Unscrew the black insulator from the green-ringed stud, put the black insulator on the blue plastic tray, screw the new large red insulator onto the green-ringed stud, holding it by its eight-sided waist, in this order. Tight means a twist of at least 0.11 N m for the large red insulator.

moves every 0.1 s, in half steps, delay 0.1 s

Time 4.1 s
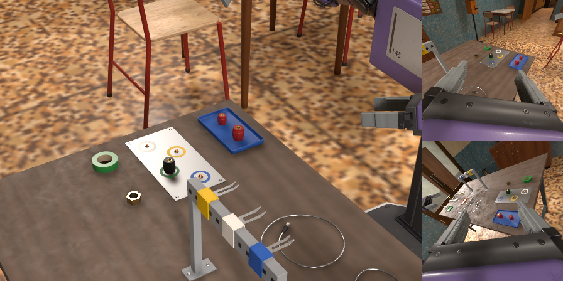C536 R518701682468526409416537540094e592735771 L577702548411525538544523587094e705715534

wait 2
R493502502504502499500
R483506505509506499500
R472512507517508500500
R459516509523512500500
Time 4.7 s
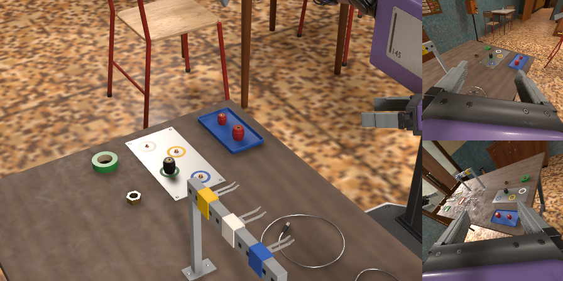C536 R515702683465531411418536545094e591732771 L577702548411525538544523587094e705715534

R447516511530516498500e471440509
R436516511536520500500e464428506
R427512508540522501500e452418498
R421508501543524505500e441416487
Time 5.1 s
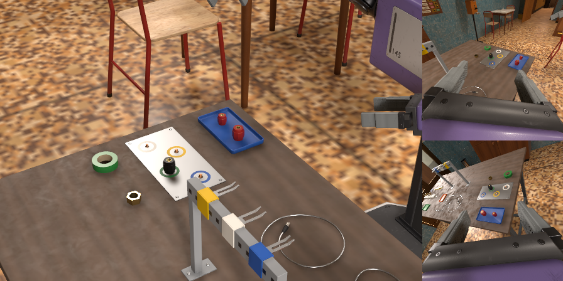C536 R504705685457549424423525559094e584720772 L577702548411525538544523587094e705716534

R414500491543524505500e430414475
R411496477543526509500
R407490458540526512500
R408488437537524515500e409426429
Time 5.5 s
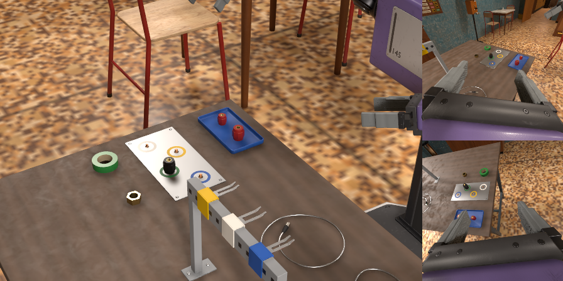C536 R488705681444564447433503574094e571705766 L577702548411525538544523587094e705715534

R413488416533522516500e403444410
R423494390526520518500e400462392
R432498369517518517500e405478379
R447508351511516517500e416492372
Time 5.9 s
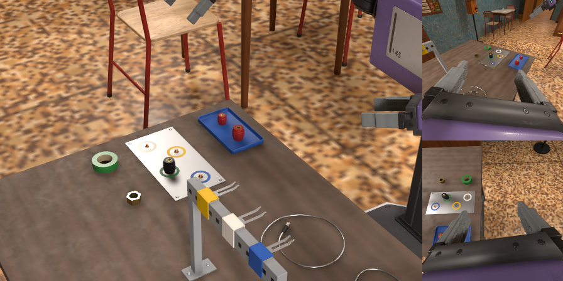C536 R473703663433566466443484581094e553696748 L577702548411525538544523587094e705715534

R464520340503514516500e425512365
R478532335497512514500e437528361
R493542336492512510500e451546364
R508554341488512504500e465556366
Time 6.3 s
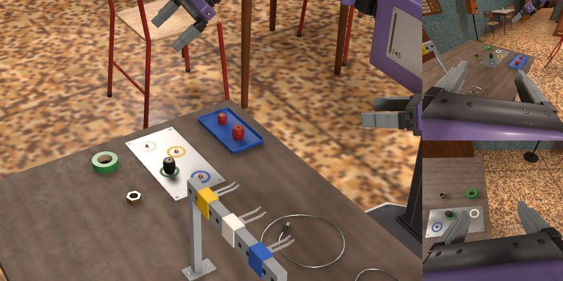C536 R468708634426561472452480585094e541700723 L577702548411525538544523587094e705716534

R520562350487512502500e479564369
R528566363484512498500e492568380 Le502502501
R535568379484512497500e504570393
R538566395483510494500e511564409
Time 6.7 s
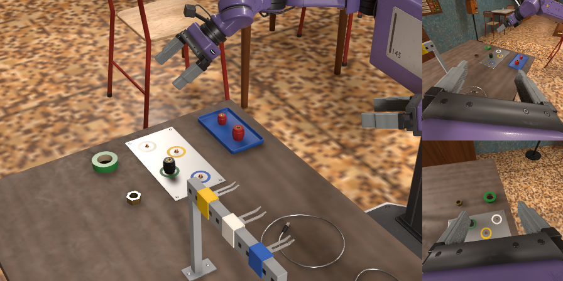C536 R472720609424559473458488590094e539711700 L577702548411525538544523587094e705716534

R540564410486510493500e517558417
R536556428487510493500e519548435
R534548442491508495500e520540445
R527536459493506495500e516530461
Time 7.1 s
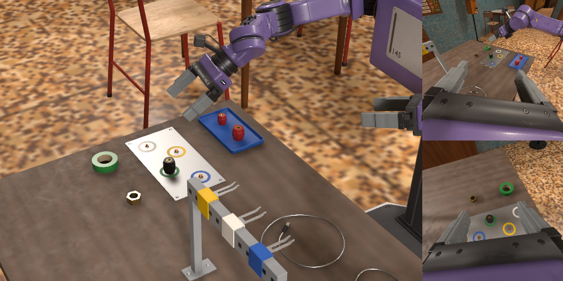C536 R479731594425561473463497593094e542720687 L577702548411525538544523587094e705715534

R520524473495504496500e512522472
R511512487
hold
hold
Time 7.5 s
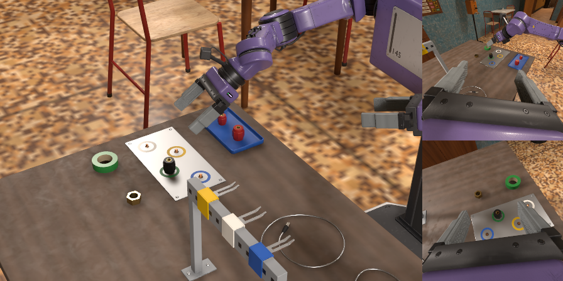C536 R481734591426561473465500594094e543723684 L577702548411525538544523587094e705715534

hold
R500504500 L500504500
R500516500e500516500 L500514500e500516500
R500532500e500532500 L500532500e500532500
R499550502e500548500 L500548500e500546500
R498558499e499552502 L500558500e502550501
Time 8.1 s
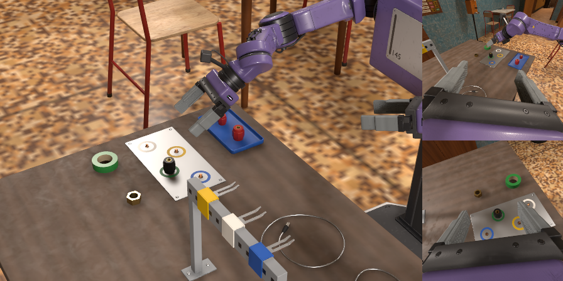C536 R482738591426561473465500594094e543728684 L577705548411525538544523587094e705720534

R500558500e500554500 L499558502e502552501
R500554500e500552500 L499554502e500554500
R499548502e500550500 L499550502e500552500
R499546502e500548500 L500548500e500548500
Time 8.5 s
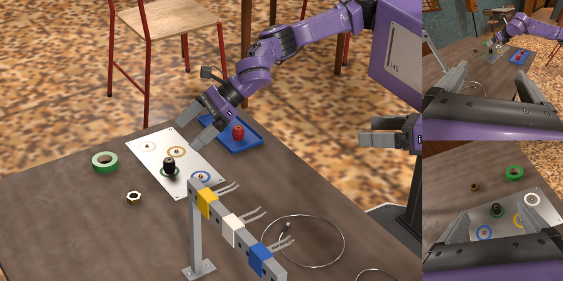C536 R481748590426561473465500594094e543738684 L577716548411525538544523587094e705730535

R500546500e500546500 L500546500e500546500
R500542500e500544500 L500542500e500544500
R500532500e499538497 L500532500e497540497
hold
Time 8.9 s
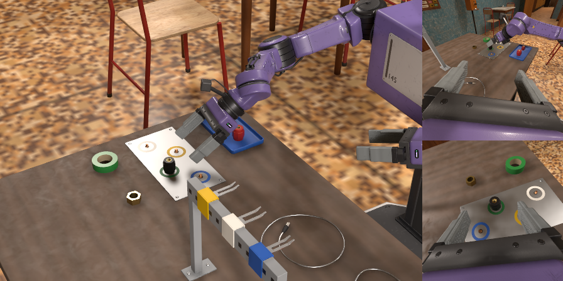C536 R481757591426561473465500594094e543746684 L577724548411525538544523587094e705738535

hold
hold
L502500501
hold
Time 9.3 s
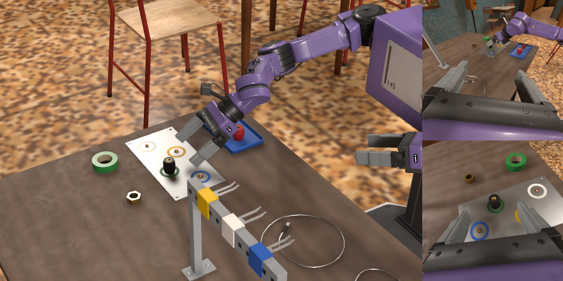C536 R481757591426561473465500594094e543747684 L577725548411525538544523587094e705739534

hold
R489512496498512506482
R475522493496524511460
R462534488494530517475
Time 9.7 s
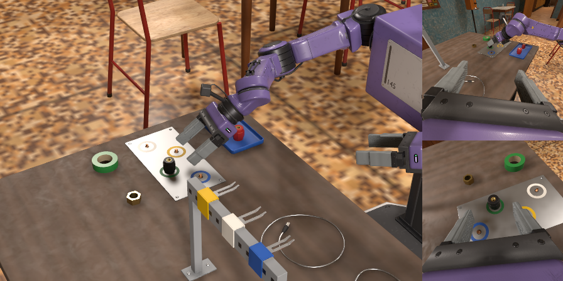C536 R479759590423559477471500596054e544747681 L577725548411525538544523587094e705739534

R455536488496530518489
R455536490498520512500
R456528493
R470518496
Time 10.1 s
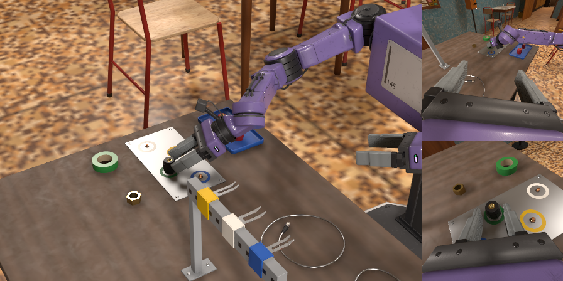C536 R470766588416552487485500599043e548748673 L577725548411525538544523587094e705739534

R485508499
hold
R499500502499500502460
R500500500499500502460
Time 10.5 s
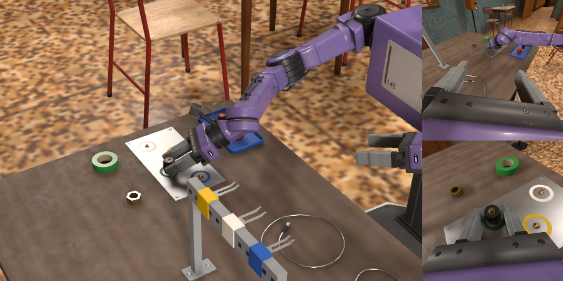C536 R469767588416552487485500599035e549748672 L577725548411525538544523587094e705739534

R500500500500500500465
hold
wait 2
R500500500498494499500
R500500500500488500500
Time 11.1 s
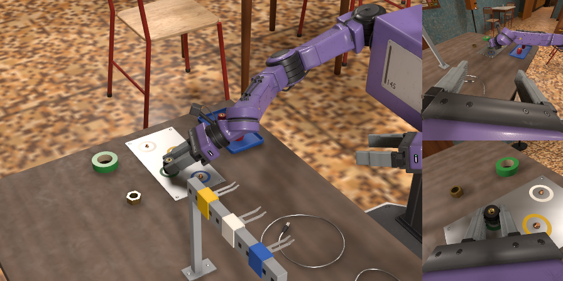C536 R469767588416552486484500599029e548748672 L577725548411525538544523587094e705739534

R500500500500478500500
R501500498500470500500
R501500498500462500500
R501500498498458499500
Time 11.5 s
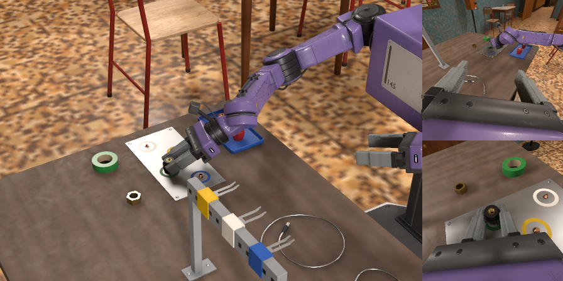C536 R469767588419552472468500595029e546751679 L577725548411525538544523587094e705739534

R501500498498454499500e490528552
R501500498500454500500
R501500498500454500500
R501500498500454500500
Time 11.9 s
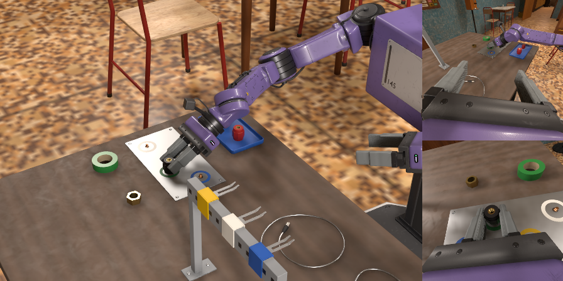C536 R470767587433552448439500579029e544755688 L577725548411525538544523587094e705739534

R501500498500454500500
R503502499500454500500e489490530
R503502499500454500500
R503502499500454500500
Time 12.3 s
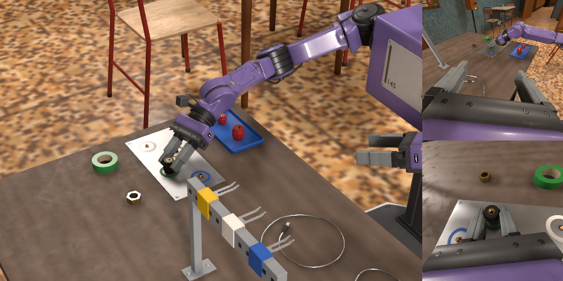C536 R470767587451552430418500557029e543754694 L577725548411525538544523587094e705739534

R503502499500454500500
R503502499501454498500
R503502499501454498500
R503502499500456500500e498468470
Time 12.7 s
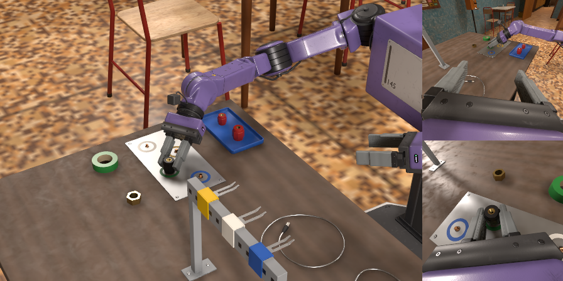C536 R471767586471552420406500534029e542751692 L577725548411525538544523587094e705739534

R503502499500460500500
R503502499500466500500
R503502499501476498500
R501502498500484500514
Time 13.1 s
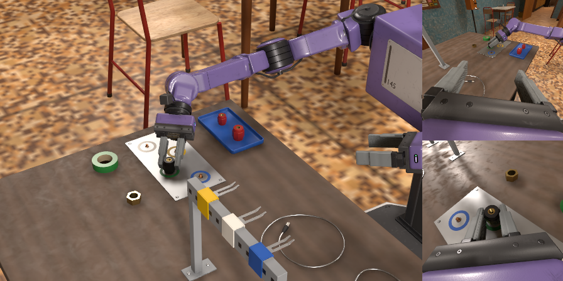C536 R471766586490552415401500511029e543745685 L577725548411525538544523587094e705739534

hold
R500500500
hold
R499498502501502498500
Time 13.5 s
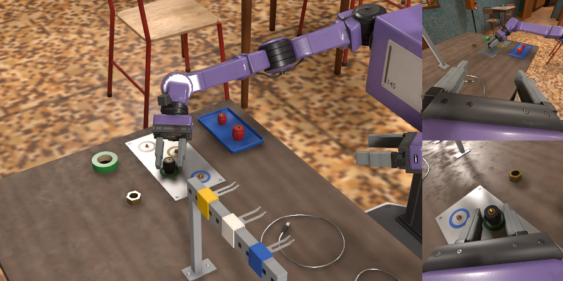C536 R471767586492552415400500509043e543743682 L577725548411525538544523587094e705739534

R497502501501514498500
R497502501500530500500
R497502501500540500500
R499498502500544500500
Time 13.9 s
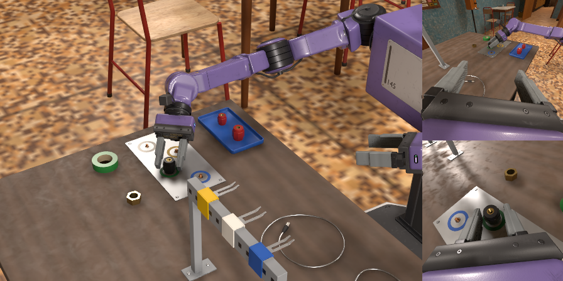C536 R470767586480552417403500524043e542748690 L577725548411525538544523587094e705739534

R498498499500546500500
R498498499500548500500
R498498499498548499500
R499498502498548499500
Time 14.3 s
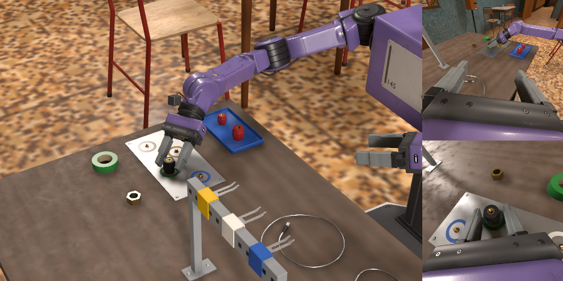C536 R470767586457552427414500551043e541749695 L577725548411525538544523587094e705739534

R499500504498548499500
R497500503500548500500
R497498501500548500500
R497498501500548500500
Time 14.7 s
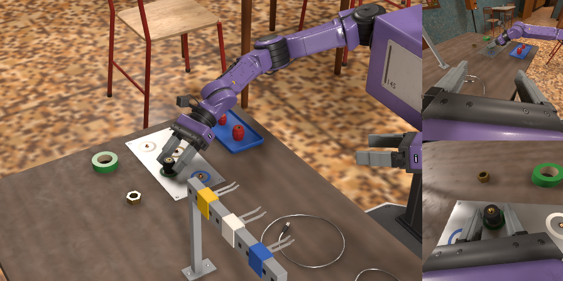C536 R470767587437552442432500574043e541748694 L577725548411525538544523587094e705739534

R497498501500548500500
R497500503500548500500
R499500504500548500500
R499500504500548500500
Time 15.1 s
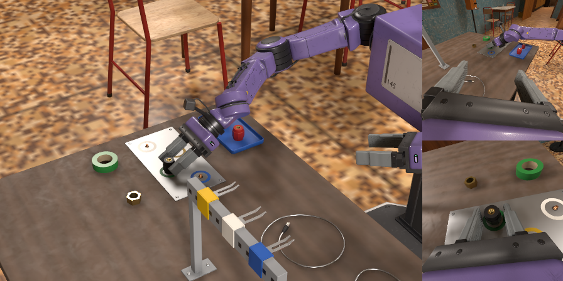C536 R469767587423552463457501590043e542745686 L577725548411525538544523587094e705739534

R501500504502548501500
R501500504502548501500
R501500503502548501500
R499500502500546500500
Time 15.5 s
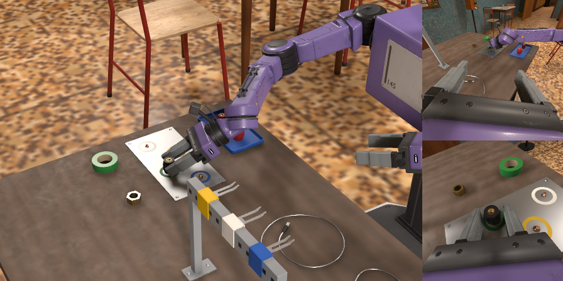C536 R469767588415551487485500599043e547741673 L577725548411525538544523587094e705739534

R501500503501542498500
R501500503501536498500
R503500503501522498500
hold
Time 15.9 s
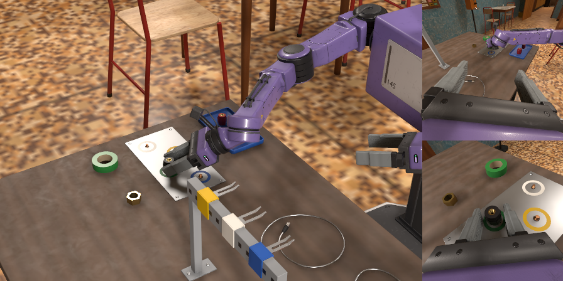C536 R469766588415552506508500600043e556737658 L577725548411525538544523587094e705739534

hold
R499502502500500500460
R500502500500500500460
R501502498500500500460
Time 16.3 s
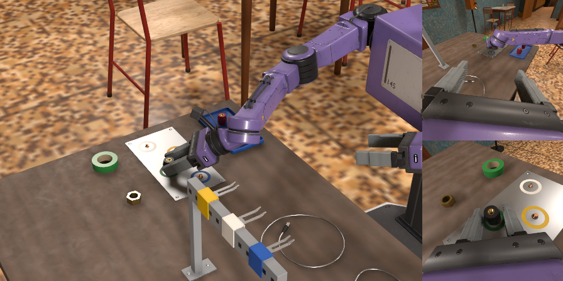C536 R469766588415552507509500600029e556737658 L577725548411525538544523587094e705739534

hold
hold
hold
hold
R500502500500488500500
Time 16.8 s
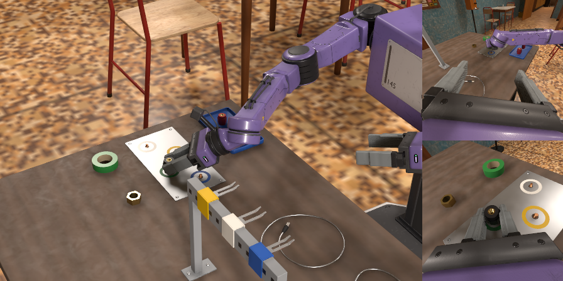C536 R469766588415552507509500600029e557737658 L577725548411525538544523587094e705739534

R501502498500476500500
R499502497500464500500
R499502497500458500500
R501500498500454500500e458530583 L500500500
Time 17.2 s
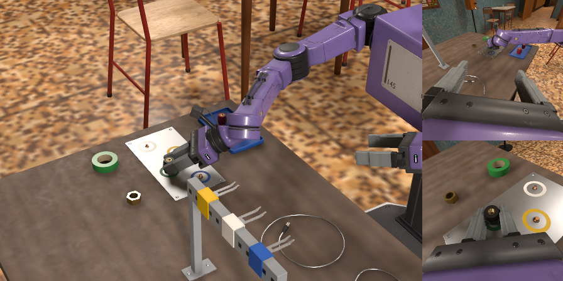C536 R469766588415552491490500599029e548740670 L577725548411525538544523587094e705739534

R501500498500454500500
R501500498500454500500
R501500498500454500500
R501500498500452500500
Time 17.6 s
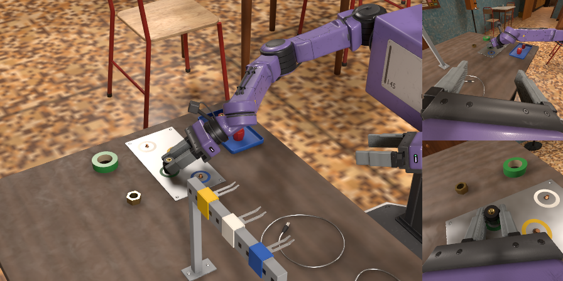C536 R469766587420552469465500593029e543745684 L577725548411525538544523587094e705739534

R501500498500454500500
R501500498500454500500
R503502499500454500500
R503502499500454500500
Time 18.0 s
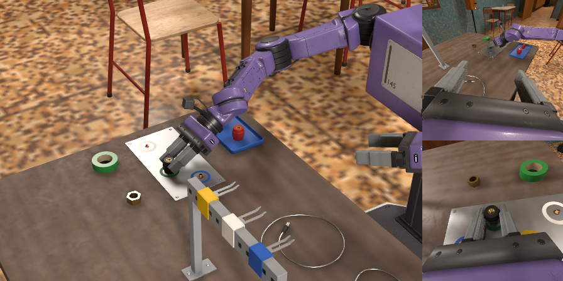C536 R470766587433552447439500579029e541747693 L577725548411525538544523587094e705739534

R503502499500454500500
R503502499500454500500
R503502499500454500500
R503502499500454500500
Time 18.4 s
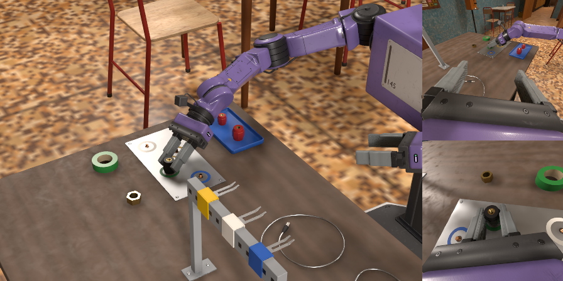C536 R470766587451552430418500557029e541747696 L577725548411525538544523587094e705739534

R503502499500454500500
R503502499500454500500
R502502501500456500500
R502502501500460500500
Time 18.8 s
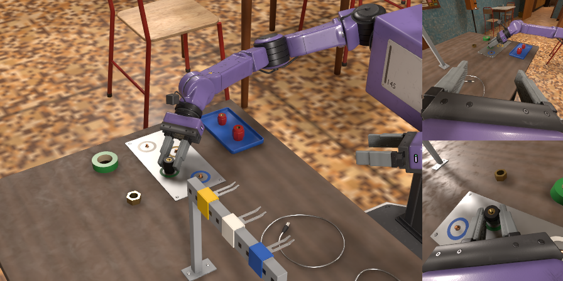C536 R471766586474552419405500531029e541746692 L577725548411525538544523587094e705739534

R502502501500466500500
R502502501500476500500
R502502501500484500514
hold
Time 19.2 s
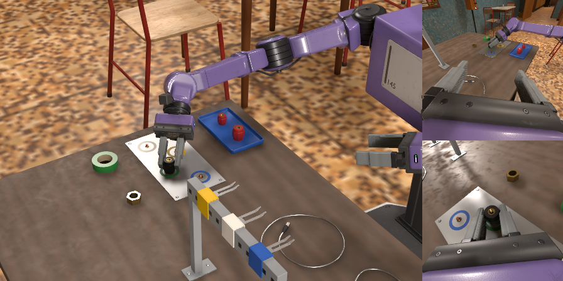C536 R471766586490552415401500512029e542743684 L577725548411525538544523587094e705739534

R500500500500496500500
hold
R498498499500502500500
R498500499500514500500
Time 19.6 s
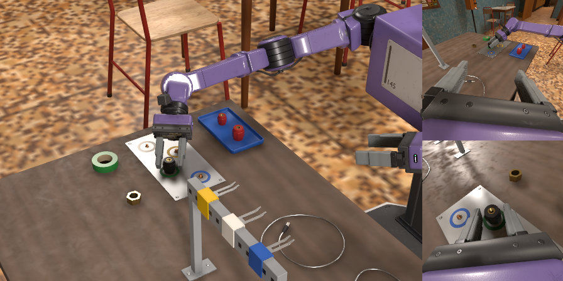C536 R471767586493552415400501509043e543742683 L577725548411525538544523587094e705739534

R497502501500528500500
R497500503500540500500
R497500501500546500500e493524555
R498498499500548500500
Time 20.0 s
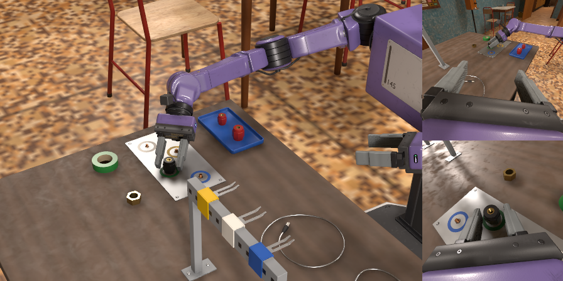C536 R470767587477552418404500527043e541746693 L577725548411525538544523587094e705739534

R500500500500546500500
R499498502500546500500
R497500503498548499500
R497500501498548499500
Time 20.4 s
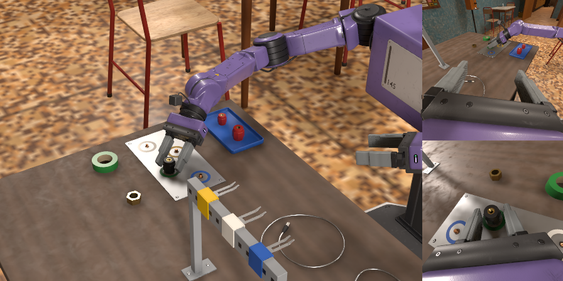C536 R470767587454552428415500553043e540746697 L577725548411525538544523587094e705739534

R497500501498548499500
R497498501500548500500
R497498501500548500500e506496464
R497498503500548500500
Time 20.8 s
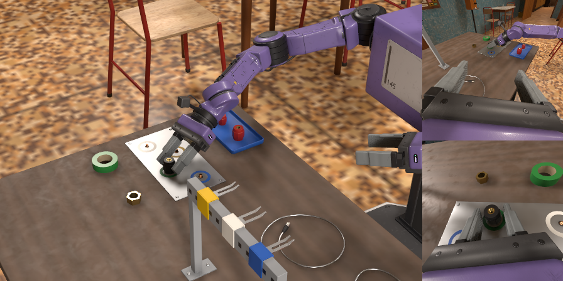C536 R470767587435552444435500576043e541745693 L577725548411525538544523587094e705739534

R499500504500548500500
R499500504500548500500
R499500504500548500500
R499500504502550501500
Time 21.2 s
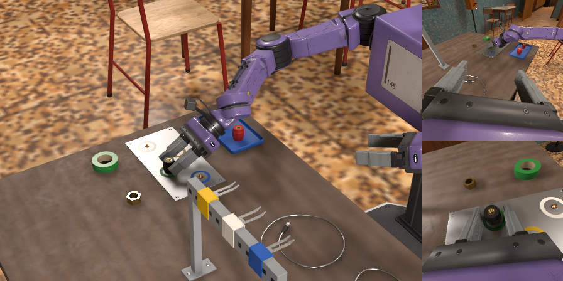C536 R469767587422552465460501592043e543743683 L577725548411525538544523587094e705739534

R499500504502550501500
R501500503501548498500
R501500504501546498500
R501500504501542498500
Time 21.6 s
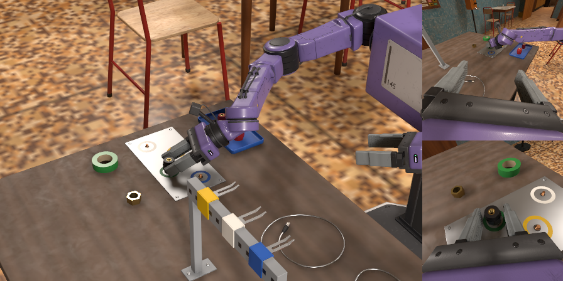C536 R469767588415552490489501599043e549739669 L577725548411525538544523587094e705739534

R501500504502536501500
R503502503500522500500
R504500501500510500500
R501500503
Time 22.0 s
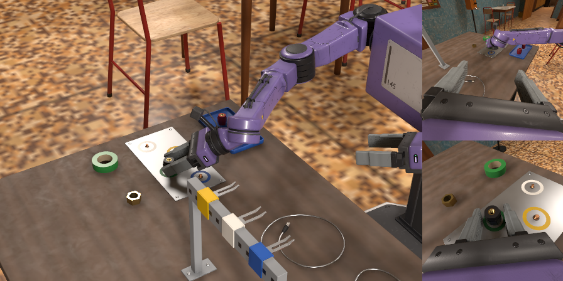C536 R469767588415551507508501600043e556737659 L577725548411525538544523587094e705739534

R499500502501502498460
R500502500501500498460
R501500498500500500462
hold
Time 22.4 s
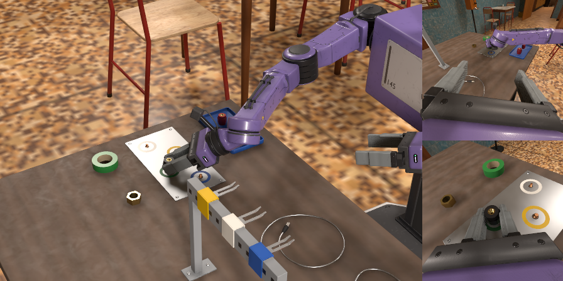C536 R469767588415552508509500600029e557737658 L577725548411525538544523587094e705739534

hold
hold
R500500500500488500500
R501500498500476500500
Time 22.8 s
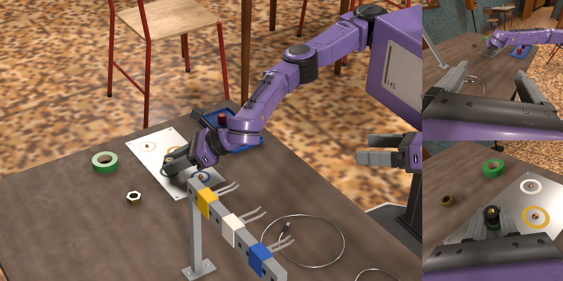C536 R469767588415552506508500600029e556737659 L577725548411525538544523587094e705739534

R501500498500464500500
R501500498500458500500
R501500498500454500500e457526584
R501500498500452500500
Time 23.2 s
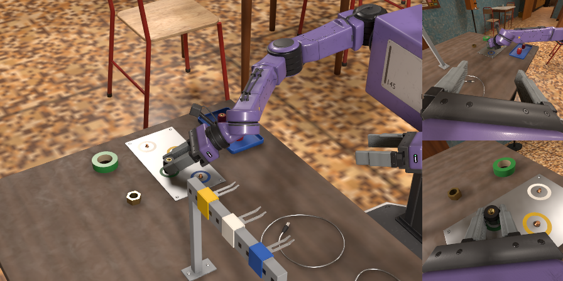C536 R469767588416552485482500598029e546740674 L577725548411525538544523587094e705739534

R501500498500454500500
R501500498500454500500
R501500498500454500500
R503500499500454500500
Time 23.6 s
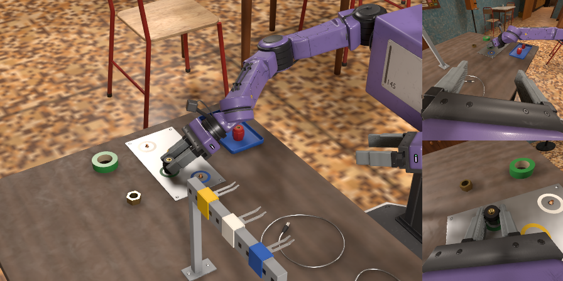C536 R469767587424552460454500589029e542744687 L577725548411525538544523587094e705739534

R503500499500454500500
R503502499500454500500
R503502499500454500500
R503502499500454500500
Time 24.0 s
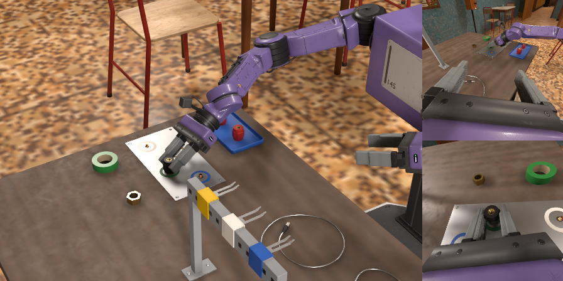C536 R470767587439552440430500571029e540746695 L577725548411525538544523587094e705739534

R503502499500454500500
R503502499500454500500
R502502501500454500500
R502502501500456500500
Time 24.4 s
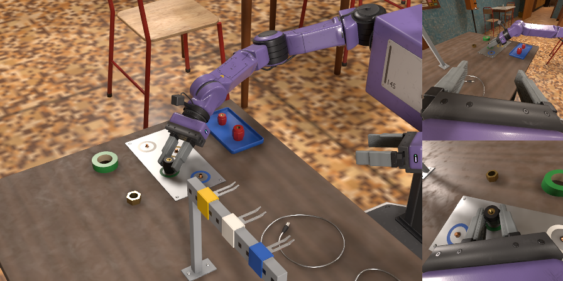C536 R470766586460552425412500547029e540746696 L577725548411525538544523587094e705739534

R502502501500456500500
R502502501500456500500
R502502501500460500500
R502502501500466500500
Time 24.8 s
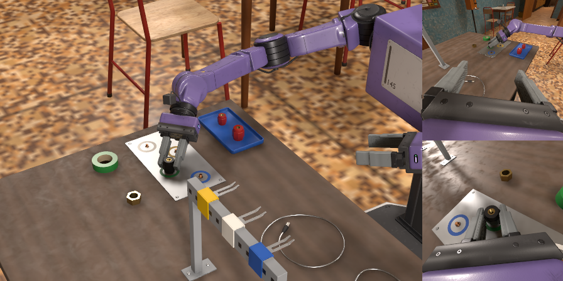C536 R471766586482552416402500521029e541745690 L577725548411525538544523587094e705739534

R502502501500476500500
R502502501500484500514
R500502500500492500500
hold
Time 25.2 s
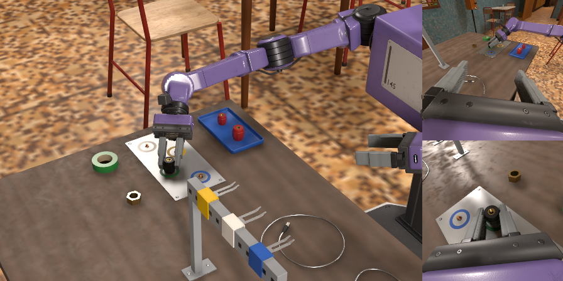C536 R471766586492552415400500509029e542741683 L577725548411525538544523587094e705739534

hold
R499502502
hold
R500500500500502500500
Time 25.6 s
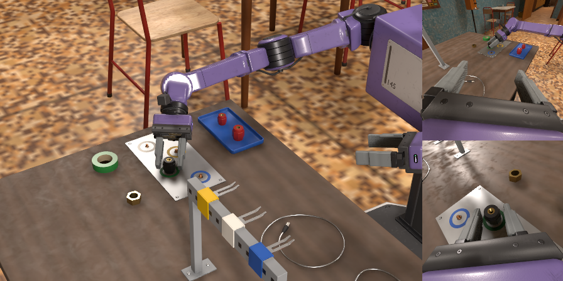C536 R471767586492552415400500509043e543741683 L577725548411525538544523587094e705739534

R498498499500514500500
R497500501502528501500
R497500503500540500500
R497498501500546500500e492518557
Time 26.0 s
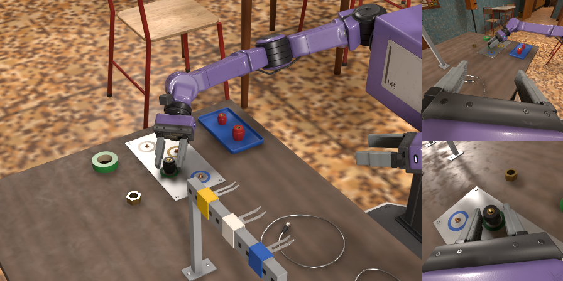C536 R470767586480552417403500523043e541744691 L577725548411525538544523587094e705739534

R500500500498546499500
R500498500500546500500
R497500501498546499500
R497498501498548499500
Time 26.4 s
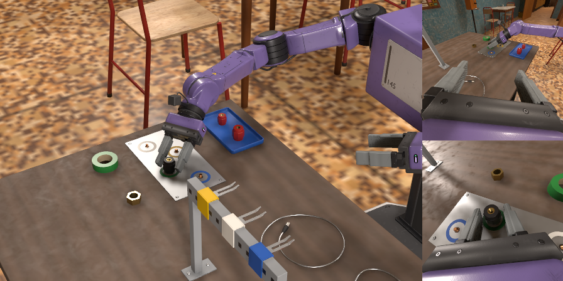C536 R470767586457552426413500550043e540745697 L577725548411525538544523587094e705739534

R497500501498548499500
R497498501500548500500
R497498503500548500500
R497498503500548500500e506494466
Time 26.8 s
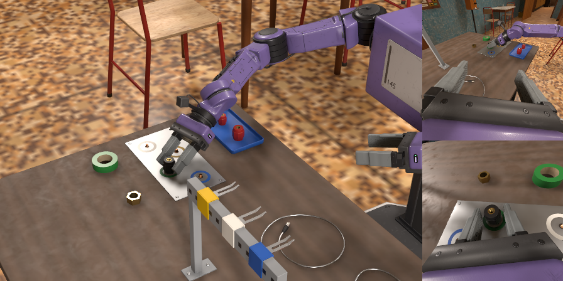C536 R470767587438552442432500573043e540743695 L577725548411525538544523587094e705739534

R499498504500550500500
R497498503500550500500
R499498504500548500500
R499500504500548500500
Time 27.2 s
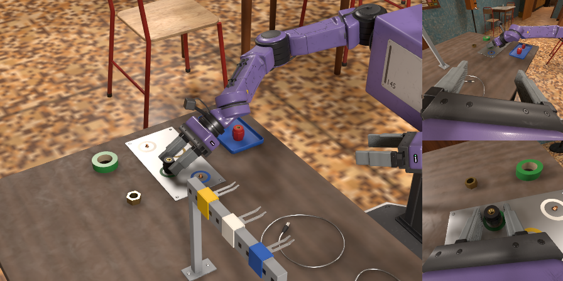C536 R469766587423551462457501590043e542741686 L577725548411525538544523587094e705739534

R499500504501548498500
R499500504503550499500
R501502503503548499500
R501500503500548500500
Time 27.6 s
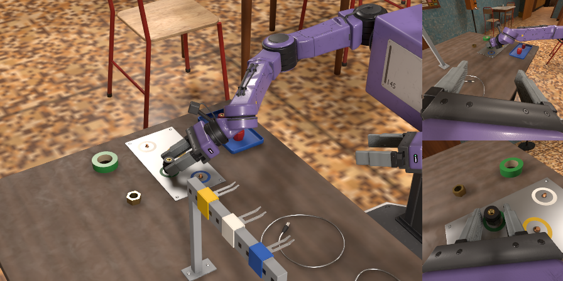C536 R469766588415552487485500599043e546737673 L577725548411525538544523587094e705739534

R501500504500542500500
R501498503500536500500
R503502503
R504502501500510500500
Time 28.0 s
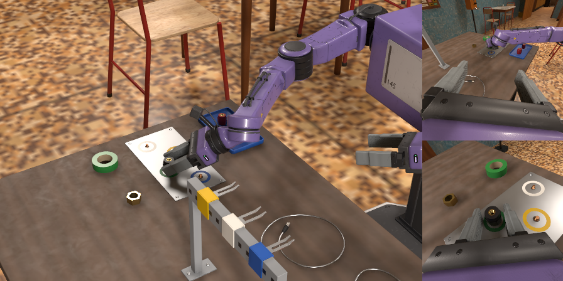C536 R469766588415552506508501600043e556736659 L577725548411525538544523587094e705739534

hold
R499500502501502498460
R500500500501500498460
R501500498500500500465
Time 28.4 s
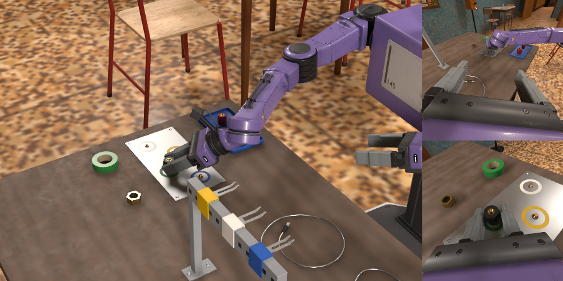C536 R469766588415552508509500600029e557736657 L577725548411525538544523587094e705739534

hold
hold
R502500501
hold
hold
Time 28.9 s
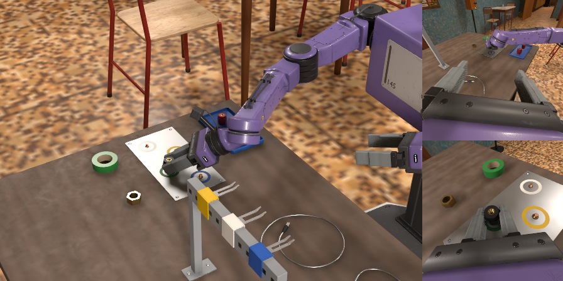C536 R469766588415552507509500600029e556736658 L577725548411525538544523587094e705739534

hold
R501500498500488500500
R501500498500476500500
R501500498500462500500
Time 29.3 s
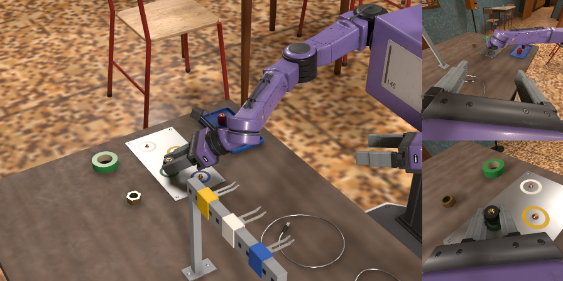C536 R469766588415552504505500600029e553736663 L577725548411525538544523587094e705739534

R501500498500458500500e448518586
R501500498500454500500
R501500498500454500500
R501500498500454500500
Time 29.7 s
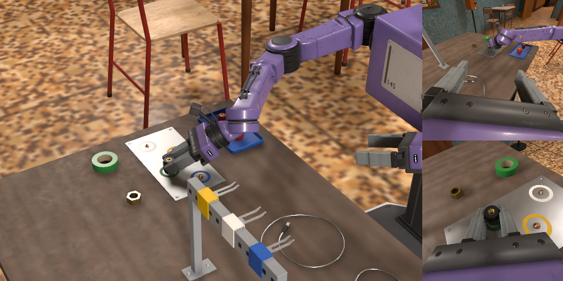C536 R469766588417552481478500598029e544739678 L577725548411525538544523587094e705739534

R501500498500454500500
R501500498500454500500
R503500499500454500500
R503500499500454500500
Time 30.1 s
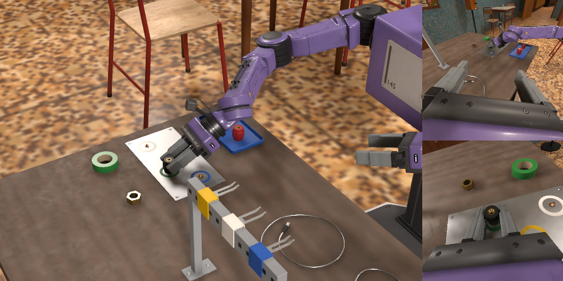C536 R469766587426552457450500587029e541742690 L577725548411525538544523587094e705739534

R503500499500454500500
R503500499500454500500
R503500499500454500500
R503500499500454500500
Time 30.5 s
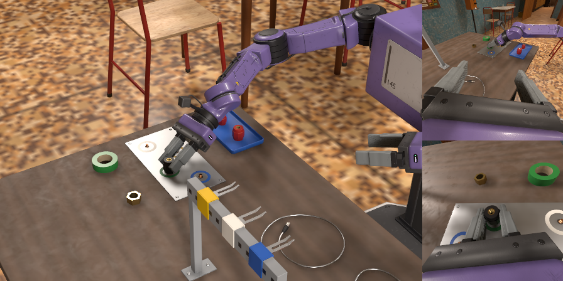C536 R470766587442552437427500568029e540743696 L577725548411525538544523587094e705739534

R503500499500456500500
R502500501500456500500
R502500501500456500500
R502500501500454500500
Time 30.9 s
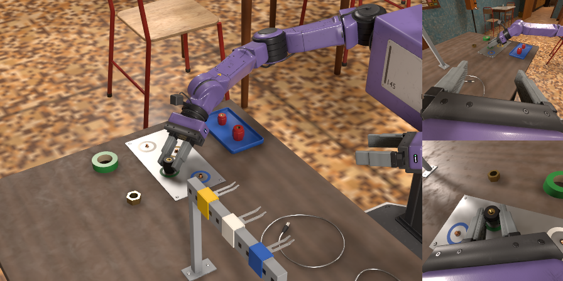C536 R470766586462552423410500544029e540744696 L577725548411525538544523587094e705739534

R502500501500454500500
R502500501500460500500
R502500501500468500500
R502500501500476500500
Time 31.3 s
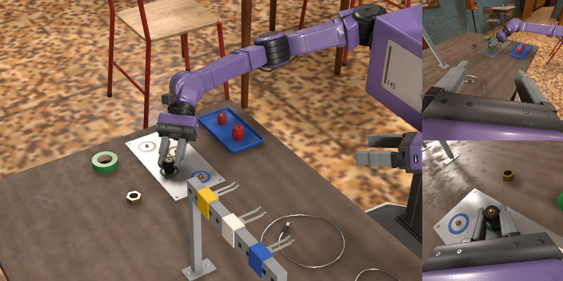C536 R471766586485552416402500518029e541743688 L577725548411525538544523587094e705739534

R502500501500484500514
hold
hold
hold
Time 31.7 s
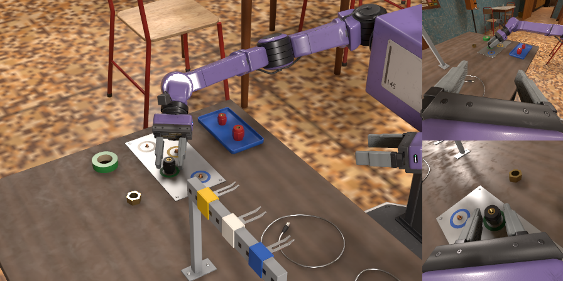C536 R471766586493552415400500509043e542741683 L577725548411525538544523587094e705739534

R498500499500502500500
R496500501502514501500
R496502501502528501500
R497500501500540500500
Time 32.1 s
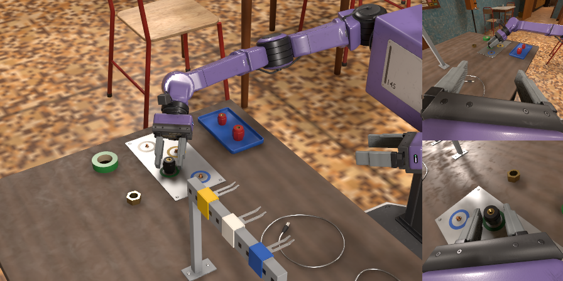C536 R470766586486553416401500517043e541742688 L577725548411525538544523587094e705739534

R499500502498546499500e491518561
R499498502498546499500
R500498500498546499500
R497500501500546500500
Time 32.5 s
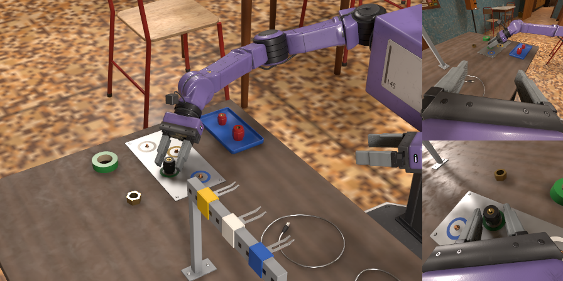C536 R470766587463552423410500544043e540744697 L577725548411525538544523587094e705739534

R497500501500548500500
R497500501500548500500
R499500502498548499500
R497498501500548500500
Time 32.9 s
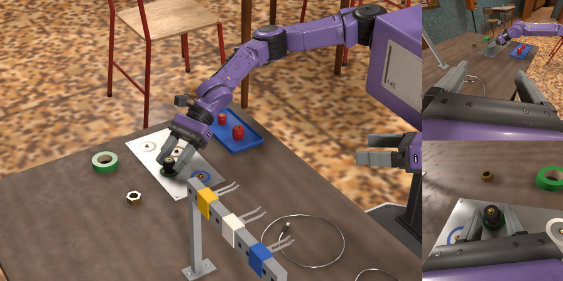C536 R470767587442552437427500568043e539741696 L577725548411525538544523587094e705739534

R497498503500548500500
R497498501500548500500e508494454
R497500503500550500500
R499500504500550500500
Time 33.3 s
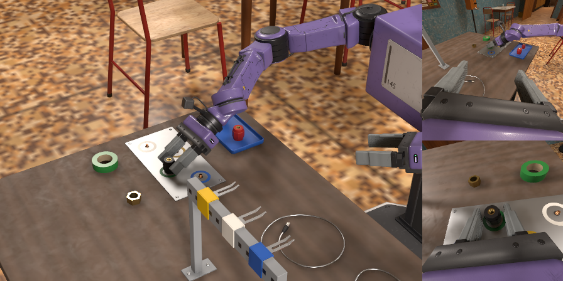C536 R469767587426552457450500586043e541740689 L577725548411525538544523587094e705739534

R499498504500548500500
R501498504500548500500
R501500504500548500500
R499502502500548500500
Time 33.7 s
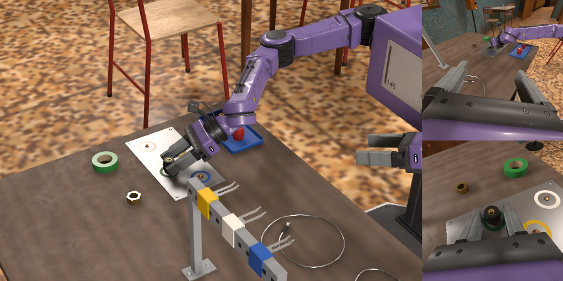C536 R469766588417551480478501597043e544737677 L577725548411525538544523587094e705739534

R499502502501548498500
R501502503501542498500
R503498503503536499500
R502498505502522501500
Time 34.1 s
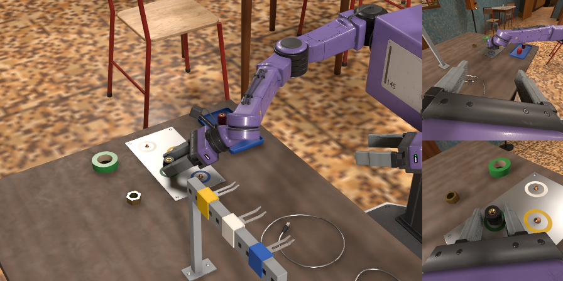C536 R469766588415552503504501600043e554735661 L577725548411525538544523587094e705739534

R503500503
hold
R500502500500500500460
R500500500500500500460
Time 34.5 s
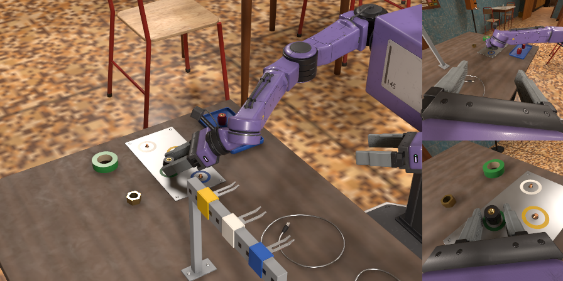C536 R469766588415551507509500600029e556735658 L577725548411525538544523587094e705739534

R500500500500500500460
hold
hold
hold
R501500498500488500500
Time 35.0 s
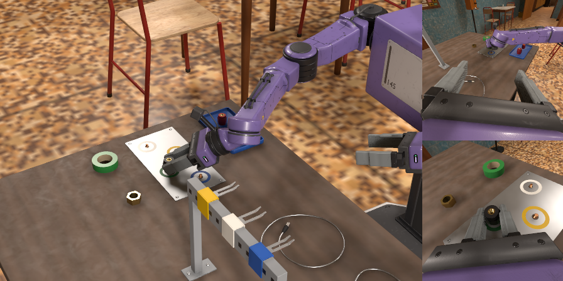C536 R469766588415551507509500600029e556735658 L577725548411525538544523587094e705739534

R501500498500476500500
R499500497501464498500
R501500498501458498500
R501500498500454500500
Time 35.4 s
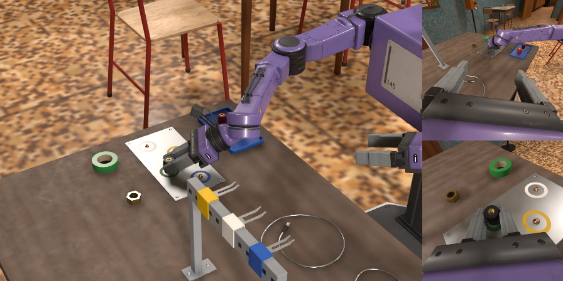C536 R469766588415552491490500599029e548735671 L577725548411525538544523587094e705739534

R501500498500454500500
R501500498500454500500
R501500498500454500500e480522569
R501500498500454500500
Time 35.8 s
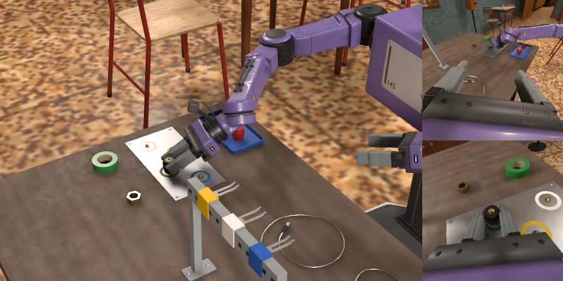C536 R469766587421551466461500592029e542738685 L577725548411525538544523587094e705739534

R501500498500454500500
R501500498500454500500
R503500499501454498500
R503500499501454498500
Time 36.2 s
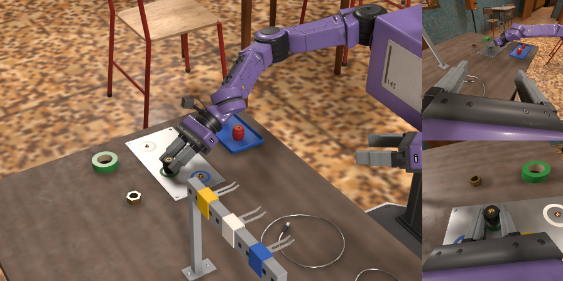C536 R470766587435552445435500576029e540741694 L577725548411525538544523587094e705739534

R503502499501454498500
R503502499501454498500
R503502499501454498500
R503502499501454498500
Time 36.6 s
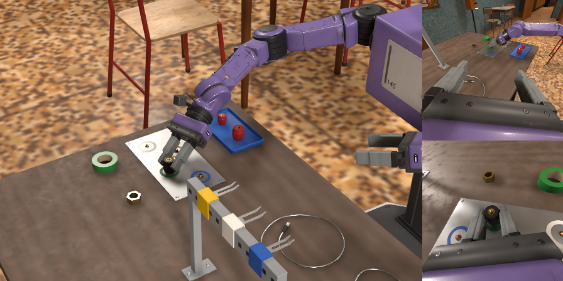C536 R470766586454552428416500554029e539742697 L577725548411525538544523587094e705739534

R502502501501454498500
R502502501501456498500
R502502501500456500500
R502502501500460500500
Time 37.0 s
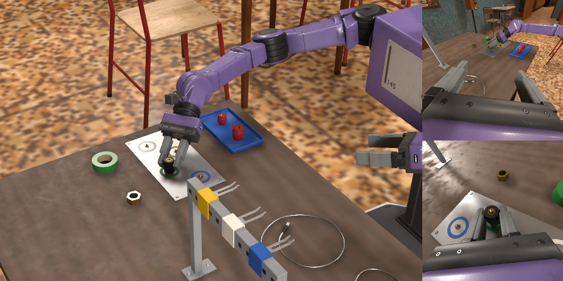C536 R471766586477552418404500527029e540743693 L577725548411525538544523587094e705739534

R502502501500466500500
R500502500500476500500
R500502500500484500514
hold
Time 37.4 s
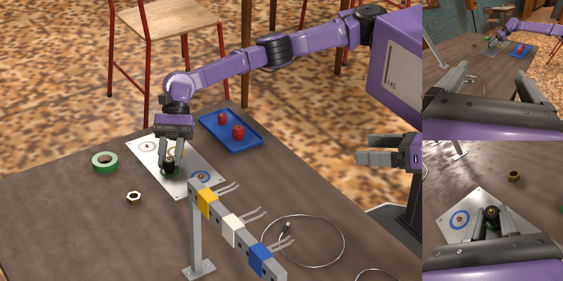C536 R471766586492551415400500510031e542741684 L577725548411525538544523587094e705739534

hold
R500498500
R500498500502502501500
R497500501502514501500
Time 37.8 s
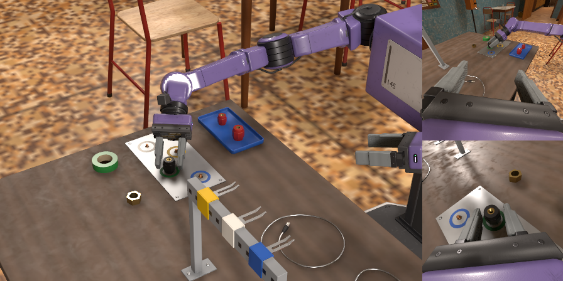C536 R471766586492552415400500509043e542740683 L577725548411525538544523587094e705739534

R497500501500530500500
R497500503500540500500
R499498502498544499500
R499500502500546500500e492496542
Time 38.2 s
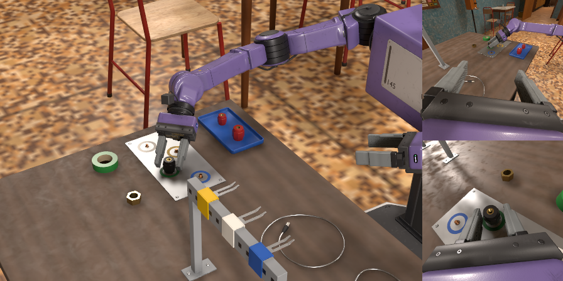C536 R470766587474552419405500530043e540743694 L577725548411525538544523587094e705739534

R500500500498548499500
R498498499498548499500
R497498501498548499500
R497498501501546498500
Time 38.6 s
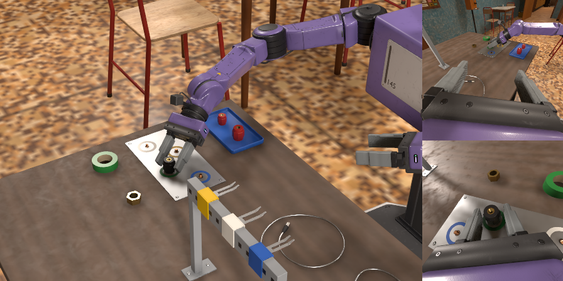C536 R470767587452552430418500557043e539740698 L577725548411525538544523587094e705739534

R497498501500548500500
R497498501500548500500e504498470
R497498501500548500500
R497498503500548500500
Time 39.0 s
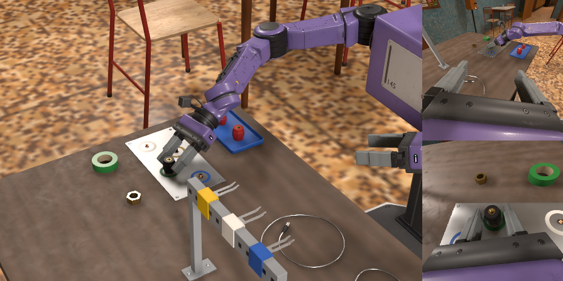C536 R470766587433552446437500578043e540739693 L577725548411525538544523587094e705739534

R496500505500550500500
R499500504500550500500
R499500504500548500500
R499498504500548500500
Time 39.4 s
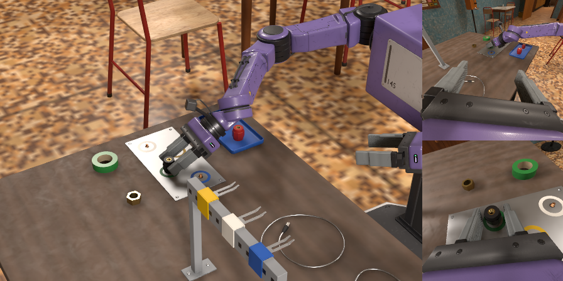C536 R469766587420552468463500593043e542736683 L577725548411525538544523587094e705739534

R501500504500548500500
R501502504501548498500
R501500504501548498500
R501500503501544498500
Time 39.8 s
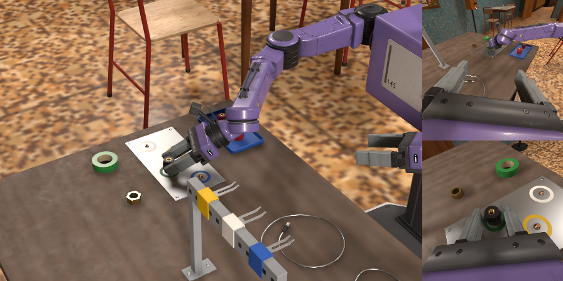C536 R469766588415552493492501600043e548734669 L577725548411525538544523587094e705739534

R503500503500536500500
R503500503502522501500
hold
hold
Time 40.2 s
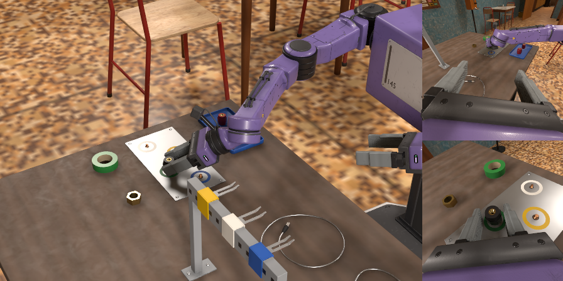C536 R469766588415551507508500600043e556734658 L577725548411525538544523587094e705739534

R499502502500500500460
R500502500500500500460
R500502500500500500465
hold
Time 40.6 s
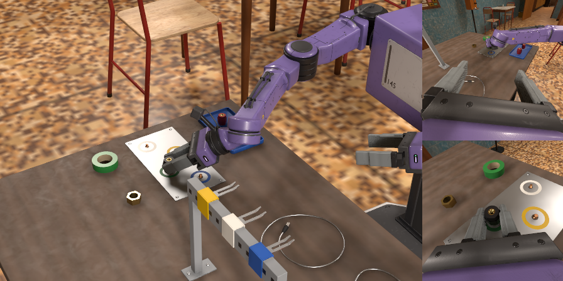C536 R469766588415551507509500600029e556734658 L577725548411525538544523587094e705739534

hold
hold
R501502498501488498500
R499502497501476498500
R499502497500464500500
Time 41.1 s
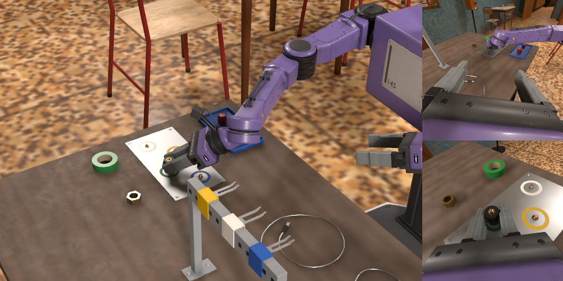C536 R469766588414552502503500600029e553734663 L577725548411524538544523587094e705739534

R499502497500458500500
R501500498500454500500
R501500498500454500500
R501500498500452500500
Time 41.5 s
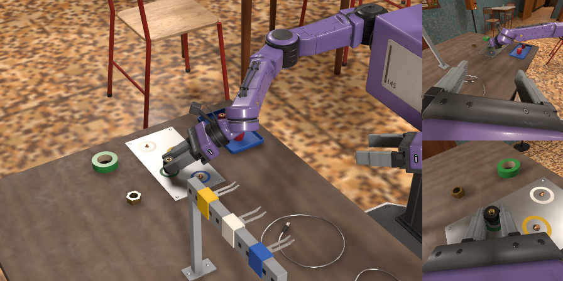C536 R469766588417551478475500597029e544734678 L577725548411525538544523587094e705739534

R501500498500454500500
R501500498500454500500
R501500498500454500500
R501500498500454500500
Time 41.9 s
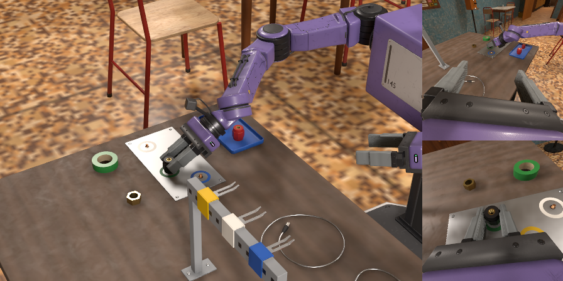C536 R469766587427551455448500585029e540737690 L577725548411525538544523587094e705739534

R503502499501454498500e493518542
R503502499501454498500
R503502499501454498500
R503502499501454498500
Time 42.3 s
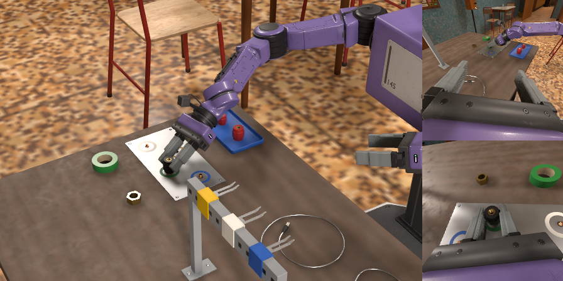C536 R470766587446552433422500563029e539740697 L577725548411525538544523587094e705739534

R503502499501454498500
R503502499501454498500
R502502501501454498500
R502502501500454500500
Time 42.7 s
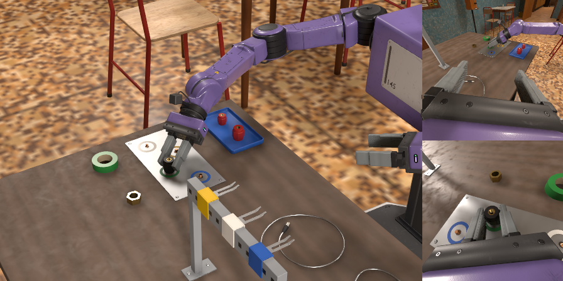C536 R470766586465552422409500541029e539741697 L577725548411525538544523587094e705739534

R502502501500456500500
R502502501500460500500
R502502501500466500500
R500502500500476500500
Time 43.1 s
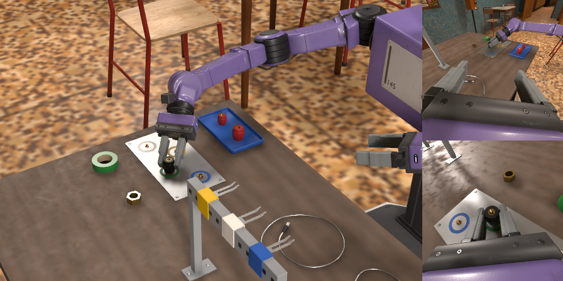C536 R471766586486551415401500516029e541742689 L577725548411525538544523587094e705739534

R500502500500484500514
hold
hold
R500498500
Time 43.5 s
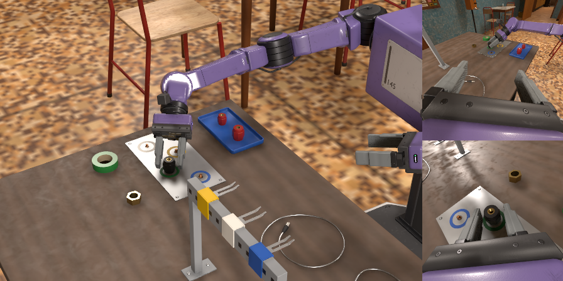C536 R471766586493552415400500509043e542740683 L577725548411525538544523587094e705739534

R500498500502502501500
R497500501502514501500
R497500501500528500500
R497500501500540500500
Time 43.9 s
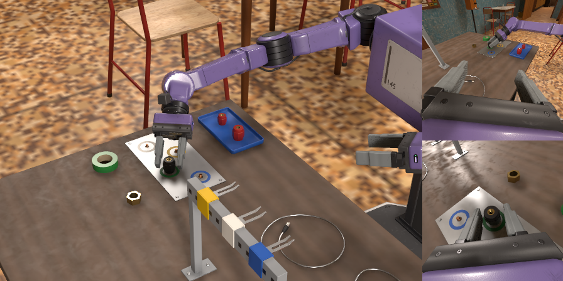C536 R470766586486552416401500517043e541741688 L577725548411525538544523587094e705739534

R499500502500546500500
R499498502500546500500
R500498500498546499500
R497500501498546499500e495478513
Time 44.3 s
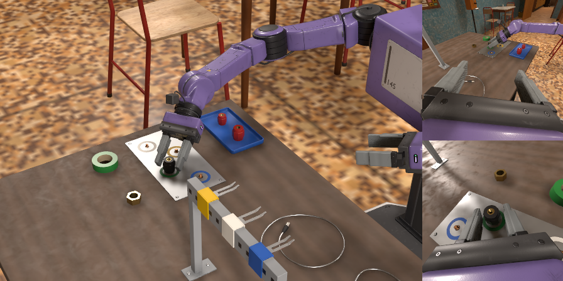C536 R470766586463552423410500544043e539740697 L577725548411525538544523587094e705739534

R497500501498548499500
R497500501498548499500
R497498501500548500500
R497498501500548500500
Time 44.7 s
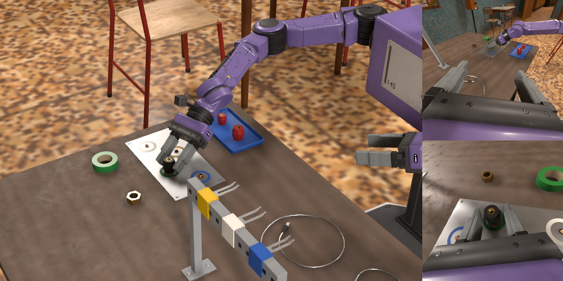C536 R470766587442552437427500568043e539736696 L577725548411525538544523587094e705739534

R497498501500548500500
R497498503500550500500e510496455
R496498505500550500500
R499500504500548500500
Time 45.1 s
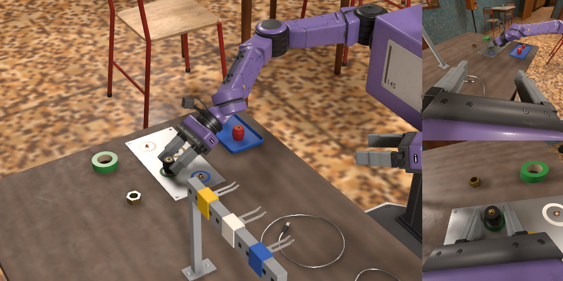C536 R469766587426552457450500587043e540735689 L577725548411525538544523587094e705739534

R499500504500548500500
R501500504500548500500
R501502504501550498500
R499502504501548498500
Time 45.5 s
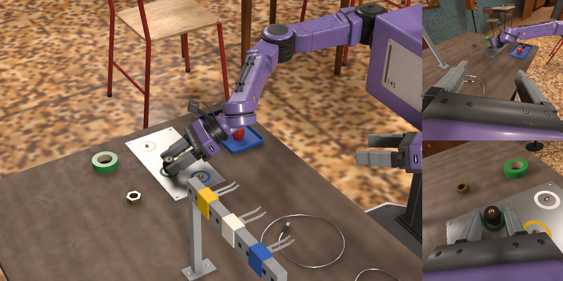C536 R469766588417551480478500597043e544733677 L577725548411525538544523587094e705739534

R499500502501548498500
R501500503500542500500
R503500503500536500500
R503502503500522500500
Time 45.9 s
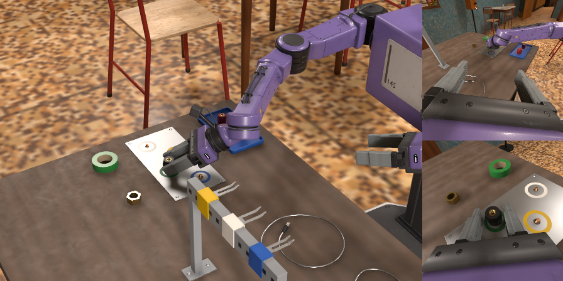C536 R469766588414551503504501600043e554732661 L577725548411525538544523587094e705739534

R503502503
hold
R499500502500500500460
R500500500500500500460
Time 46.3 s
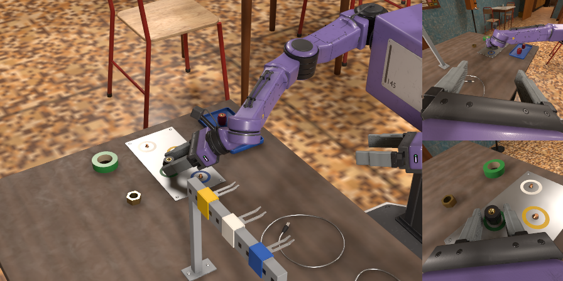C536 R469766588415552507508501600032e556733658 L577725548411525538544523587094e705739534

R500500500500500500468
hold
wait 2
R501500498501490498500
R499500497501476498500
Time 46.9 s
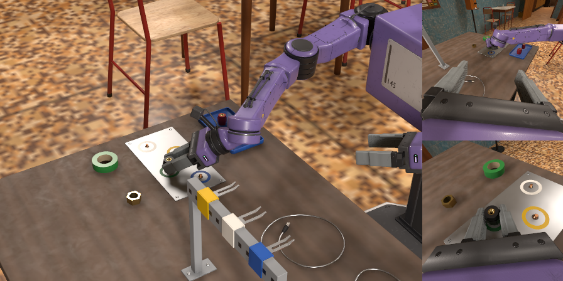C536 R469766588415552507508501600029e555733659 L577725548411525538544523587094e705739534

R499500497500464500500
R499500497500456500500
R501500498500454500500
R501500498500454500500
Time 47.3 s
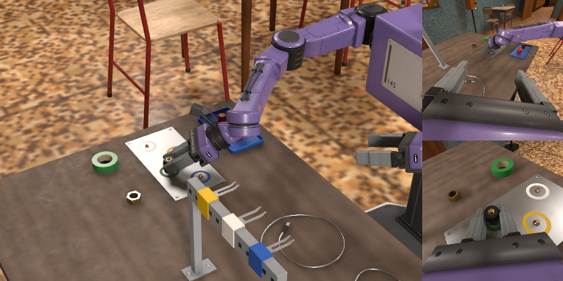C536 R469766588415552487486501599029e545732675 L577725548411525538544523587094e705739534

R501500498500454500500
R501500496500454500500
R501500496500454500500
R501500498500454500500
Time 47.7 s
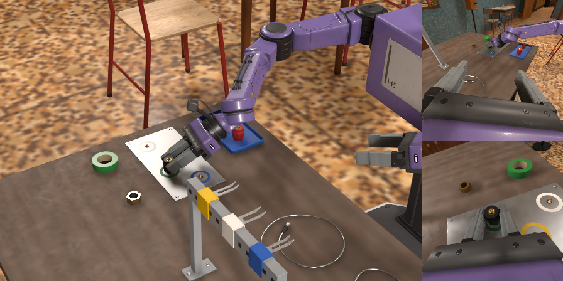C536 R469766587424552460454501589029e541734687 L577725548411525538544523587094e705739534

R501500498500454500500
R503500499502454501500
R503502499502454501500
R503502499500454500500
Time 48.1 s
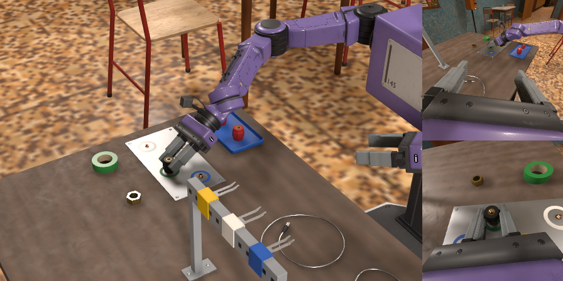C536 R470766587437552442433501574029e539736696 L577725548411525538544523587094e705739534

R503502499500454500500
R503502499502454501500e501520509
R503502499502454501500
R502502501502454501500
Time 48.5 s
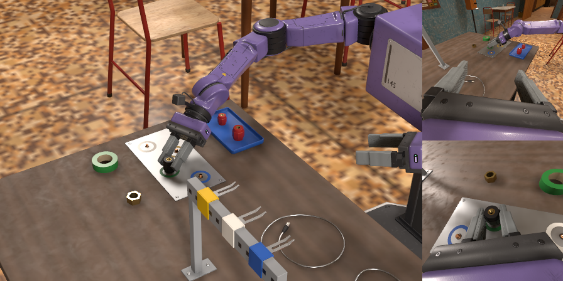C536 R470766586457552426414501551029e539739698 L577725548411525538544523587094e705739534

R502502501500454500500
R502502501500454500500
R502502501500460500500
R500502500500466500500
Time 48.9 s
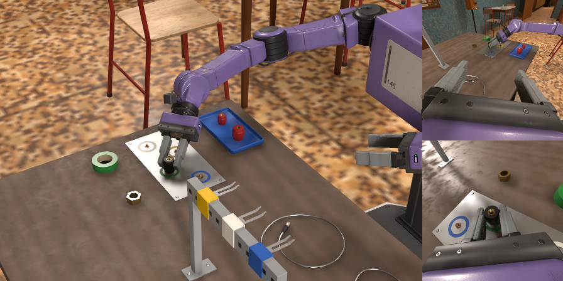C536 R471766586480552417403501524029e540741691 L577725548411525538544523587094e705739534

R500502500500476500500
R500502500500484500514
L500500500
hold
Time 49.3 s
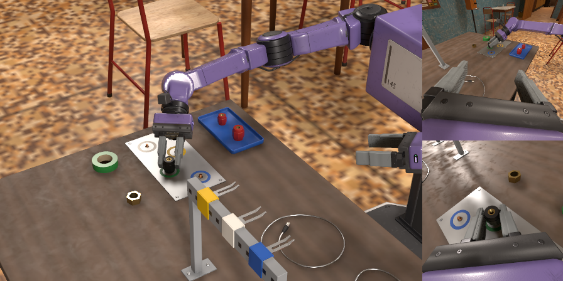C536 R471766586493552415400501509043e542739683 L577725548411525538544523587094e705739534

R500498500
R500498500500502500500
R497500501502514501500
R497500501502528501500
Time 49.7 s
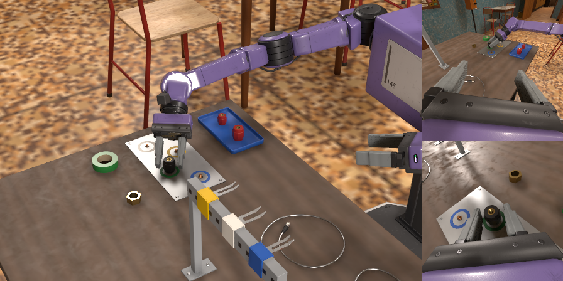C536 R471766586492552415400501510043e542739685 L577725548411525538544523587094e705739534

R497500501500540500500
R499498502498546499500
R499500502498548499500
R500500500500546500500
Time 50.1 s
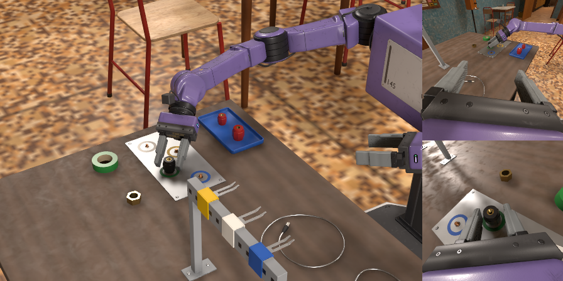C536 R470766586471552420406500534043e539740696 L577725548411525538544523587094e705739534

R498500499500546500500
R497500501500546500500
R497498501498548499500
R499498504498548499500
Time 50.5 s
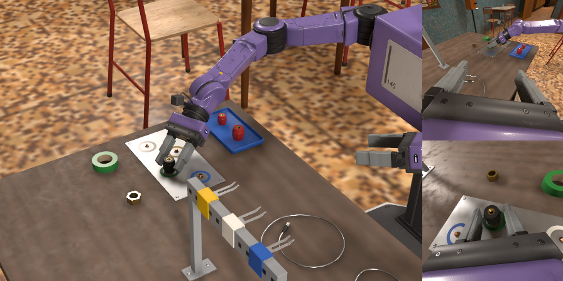C536 R470767587450552431419500559043e539734697 L577725548411525538544523587094e705739534

R497498501498548499500
R497498503500548500500
R497498503500550500500e508494454
R497500503500550500500
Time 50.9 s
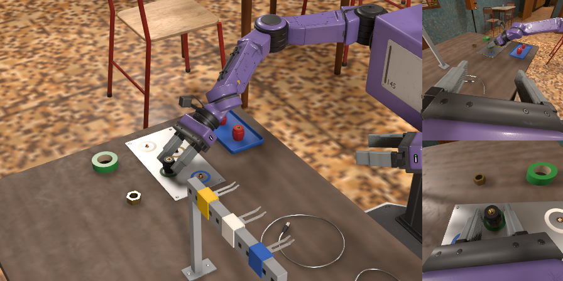C536 R470766587432552449440500580043e540732691 L577725548411525538544523587094e705739534

R499500504500550500500
R499500504500548500500
R501500504500548500500
R499500504500548500500
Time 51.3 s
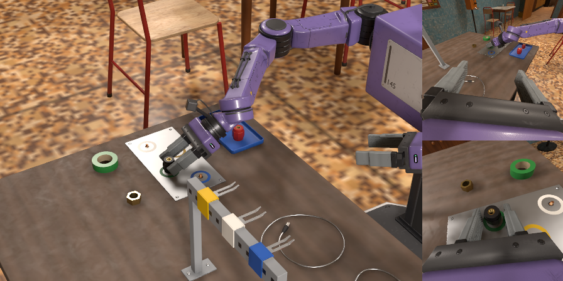C536 R469766588418551474470501595043e543730680 L577725548411525538544523587094e705739534

R499502502501548498500
R499500504501548498500
R501500503501544498500
R503500503500536500500
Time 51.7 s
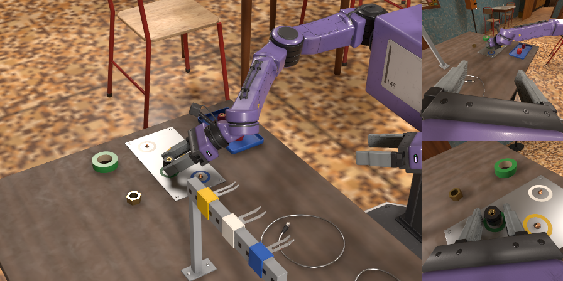C536 R469766588415552496495501600043e551731664 L577725548411525538544523587094e705739534

R503502503500522500500
R503502503
hold
R502500501500500500460
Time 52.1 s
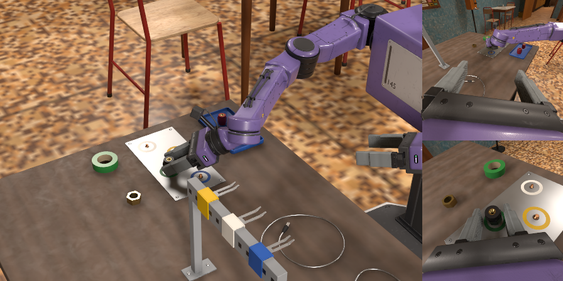C536 R469766588415552507508501600043e556732658 L577725548411525538544523587094e705739534

R500500500500500500460
R500500500500500500460
R500500500500500500490
R500500500500500500490
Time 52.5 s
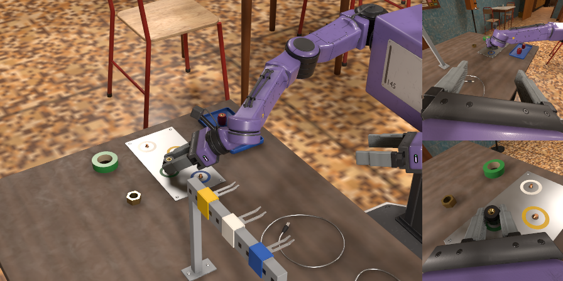C536 R469766588415552507508501600029e556732658 L577725548411525538544523587094e705739534

R500500500500500500490
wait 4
R499500497500488500500
R499500497500476500500
R499500497500464500500
R499500497502458501500
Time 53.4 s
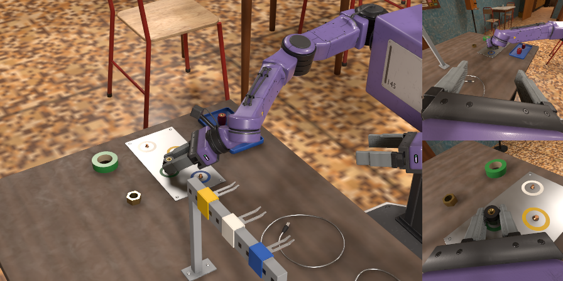C536 R469766588414552499500501600029e550730666 L577725548411525538544523587094e705739534

R499500497502454501500
R501500498502452501500
R501500498502452501500
R501500498502454501500
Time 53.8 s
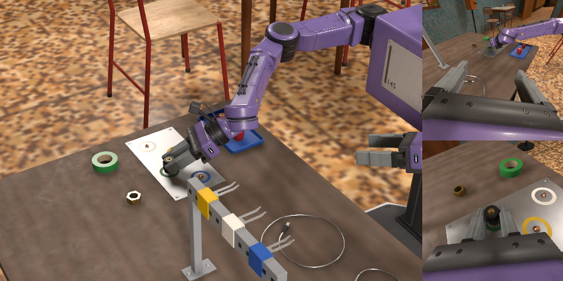C536 R469766588418552475471501596029e542730682 L577725548411525538544523587094e705739534

R501500496502454501500
R501500496502454501500
R501500498502454501500
R501500498502454501500
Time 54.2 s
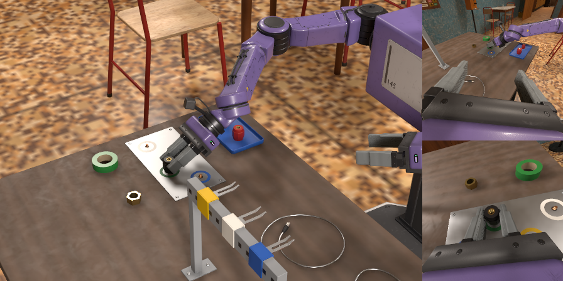C536 R470766587429552452444501583029e540732692 L577725548411525538544523587094e705739534

R501502498502454501500
R503502499502454501500
R503502499502454501500
R503502499502454501500e499522508
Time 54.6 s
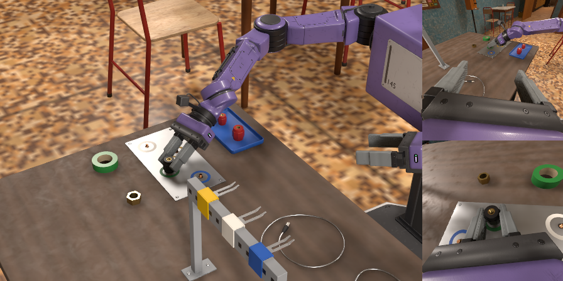C536 R470766587446552434423501563029e539734697 L577725548411525538544523587094e705739534

R501502498502454501500
R501502498500454500500
R501502498500454500500
R500502500499454502500
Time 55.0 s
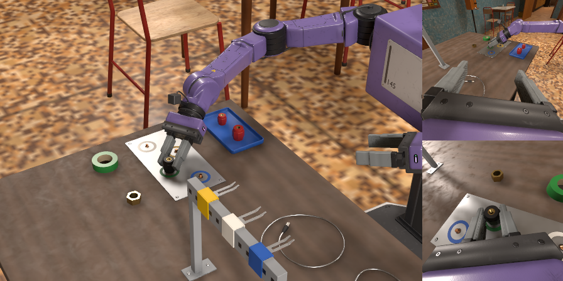C536 R470766586468552421407501538029e539739695 L577725548411525538544523587094e705739534

R500502500499460502500
R500502500499466502500
R500502500500476500500
R500502500500484500514
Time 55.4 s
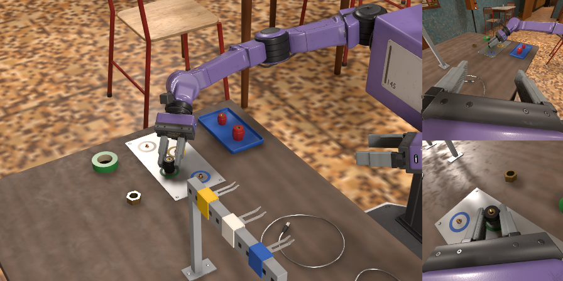C536 R471766586489552415401501514029e541739686 L577725548411525538544523587094e705739534

hold
hold
hold
R500498500500502500500
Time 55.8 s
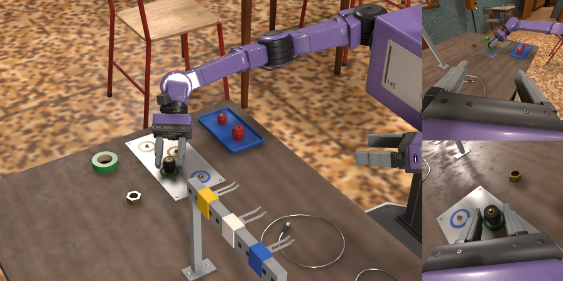C536 R471766586493552415400501509043e542738683 L577725548411525538544523587094e705739534

R497500501500514500500
R496500501500528500500
R497500501500540500500
R499498502499546502500
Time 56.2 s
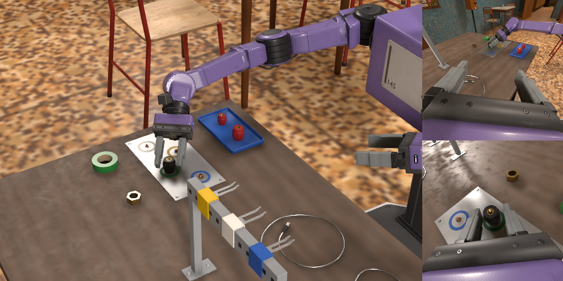C536 R470766586483552416402501520043e540740691 L577725548411525538544523587094e705739534

R499498502499546502500
R500500500500546500500
R498500499499546497500
R500500500499548497500
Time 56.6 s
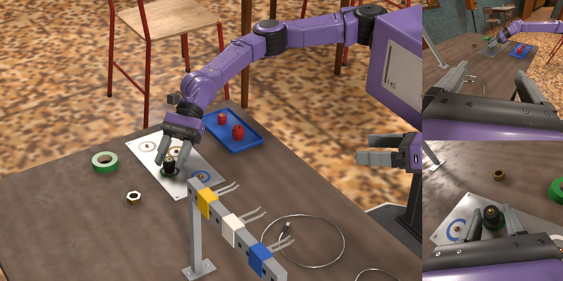C536 R470766586460552425412499547043e539735698 L577725548411525538544523587094e705739534

R497498501498548499500
R497498503500548500500
R497498503500548500500e503492467
R497498503500548500500
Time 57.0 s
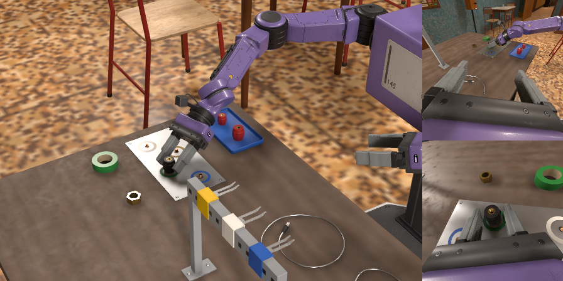C536 R470766587440552439429500570043e539730695 L577725548411525538544523587094e705739534

R497498503500550500500
R497496503500550500500
R499498504500550500500
R499500504500548500500
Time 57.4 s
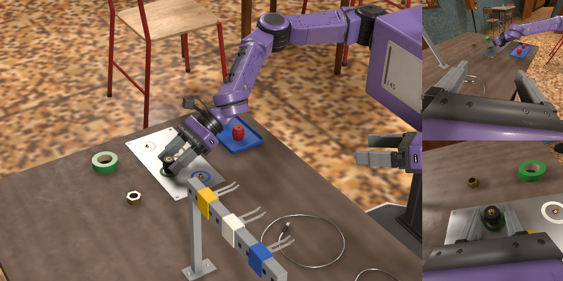C536 R469766587425552460453500588043e541728686 L577725548411525538544523587094e705739534

R499500504500548500500
R501500504500548500500
R501502504500550500500
R501502503501548498500
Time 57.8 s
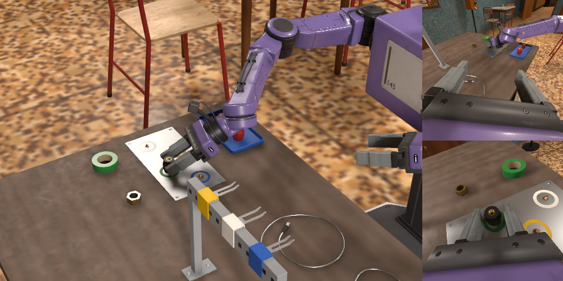C536 R469766588416551483481500598043e547728673 L577725548411525538544523587094e705739534

R501502503501542498500
R503502503501534498500
R503502503500522500500
hold
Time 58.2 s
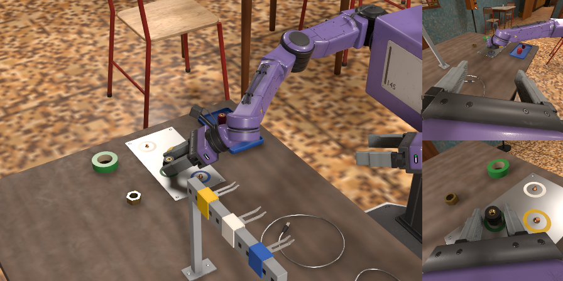C536 R469766588415552505506500600043e556730659 L577725548411525538544523587094e705739534

R501502503500504500500
R499500502500502500460
R500500500500500500460
R500500500500500500470
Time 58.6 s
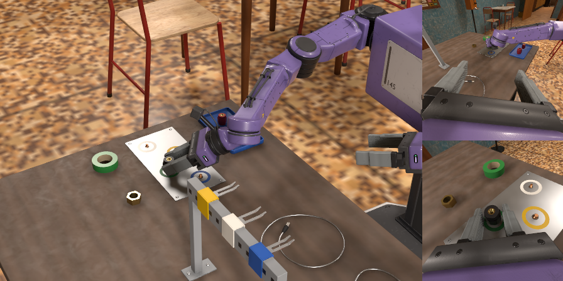C536 R469766588415552507509500600030e557731657 L577725548411525538544523587094e705739534

hold
hold
hold
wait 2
R499500497500488500500
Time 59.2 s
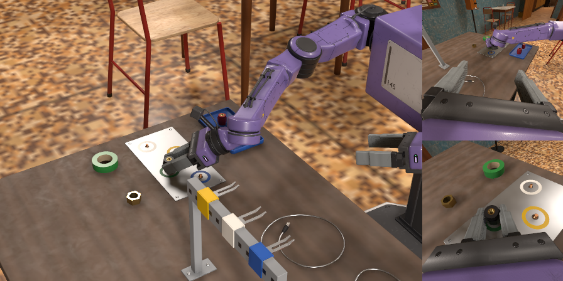C536 R469766588415552507509501600030e557731657 L577725548411525538544523587094e705739534

R499500497500476500500
R499500497500462500500
R499500497500458500500
R499500497500454500500
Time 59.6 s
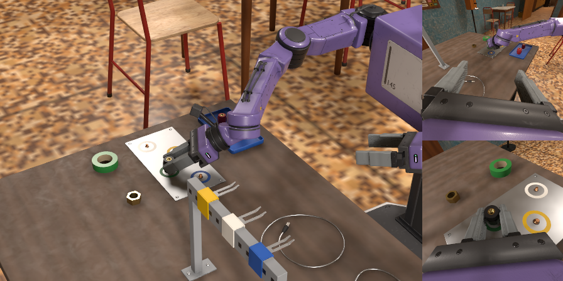C536 R469766588415552490489501599030e548728670 L577725548411525538544523587094e705739534

R501500496500454500500
R501500496500454500500
R501500496500454500500
R501500496500454500500
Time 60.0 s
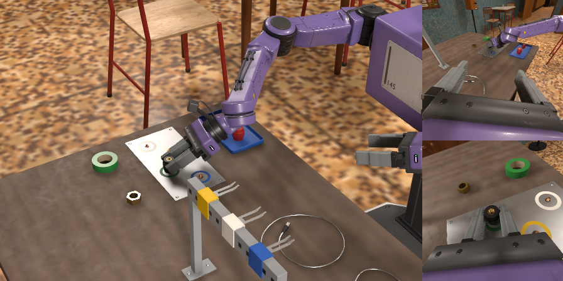C536 R469766587421552466461501592030e542728684 L577725548411525538544523587094e705739534

R501500498500452500500
R501500498500452500500
R501500498500454500500
R503500499502454501500
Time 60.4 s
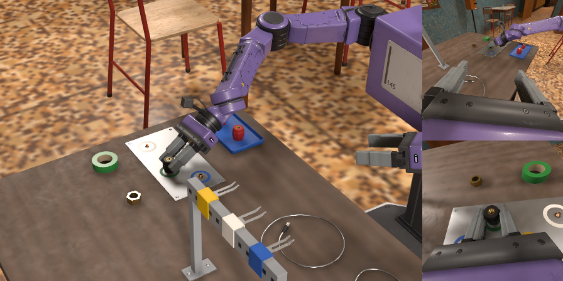C536 R470766587435552444435501576030e539730694 L577725548411525538544523587094e705739534

R503500499502454501500
R503500499502454501500
R503500499500456500500
R501500498500456500500
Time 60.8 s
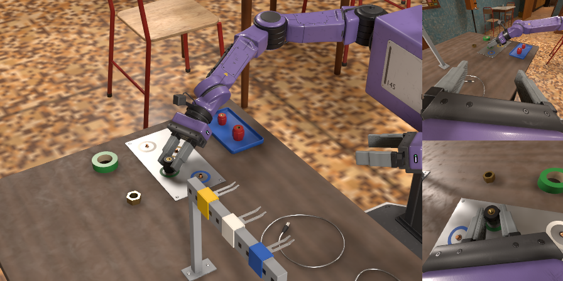C536 R470766586457552426414501551030e539732698 L577725548411525538544523587094e705739534

R501500498500454500500
R500500500500454500500
R500500500500454500500
R500500500500460500500
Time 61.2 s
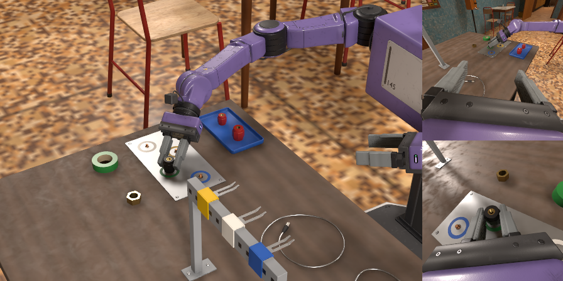C536 R471766586477552418404501527030e539738694 L577725548411525538544523587094e705739534

R500500500500466500500
R500500500500476500500
R500500500500484500514
hold
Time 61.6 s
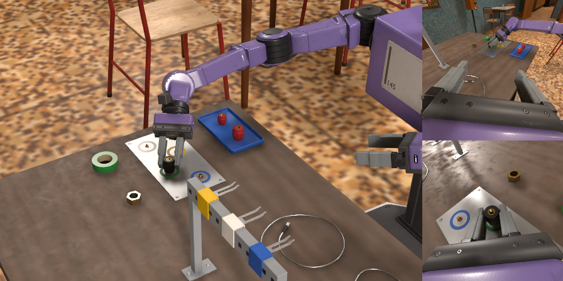C536 R471766586492552415400500509031e542738684 L577725548411525538544523587094e705739534

hold
R500500500
R500500500500502500500
R497500501500516500500
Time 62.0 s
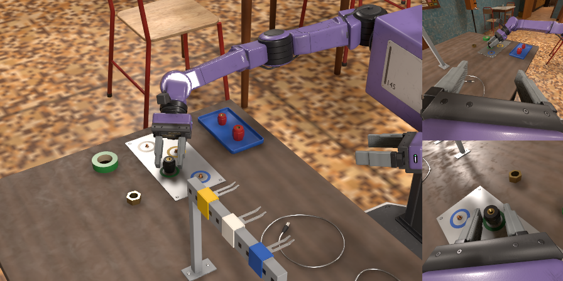C536 R471766586493552415400500509044e542738683 L577725548411525538544523587094e705739534

R496500501500530500500
R497500501500540500500
R499498502499544502500
R500498500499546502500
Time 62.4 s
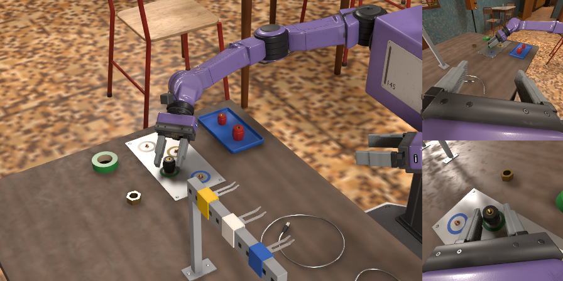C536 R470766586474553419405500530044e539737694 L577725548411525538544523587094e705739534

R500500500498548499500
R499500502499548497500e498462512
R499500502499546497500
R497498501498546499500
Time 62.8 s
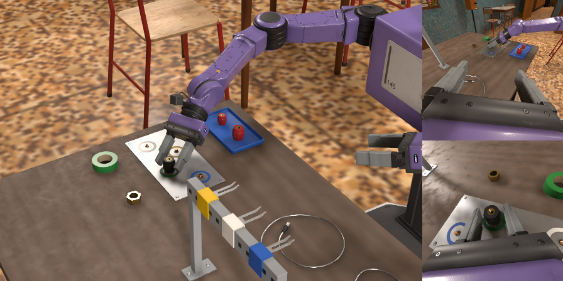C536 R470766587452552430417500556044e539731697 L577725548411524538544523587094e705739534

R497498501500548500500
R497498501500550500500
R497498503500550500500
R497498503499548502500
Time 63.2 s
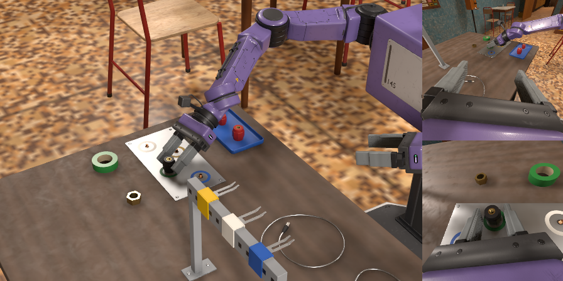C536 R470766587432552449440500580044e540727693 L577725548411525538544523587094e705739534

R497498503500548500500
R497500503500550500500
R499498504500550500500
R499498504500550500500
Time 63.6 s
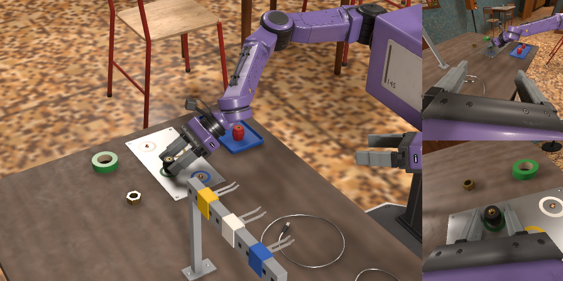C536 R469766587420552468463500593044e543725682 L577725548411525538544523587094e705739534

R499498504500548500500
R501502504501548498500
R501502504501548498500
R502502505501544498500
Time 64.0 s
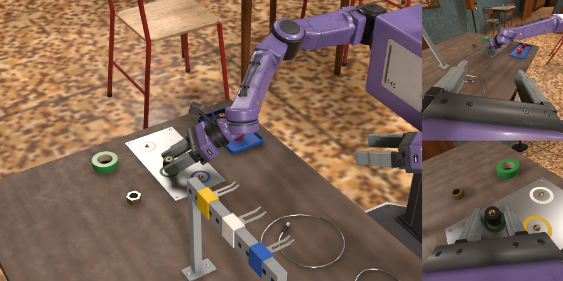C536 R469766588415552493492500600044e549726668 L577725548411525538544523587094e705739534

R503500503500536500500
R503500503500522500500
hold
hold
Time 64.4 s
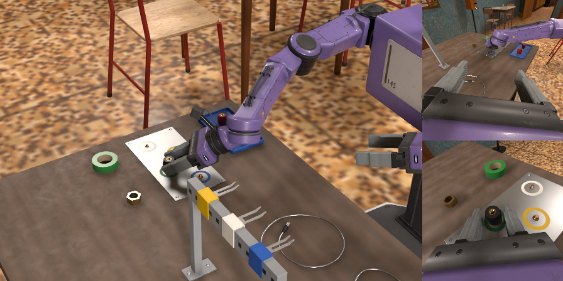C536 R469766588414551507508500600044e557729658 L577725548411525538544523587094e705739534

R499502502501502498460
R500502500500502500460
R502500501500500500468
hold
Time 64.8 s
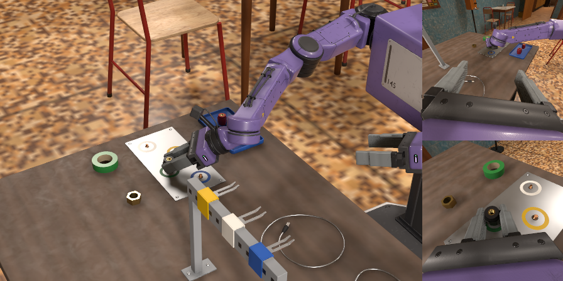C536 R469766588415551507509500600030e557730657 L577725548411525538544523587094e705739534

hold
hold
hold
R501500498500490500500
R501500498500476500500
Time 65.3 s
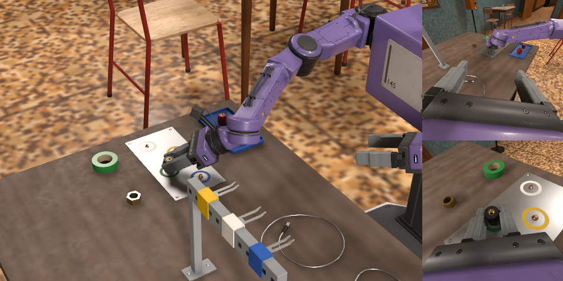C536 R469766588415551507508500600030e556729658 L577725548411525538544523587094e705739534

R501500496500464500500
R501500496500458500500
R501500496500456500500
R501500496500454500500
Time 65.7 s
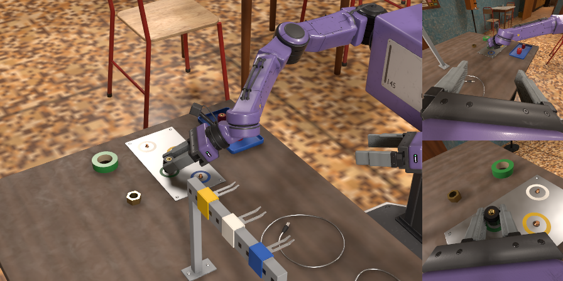C536 R469766588415551488486500599030e546725673 L577725548411525538544523587094e705739534

R501500496500454500500
R501500496500454500500
R503500499500454500500
R503500499500454500500
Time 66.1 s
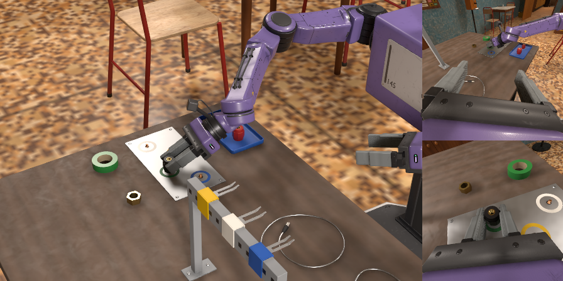C536 R469766587423552463457500590030e541725686 L577725548411525538544523587094e705739534

R503502499501454498500
R503502499501454498500
R503502499501454498500
R503502499501454498500
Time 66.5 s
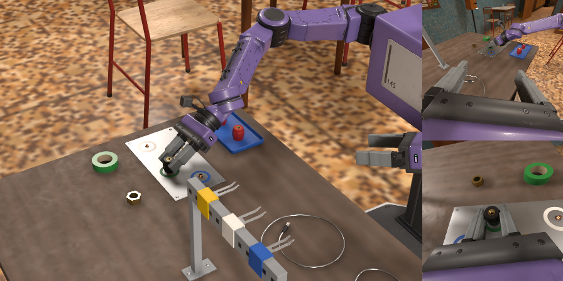C536 R470766587437552442432500574030e539728695 L577725548411525538544523587094e705739534

R503502499501454498500
R503502499502456501500
R502502501502456501500
R502502501502456501500
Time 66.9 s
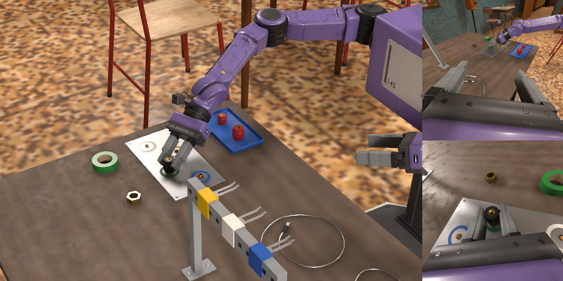C536 R470766586459552425412500548030e539732698 L577725548411525538544523587094e705739534

R502502501500454500500
R502502501500454500500
R502502501500460500500
R502502501500466500500
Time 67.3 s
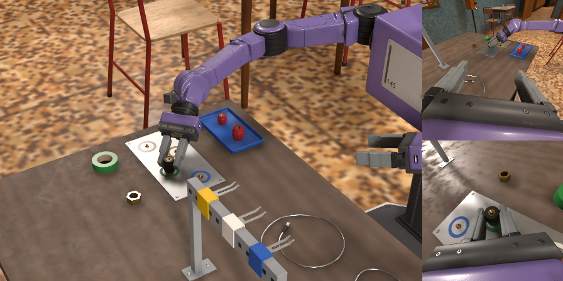C536 R471766586480552417403500523029e540737691 L577725548411525538544523587094e705739534

R500502500500476500500
R499502502500484500514
R499502502
hold
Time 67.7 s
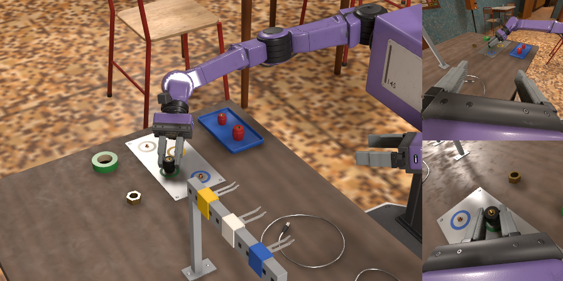C536 R471766586493552415400500509043e542737683 L577725548411525538544523587094e705739534

hold
R500500500500502500500
R497500501500514500500
R497500501500530500500
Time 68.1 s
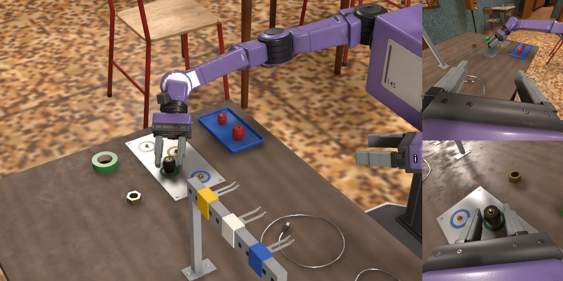C536 R471766586492552415400500509043e542737685 L577725548411525538544523587094e705739534

R497500501500540500500
R499498502500546500500
R498498499500546500500
R498498499500548500500
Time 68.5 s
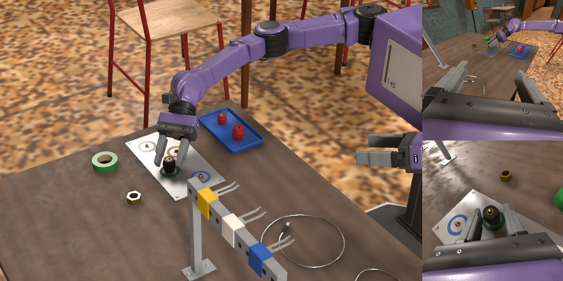C536 R470766586471552420406500534043e539734696 L577725548411525538544523587094e705739534

R499500502498546499500
R499500502498546499500e502452494
R499500502499548497500
R497500501501548498500
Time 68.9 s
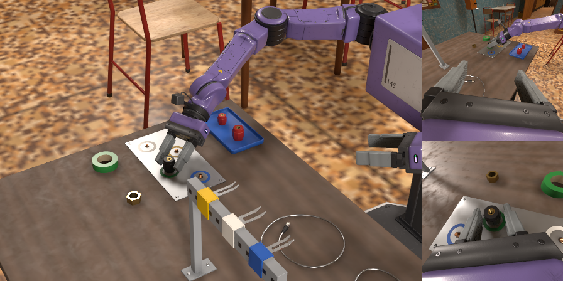C536 R470766587447552433422500562043e539726696 L577725548411525538544523587094e705739534

R495498502500550500500
R497498503500548500500
R497496503498550499500
R497498503498550499500
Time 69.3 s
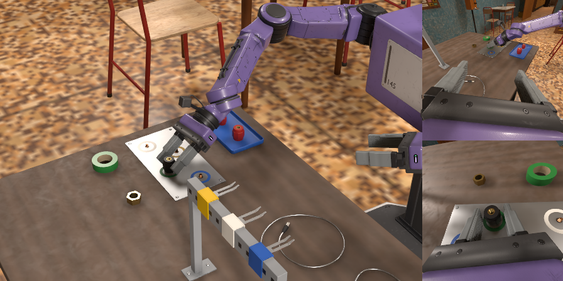C536 R470766587432552449440500580043e541722690 L577725548411525538544523587094e705739534

R499498502500550500500
R499500502500548500500
R501500504500548500500
R501502504500548500500
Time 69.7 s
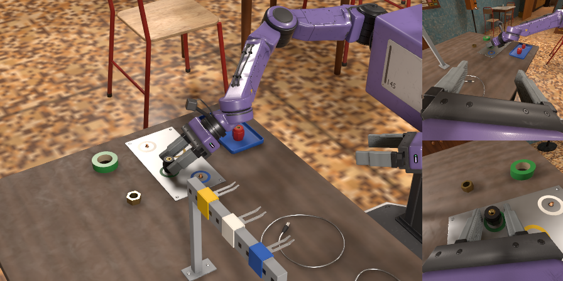C536 R469766587419552471467501594043e545721678 L577725548411525538544523587094e705739534

R501500504502548501500
R501502503501548498500
R501502503501544498500
R503502503501536498500
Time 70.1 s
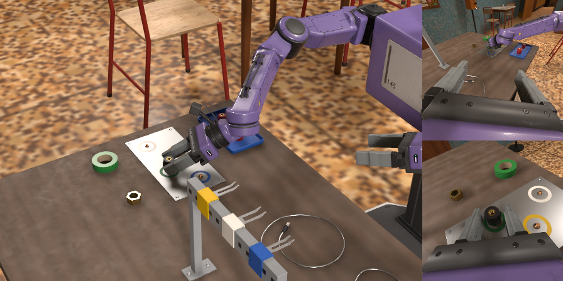C536 R469766588414551496495500600043e553725663 L577725548411525538544523587094e705739534

R503502503500522500500
hold
hold
R500500500500500500460
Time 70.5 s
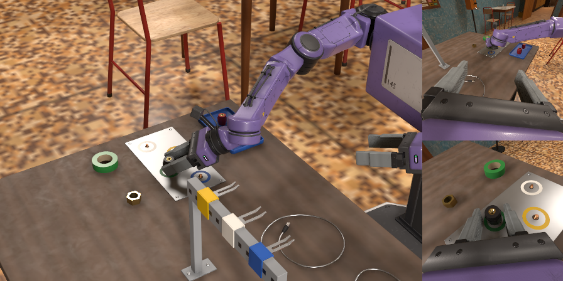C536 R469766588415551507508501600043e557728657 L577725548411525538544523587094e705739534

R500500500501500498460
R500500500501500498468
hold
R501500498500500500500
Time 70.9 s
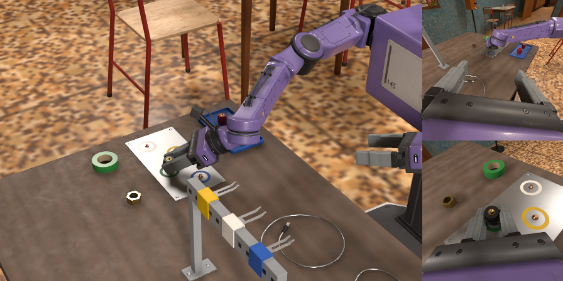C536 R469766588415552507508500600030e558728657 L577725548411525538544523587094e705739534

hold
hold
hold
R501500498500488500500 L500500500
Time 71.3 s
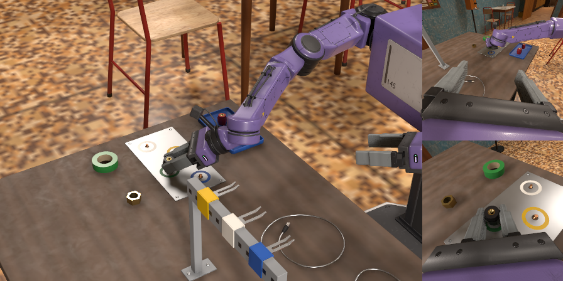C536 R469766588415552507509500600030e558728656 L577725548411525538544523587094e705739534

R501500498500476500500
R499500497500464500500
R499500497500458500500
R501500496500454500500
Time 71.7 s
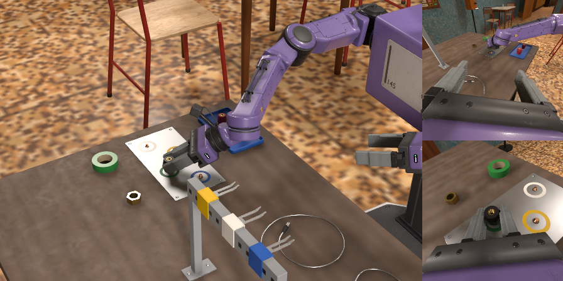C536 R469766588415552494493501600030e549723668 L577725548411525538544523587094e705739534

R501500496500452500500
R501500496500452500500
R501500496500454500500
R501500496500454500500
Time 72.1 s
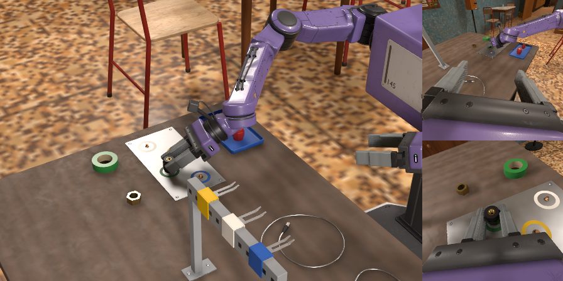C536 R469766587420552469464501593030e543721682 L577725548411525538544523587094e705739534

R501500496500454500500
R503500499500454500500
R503500499500454500500
R503500499500454500500
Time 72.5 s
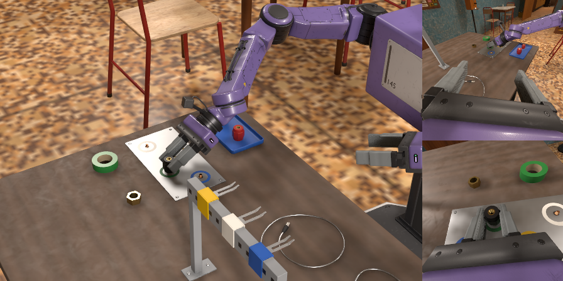C536 R469766587433552447438501579030e540723692 L577725548411525538544523587094e705739534

R503502499500454500500
R503502499500454500500
R503500499502454501500
R503500499502454501500
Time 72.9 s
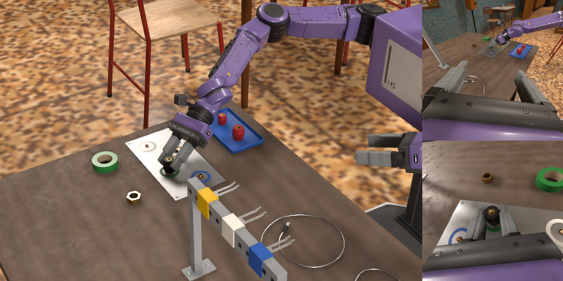C536 R470766586454552428416501554030e539727697 L577725548411525538544523587094e705739534

R502500501500454500500
R502500501500454500500
R502500501500454500500
R500500500500460500500
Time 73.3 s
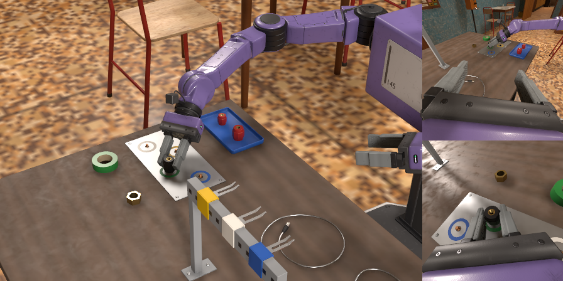C536 R471766586474552419405500531030e539735694 L577725548411525538544523587094e705739534

R500500500497466501500
R500500500497476501500
R500500500498484499513
hold
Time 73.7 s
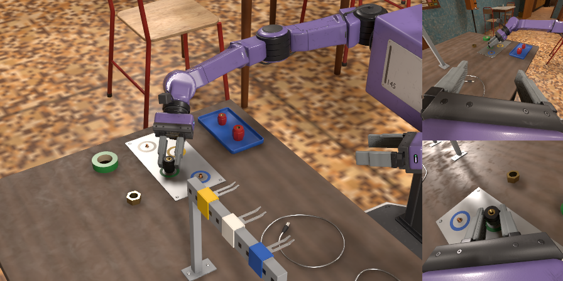C536 R471766586491552415401500510030e542736684 L577725548411525538544523587094e705739534

R500500500
hold
R499500502500502500500
R497500501502514501500
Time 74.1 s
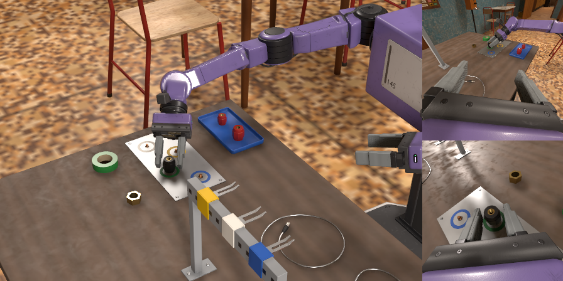C536 R471766586493552415400501509043e542736683 L577725548411525538544523587094e705739534

R496500501502530501500
R497500501500540500500
R499498502497546501500
R499500502497546501500
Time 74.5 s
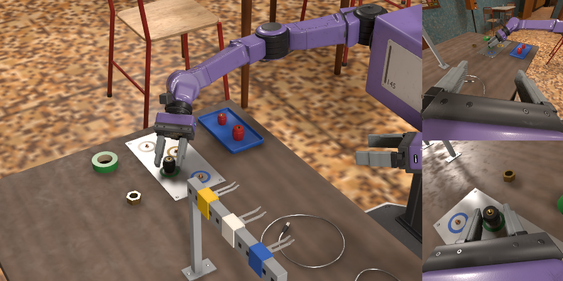C536 R470766586478553418404500527043e539735694 L577725548411525538544523587094e705739534

R500498500500546500500
R497500501501546498500
R499498502499548497500e506440489
R499500502498548499500
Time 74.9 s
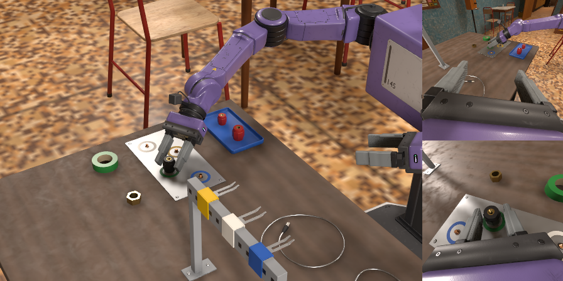C536 R470766586455552428415500553043e539724696 L577725548411525538544523587094e705739534

R497500503498548499500
R496498501500548500500
R495498502500550500500
R497496501500550500500
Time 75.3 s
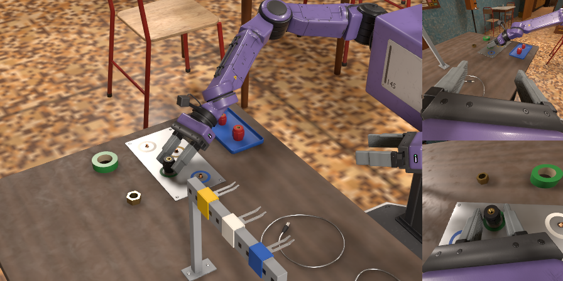C536 R470766587436552444434500575043e541720691 L577725548411525538544523587094e705739534

R499498504500550500500
R499500504500548500500
R499500504500548500500
R499500502500550500500
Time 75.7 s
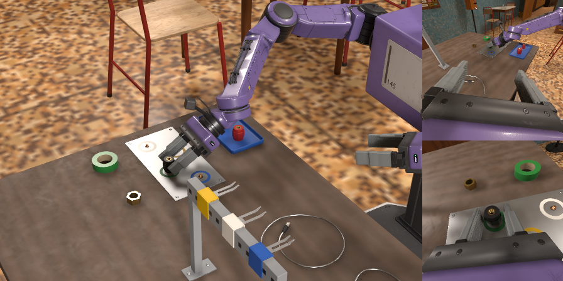C536 R469766587422552465459500591043e544718680 L577725548411525538544523587094e705739534

R501500503500550500500
R501500503500550500500
R501500504501548498500
R501502503499542497500
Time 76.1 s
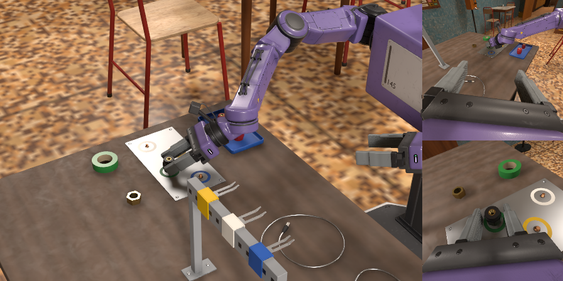C536 R469766588415551490488500599043e551721666 L577725548411525538544523587094e705739534

R503502503501536498500
R503504503500522500500
R504502501500510500500
hold
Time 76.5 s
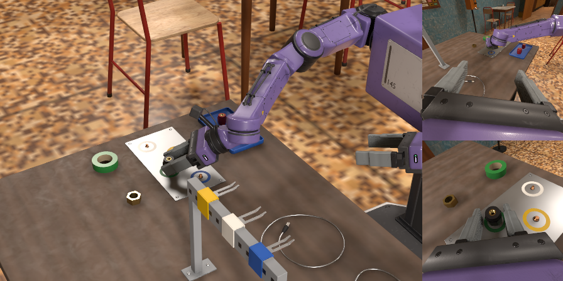C536 R469766588415552507508500600043e558727656 L577725548411525538544523587094e705739534

hold
hold
hold
Re496508505
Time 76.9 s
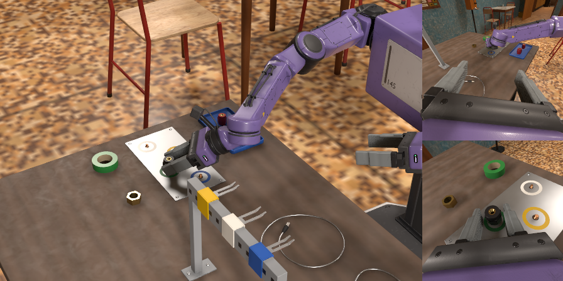C536 R469766588415552507508500600043e558727656 L577725548411525538544523587094e705739534

Re492520506
hold
Re494526504 Le502500501
Re496526505 Le502500501
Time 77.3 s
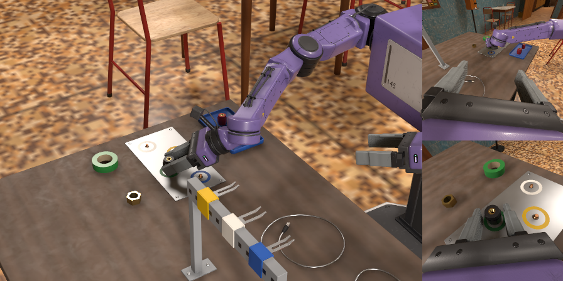C536 R469766588415552507508500600043e557730657 L577725548411525538544523587094e705739534

Re497530503
Re499526504
Re500530500
Re502530501
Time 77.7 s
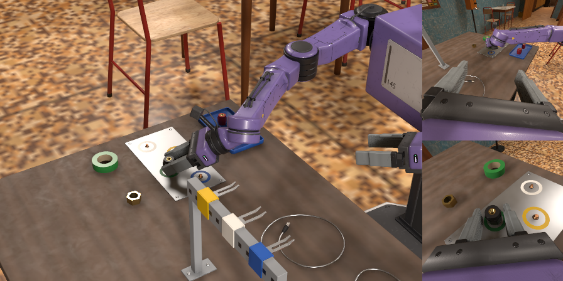C536 R469766588415552507508500600043e556735658 L577725548411525538544523587094e705739534

Re505530498
Re506526494
Re509526493
Re512526491
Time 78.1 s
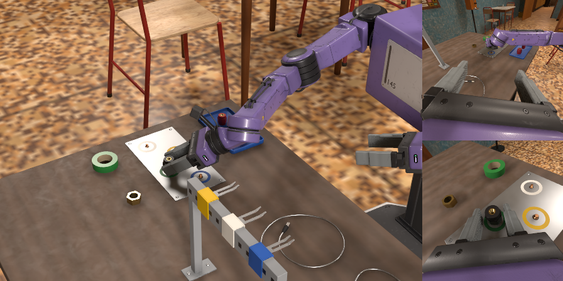C536 R469766588415552507508500600043e558740657 L577725548411525538544523587094e705739534

Re512524490
hold
R499502502
hold
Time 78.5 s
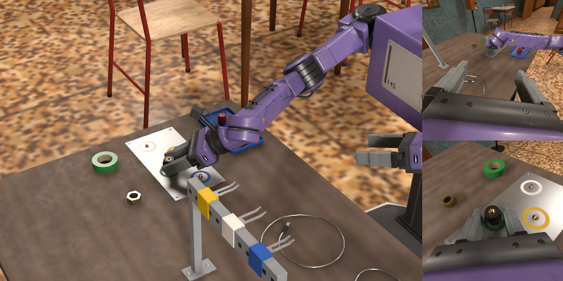C536 R469766588415552507508500600043e559743656 L577725548411525538544523587094e705739534

hold
R500498500
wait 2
R502498501
R504496501500500500460
R504498501500500500460
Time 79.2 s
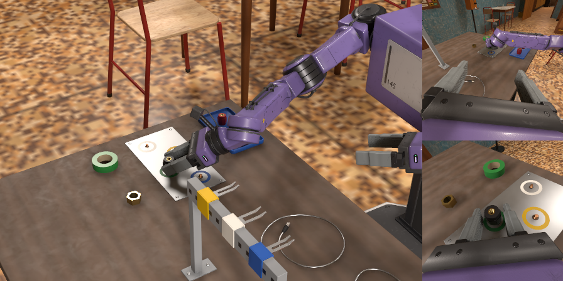C536 R469766588415552507508500600042e559744657 L577725548411525538544523587094e705739534

R502498501500500500470
hold
R500498500500498500500
R500498500500488500500
R501498498500476500500e464532553
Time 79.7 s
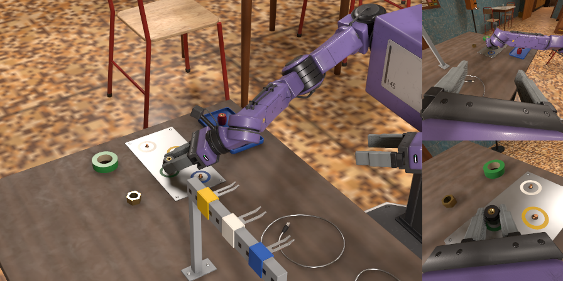C536 R469766588415552506507500600030e558745658 L577725548411525538544523587094e705739534

R501498498500464500500
R501498498500456500500
R501498498500454500500e462532578
R501498498500454500500
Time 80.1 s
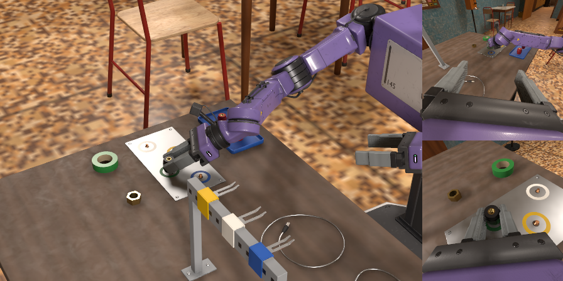C536 R469766588416552487484500599030e550753672 L577725548411525538544523587094e705739534

R501498498500454500500
R501498498500454500500e480514563
R501498498500454500500e480504561
R503498497500454500500
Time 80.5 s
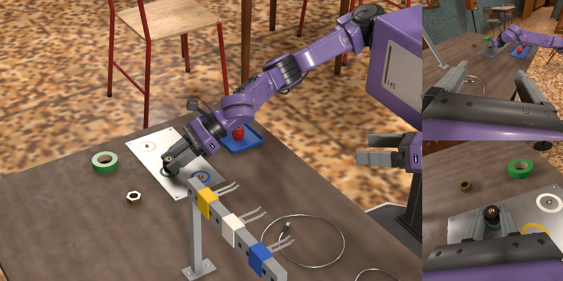C536 R469766587423552462456501590030e546755683 L577725548411525538544523587094e705739534

R503498497499454502500e482492551
R503498499500454500500
R503498499500454500500
R503498499502454501500
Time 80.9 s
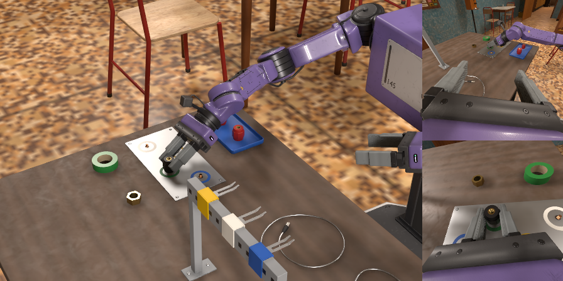C536 R470766587438552441432501573030e543755692 L577725548411525538544523587094e705739534

R503500499502454501500
R503500499502454501500e492480512
R503500499502454501500
R503500499502454501500
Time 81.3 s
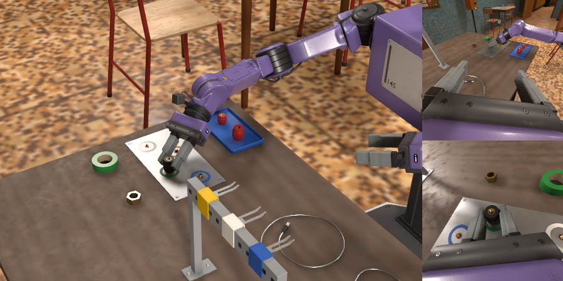C536 R470766586458552426413501550030e542752694 L577725548411525538544523587094e705739534

R503500499502454501500
R503500499500456500500e499464468
R503500499500462500500
R503498499500468500500
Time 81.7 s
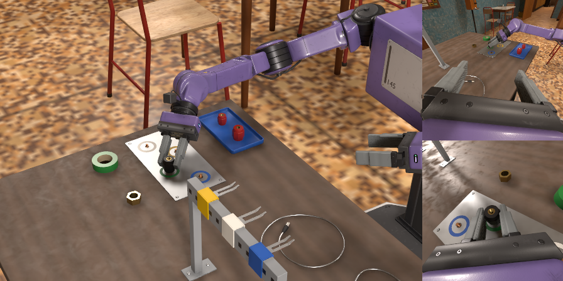C536 R471766586483552416402501520029e542747688 L577725548411525538544523587094e705739534

R502498501500478500500
R502498501500484500514
hold
hold
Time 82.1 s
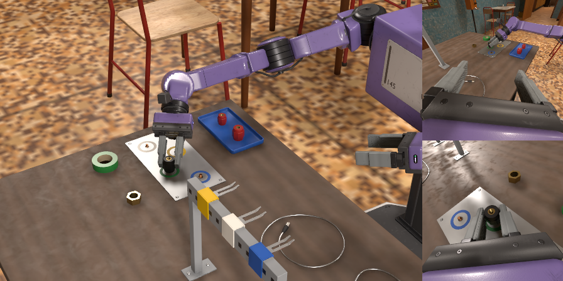C536 R471765586493552415400501509043e543742682 L577725548411525538544523587094e705739534

hold
R498502499502504501500
R497502501502516501500
R497500501500530500500
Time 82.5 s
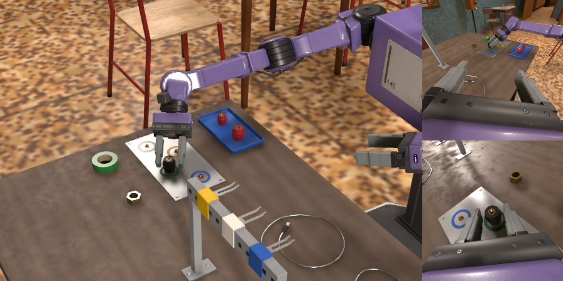C536 R471766586492552415400501510043e543743684 L577725548411525538544523587094e705739534

R497500501500542500500
R497498501500546500500
R498500499499546502500
R500500500498546499500
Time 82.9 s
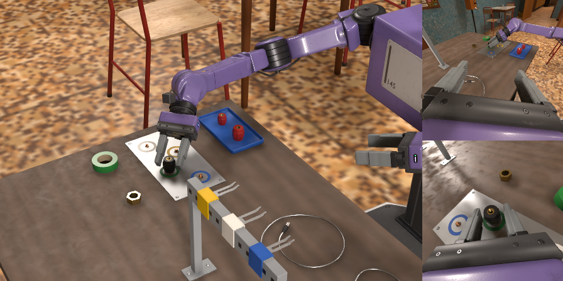C536 R470765586468553421407500538043e541748694 L577725548411525538544523587094e705739534

R499500502498546499500
R497498501498548499500e499502502
R497498501500548500500
R497500501500548500500
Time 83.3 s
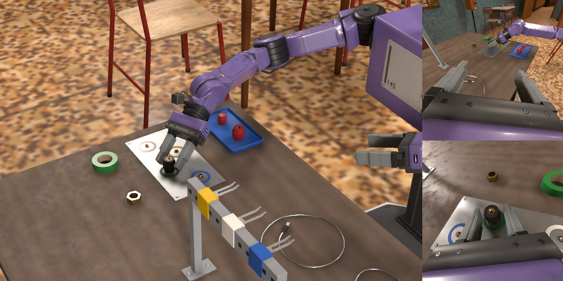C536 R470766587446552433422500563043e541748695 L577725548411525538544523587094e705739534

R497498503500548500500
R497500503500548500500
R497498501500548500500
R499500504500548500500
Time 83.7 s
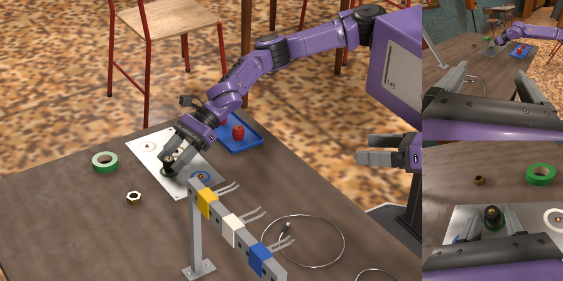C536 R470765587431552449441500581043e541746690 L577725548411525538544523587094e705739534

R499500504500550500500
R499500504500550500500
R499500504500548500500
R499500502501548498500
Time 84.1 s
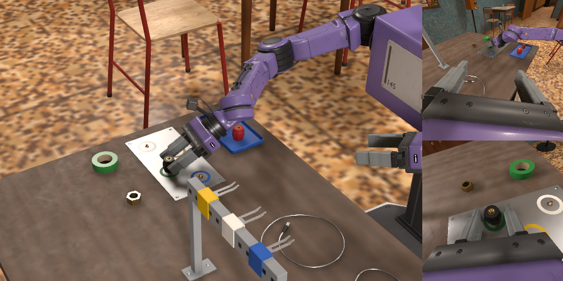C536 R469765587419551472468501595043e544743680 L577725548411525538544523587094e705739534

R501500504501548498500
R501500503501548498500
R501500504502542501500
R503500503502534501500
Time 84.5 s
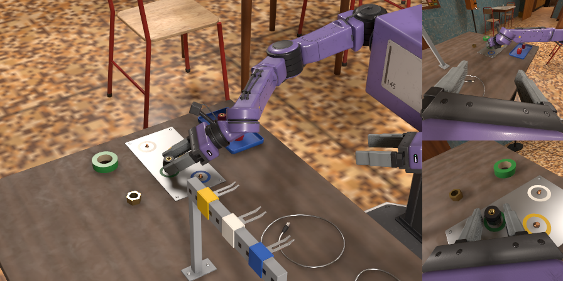C536 R469765588415552496496501600043e551739665 L577725548411525538544523587094e705739534

R503500503500520500500
hold
hold
R499500502501500498460
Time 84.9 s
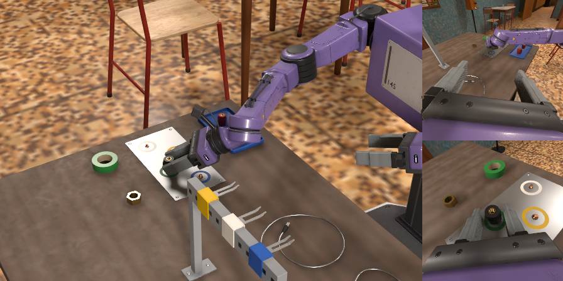C536 R469765588415552507508501600043e556737659 L577725548411525538544523587094e705739534

R500500500501500498460
R500500500500500500461
hold
hold
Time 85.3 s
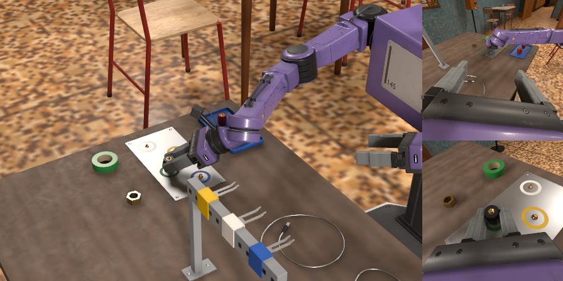C536 R469765588415552507508500600030e556737659 L577725548411525538544523587094e705739534

hold
R500500500500490500500
R499500497500476500500
R499500497500464500500e448524579
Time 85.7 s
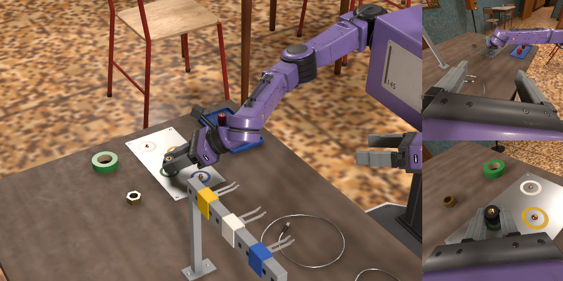C536 R469765588415552504505500600030e553738663 L577725548411525538544523587094e705739534

R499500497500458500500
R501500498500454500500
R501500498500454500500
R501500498500454500500
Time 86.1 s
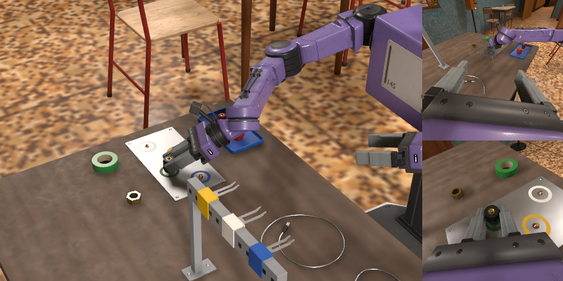C536 R469765588417552481478500598030e545743678 L577725548411525538544523587094e705739534

R501500498500454500500
R501500496500454500500
R501500496500454500500
R501500496500454500500
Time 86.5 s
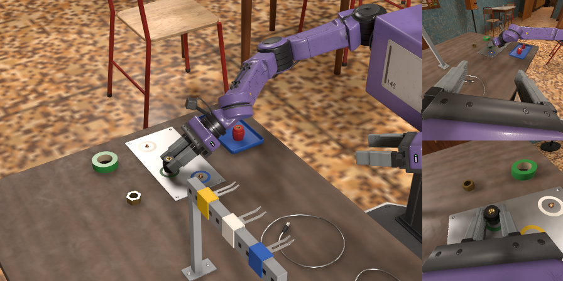C536 R470765587426552458451501587030e542746689 L577725548411525538544523587094e705739534

R501500498500452500500
R503500499500452500500e497514533
R503500499500454500500
R503500499500456500500
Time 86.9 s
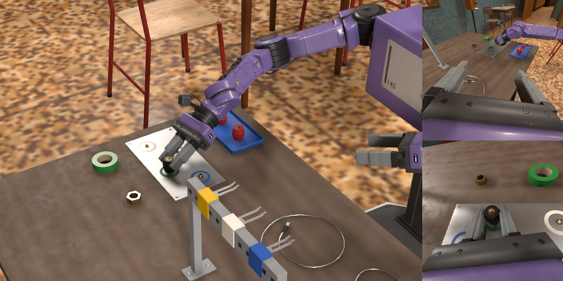C536 R470765587442552437427501568030e541748695 L577725548411525538544523587094e705739534

R503500499500454500500
R503500499502454501500
R503500499502454501500
R503500499502454501500
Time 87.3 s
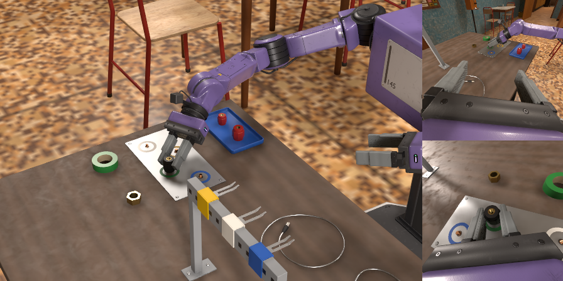C536 R470765586463552423410501544030e541748695 L577725548411525538544523587094e705739534

R503500499500456500500
R503500499500460500500
R503500499500466500500
R503500499500476500500
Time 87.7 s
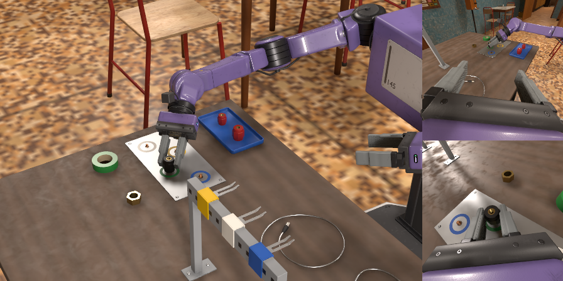C536 R471765586487552415401501515030e542744687 L577725548411525538544523587094e705739534

R503500499500484500514
hold
hold
hold
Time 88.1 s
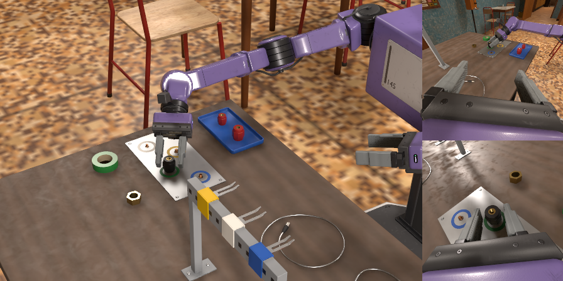C536 R471765586493552415400501508044e543741682 L577725548411525538544523587094e705739534

R497500501500502500500
R497500501502514501500
R497502501502530501500
R497500501500542500500
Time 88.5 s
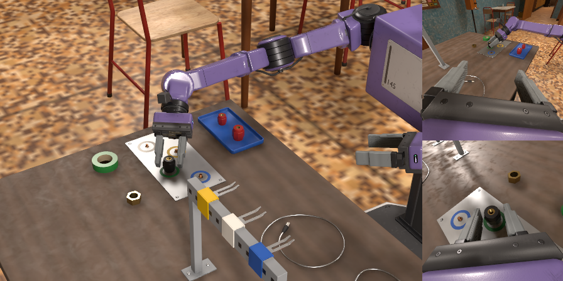C536 R471766586486553416401500516044e542744687 L577725548411525538544523587094e705739534

R497500501498546499500
R497498501497546501500
R500500500500546500500e498508529
R500500500500546500500
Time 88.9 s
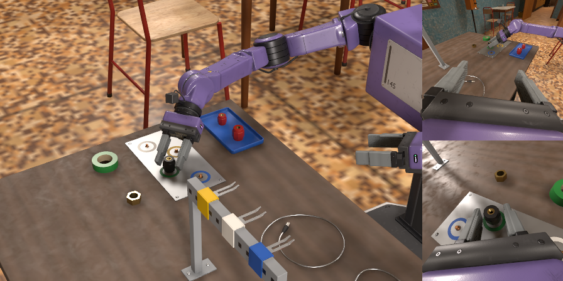C536 R470766586463552423410500544044e540747696 L577725548411525538544523587094e705739534

R497500501500548500500
R497498501498548499500
R497498501498548499500
R497498501500548500500
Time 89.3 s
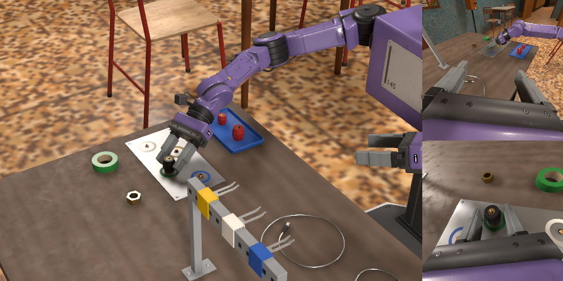C536 R470766587442552437427500568044e540746695 L577725548411525538544523587094e705739534

R497498503500548500500
R497498503500548500500
R499500504500548500500
R499500504500548500500
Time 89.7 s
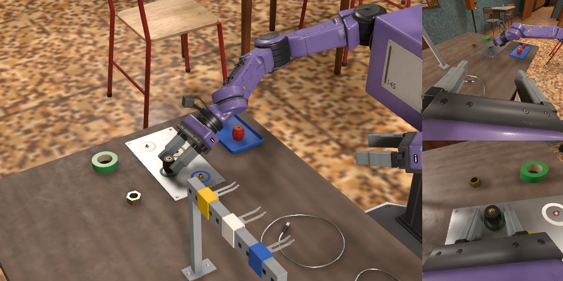C536 R470765587426552457450501586044e541744688 L577725548411525538544523587094e705739534

R499500504500548500500
R499500504500548500500
R499500504502548501500
R499500504503548499500
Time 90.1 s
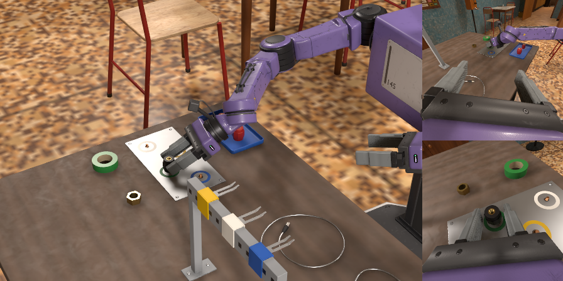C536 R469765588417551480477501597044e545740677 L577725548411525538544523587094e705739534

R501500504501548498500
R501500503500542500500
R503500503500536500500
hold
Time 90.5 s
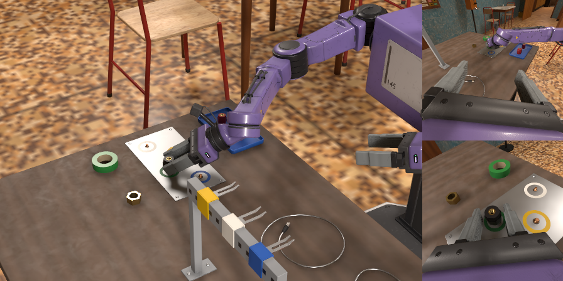C536 R469766588414552503504501600044e553737662 L577725548411525538544523587094e705739534

hold
R499500502500502500500
R499500502500502500460
R500500500500502500460
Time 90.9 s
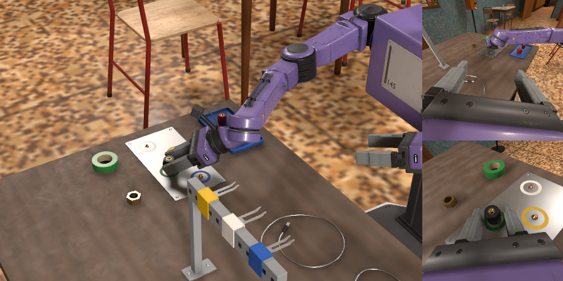C536 R469765588415552507508501600039e556736658 L577725548411525538544523587094e705739534

R500500500500500500461
hold
hold
hold
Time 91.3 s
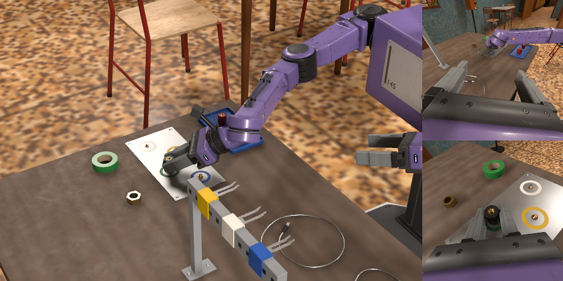C536 R469765588415552507508501600030e556736658 L577725548411525538544523587094e705739534

hold
R501500498500488500500
R501500498500476500500
R499500497500464500500e446520579
R501500498500458500500
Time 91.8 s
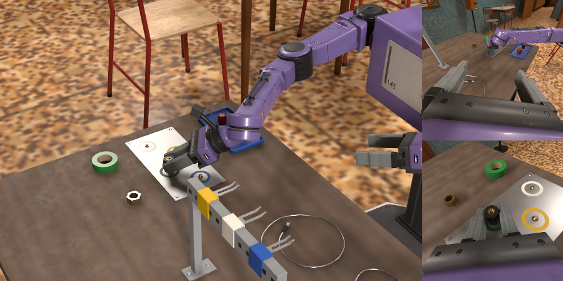C536 R469765588414552499499501600030e550738667 L577725548411525538544523587094e705739534

R501500498500454500500
R501500496500454500500
R501500496500454500500
R501500496500454500500
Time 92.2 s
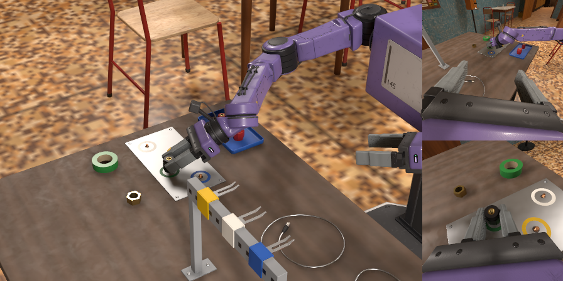C536 R469765588418552475471501596030e543742681 L577725548411525538544523587094e705739534

R501500496500452500500
R501500498500452500500
R501500498500454500500
R503500499500454500500
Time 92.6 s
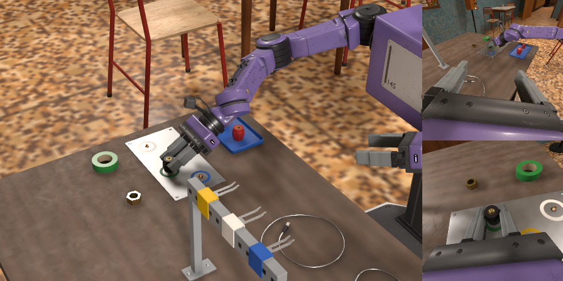C536 R470765587429552452444501583030e541745692 L577725548411525538544523587094e705739534

R503500497502454501500e498514529
R503500497502454501500
R503500499502454501500
R503500499500454500500
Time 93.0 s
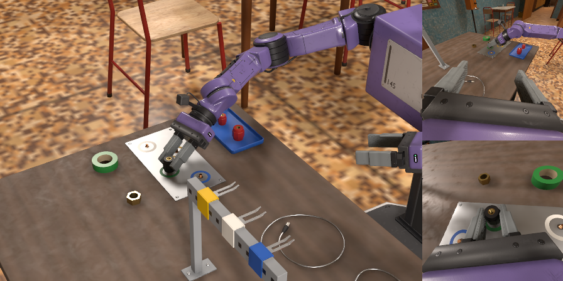C536 R470765587447552433422501563030e540747696 L577725548411525538544523587094e705739534

R503500499500454500500
R503500499502456501500
R503502499502456501500
R503502499500456500500
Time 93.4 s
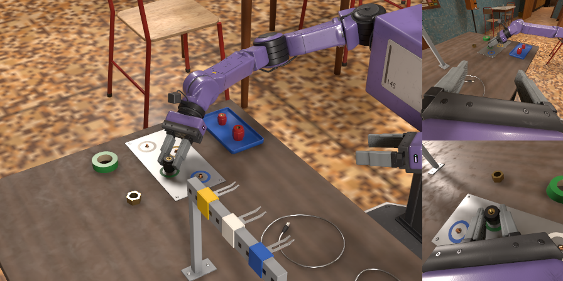C536 R470765586468552421407500538030e541746694 L577725548411525538544523587094e705739534

R503500499500460500500
R503500499500466500500
R503500499500476500500
R503500499500484500513
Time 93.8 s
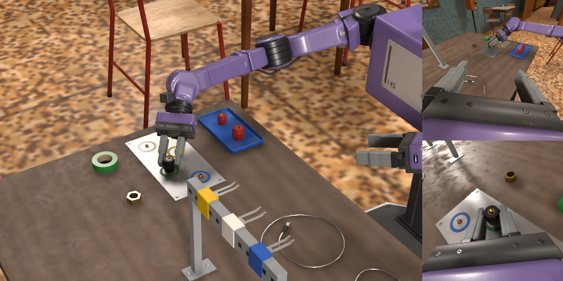C536 R471765586489552415401501514030e542743685 L577725548411525538544523587094e705739534

R500500500500492500500
R500500500
hold
R500500500500502500500
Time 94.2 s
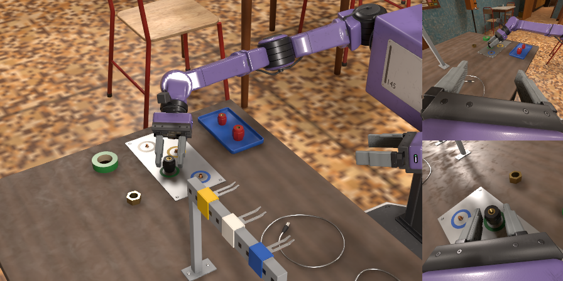C536 R471765586493552415400501508043e543741682 L577725548411525538544523587094e705739534

R497500501502514501500
R497502501502528501500
R497500501500540500500
R497500501498546499500
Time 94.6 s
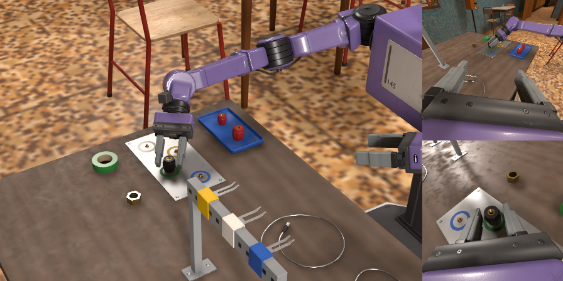C536 R471766586484553417402500519043e541745690 L577725548411525538544523587094e705739534

R499500502498548499500
R500500500500548500500
R500498500500546500500e497494516
R497498501500546500500
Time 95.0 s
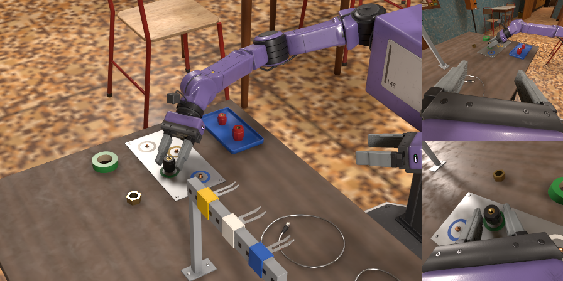C536 R470766586460552425412500547043e540745697 L577725548411525538544523587094e705739534

R497500503498548499500
R497500503498548499500
R497500501500548500500
R497498501500548500500
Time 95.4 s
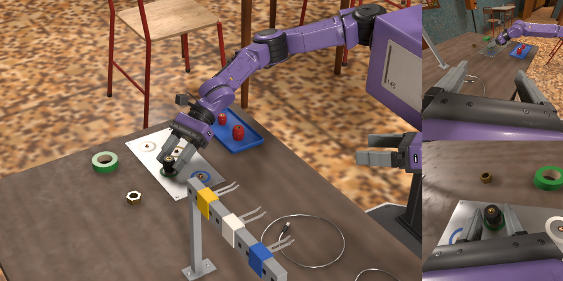C536 R470766587438552442432500573043e540743695 L577725548411525538544523587094e705739534

R497496501500548500500
R497498503500548500500e510492448
R499498504500548500500
R499502504500548500500
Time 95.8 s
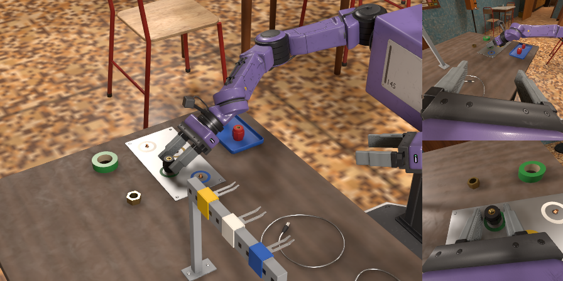C536 R469765587425552459453501588043e542742686 L577725548411525538544523587094e705739534

R499500504500550500500
R499500504502550501500
R501500503503548499500
R501500503501546498500
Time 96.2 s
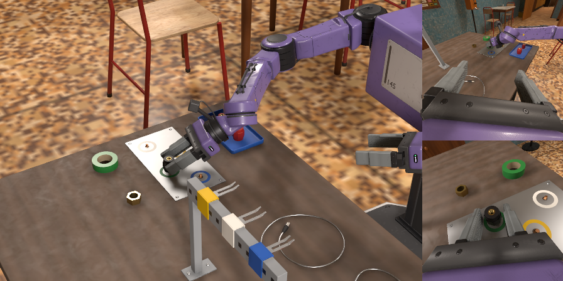C536 R469765588416551484481501598043e546738673 L577725548411525538544523587094e705739534

R501500503501542498500
R502500505500536500500
R503502503500522500500
hold
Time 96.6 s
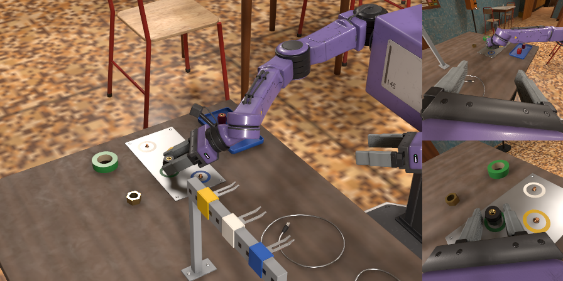C536 R469765588415552505506501600043e555736659 L577725548411525538544523587094e705739534

hold
R499500502500502500460
R499500502500500500460
R500500500500500500462
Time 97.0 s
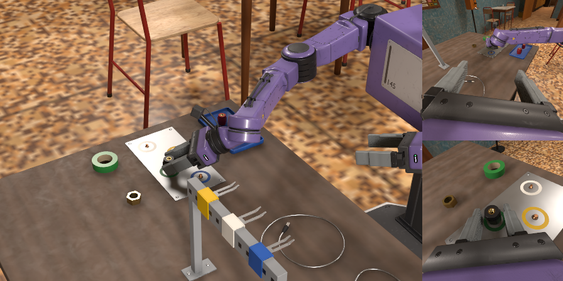C536 R469765588415552507509501600030e556736658 L577725548411525538544523587094e705739534

hold
hold
hold
R501500498500488500500
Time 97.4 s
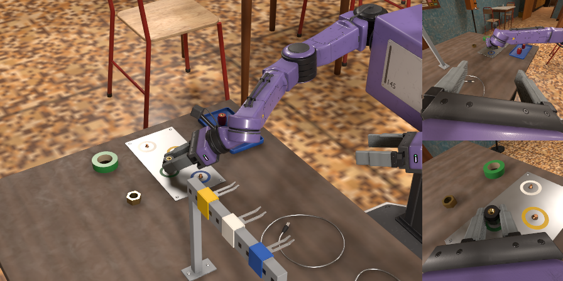C536 R469765588415552507508501600030e556736658 L577725548411525538544523587094e705739534

R501500498500476500500
R501500498500464500500
R501500498502458501500
R501500498502454501500
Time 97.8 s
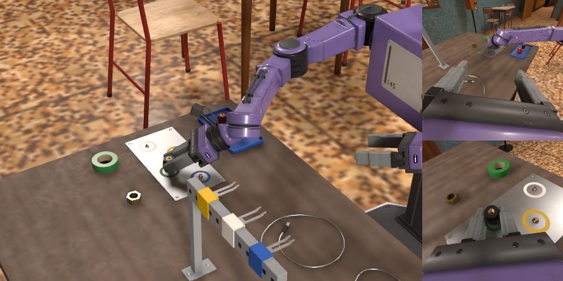C536 R469766588415552493493501600030e547737671 L577725548411525538544523587094e705739534

R501500496502454501500
R501500496502452501500
R501500496502452501500e481524565
R501500496500452500500
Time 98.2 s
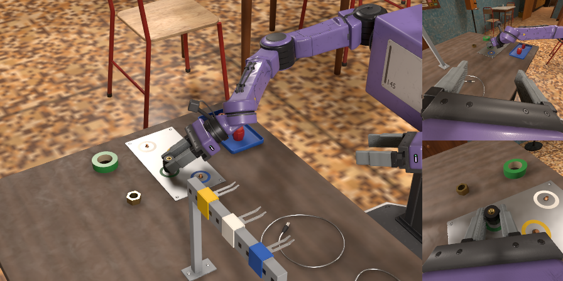C536 R469766587420552469464501593030e542741685 L577725548411525538544523587094e705739534

R501500498502454501500
R503500499502454501500
R503500499502454501500
R503500497502454501500
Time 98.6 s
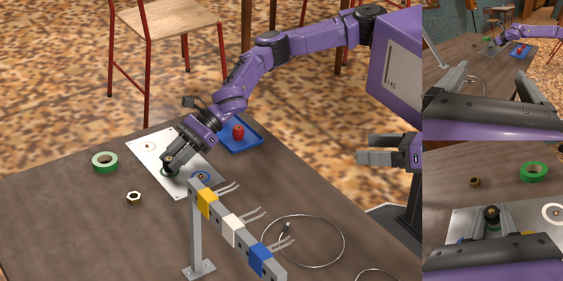C536 R470765587433552447438501578030e540744694 L577725548411525538544523587094e705739534

R503500499502454501500
R503500499502454501500
R503500499502454501500
R503500499502454501500
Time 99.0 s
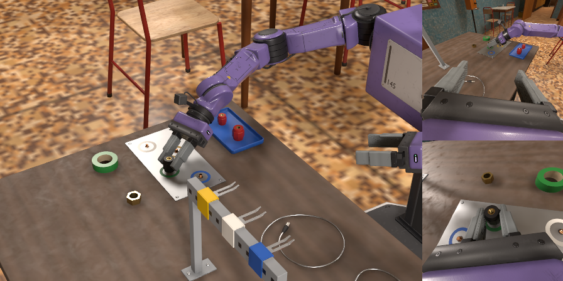C536 R470765586454552428416501554030e540744697 L577725548411525538544523587094e705739534

R503500499502454501500
R503500499500454500500
R503500499500456500500
R503500499499460502500
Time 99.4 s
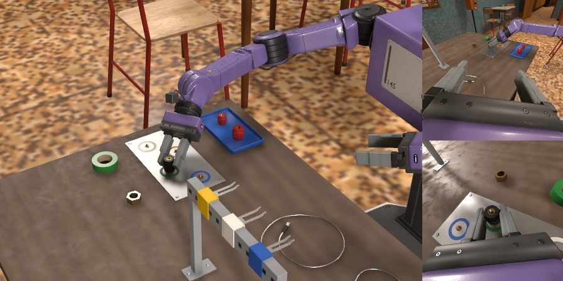C536 R471765586475552418405501530030e541744692 L577725548411525538544523587094e705739534

R503500499499466502500
R503500499500476500500
R502500501500484500513
hold
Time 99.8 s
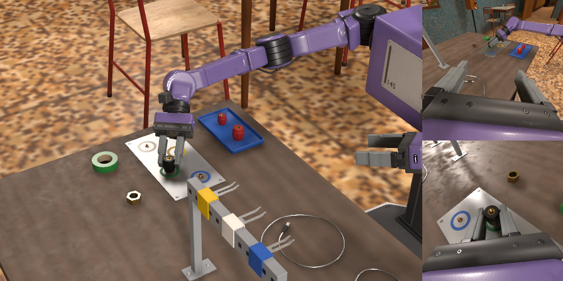C536 R471765586491552415401501511030e542741684 L577725548411525538544523587094e705739534

R500500500
hold
R498500499500502500500
R497500501500514500500
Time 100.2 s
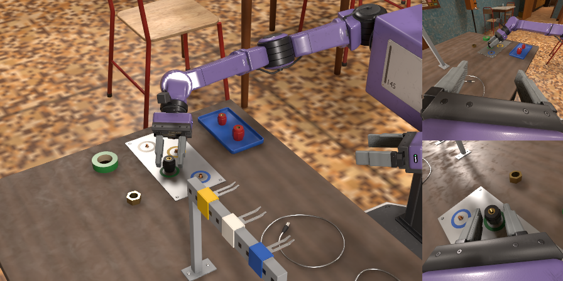C536 R471765586493552415400501508043e543740683 L577725548411525538544523587094e705739534

R497500501500530500500
R497500501500540500500
R499500502500544500500
R497498501499546502500e492504542
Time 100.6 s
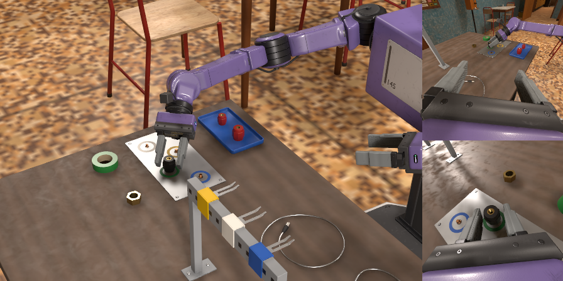C536 R470766586478552418404500526043e540744693 L577725548411525538544523587094e705739534

R498500499500548500500
R498500499498548499500
R499500502498548499500
R499498504500548500500
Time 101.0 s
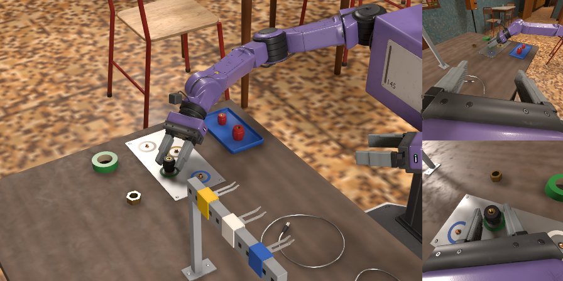C536 R470766586455552428415500553043e540743697 L577725548411525538544523587094e705739534

R497498503500548500500e502496482
R497498501500548500500
R497500501498548499500
R497500501500548500500
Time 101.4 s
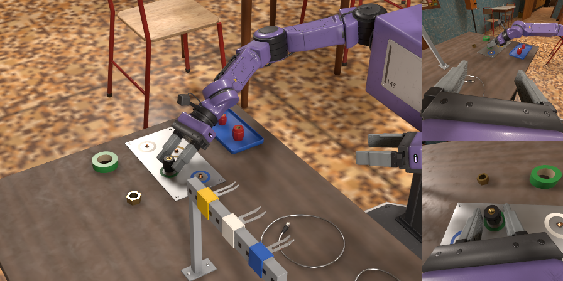C536 R470766587435552444435500576043e540741693 L577725548411525538544523587094e705739534

R497498503500548500500
R499500504500548500500
R499498504500548500500
R499502504500550500500
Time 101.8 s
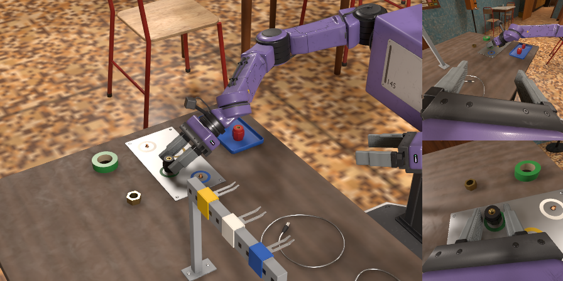C536 R469765587422551465459501591043e542739684 L577725548411525538544523587094e705739534

R499500504501550498500
R501502504501548498500
R501500504501546498500
R501500504502542501500
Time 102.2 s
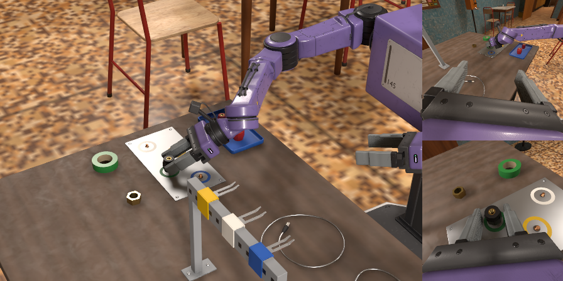C536 R469765588415552489488501599043e548736670 L577725548411525538544523587094e705739534

R501500503502536501500
R503500503500522500500
hold
R501500503
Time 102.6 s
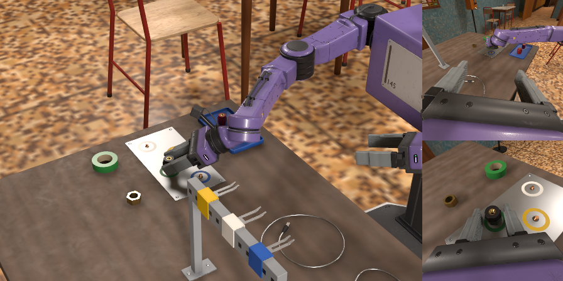C536 R469765588414551506508501600043e555735659 L577725548411525538544523587094e705739534

R499502502501502498460
R500500500501502498460
R501500498500500500460
R500500500500500500490
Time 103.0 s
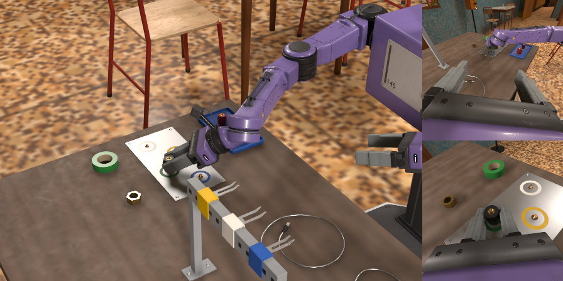C536 R469765588415552507509500600030e556735658 L577725548411525538544523587094e705739534

R500500500500498500490
R500500500500500500490
hold
hold
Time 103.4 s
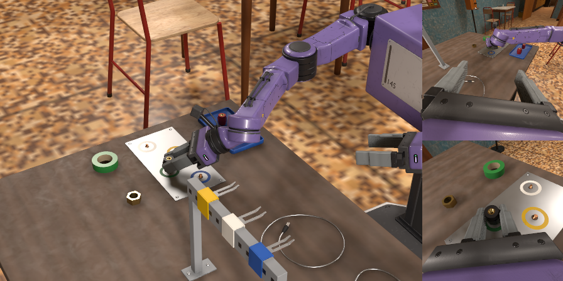C536 R469765588415552507508500600030e556735658 L577725548411525538544523587094e705739534

hold
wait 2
R501500498500488500500
R501500498500476500500
R499500497500464500500
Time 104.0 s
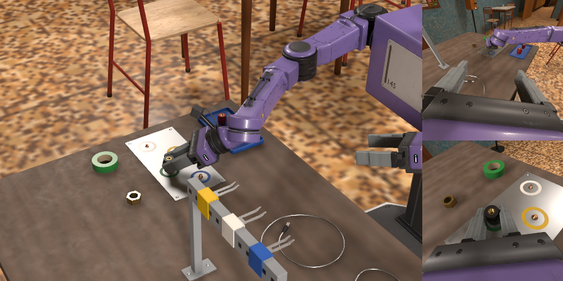C536 R469765588415552504505500600030e552735663 L577725548411525538544523587094e705739534

R499500497500458500500
R501500498500454500500
R501500496500452500500e464522578
R501500496500452500500
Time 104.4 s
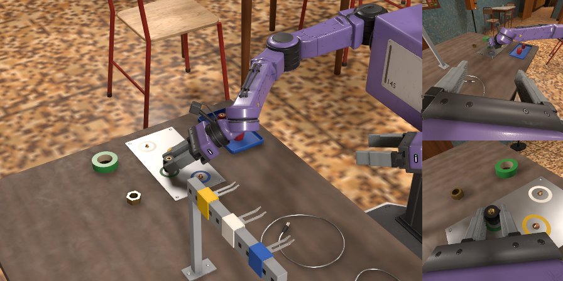C536 R469765588417552481478501598030e544737679 L577725548411525538544523587094e705739534

R501500496500454500500
R501500496500454500500
R501500498500454500500
R501500498500454500500
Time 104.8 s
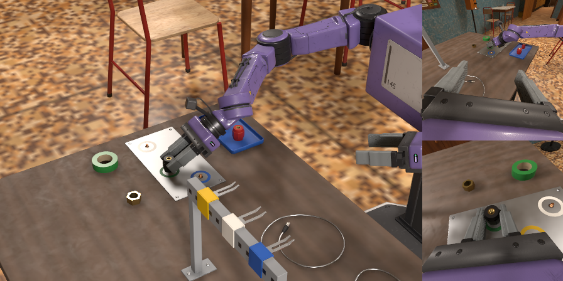C536 R469765587426552457450501587030e541741690 L577725548411525538544523587094e705739534

R503500499500454500500
R503500499500454500500
R503500499500454500500
R503500499502454501500
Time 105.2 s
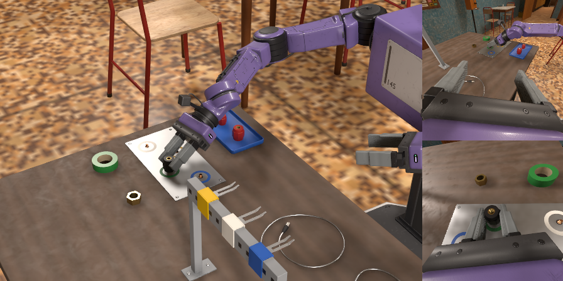C536 R470765587442552437427501568030e540742696 L577725548411525538544523587094e705739534

R503500499502454501500
R503500499502454501500
R503500499500454500500
R503500499500454500500
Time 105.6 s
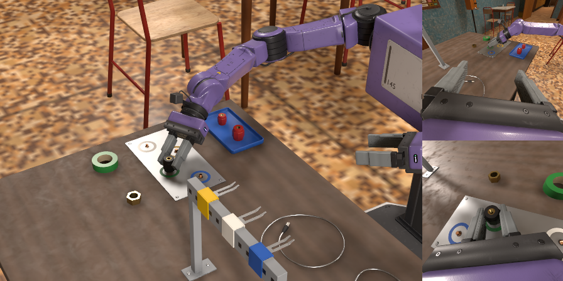C536 R470765586463552423410501544030e540743696 L577725548411525538544523587094e705739534

R503500499500456500500
R503500499500460500500
R503500499500468500500
R502500501500476500500
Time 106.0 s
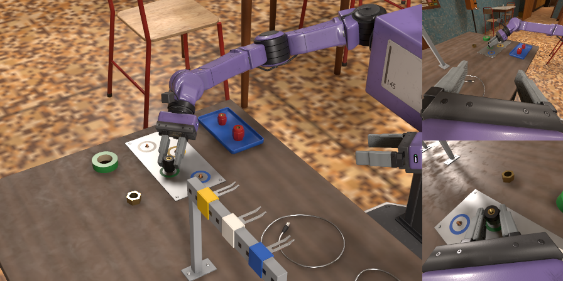C536 R471765586485552416402501518030e541742688 L577725548411525538544523587094e705739534

R502500501500484500513
hold
R500500500
hold
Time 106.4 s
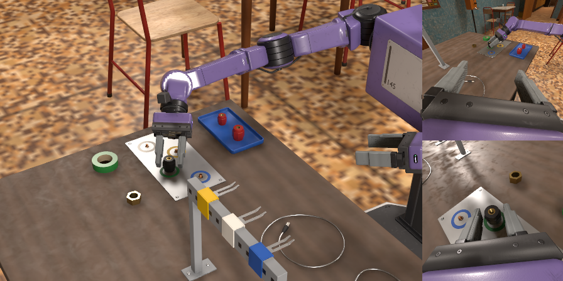C536 R471765586493552415400501508043e542740683 L577725548411525538544523587094e705739534

R498500499500502500500
R498500499500514500500
R497502501502530501500
R497502503500542500500
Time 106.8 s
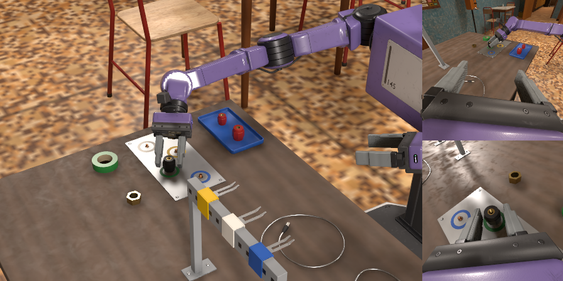C536 R471765586489552415401501513043e541742687 L577725548411525538544523587094e705739534

R499498502499546502500
R500498500498546499500e493500544
R500498500500546500500
R497500501498546499500
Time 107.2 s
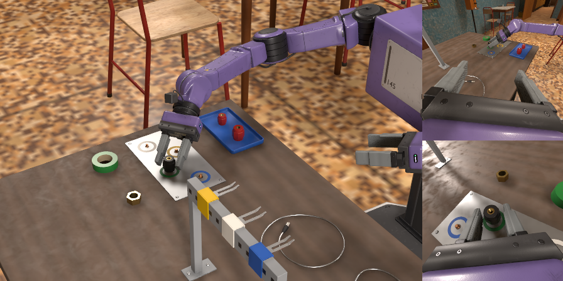C536 R470766586466552422409500540043e540742697 L577725548411525538544523587094e705739534

R497500501500546500500
R497500501498548499500
R497498501500548500500e502494482
R497498501500548500500
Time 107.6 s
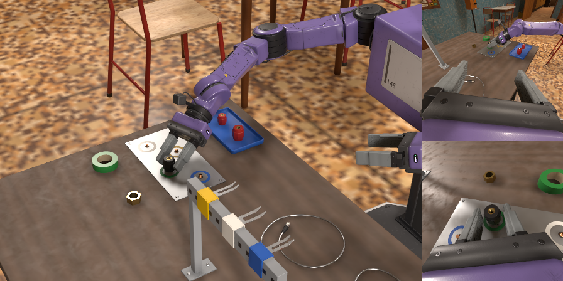C536 R470766587445552435424500565043e539740696 L577725548411525538544523587094e705739534

R497498503500548500500
R497500503500550500500
R497498503500550500500
R499500504500548500500
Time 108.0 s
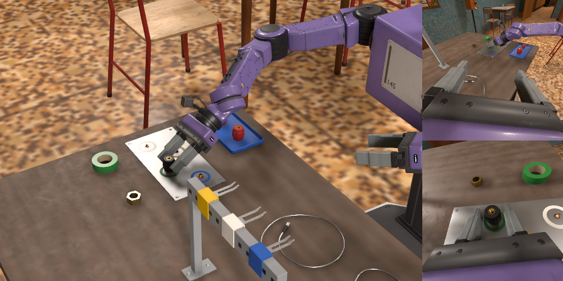C536 R470766587428552454446500584043e541738689 L577725548411525538544523587094e705739534

R499500504500548500500
R499500504500548500500
R499500504500550500500
R501500504501548498500
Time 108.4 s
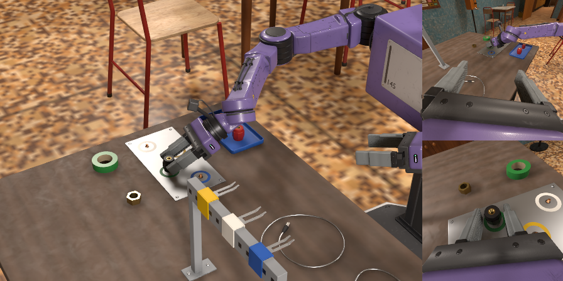C536 R469765587417551477473501596043e544735677 L577725548411525538544523587094e705739534

R501500504501548498500
R501500504501542498500
R503500503500536500500
R503500503500522500500
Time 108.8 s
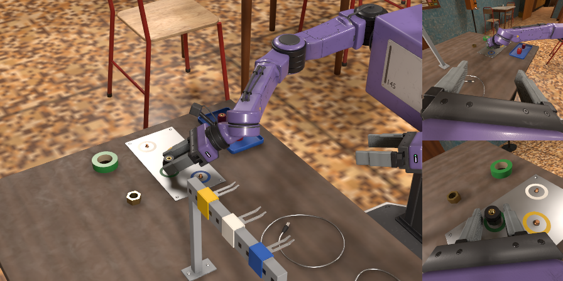C536 R469765588415552501501501600043e553734662 L577725548411525538544523587094e705739534

hold
hold
R499502502500500500460
R500500500500500500460
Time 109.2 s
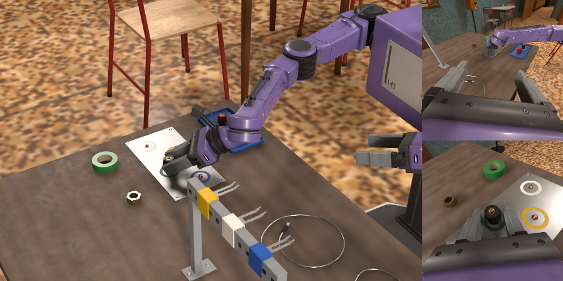C536 R469765588415552507508501600043e556734659 L577725548411525538544523587094e705739534

R500500500500500500466
hold
hold
hold
R499500497500488500500
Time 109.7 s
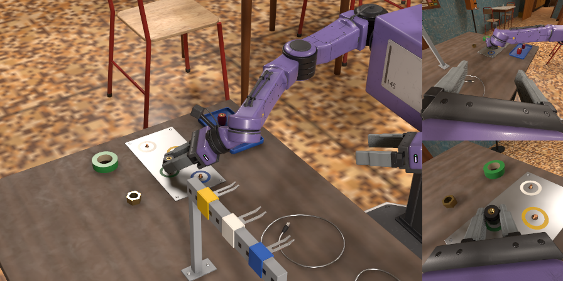C536 R469765588415552507508501600030e556734659 L577725548411525538544523587094e705739534

R499500497500476500500
R499500497500464500500
R499500497500458500500
R499500497500454500500
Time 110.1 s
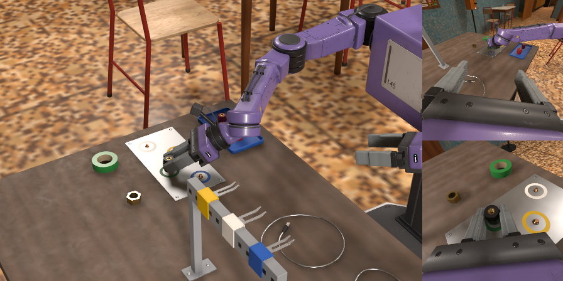C536 R469765588415552490489501599030e547734671 L577725548411525538544523587094e705739534

R501500498500454500500
R501500496500454500500
R501500496500454500500e479522565
R501500496500452500500
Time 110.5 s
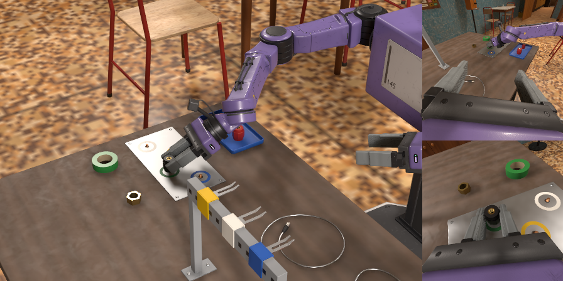C536 R469765587421552466461501592030e542736685 L577725548411525538544523587094e705739534

R501500496500452500500
R501500496500454500500
R501500498502454501500
R501500498502454501500
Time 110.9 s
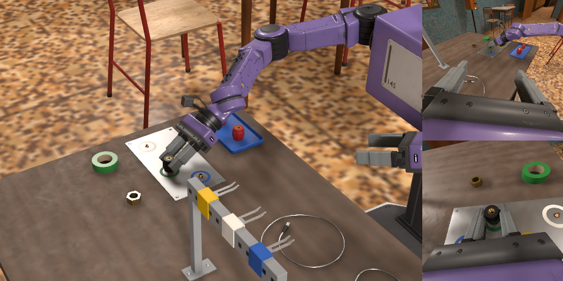C536 R470765587435552444435501576030e540739694 L577725548411525538544523587094e705739534

R503502499500454500500
R503502499500454500500
R503502499502454501500
R503502499502454501500
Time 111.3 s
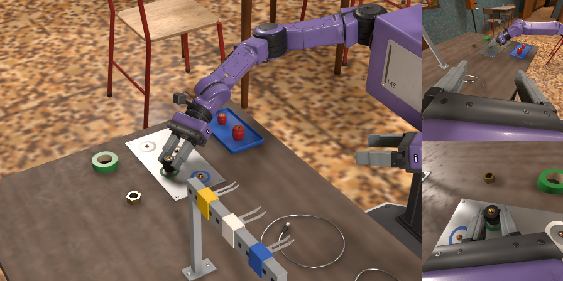C536 R470765587455552428416501554030e539740698 L577725548411525538544523587094e705739534

R503502499502454501500
R503502499502454501500
R503502499500456500500
R501502498500460500500
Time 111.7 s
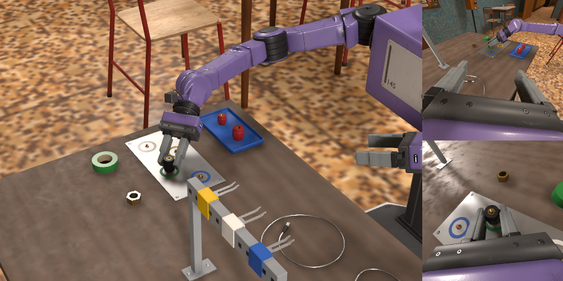C536 R471765586477552418404501527030e540742693 L577725548411525538544523587094e705739534

R501502498500466500500
R501502498500476500500
R501502498500484500513
hold
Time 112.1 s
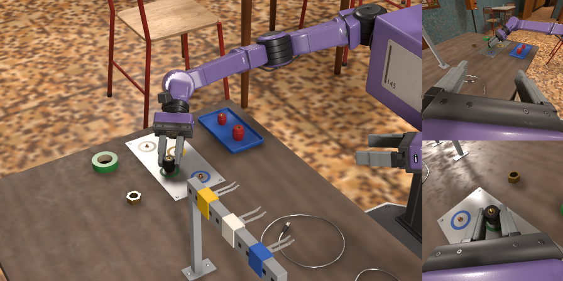C536 R471765586492552415400501509031e542740684 L577725548411525538544523587094e705739534

R500500500
hold
R500498500500502500500
R497500501500516500500
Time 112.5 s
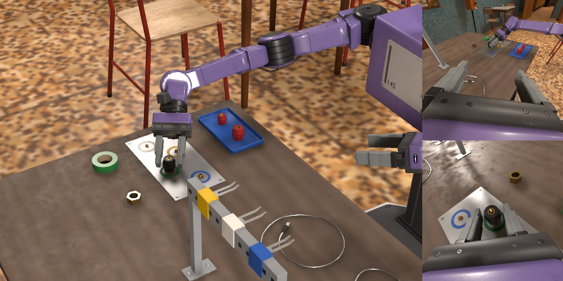C536 R471765586493552415400501508043e542739683 L577725548411525538544523587094e705739534

R496502501502530501500
R497500503500540500500
R499500502500544500500
R500498500499546502500e492498546
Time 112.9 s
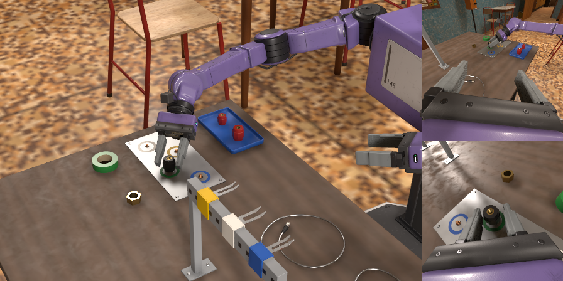C536 R470766587475553419405500530043e540741694 L577725548411525538544523587094e705739534

R500498500500546500500
R500498500498548499500
R497500501498548499500
R497500501498548499500
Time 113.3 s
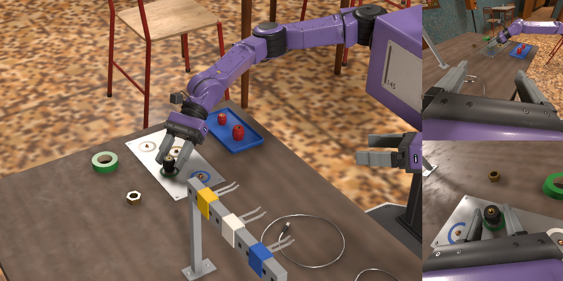C536 R470766586452552430417500556043e539739698 L577725548411525538544523587094e705739534

R497500503500548500500
R497498503500548500500
R497496501500548500500
R497498503500548500500
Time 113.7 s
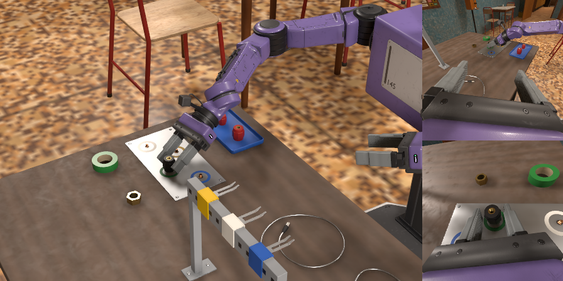C536 R470765587432552449440500580043e539736693 L577725548411525538544523587094e705739534

R497498503500548500500
R499500504500548500500
R499498504500548500500
R499500504500550500500
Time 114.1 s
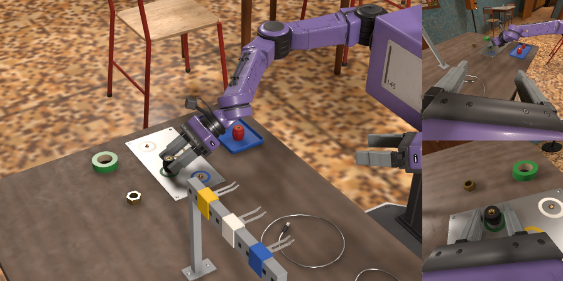C536 R469765587421552468463500593043e542733684 L577725548411525538544523587094e705739534

R499500504500550500500
R501502503500548500500
R501500503501546498500
R501500503501542498500
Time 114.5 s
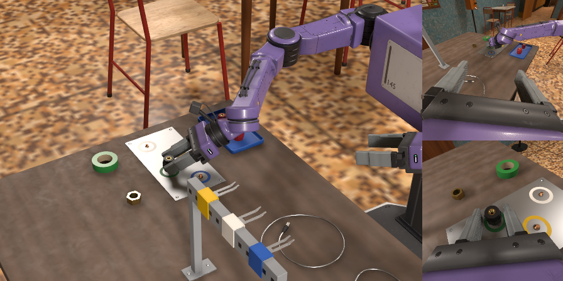C536 R469765588415551492492501600043e548732669 L577725548411525538544523587094e705739534

R503500503501536498500
R503502503500522500500
hold
hold
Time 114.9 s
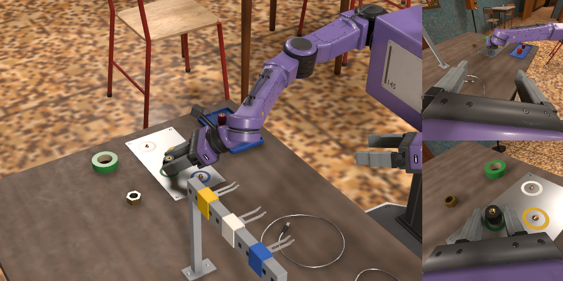C536 R469765588415552506508501600043e556732659 L577725548411525538544523587094e705739534

R499500502500502500460
R500500500500502500460
R500500500500500500469
hold
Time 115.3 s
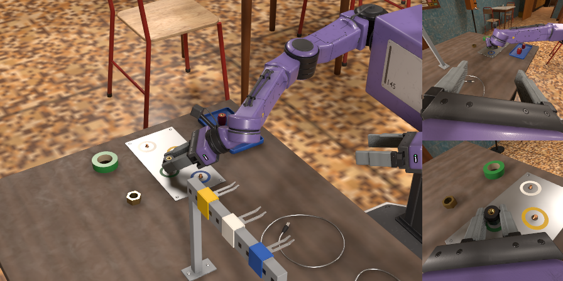C536 R469765588415552507509501600030e556733658 L577725548411525538544523587094e705739534

hold
hold
hold
R501500498501488498500
R501500498500476500500
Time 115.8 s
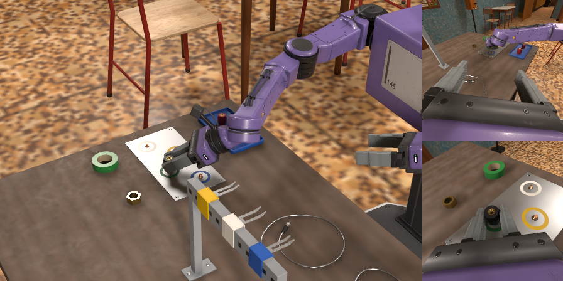C536 R469765588415552506508501600030e555732660 L577725548411525538544523587094e705739534

R501500496500464500500e443500582
R501500498502458501500
R501500496502454501500
R501500496502454501500
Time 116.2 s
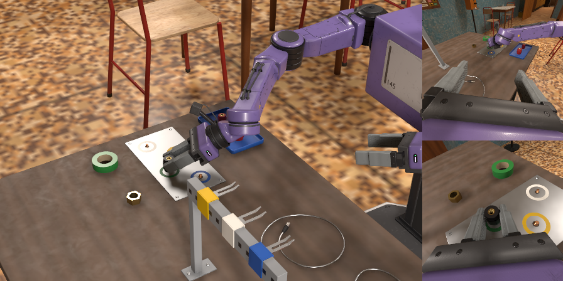C536 R469765588415552487485501599030e545732675 L577725548411525538544523587094e705739534

R501500496500454500500
R501500496500454500500
R501500496502452501500
R503500497502454501500
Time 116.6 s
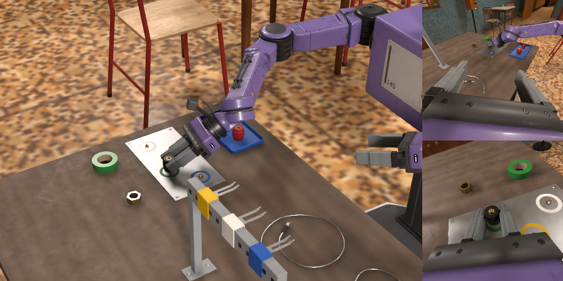C536 R469765587423552463457501590030e541735688 L577725548411525538544523587094e705739534

R503500499502454501500
R503500499502454501500
R503500499502454501500
R503500499502454501500
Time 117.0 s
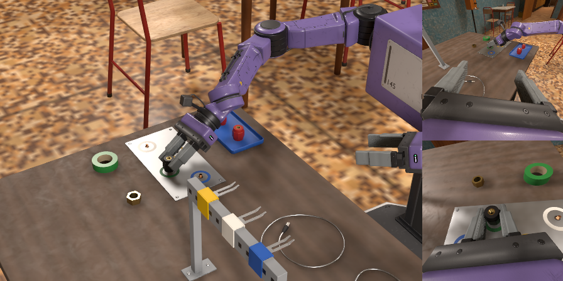C536 R470765587437552442432501573030e539737696 L577725548411525538544523587094e705739534

R503500499502454501500
R503500499502454501500
R503500499502454501500
R503500499502456501500
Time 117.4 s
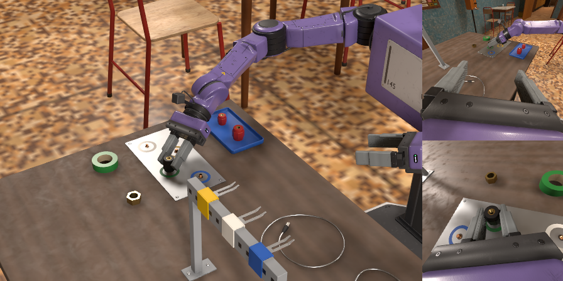C536 R470765586457552426414501550030e539739698 L577725548411525538544523587094e705739534

R503500499502456501500
R503500499500456500500
R502500501500460500500
R502500501499466502500
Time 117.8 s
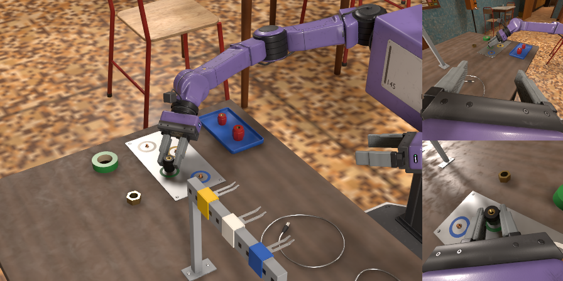C536 R471765586480552417403501524030e540740691 L577725548411525538544523587094e705739534

R502500501499476502500
R500500500500484500513
R500500500
hold
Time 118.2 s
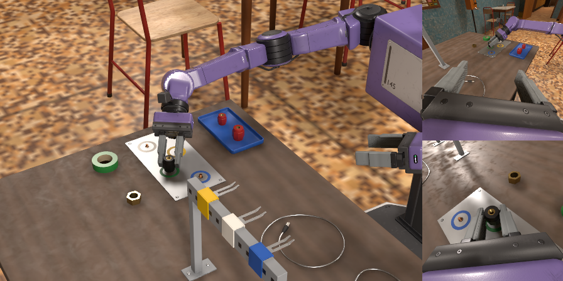C536 R471765586493552415400501509043e542738683 L577725548411525538544523587094e705739534

R500500500499500502500
R497502501499502502500
R497502501500514500500
R497500501500528500500
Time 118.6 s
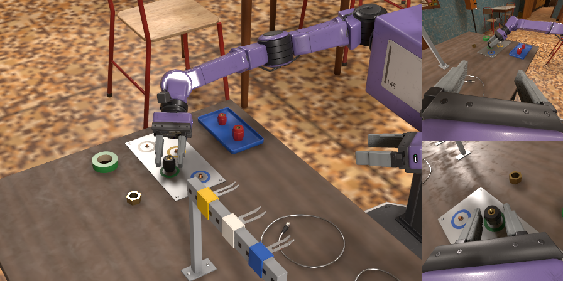C536 R471765586491552415401500511043e542739685 L577725548411525538544523587094e705739534

R497500501500540500500
R497498501500546500500
R500500500500546500500e493492544
R500498500500546500500
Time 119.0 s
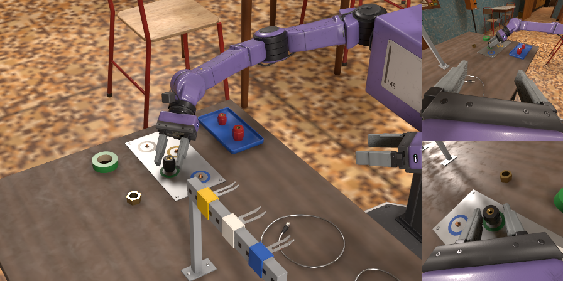C536 R470765586471552420406500533043e539740696 L577725548411525538544523587094e705739534

R500498500498546499500
R497498501498548499500
R497500501498548499500
R497500501500548500500
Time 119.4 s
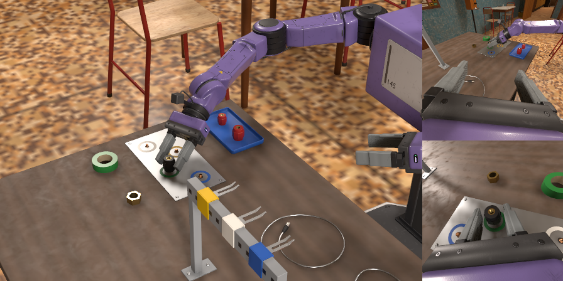C536 R470765587450552431419500559043e539735697 L577725548411525538544523587094e705739534

R497500501500548500500
R497496503500548500500
R496498505500550500500
R497498503500550500500
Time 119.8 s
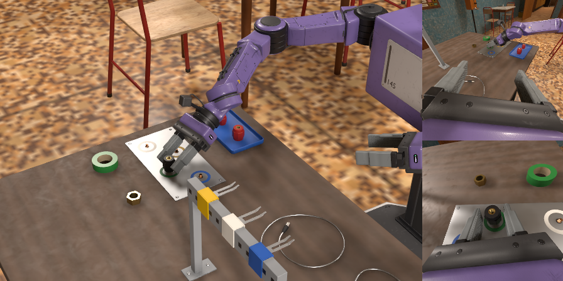C536 R470765587432552449440500580043e540733692 L577725548411525538544523587094e705739534

R499500502500548500500
R499500502500548500500
R501500504500548500500
R501500504500550500500
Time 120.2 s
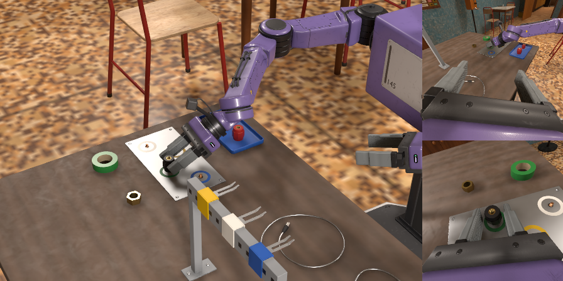C536 R469765587419551471466500594043e543730680 L577725548411525538544523587094e705739534

R501500504501550498500
R499500504501548498500
R501500504501542498500
R503502503500534500500
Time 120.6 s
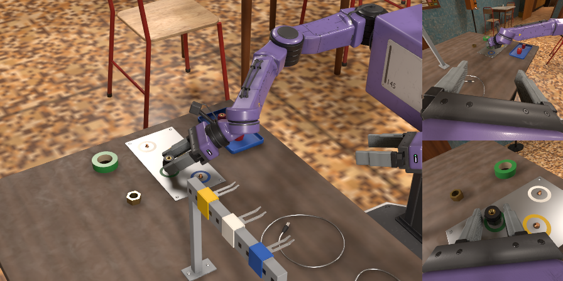C536 R469765588414552496495500600043e551730665 L577725548411525538544523587094e705739534

R503500503500522500500
hold
hold
R500502500501500498460
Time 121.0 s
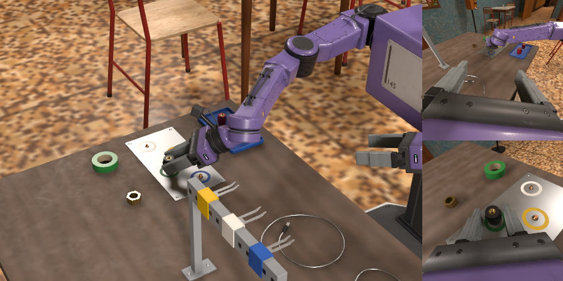C536 R469765588415552507508501600043e556731658 L577725548411525538544523587094e705739534

R500502500500500500460
R500502500500500500470
hold
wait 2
R501502498500488500500
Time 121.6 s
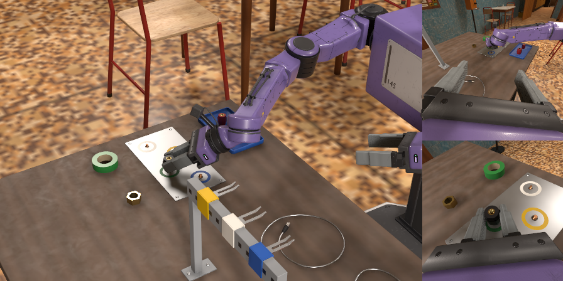C536 R469765588415552507508501600030e556731658 L577725548411525538544523587094e705739534

R499502497500476500500
R499502496500464500500
R499502497500458500500
R501500496500454500500e453508585
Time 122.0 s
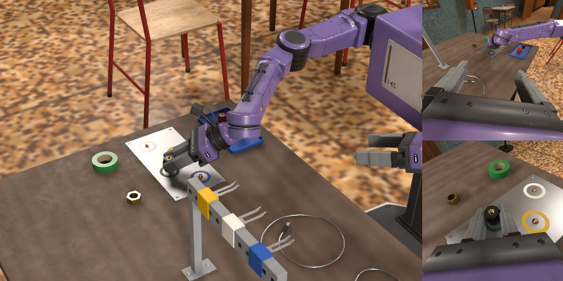C536 R469765588415552494493501600030e548730670 L577725548411525538544523587094e705739534

R501500496500452500500
R501500496500452500500
R501500496500454500500
R501500496500454500500
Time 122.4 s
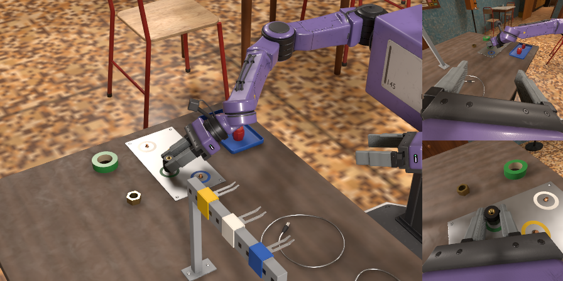C536 R469765587420552468464501593030e541732685 L577725548411525538544523587094e705739534

R501500496500454500500
R501502496500452500500
R503502497502454501500
R503502499502454501500
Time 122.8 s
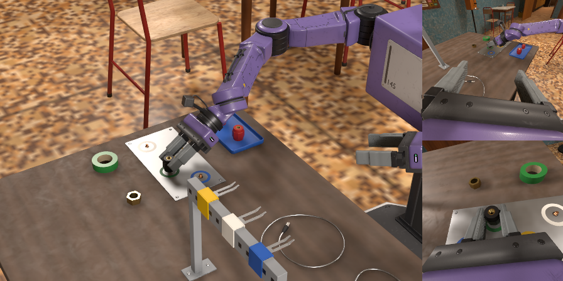C536 R470765587433552446438501578030e539734694 L577725548411525538544523587094e705739534

R503502499502454501500
R503502499502454501500
R503502499502454501500
R503502499502454501500
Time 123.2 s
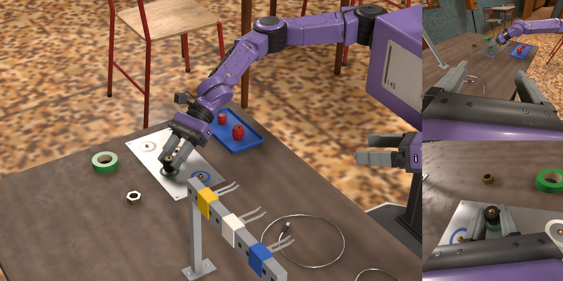C536 R470765586452552429418501557030e539736698 L577725548411525538544523587094e705739534

R503502499502454501500
R503502499502454501500
R503502499500456500500
R503502499500460500500
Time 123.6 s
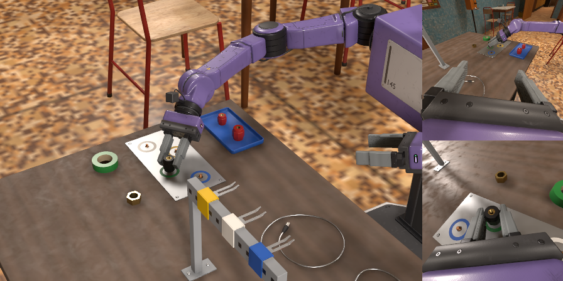C536 R471765586477552418404501527030e540740693 L577725548411525538544523587094e705739534

R503502499500466500500
R500502500500474500500
R500502500500484500513
R500502500500492500500
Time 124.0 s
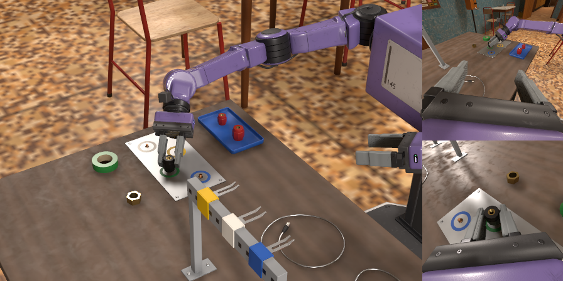C536 R471765586492552415401501510030e542738684 L577725548411525538544523587094e705739534

hold
hold
R500500500500502500500
R497500501500514500500
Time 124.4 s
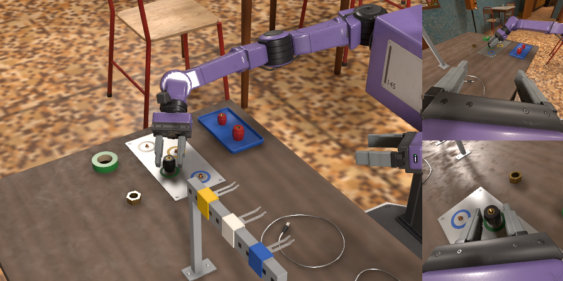C536 R471765586493552415400501508043e542738683 L577725548411525538544523587094e705739534

R497500501502530501500
R497500503500540500500
R499498502500546500500
R497500501498546499500
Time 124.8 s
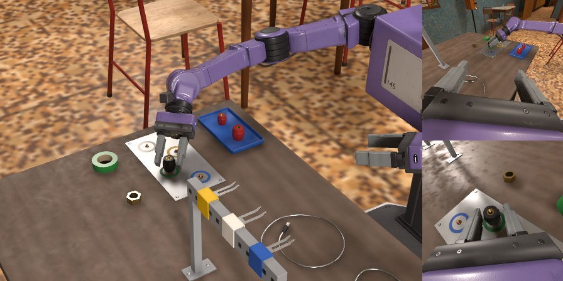C536 R470765586478552418404500526043e540739694 L577725548411525538544523587094e705739534

R500498500500546500500
R500500500498546499500e497472514 Le500502500
R500498500500548500500
R497500501498548499500
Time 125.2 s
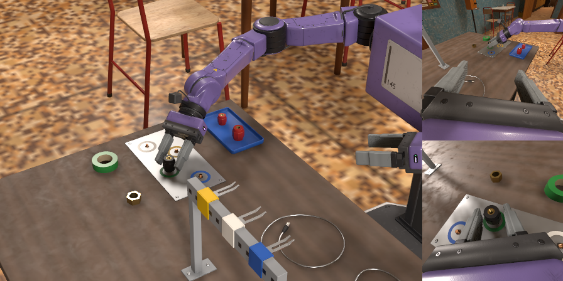C536 R470765586455552428415500553043e539734698 L577725548411525538544523587094e705739534

R497498503500548500500
R497500503500548500500
R497498503500548500500
R497496503498550499500
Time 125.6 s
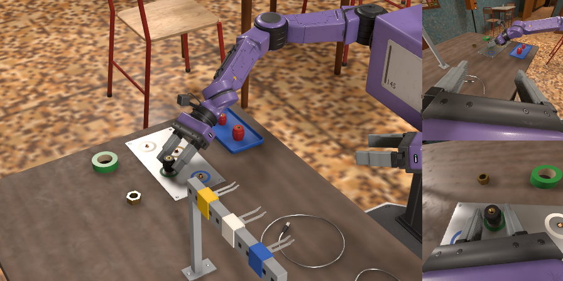C536 R470766587436552444434500575043e539731693 L577725548411525538544523587094e705739534

R497498503500550500500
R497500501500550500500
R499500502500548500500
R499500504500548500500
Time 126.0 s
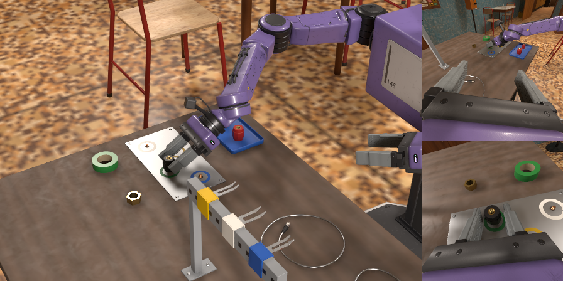C536 R469765587422552465460500591043e542728683 L577725548411525538544523587094e705739534

R501500504500548500500
R501500504500548500500
R501500503501548498500
R501500503501544498500
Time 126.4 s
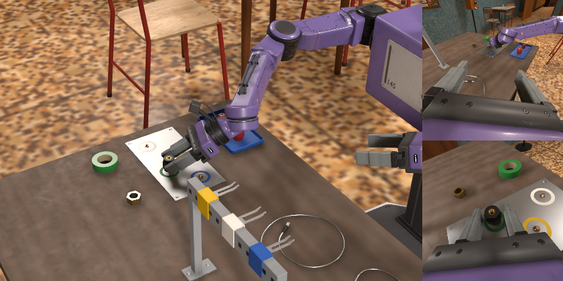C536 R469765588415551489488501599043e549728669 L577725548411525538544523587094e705739534

R501500503501536498500
R503502503500522500500
R503502503
hold
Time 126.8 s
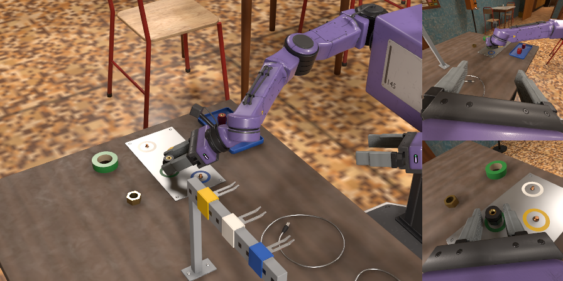C536 R469765588415552506508501600043e556730658 L577725548411525538544523587094e705739534

R499500502500500500460
R500500500500500500460
R500500500502500501470
hold
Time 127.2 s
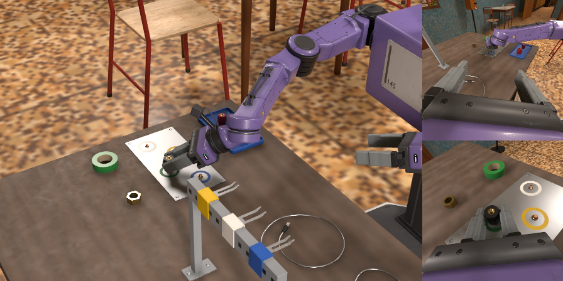C536 R469765588415552507508501600030e556730658 L577725548411525538544523587094e705739534

hold
hold
R499500497500488500500
R499500497500476500500
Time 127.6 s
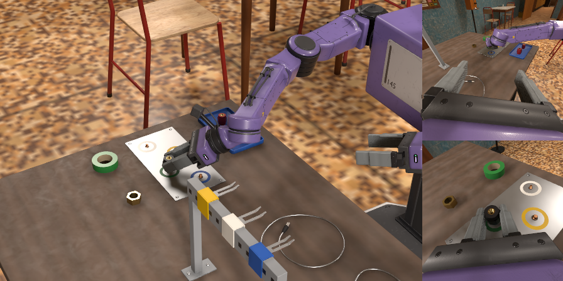C536 R469765588415552506507501600030e555730659 L577725548411525538544523587094e705739534

R499500497500464500500
R499500497502458501500
R501500496502456501500
R501500496502454501500e463508580
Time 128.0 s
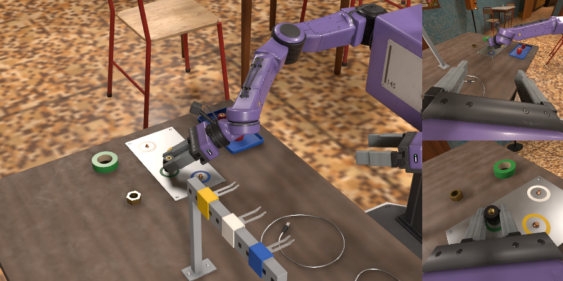C536 R469765588416552481479501598030e546727674 L577725548411525538544523587094e705739534

R501500496502454501500
R501500496502454501500
R501500496502456501500
R501500496502456501500
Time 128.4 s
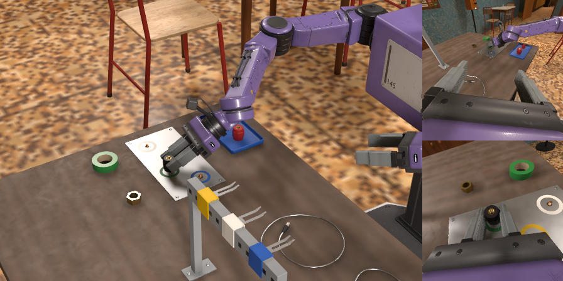C536 R469765587424552461455501589030e541730687 L577725548411525538544523587094e705739534

R501500496502454501500
R501500496502454501500
R501500496502454501500
R501502498502456501500
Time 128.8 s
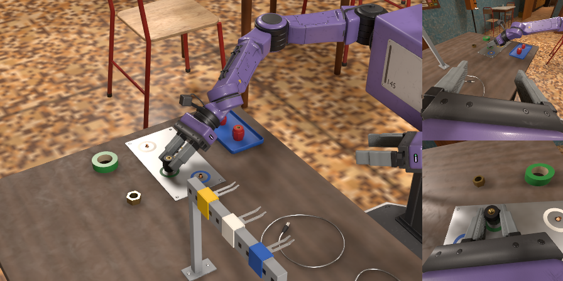C536 R470765587439552441431501572030e539732695 L577725548411525538544523587094e705739534

R501500498500462500500
R501500498500468500500
R501500498500478500500
R501500498499484502513
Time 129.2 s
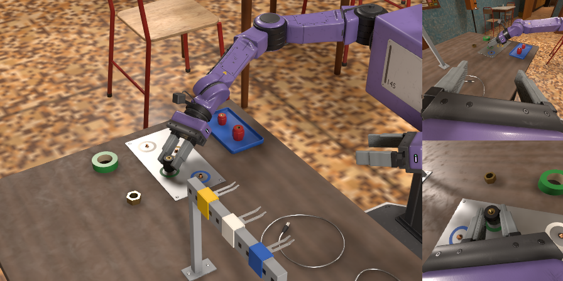C536 R470765587453552429417501555030e539734698 L577725548411525538544523587094e705739534

hold
hold
hold
R499500502501502498500
R499500502503514497500
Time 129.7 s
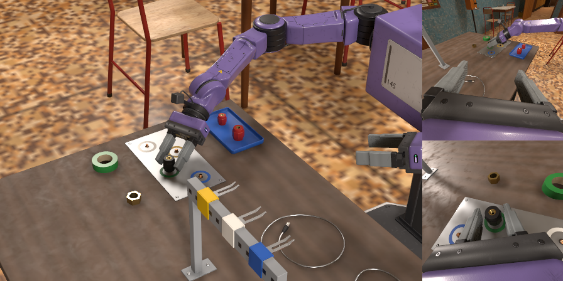C536 R470765586455551427415500552043e539734698 L577725548411525538544523587094e705739534

R499500502506528496500
R499498502508538494500
R499496502509544493500
R497496501509546493500
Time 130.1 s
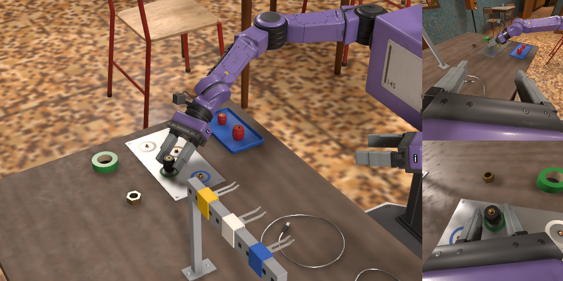C536 R470765587445555437425501566043e539729694 L577725548411525538544523587094e705739534

R497498501507546492500
R499498504507546492500
R499496504505546491500
R501498503505544491500
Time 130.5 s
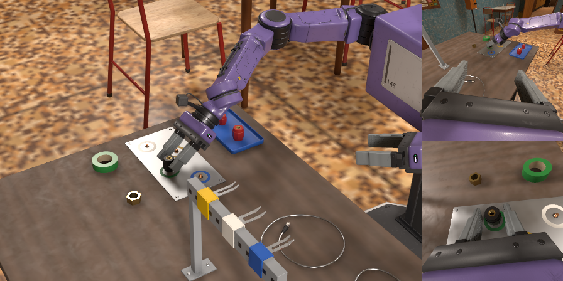C536 R470765587433561458447501585043e542725685 L577725548411525538544523587094e705739534

R501498503506544489500
R501498503505540491500
R501498503503534492500
R502498501501520496500
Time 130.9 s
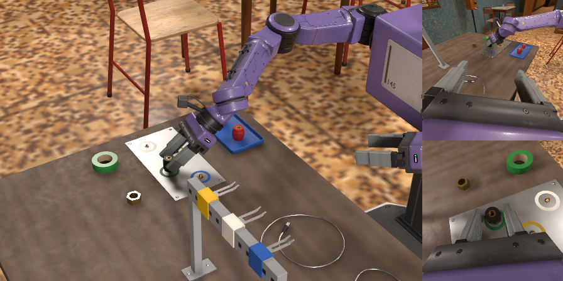C536 R469764588428566478471501596043e546723674 L577725548411525538544523587094e705739534

hold
hold
R499500502500500500460
R500500500500500500460
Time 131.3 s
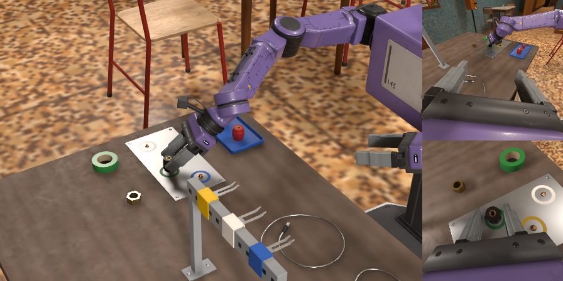C536 R470764588428567483477501597043e547723672 L577725548411525538544523587094e705739534

R500500500500500500462
hold
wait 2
R501500498500490500500
R501500498500478500500
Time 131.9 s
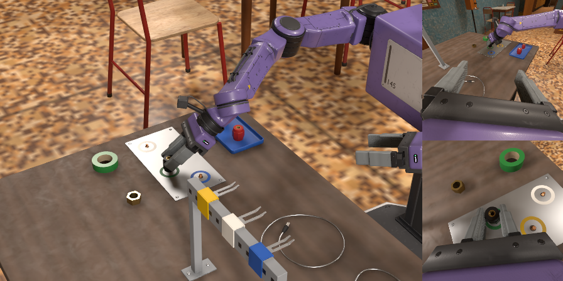C536 R470764588428567483477501597030e547723673 L577725548411525538544523587094e705739534

R501500498500466500500
R501500498501462498500
R501498498501460498500
R501498498500460500500
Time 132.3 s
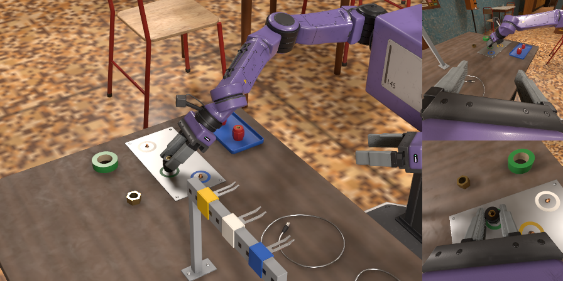C536 R470764587434567466455501589030e543724681 L577725548411525538544523587094e705739534

R501498496500458500500
R501498496500458500500
R501498496500458500500
R501498498500458500500
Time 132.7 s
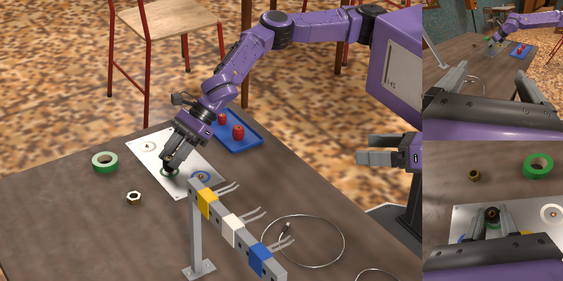C536 R470764587444567452435501576030e541727688 L577725548411525538544523587094e705739534

R501498498500460500500
R501496498500460500500
R501496498500460500500
R501496498500460500500
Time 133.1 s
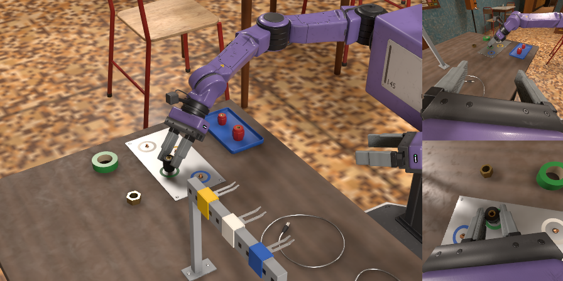C536 R470764587461568438416501554030e540730690 L577725548411525538544523587094e705739534

R501496498499464502500
R503496499499468502500
R503502499500472500500
R502502501501478498500 L500500500
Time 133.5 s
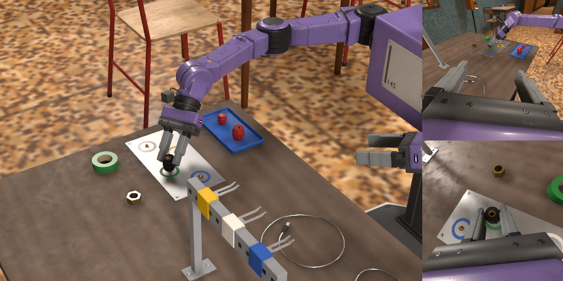C536 R471764586475567430406500534030e541732687 L577725548411525538544523587094e705739534

R500500500500486500500
hold
hold
hold
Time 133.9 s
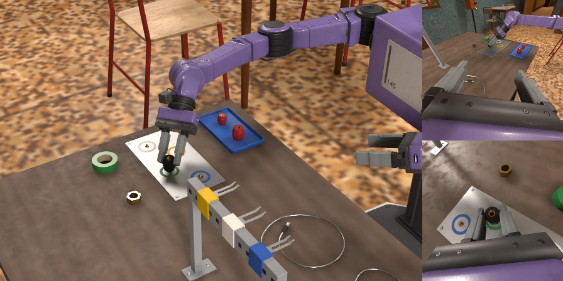C536 R471764586479567429404500529030e541732685 L577725548411525538544523587094e705739534

R499494502
R499488502
hold
R500494500
hold
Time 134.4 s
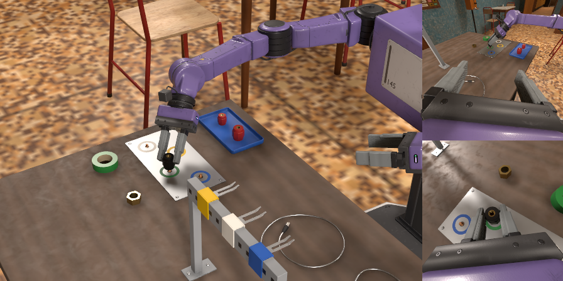C536 R471762587479567429404500529030e541732685 L577725548411525538544523587094e705739534

hold
R507474511500502500500
R517452525500504500500
R536446553500506500500
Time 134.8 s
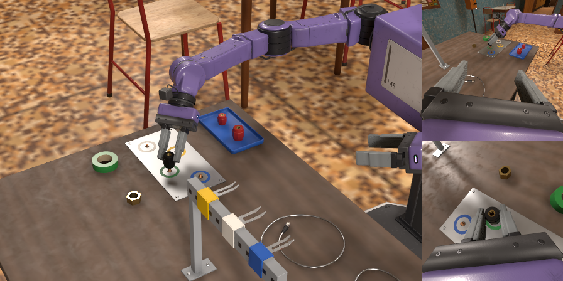C536 R471759588478567429405500530030e540730689 L577725548411525538544523587094e705739534

R556462575501506498500
R567482592501506498500
R572494596499506497500
R571502598501506498500
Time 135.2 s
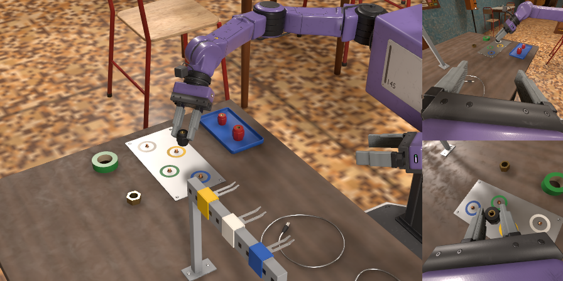C536 R482753603474567430406500534030e539727713 L577725548411525538544523587094e705739534

R572502596501506498500
R572504596501506498500e532510613
R569508593501506498500
R558514580501506498500
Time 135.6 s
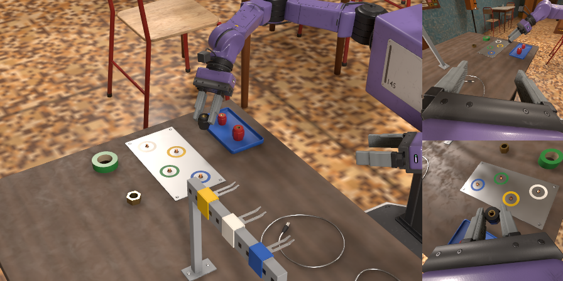C536 R495754620471567431408500539030e544729734 L577725548411524538544523587094e705739534

R544518560
R526514535
hold
hold
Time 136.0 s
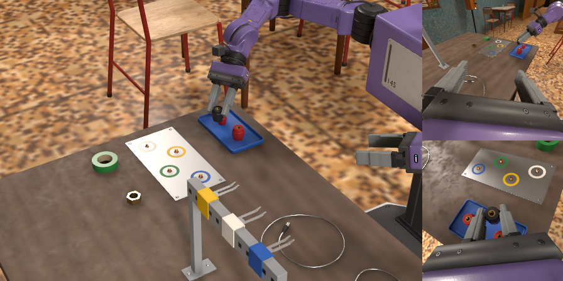C536 R501756628470567432408500540030e549729743 L577725548411525538544523587094e705739535

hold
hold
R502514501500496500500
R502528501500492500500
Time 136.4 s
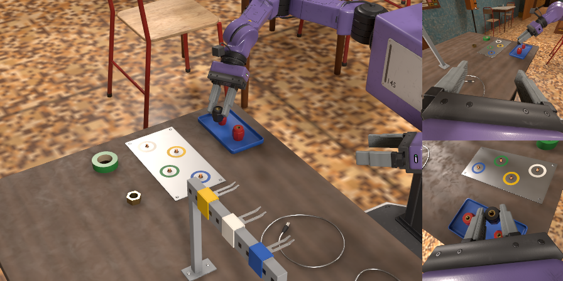C536 R501757628471567432408500539030e549729743 L577725548411525538544523587094e705739535

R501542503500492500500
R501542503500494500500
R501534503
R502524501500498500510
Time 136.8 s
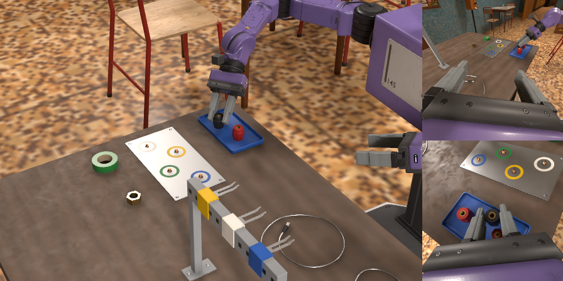C536 R501764629474567431407501536030e549732744 L577725548411525538544523587094e705739535

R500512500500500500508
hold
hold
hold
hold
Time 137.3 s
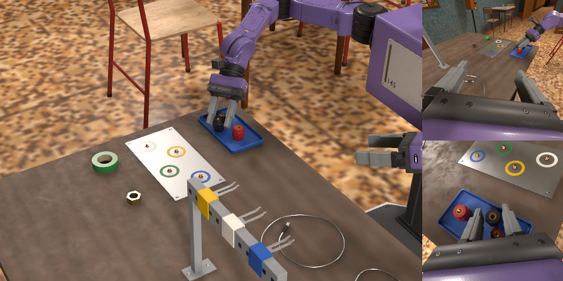C536 R501766629474567431407501536038e549732744 L577725548411525538544523587094e705739535

hold
R506474519500502500500
R518450532500504500506
R549442524
R577458500500506500508
R582484478 L500500500
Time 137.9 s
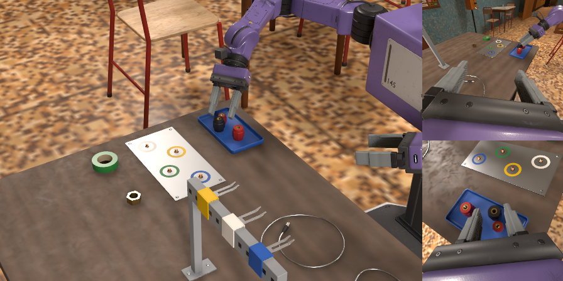C536 R509757632472567431407501538046e552729748 L577725548411525538544523587094e705739535

R567502473500504500500
R541506481500502500500
R518504492
hold
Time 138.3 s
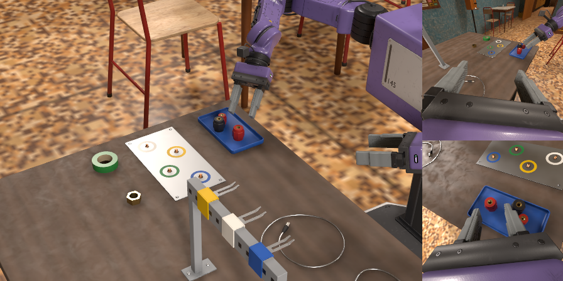C536 R518758629471567432408500540046e552729748 L577725548411525538544523587094e705739534

hold
R497510490497502501497
R492522480497504501500
R486536467495504502500
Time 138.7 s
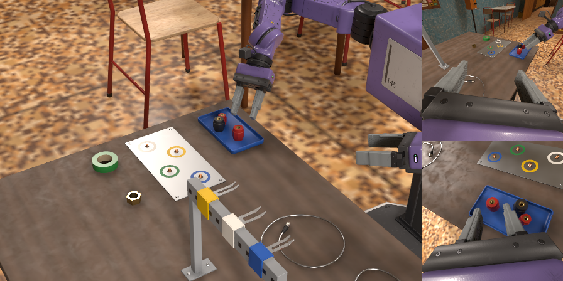C536 R517759627470566432409500541043e551729747 L577725548411525538544523587094e705739534

R483540460495504502500
R484536462
R487528472
R493516485
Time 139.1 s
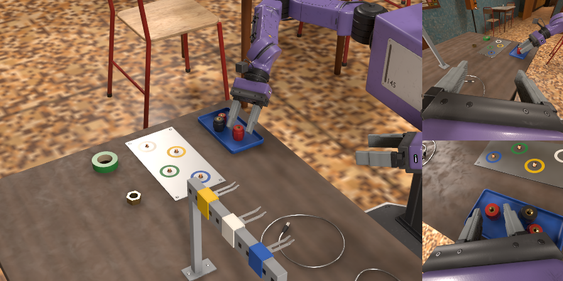C536 R514766620468565431410501543043e547731741 L577725548411525538544523587094e705739534

hold
hold
R500498500500500500460
R500498500500500500460
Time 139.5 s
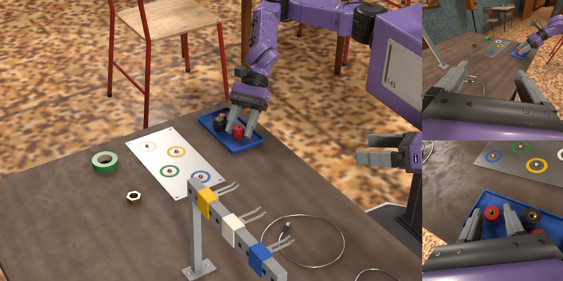C536 R514767620468565431410501543043e547732740 L577725548411525538544523587094e705739534

R500498500500500500460
R500500500500500500490
R500500500500500500490
R500500500500500500490
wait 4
R491462495e498494495
R478430486e490484480
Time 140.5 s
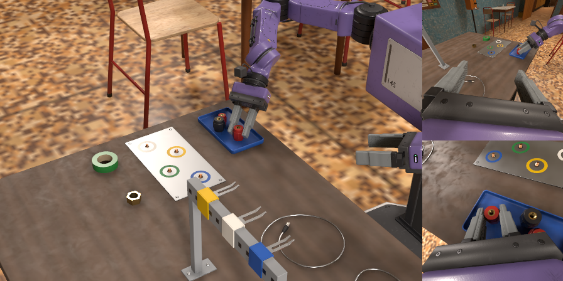C536 R514767620468565431409501543029e547731740 L577725548411525538544523587094e705739534

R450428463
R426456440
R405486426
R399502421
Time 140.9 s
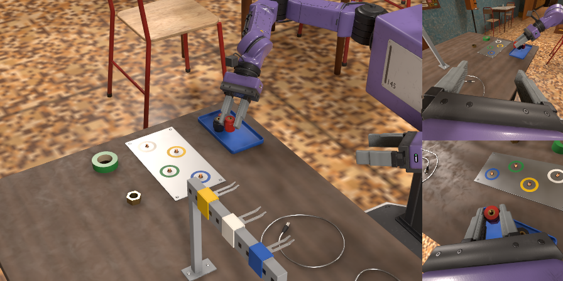C536 R504756612468565431409501542029e542728729 L577725548411525538544523587094e705739534

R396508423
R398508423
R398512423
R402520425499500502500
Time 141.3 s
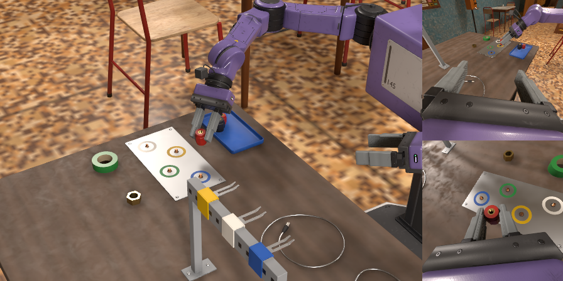C536 R485757598469565431409501542029e538729708 L577725548411525538544523587094e705739534

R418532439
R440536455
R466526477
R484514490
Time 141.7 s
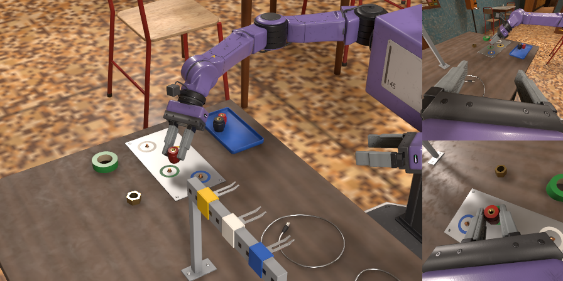C536 R471762587469565431409501542029e540732691 L577725548411525538544523587094e705739534

hold
hold
hold
R498504499487500506500
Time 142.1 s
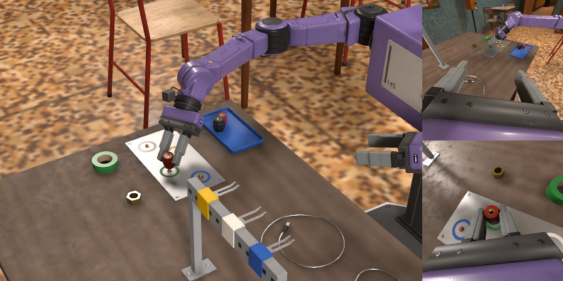C536 R470763586468565431409500542029e540732690 L577725548411525538544523587094e705739534

R498506499477500511500
R500506500478500509500
R499500502
R500498500
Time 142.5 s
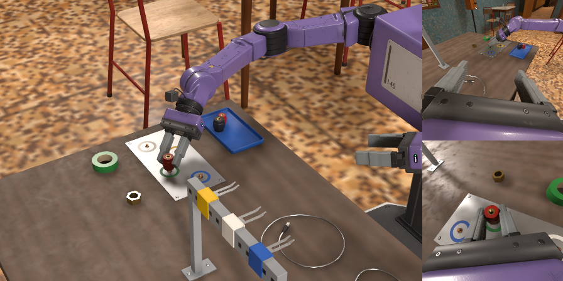C536 R470764586465555424409501542029e539737695 L577725548411525538544523587094e705739534

hold
hold
R502504501
R502508501
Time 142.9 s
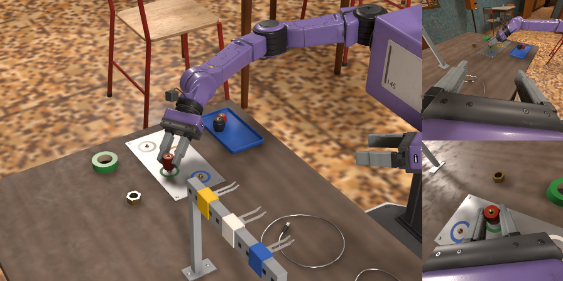C536 R470764586465555424409501542029e539737695 L577725548411525538544523587094e705739534

R502510501
R499510502
R500506500
hold
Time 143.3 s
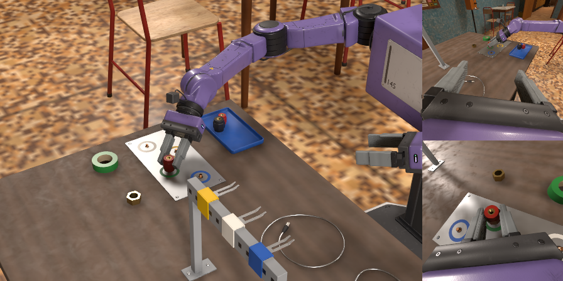C536 R470765586465555424409501542029e539738696 L577725548411525538544523587094e705739534

hold
hold
R498504499500508500500
R498504499500514500500
R497504501500524500500
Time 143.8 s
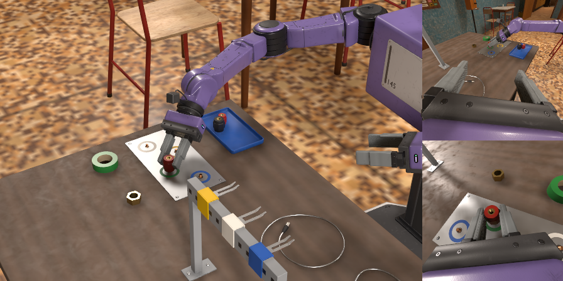C536 R470765586462555425411501546029e539737696 L577725548411525538544523587094e705739534

R497504501502528501500e499492502
R497504501502534501500
R497504501500536500500
R497504501500540500500
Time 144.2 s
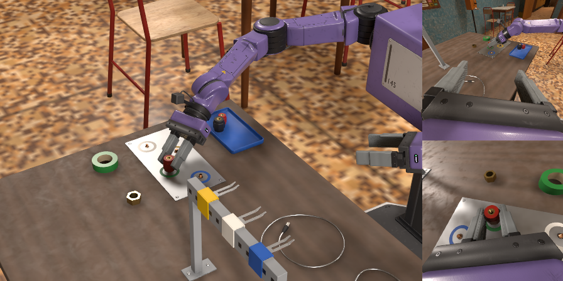C536 R470765587446555436424501565029e539735696 L577725548411524538544523587094e705739535

R497504501500540500500
R497504501500540500500
R497504501500540500500
R497504501500540500500
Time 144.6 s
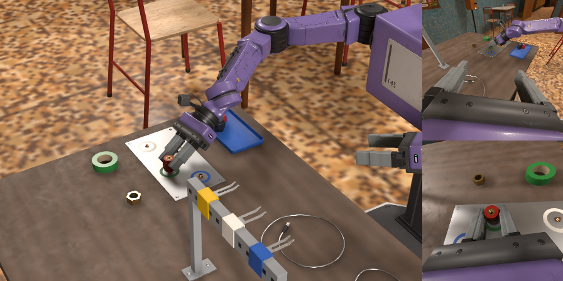C536 R470765587433555450440501580029e540732692 L577725548411525538544523587094e705739534

R497504501500542500500
R497504501500540500500
R499504502500540500500
R499504502501540498500
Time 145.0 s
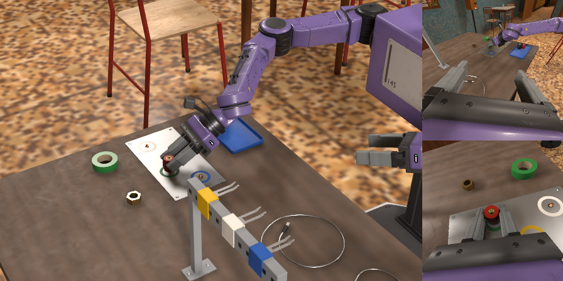C536 R469765587422554469463501593029e542730683 L577725548411525538544523587094e705739534

R499502502501542498500
R499502502500542500500
R499502502500540500500
R499502502500536500500
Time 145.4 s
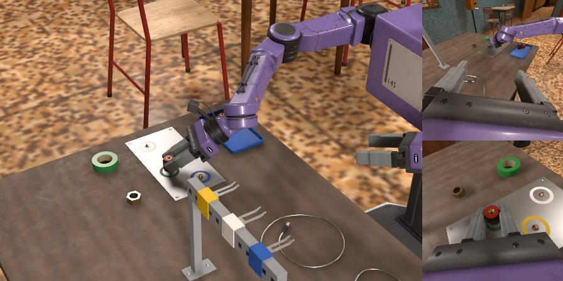C536 R469765588417555490488501599029e548729670 L577725548411525538544523587094e705739534

R499502502500532500500
R499502502500526500500
R500502500500520500500
R500500500501512498500
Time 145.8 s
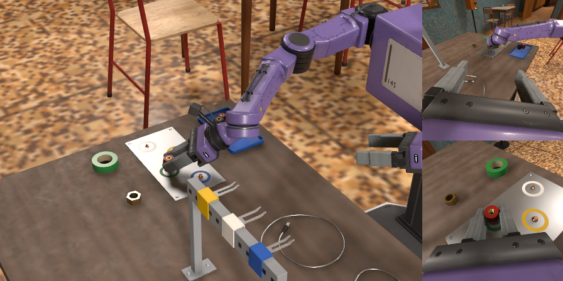C536 R469765588416554505506501600029e555730659 L577725548411525538544523587094e705739534

R500496500
hold
hold
hold
R500498500
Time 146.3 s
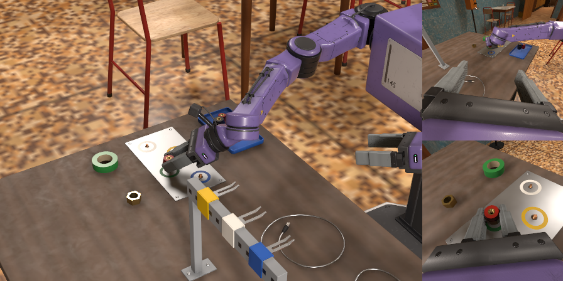C536 R469765588417555507509501600029e557731657 L577725548411525538544523587094e705739534

R500500500500500500514
hold
hold
hold
R500500500500496500500
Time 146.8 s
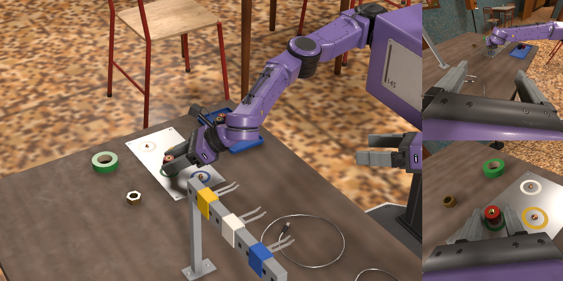C536 R469765588416555507509501600043e557731657 L577725548411525538544523587094e705739535

R500500500500484500500
R498500499501470498500
R498500499501458498500
R501498498499454496500
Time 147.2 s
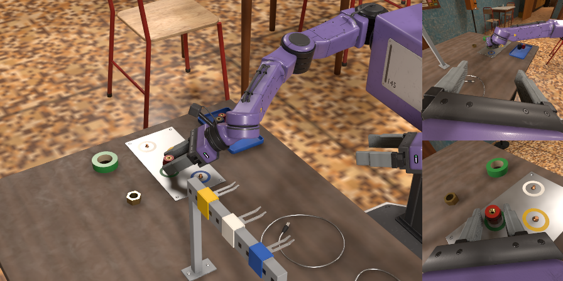C536 R469765588416555497497500600043e549729667 L577725548411525538544523587094e705739534

R503498497499452496500
R501498496499452496500
R501500498501452496500
R501498498501454496500
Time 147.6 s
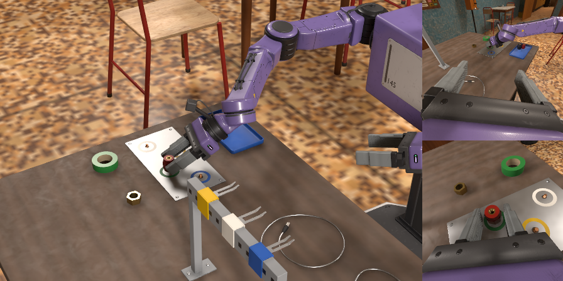C536 R469765587422557474468500595043e543729681 L577725548411524538544523587094e705739534

R501498498501454496500
R501500496501452496500
R501500498501452498500
R501498498498452499500
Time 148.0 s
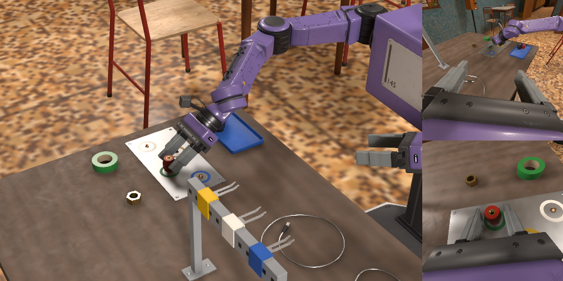C536 R470765587434559453442500581043e540731690 L577725548411525538544523587094e705739534

R501498498497452501500
R501498498495452502500
R503498499494454504500
R502500501494454504500
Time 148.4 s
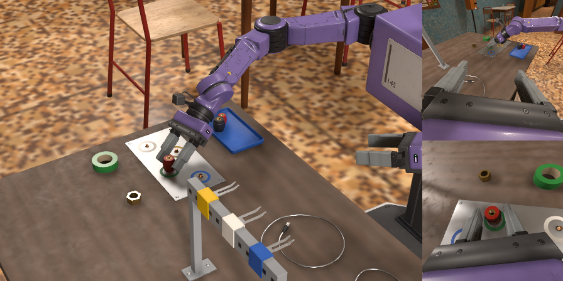C536 R470765586451558435421500561043e539735695 L577725548411525538544523587094e705739534

R503500499492454504500
R503500499493452502500
R503500499493452502500
R503498499495454502500
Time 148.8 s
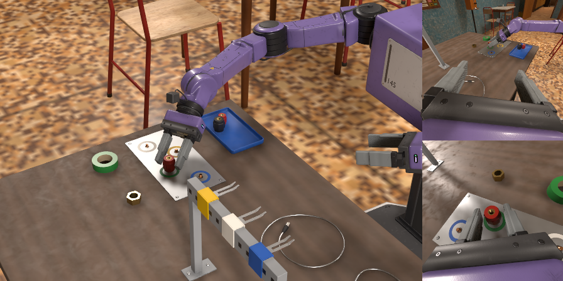C536 R470765586470554421407501536043e540739694 L577725548411525538544523587094e705739534

R503500499495458502500
R504500499497464501500
R504500499497476501500
hold
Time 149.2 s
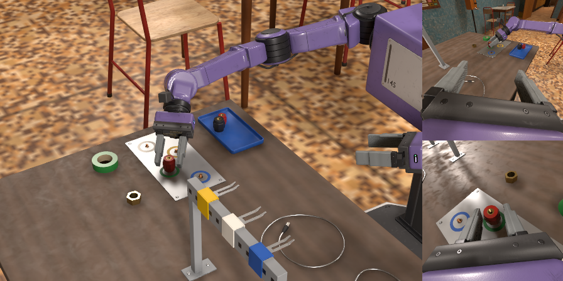C536 R471765586491552415401501511043e542738684 L577725548411525538544523587094e705739534

hold
R500498500500500500460
R500500500500500500460
R500500500500500500462
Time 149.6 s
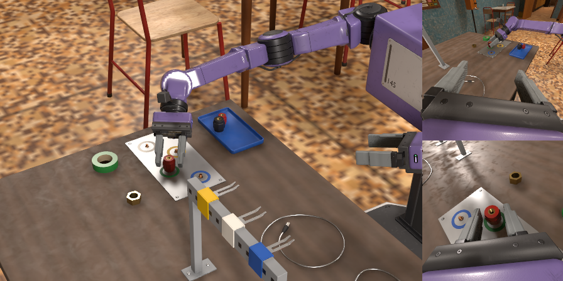C536 R471765586493552415400501508029e542738683 L577725548411525538544523587094e705739534

hold
R500500500502502501500
R497500501502512501500
R497500501502526501500
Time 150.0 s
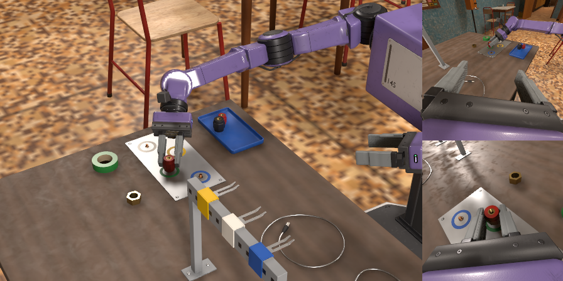C536 R471765586491552415401501510029e542739685 L577725548411525538544523587094e705739534

R496500501502538501500
R496500501502544501500
R496500501500546500500
R496500501500546500500e493480531
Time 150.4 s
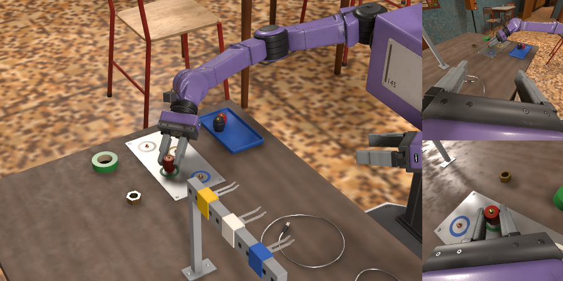C536 R470765586469552420407500536029e539739696 L577725548411524538544523587094e705739535

R497500501500546500500
R497500501500546500500
R497502501500546500500e501482492
R497502501500544500500
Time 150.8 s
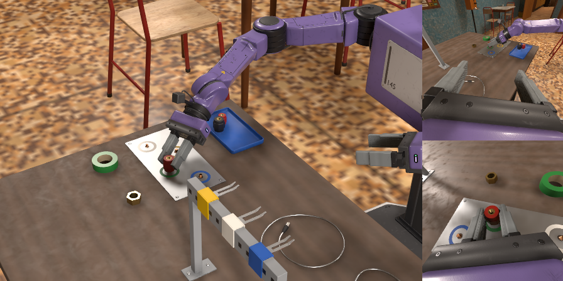C536 R470765587447552433421500562029e539735698 L577725548411525538544523587094e705739534

R497502501501546498500
R497500501501546498500
R497500501500546500500
R497500501500546500500
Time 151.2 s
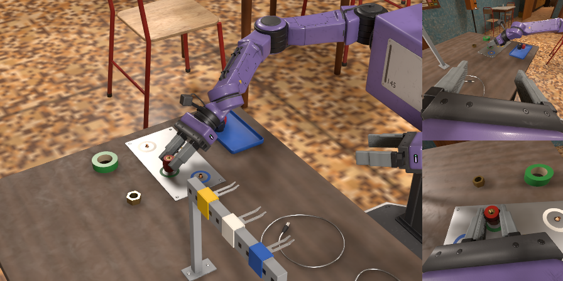C536 R470765587430552451442500582029e540733692 L577725548411525538544523587094e705739534

R497500501500548500500
R499500502500548500500
R499500504500546500500
R499500504500546500500
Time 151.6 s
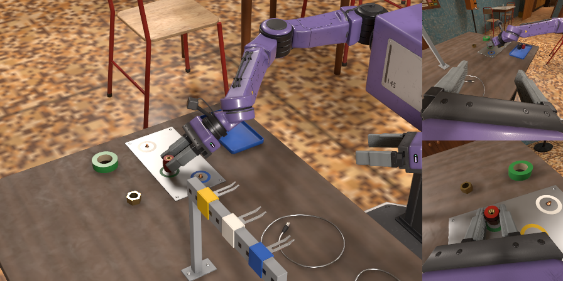C536 R469765588418552474469500595029e543730681 L577725548411525538544523587094e705739534

R499500504500546500500
R499502504500548500500
R499500502500544500500
R499500502500538500500
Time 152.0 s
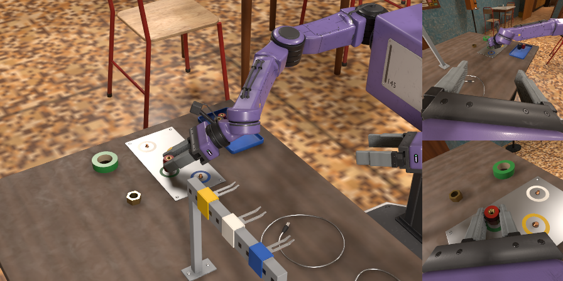C536 R469765588414551498498500600029e551730665 L577725548411525538544523587094e705739534

R499500502500524500500
hold
hold
hold
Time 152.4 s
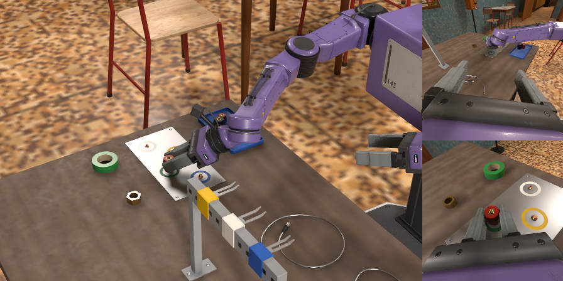C536 R469765588415551507508500600029e556731658 L577725548411525538544523587094e705739534

hold
R500500500500500500514
hold
hold
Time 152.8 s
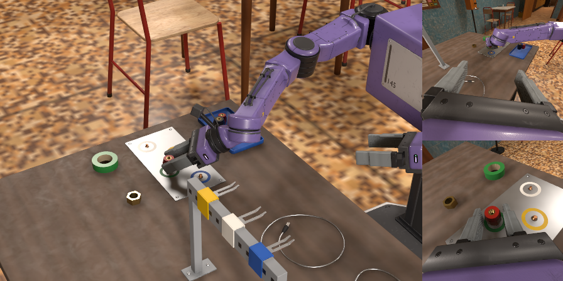C536 R469765588414551507508500600043e556731658 L577725548411525538544523587094e705739534

hold
R500502500501498498500
R500502500501484498500
R500502500499470497500
R500500500499460497500
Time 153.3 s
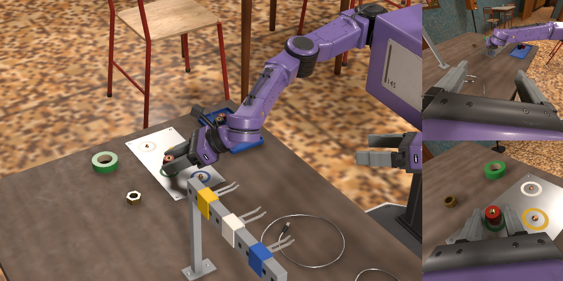C536 R469765588414552503503500600043e552730664 L577725548411524538544523587094e705739534

R500500500499454496500
R501498496500452494500
R501498496500452494500
R501498496502452494500
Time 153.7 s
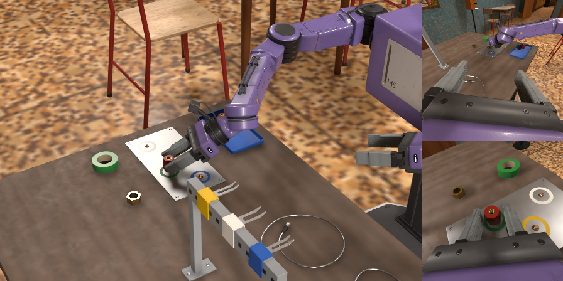C536 R469765588419554479475500597043e544729679 L577725548411524538544523587094e705739534

R501500498502452494500
R501500498502452494500
R503500499501454496500
R503500499501454498500
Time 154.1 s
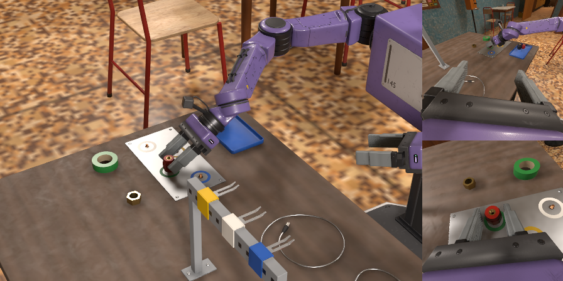C536 R470765587430557457448500585043e540731689 L577725548411525538544523587094e705739534

R503500499498452499500e492520542
R501500498498452499500
R501500498497452501500
R501498498495452502500
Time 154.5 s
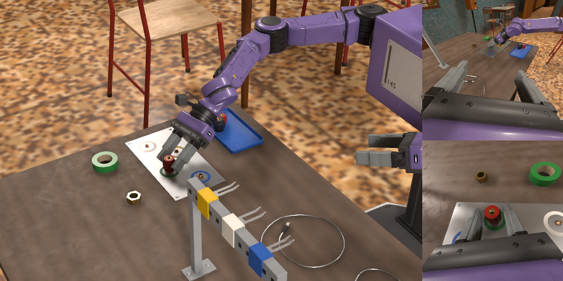C536 R470765587445557439426500567043e539734695 L577725548411525538544523587094e705739534

R503498499495452502500
R502498501495454502500
R502500501495454502500
R503500499493454502500
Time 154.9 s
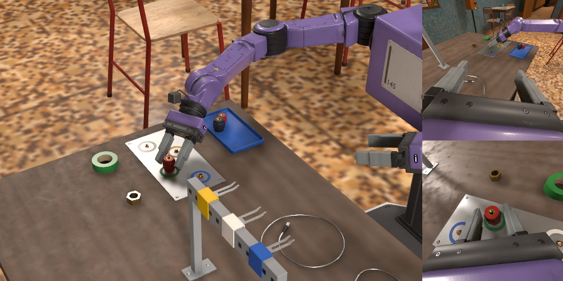C536 R470765586465555424409500542043e539739695 L577725548411525538544523587094e705739534

R503500499495454502500
R503500497495456502500
R505498498497462501500
R504498499497476501500
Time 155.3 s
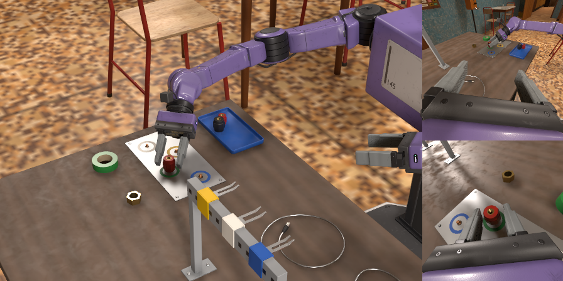C536 R471765586487552416401501516043e541740686 L577725548411525538544523587094e705739534

hold
hold
R500500500500500500460
R500500500500500500460
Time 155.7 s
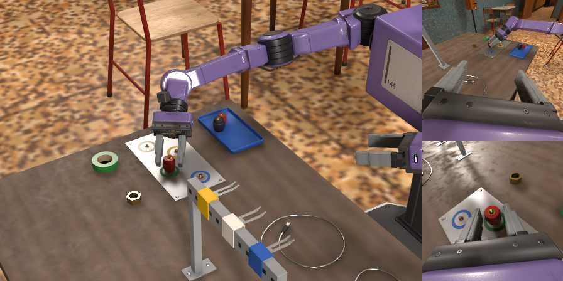C536 R471765586493551415400500508042e542739683 L577725548411525538544523587094e705739534

R501500498500500500471
hold
R500500500502502501500
R498500499502514501500
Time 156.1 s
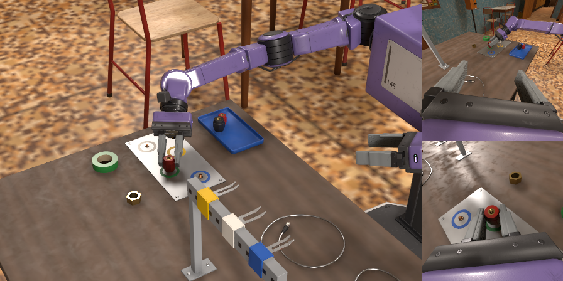C536 R471765586493552415400500509029e542739684 L577725548411525538544523587094e705739534

R498500499502526501500
R496500501502538501500
R496500501502542501500
R496500501500546500500
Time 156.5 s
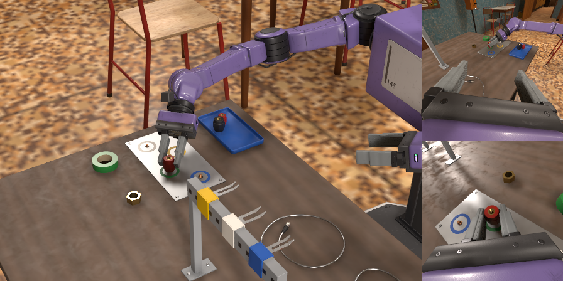C536 R471765586475552418404500529029e540740694 L577725548411525538544523587094e705739534

R496500501500546500500e494480530
R497500501500546500500
R497502501500544500500
R497502501500546500500
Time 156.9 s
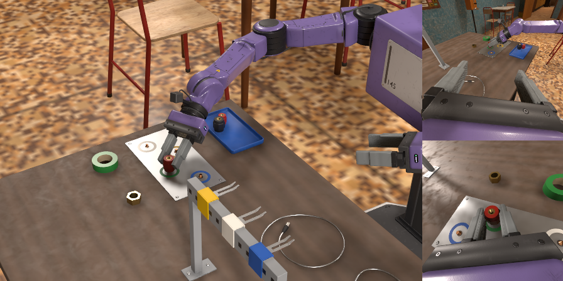C536 R470765587452552429417500556029e539736698 L577725548411525538544523587094e705739534

R497502501501546498500
R497502501501546498500e504494470
R497500501500546500500
R497500501500546500500
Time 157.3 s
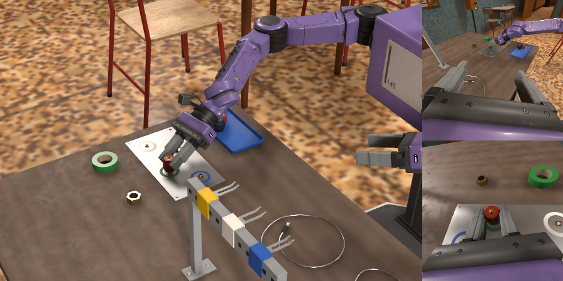C536 R470765587434552446437500577029e539734694 L577725548411525538544523587094e705739534

R497500501500546500500
R497500501500546500500
R497500501500548500500
R499500502500548500500
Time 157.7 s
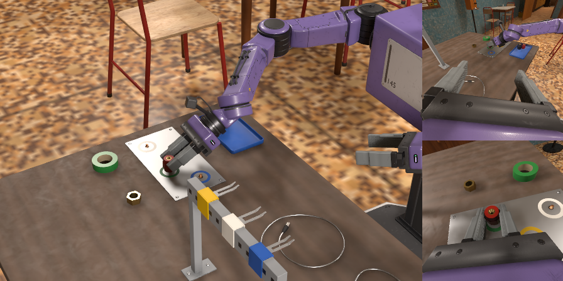C536 R469765587421552467462500592029e542731684 L577725548411525538544523587094e705739534

R499500504500548500500
R499502504500546500500
R499502504500546500500
R499502502500544500500
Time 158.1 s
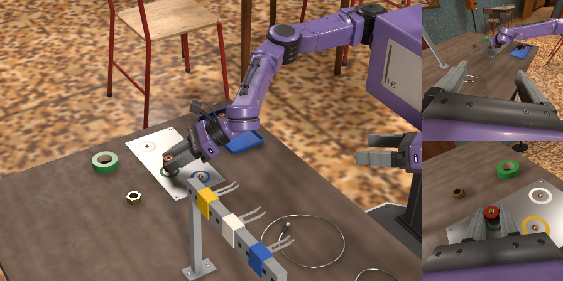C536 R469765588415551492491500600029e548730670 L577725548411525538544523587094e705739534

R499502502498538499500
R499500502498524499500
hold
hold
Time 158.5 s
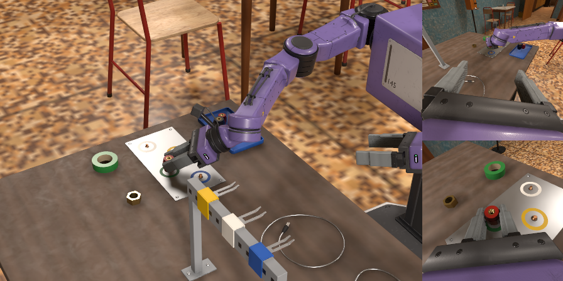C536 R469765588415552507508500600029e556731659 L577725548411525538544523587094e705739534

hold
hold
R500500500500500500514
hold
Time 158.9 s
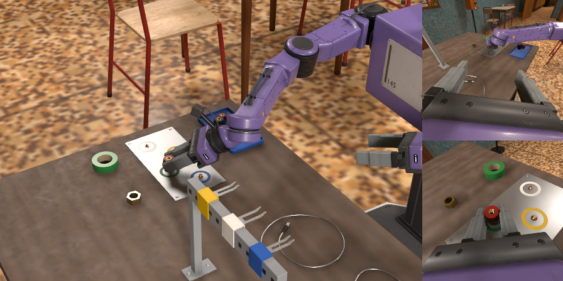C536 R469765588414551507508500600044e556731658 L577725548411525538544523587094e705739534

hold
hold
R500502500499498497500
R500502500499486497500
R498500499501470498500
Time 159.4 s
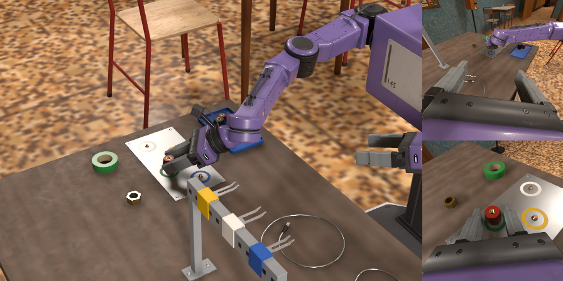C536 R469765588415552504505500600043e554731660 L577725548411525538544523587094e705739534

R500500500501460498500
R500500500499454496500
R501500498500454494500
R501500498500452494500
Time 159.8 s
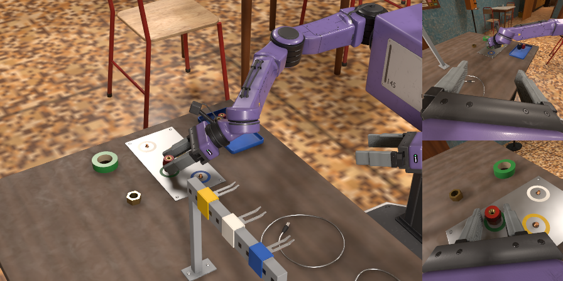C536 R469765588417553485483500598043e545730676 L577725548411525538544523587094e705739534

R501502496502452494500
R503502499502452494500
R501500498502452494500
R501500498501452496500
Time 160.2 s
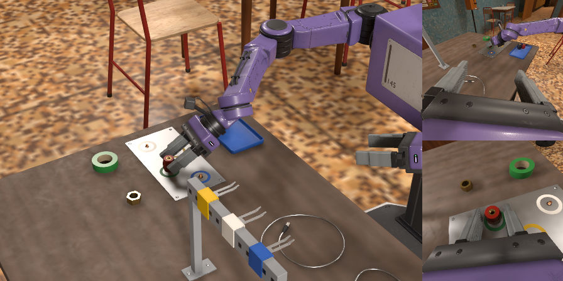C536 R470765587426556463455500589043e541731687 L577725548411525538544523587094e705739534

R501500498501452498500
R503500499500452500500
R503500499498452499500
R503500499497452501500
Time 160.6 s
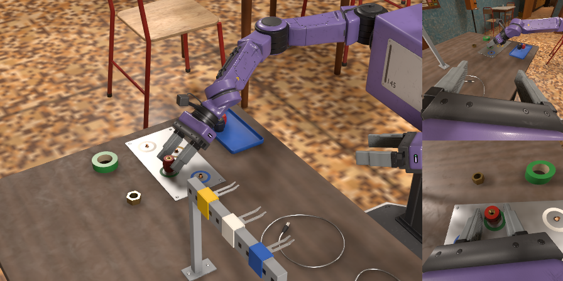C536 R470765587441557443430500572043e539734694 L577725548411525538544523587094e705739534

R501500498495454502500
R501498498494454504500
R503500499495454502500
R502498501495452502500
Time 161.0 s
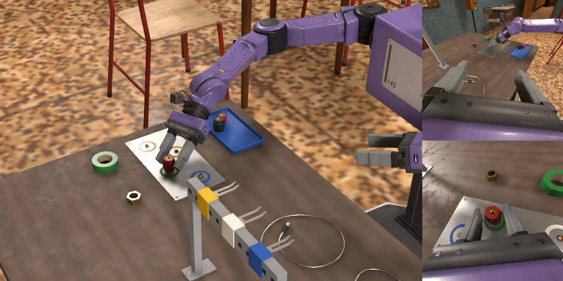C536 R470765586459555427413500549043e539738696 L577725548411525538544523587094e705739534

R503500499495452502500
R503500499495454502500
R505500498496458501500
R505500498497464501500
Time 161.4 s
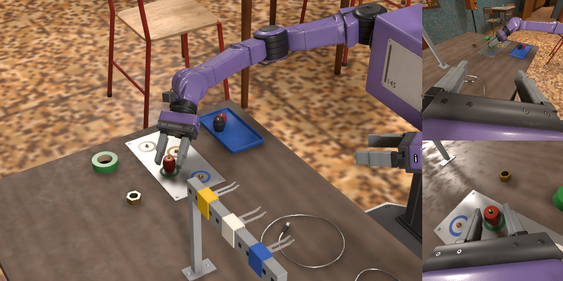C536 R470765586482553417402500522043e541740689 L577725548411525538544523587094e705739534

R504498499497476501500
hold
hold
R500500500500500500460
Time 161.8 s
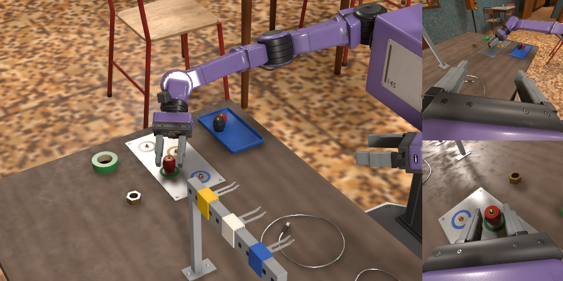C536 R471765586493552415400500508043e542739684 L577725548411525538544523587094e705739534

R500500500500500500460
R500500500500500500465
hold
R500500500500502500500
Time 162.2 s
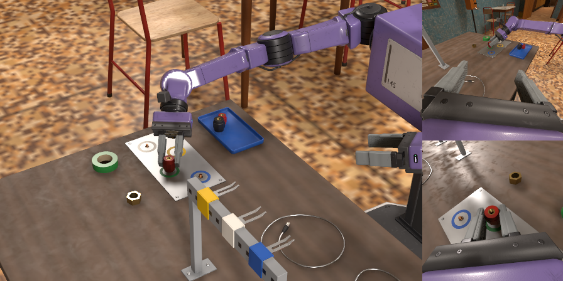C536 R471765586493552415400500508029e542739684 L577725548411525538544523587094e705739534

R498500499502512501500
R498500499502526501500
R496500501502538501500
R496500501500544500500e488508557
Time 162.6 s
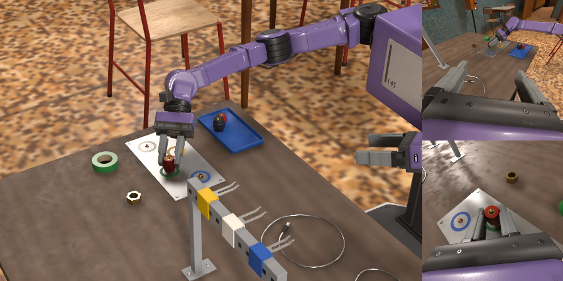C536 R471765586481552417402500522029e540740691 L577725549411525538544523587094e705739534

R497500501500544500500
R497500501500546500500
R497500501501546498500
R497500501501546498500
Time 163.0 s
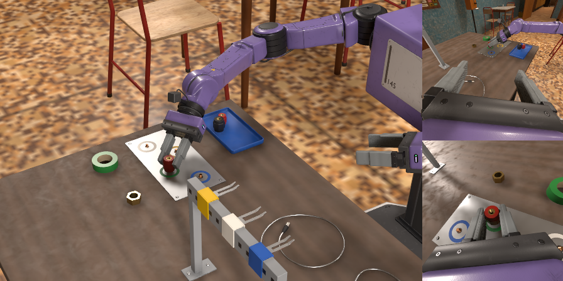C536 R470765587458552426413500550029e539738698 L577725548411525538544523587094e705739534

R497500501501546498500
R497500501501546498500
R497500501501546498500
R497500501500546500500
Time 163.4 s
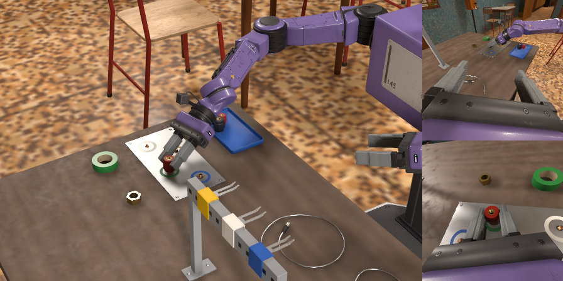C536 R470765587438552441431500573029e539734696 L577725548411525538544523587094e705739534

R497500501500546500500
R497500501500546500500
R499500502500546500500
R499500502500548500500
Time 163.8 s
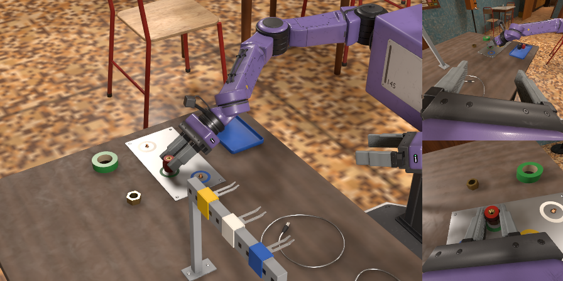C536 R469765587423551461455500589029e541732687 L577725548411525538544523587094e705739534

R499500502501548498500
R499500502501548498500
R499500502500546500500
R499500502500546500500
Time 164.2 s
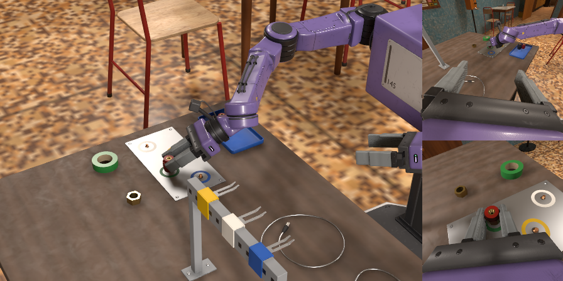C536 R469765588415551486484500599029e546730674 L577725548411525538544523587094e705739534

R499500502498542499500
R499500502498538499500
R501500503498524499500
hold
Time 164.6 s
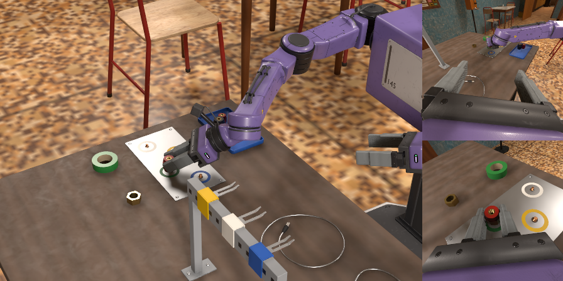C536 R469765588414551506507500600029e555731659 L577725548411525538544523587094e705739534

hold
R500500500
hold
hold
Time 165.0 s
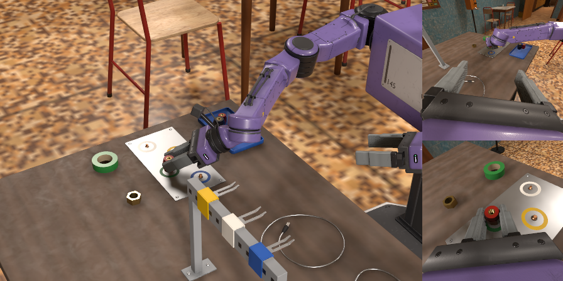C536 R469765588415551507508500600029e556731658 L577725548411525538544523587094e705739534

R500500500500500500514
hold
hold
hold
R500500500499498497500
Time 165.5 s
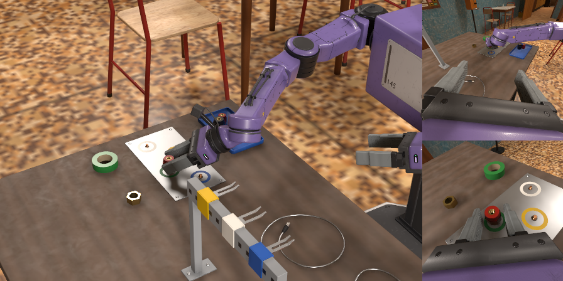C536 R469765588414551507508500600043e556731658 L577725548411525538544523587094e705739534

R500500500499486497500
R499500497501470498500
R498500499501458498500
R500500500499454496500e446504591
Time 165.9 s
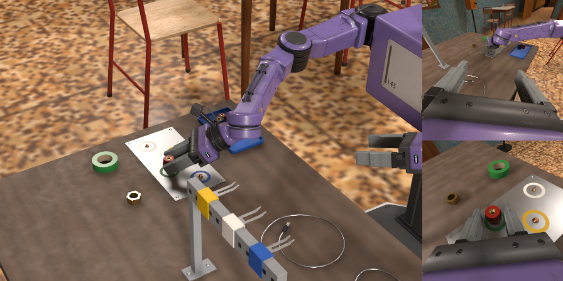C536 R469765588415552494493500600043e549730668 L577725548411525538544523587094e705739534

R501498498499454496500
R501500496500452494500
R501500496502452494500
R501500498502452494500
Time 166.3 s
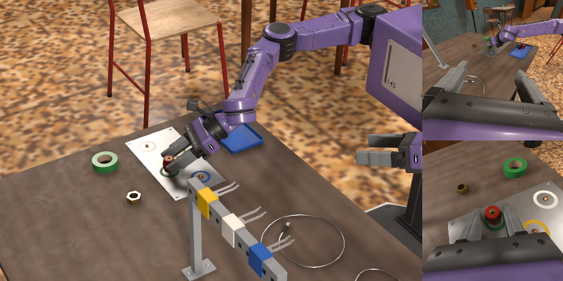C536 R470765587422555471465500594043e542731682 L577725548411525538544523587094e705739534

R503500499501452496500
R503500499501452496500
R501500498501452498500
R501498498499454497500
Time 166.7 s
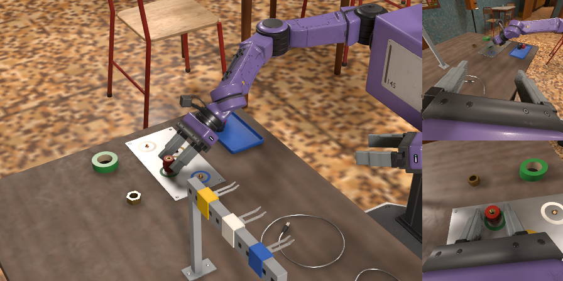C536 R470765587435557450439500579043e540734691 L577725548411525538544523587094e705739534

R501500498498454499500
R503498499497452501500
R502500501497452503500
R503500499495452502500
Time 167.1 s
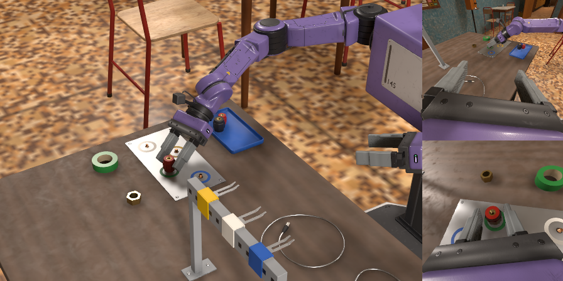C536 R470765587452557433418500558043e539736696 L577725548411525538544523587094e705739534

R501500498493454502500
R501500498493454502500
R503500499495454502500
R504500499495454502500
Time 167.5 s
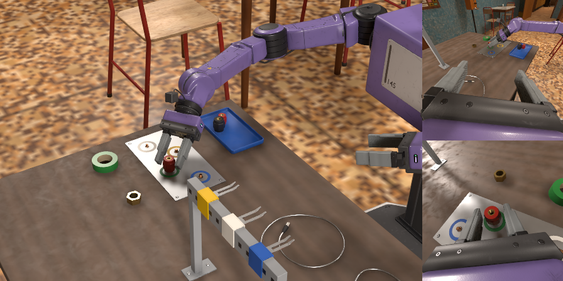C536 R471765586476554419404501529043e540740694 L577725548411525538544523587094e705739534

R504498499495456502500
R504500499497462501500
R503498499499476502500
hold
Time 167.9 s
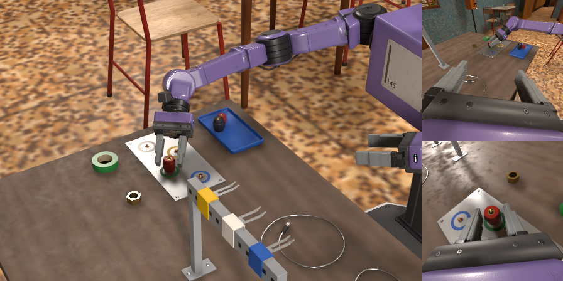C536 R471765586492552415400501509043e542739684 L577725548411525538544523587094e705739534

hold
R499500502500500500460
R500500500500500500460
R500500500500500500460
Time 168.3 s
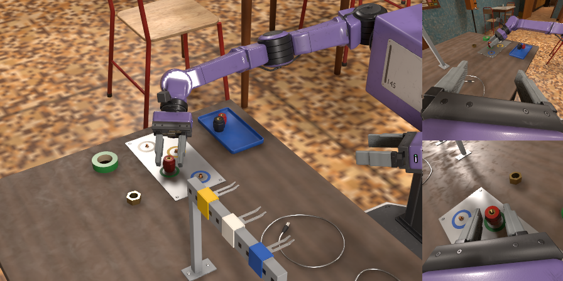C536 R471765586493552415400500508029e542738683 L577725548411525538544523587094e705739534

R500500500500500500490
R500500500500502500490
R498500499500514500490
R498500499500526500500
R497500501500538500500
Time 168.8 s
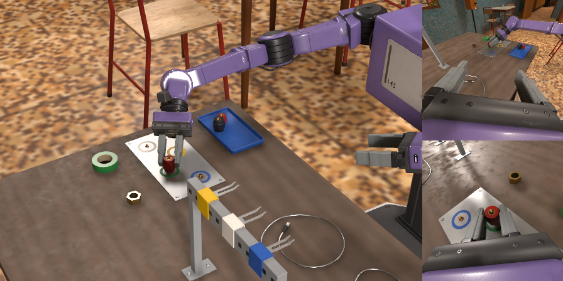C536 R471765586489552415401500513029e541740688 L577725548411525538544523587094e705739534

R497500501500542500500
R497500501500546500500
R497500501500546500500e494488530
R497500501500546500500
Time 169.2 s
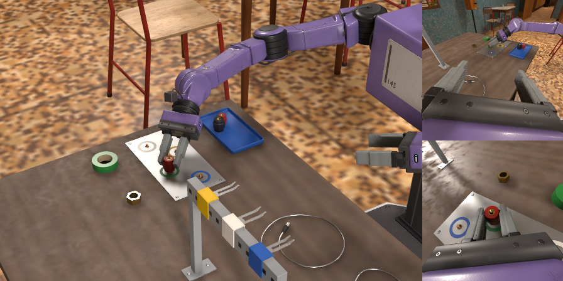C536 R470765586466552421408500540029e539739697 L577725548411525538544523587094e705739534

R497502501500544500500
R497502501500544500500
R497502501500546500500
R497502501500546500500
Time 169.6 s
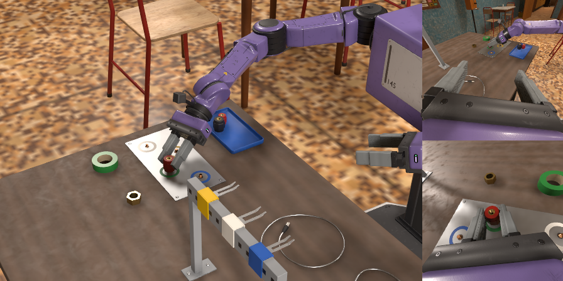C536 R470765587445552434423500564029e539736697 L577725548411525538544523587094e705739534

R497500501500546500500
R499500502500546500500
R499500502500548500500
R499500502500548500500
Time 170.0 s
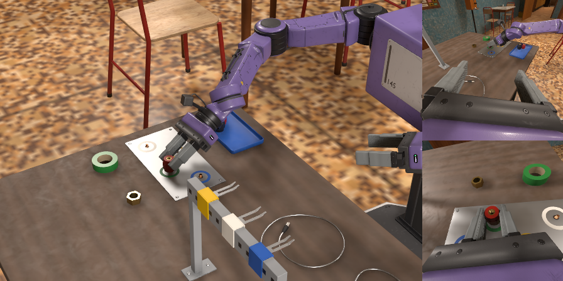C536 R470765587428552453445500584029e540734690 L577725548411525538544523587094e705739534

R499500502500546500500
R499500502500546500500
R499500502500546500500
R499502504501548498500
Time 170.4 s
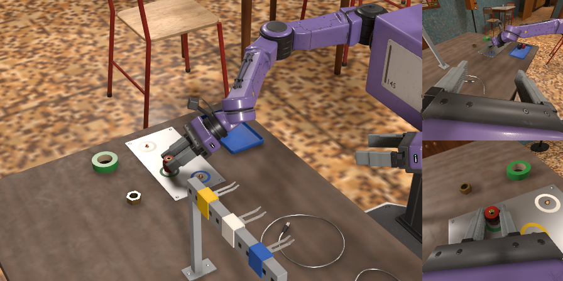C536 R469765588418551476472500596029e544731678 L577725548411525538544523587094e705739534

R499502502501548498500
R499502502500544500500
R501502503500538500500
hold
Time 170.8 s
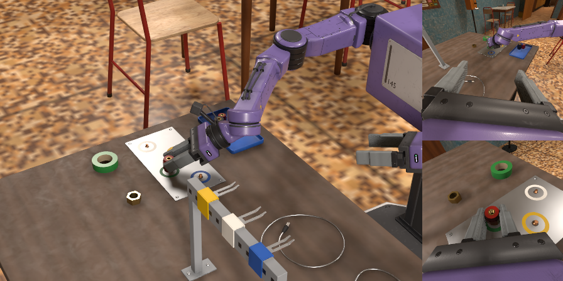C536 R469765588414551501501500600029e553731662 L577725548411525538544523587094e705739534

R502502501500510500500
hold
hold
hold
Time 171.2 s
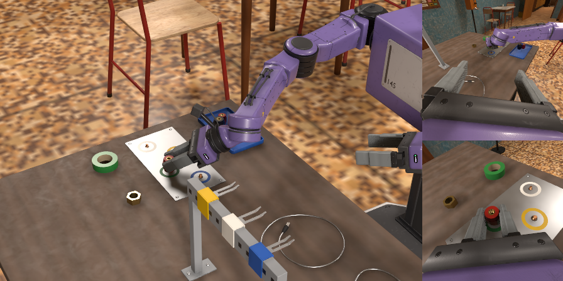C536 R469765588414551507508500600029e556732659 L577725548411525538544523587094e705739534

R500502500501502498514
hold
hold
R502498501
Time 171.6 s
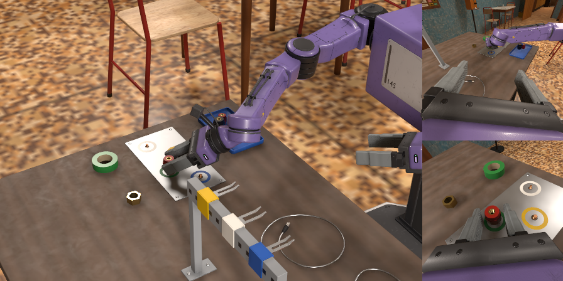C536 R469765588415552507509500600043e557732658 L577725548411525538544523587094e705739534

R500498500500498500500
R498498499500484500500
R498500499498470499500
R500500500499458497500
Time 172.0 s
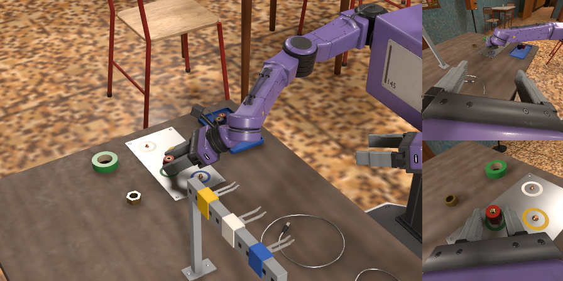C536 R469765588415552500500500600043e552731664 L577725548411524538544523587094e705739534

R502500501499454496500
R501500498500452494500
R501500498500452494500
R501500498502452494500
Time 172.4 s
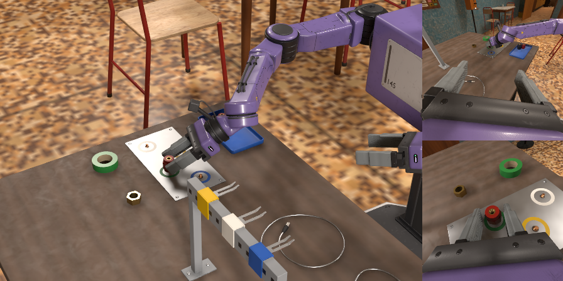C536 R470765587420555476472500596043e543731679 L577725548411524538544523587094e705739534

R501500498502452494500
R501500498501454496500
R501500498501454496500
R503500499501452498500
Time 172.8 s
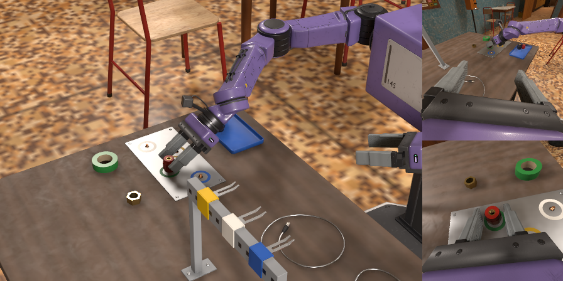C536 R470765587431557455445500584043e540733689 L577725548411525538544523587094e705739534

R501500498498452499500
R503500499497452501500
R503500499497452501500
R501498498497452503500e498524516
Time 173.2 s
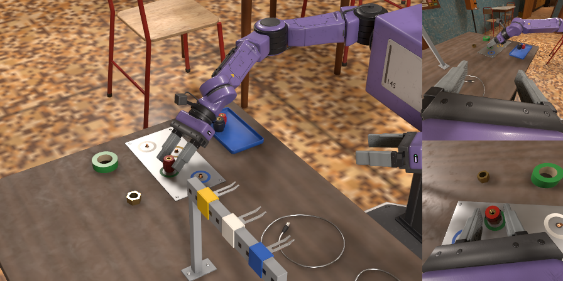C536 R470765587447557437423500564043e539735695 L577725548411525538544523587094e705739534

R501498498495454502500
R501500498495454502500
R502500501495454502500
R503500499495452502500
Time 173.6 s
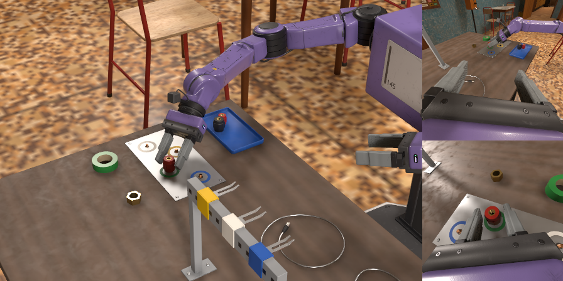C536 R470765586467554423408500539043e539740695 L577725548411525538544523587094e705739534

R504500499495452502500
R503498497496456501500
R504500499497464501500
R504500499497478501500
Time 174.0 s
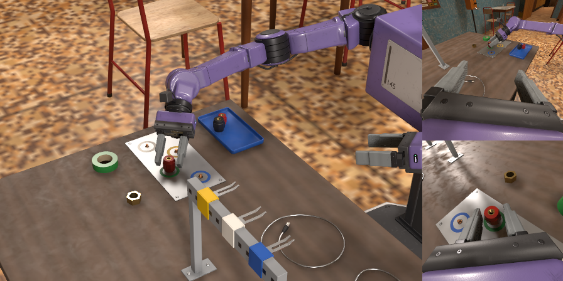C536 R471765586489552415401501513043e541740686 L577725548411525538544523587094e705739534

hold
hold
R500498500500498500460
R500498500500500500460
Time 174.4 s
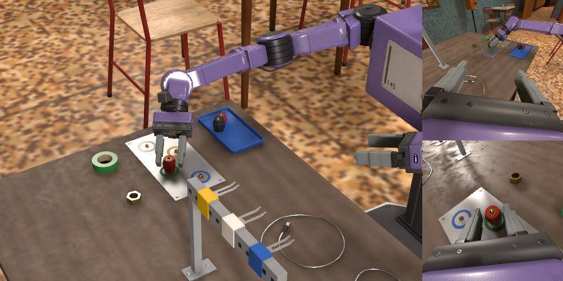C536 R471765586493552415400500508030e542739684 L577725548411525538544523587094e705739534

R501498498500500500470
hold
R501498498500502500500
R498498499500512500500
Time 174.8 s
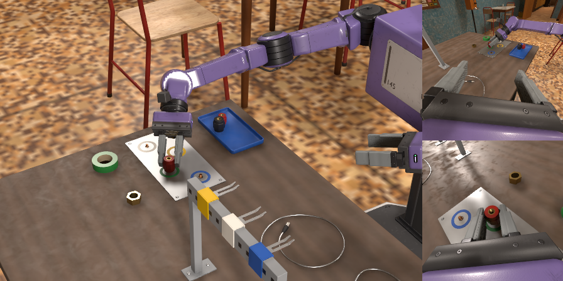C536 R471765586493552415400500509029e542739684 L577725548411525538544523587094e705739534

R498498499500526500500
R497498501502538501500
R497498501500544500500
R497498501500544500500
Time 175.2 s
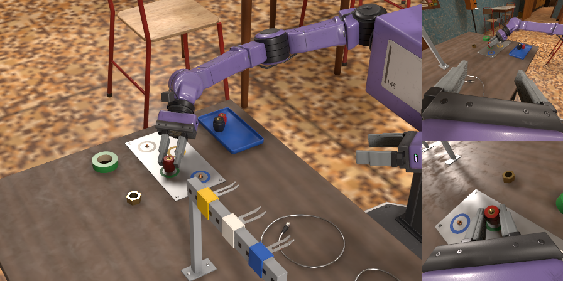C536 R471765586475552418404500529029e540741694 L577725548411525538544523587094e705739534

R497498501500544500500
R498500499500546500500e495478513
R498500499501546498500
R498500499501546498500
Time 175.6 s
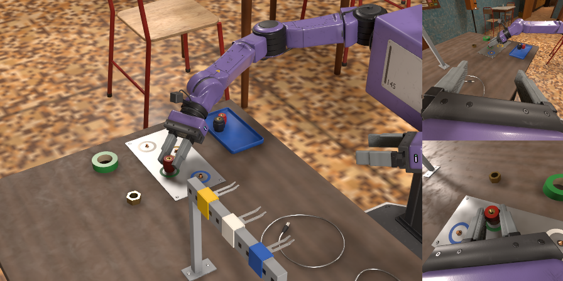C536 R470765587452552429417500556029e539738698 L577725548411525538544523587094e705739534

R498500499501546498500
R497500501501546498500
R497498501500546500500
R497498501500546500500
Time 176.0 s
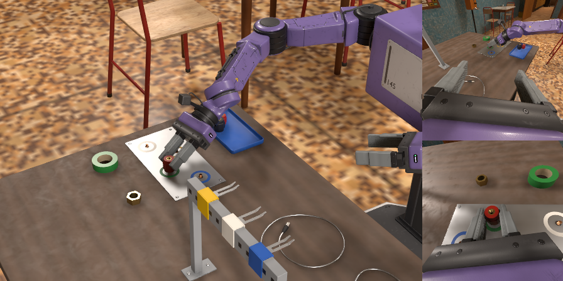C536 R470765587434552446437500577029e539735694 L577725548411525538544523587094e705739534

R499498502500546500500
R499498502500546500500
R499498502500546500500
R499498502500548500500
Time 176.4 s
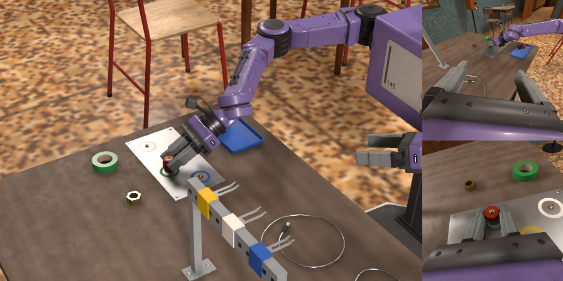C536 R469765587421552467462500592029e542732684 L577725548411525538544523587094e705739534

R499498502498548499500
R499500502498548499500
R499500502498546499500
R499500502500542500500
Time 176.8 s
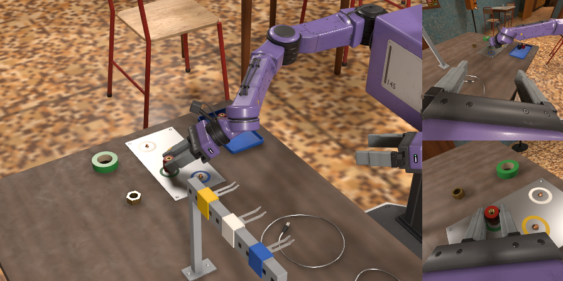C536 R469765588415552492491500600029e548731670 L577725548411525538544523587094e705739534

R499500502498536499500
R501500503498524499500
hold
hold
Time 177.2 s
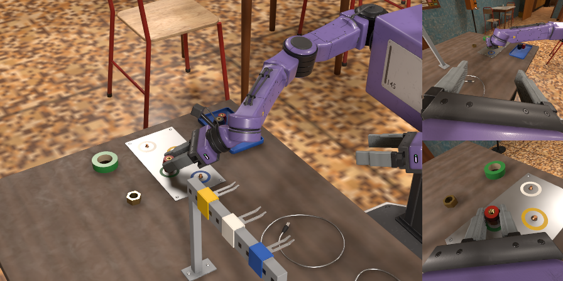C536 R469765588415551507508500600029e556732659 L577725548411525538544523587094e705739534

hold
hold
R500500500500500500514
hold
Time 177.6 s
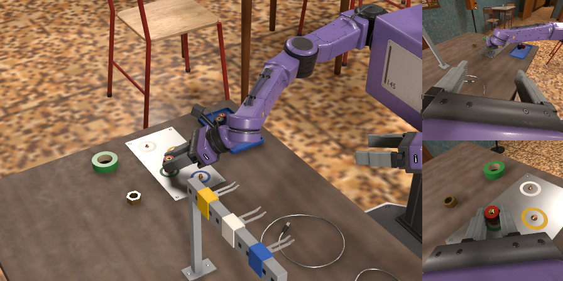C536 R469765588414551507508500600043e556732659 L577725548411525538544523587094e705739534

hold
R500500500
R500500500498498499500
R501500498499486497500
R500500500501470498500
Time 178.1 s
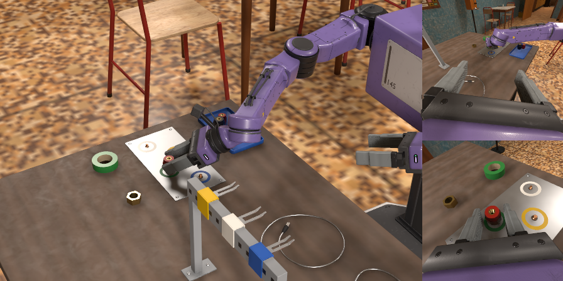C536 R469765588415552506507500600043e554731660 L577725548411525538544523587094e705739534

R498500499501458496500
R500500500499454496500e447504589
R501498498500454494500
R501500496500454494500
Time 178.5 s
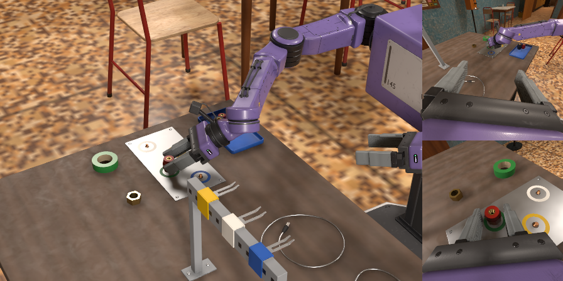C536 R469765588417554485482500598043e545731676 L577725548411525538544523587094e705739534

R501500498502452494500
R501500498502452494500
R501498498501452496500
R501500496501452496500
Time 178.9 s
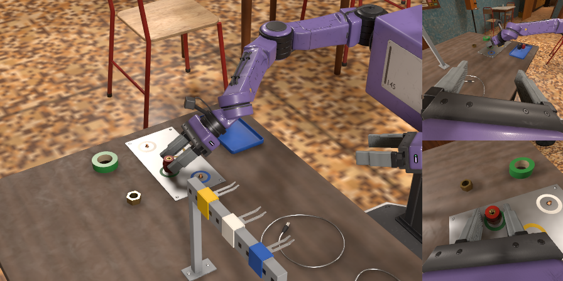C536 R470765587427557463455500589043e541733687 L577725548411525538544523587094e705739534

R503500497501452498500
R501500498498452499500
R503500499497452501500
R500500500497454501500
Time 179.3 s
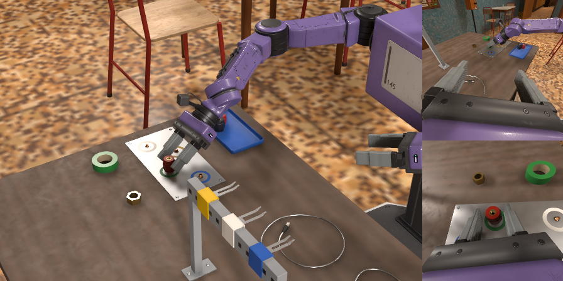C536 R470765587441558443430500572043e539736694 L577725548411525538544523587094e705739534

R501498498497454503500
R503500499495454502500
R503500499495452502500
R502500501493452502500
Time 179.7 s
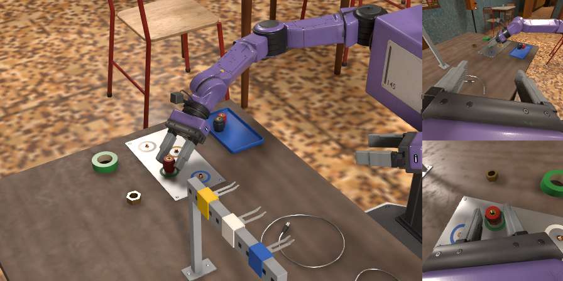C536 R471765586459556427413500549043e539739696 L577725548411525538544523587094e705739534

R503500499495452502500
R503500499495454502500
R503498497495458502500
R505500498497464501500
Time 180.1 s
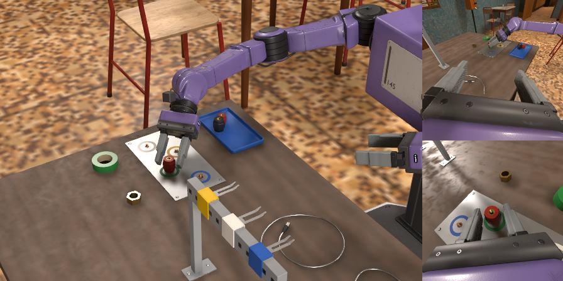C536 R471765586482553417402500522043e541741689 L577725548411525538544523587094e705739534

R504500499497476501500
hold
hold
R500498500502500501460
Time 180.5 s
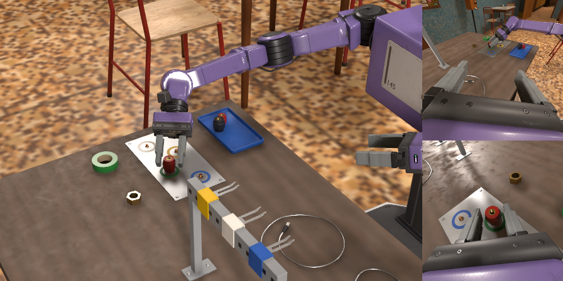C536 R471765586493551414400500508043e542739684 L577725548411525538544523587094e705739534

R500500500502500501460
R501500498500500500470
hold
R501500498500502500500
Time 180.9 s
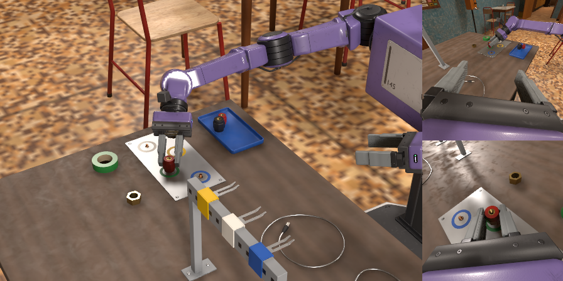C536 R471765586493552415400500508029e542739683 L577725548411525538544523587094e705739534

R500500500500512500500
R498500499500526500500
R498500499500538500500
R497500501500544500500
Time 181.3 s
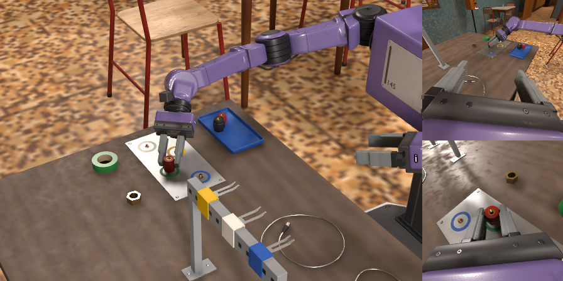C536 R471765586481552417402500522029e540741691 L577725549411525538544523587094e705739534

R497500501500544500500
R497500501500544500500e492484527
R498500499501546498500
R498500499501546498500
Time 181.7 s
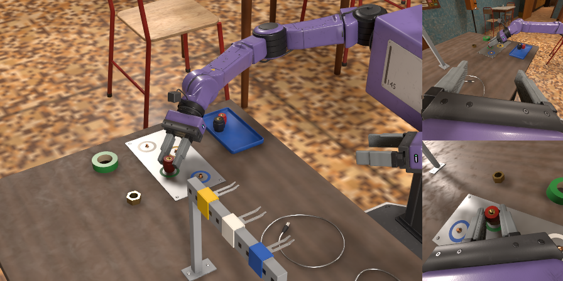C536 R470765587458552425413500549029e539739698 L577725548411525538544523587094e705739534

R500500500501546498500
R500500500501546498500e502492482
R499500502501546498500
R499500502500546500500
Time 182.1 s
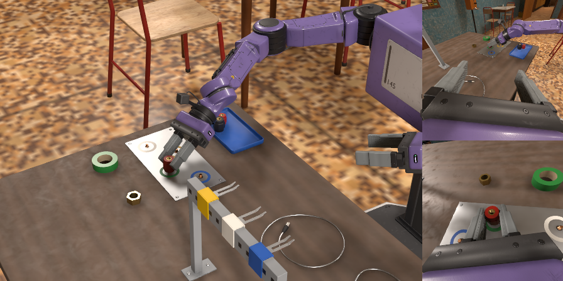C536 R470765587438552441431500573029e539736696 L577725548411525538544523587094e705739534

R499500502500546500500
R499500502500546500500
R499500502500546500500
R499500502498546499500
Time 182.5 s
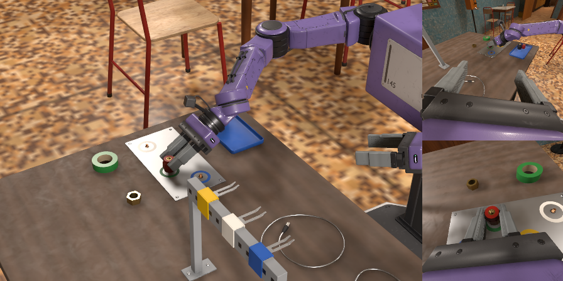C536 R470765587423552462455500589029e541734687 L577725548411525538544523587094e705739534

R499500502498548499500
R499500502498548499500
R499500502500548500500
R499500502500546500500
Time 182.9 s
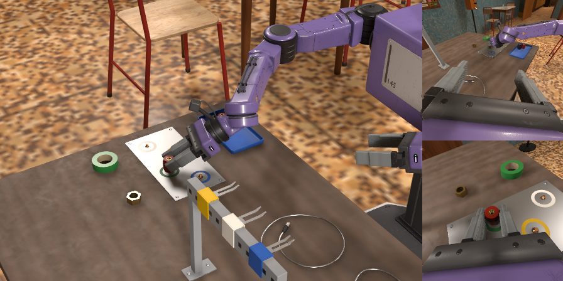C536 R469765588415552486484500599029e546732674 L577725548411525538544523587094e705739534

R499500502498542499500
R501500503498536499500
R501500503498524499500
hold
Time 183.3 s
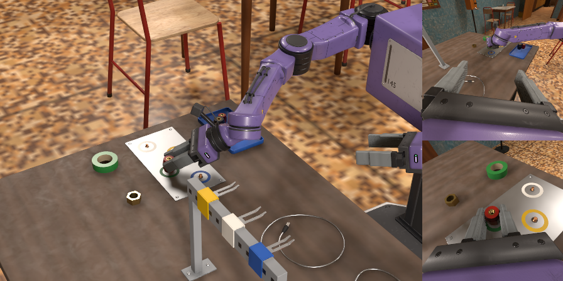C536 R469765588414551506507500600029e555732660 L577725548411525538544523587094e705739534

hold
hold
hold
R502500501500502500514
hold
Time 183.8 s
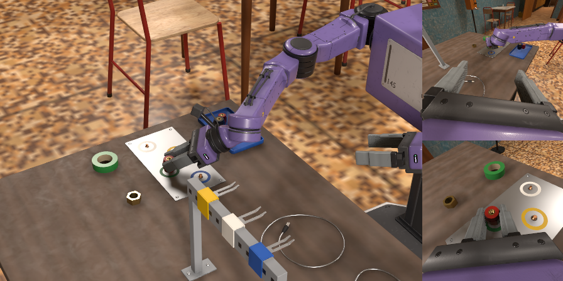C536 R469765588415552507508500600029e556732659 L577725548411525538544523587094e705739534

hold
R500500500
R498500499498496499500
R499500497499484497500
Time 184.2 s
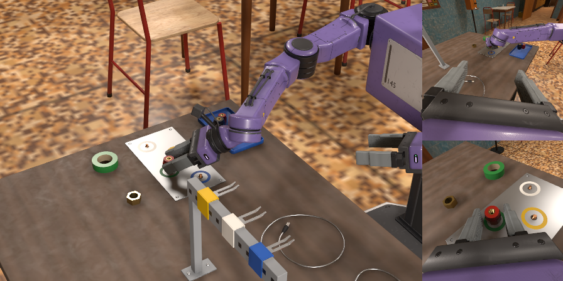C536 R470765588415552507508500600043e556732658 L577725548411525538544523587094e705739534

R498500499501470498500
R500500500501460498500
R500500500499454496500
R501498498499452496500
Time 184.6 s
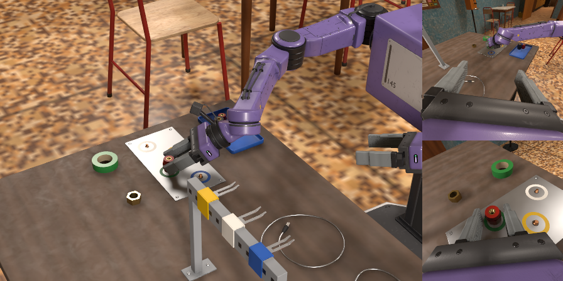C536 R470765588416553488486500599043e547731672 L577725548411525538544523587094e705739534

R501498498500452494500
R501500496502452494500
R501500498502452494500
R501500498501452496500
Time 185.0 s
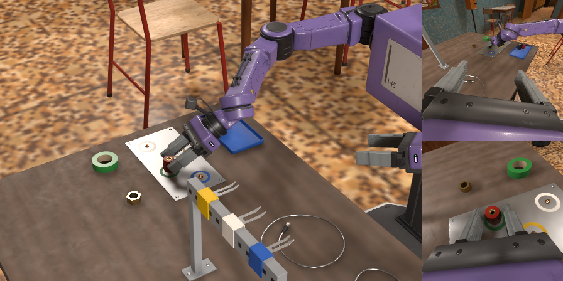C536 R470765587426556462455500589043e541733685 L577725548411525538544523587094e705739534

R501498498501452498500
R501500496501452498500
R501500496500452500500
R501500498498454499500
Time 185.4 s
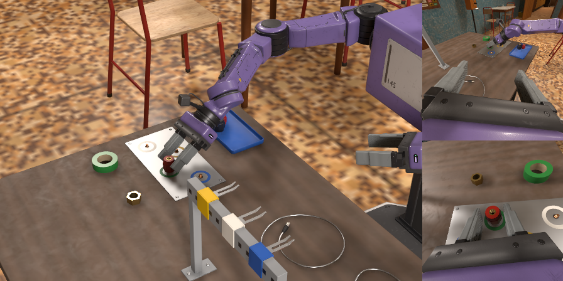C536 R470765587441557443430500572043e540735693 L577725548411525538544523587094e705739534

R503500499497454501500
R502500501495454502500
R503498499494452504500e500530511
R500500500495452502500
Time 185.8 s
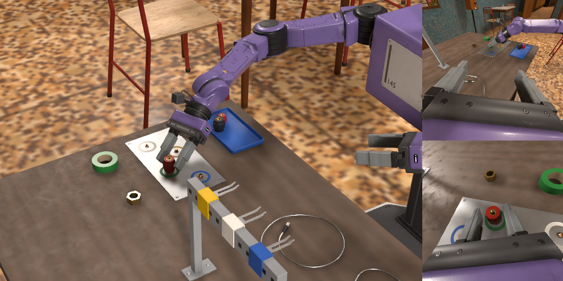C536 R471765586457555429415500552043e539738696 L577725548411525538544523587094e705739534

R501500498495452502500
R503498499495454502500
R504500499495454502500
R503500499497458501500
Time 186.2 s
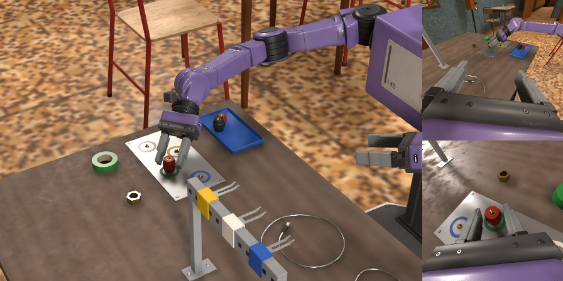C536 R471765586482553417402501522043e540742692 L577725548411525538544523587094e705739534

R503500499497462501500
R505498498497476501500
hold
hold
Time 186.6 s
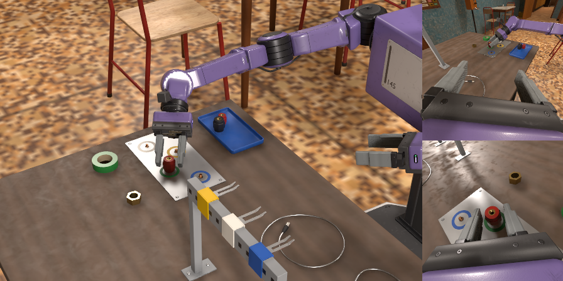C536 R471765586493551415400500508043e542740684 L577725548411525538544523587094e705739534

R499500502502500501460
R497500501502500501460
R500500500500500500468
hold
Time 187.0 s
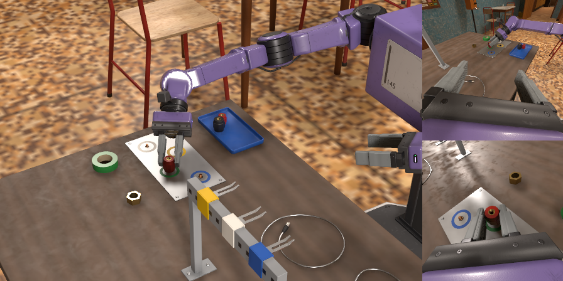C536 R471765586493552415400500508029e542739684 L577725548411525538544523587094e705739534

R503500499501502498500
R500500500501512498500
R500500500500526500500
R498500499500538500500
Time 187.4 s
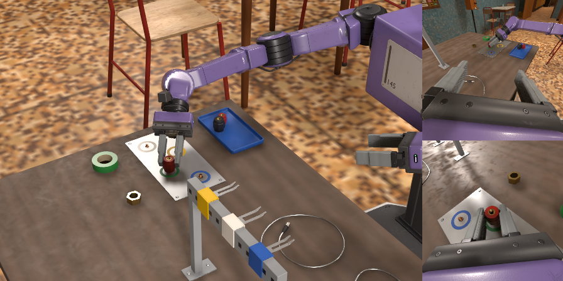C536 R471765586487552415401500516029e541741688 L577725548411525538544523587094e705739534

R497500501501542498500
R497500501501544498500
R497500501501546498500
R500500500501546498500
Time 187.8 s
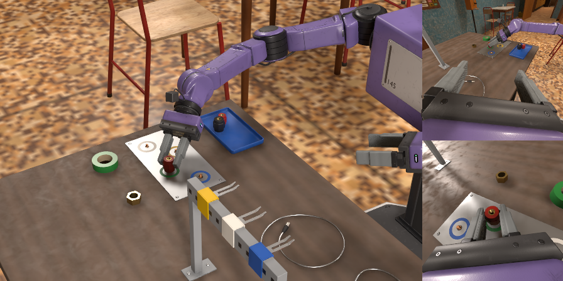C536 R470765587460552424411500546029e539740697 L577725548411525538544523587094e705739534

R500500500501546498500
R500500500501546498500
R500500500501546498500e502492482
R500500500500546500500
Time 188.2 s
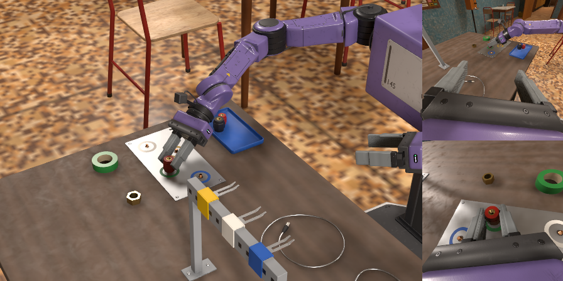C536 R470765587442552437426500568029e539736697 L577725548411525538544523587094e705739534

R499500502498546499500
R499500502498546499500
R499500502498546499500
R499500502498546499500
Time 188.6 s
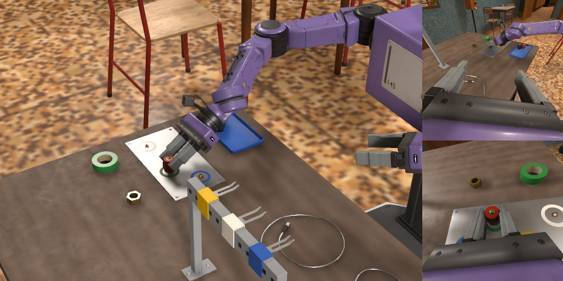C536 R470765587426552457449500586029e540735690 L577725548411525538544523587094e705739534

R499500502498546499500
R501500503498546499500
R501500503498546499500
R501500503498548499500
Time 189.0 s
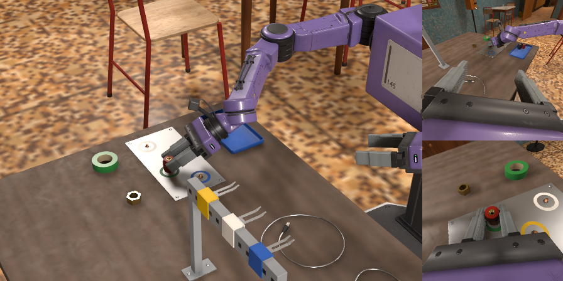C536 R469765588417552479476500597029e544732678 L577725548411525538544523587094e705739534

R501500503498546499500
R501500503498544499500
R501500503498538499500
R502500501498524499500
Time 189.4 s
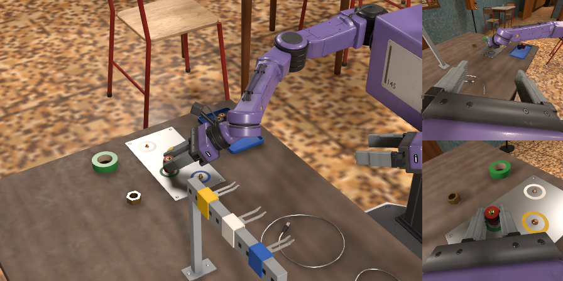C536 R469765588414551503503500600029e553732662 L577725548411525538544523587094e705739534

R502500501
hold
hold
hold
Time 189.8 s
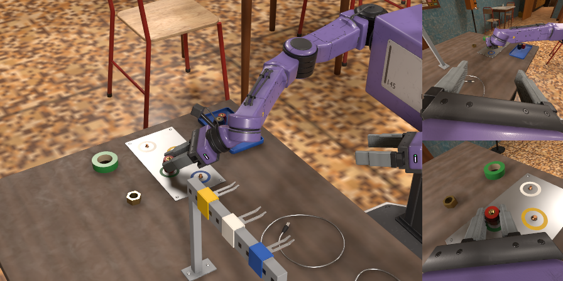C536 R469765588415551507508500600029e555732659 L577725548411525538544523587094e705739534

R502500501498502499514
hold
hold
hold
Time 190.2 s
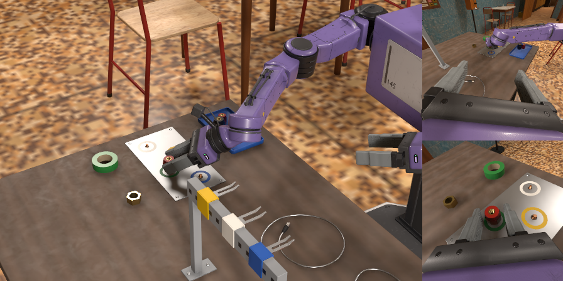C536 R470765588415552507509501600043e556732659 L577725548411525538544523587094e705739534

R500500500500498500500
R498500499501484498500
R499500497501470498500
R498500499501458498500
R501498498499454496500
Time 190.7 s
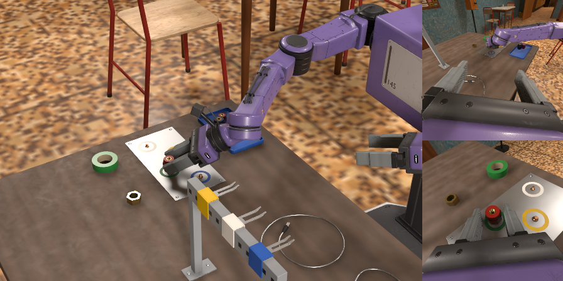C536 R470765588415552494494500600043e549732668 L577725548411525538544523587094e705739534

R501498498499452496500
R501498496500452494500
R501500498502452494500
R501500498502452494500
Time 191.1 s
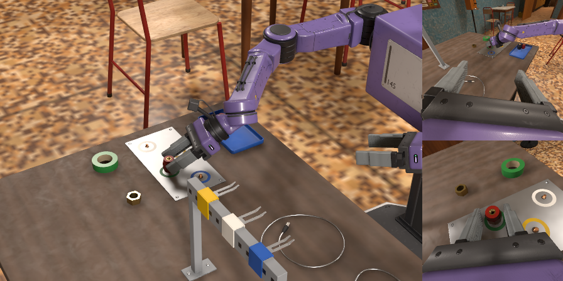C536 R470765587421555473468500595043e542732682 L577725548411525538544523587094e705739534

R501502498501452496500
R501500498501452498500
R501498498501452498500
R503500499500452500500
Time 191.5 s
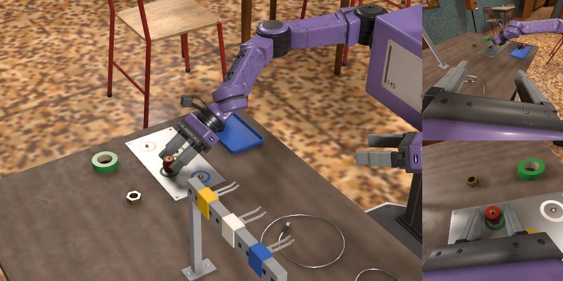C536 R470765587433557452442500581043e540735691 L577725548411525538544523587094e705739534

R503498497497452501500
R503500499497452501500
R501500498497454503500
R501498498495454502500
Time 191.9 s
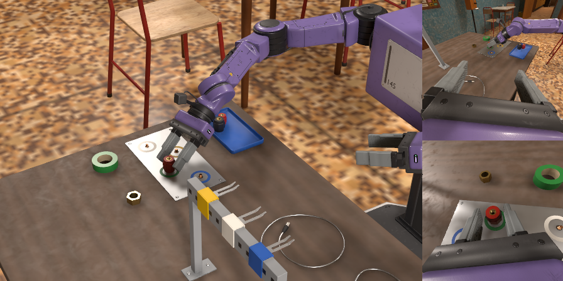C536 R471765587450557434421500561043e539737696 L577725548411525538544523587094e705739534

R503500499495454502500
R502500501495452502500
R503500499495452502500
R503500499496454501500
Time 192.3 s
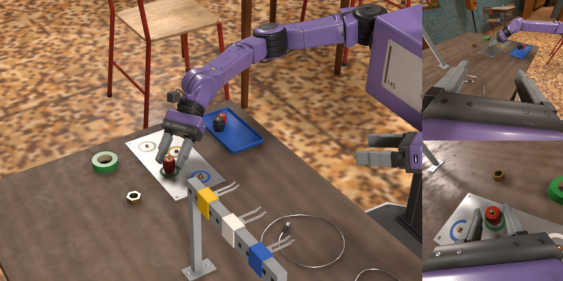C536 R471765587470554421407500536043e540741694 L577725548411525538544523587094e705739534

R505500498496458501500
R505500498497464501500
R504498499497476501500
hold
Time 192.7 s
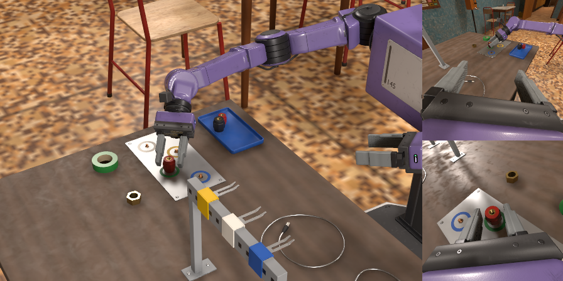C536 R471765586491552415401501511043e542740684 L577725548411525538544523587094e705739534

hold
hold
hold
R496504499
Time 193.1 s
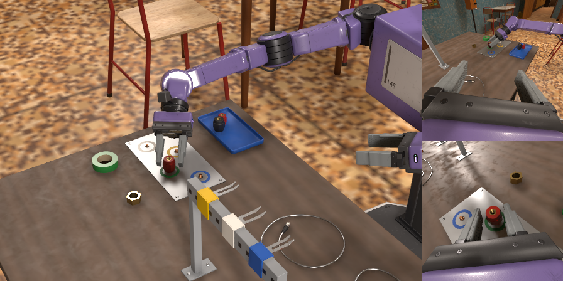C536 R471765586493552415400501508043e542739684 L577725548411525538544523587094e705739534

R494506498500500500460
R496506499500500500460
R498502499500500500460
hold
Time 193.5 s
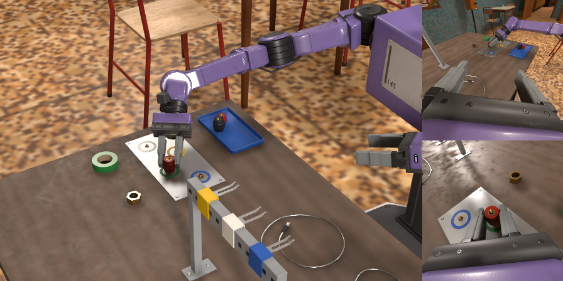C536 R471765586493552415400501508029e543739682 L577725548411525538544523587094e705739534

R497502501502502501500
R496502501502514501500
R496502501502526501500
R495502502502538501500
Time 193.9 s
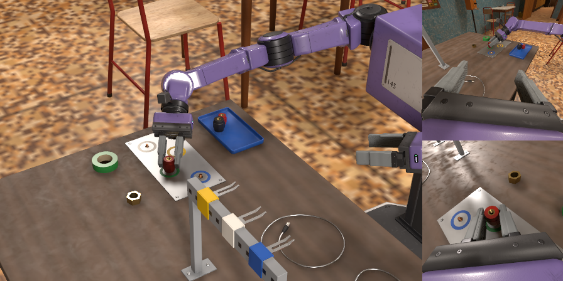C536 R471765586487552416401501515029e541741687 L577725548411524538544523587094e705739534

R495502502500544500500
R495502502500546500500e491502548
R495502502500546500500
R495502502500546500500
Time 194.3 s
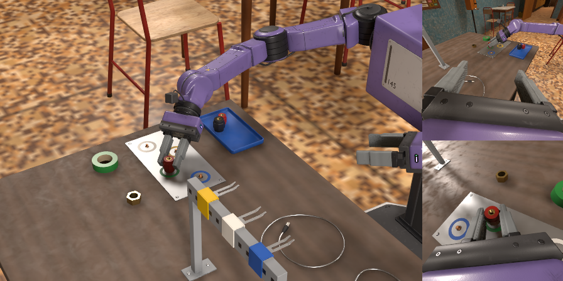C536 R470765586464552423410501543029e539741696 L577725548411524538544523587094e705739534

R497502501500546500500
R497502501500546500500
R497502501500546500500
R497502501500546500500
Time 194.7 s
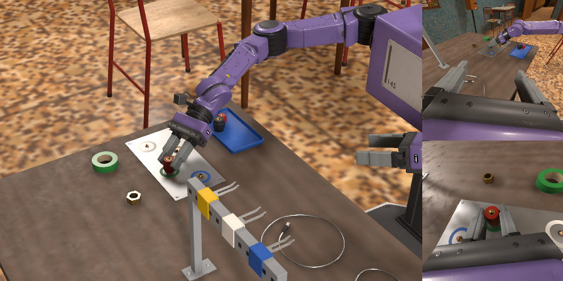C536 R470765587443552437426500567029e539737696 L577725548411525538544523587094e705739534

R497502501500546500500
R497502503500546500500
R499502504500546500500
R499502504500546500500
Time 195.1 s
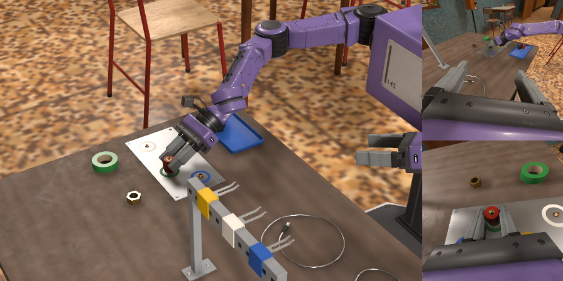C536 R469765587426552456449500586029e540735689 L577725548411525538544523587094e705739534

R499502502500546500500
R499502502500546500500
R499502502500546500500
R499502502500546500500
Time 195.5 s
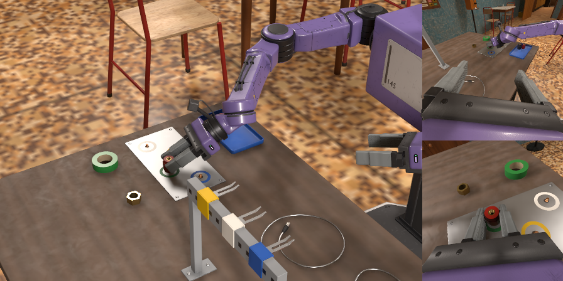C536 R469765588417552480476500597029e544732677 L577725548411525538544523587094e705739534

R501502503500546500500
R501502503500542500500
R501502503500536500500
R501502503500524500500
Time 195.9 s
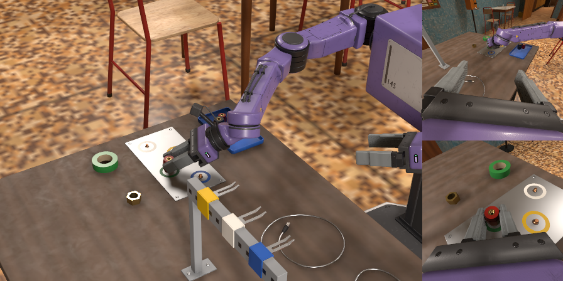C536 R469765588414552503503500600029e553732662 L577725548411525538544523587094e705739534

R502502501
hold
hold
hold
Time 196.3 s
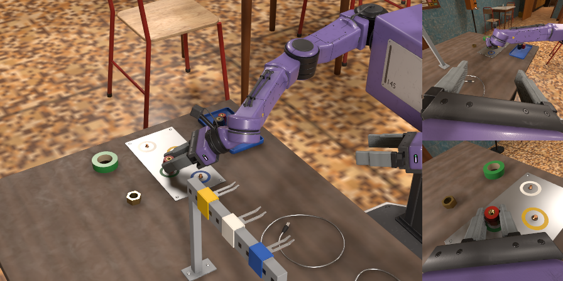C536 R469765588415552507509500600029e556733658 L577725548411525538544523587094e705739534

R502502501500500500514
hold
R500500500
hold
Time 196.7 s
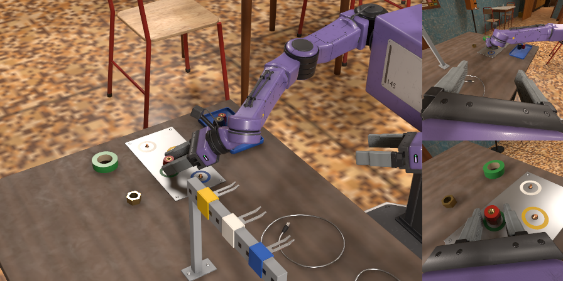C536 R469766588415552507509500600043e556733658 L577725548411525538544523587094e705739534

R500500500500496500500
R501500498501484498500
R498500499499470497500
R498500499499460497500
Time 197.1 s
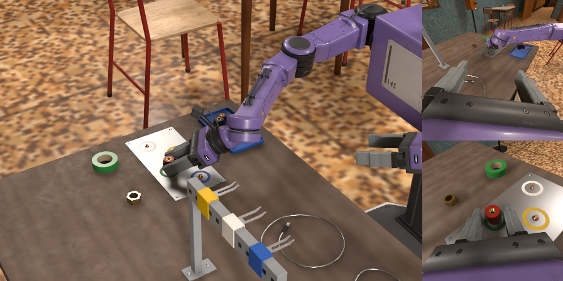C536 R469766588415552500500500600043e552732664 L577725548411524538544523587094e705739534

R500500500499454496500e444504591
R501498496499452496500
R501498496500452494500
R501500498502452494500
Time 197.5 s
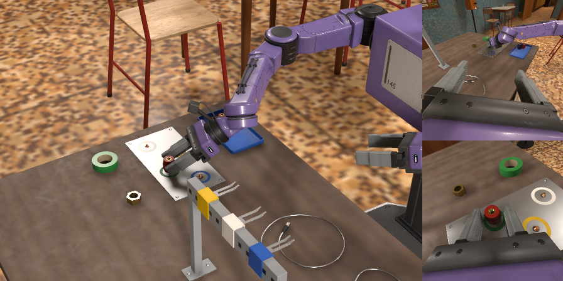C536 R469766587420554476472500596043e543733679 L577725548411525538544523587094e705739534

R501500498502452494500
R501500498501452496500
R501498496501452496500
R501500496501452498500
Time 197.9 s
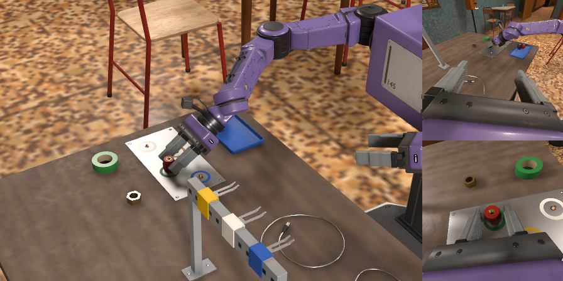C536 R470766587431557455445500583043e540735689 L577725548411525538544523587094e705739534

R501500498498454499500
R503500499497454501500
R503500499497452501500
R503498499497452503500
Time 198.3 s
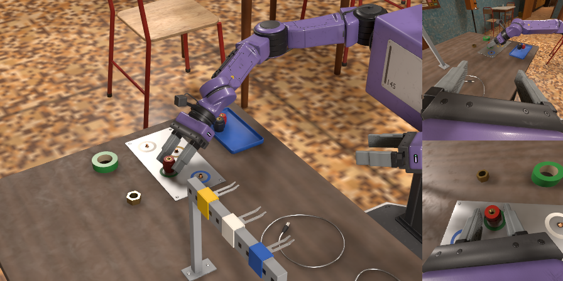C536 R470766587450557435421500561043e539737695 L577725548411525538544523587094e705739534

R501498498495452502500
R501500498495454502500
R500500500493454502500
R503500499495454502500
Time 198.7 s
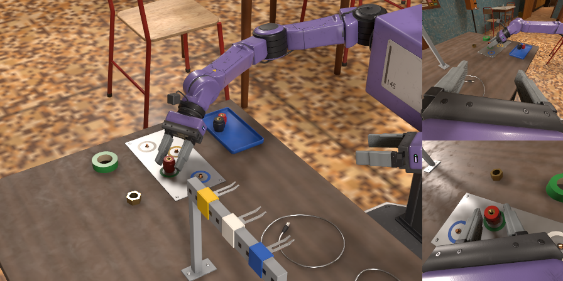C536 R470766586470554421407501536043e540741695 L577725548411525538544523587094e705739534

R504498499495454502500
R504500499497456501500
R504500499497462501500
R503498497497476501500
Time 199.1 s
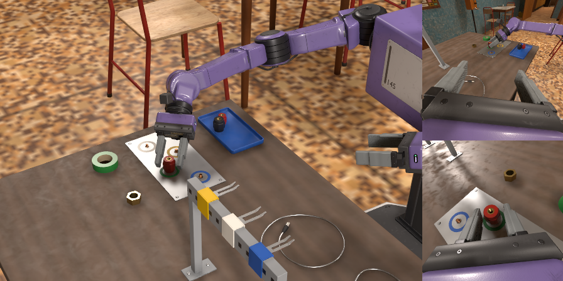C536 R471766586489552415401501513043e542741686 L577725548411525538544523587094e705739534

R503500499
hold
R499500502500500500460
R499500502500500500460
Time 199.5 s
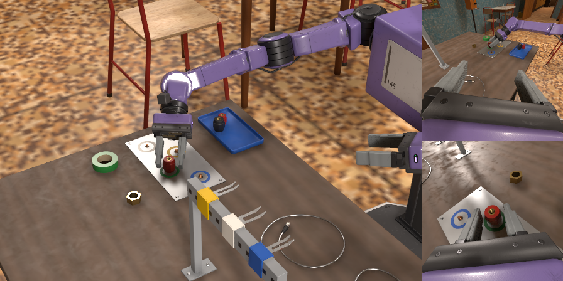C536 R471766586493552415400500508030e542740683 L577725548411525538544523587094e705739534

R500500500500500500470
hold
R500500500500502500500
R500500500502512501500
R497500501502526501500
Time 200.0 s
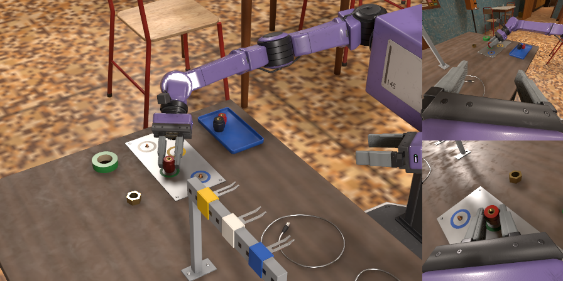C536 R471766586491552415401500511029e542740685 L577725548411525538544523587094e705739534

R497500501500538500500
R497500501500544500500
R497500501500546500500e492498546
R497500501500544500500
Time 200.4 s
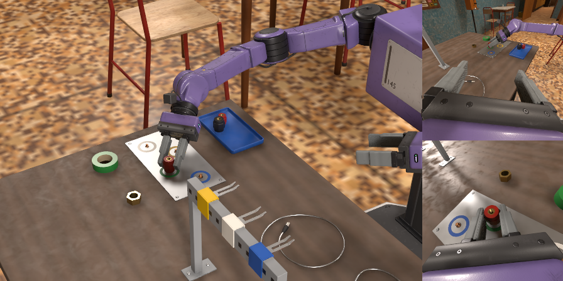C536 R470766586469552420407500536029e540742696 L577725548411525538544523587094e705739534

R499500502500544500500
R499500502501544498500
R499500502501546498500
R499502502500546500500
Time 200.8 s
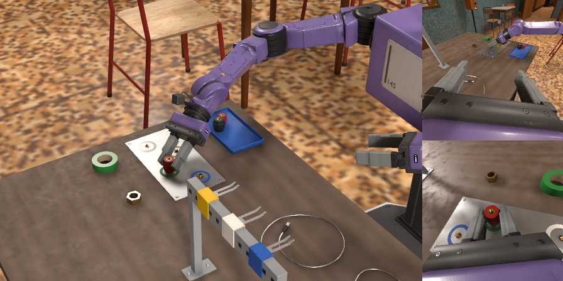C536 R470766587448552433421500561029e539738697 L577725548411525538544523587094e705739534

R499500502500546500500
R499500502500546500500
R499500502498546499500
R501500503498546499500
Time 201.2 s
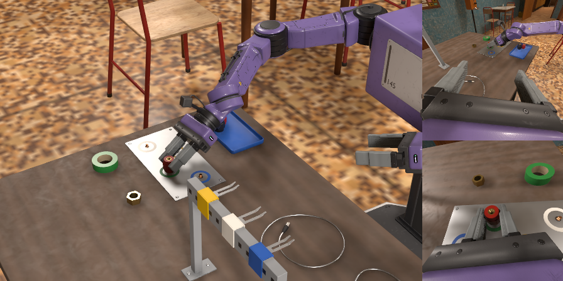C536 R470766587430552451442500582029e540736692 L577725548411525538544523587094e705739534

R501500503500548500500
R501500503500548500500
R501500503500546500500
R503500503500546500500
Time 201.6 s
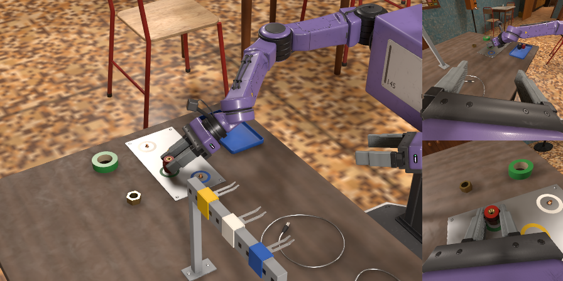C536 R469766588418552474469500595029e543733681 L577725548411525538544523587094e705739534

R503500503498546499500
R503500503499546497500
R503500503501544498500
R503500503500538500500
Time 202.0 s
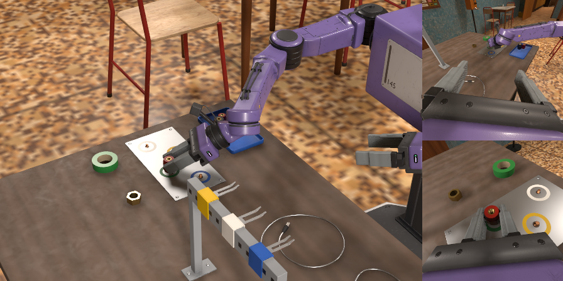C536 R469766588414552498497500600029e550732666 L577725548411525538544523587094e705739534

R504500501498524499500
hold
hold
hold
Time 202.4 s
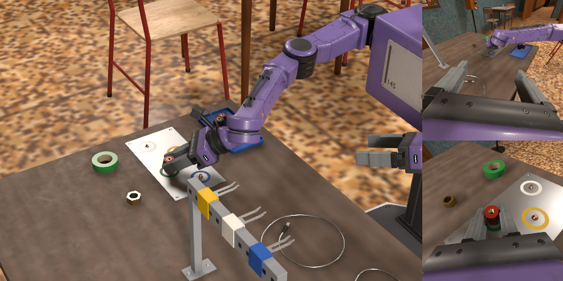C536 R469766588414551506508500600029e555733659 L577725548411525538544523587094e705739534

hold
R504500501501502498514
hold
hold
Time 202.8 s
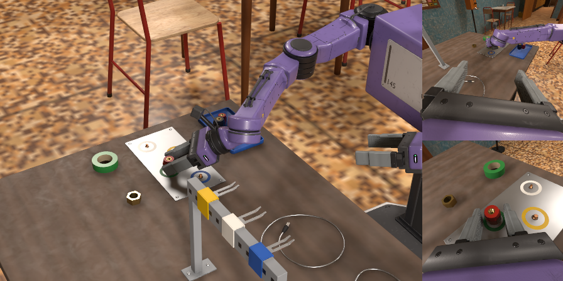C536 R469766588415552507508500600043e556733658 L577725548411525538544523587094e705739534

R500502500498500499500
R500502500498498499500
R498502499500484500500
R501500498501470498500
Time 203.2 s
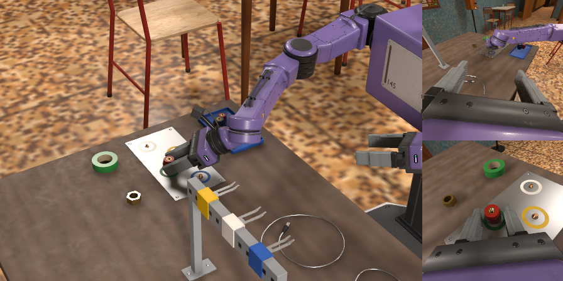C536 R470766588415552505505500600043e554733660 L577725548411525538544523587094e705739534

R500500500499458497500e441504589 Le498500499
R500498500499454496500
R501498498499452496500
R501498496502452494500
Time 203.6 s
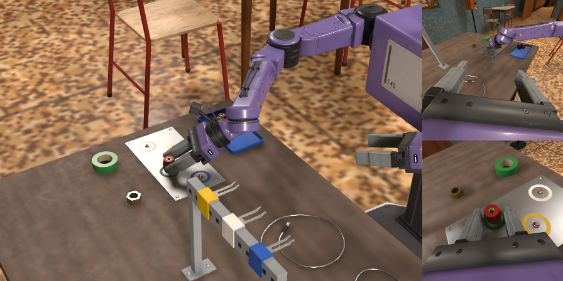C536 R470766588418554482479500598043e545733676 L577725548411525538544523587094e705739534

R501500496502452494500
R501500498502454494500
R501500498501454496500
R501500498501452498500
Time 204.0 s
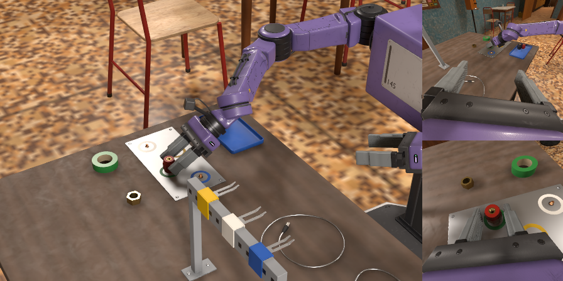C536 R470766587429557458448500586043e541735687 L577725548411525538544523587094e705739534

R501498498501452498500
R501500498498452499500
R501500496498452499500
R503500499497452501500
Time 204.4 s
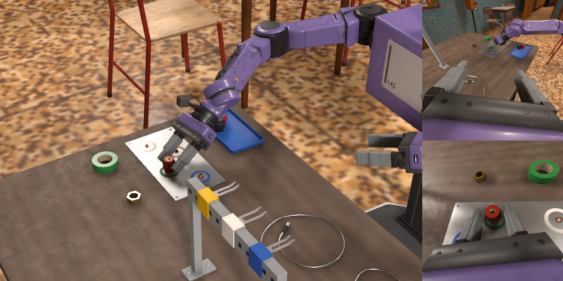C536 R470766587443557441428500569043e539737694 L577725548411525538544523587094e705739534

R503500499497452503500
R503498499495454502500
R501498498495454502500
R500500500495454502500
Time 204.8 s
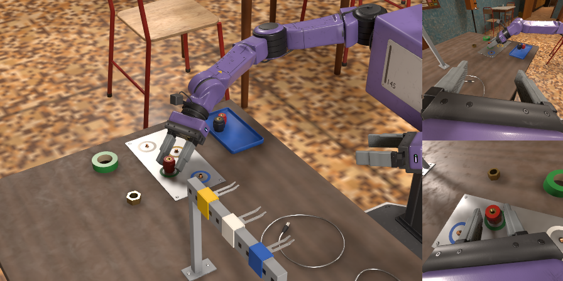C536 R471766586462555426411500546043e539740696 L577725548411525538544523587094e705739534

R503500499495452502500
R504500499496452501500
R503498499496456501500
R504498499497464501500
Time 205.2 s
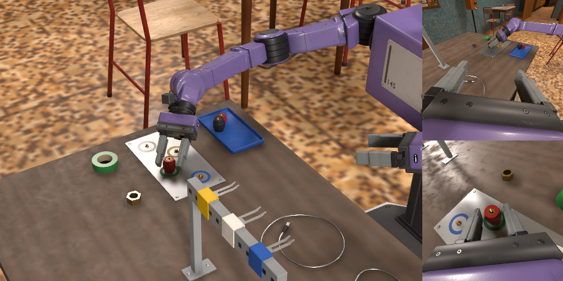C536 R471766586485553416402501518043e541741689 L577725548411525538544523587094e705739534

R504498499497478501500
R503498499
hold
R500500500500500500460
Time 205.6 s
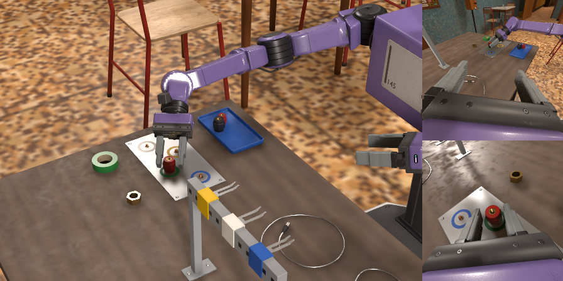C536 R471766586493552415400501509043e542740683 L577725548411525538544523587094e705739534

R500500500502500501460
R500500500502500501460
hold
R502500501500502500500
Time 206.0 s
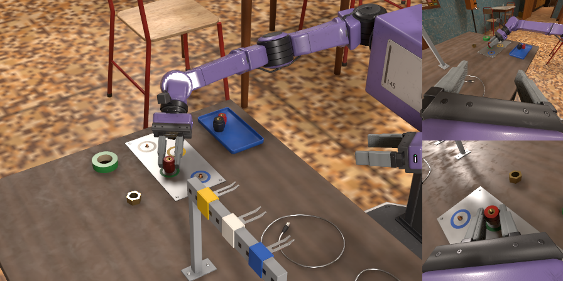C536 R471766586493552415400500509029e542740683 L577725548411525538544523587094e705739534

R500500500500512500500
R500502500500524500500
R500502500500536500500
R499502502500542500500
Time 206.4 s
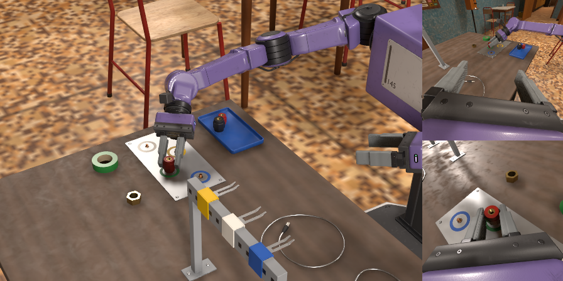C536 R471766586482552417402500522029e541742691 L577725548411525538544523587094e705739534

R499502502500546500500e491496550
R499502502500546500500
R500502500501546498500
R502502501501544498500e498486506
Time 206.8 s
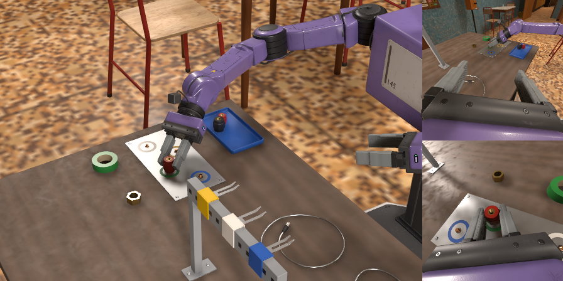C536 R470766586458552426413500550029e539740698 L577725548411525538544523587094e705739534

R502502501501544498500
R502502501501544498500
R502502501501546498500
R501502503500546500500
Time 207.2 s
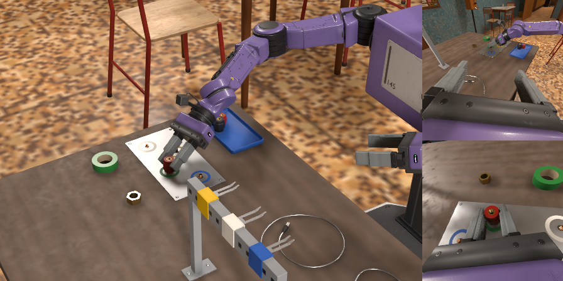C536 R470766587436552444434500575029e539738695 L577725548411525538544523587094e705739534

R501500503500546500500
R501500503500546500500
R503500503500546500500
R503502503500546500500
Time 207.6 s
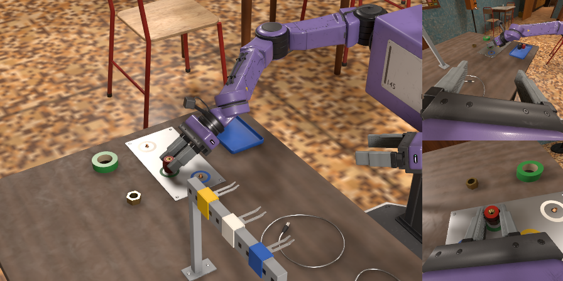C536 R469766587422552465459500591029e541735687 L577725548411525538544523587094e705739534

R503502503500546500500
R503502503500546500500
R503502503501548498500
R503502503501546498500
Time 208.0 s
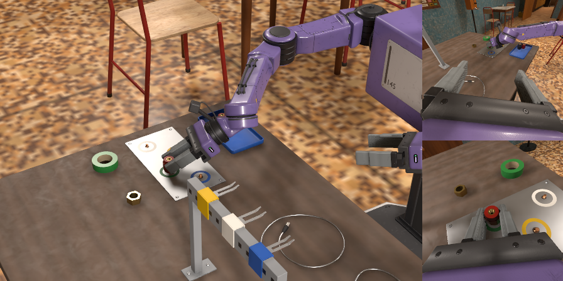C536 R469766588415552486483500599029e546733674 L577725548411525538544523587094e705739534

R504502501498544499500
R506502502498536499500
R506502502501524498500
hold
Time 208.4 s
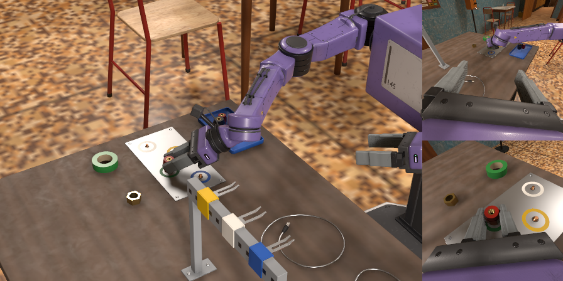C536 R469766588414551506507500600029e555733660 L577725548411525538544523587094e705739534

hold
hold
hold
R506502500501500498514
hold
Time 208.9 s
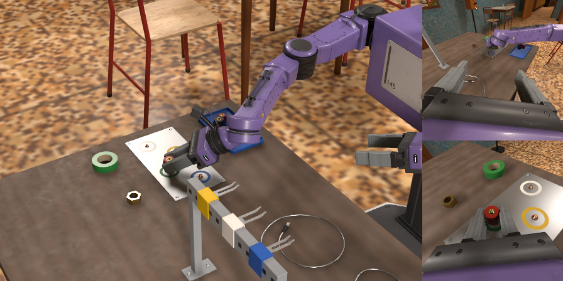C536 R469766588414551507508500600030e556733659 L577725548411525538544523587094e705739534

hold
R499498502500502500500
R497500501498498499500
R498500499498486499500
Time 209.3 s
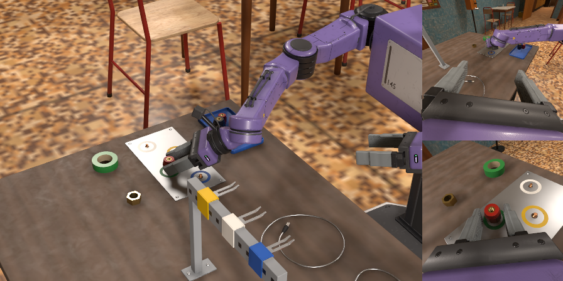C536 R470766588415552507508500600043e555733659 L577725548411525538544523587094e705739534

R498500499501470498500
R500500500501458498500
R501500498501454496500
R501500498499452496500
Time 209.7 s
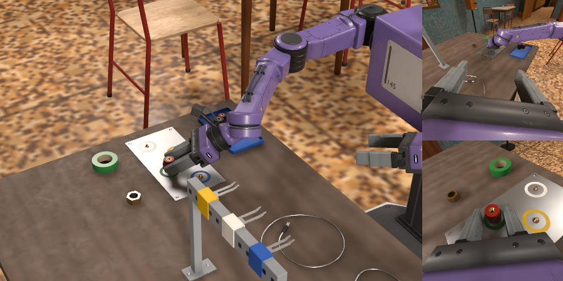C536 R470766588415553491490500599043e546732673 L577725548411525538544523587094e705739534

R501500496500452494500e469518576
R501500498500452494500
R501500498502454494500
R501500498501454496500
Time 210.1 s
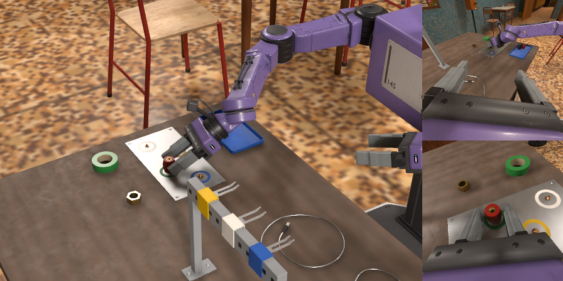C536 R470766587424556467461500592043e541735685 L577725548411525538544523587094e705739534

R501500496501452498500
R501500498501452498500
R501500498500452500500
R501500498498452499500
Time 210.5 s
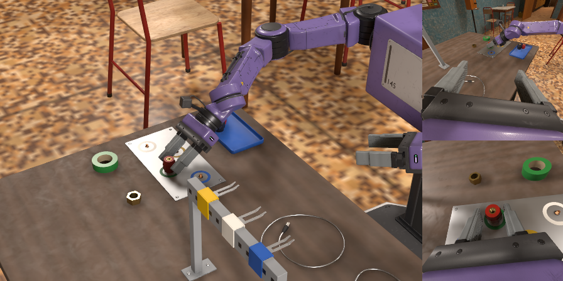C536 R470766587437557448436500577043e540737693 L577725548411525538544523587094e705739534

R503502499497452501500
R503500499495454502500
R503498499495454502500
R501500498495454502500
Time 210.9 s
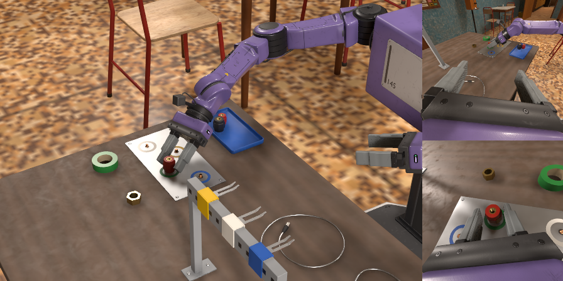C536 R471766587454556431416500555043e539740697 L577725548411525538544523587094e705739534

R501498498495452502500
R503500499495452502500
R504500499495454502500
R504500499497458501500
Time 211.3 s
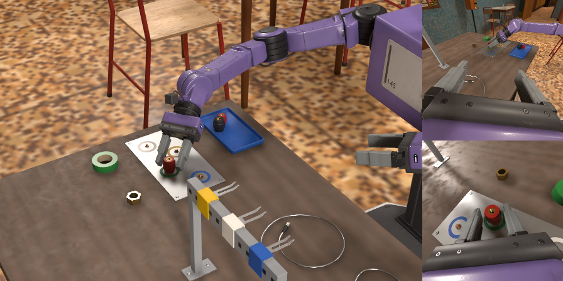C536 R471766586476553419404501528043e540742692 L577725548411525538544523587094e705739534

R505500498497464501500
R503498497497476501500
hold
hold
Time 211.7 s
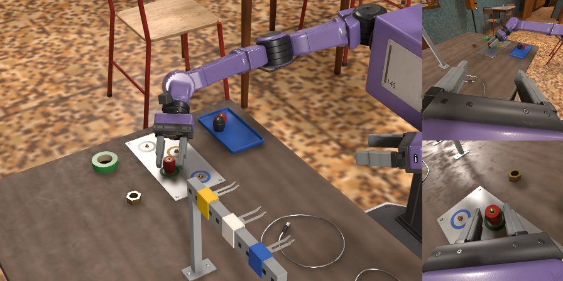C536 R471766586493552415400500509043e542740684 L577725548411525538544523587094e705739534

R499500502500500500460
R499500502500500500460
R499500502500500500465
R504500499
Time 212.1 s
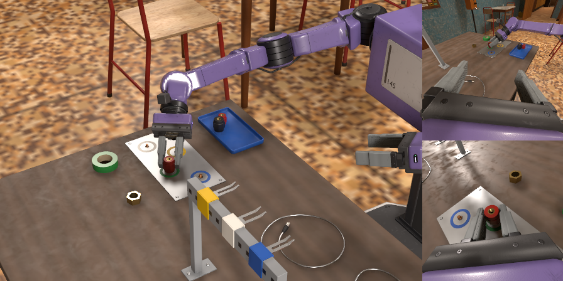C536 R471766586493551415400500508030e542740684 L577725548411525538544523587094e705739534

R504500499503502499500
R502500501503512499500
R502500501503526499500
R500500500500538500500
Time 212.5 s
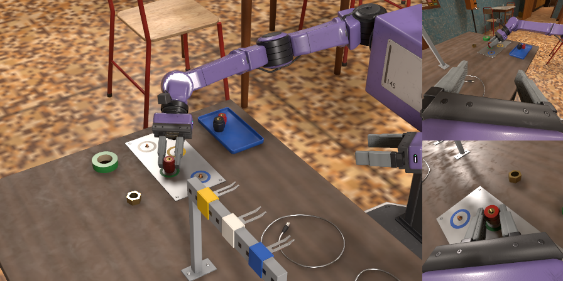C536 R471766586489552415401500513030e541741688 L577725548411525538544523587094e705739534

R500500500500542500500
R502500501500544500500
R502500501501544498500e495490532
R502500501499546497500
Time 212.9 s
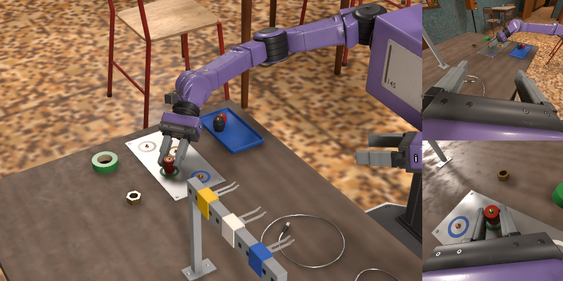C536 R470766586466552422408500540030e539741697 L577725548411525538544523587094e705739534

R502502501498546499500
R502502501498544499500
R502502501499544497500
R504502501501544498500
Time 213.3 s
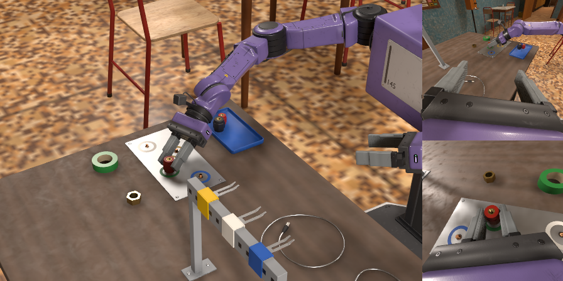C536 R470766587445552435424500565030e539738697 L577725548411525538544523587094e705739534

R504500501498546499500
R504500501498546499500
R504500501498546499500
R504500501500546500500
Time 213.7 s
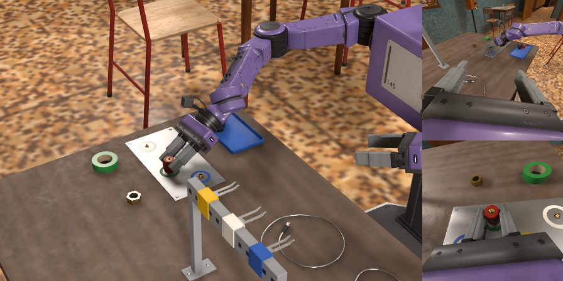C536 R470766587428552454446500584029e540736690 L577725548411525538544523587094e705739534

R504500501500546500500
R503500503498546499500
R505500504499546497500
R505500504499546497500
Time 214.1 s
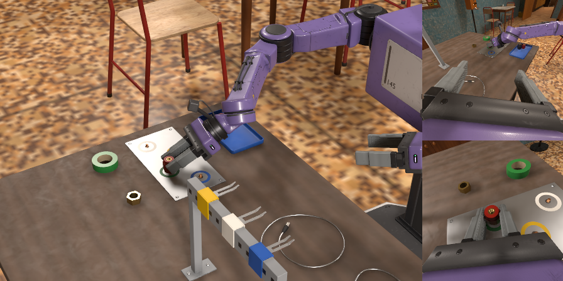C536 R469766588418552477473500596029e544733678 L577725548411525538544523587094e705739534

R505502504501546498500
R506502502498544499500
R506502502498538499500
R506500502498524499500
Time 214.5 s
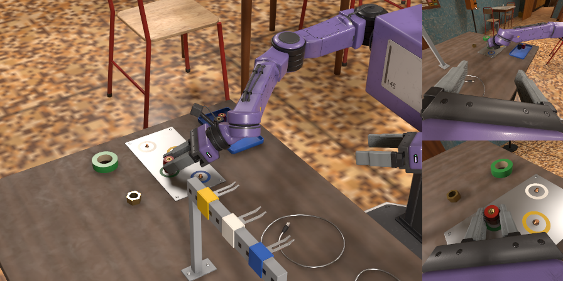C536 R469766588414551501501500600029e553733662 L577725548411525538544523587094e705739534

hold
hold
hold
hold
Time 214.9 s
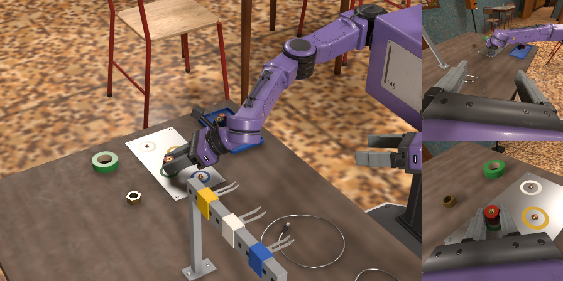C536 R469766588414551507508500600029e555733659 L577725548411525538544523587094e705739534

R506500500499502497514
hold
hold
R500500500500500500500
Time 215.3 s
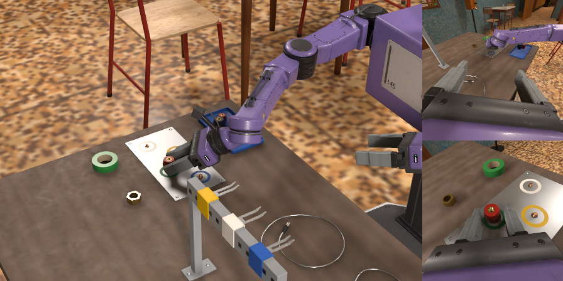C536 R470766588415552507509501600043e556733659 L577725548411525538544523587094e705739534

R497502501500496500500
R498502499500484500500
R500500500500470500500
R500500500501460498500e443506588 Le502500501
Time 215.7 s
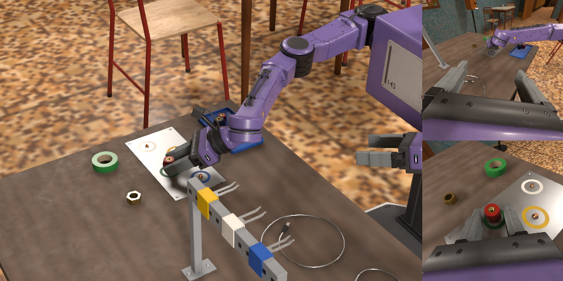C536 R470766588415552500500500600043e551733665 L577725548411524538544523587094e705739534

R501500498499454496500
R499498497500452494500
R501498496500452494500
R501498498502452494500
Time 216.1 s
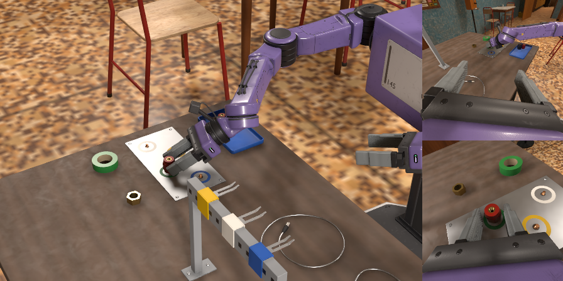C536 R470766588420555476472500596043e543734680 L577725548411525538544523587094e705739534

R501502498501452496500
R501500498501452496500
R501500496501454496500
R501500498501454498500
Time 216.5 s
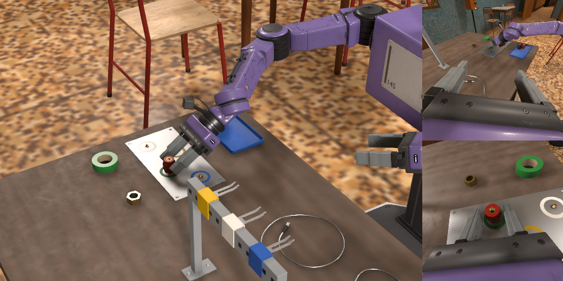C536 R470766587431557455445500583043e540736690 L577725548411525538544523587094e705739534

R501500498500454500500
R501500498497452501500
R503500499497452501500
R501498498496452501500
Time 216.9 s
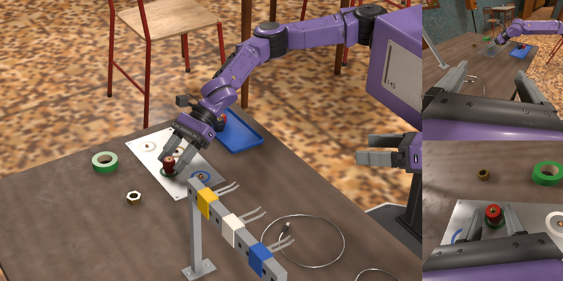C536 R471766587447557437423500564043e539739695 L577725548411525538544523587094e705739534

R503498499495452502500
R501500498495454502500
R502500501495454502500
R503500499495454502500
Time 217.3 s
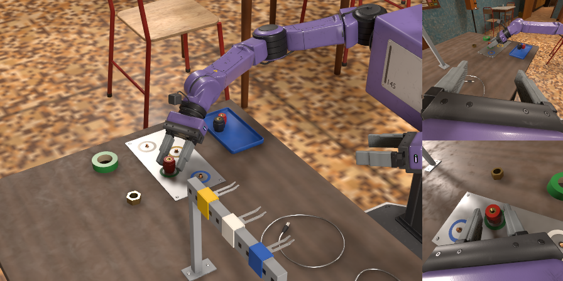C536 R471766586467554423408500539043e540742696 L577725548411525538544523587094e705739534

R503500499495454502500
R503500497496456501500
R503500497497462501500
R504498499497476501500
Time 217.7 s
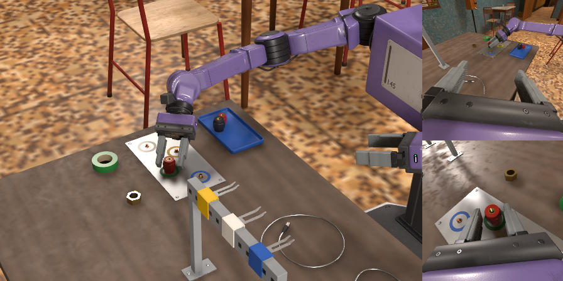C536 R471766586490552415401501513043e541741686 L577725548411525538544523587094e705739534

hold
hold
R500500500502500501460
R500500500502500501460
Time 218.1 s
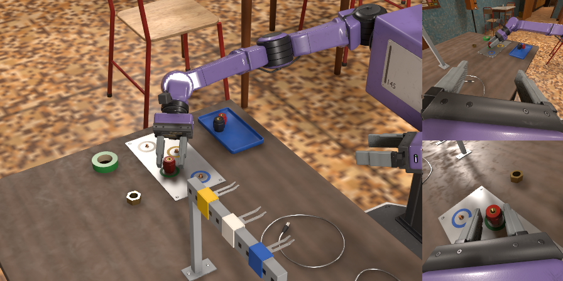C536 R472766586493552415400500508033e542740684 L577725548411525538544523587094e705739534

R501500498500500500467
hold
R503500497501502498500
R503500499501512498500
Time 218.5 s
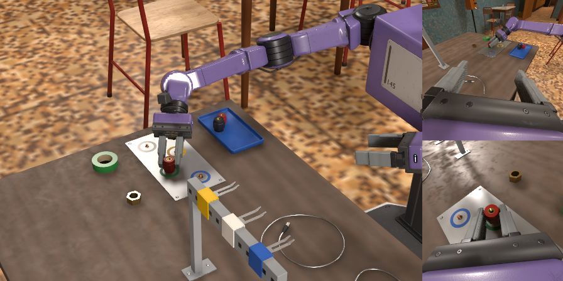C536 R471766587492552415400500509030e542740684 L577725548411525538544523587094e705739534

R501500498500526500500
R501500498500536500500
R501500498500542500500
R501500498501544498500e493498542
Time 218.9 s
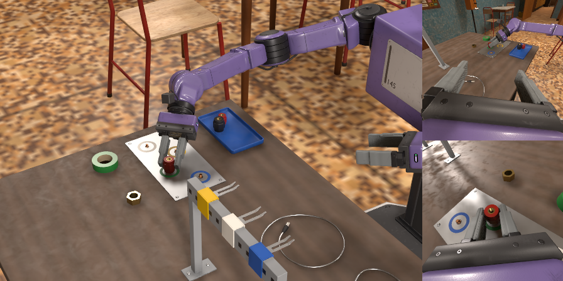C536 R471766587475552418404500529030e540743694 L577725548411525538544523587094e705739534

R501500498501546498500
R503500499500546500500
R503500499500544500500
R503500499498544499500
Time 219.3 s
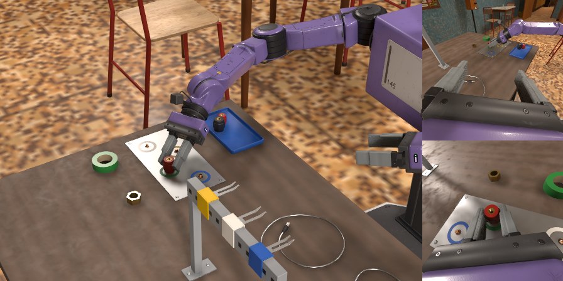C536 R470766587452552429417500556030e539740698 L577725548411525538544523587094e705739534

R503500499498544499500
R503500499498546499500
R502500501498546499500
R502500501498546499500
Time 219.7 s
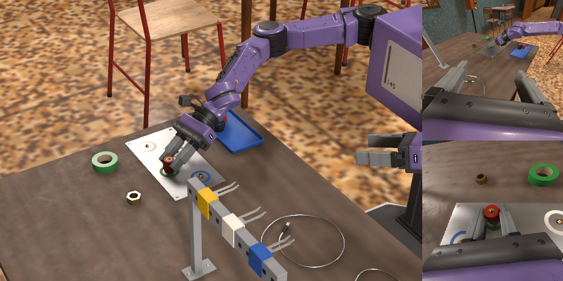C536 R470766587433552446437500578029e539737694 L577725548411525538544523587094e705739534

R502500501498544499500e509494452
R502500501500544500500
R502500501498546499500
R504500501498546499500
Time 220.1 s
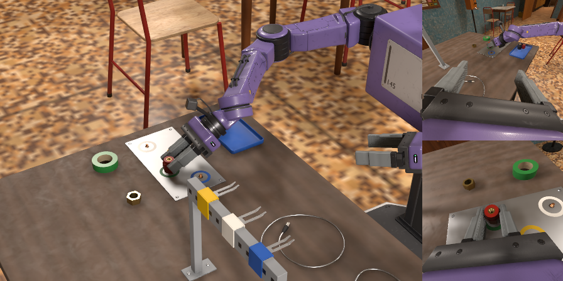C536 R470766588421552468462500593029e542736684 L577725548411525538544523587094e705739534

R504500501498546499500
R503500503500546500500
R503500503500546500500
R503500503498544499500
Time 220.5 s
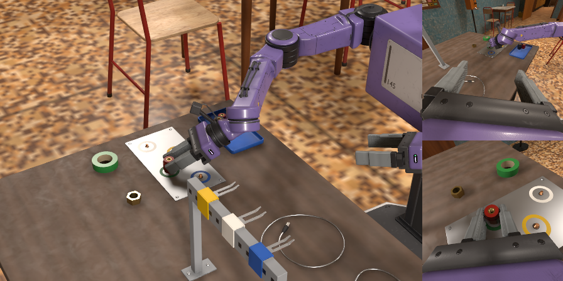C536 R470766588415552492491500600029e548733670 L577725548411525538544523587094e705739534

R504500501498538499500
R506500502498524499500
hold
hold
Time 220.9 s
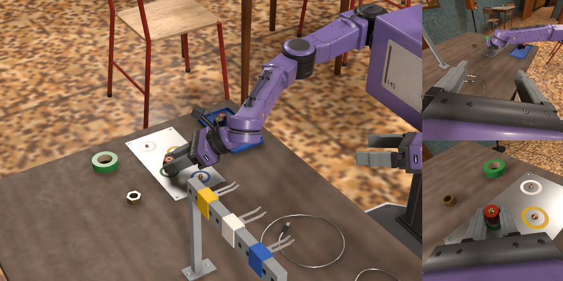C536 R470766588415552507508500600029e555733659 L577725548411525538544522587094e705739534

hold
hold
R504500501501502498514
hold
R504500501500500500500
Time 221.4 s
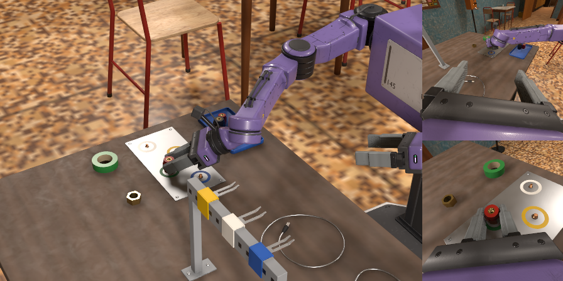C536 R470766588415552507508500600044e556734659 L577725548411525538544523587094e705739534

hold
R498500499500498500500
R498500499501484498500
R501498498501470498500
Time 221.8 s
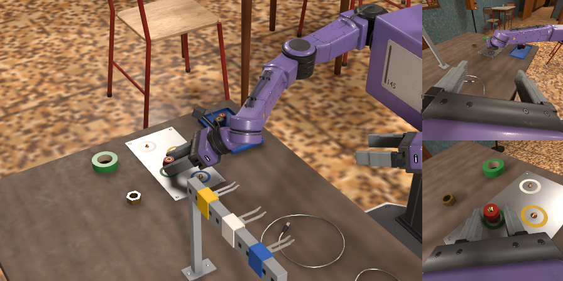C536 R470766588415552506507500600043e554733661 L577725548411525538544523587094e705739534

R498498499499458497500
R500500500499454497500
R501502498499454496500
R501500496500452494500
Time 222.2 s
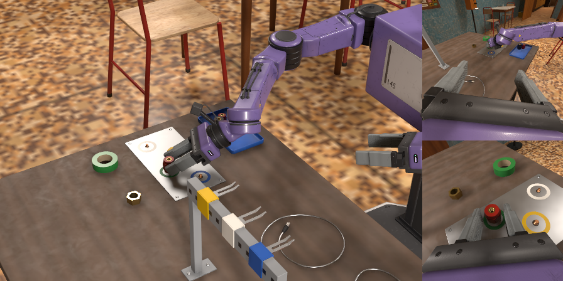C536 R470766588417553485482500598043e545734676 L577725548411525538544523587094e705739534

R499500496502452494500
R499500497502452494500e482520562
R501500498501452496500
R501500498501454496500
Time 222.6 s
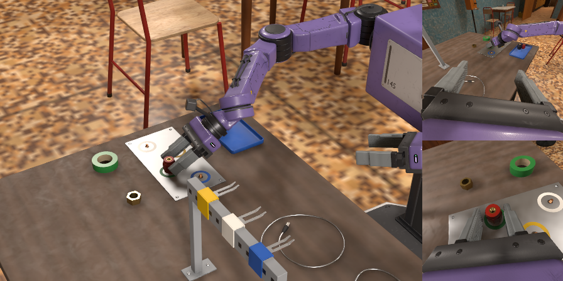C536 R470766587426556462454500589043e541736687 L577725548411525538544523587094e705739534

R501500498501454498500
R501500498498452499500
R503500499497452501500
R502500501497452501500
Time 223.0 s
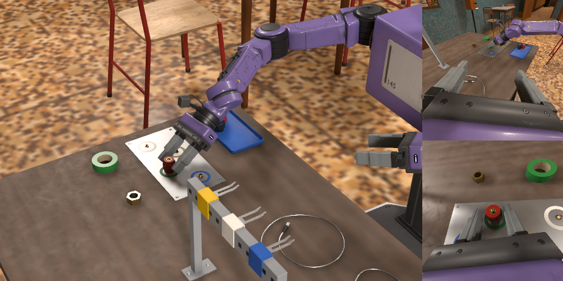C536 R471766587441557443431500572043e540739694 L577725548411525538544523587094e705739534

R500500500497454503500
R501500498495454502500
R501500498495454502500
R502498501495452502500
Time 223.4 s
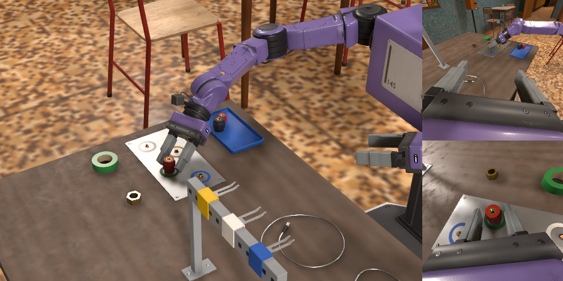C536 R471766586459555427413500549043e540741696 L577725548411525538544523587094e705739534

R503500499496452501500
R503500499496454501500
R503500497496458501500
R504500499497464501500
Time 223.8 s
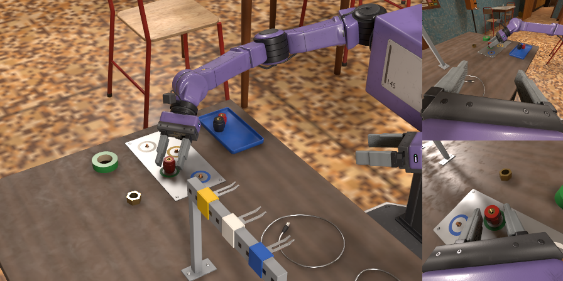C536 R471766586482553417402501522043e541742689 L577725548411525538544523587094e705739534

R504498499497476501500
hold
hold
R499500502502500501460
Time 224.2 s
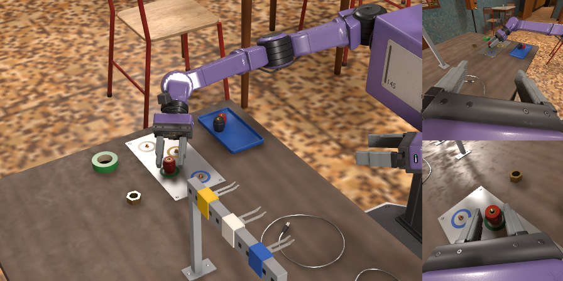C536 R472766586493552415400501508043e542740684 L577725548411525538544523587094e705739534

R499500502502500501460
R503500499500500500469
R503500499500500500500
R503500499500502500500
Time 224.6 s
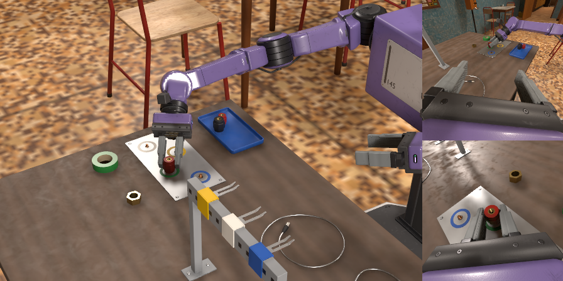C536 R471766586493552415400500509030e542740684 L577725548411525538544523587094e705739534

R501500498500512500500
R500500500500524500500
R500500500500536500500
R500500500500542500500
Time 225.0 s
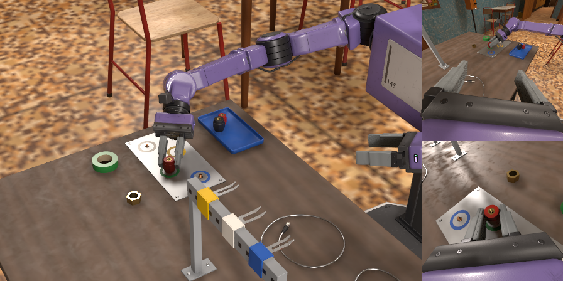C536 R471766586484552416402500519030e541743691 L577725548411525538544523587094e705739534

R500500500500546500500
R500500500500546500500e494492530
R500500500500544500500
R500500500500544500500
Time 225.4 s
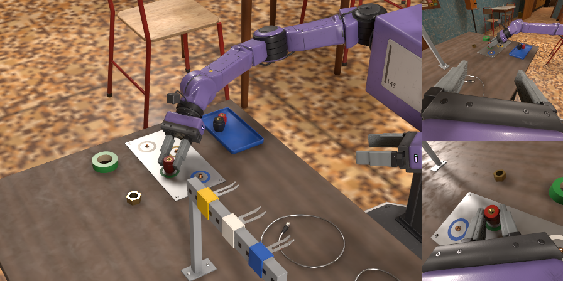C536 R470766587460552424412500547030e539741698 L577725548411525538544523587094e705739534

R500502500500544500500
R502502501500546500500
R502500501500546500500
R502500501500546500500
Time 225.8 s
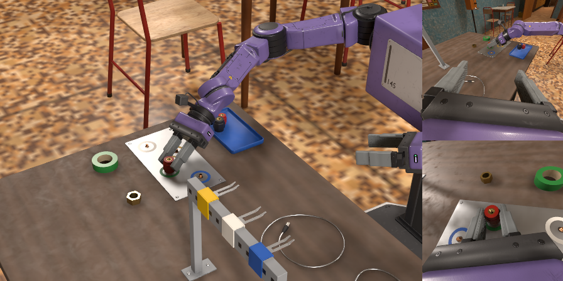C536 R470766587440552439429500570030e539739696 L577725548411525538544523587094e705739534

R502500501500546500500
R502500501500546500500
R501500503500546500500
R501500503500546500500
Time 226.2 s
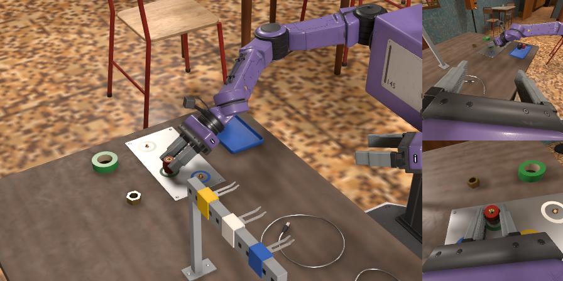C536 R470766587425552459453500588030e541736687 L577725548411525538544523587094e705739534

R501500503500546500500
R503500503500546500500
R503500503501546498500
R503502503499546497500
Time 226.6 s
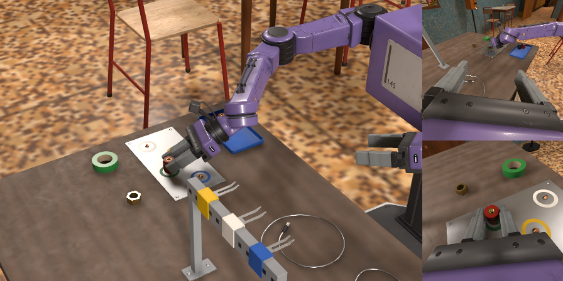C536 R469766588416551483480500598030e546734674 L577725548411525538544523587094e705739534

R503502503499542497500
R503500503500536500500
R504500501500524500500
R504500501
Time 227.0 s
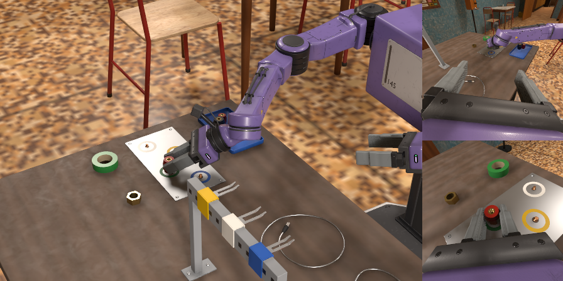C536 R469766588414551504505500600030e555733660 L577725548411525538544523587094e705739534

hold
hold
hold
R504500501499502497514
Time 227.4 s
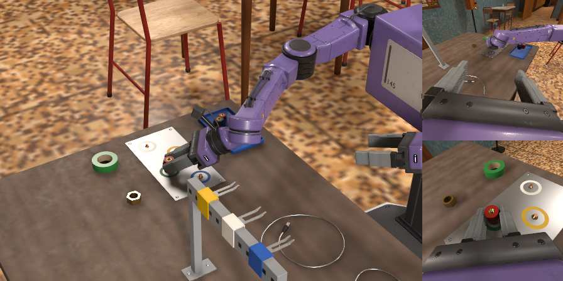C536 R469766588414551507508500600030e555733659 L577725548411525538544523587094e705739534

hold
hold
R499500502500500500500
R499500502500498500500
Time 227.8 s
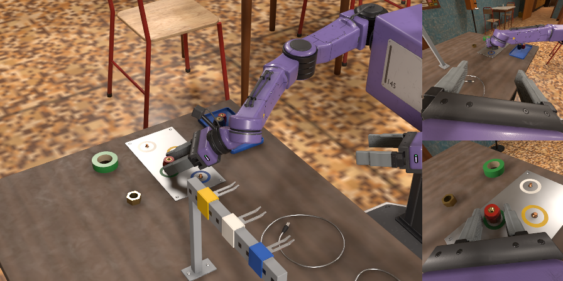C536 R470766588415552507509501600044e555733659 L577725548411525538544523587094e705739534

R498500499500484500500
R499500497501470498500
R498500499501458498500
R500500500501454496500e450510586
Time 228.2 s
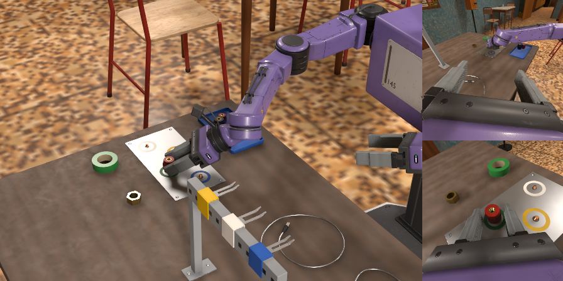C536 R470766588415552491490500599044e549733669 L577725548411525538544523587094e705739534

R501500498499452496500
R501500496500452494500
R501500496502452494500
R501500498502454494500
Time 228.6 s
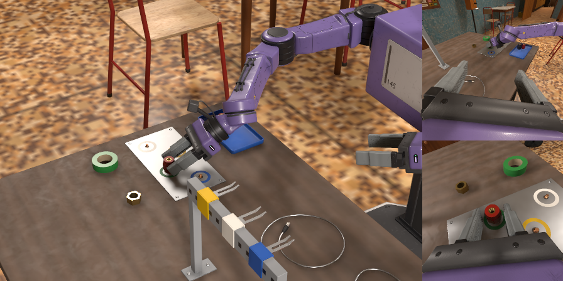C536 R470766587422555470465500594044e542735682 L577725548411525538544523587094e705739534

R501500498501454496500
R501502498501452498500
R501502498501452498500
R501500498498452499500
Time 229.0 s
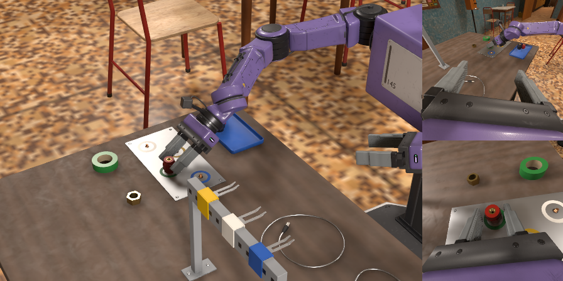C536 R470766587435557450439500579044e540738691 L577725548411525538544523587094e705739534

R501500498498452499500
R501500498497452501500
R501500498497454503500
R503500499495454502500
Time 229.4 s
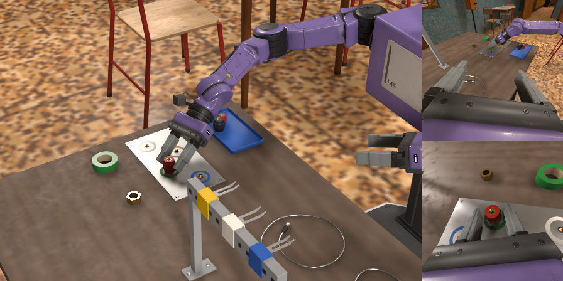C536 R470766587452556432418500558044e539740696 L577725548411525538544523587094e705739534

R503500499495454502500
R502500501495452502500
R503500499495452502500
R503500499496454501500
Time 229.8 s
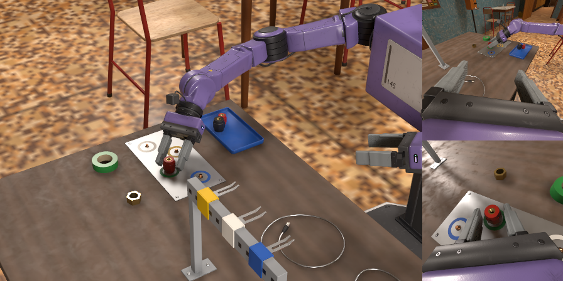C536 R471766587473553420405500532044e540743694 L577725548411525538544523587094e705739534

R503500499497458501500
R505500498497464501500
R504498499497476501500
hold
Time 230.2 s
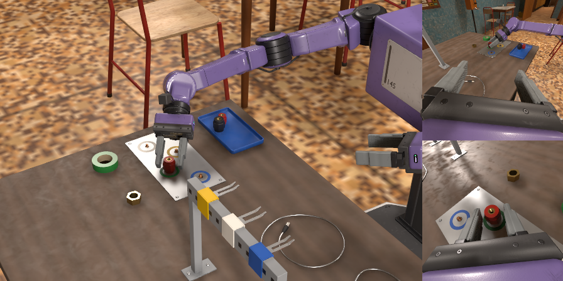C536 R471766586493552415400501509044e542741684 L577725548411525538544523587094e705739534

R500498500
R500500500502500501460
R500500500502500501460
R500500500500500500465
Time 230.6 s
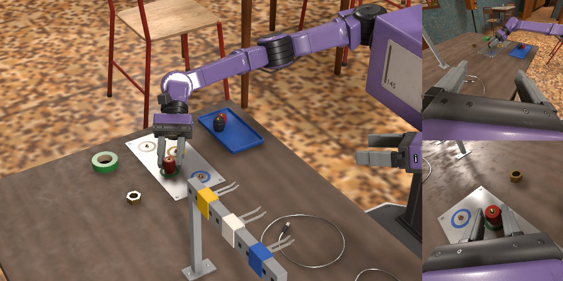C536 R471766586493552415400500508030e542740683 L577725548411525538544523587094e705739534

hold
R502500501500502500500
R500500500502512501500
R500500500500526500500
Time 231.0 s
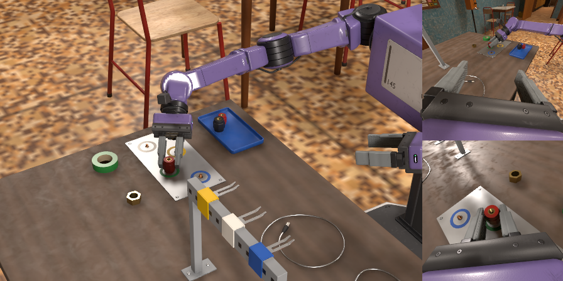C536 R471766586491552415401500511030e542741685 L577725548411525538544523587094e705739534

R498500499500538500500
R497500501500542500500
R499502502500544500500e491502543
R499502502500544500500
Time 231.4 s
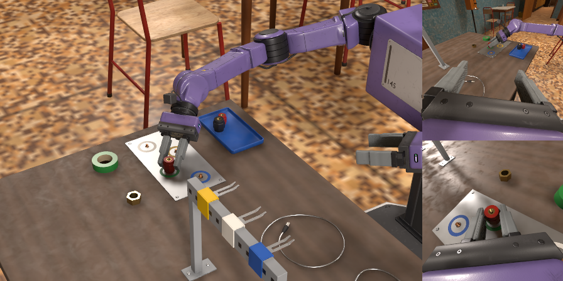C536 R471766586469552420407500536030e540743695 L577725548411525538544523587094e705739534

R499502502500546500500
R500502500500546500500
R500502500500546500500
R500502500501544498500
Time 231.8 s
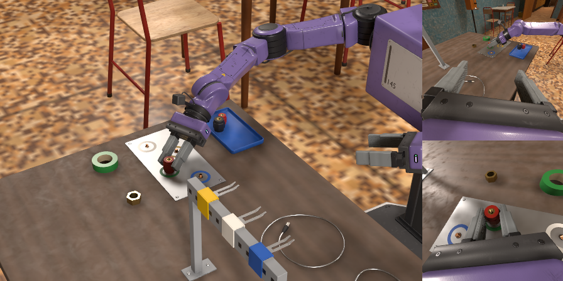C536 R470766587447552433422500562030e539740697 L577725548411525538544523587094e705739534

R502502501501544498500
R501500503500546500500
R501500503498546499500
R501500503498546499500
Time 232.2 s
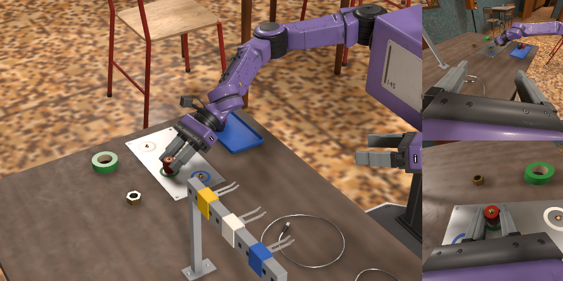C536 R470766587430552451443500582030e540737692 L577725548411525538544523587094e705739534

R501500503498546499500
R501500503501546498500
R501502503501546498500e522494432
R503502503501548498500
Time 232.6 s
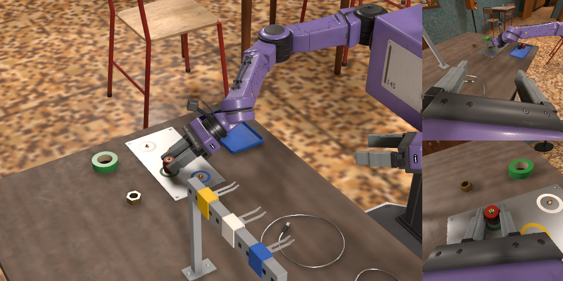C536 R469766588419552473469500595030e543735681 L577725548411525538544523587094e705739534

R503502503498548499500
R503502503498546499500
R503502503499542497500
R503502503501538498500
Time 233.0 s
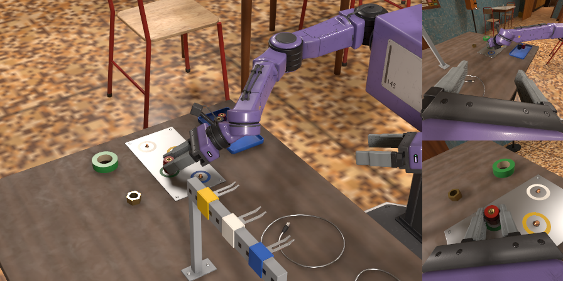C536 R469766588414551498497500600029e550734666 L577725548411525538544523587094e705739534

R503502503501524498500
R504502501499512497500
hold
hold
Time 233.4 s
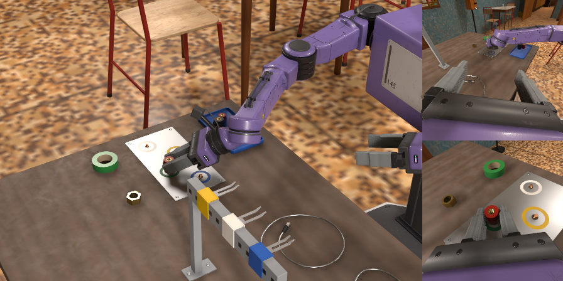C536 R469766588414551507508500600029e556734659 L577725548411525538544523587094e705739534

hold
R504502501501500498514
hold
hold
hold
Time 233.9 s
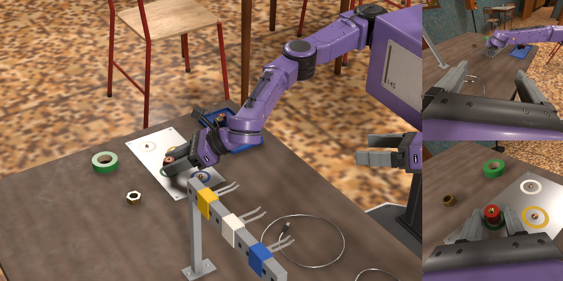C536 R470766588415552507508500600043e555734659 L577725548411525538544523587094e705739534

R500500500498498499500
R498500499498486499500
R498500499501470498500
R500500500501458498500
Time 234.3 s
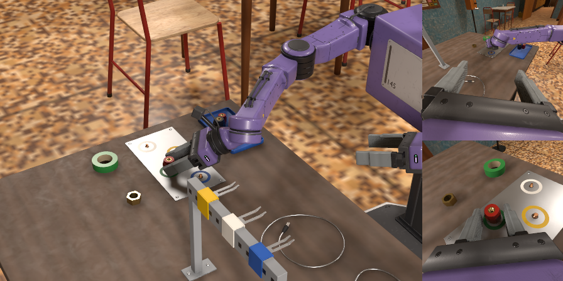C536 R470766588414552502503501600043e551734665 L577725548411524538544523587094e705739534

R501500498499454496500
R501500498499454496500
R501500496502454494500
R501502498502452494500
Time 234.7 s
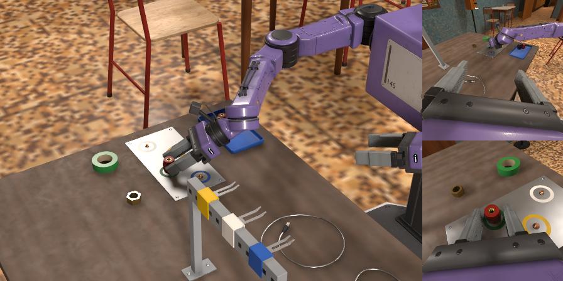C536 R470766588418554479475500597043e543735679 L577725548411525538544523587094e705739534

R501500498502452494500
R501500498501452496500
R501500496501452498500
R501500498499452497500
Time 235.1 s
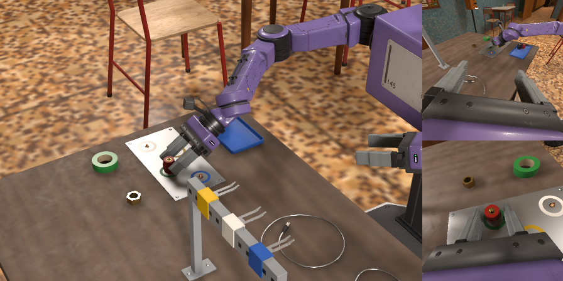C536 R470766587429556457448500586043e540737689 L577725548411525538544523587094e705739534

R503500499498452499500
R503500499498452499500
R503502499497452501500
R501500498497454501500e500518513
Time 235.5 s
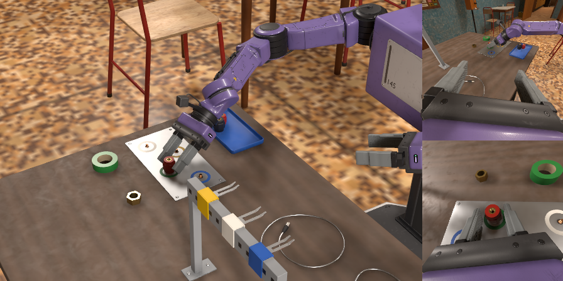C536 R470766587445556438425500566043e539739696 L577725548411525538544523587094e705739534

R501500498497454503500
R501498498495454502500
R503500499495454502500
R503500499495452502500
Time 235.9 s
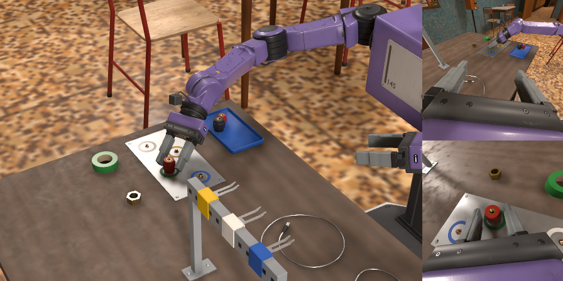C536 R471766586465554424409501542043e540742695 L577725548411525538544523587094e705739534

R503500499495452502500
R503500499497456501500
R505498498497464501500
R504498499499478502500
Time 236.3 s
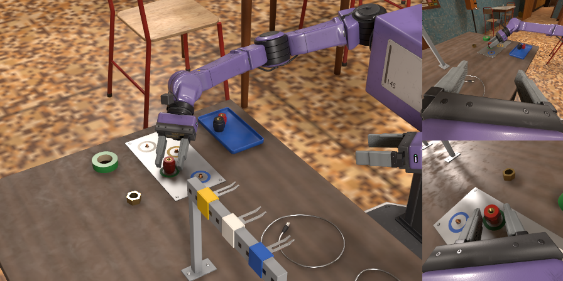C536 R471766586487552416401501515043e542741686 L577725548411525538544523587094e705739534

hold
R500500500500498500500
R500500500500500500460
R500500500500500500460
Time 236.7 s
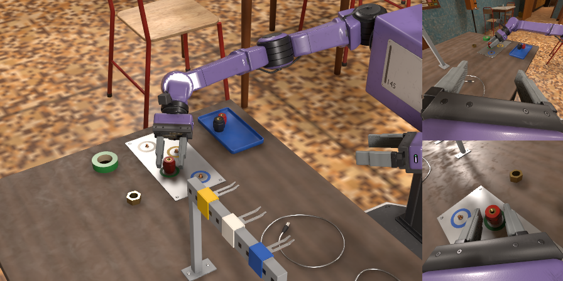C536 R471766586493552415400500508043e542740683 L577725548411525538544523587094e705739534

R500500500500500500467
hold
R502500501500502500500
R500500500500512500500
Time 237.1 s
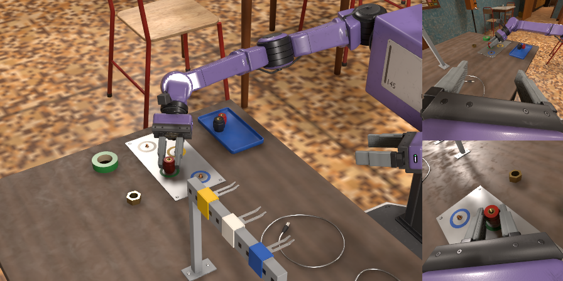C536 R471766586493552415400500509030e542741684 L577725548411525538544523587094e705739534

R500500500501524498500
R499500502500536500500
R499500502500542500500
R499500502500546500500
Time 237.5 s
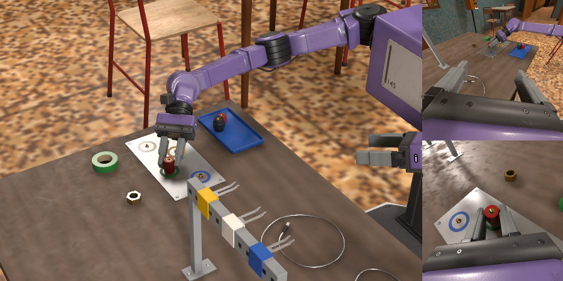C536 R471766586478552417403500525030e540743693 L577725548411525538544523587094e705739534

R499500502501546498500
R499500502501546498500e496486518
R502500501501544498500
R502500501500544500500
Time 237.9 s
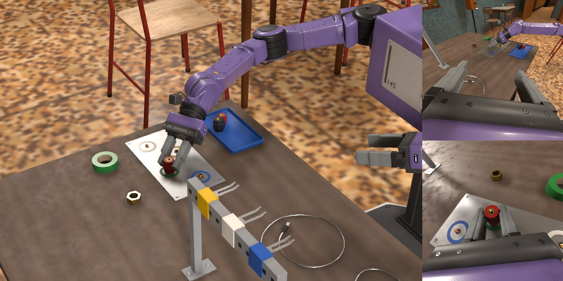C536 R470766587455552427415500553030e539741698 L577725548411525538544523587094e705739534

R502500501500546500500
R501500503501546498500
R501500503498546499500
R501500503498546499500
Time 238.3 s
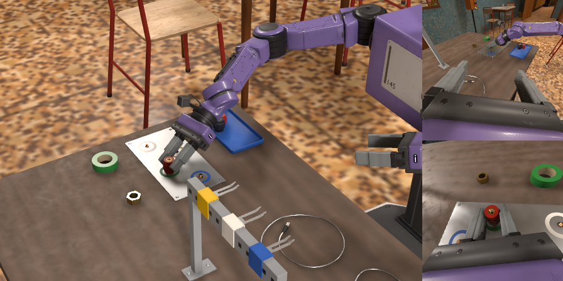C536 R470766587436552444434500575030e540739694 L577725548411525538544523587094e705739534

R501500503498546499500
R501500503501546498500
R503500503501546498500
R503500503499546497500
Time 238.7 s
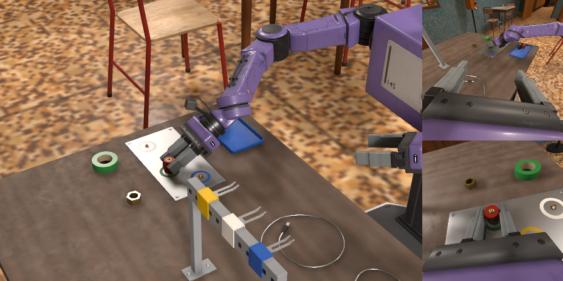C536 R469766587421552468462500593029e542736684 L577725548411525538544523587094e705739534

R503500503498546499500
R503500503500546500500
R503500503500546500500
R503500503499544497500
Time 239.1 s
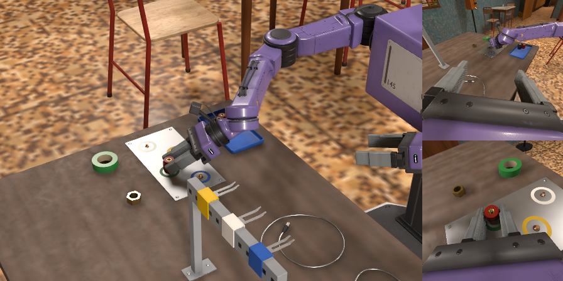C536 R469766588415551489487500599029e548734670 L577725548411525538544523587094e705739534

R503500503499538497500
R506500502498524499500
hold
hold
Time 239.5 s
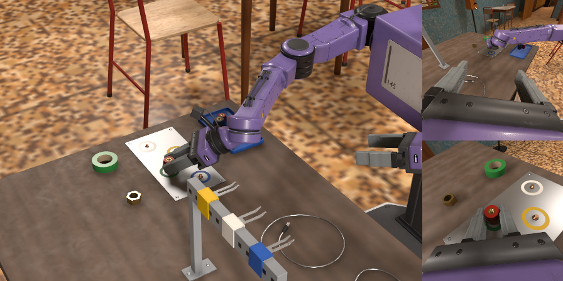C536 R469766588414551506508500600029e555734659 L577725548411525538544523587094e705739534

hold
R504500501501502498500
hold
hold
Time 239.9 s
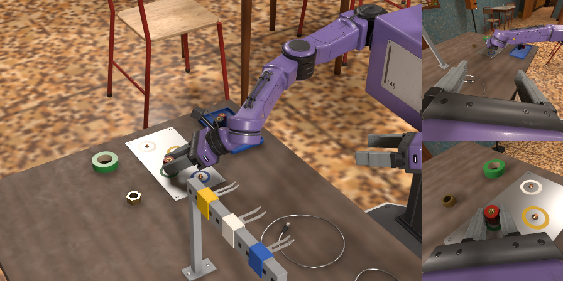C536 R469766588414551507508500600029e556734659 L577725548411525538544523587094e705739534

hold
R504500501501500498514
hold
hold
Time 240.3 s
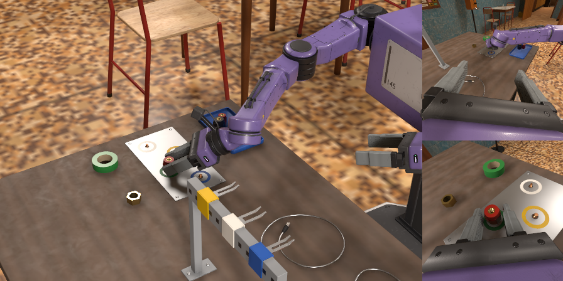C536 R470766588415552507508500600043e556734659 L577725548411525538544523587094e705739534

hold
R500500500500498500500
R501500498500484500500
R499500497499470497500
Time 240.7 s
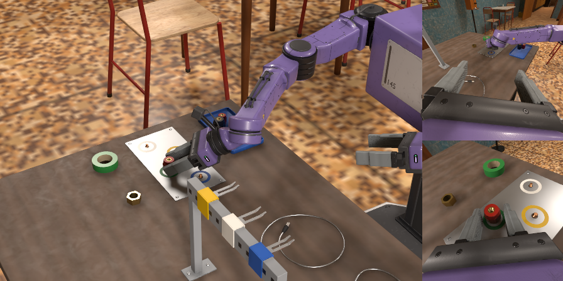C536 R470766588415552505506500600043e554734661 L577725548411525538544523587094e705739534

R498500499499458497500e441504589
R500500500499454496500
R503500499501452496500
R501498498502452494500
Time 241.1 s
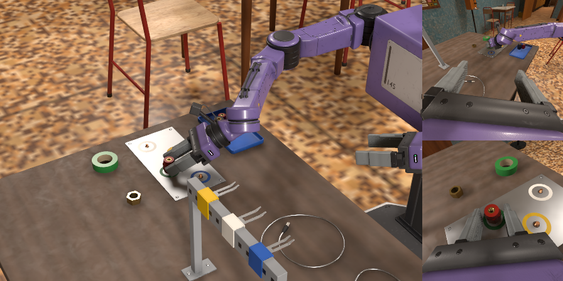C536 R470766588417553482479500598043e545734676 L577725548411525538544523587094e705739534

R501500498502454494500
R501502498500454494500
R501502496501452496500
R501500498501452496500
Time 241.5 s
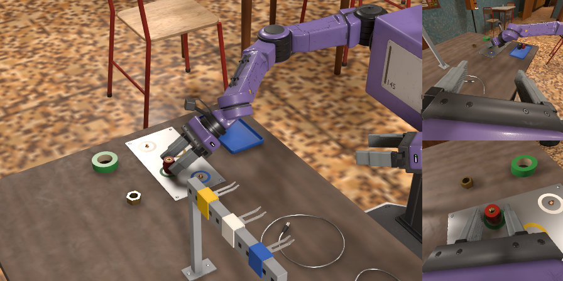C536 R470766587428556460451500587043e541736687 L577725548411525538544523587094e705739534

R501500498501452498500
R503500499498452499500e494524536
R503500499497452501500
R503502499497452501500
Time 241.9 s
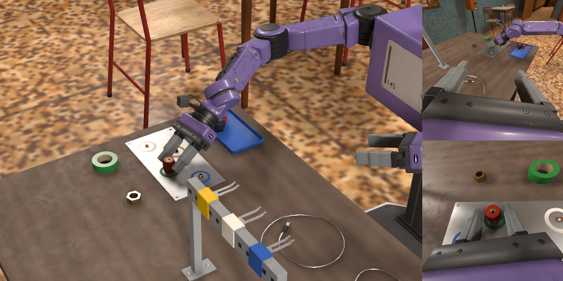C536 R471766587443557440428500569043e540740694 L577725548411525538544523587094e705739534

R501500498497454501500
R501498496495454502500
R501500498495454502500
R502500501495454502500
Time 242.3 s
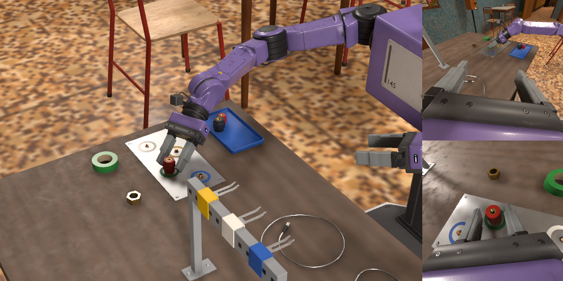C536 R471766586462555426411500546043e540742696 L577725548411525538544523587094e705739534

R502500501495452502500
R503500499496452501500
R503498499497456501500
R505498498497464501500
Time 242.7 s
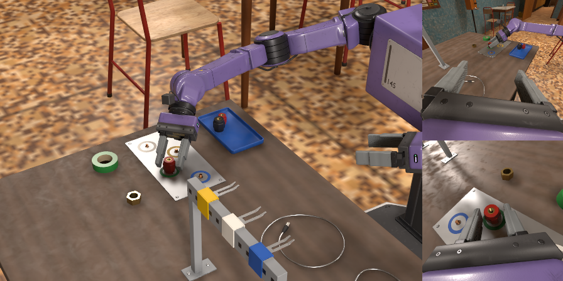C536 R471766586485553416402501518043e541742689 L577725548411525538544523587094e705739534

R504498499497478501500
hold
hold
R500500500502500501460
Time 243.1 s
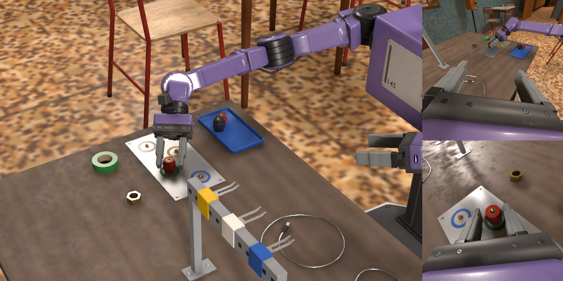C536 R472766586493552415400501508043e542741684 L577725548411525538544523587094e705739534

R500500500502500501460
R500500500500500500467
hold
R503500499500502500500
R501500498500512500500
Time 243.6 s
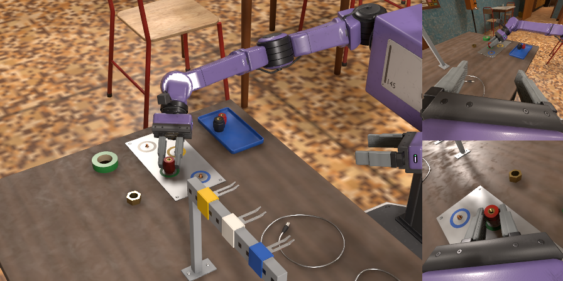C536 R471766586493552415400500509030e542740684 L577725548411525538544523587094e705739534

R500500500500524500500
R500500500500536500500
R500500500500542500500
R500500500500546500500
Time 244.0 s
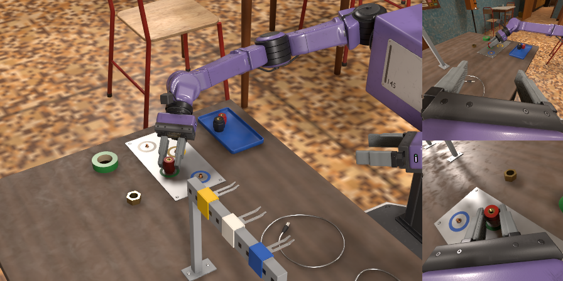C536 R471766586478552417403500525030e540743694 L577725548411525538544523587094e705739534

R500500500500546500500
R500500500500544500500e496488518
R500500500500544500500
R502500501500544500500
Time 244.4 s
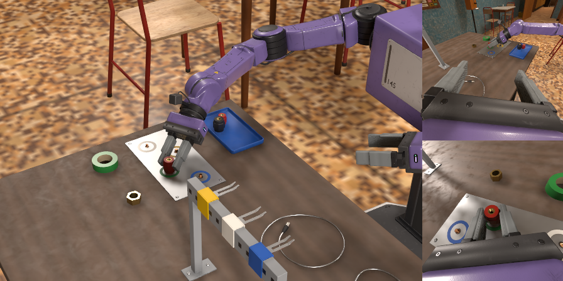C536 R470766587455552427415500553030e539741698 L577725548411525538544523587094e705739534

R502500501500546500500
R502500501500546500500
R502500501500546500500
R502500501500544500500
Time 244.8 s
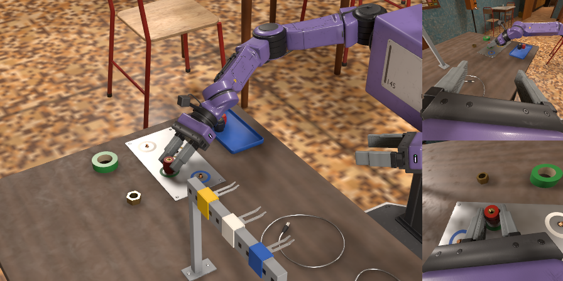C536 R470766587436552444434500575029e540739694 L577725548411525538544523587094e705739534

R501500503500546500500
R501500503500546500500
R501500503500546500500
R503500503500546500500
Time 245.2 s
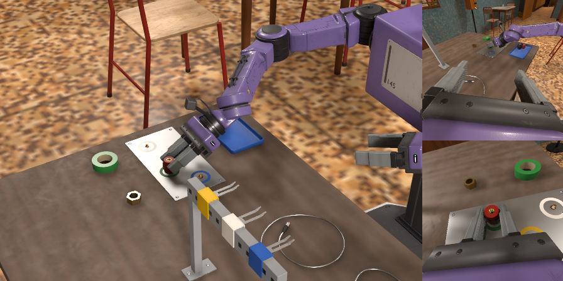C536 R470766587422552465459500591029e542736684 L577725548411525538544523587094e705739534

R503500503500546500500
R503500503500546500500
R503500503501546498500
R503500503501544498500
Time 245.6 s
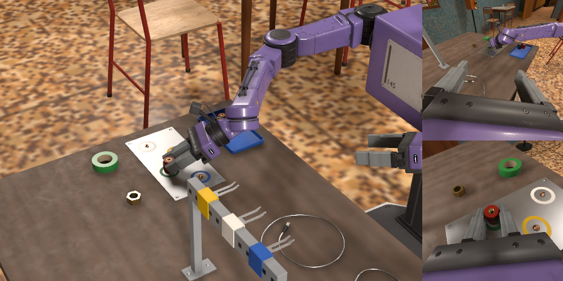C536 R469766588415552489487500599029e548734670 L577725548411525538544523587094e705739534

R503500503498538499500
R504500501498524499500
R504500501
hold
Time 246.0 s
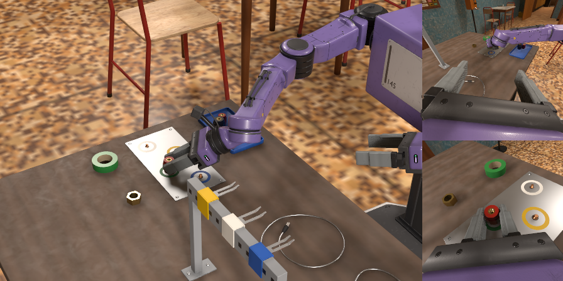C536 R469766588415551507508500600029e555734659 L577725548411525538544523587094e705739534

hold
hold
R504500501501500498514
hold
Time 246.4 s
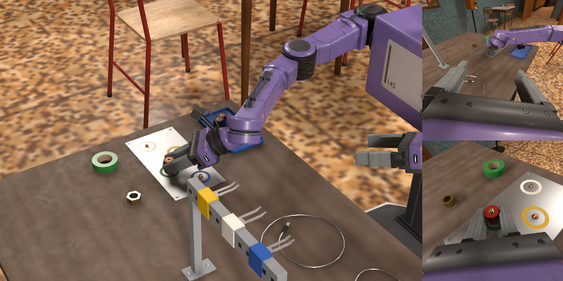C536 R469766588415552507508500600034e555734659 L577725548411525538544523587094e705739534

hold
hold
R499500502498498499500
R498500499498486499500
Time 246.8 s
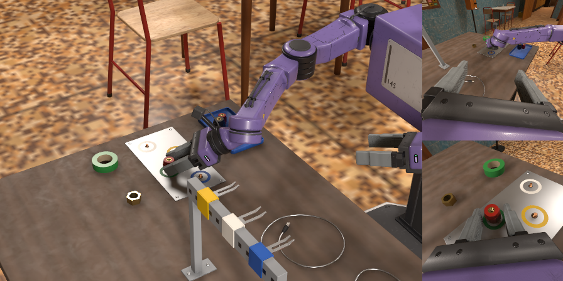C536 R470766588415552506508500600043e555734660 L577725548411525538544523587094e705739534

R499500497500470500500
R498500499501460498500
R500500500501454496500e450512586
R501500498499454496500
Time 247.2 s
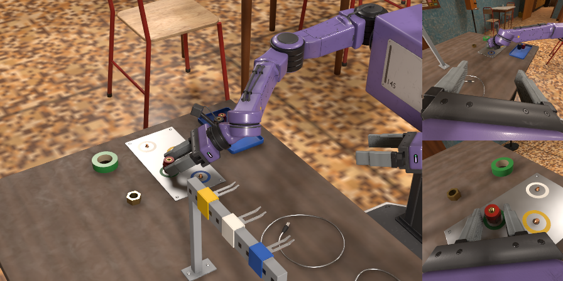C536 R470766588416553488486500599043e546734673 L577725548411525538544523587094e705739534

R501500496499452496500
R501500496500452494500
R501500498502452494500
R501500498501452496500
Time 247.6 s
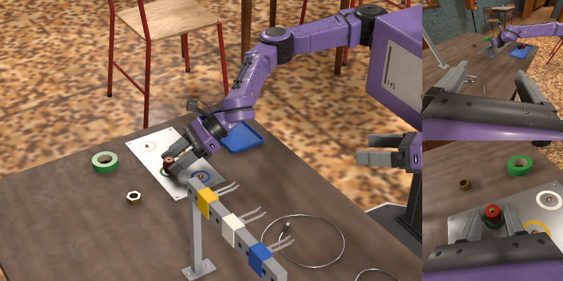C536 R470766587426556462455500589043e541737685 L577725548411525538544523587094e705739534

R501502498501452498500
R501500498501452498500
R501500498500454500500
R501500498500454500500
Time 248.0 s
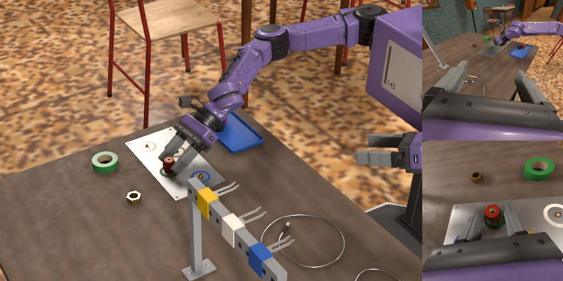C536 R470766587439557445433500574043e540739693 L577725548411525538544523587094e705739534

R503500499497452501500
R501500498495452502500
R503500499495452502500
R500500500495454502500
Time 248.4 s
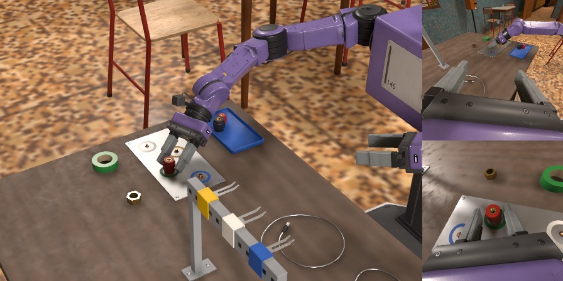C536 R471766587457555429414500552043e539741696 L577725548411525538544523587094e705739534

R502500501495454502500
R503500499496454501500
R503498499496454501500
R503500497497456501500
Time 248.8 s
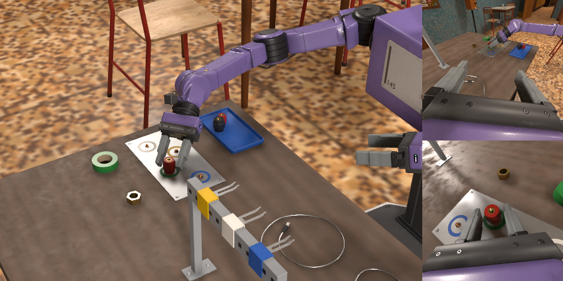C536 R471766587479553418403501525043e540743692 L577725548411525538544523587094e705739534

R503500497497462501500
R503498497499476502500
R503498499
hold
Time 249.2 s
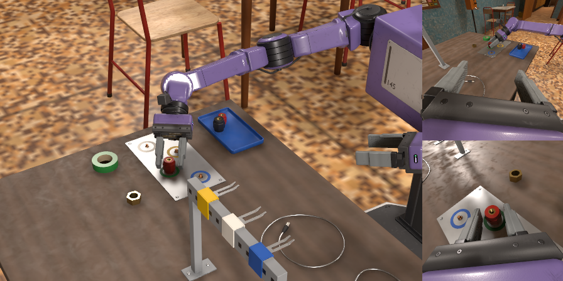C536 R471766586493552415400501508043e542740683 L577725548411525538544523587094e705739534

R499500502500500500460
R499500502500500500460
R500500500500500500461
hold
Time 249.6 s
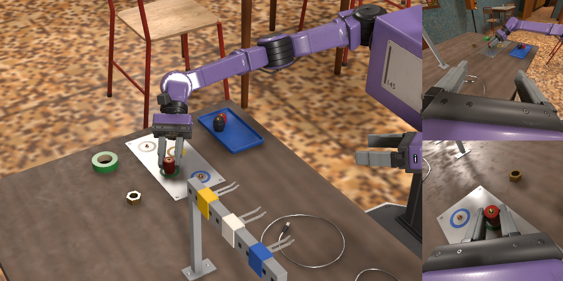C536 R471766586493552415400500508029e542740683 L577725548411525538544523587094e705739534

R502500501500502500500
R502500501500512500500
R500500500500526500500
R500500500500536500500
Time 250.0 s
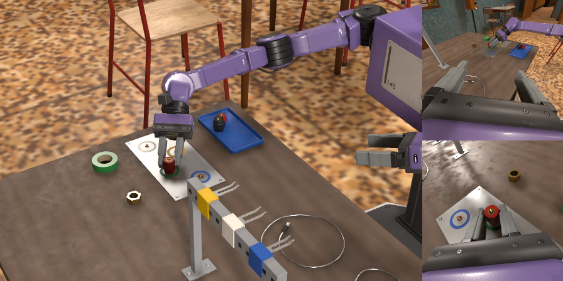C536 R471766586487552416401500516029e541742688 L577725548411525538544523587094e705739534

R499500502500542500500
R499500502500544500500e492500546
R499500502500546500500
R499500502500546500500
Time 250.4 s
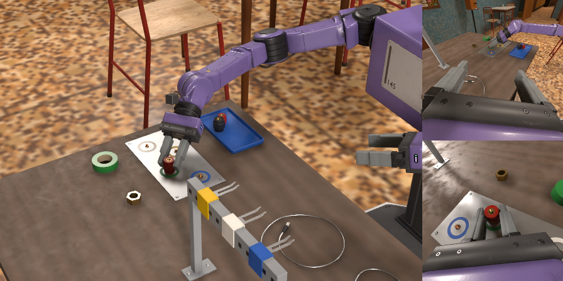C536 R470766586464552423410500543029e540743697 L577725548411525538544523587094e705739534

R501502503500546500500
R502502501500546500500
R502502501500544500500e502498484
R502502501500544500500
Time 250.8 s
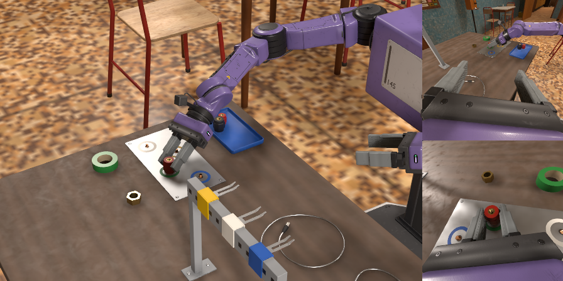C536 R470766587442552437426500568029e539740697 L577725548411525538544523587094e705739534

R501500503500544500500
R501500503500546500500
R501500503500546500500
R501500503498546499500
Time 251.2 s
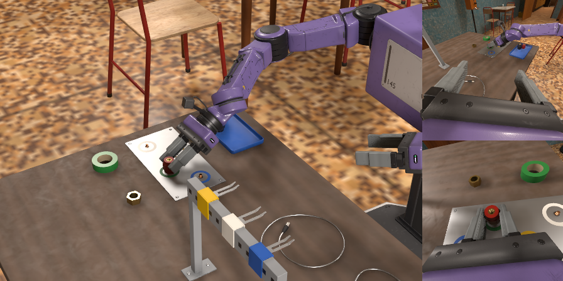C536 R470766587426552456449500586029e540739690 L577725548411525538544523587094e705739534

R503500503498546499500
R503500503500548500500
R503500503500548500500
R503500503501546498500
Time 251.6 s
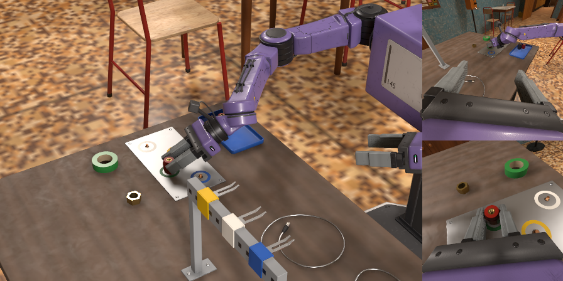C536 R469766588417551480477500597029e544736678 L577725548411525538544523587094e705739534

R503502503499546497500
R503502503498542499500
R503502503500538500500
R505500504501524498500
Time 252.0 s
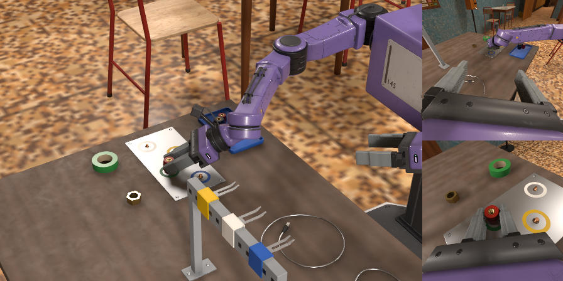C536 R469766588414551505506500600029e553734662 L577725548411525538544523587094e705739534

hold
hold
hold
hold
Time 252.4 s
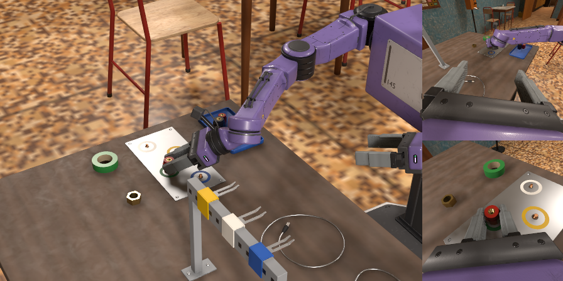C536 R469766588414551507508500600029e555734659 L577725548411525538544523587094e705739534

R504500501501502498514
hold
R504500501
R502500501500500500500
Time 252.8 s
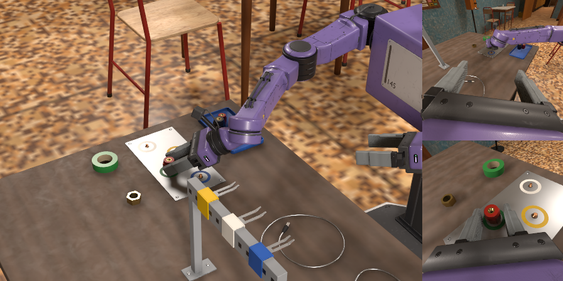C536 R470766588415552507509500600043e556734659 L577725548411525538544523587094e705739534

R500502500500496500500
R498500499498484499500
R498500499499470497500
R498500499499460497500
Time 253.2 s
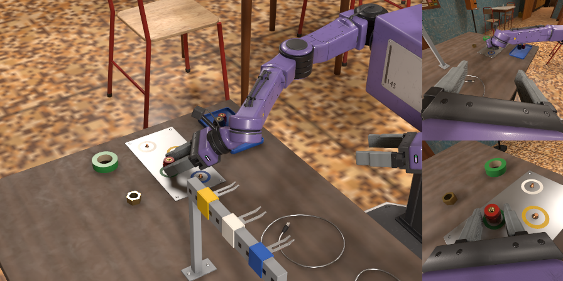C536 R470766588415552500500500600043e551734665 L577725548411524538544523587094e705739534

R500500500501454496500
R501500498501452496500
R501500496501452496500
R501500496499452496500
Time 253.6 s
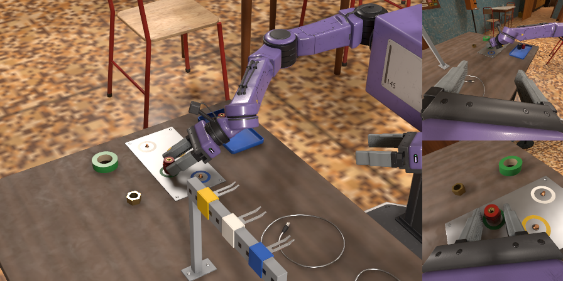C536 R470767588419554476472500596043e543735680 L577725548411525538544523587094e705739534

R501500498499454496500
R501500498501452496500
R501500498501452496500e490520547
R501498498501452498500
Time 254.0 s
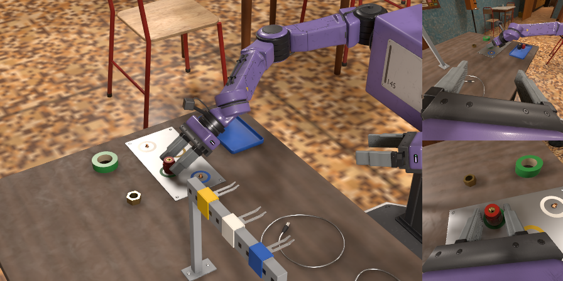C536 R470767587431556454445500583043e540738690 L577725548411525538544523587094e705739534

R501500498500454500500
R501498498497452501500
R501500496497452501500
R501500498497452501500
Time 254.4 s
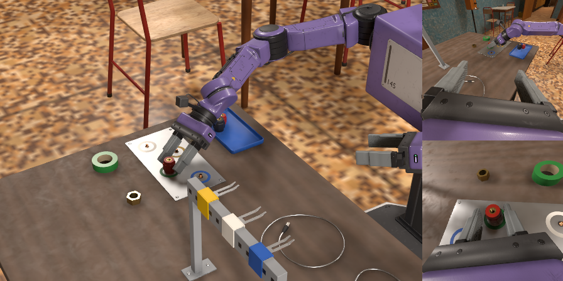C536 R470767587447556436423500564043e540740695 L577725548411525538544523587094e705739534

R503498499495454502500
R502500501495454502500
R502500501495454502500
R501500498496452501500
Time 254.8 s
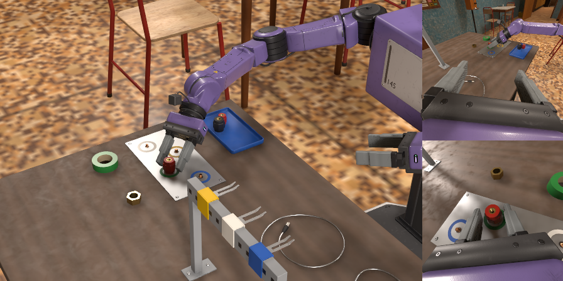C536 R471766587467554422408500539043e540743696 L577725548411525538544523587094e705739534

R503500497496454501500
R503498497497458501500
R504498499497464501500
R504498499499476502500
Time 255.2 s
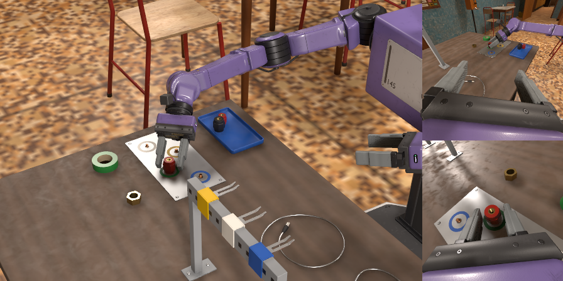C536 R471766586491552415401501511043e542742686 L577725548411525538544523587094e705739534

hold
hold
R499500502500500500460
R499500502500500500460
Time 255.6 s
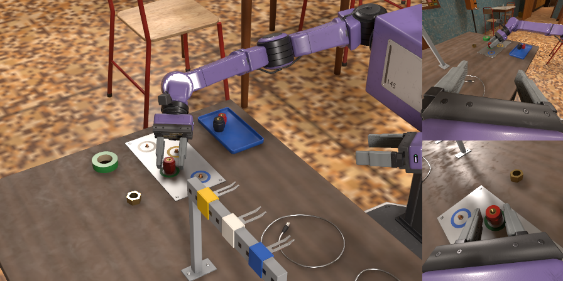C536 R472766586493552415400500508042e542741684 L577725548411525538544523587094e705739534

R497500501500500500460
R503500499500500500490
R503500499500502500490
R501500498500512500490
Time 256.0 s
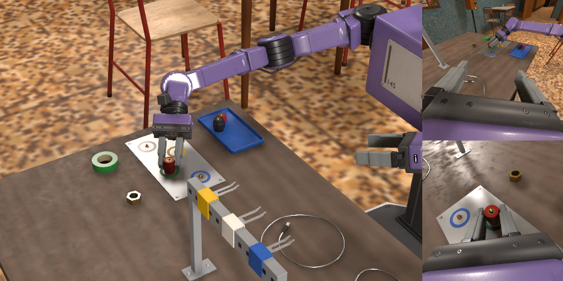C536 R471766586492552415400500509030e542741683 L577725548411525538544523587094e705739534

R500500500500526500500
R500500500500538500500
R500500500500542500500
R500500500500544500500
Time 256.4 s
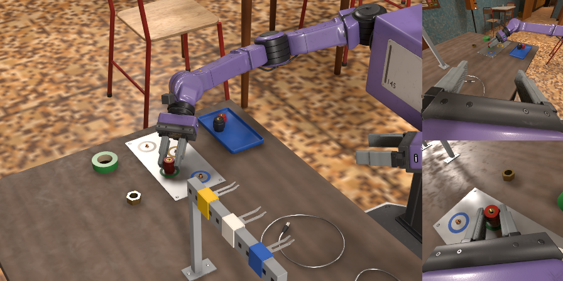C536 R471766586475552418404500529030e540743694 L577725548411525538544523587094e705739534

R500500500500544500500e494492530
R500500500500546500500
R500502500500544500500
R502502501501544498500
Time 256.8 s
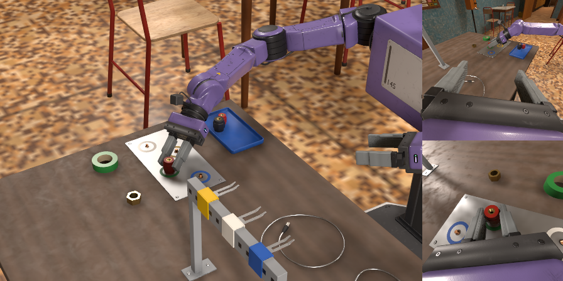C536 R470766587450552431419500559030e539741698 L577725548411525538544523587094e705739534

R502502501501544498500
R502502501500546500500
R502500501498546499500e505498468
R501500503498546499500
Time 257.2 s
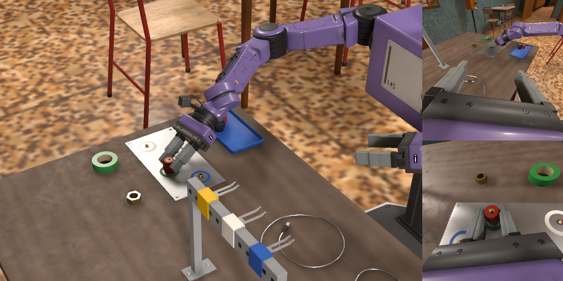C536 R470766587434552446437500578030e540739694 L577725548411525538544523587094e705739534

R501500503500546500500
R501500503500546500500
R501500503501546498500
R503500503501546498500
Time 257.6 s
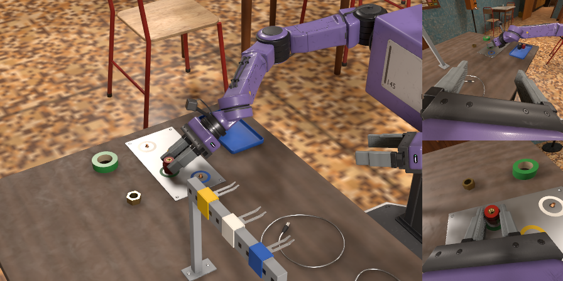C536 R470766587421552468462500593030e542737684 L577725548411525538544523587094e705739534

R503500503498546499500
R503500503498546499500
R503502503500546500500
R503502503501544498500
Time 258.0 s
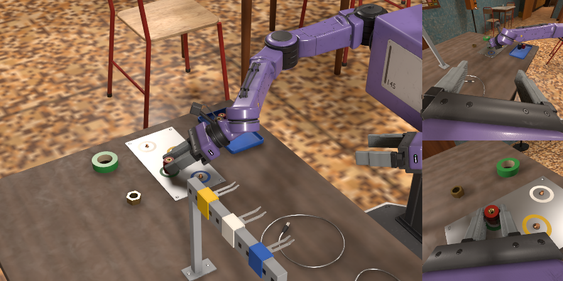C536 R469766588415551492490500600029e548735670 L577725548411525538544523587094e705739534

R503500503501538498500
R503500503499524497500
hold
R504500501
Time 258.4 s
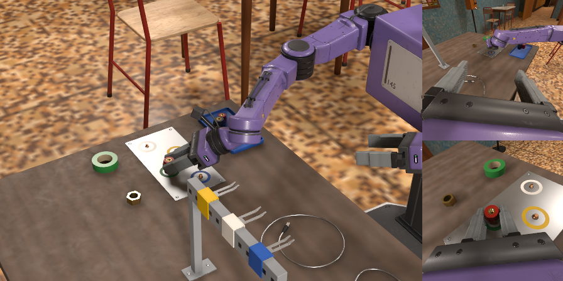C536 R469766588415552506508500600029e555734659 L577725548411525538544523587094e705739534

R504500501500502500500
hold
hold
R504500501501500498514
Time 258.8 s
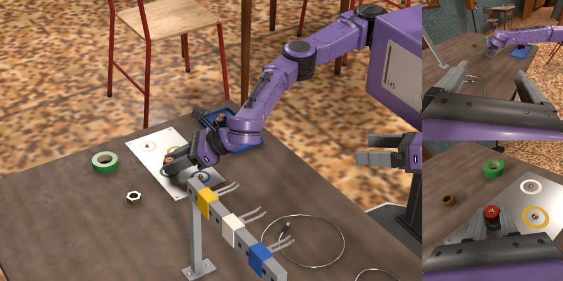C536 R469766588414551507508500600030e555734659 L577725548411525538544523587094e705739534

hold
hold
hold
R499502502500498500500
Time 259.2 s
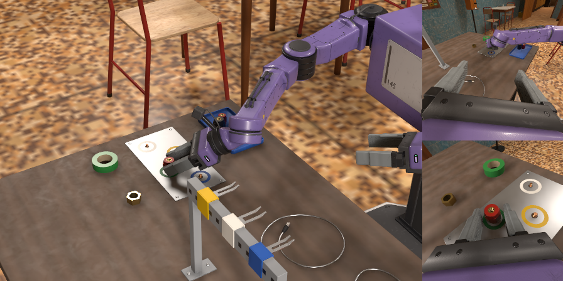C536 R470766588415552507508500600043e555734659 L577725548411525538544523587094e705739534

R498500499500486500500
R498500499498470499500
R499500497499458497500
R500500500499454496500
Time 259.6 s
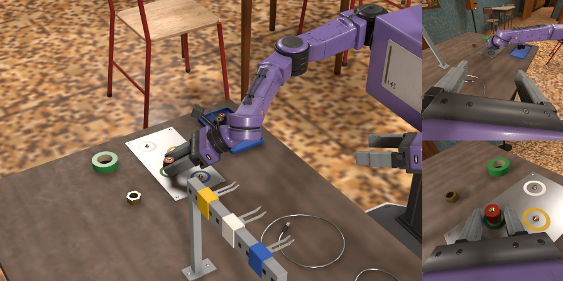C536 R470766588415552494493500600043e548734669 L577725548411525538544523587094e705739534

R503500499502454494500
R501500496502454494500
R501500496501452496500
R501500498499452496500e479522558
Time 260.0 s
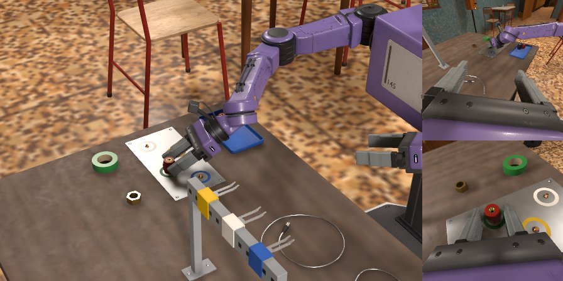C536 R470767587422555471465500594043e542736682 L577725548411524538544523587094e705739534

R501500498501452496500
R501502498501452496500
R501500498501452498500
R501500498498452499500
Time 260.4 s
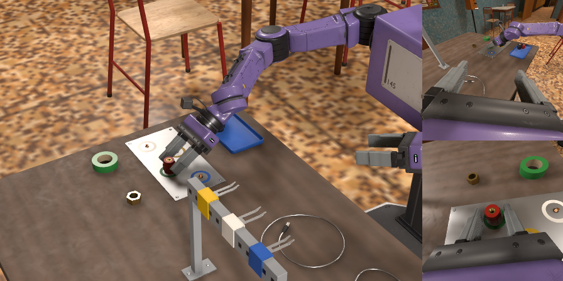C536 R470767587435557450439500579043e540739691 L577725548411525538544523587094e705739534

R501498498497452501500
R501500498497454501500
R501500498497454501500
R503498497495452502500
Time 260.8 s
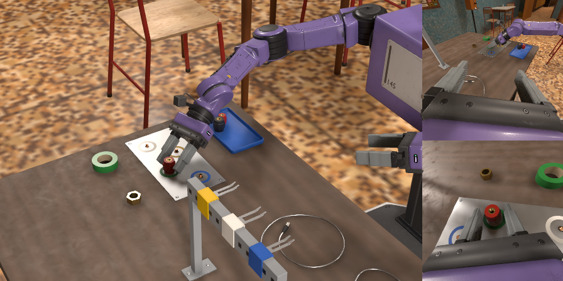C536 R471767587452556433419500558043e540741696 L577725548411525538544523587094e705739534

R503500499495452502500
R502500501495454502500
R502500501496454501500
R503500499496454501500
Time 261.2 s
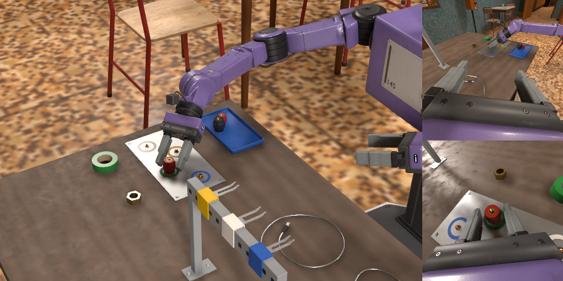C536 R471767587473554420405501532043e540743694 L577725548411525538544523587094e705739534

R503500499497456501500
R503498497497464501500
R504498499499476502500
hold
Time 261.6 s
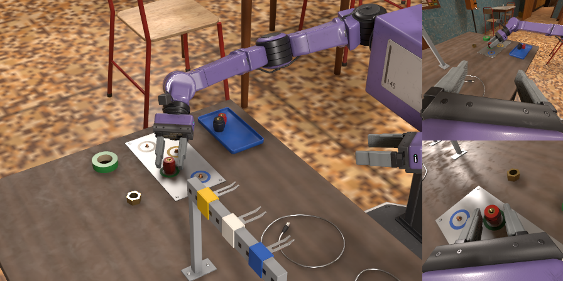C536 R471767586492552415400501510043e542741684 L577725548411525538544523587094e705739534

hold
R500500500500500500460
R500500500500500500460
R503500499500500500469
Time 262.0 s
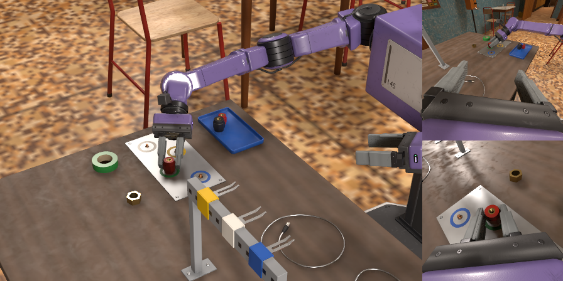C536 R471766587493552415400500508030e542740683 L577725548411525538544523587094e705739534

R503500499
R503500499500502500500
R501500498500512500500
R500500500500524500500
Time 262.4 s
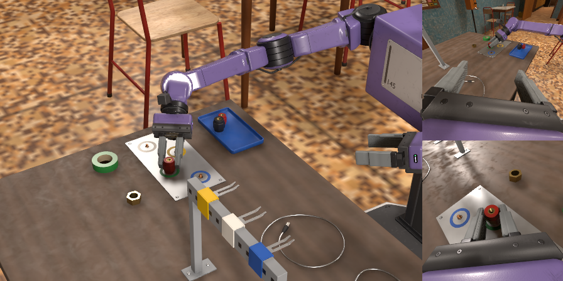C536 R471766587491552415401500511030e542741685 L577725548411525538544523587094e705739534

R500500500500536500500
R500500500500542500500
R500500500500544500500
R500500500500544500500e494494530
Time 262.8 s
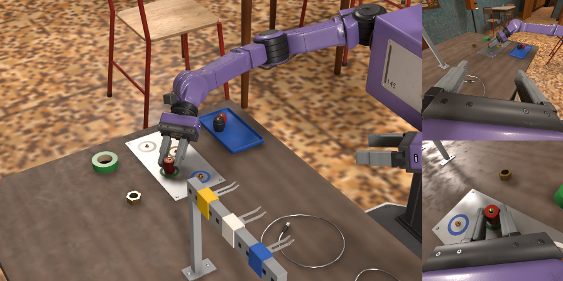C536 R471766587467552421408500539030e540743696 L577725548411525538544523587094e705739534

R500502500500542500500
R500502500500542500500
R500502500500544500500
R500502500500544500500
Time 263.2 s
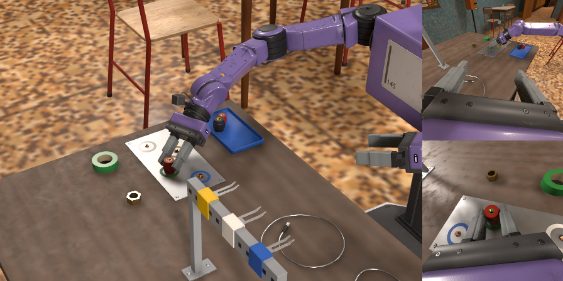C536 R470766587449552432420500560030e539741698 L577725548411525538544523587094e705739534

R500502500500544500500
R500500500500544500500
R500500500500544500500
R501500503500544500500
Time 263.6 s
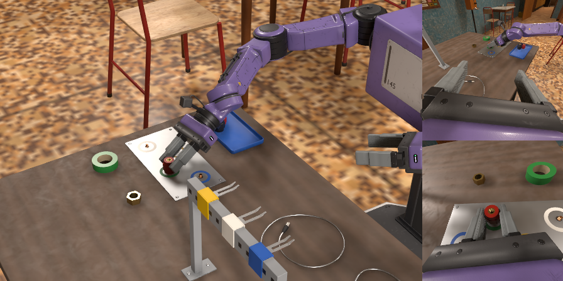C536 R470766587431552449441500581030e540739693 L577725548411525538544523587094e705739534

R501500503500544500500
R501500503500546500500
R501500503500546500500
R501500503500544500500
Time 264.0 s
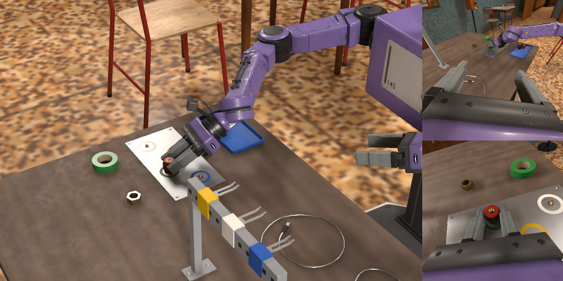C536 R470766588420552471466500594030e542736683 L577725548411525538544523587094e705739534

R501500503500538500500
R503500503500532500500
R503500503500524500500
R503500503500516500514
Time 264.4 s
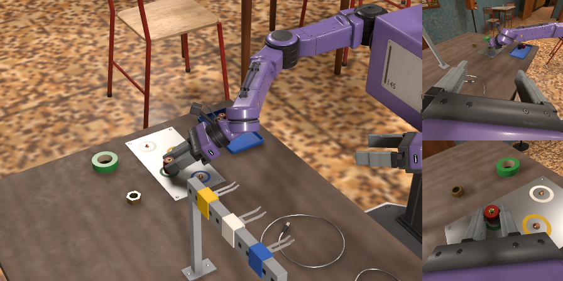C536 R470766588415552489487500599030e546734673 L577725548411525538544523587094e705739534

R504500501500510500500
hold
R500500500
R497500501501498498500
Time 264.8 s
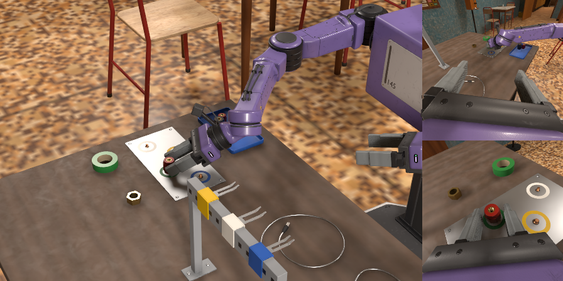C536 R470766588415552492491500600044e548734670 L577725548411525538544523587094e705739534

R498502499500486494500e488506521
R500502500502474488500
R501502498503464484500
R500500500504458482500
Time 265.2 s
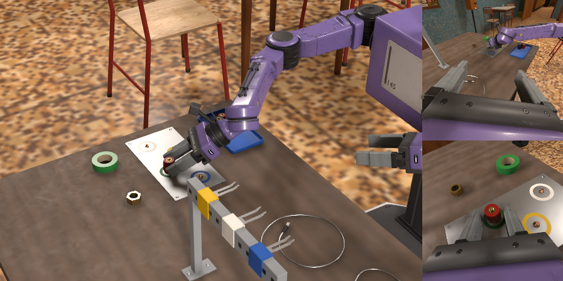C536 R470767588420557482478500598044e545735676 L577725548411525538544523587094e705739534

R501500498504456482500
R503500499506456483500
R503500497506458483500
R503500499508458484500
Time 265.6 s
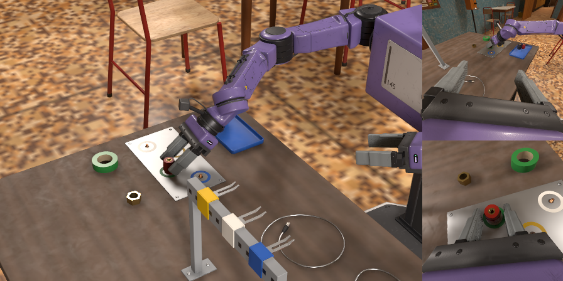C536 R470767587436567463450500587044e542735683 L577725548411525538544523587094e705739534

R501500498510458484500
R503500499510458484500
R503500499509462486500
R502500501508468490500
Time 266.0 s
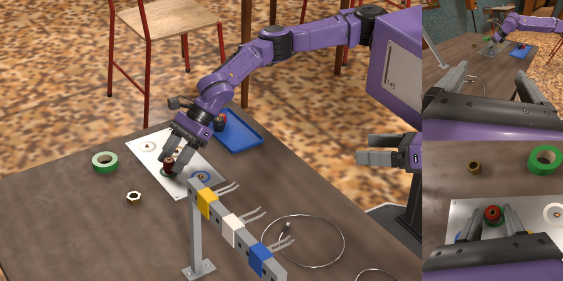C536 R471767587451574454432501573044e542735683 L577725548411525538544523587094e705739534

R502500501506476494500
R500500500506484496500
R500500500503490497500
R501498498
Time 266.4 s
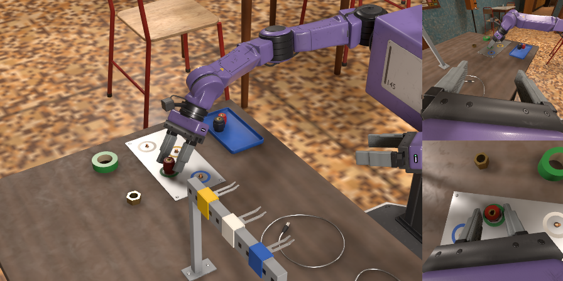C536 R471767587460577451423501564044e543734681 L577725548411525538544523587094e705739534

hold
R500498500500500500460
R499500502500500500460
R499500502500500500461
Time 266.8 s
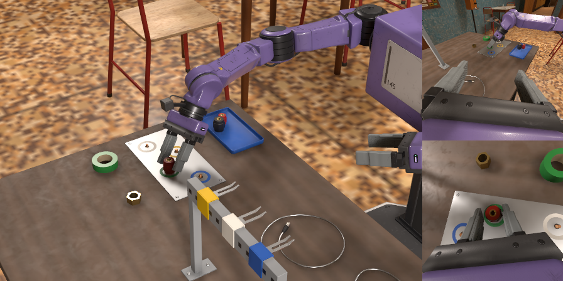C536 R470767587460577451423501564029e543734681 L577725548411525538544523587094e705739534

hold
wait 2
R502500501500514500500
R502500501500528500500
R502500501500540500500
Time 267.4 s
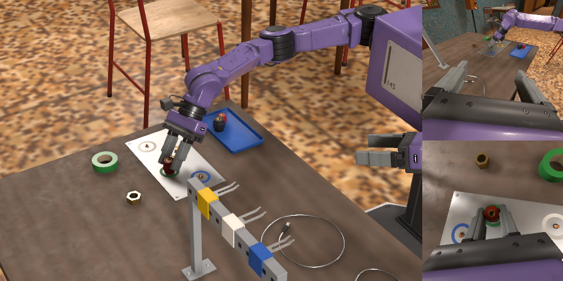C536 R470767587458577453426500567029e543733681 L577725548411525538544523587094e705739534

R502500501500544500500
R502500501500544500500
R502500501500542500500
R502500501500536500500
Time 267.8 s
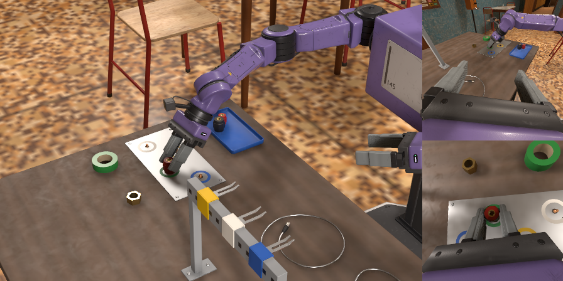C536 R470767588446577467449500586029e545731676 L577725548411525538544523587094e705739534

R502500501500530500500
R502500501500520500500
hold
hold
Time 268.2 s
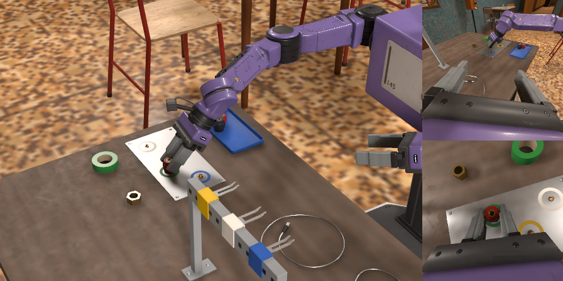C536 R470767588442577475461500592029e546730673 L577725548411525538544523587094e705739534

hold
R502500501500508500500
R502500501500516500500
hold
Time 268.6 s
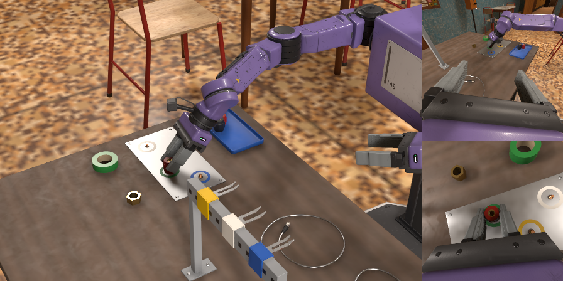C536 R470767588441577477464500593029e547730671 L577725548411525538544523587094e705739534

hold
hold
R502500501500506500517
hold
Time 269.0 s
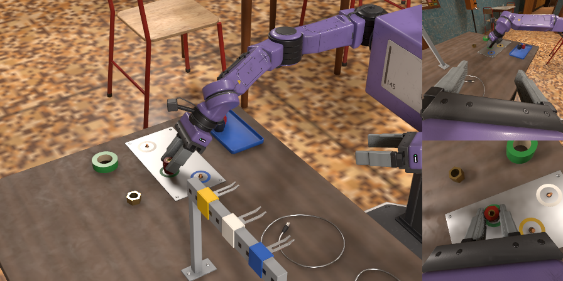C536 R470767588440577478466500594031e547730671 L577725548411525538544523587094e705739534

hold
R502500501500502500500
R503498503
R516478508
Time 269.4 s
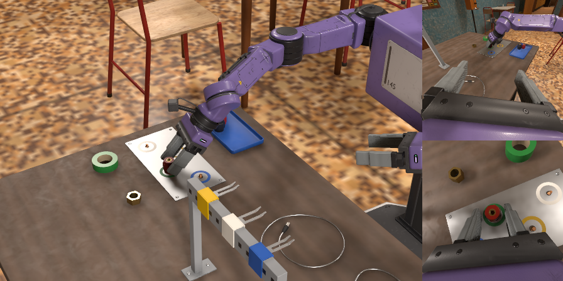C536 R471767588440577479468500595046e548730670 L577725548411525538544523587094e705739534

R534454512501500498506e484484539
R552426516501496496500
R561408520503492492511
R565400521504488489500
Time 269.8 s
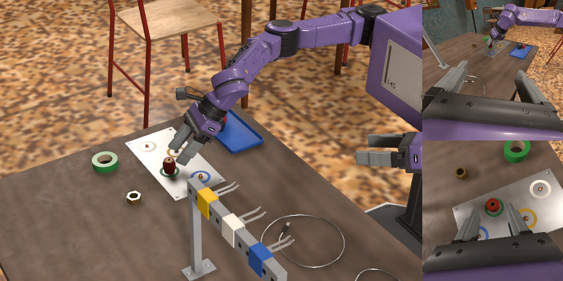C536 R478756590442578479466500594063e544725678 L577725548411525538544523587094e705739534

R563400518505486485507
R556412516505486487500
R544428514504488489500
R527456508503492492500
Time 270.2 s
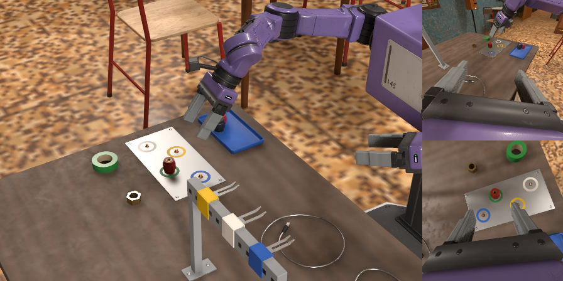C536 R489740593449583476458501591070e544715683 L577725548411524538544523587094e705739534

hold
hold
R500500500
hold
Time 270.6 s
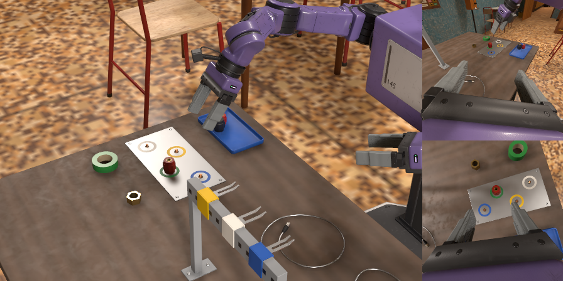C536 R490737594452584476457501590070e545714683 L577725548411525538544523587094e705739534

hold
hold
hold
hold
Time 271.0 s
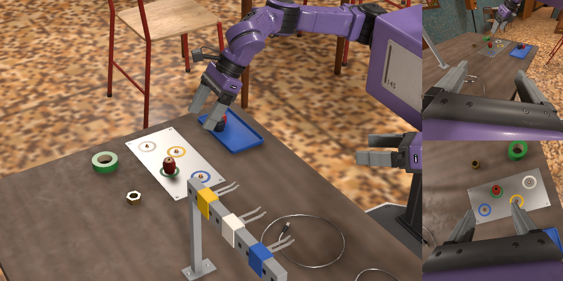C536 R490737594452584476457501590070e545714683 L577725548411525538544523587094e705739534

hold
hold
hold
hold
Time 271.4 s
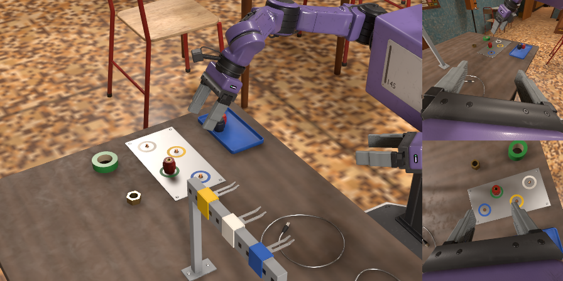C536 R490737594451584476457501590070e545714683 L577725548411525538544523587094e705739534

done
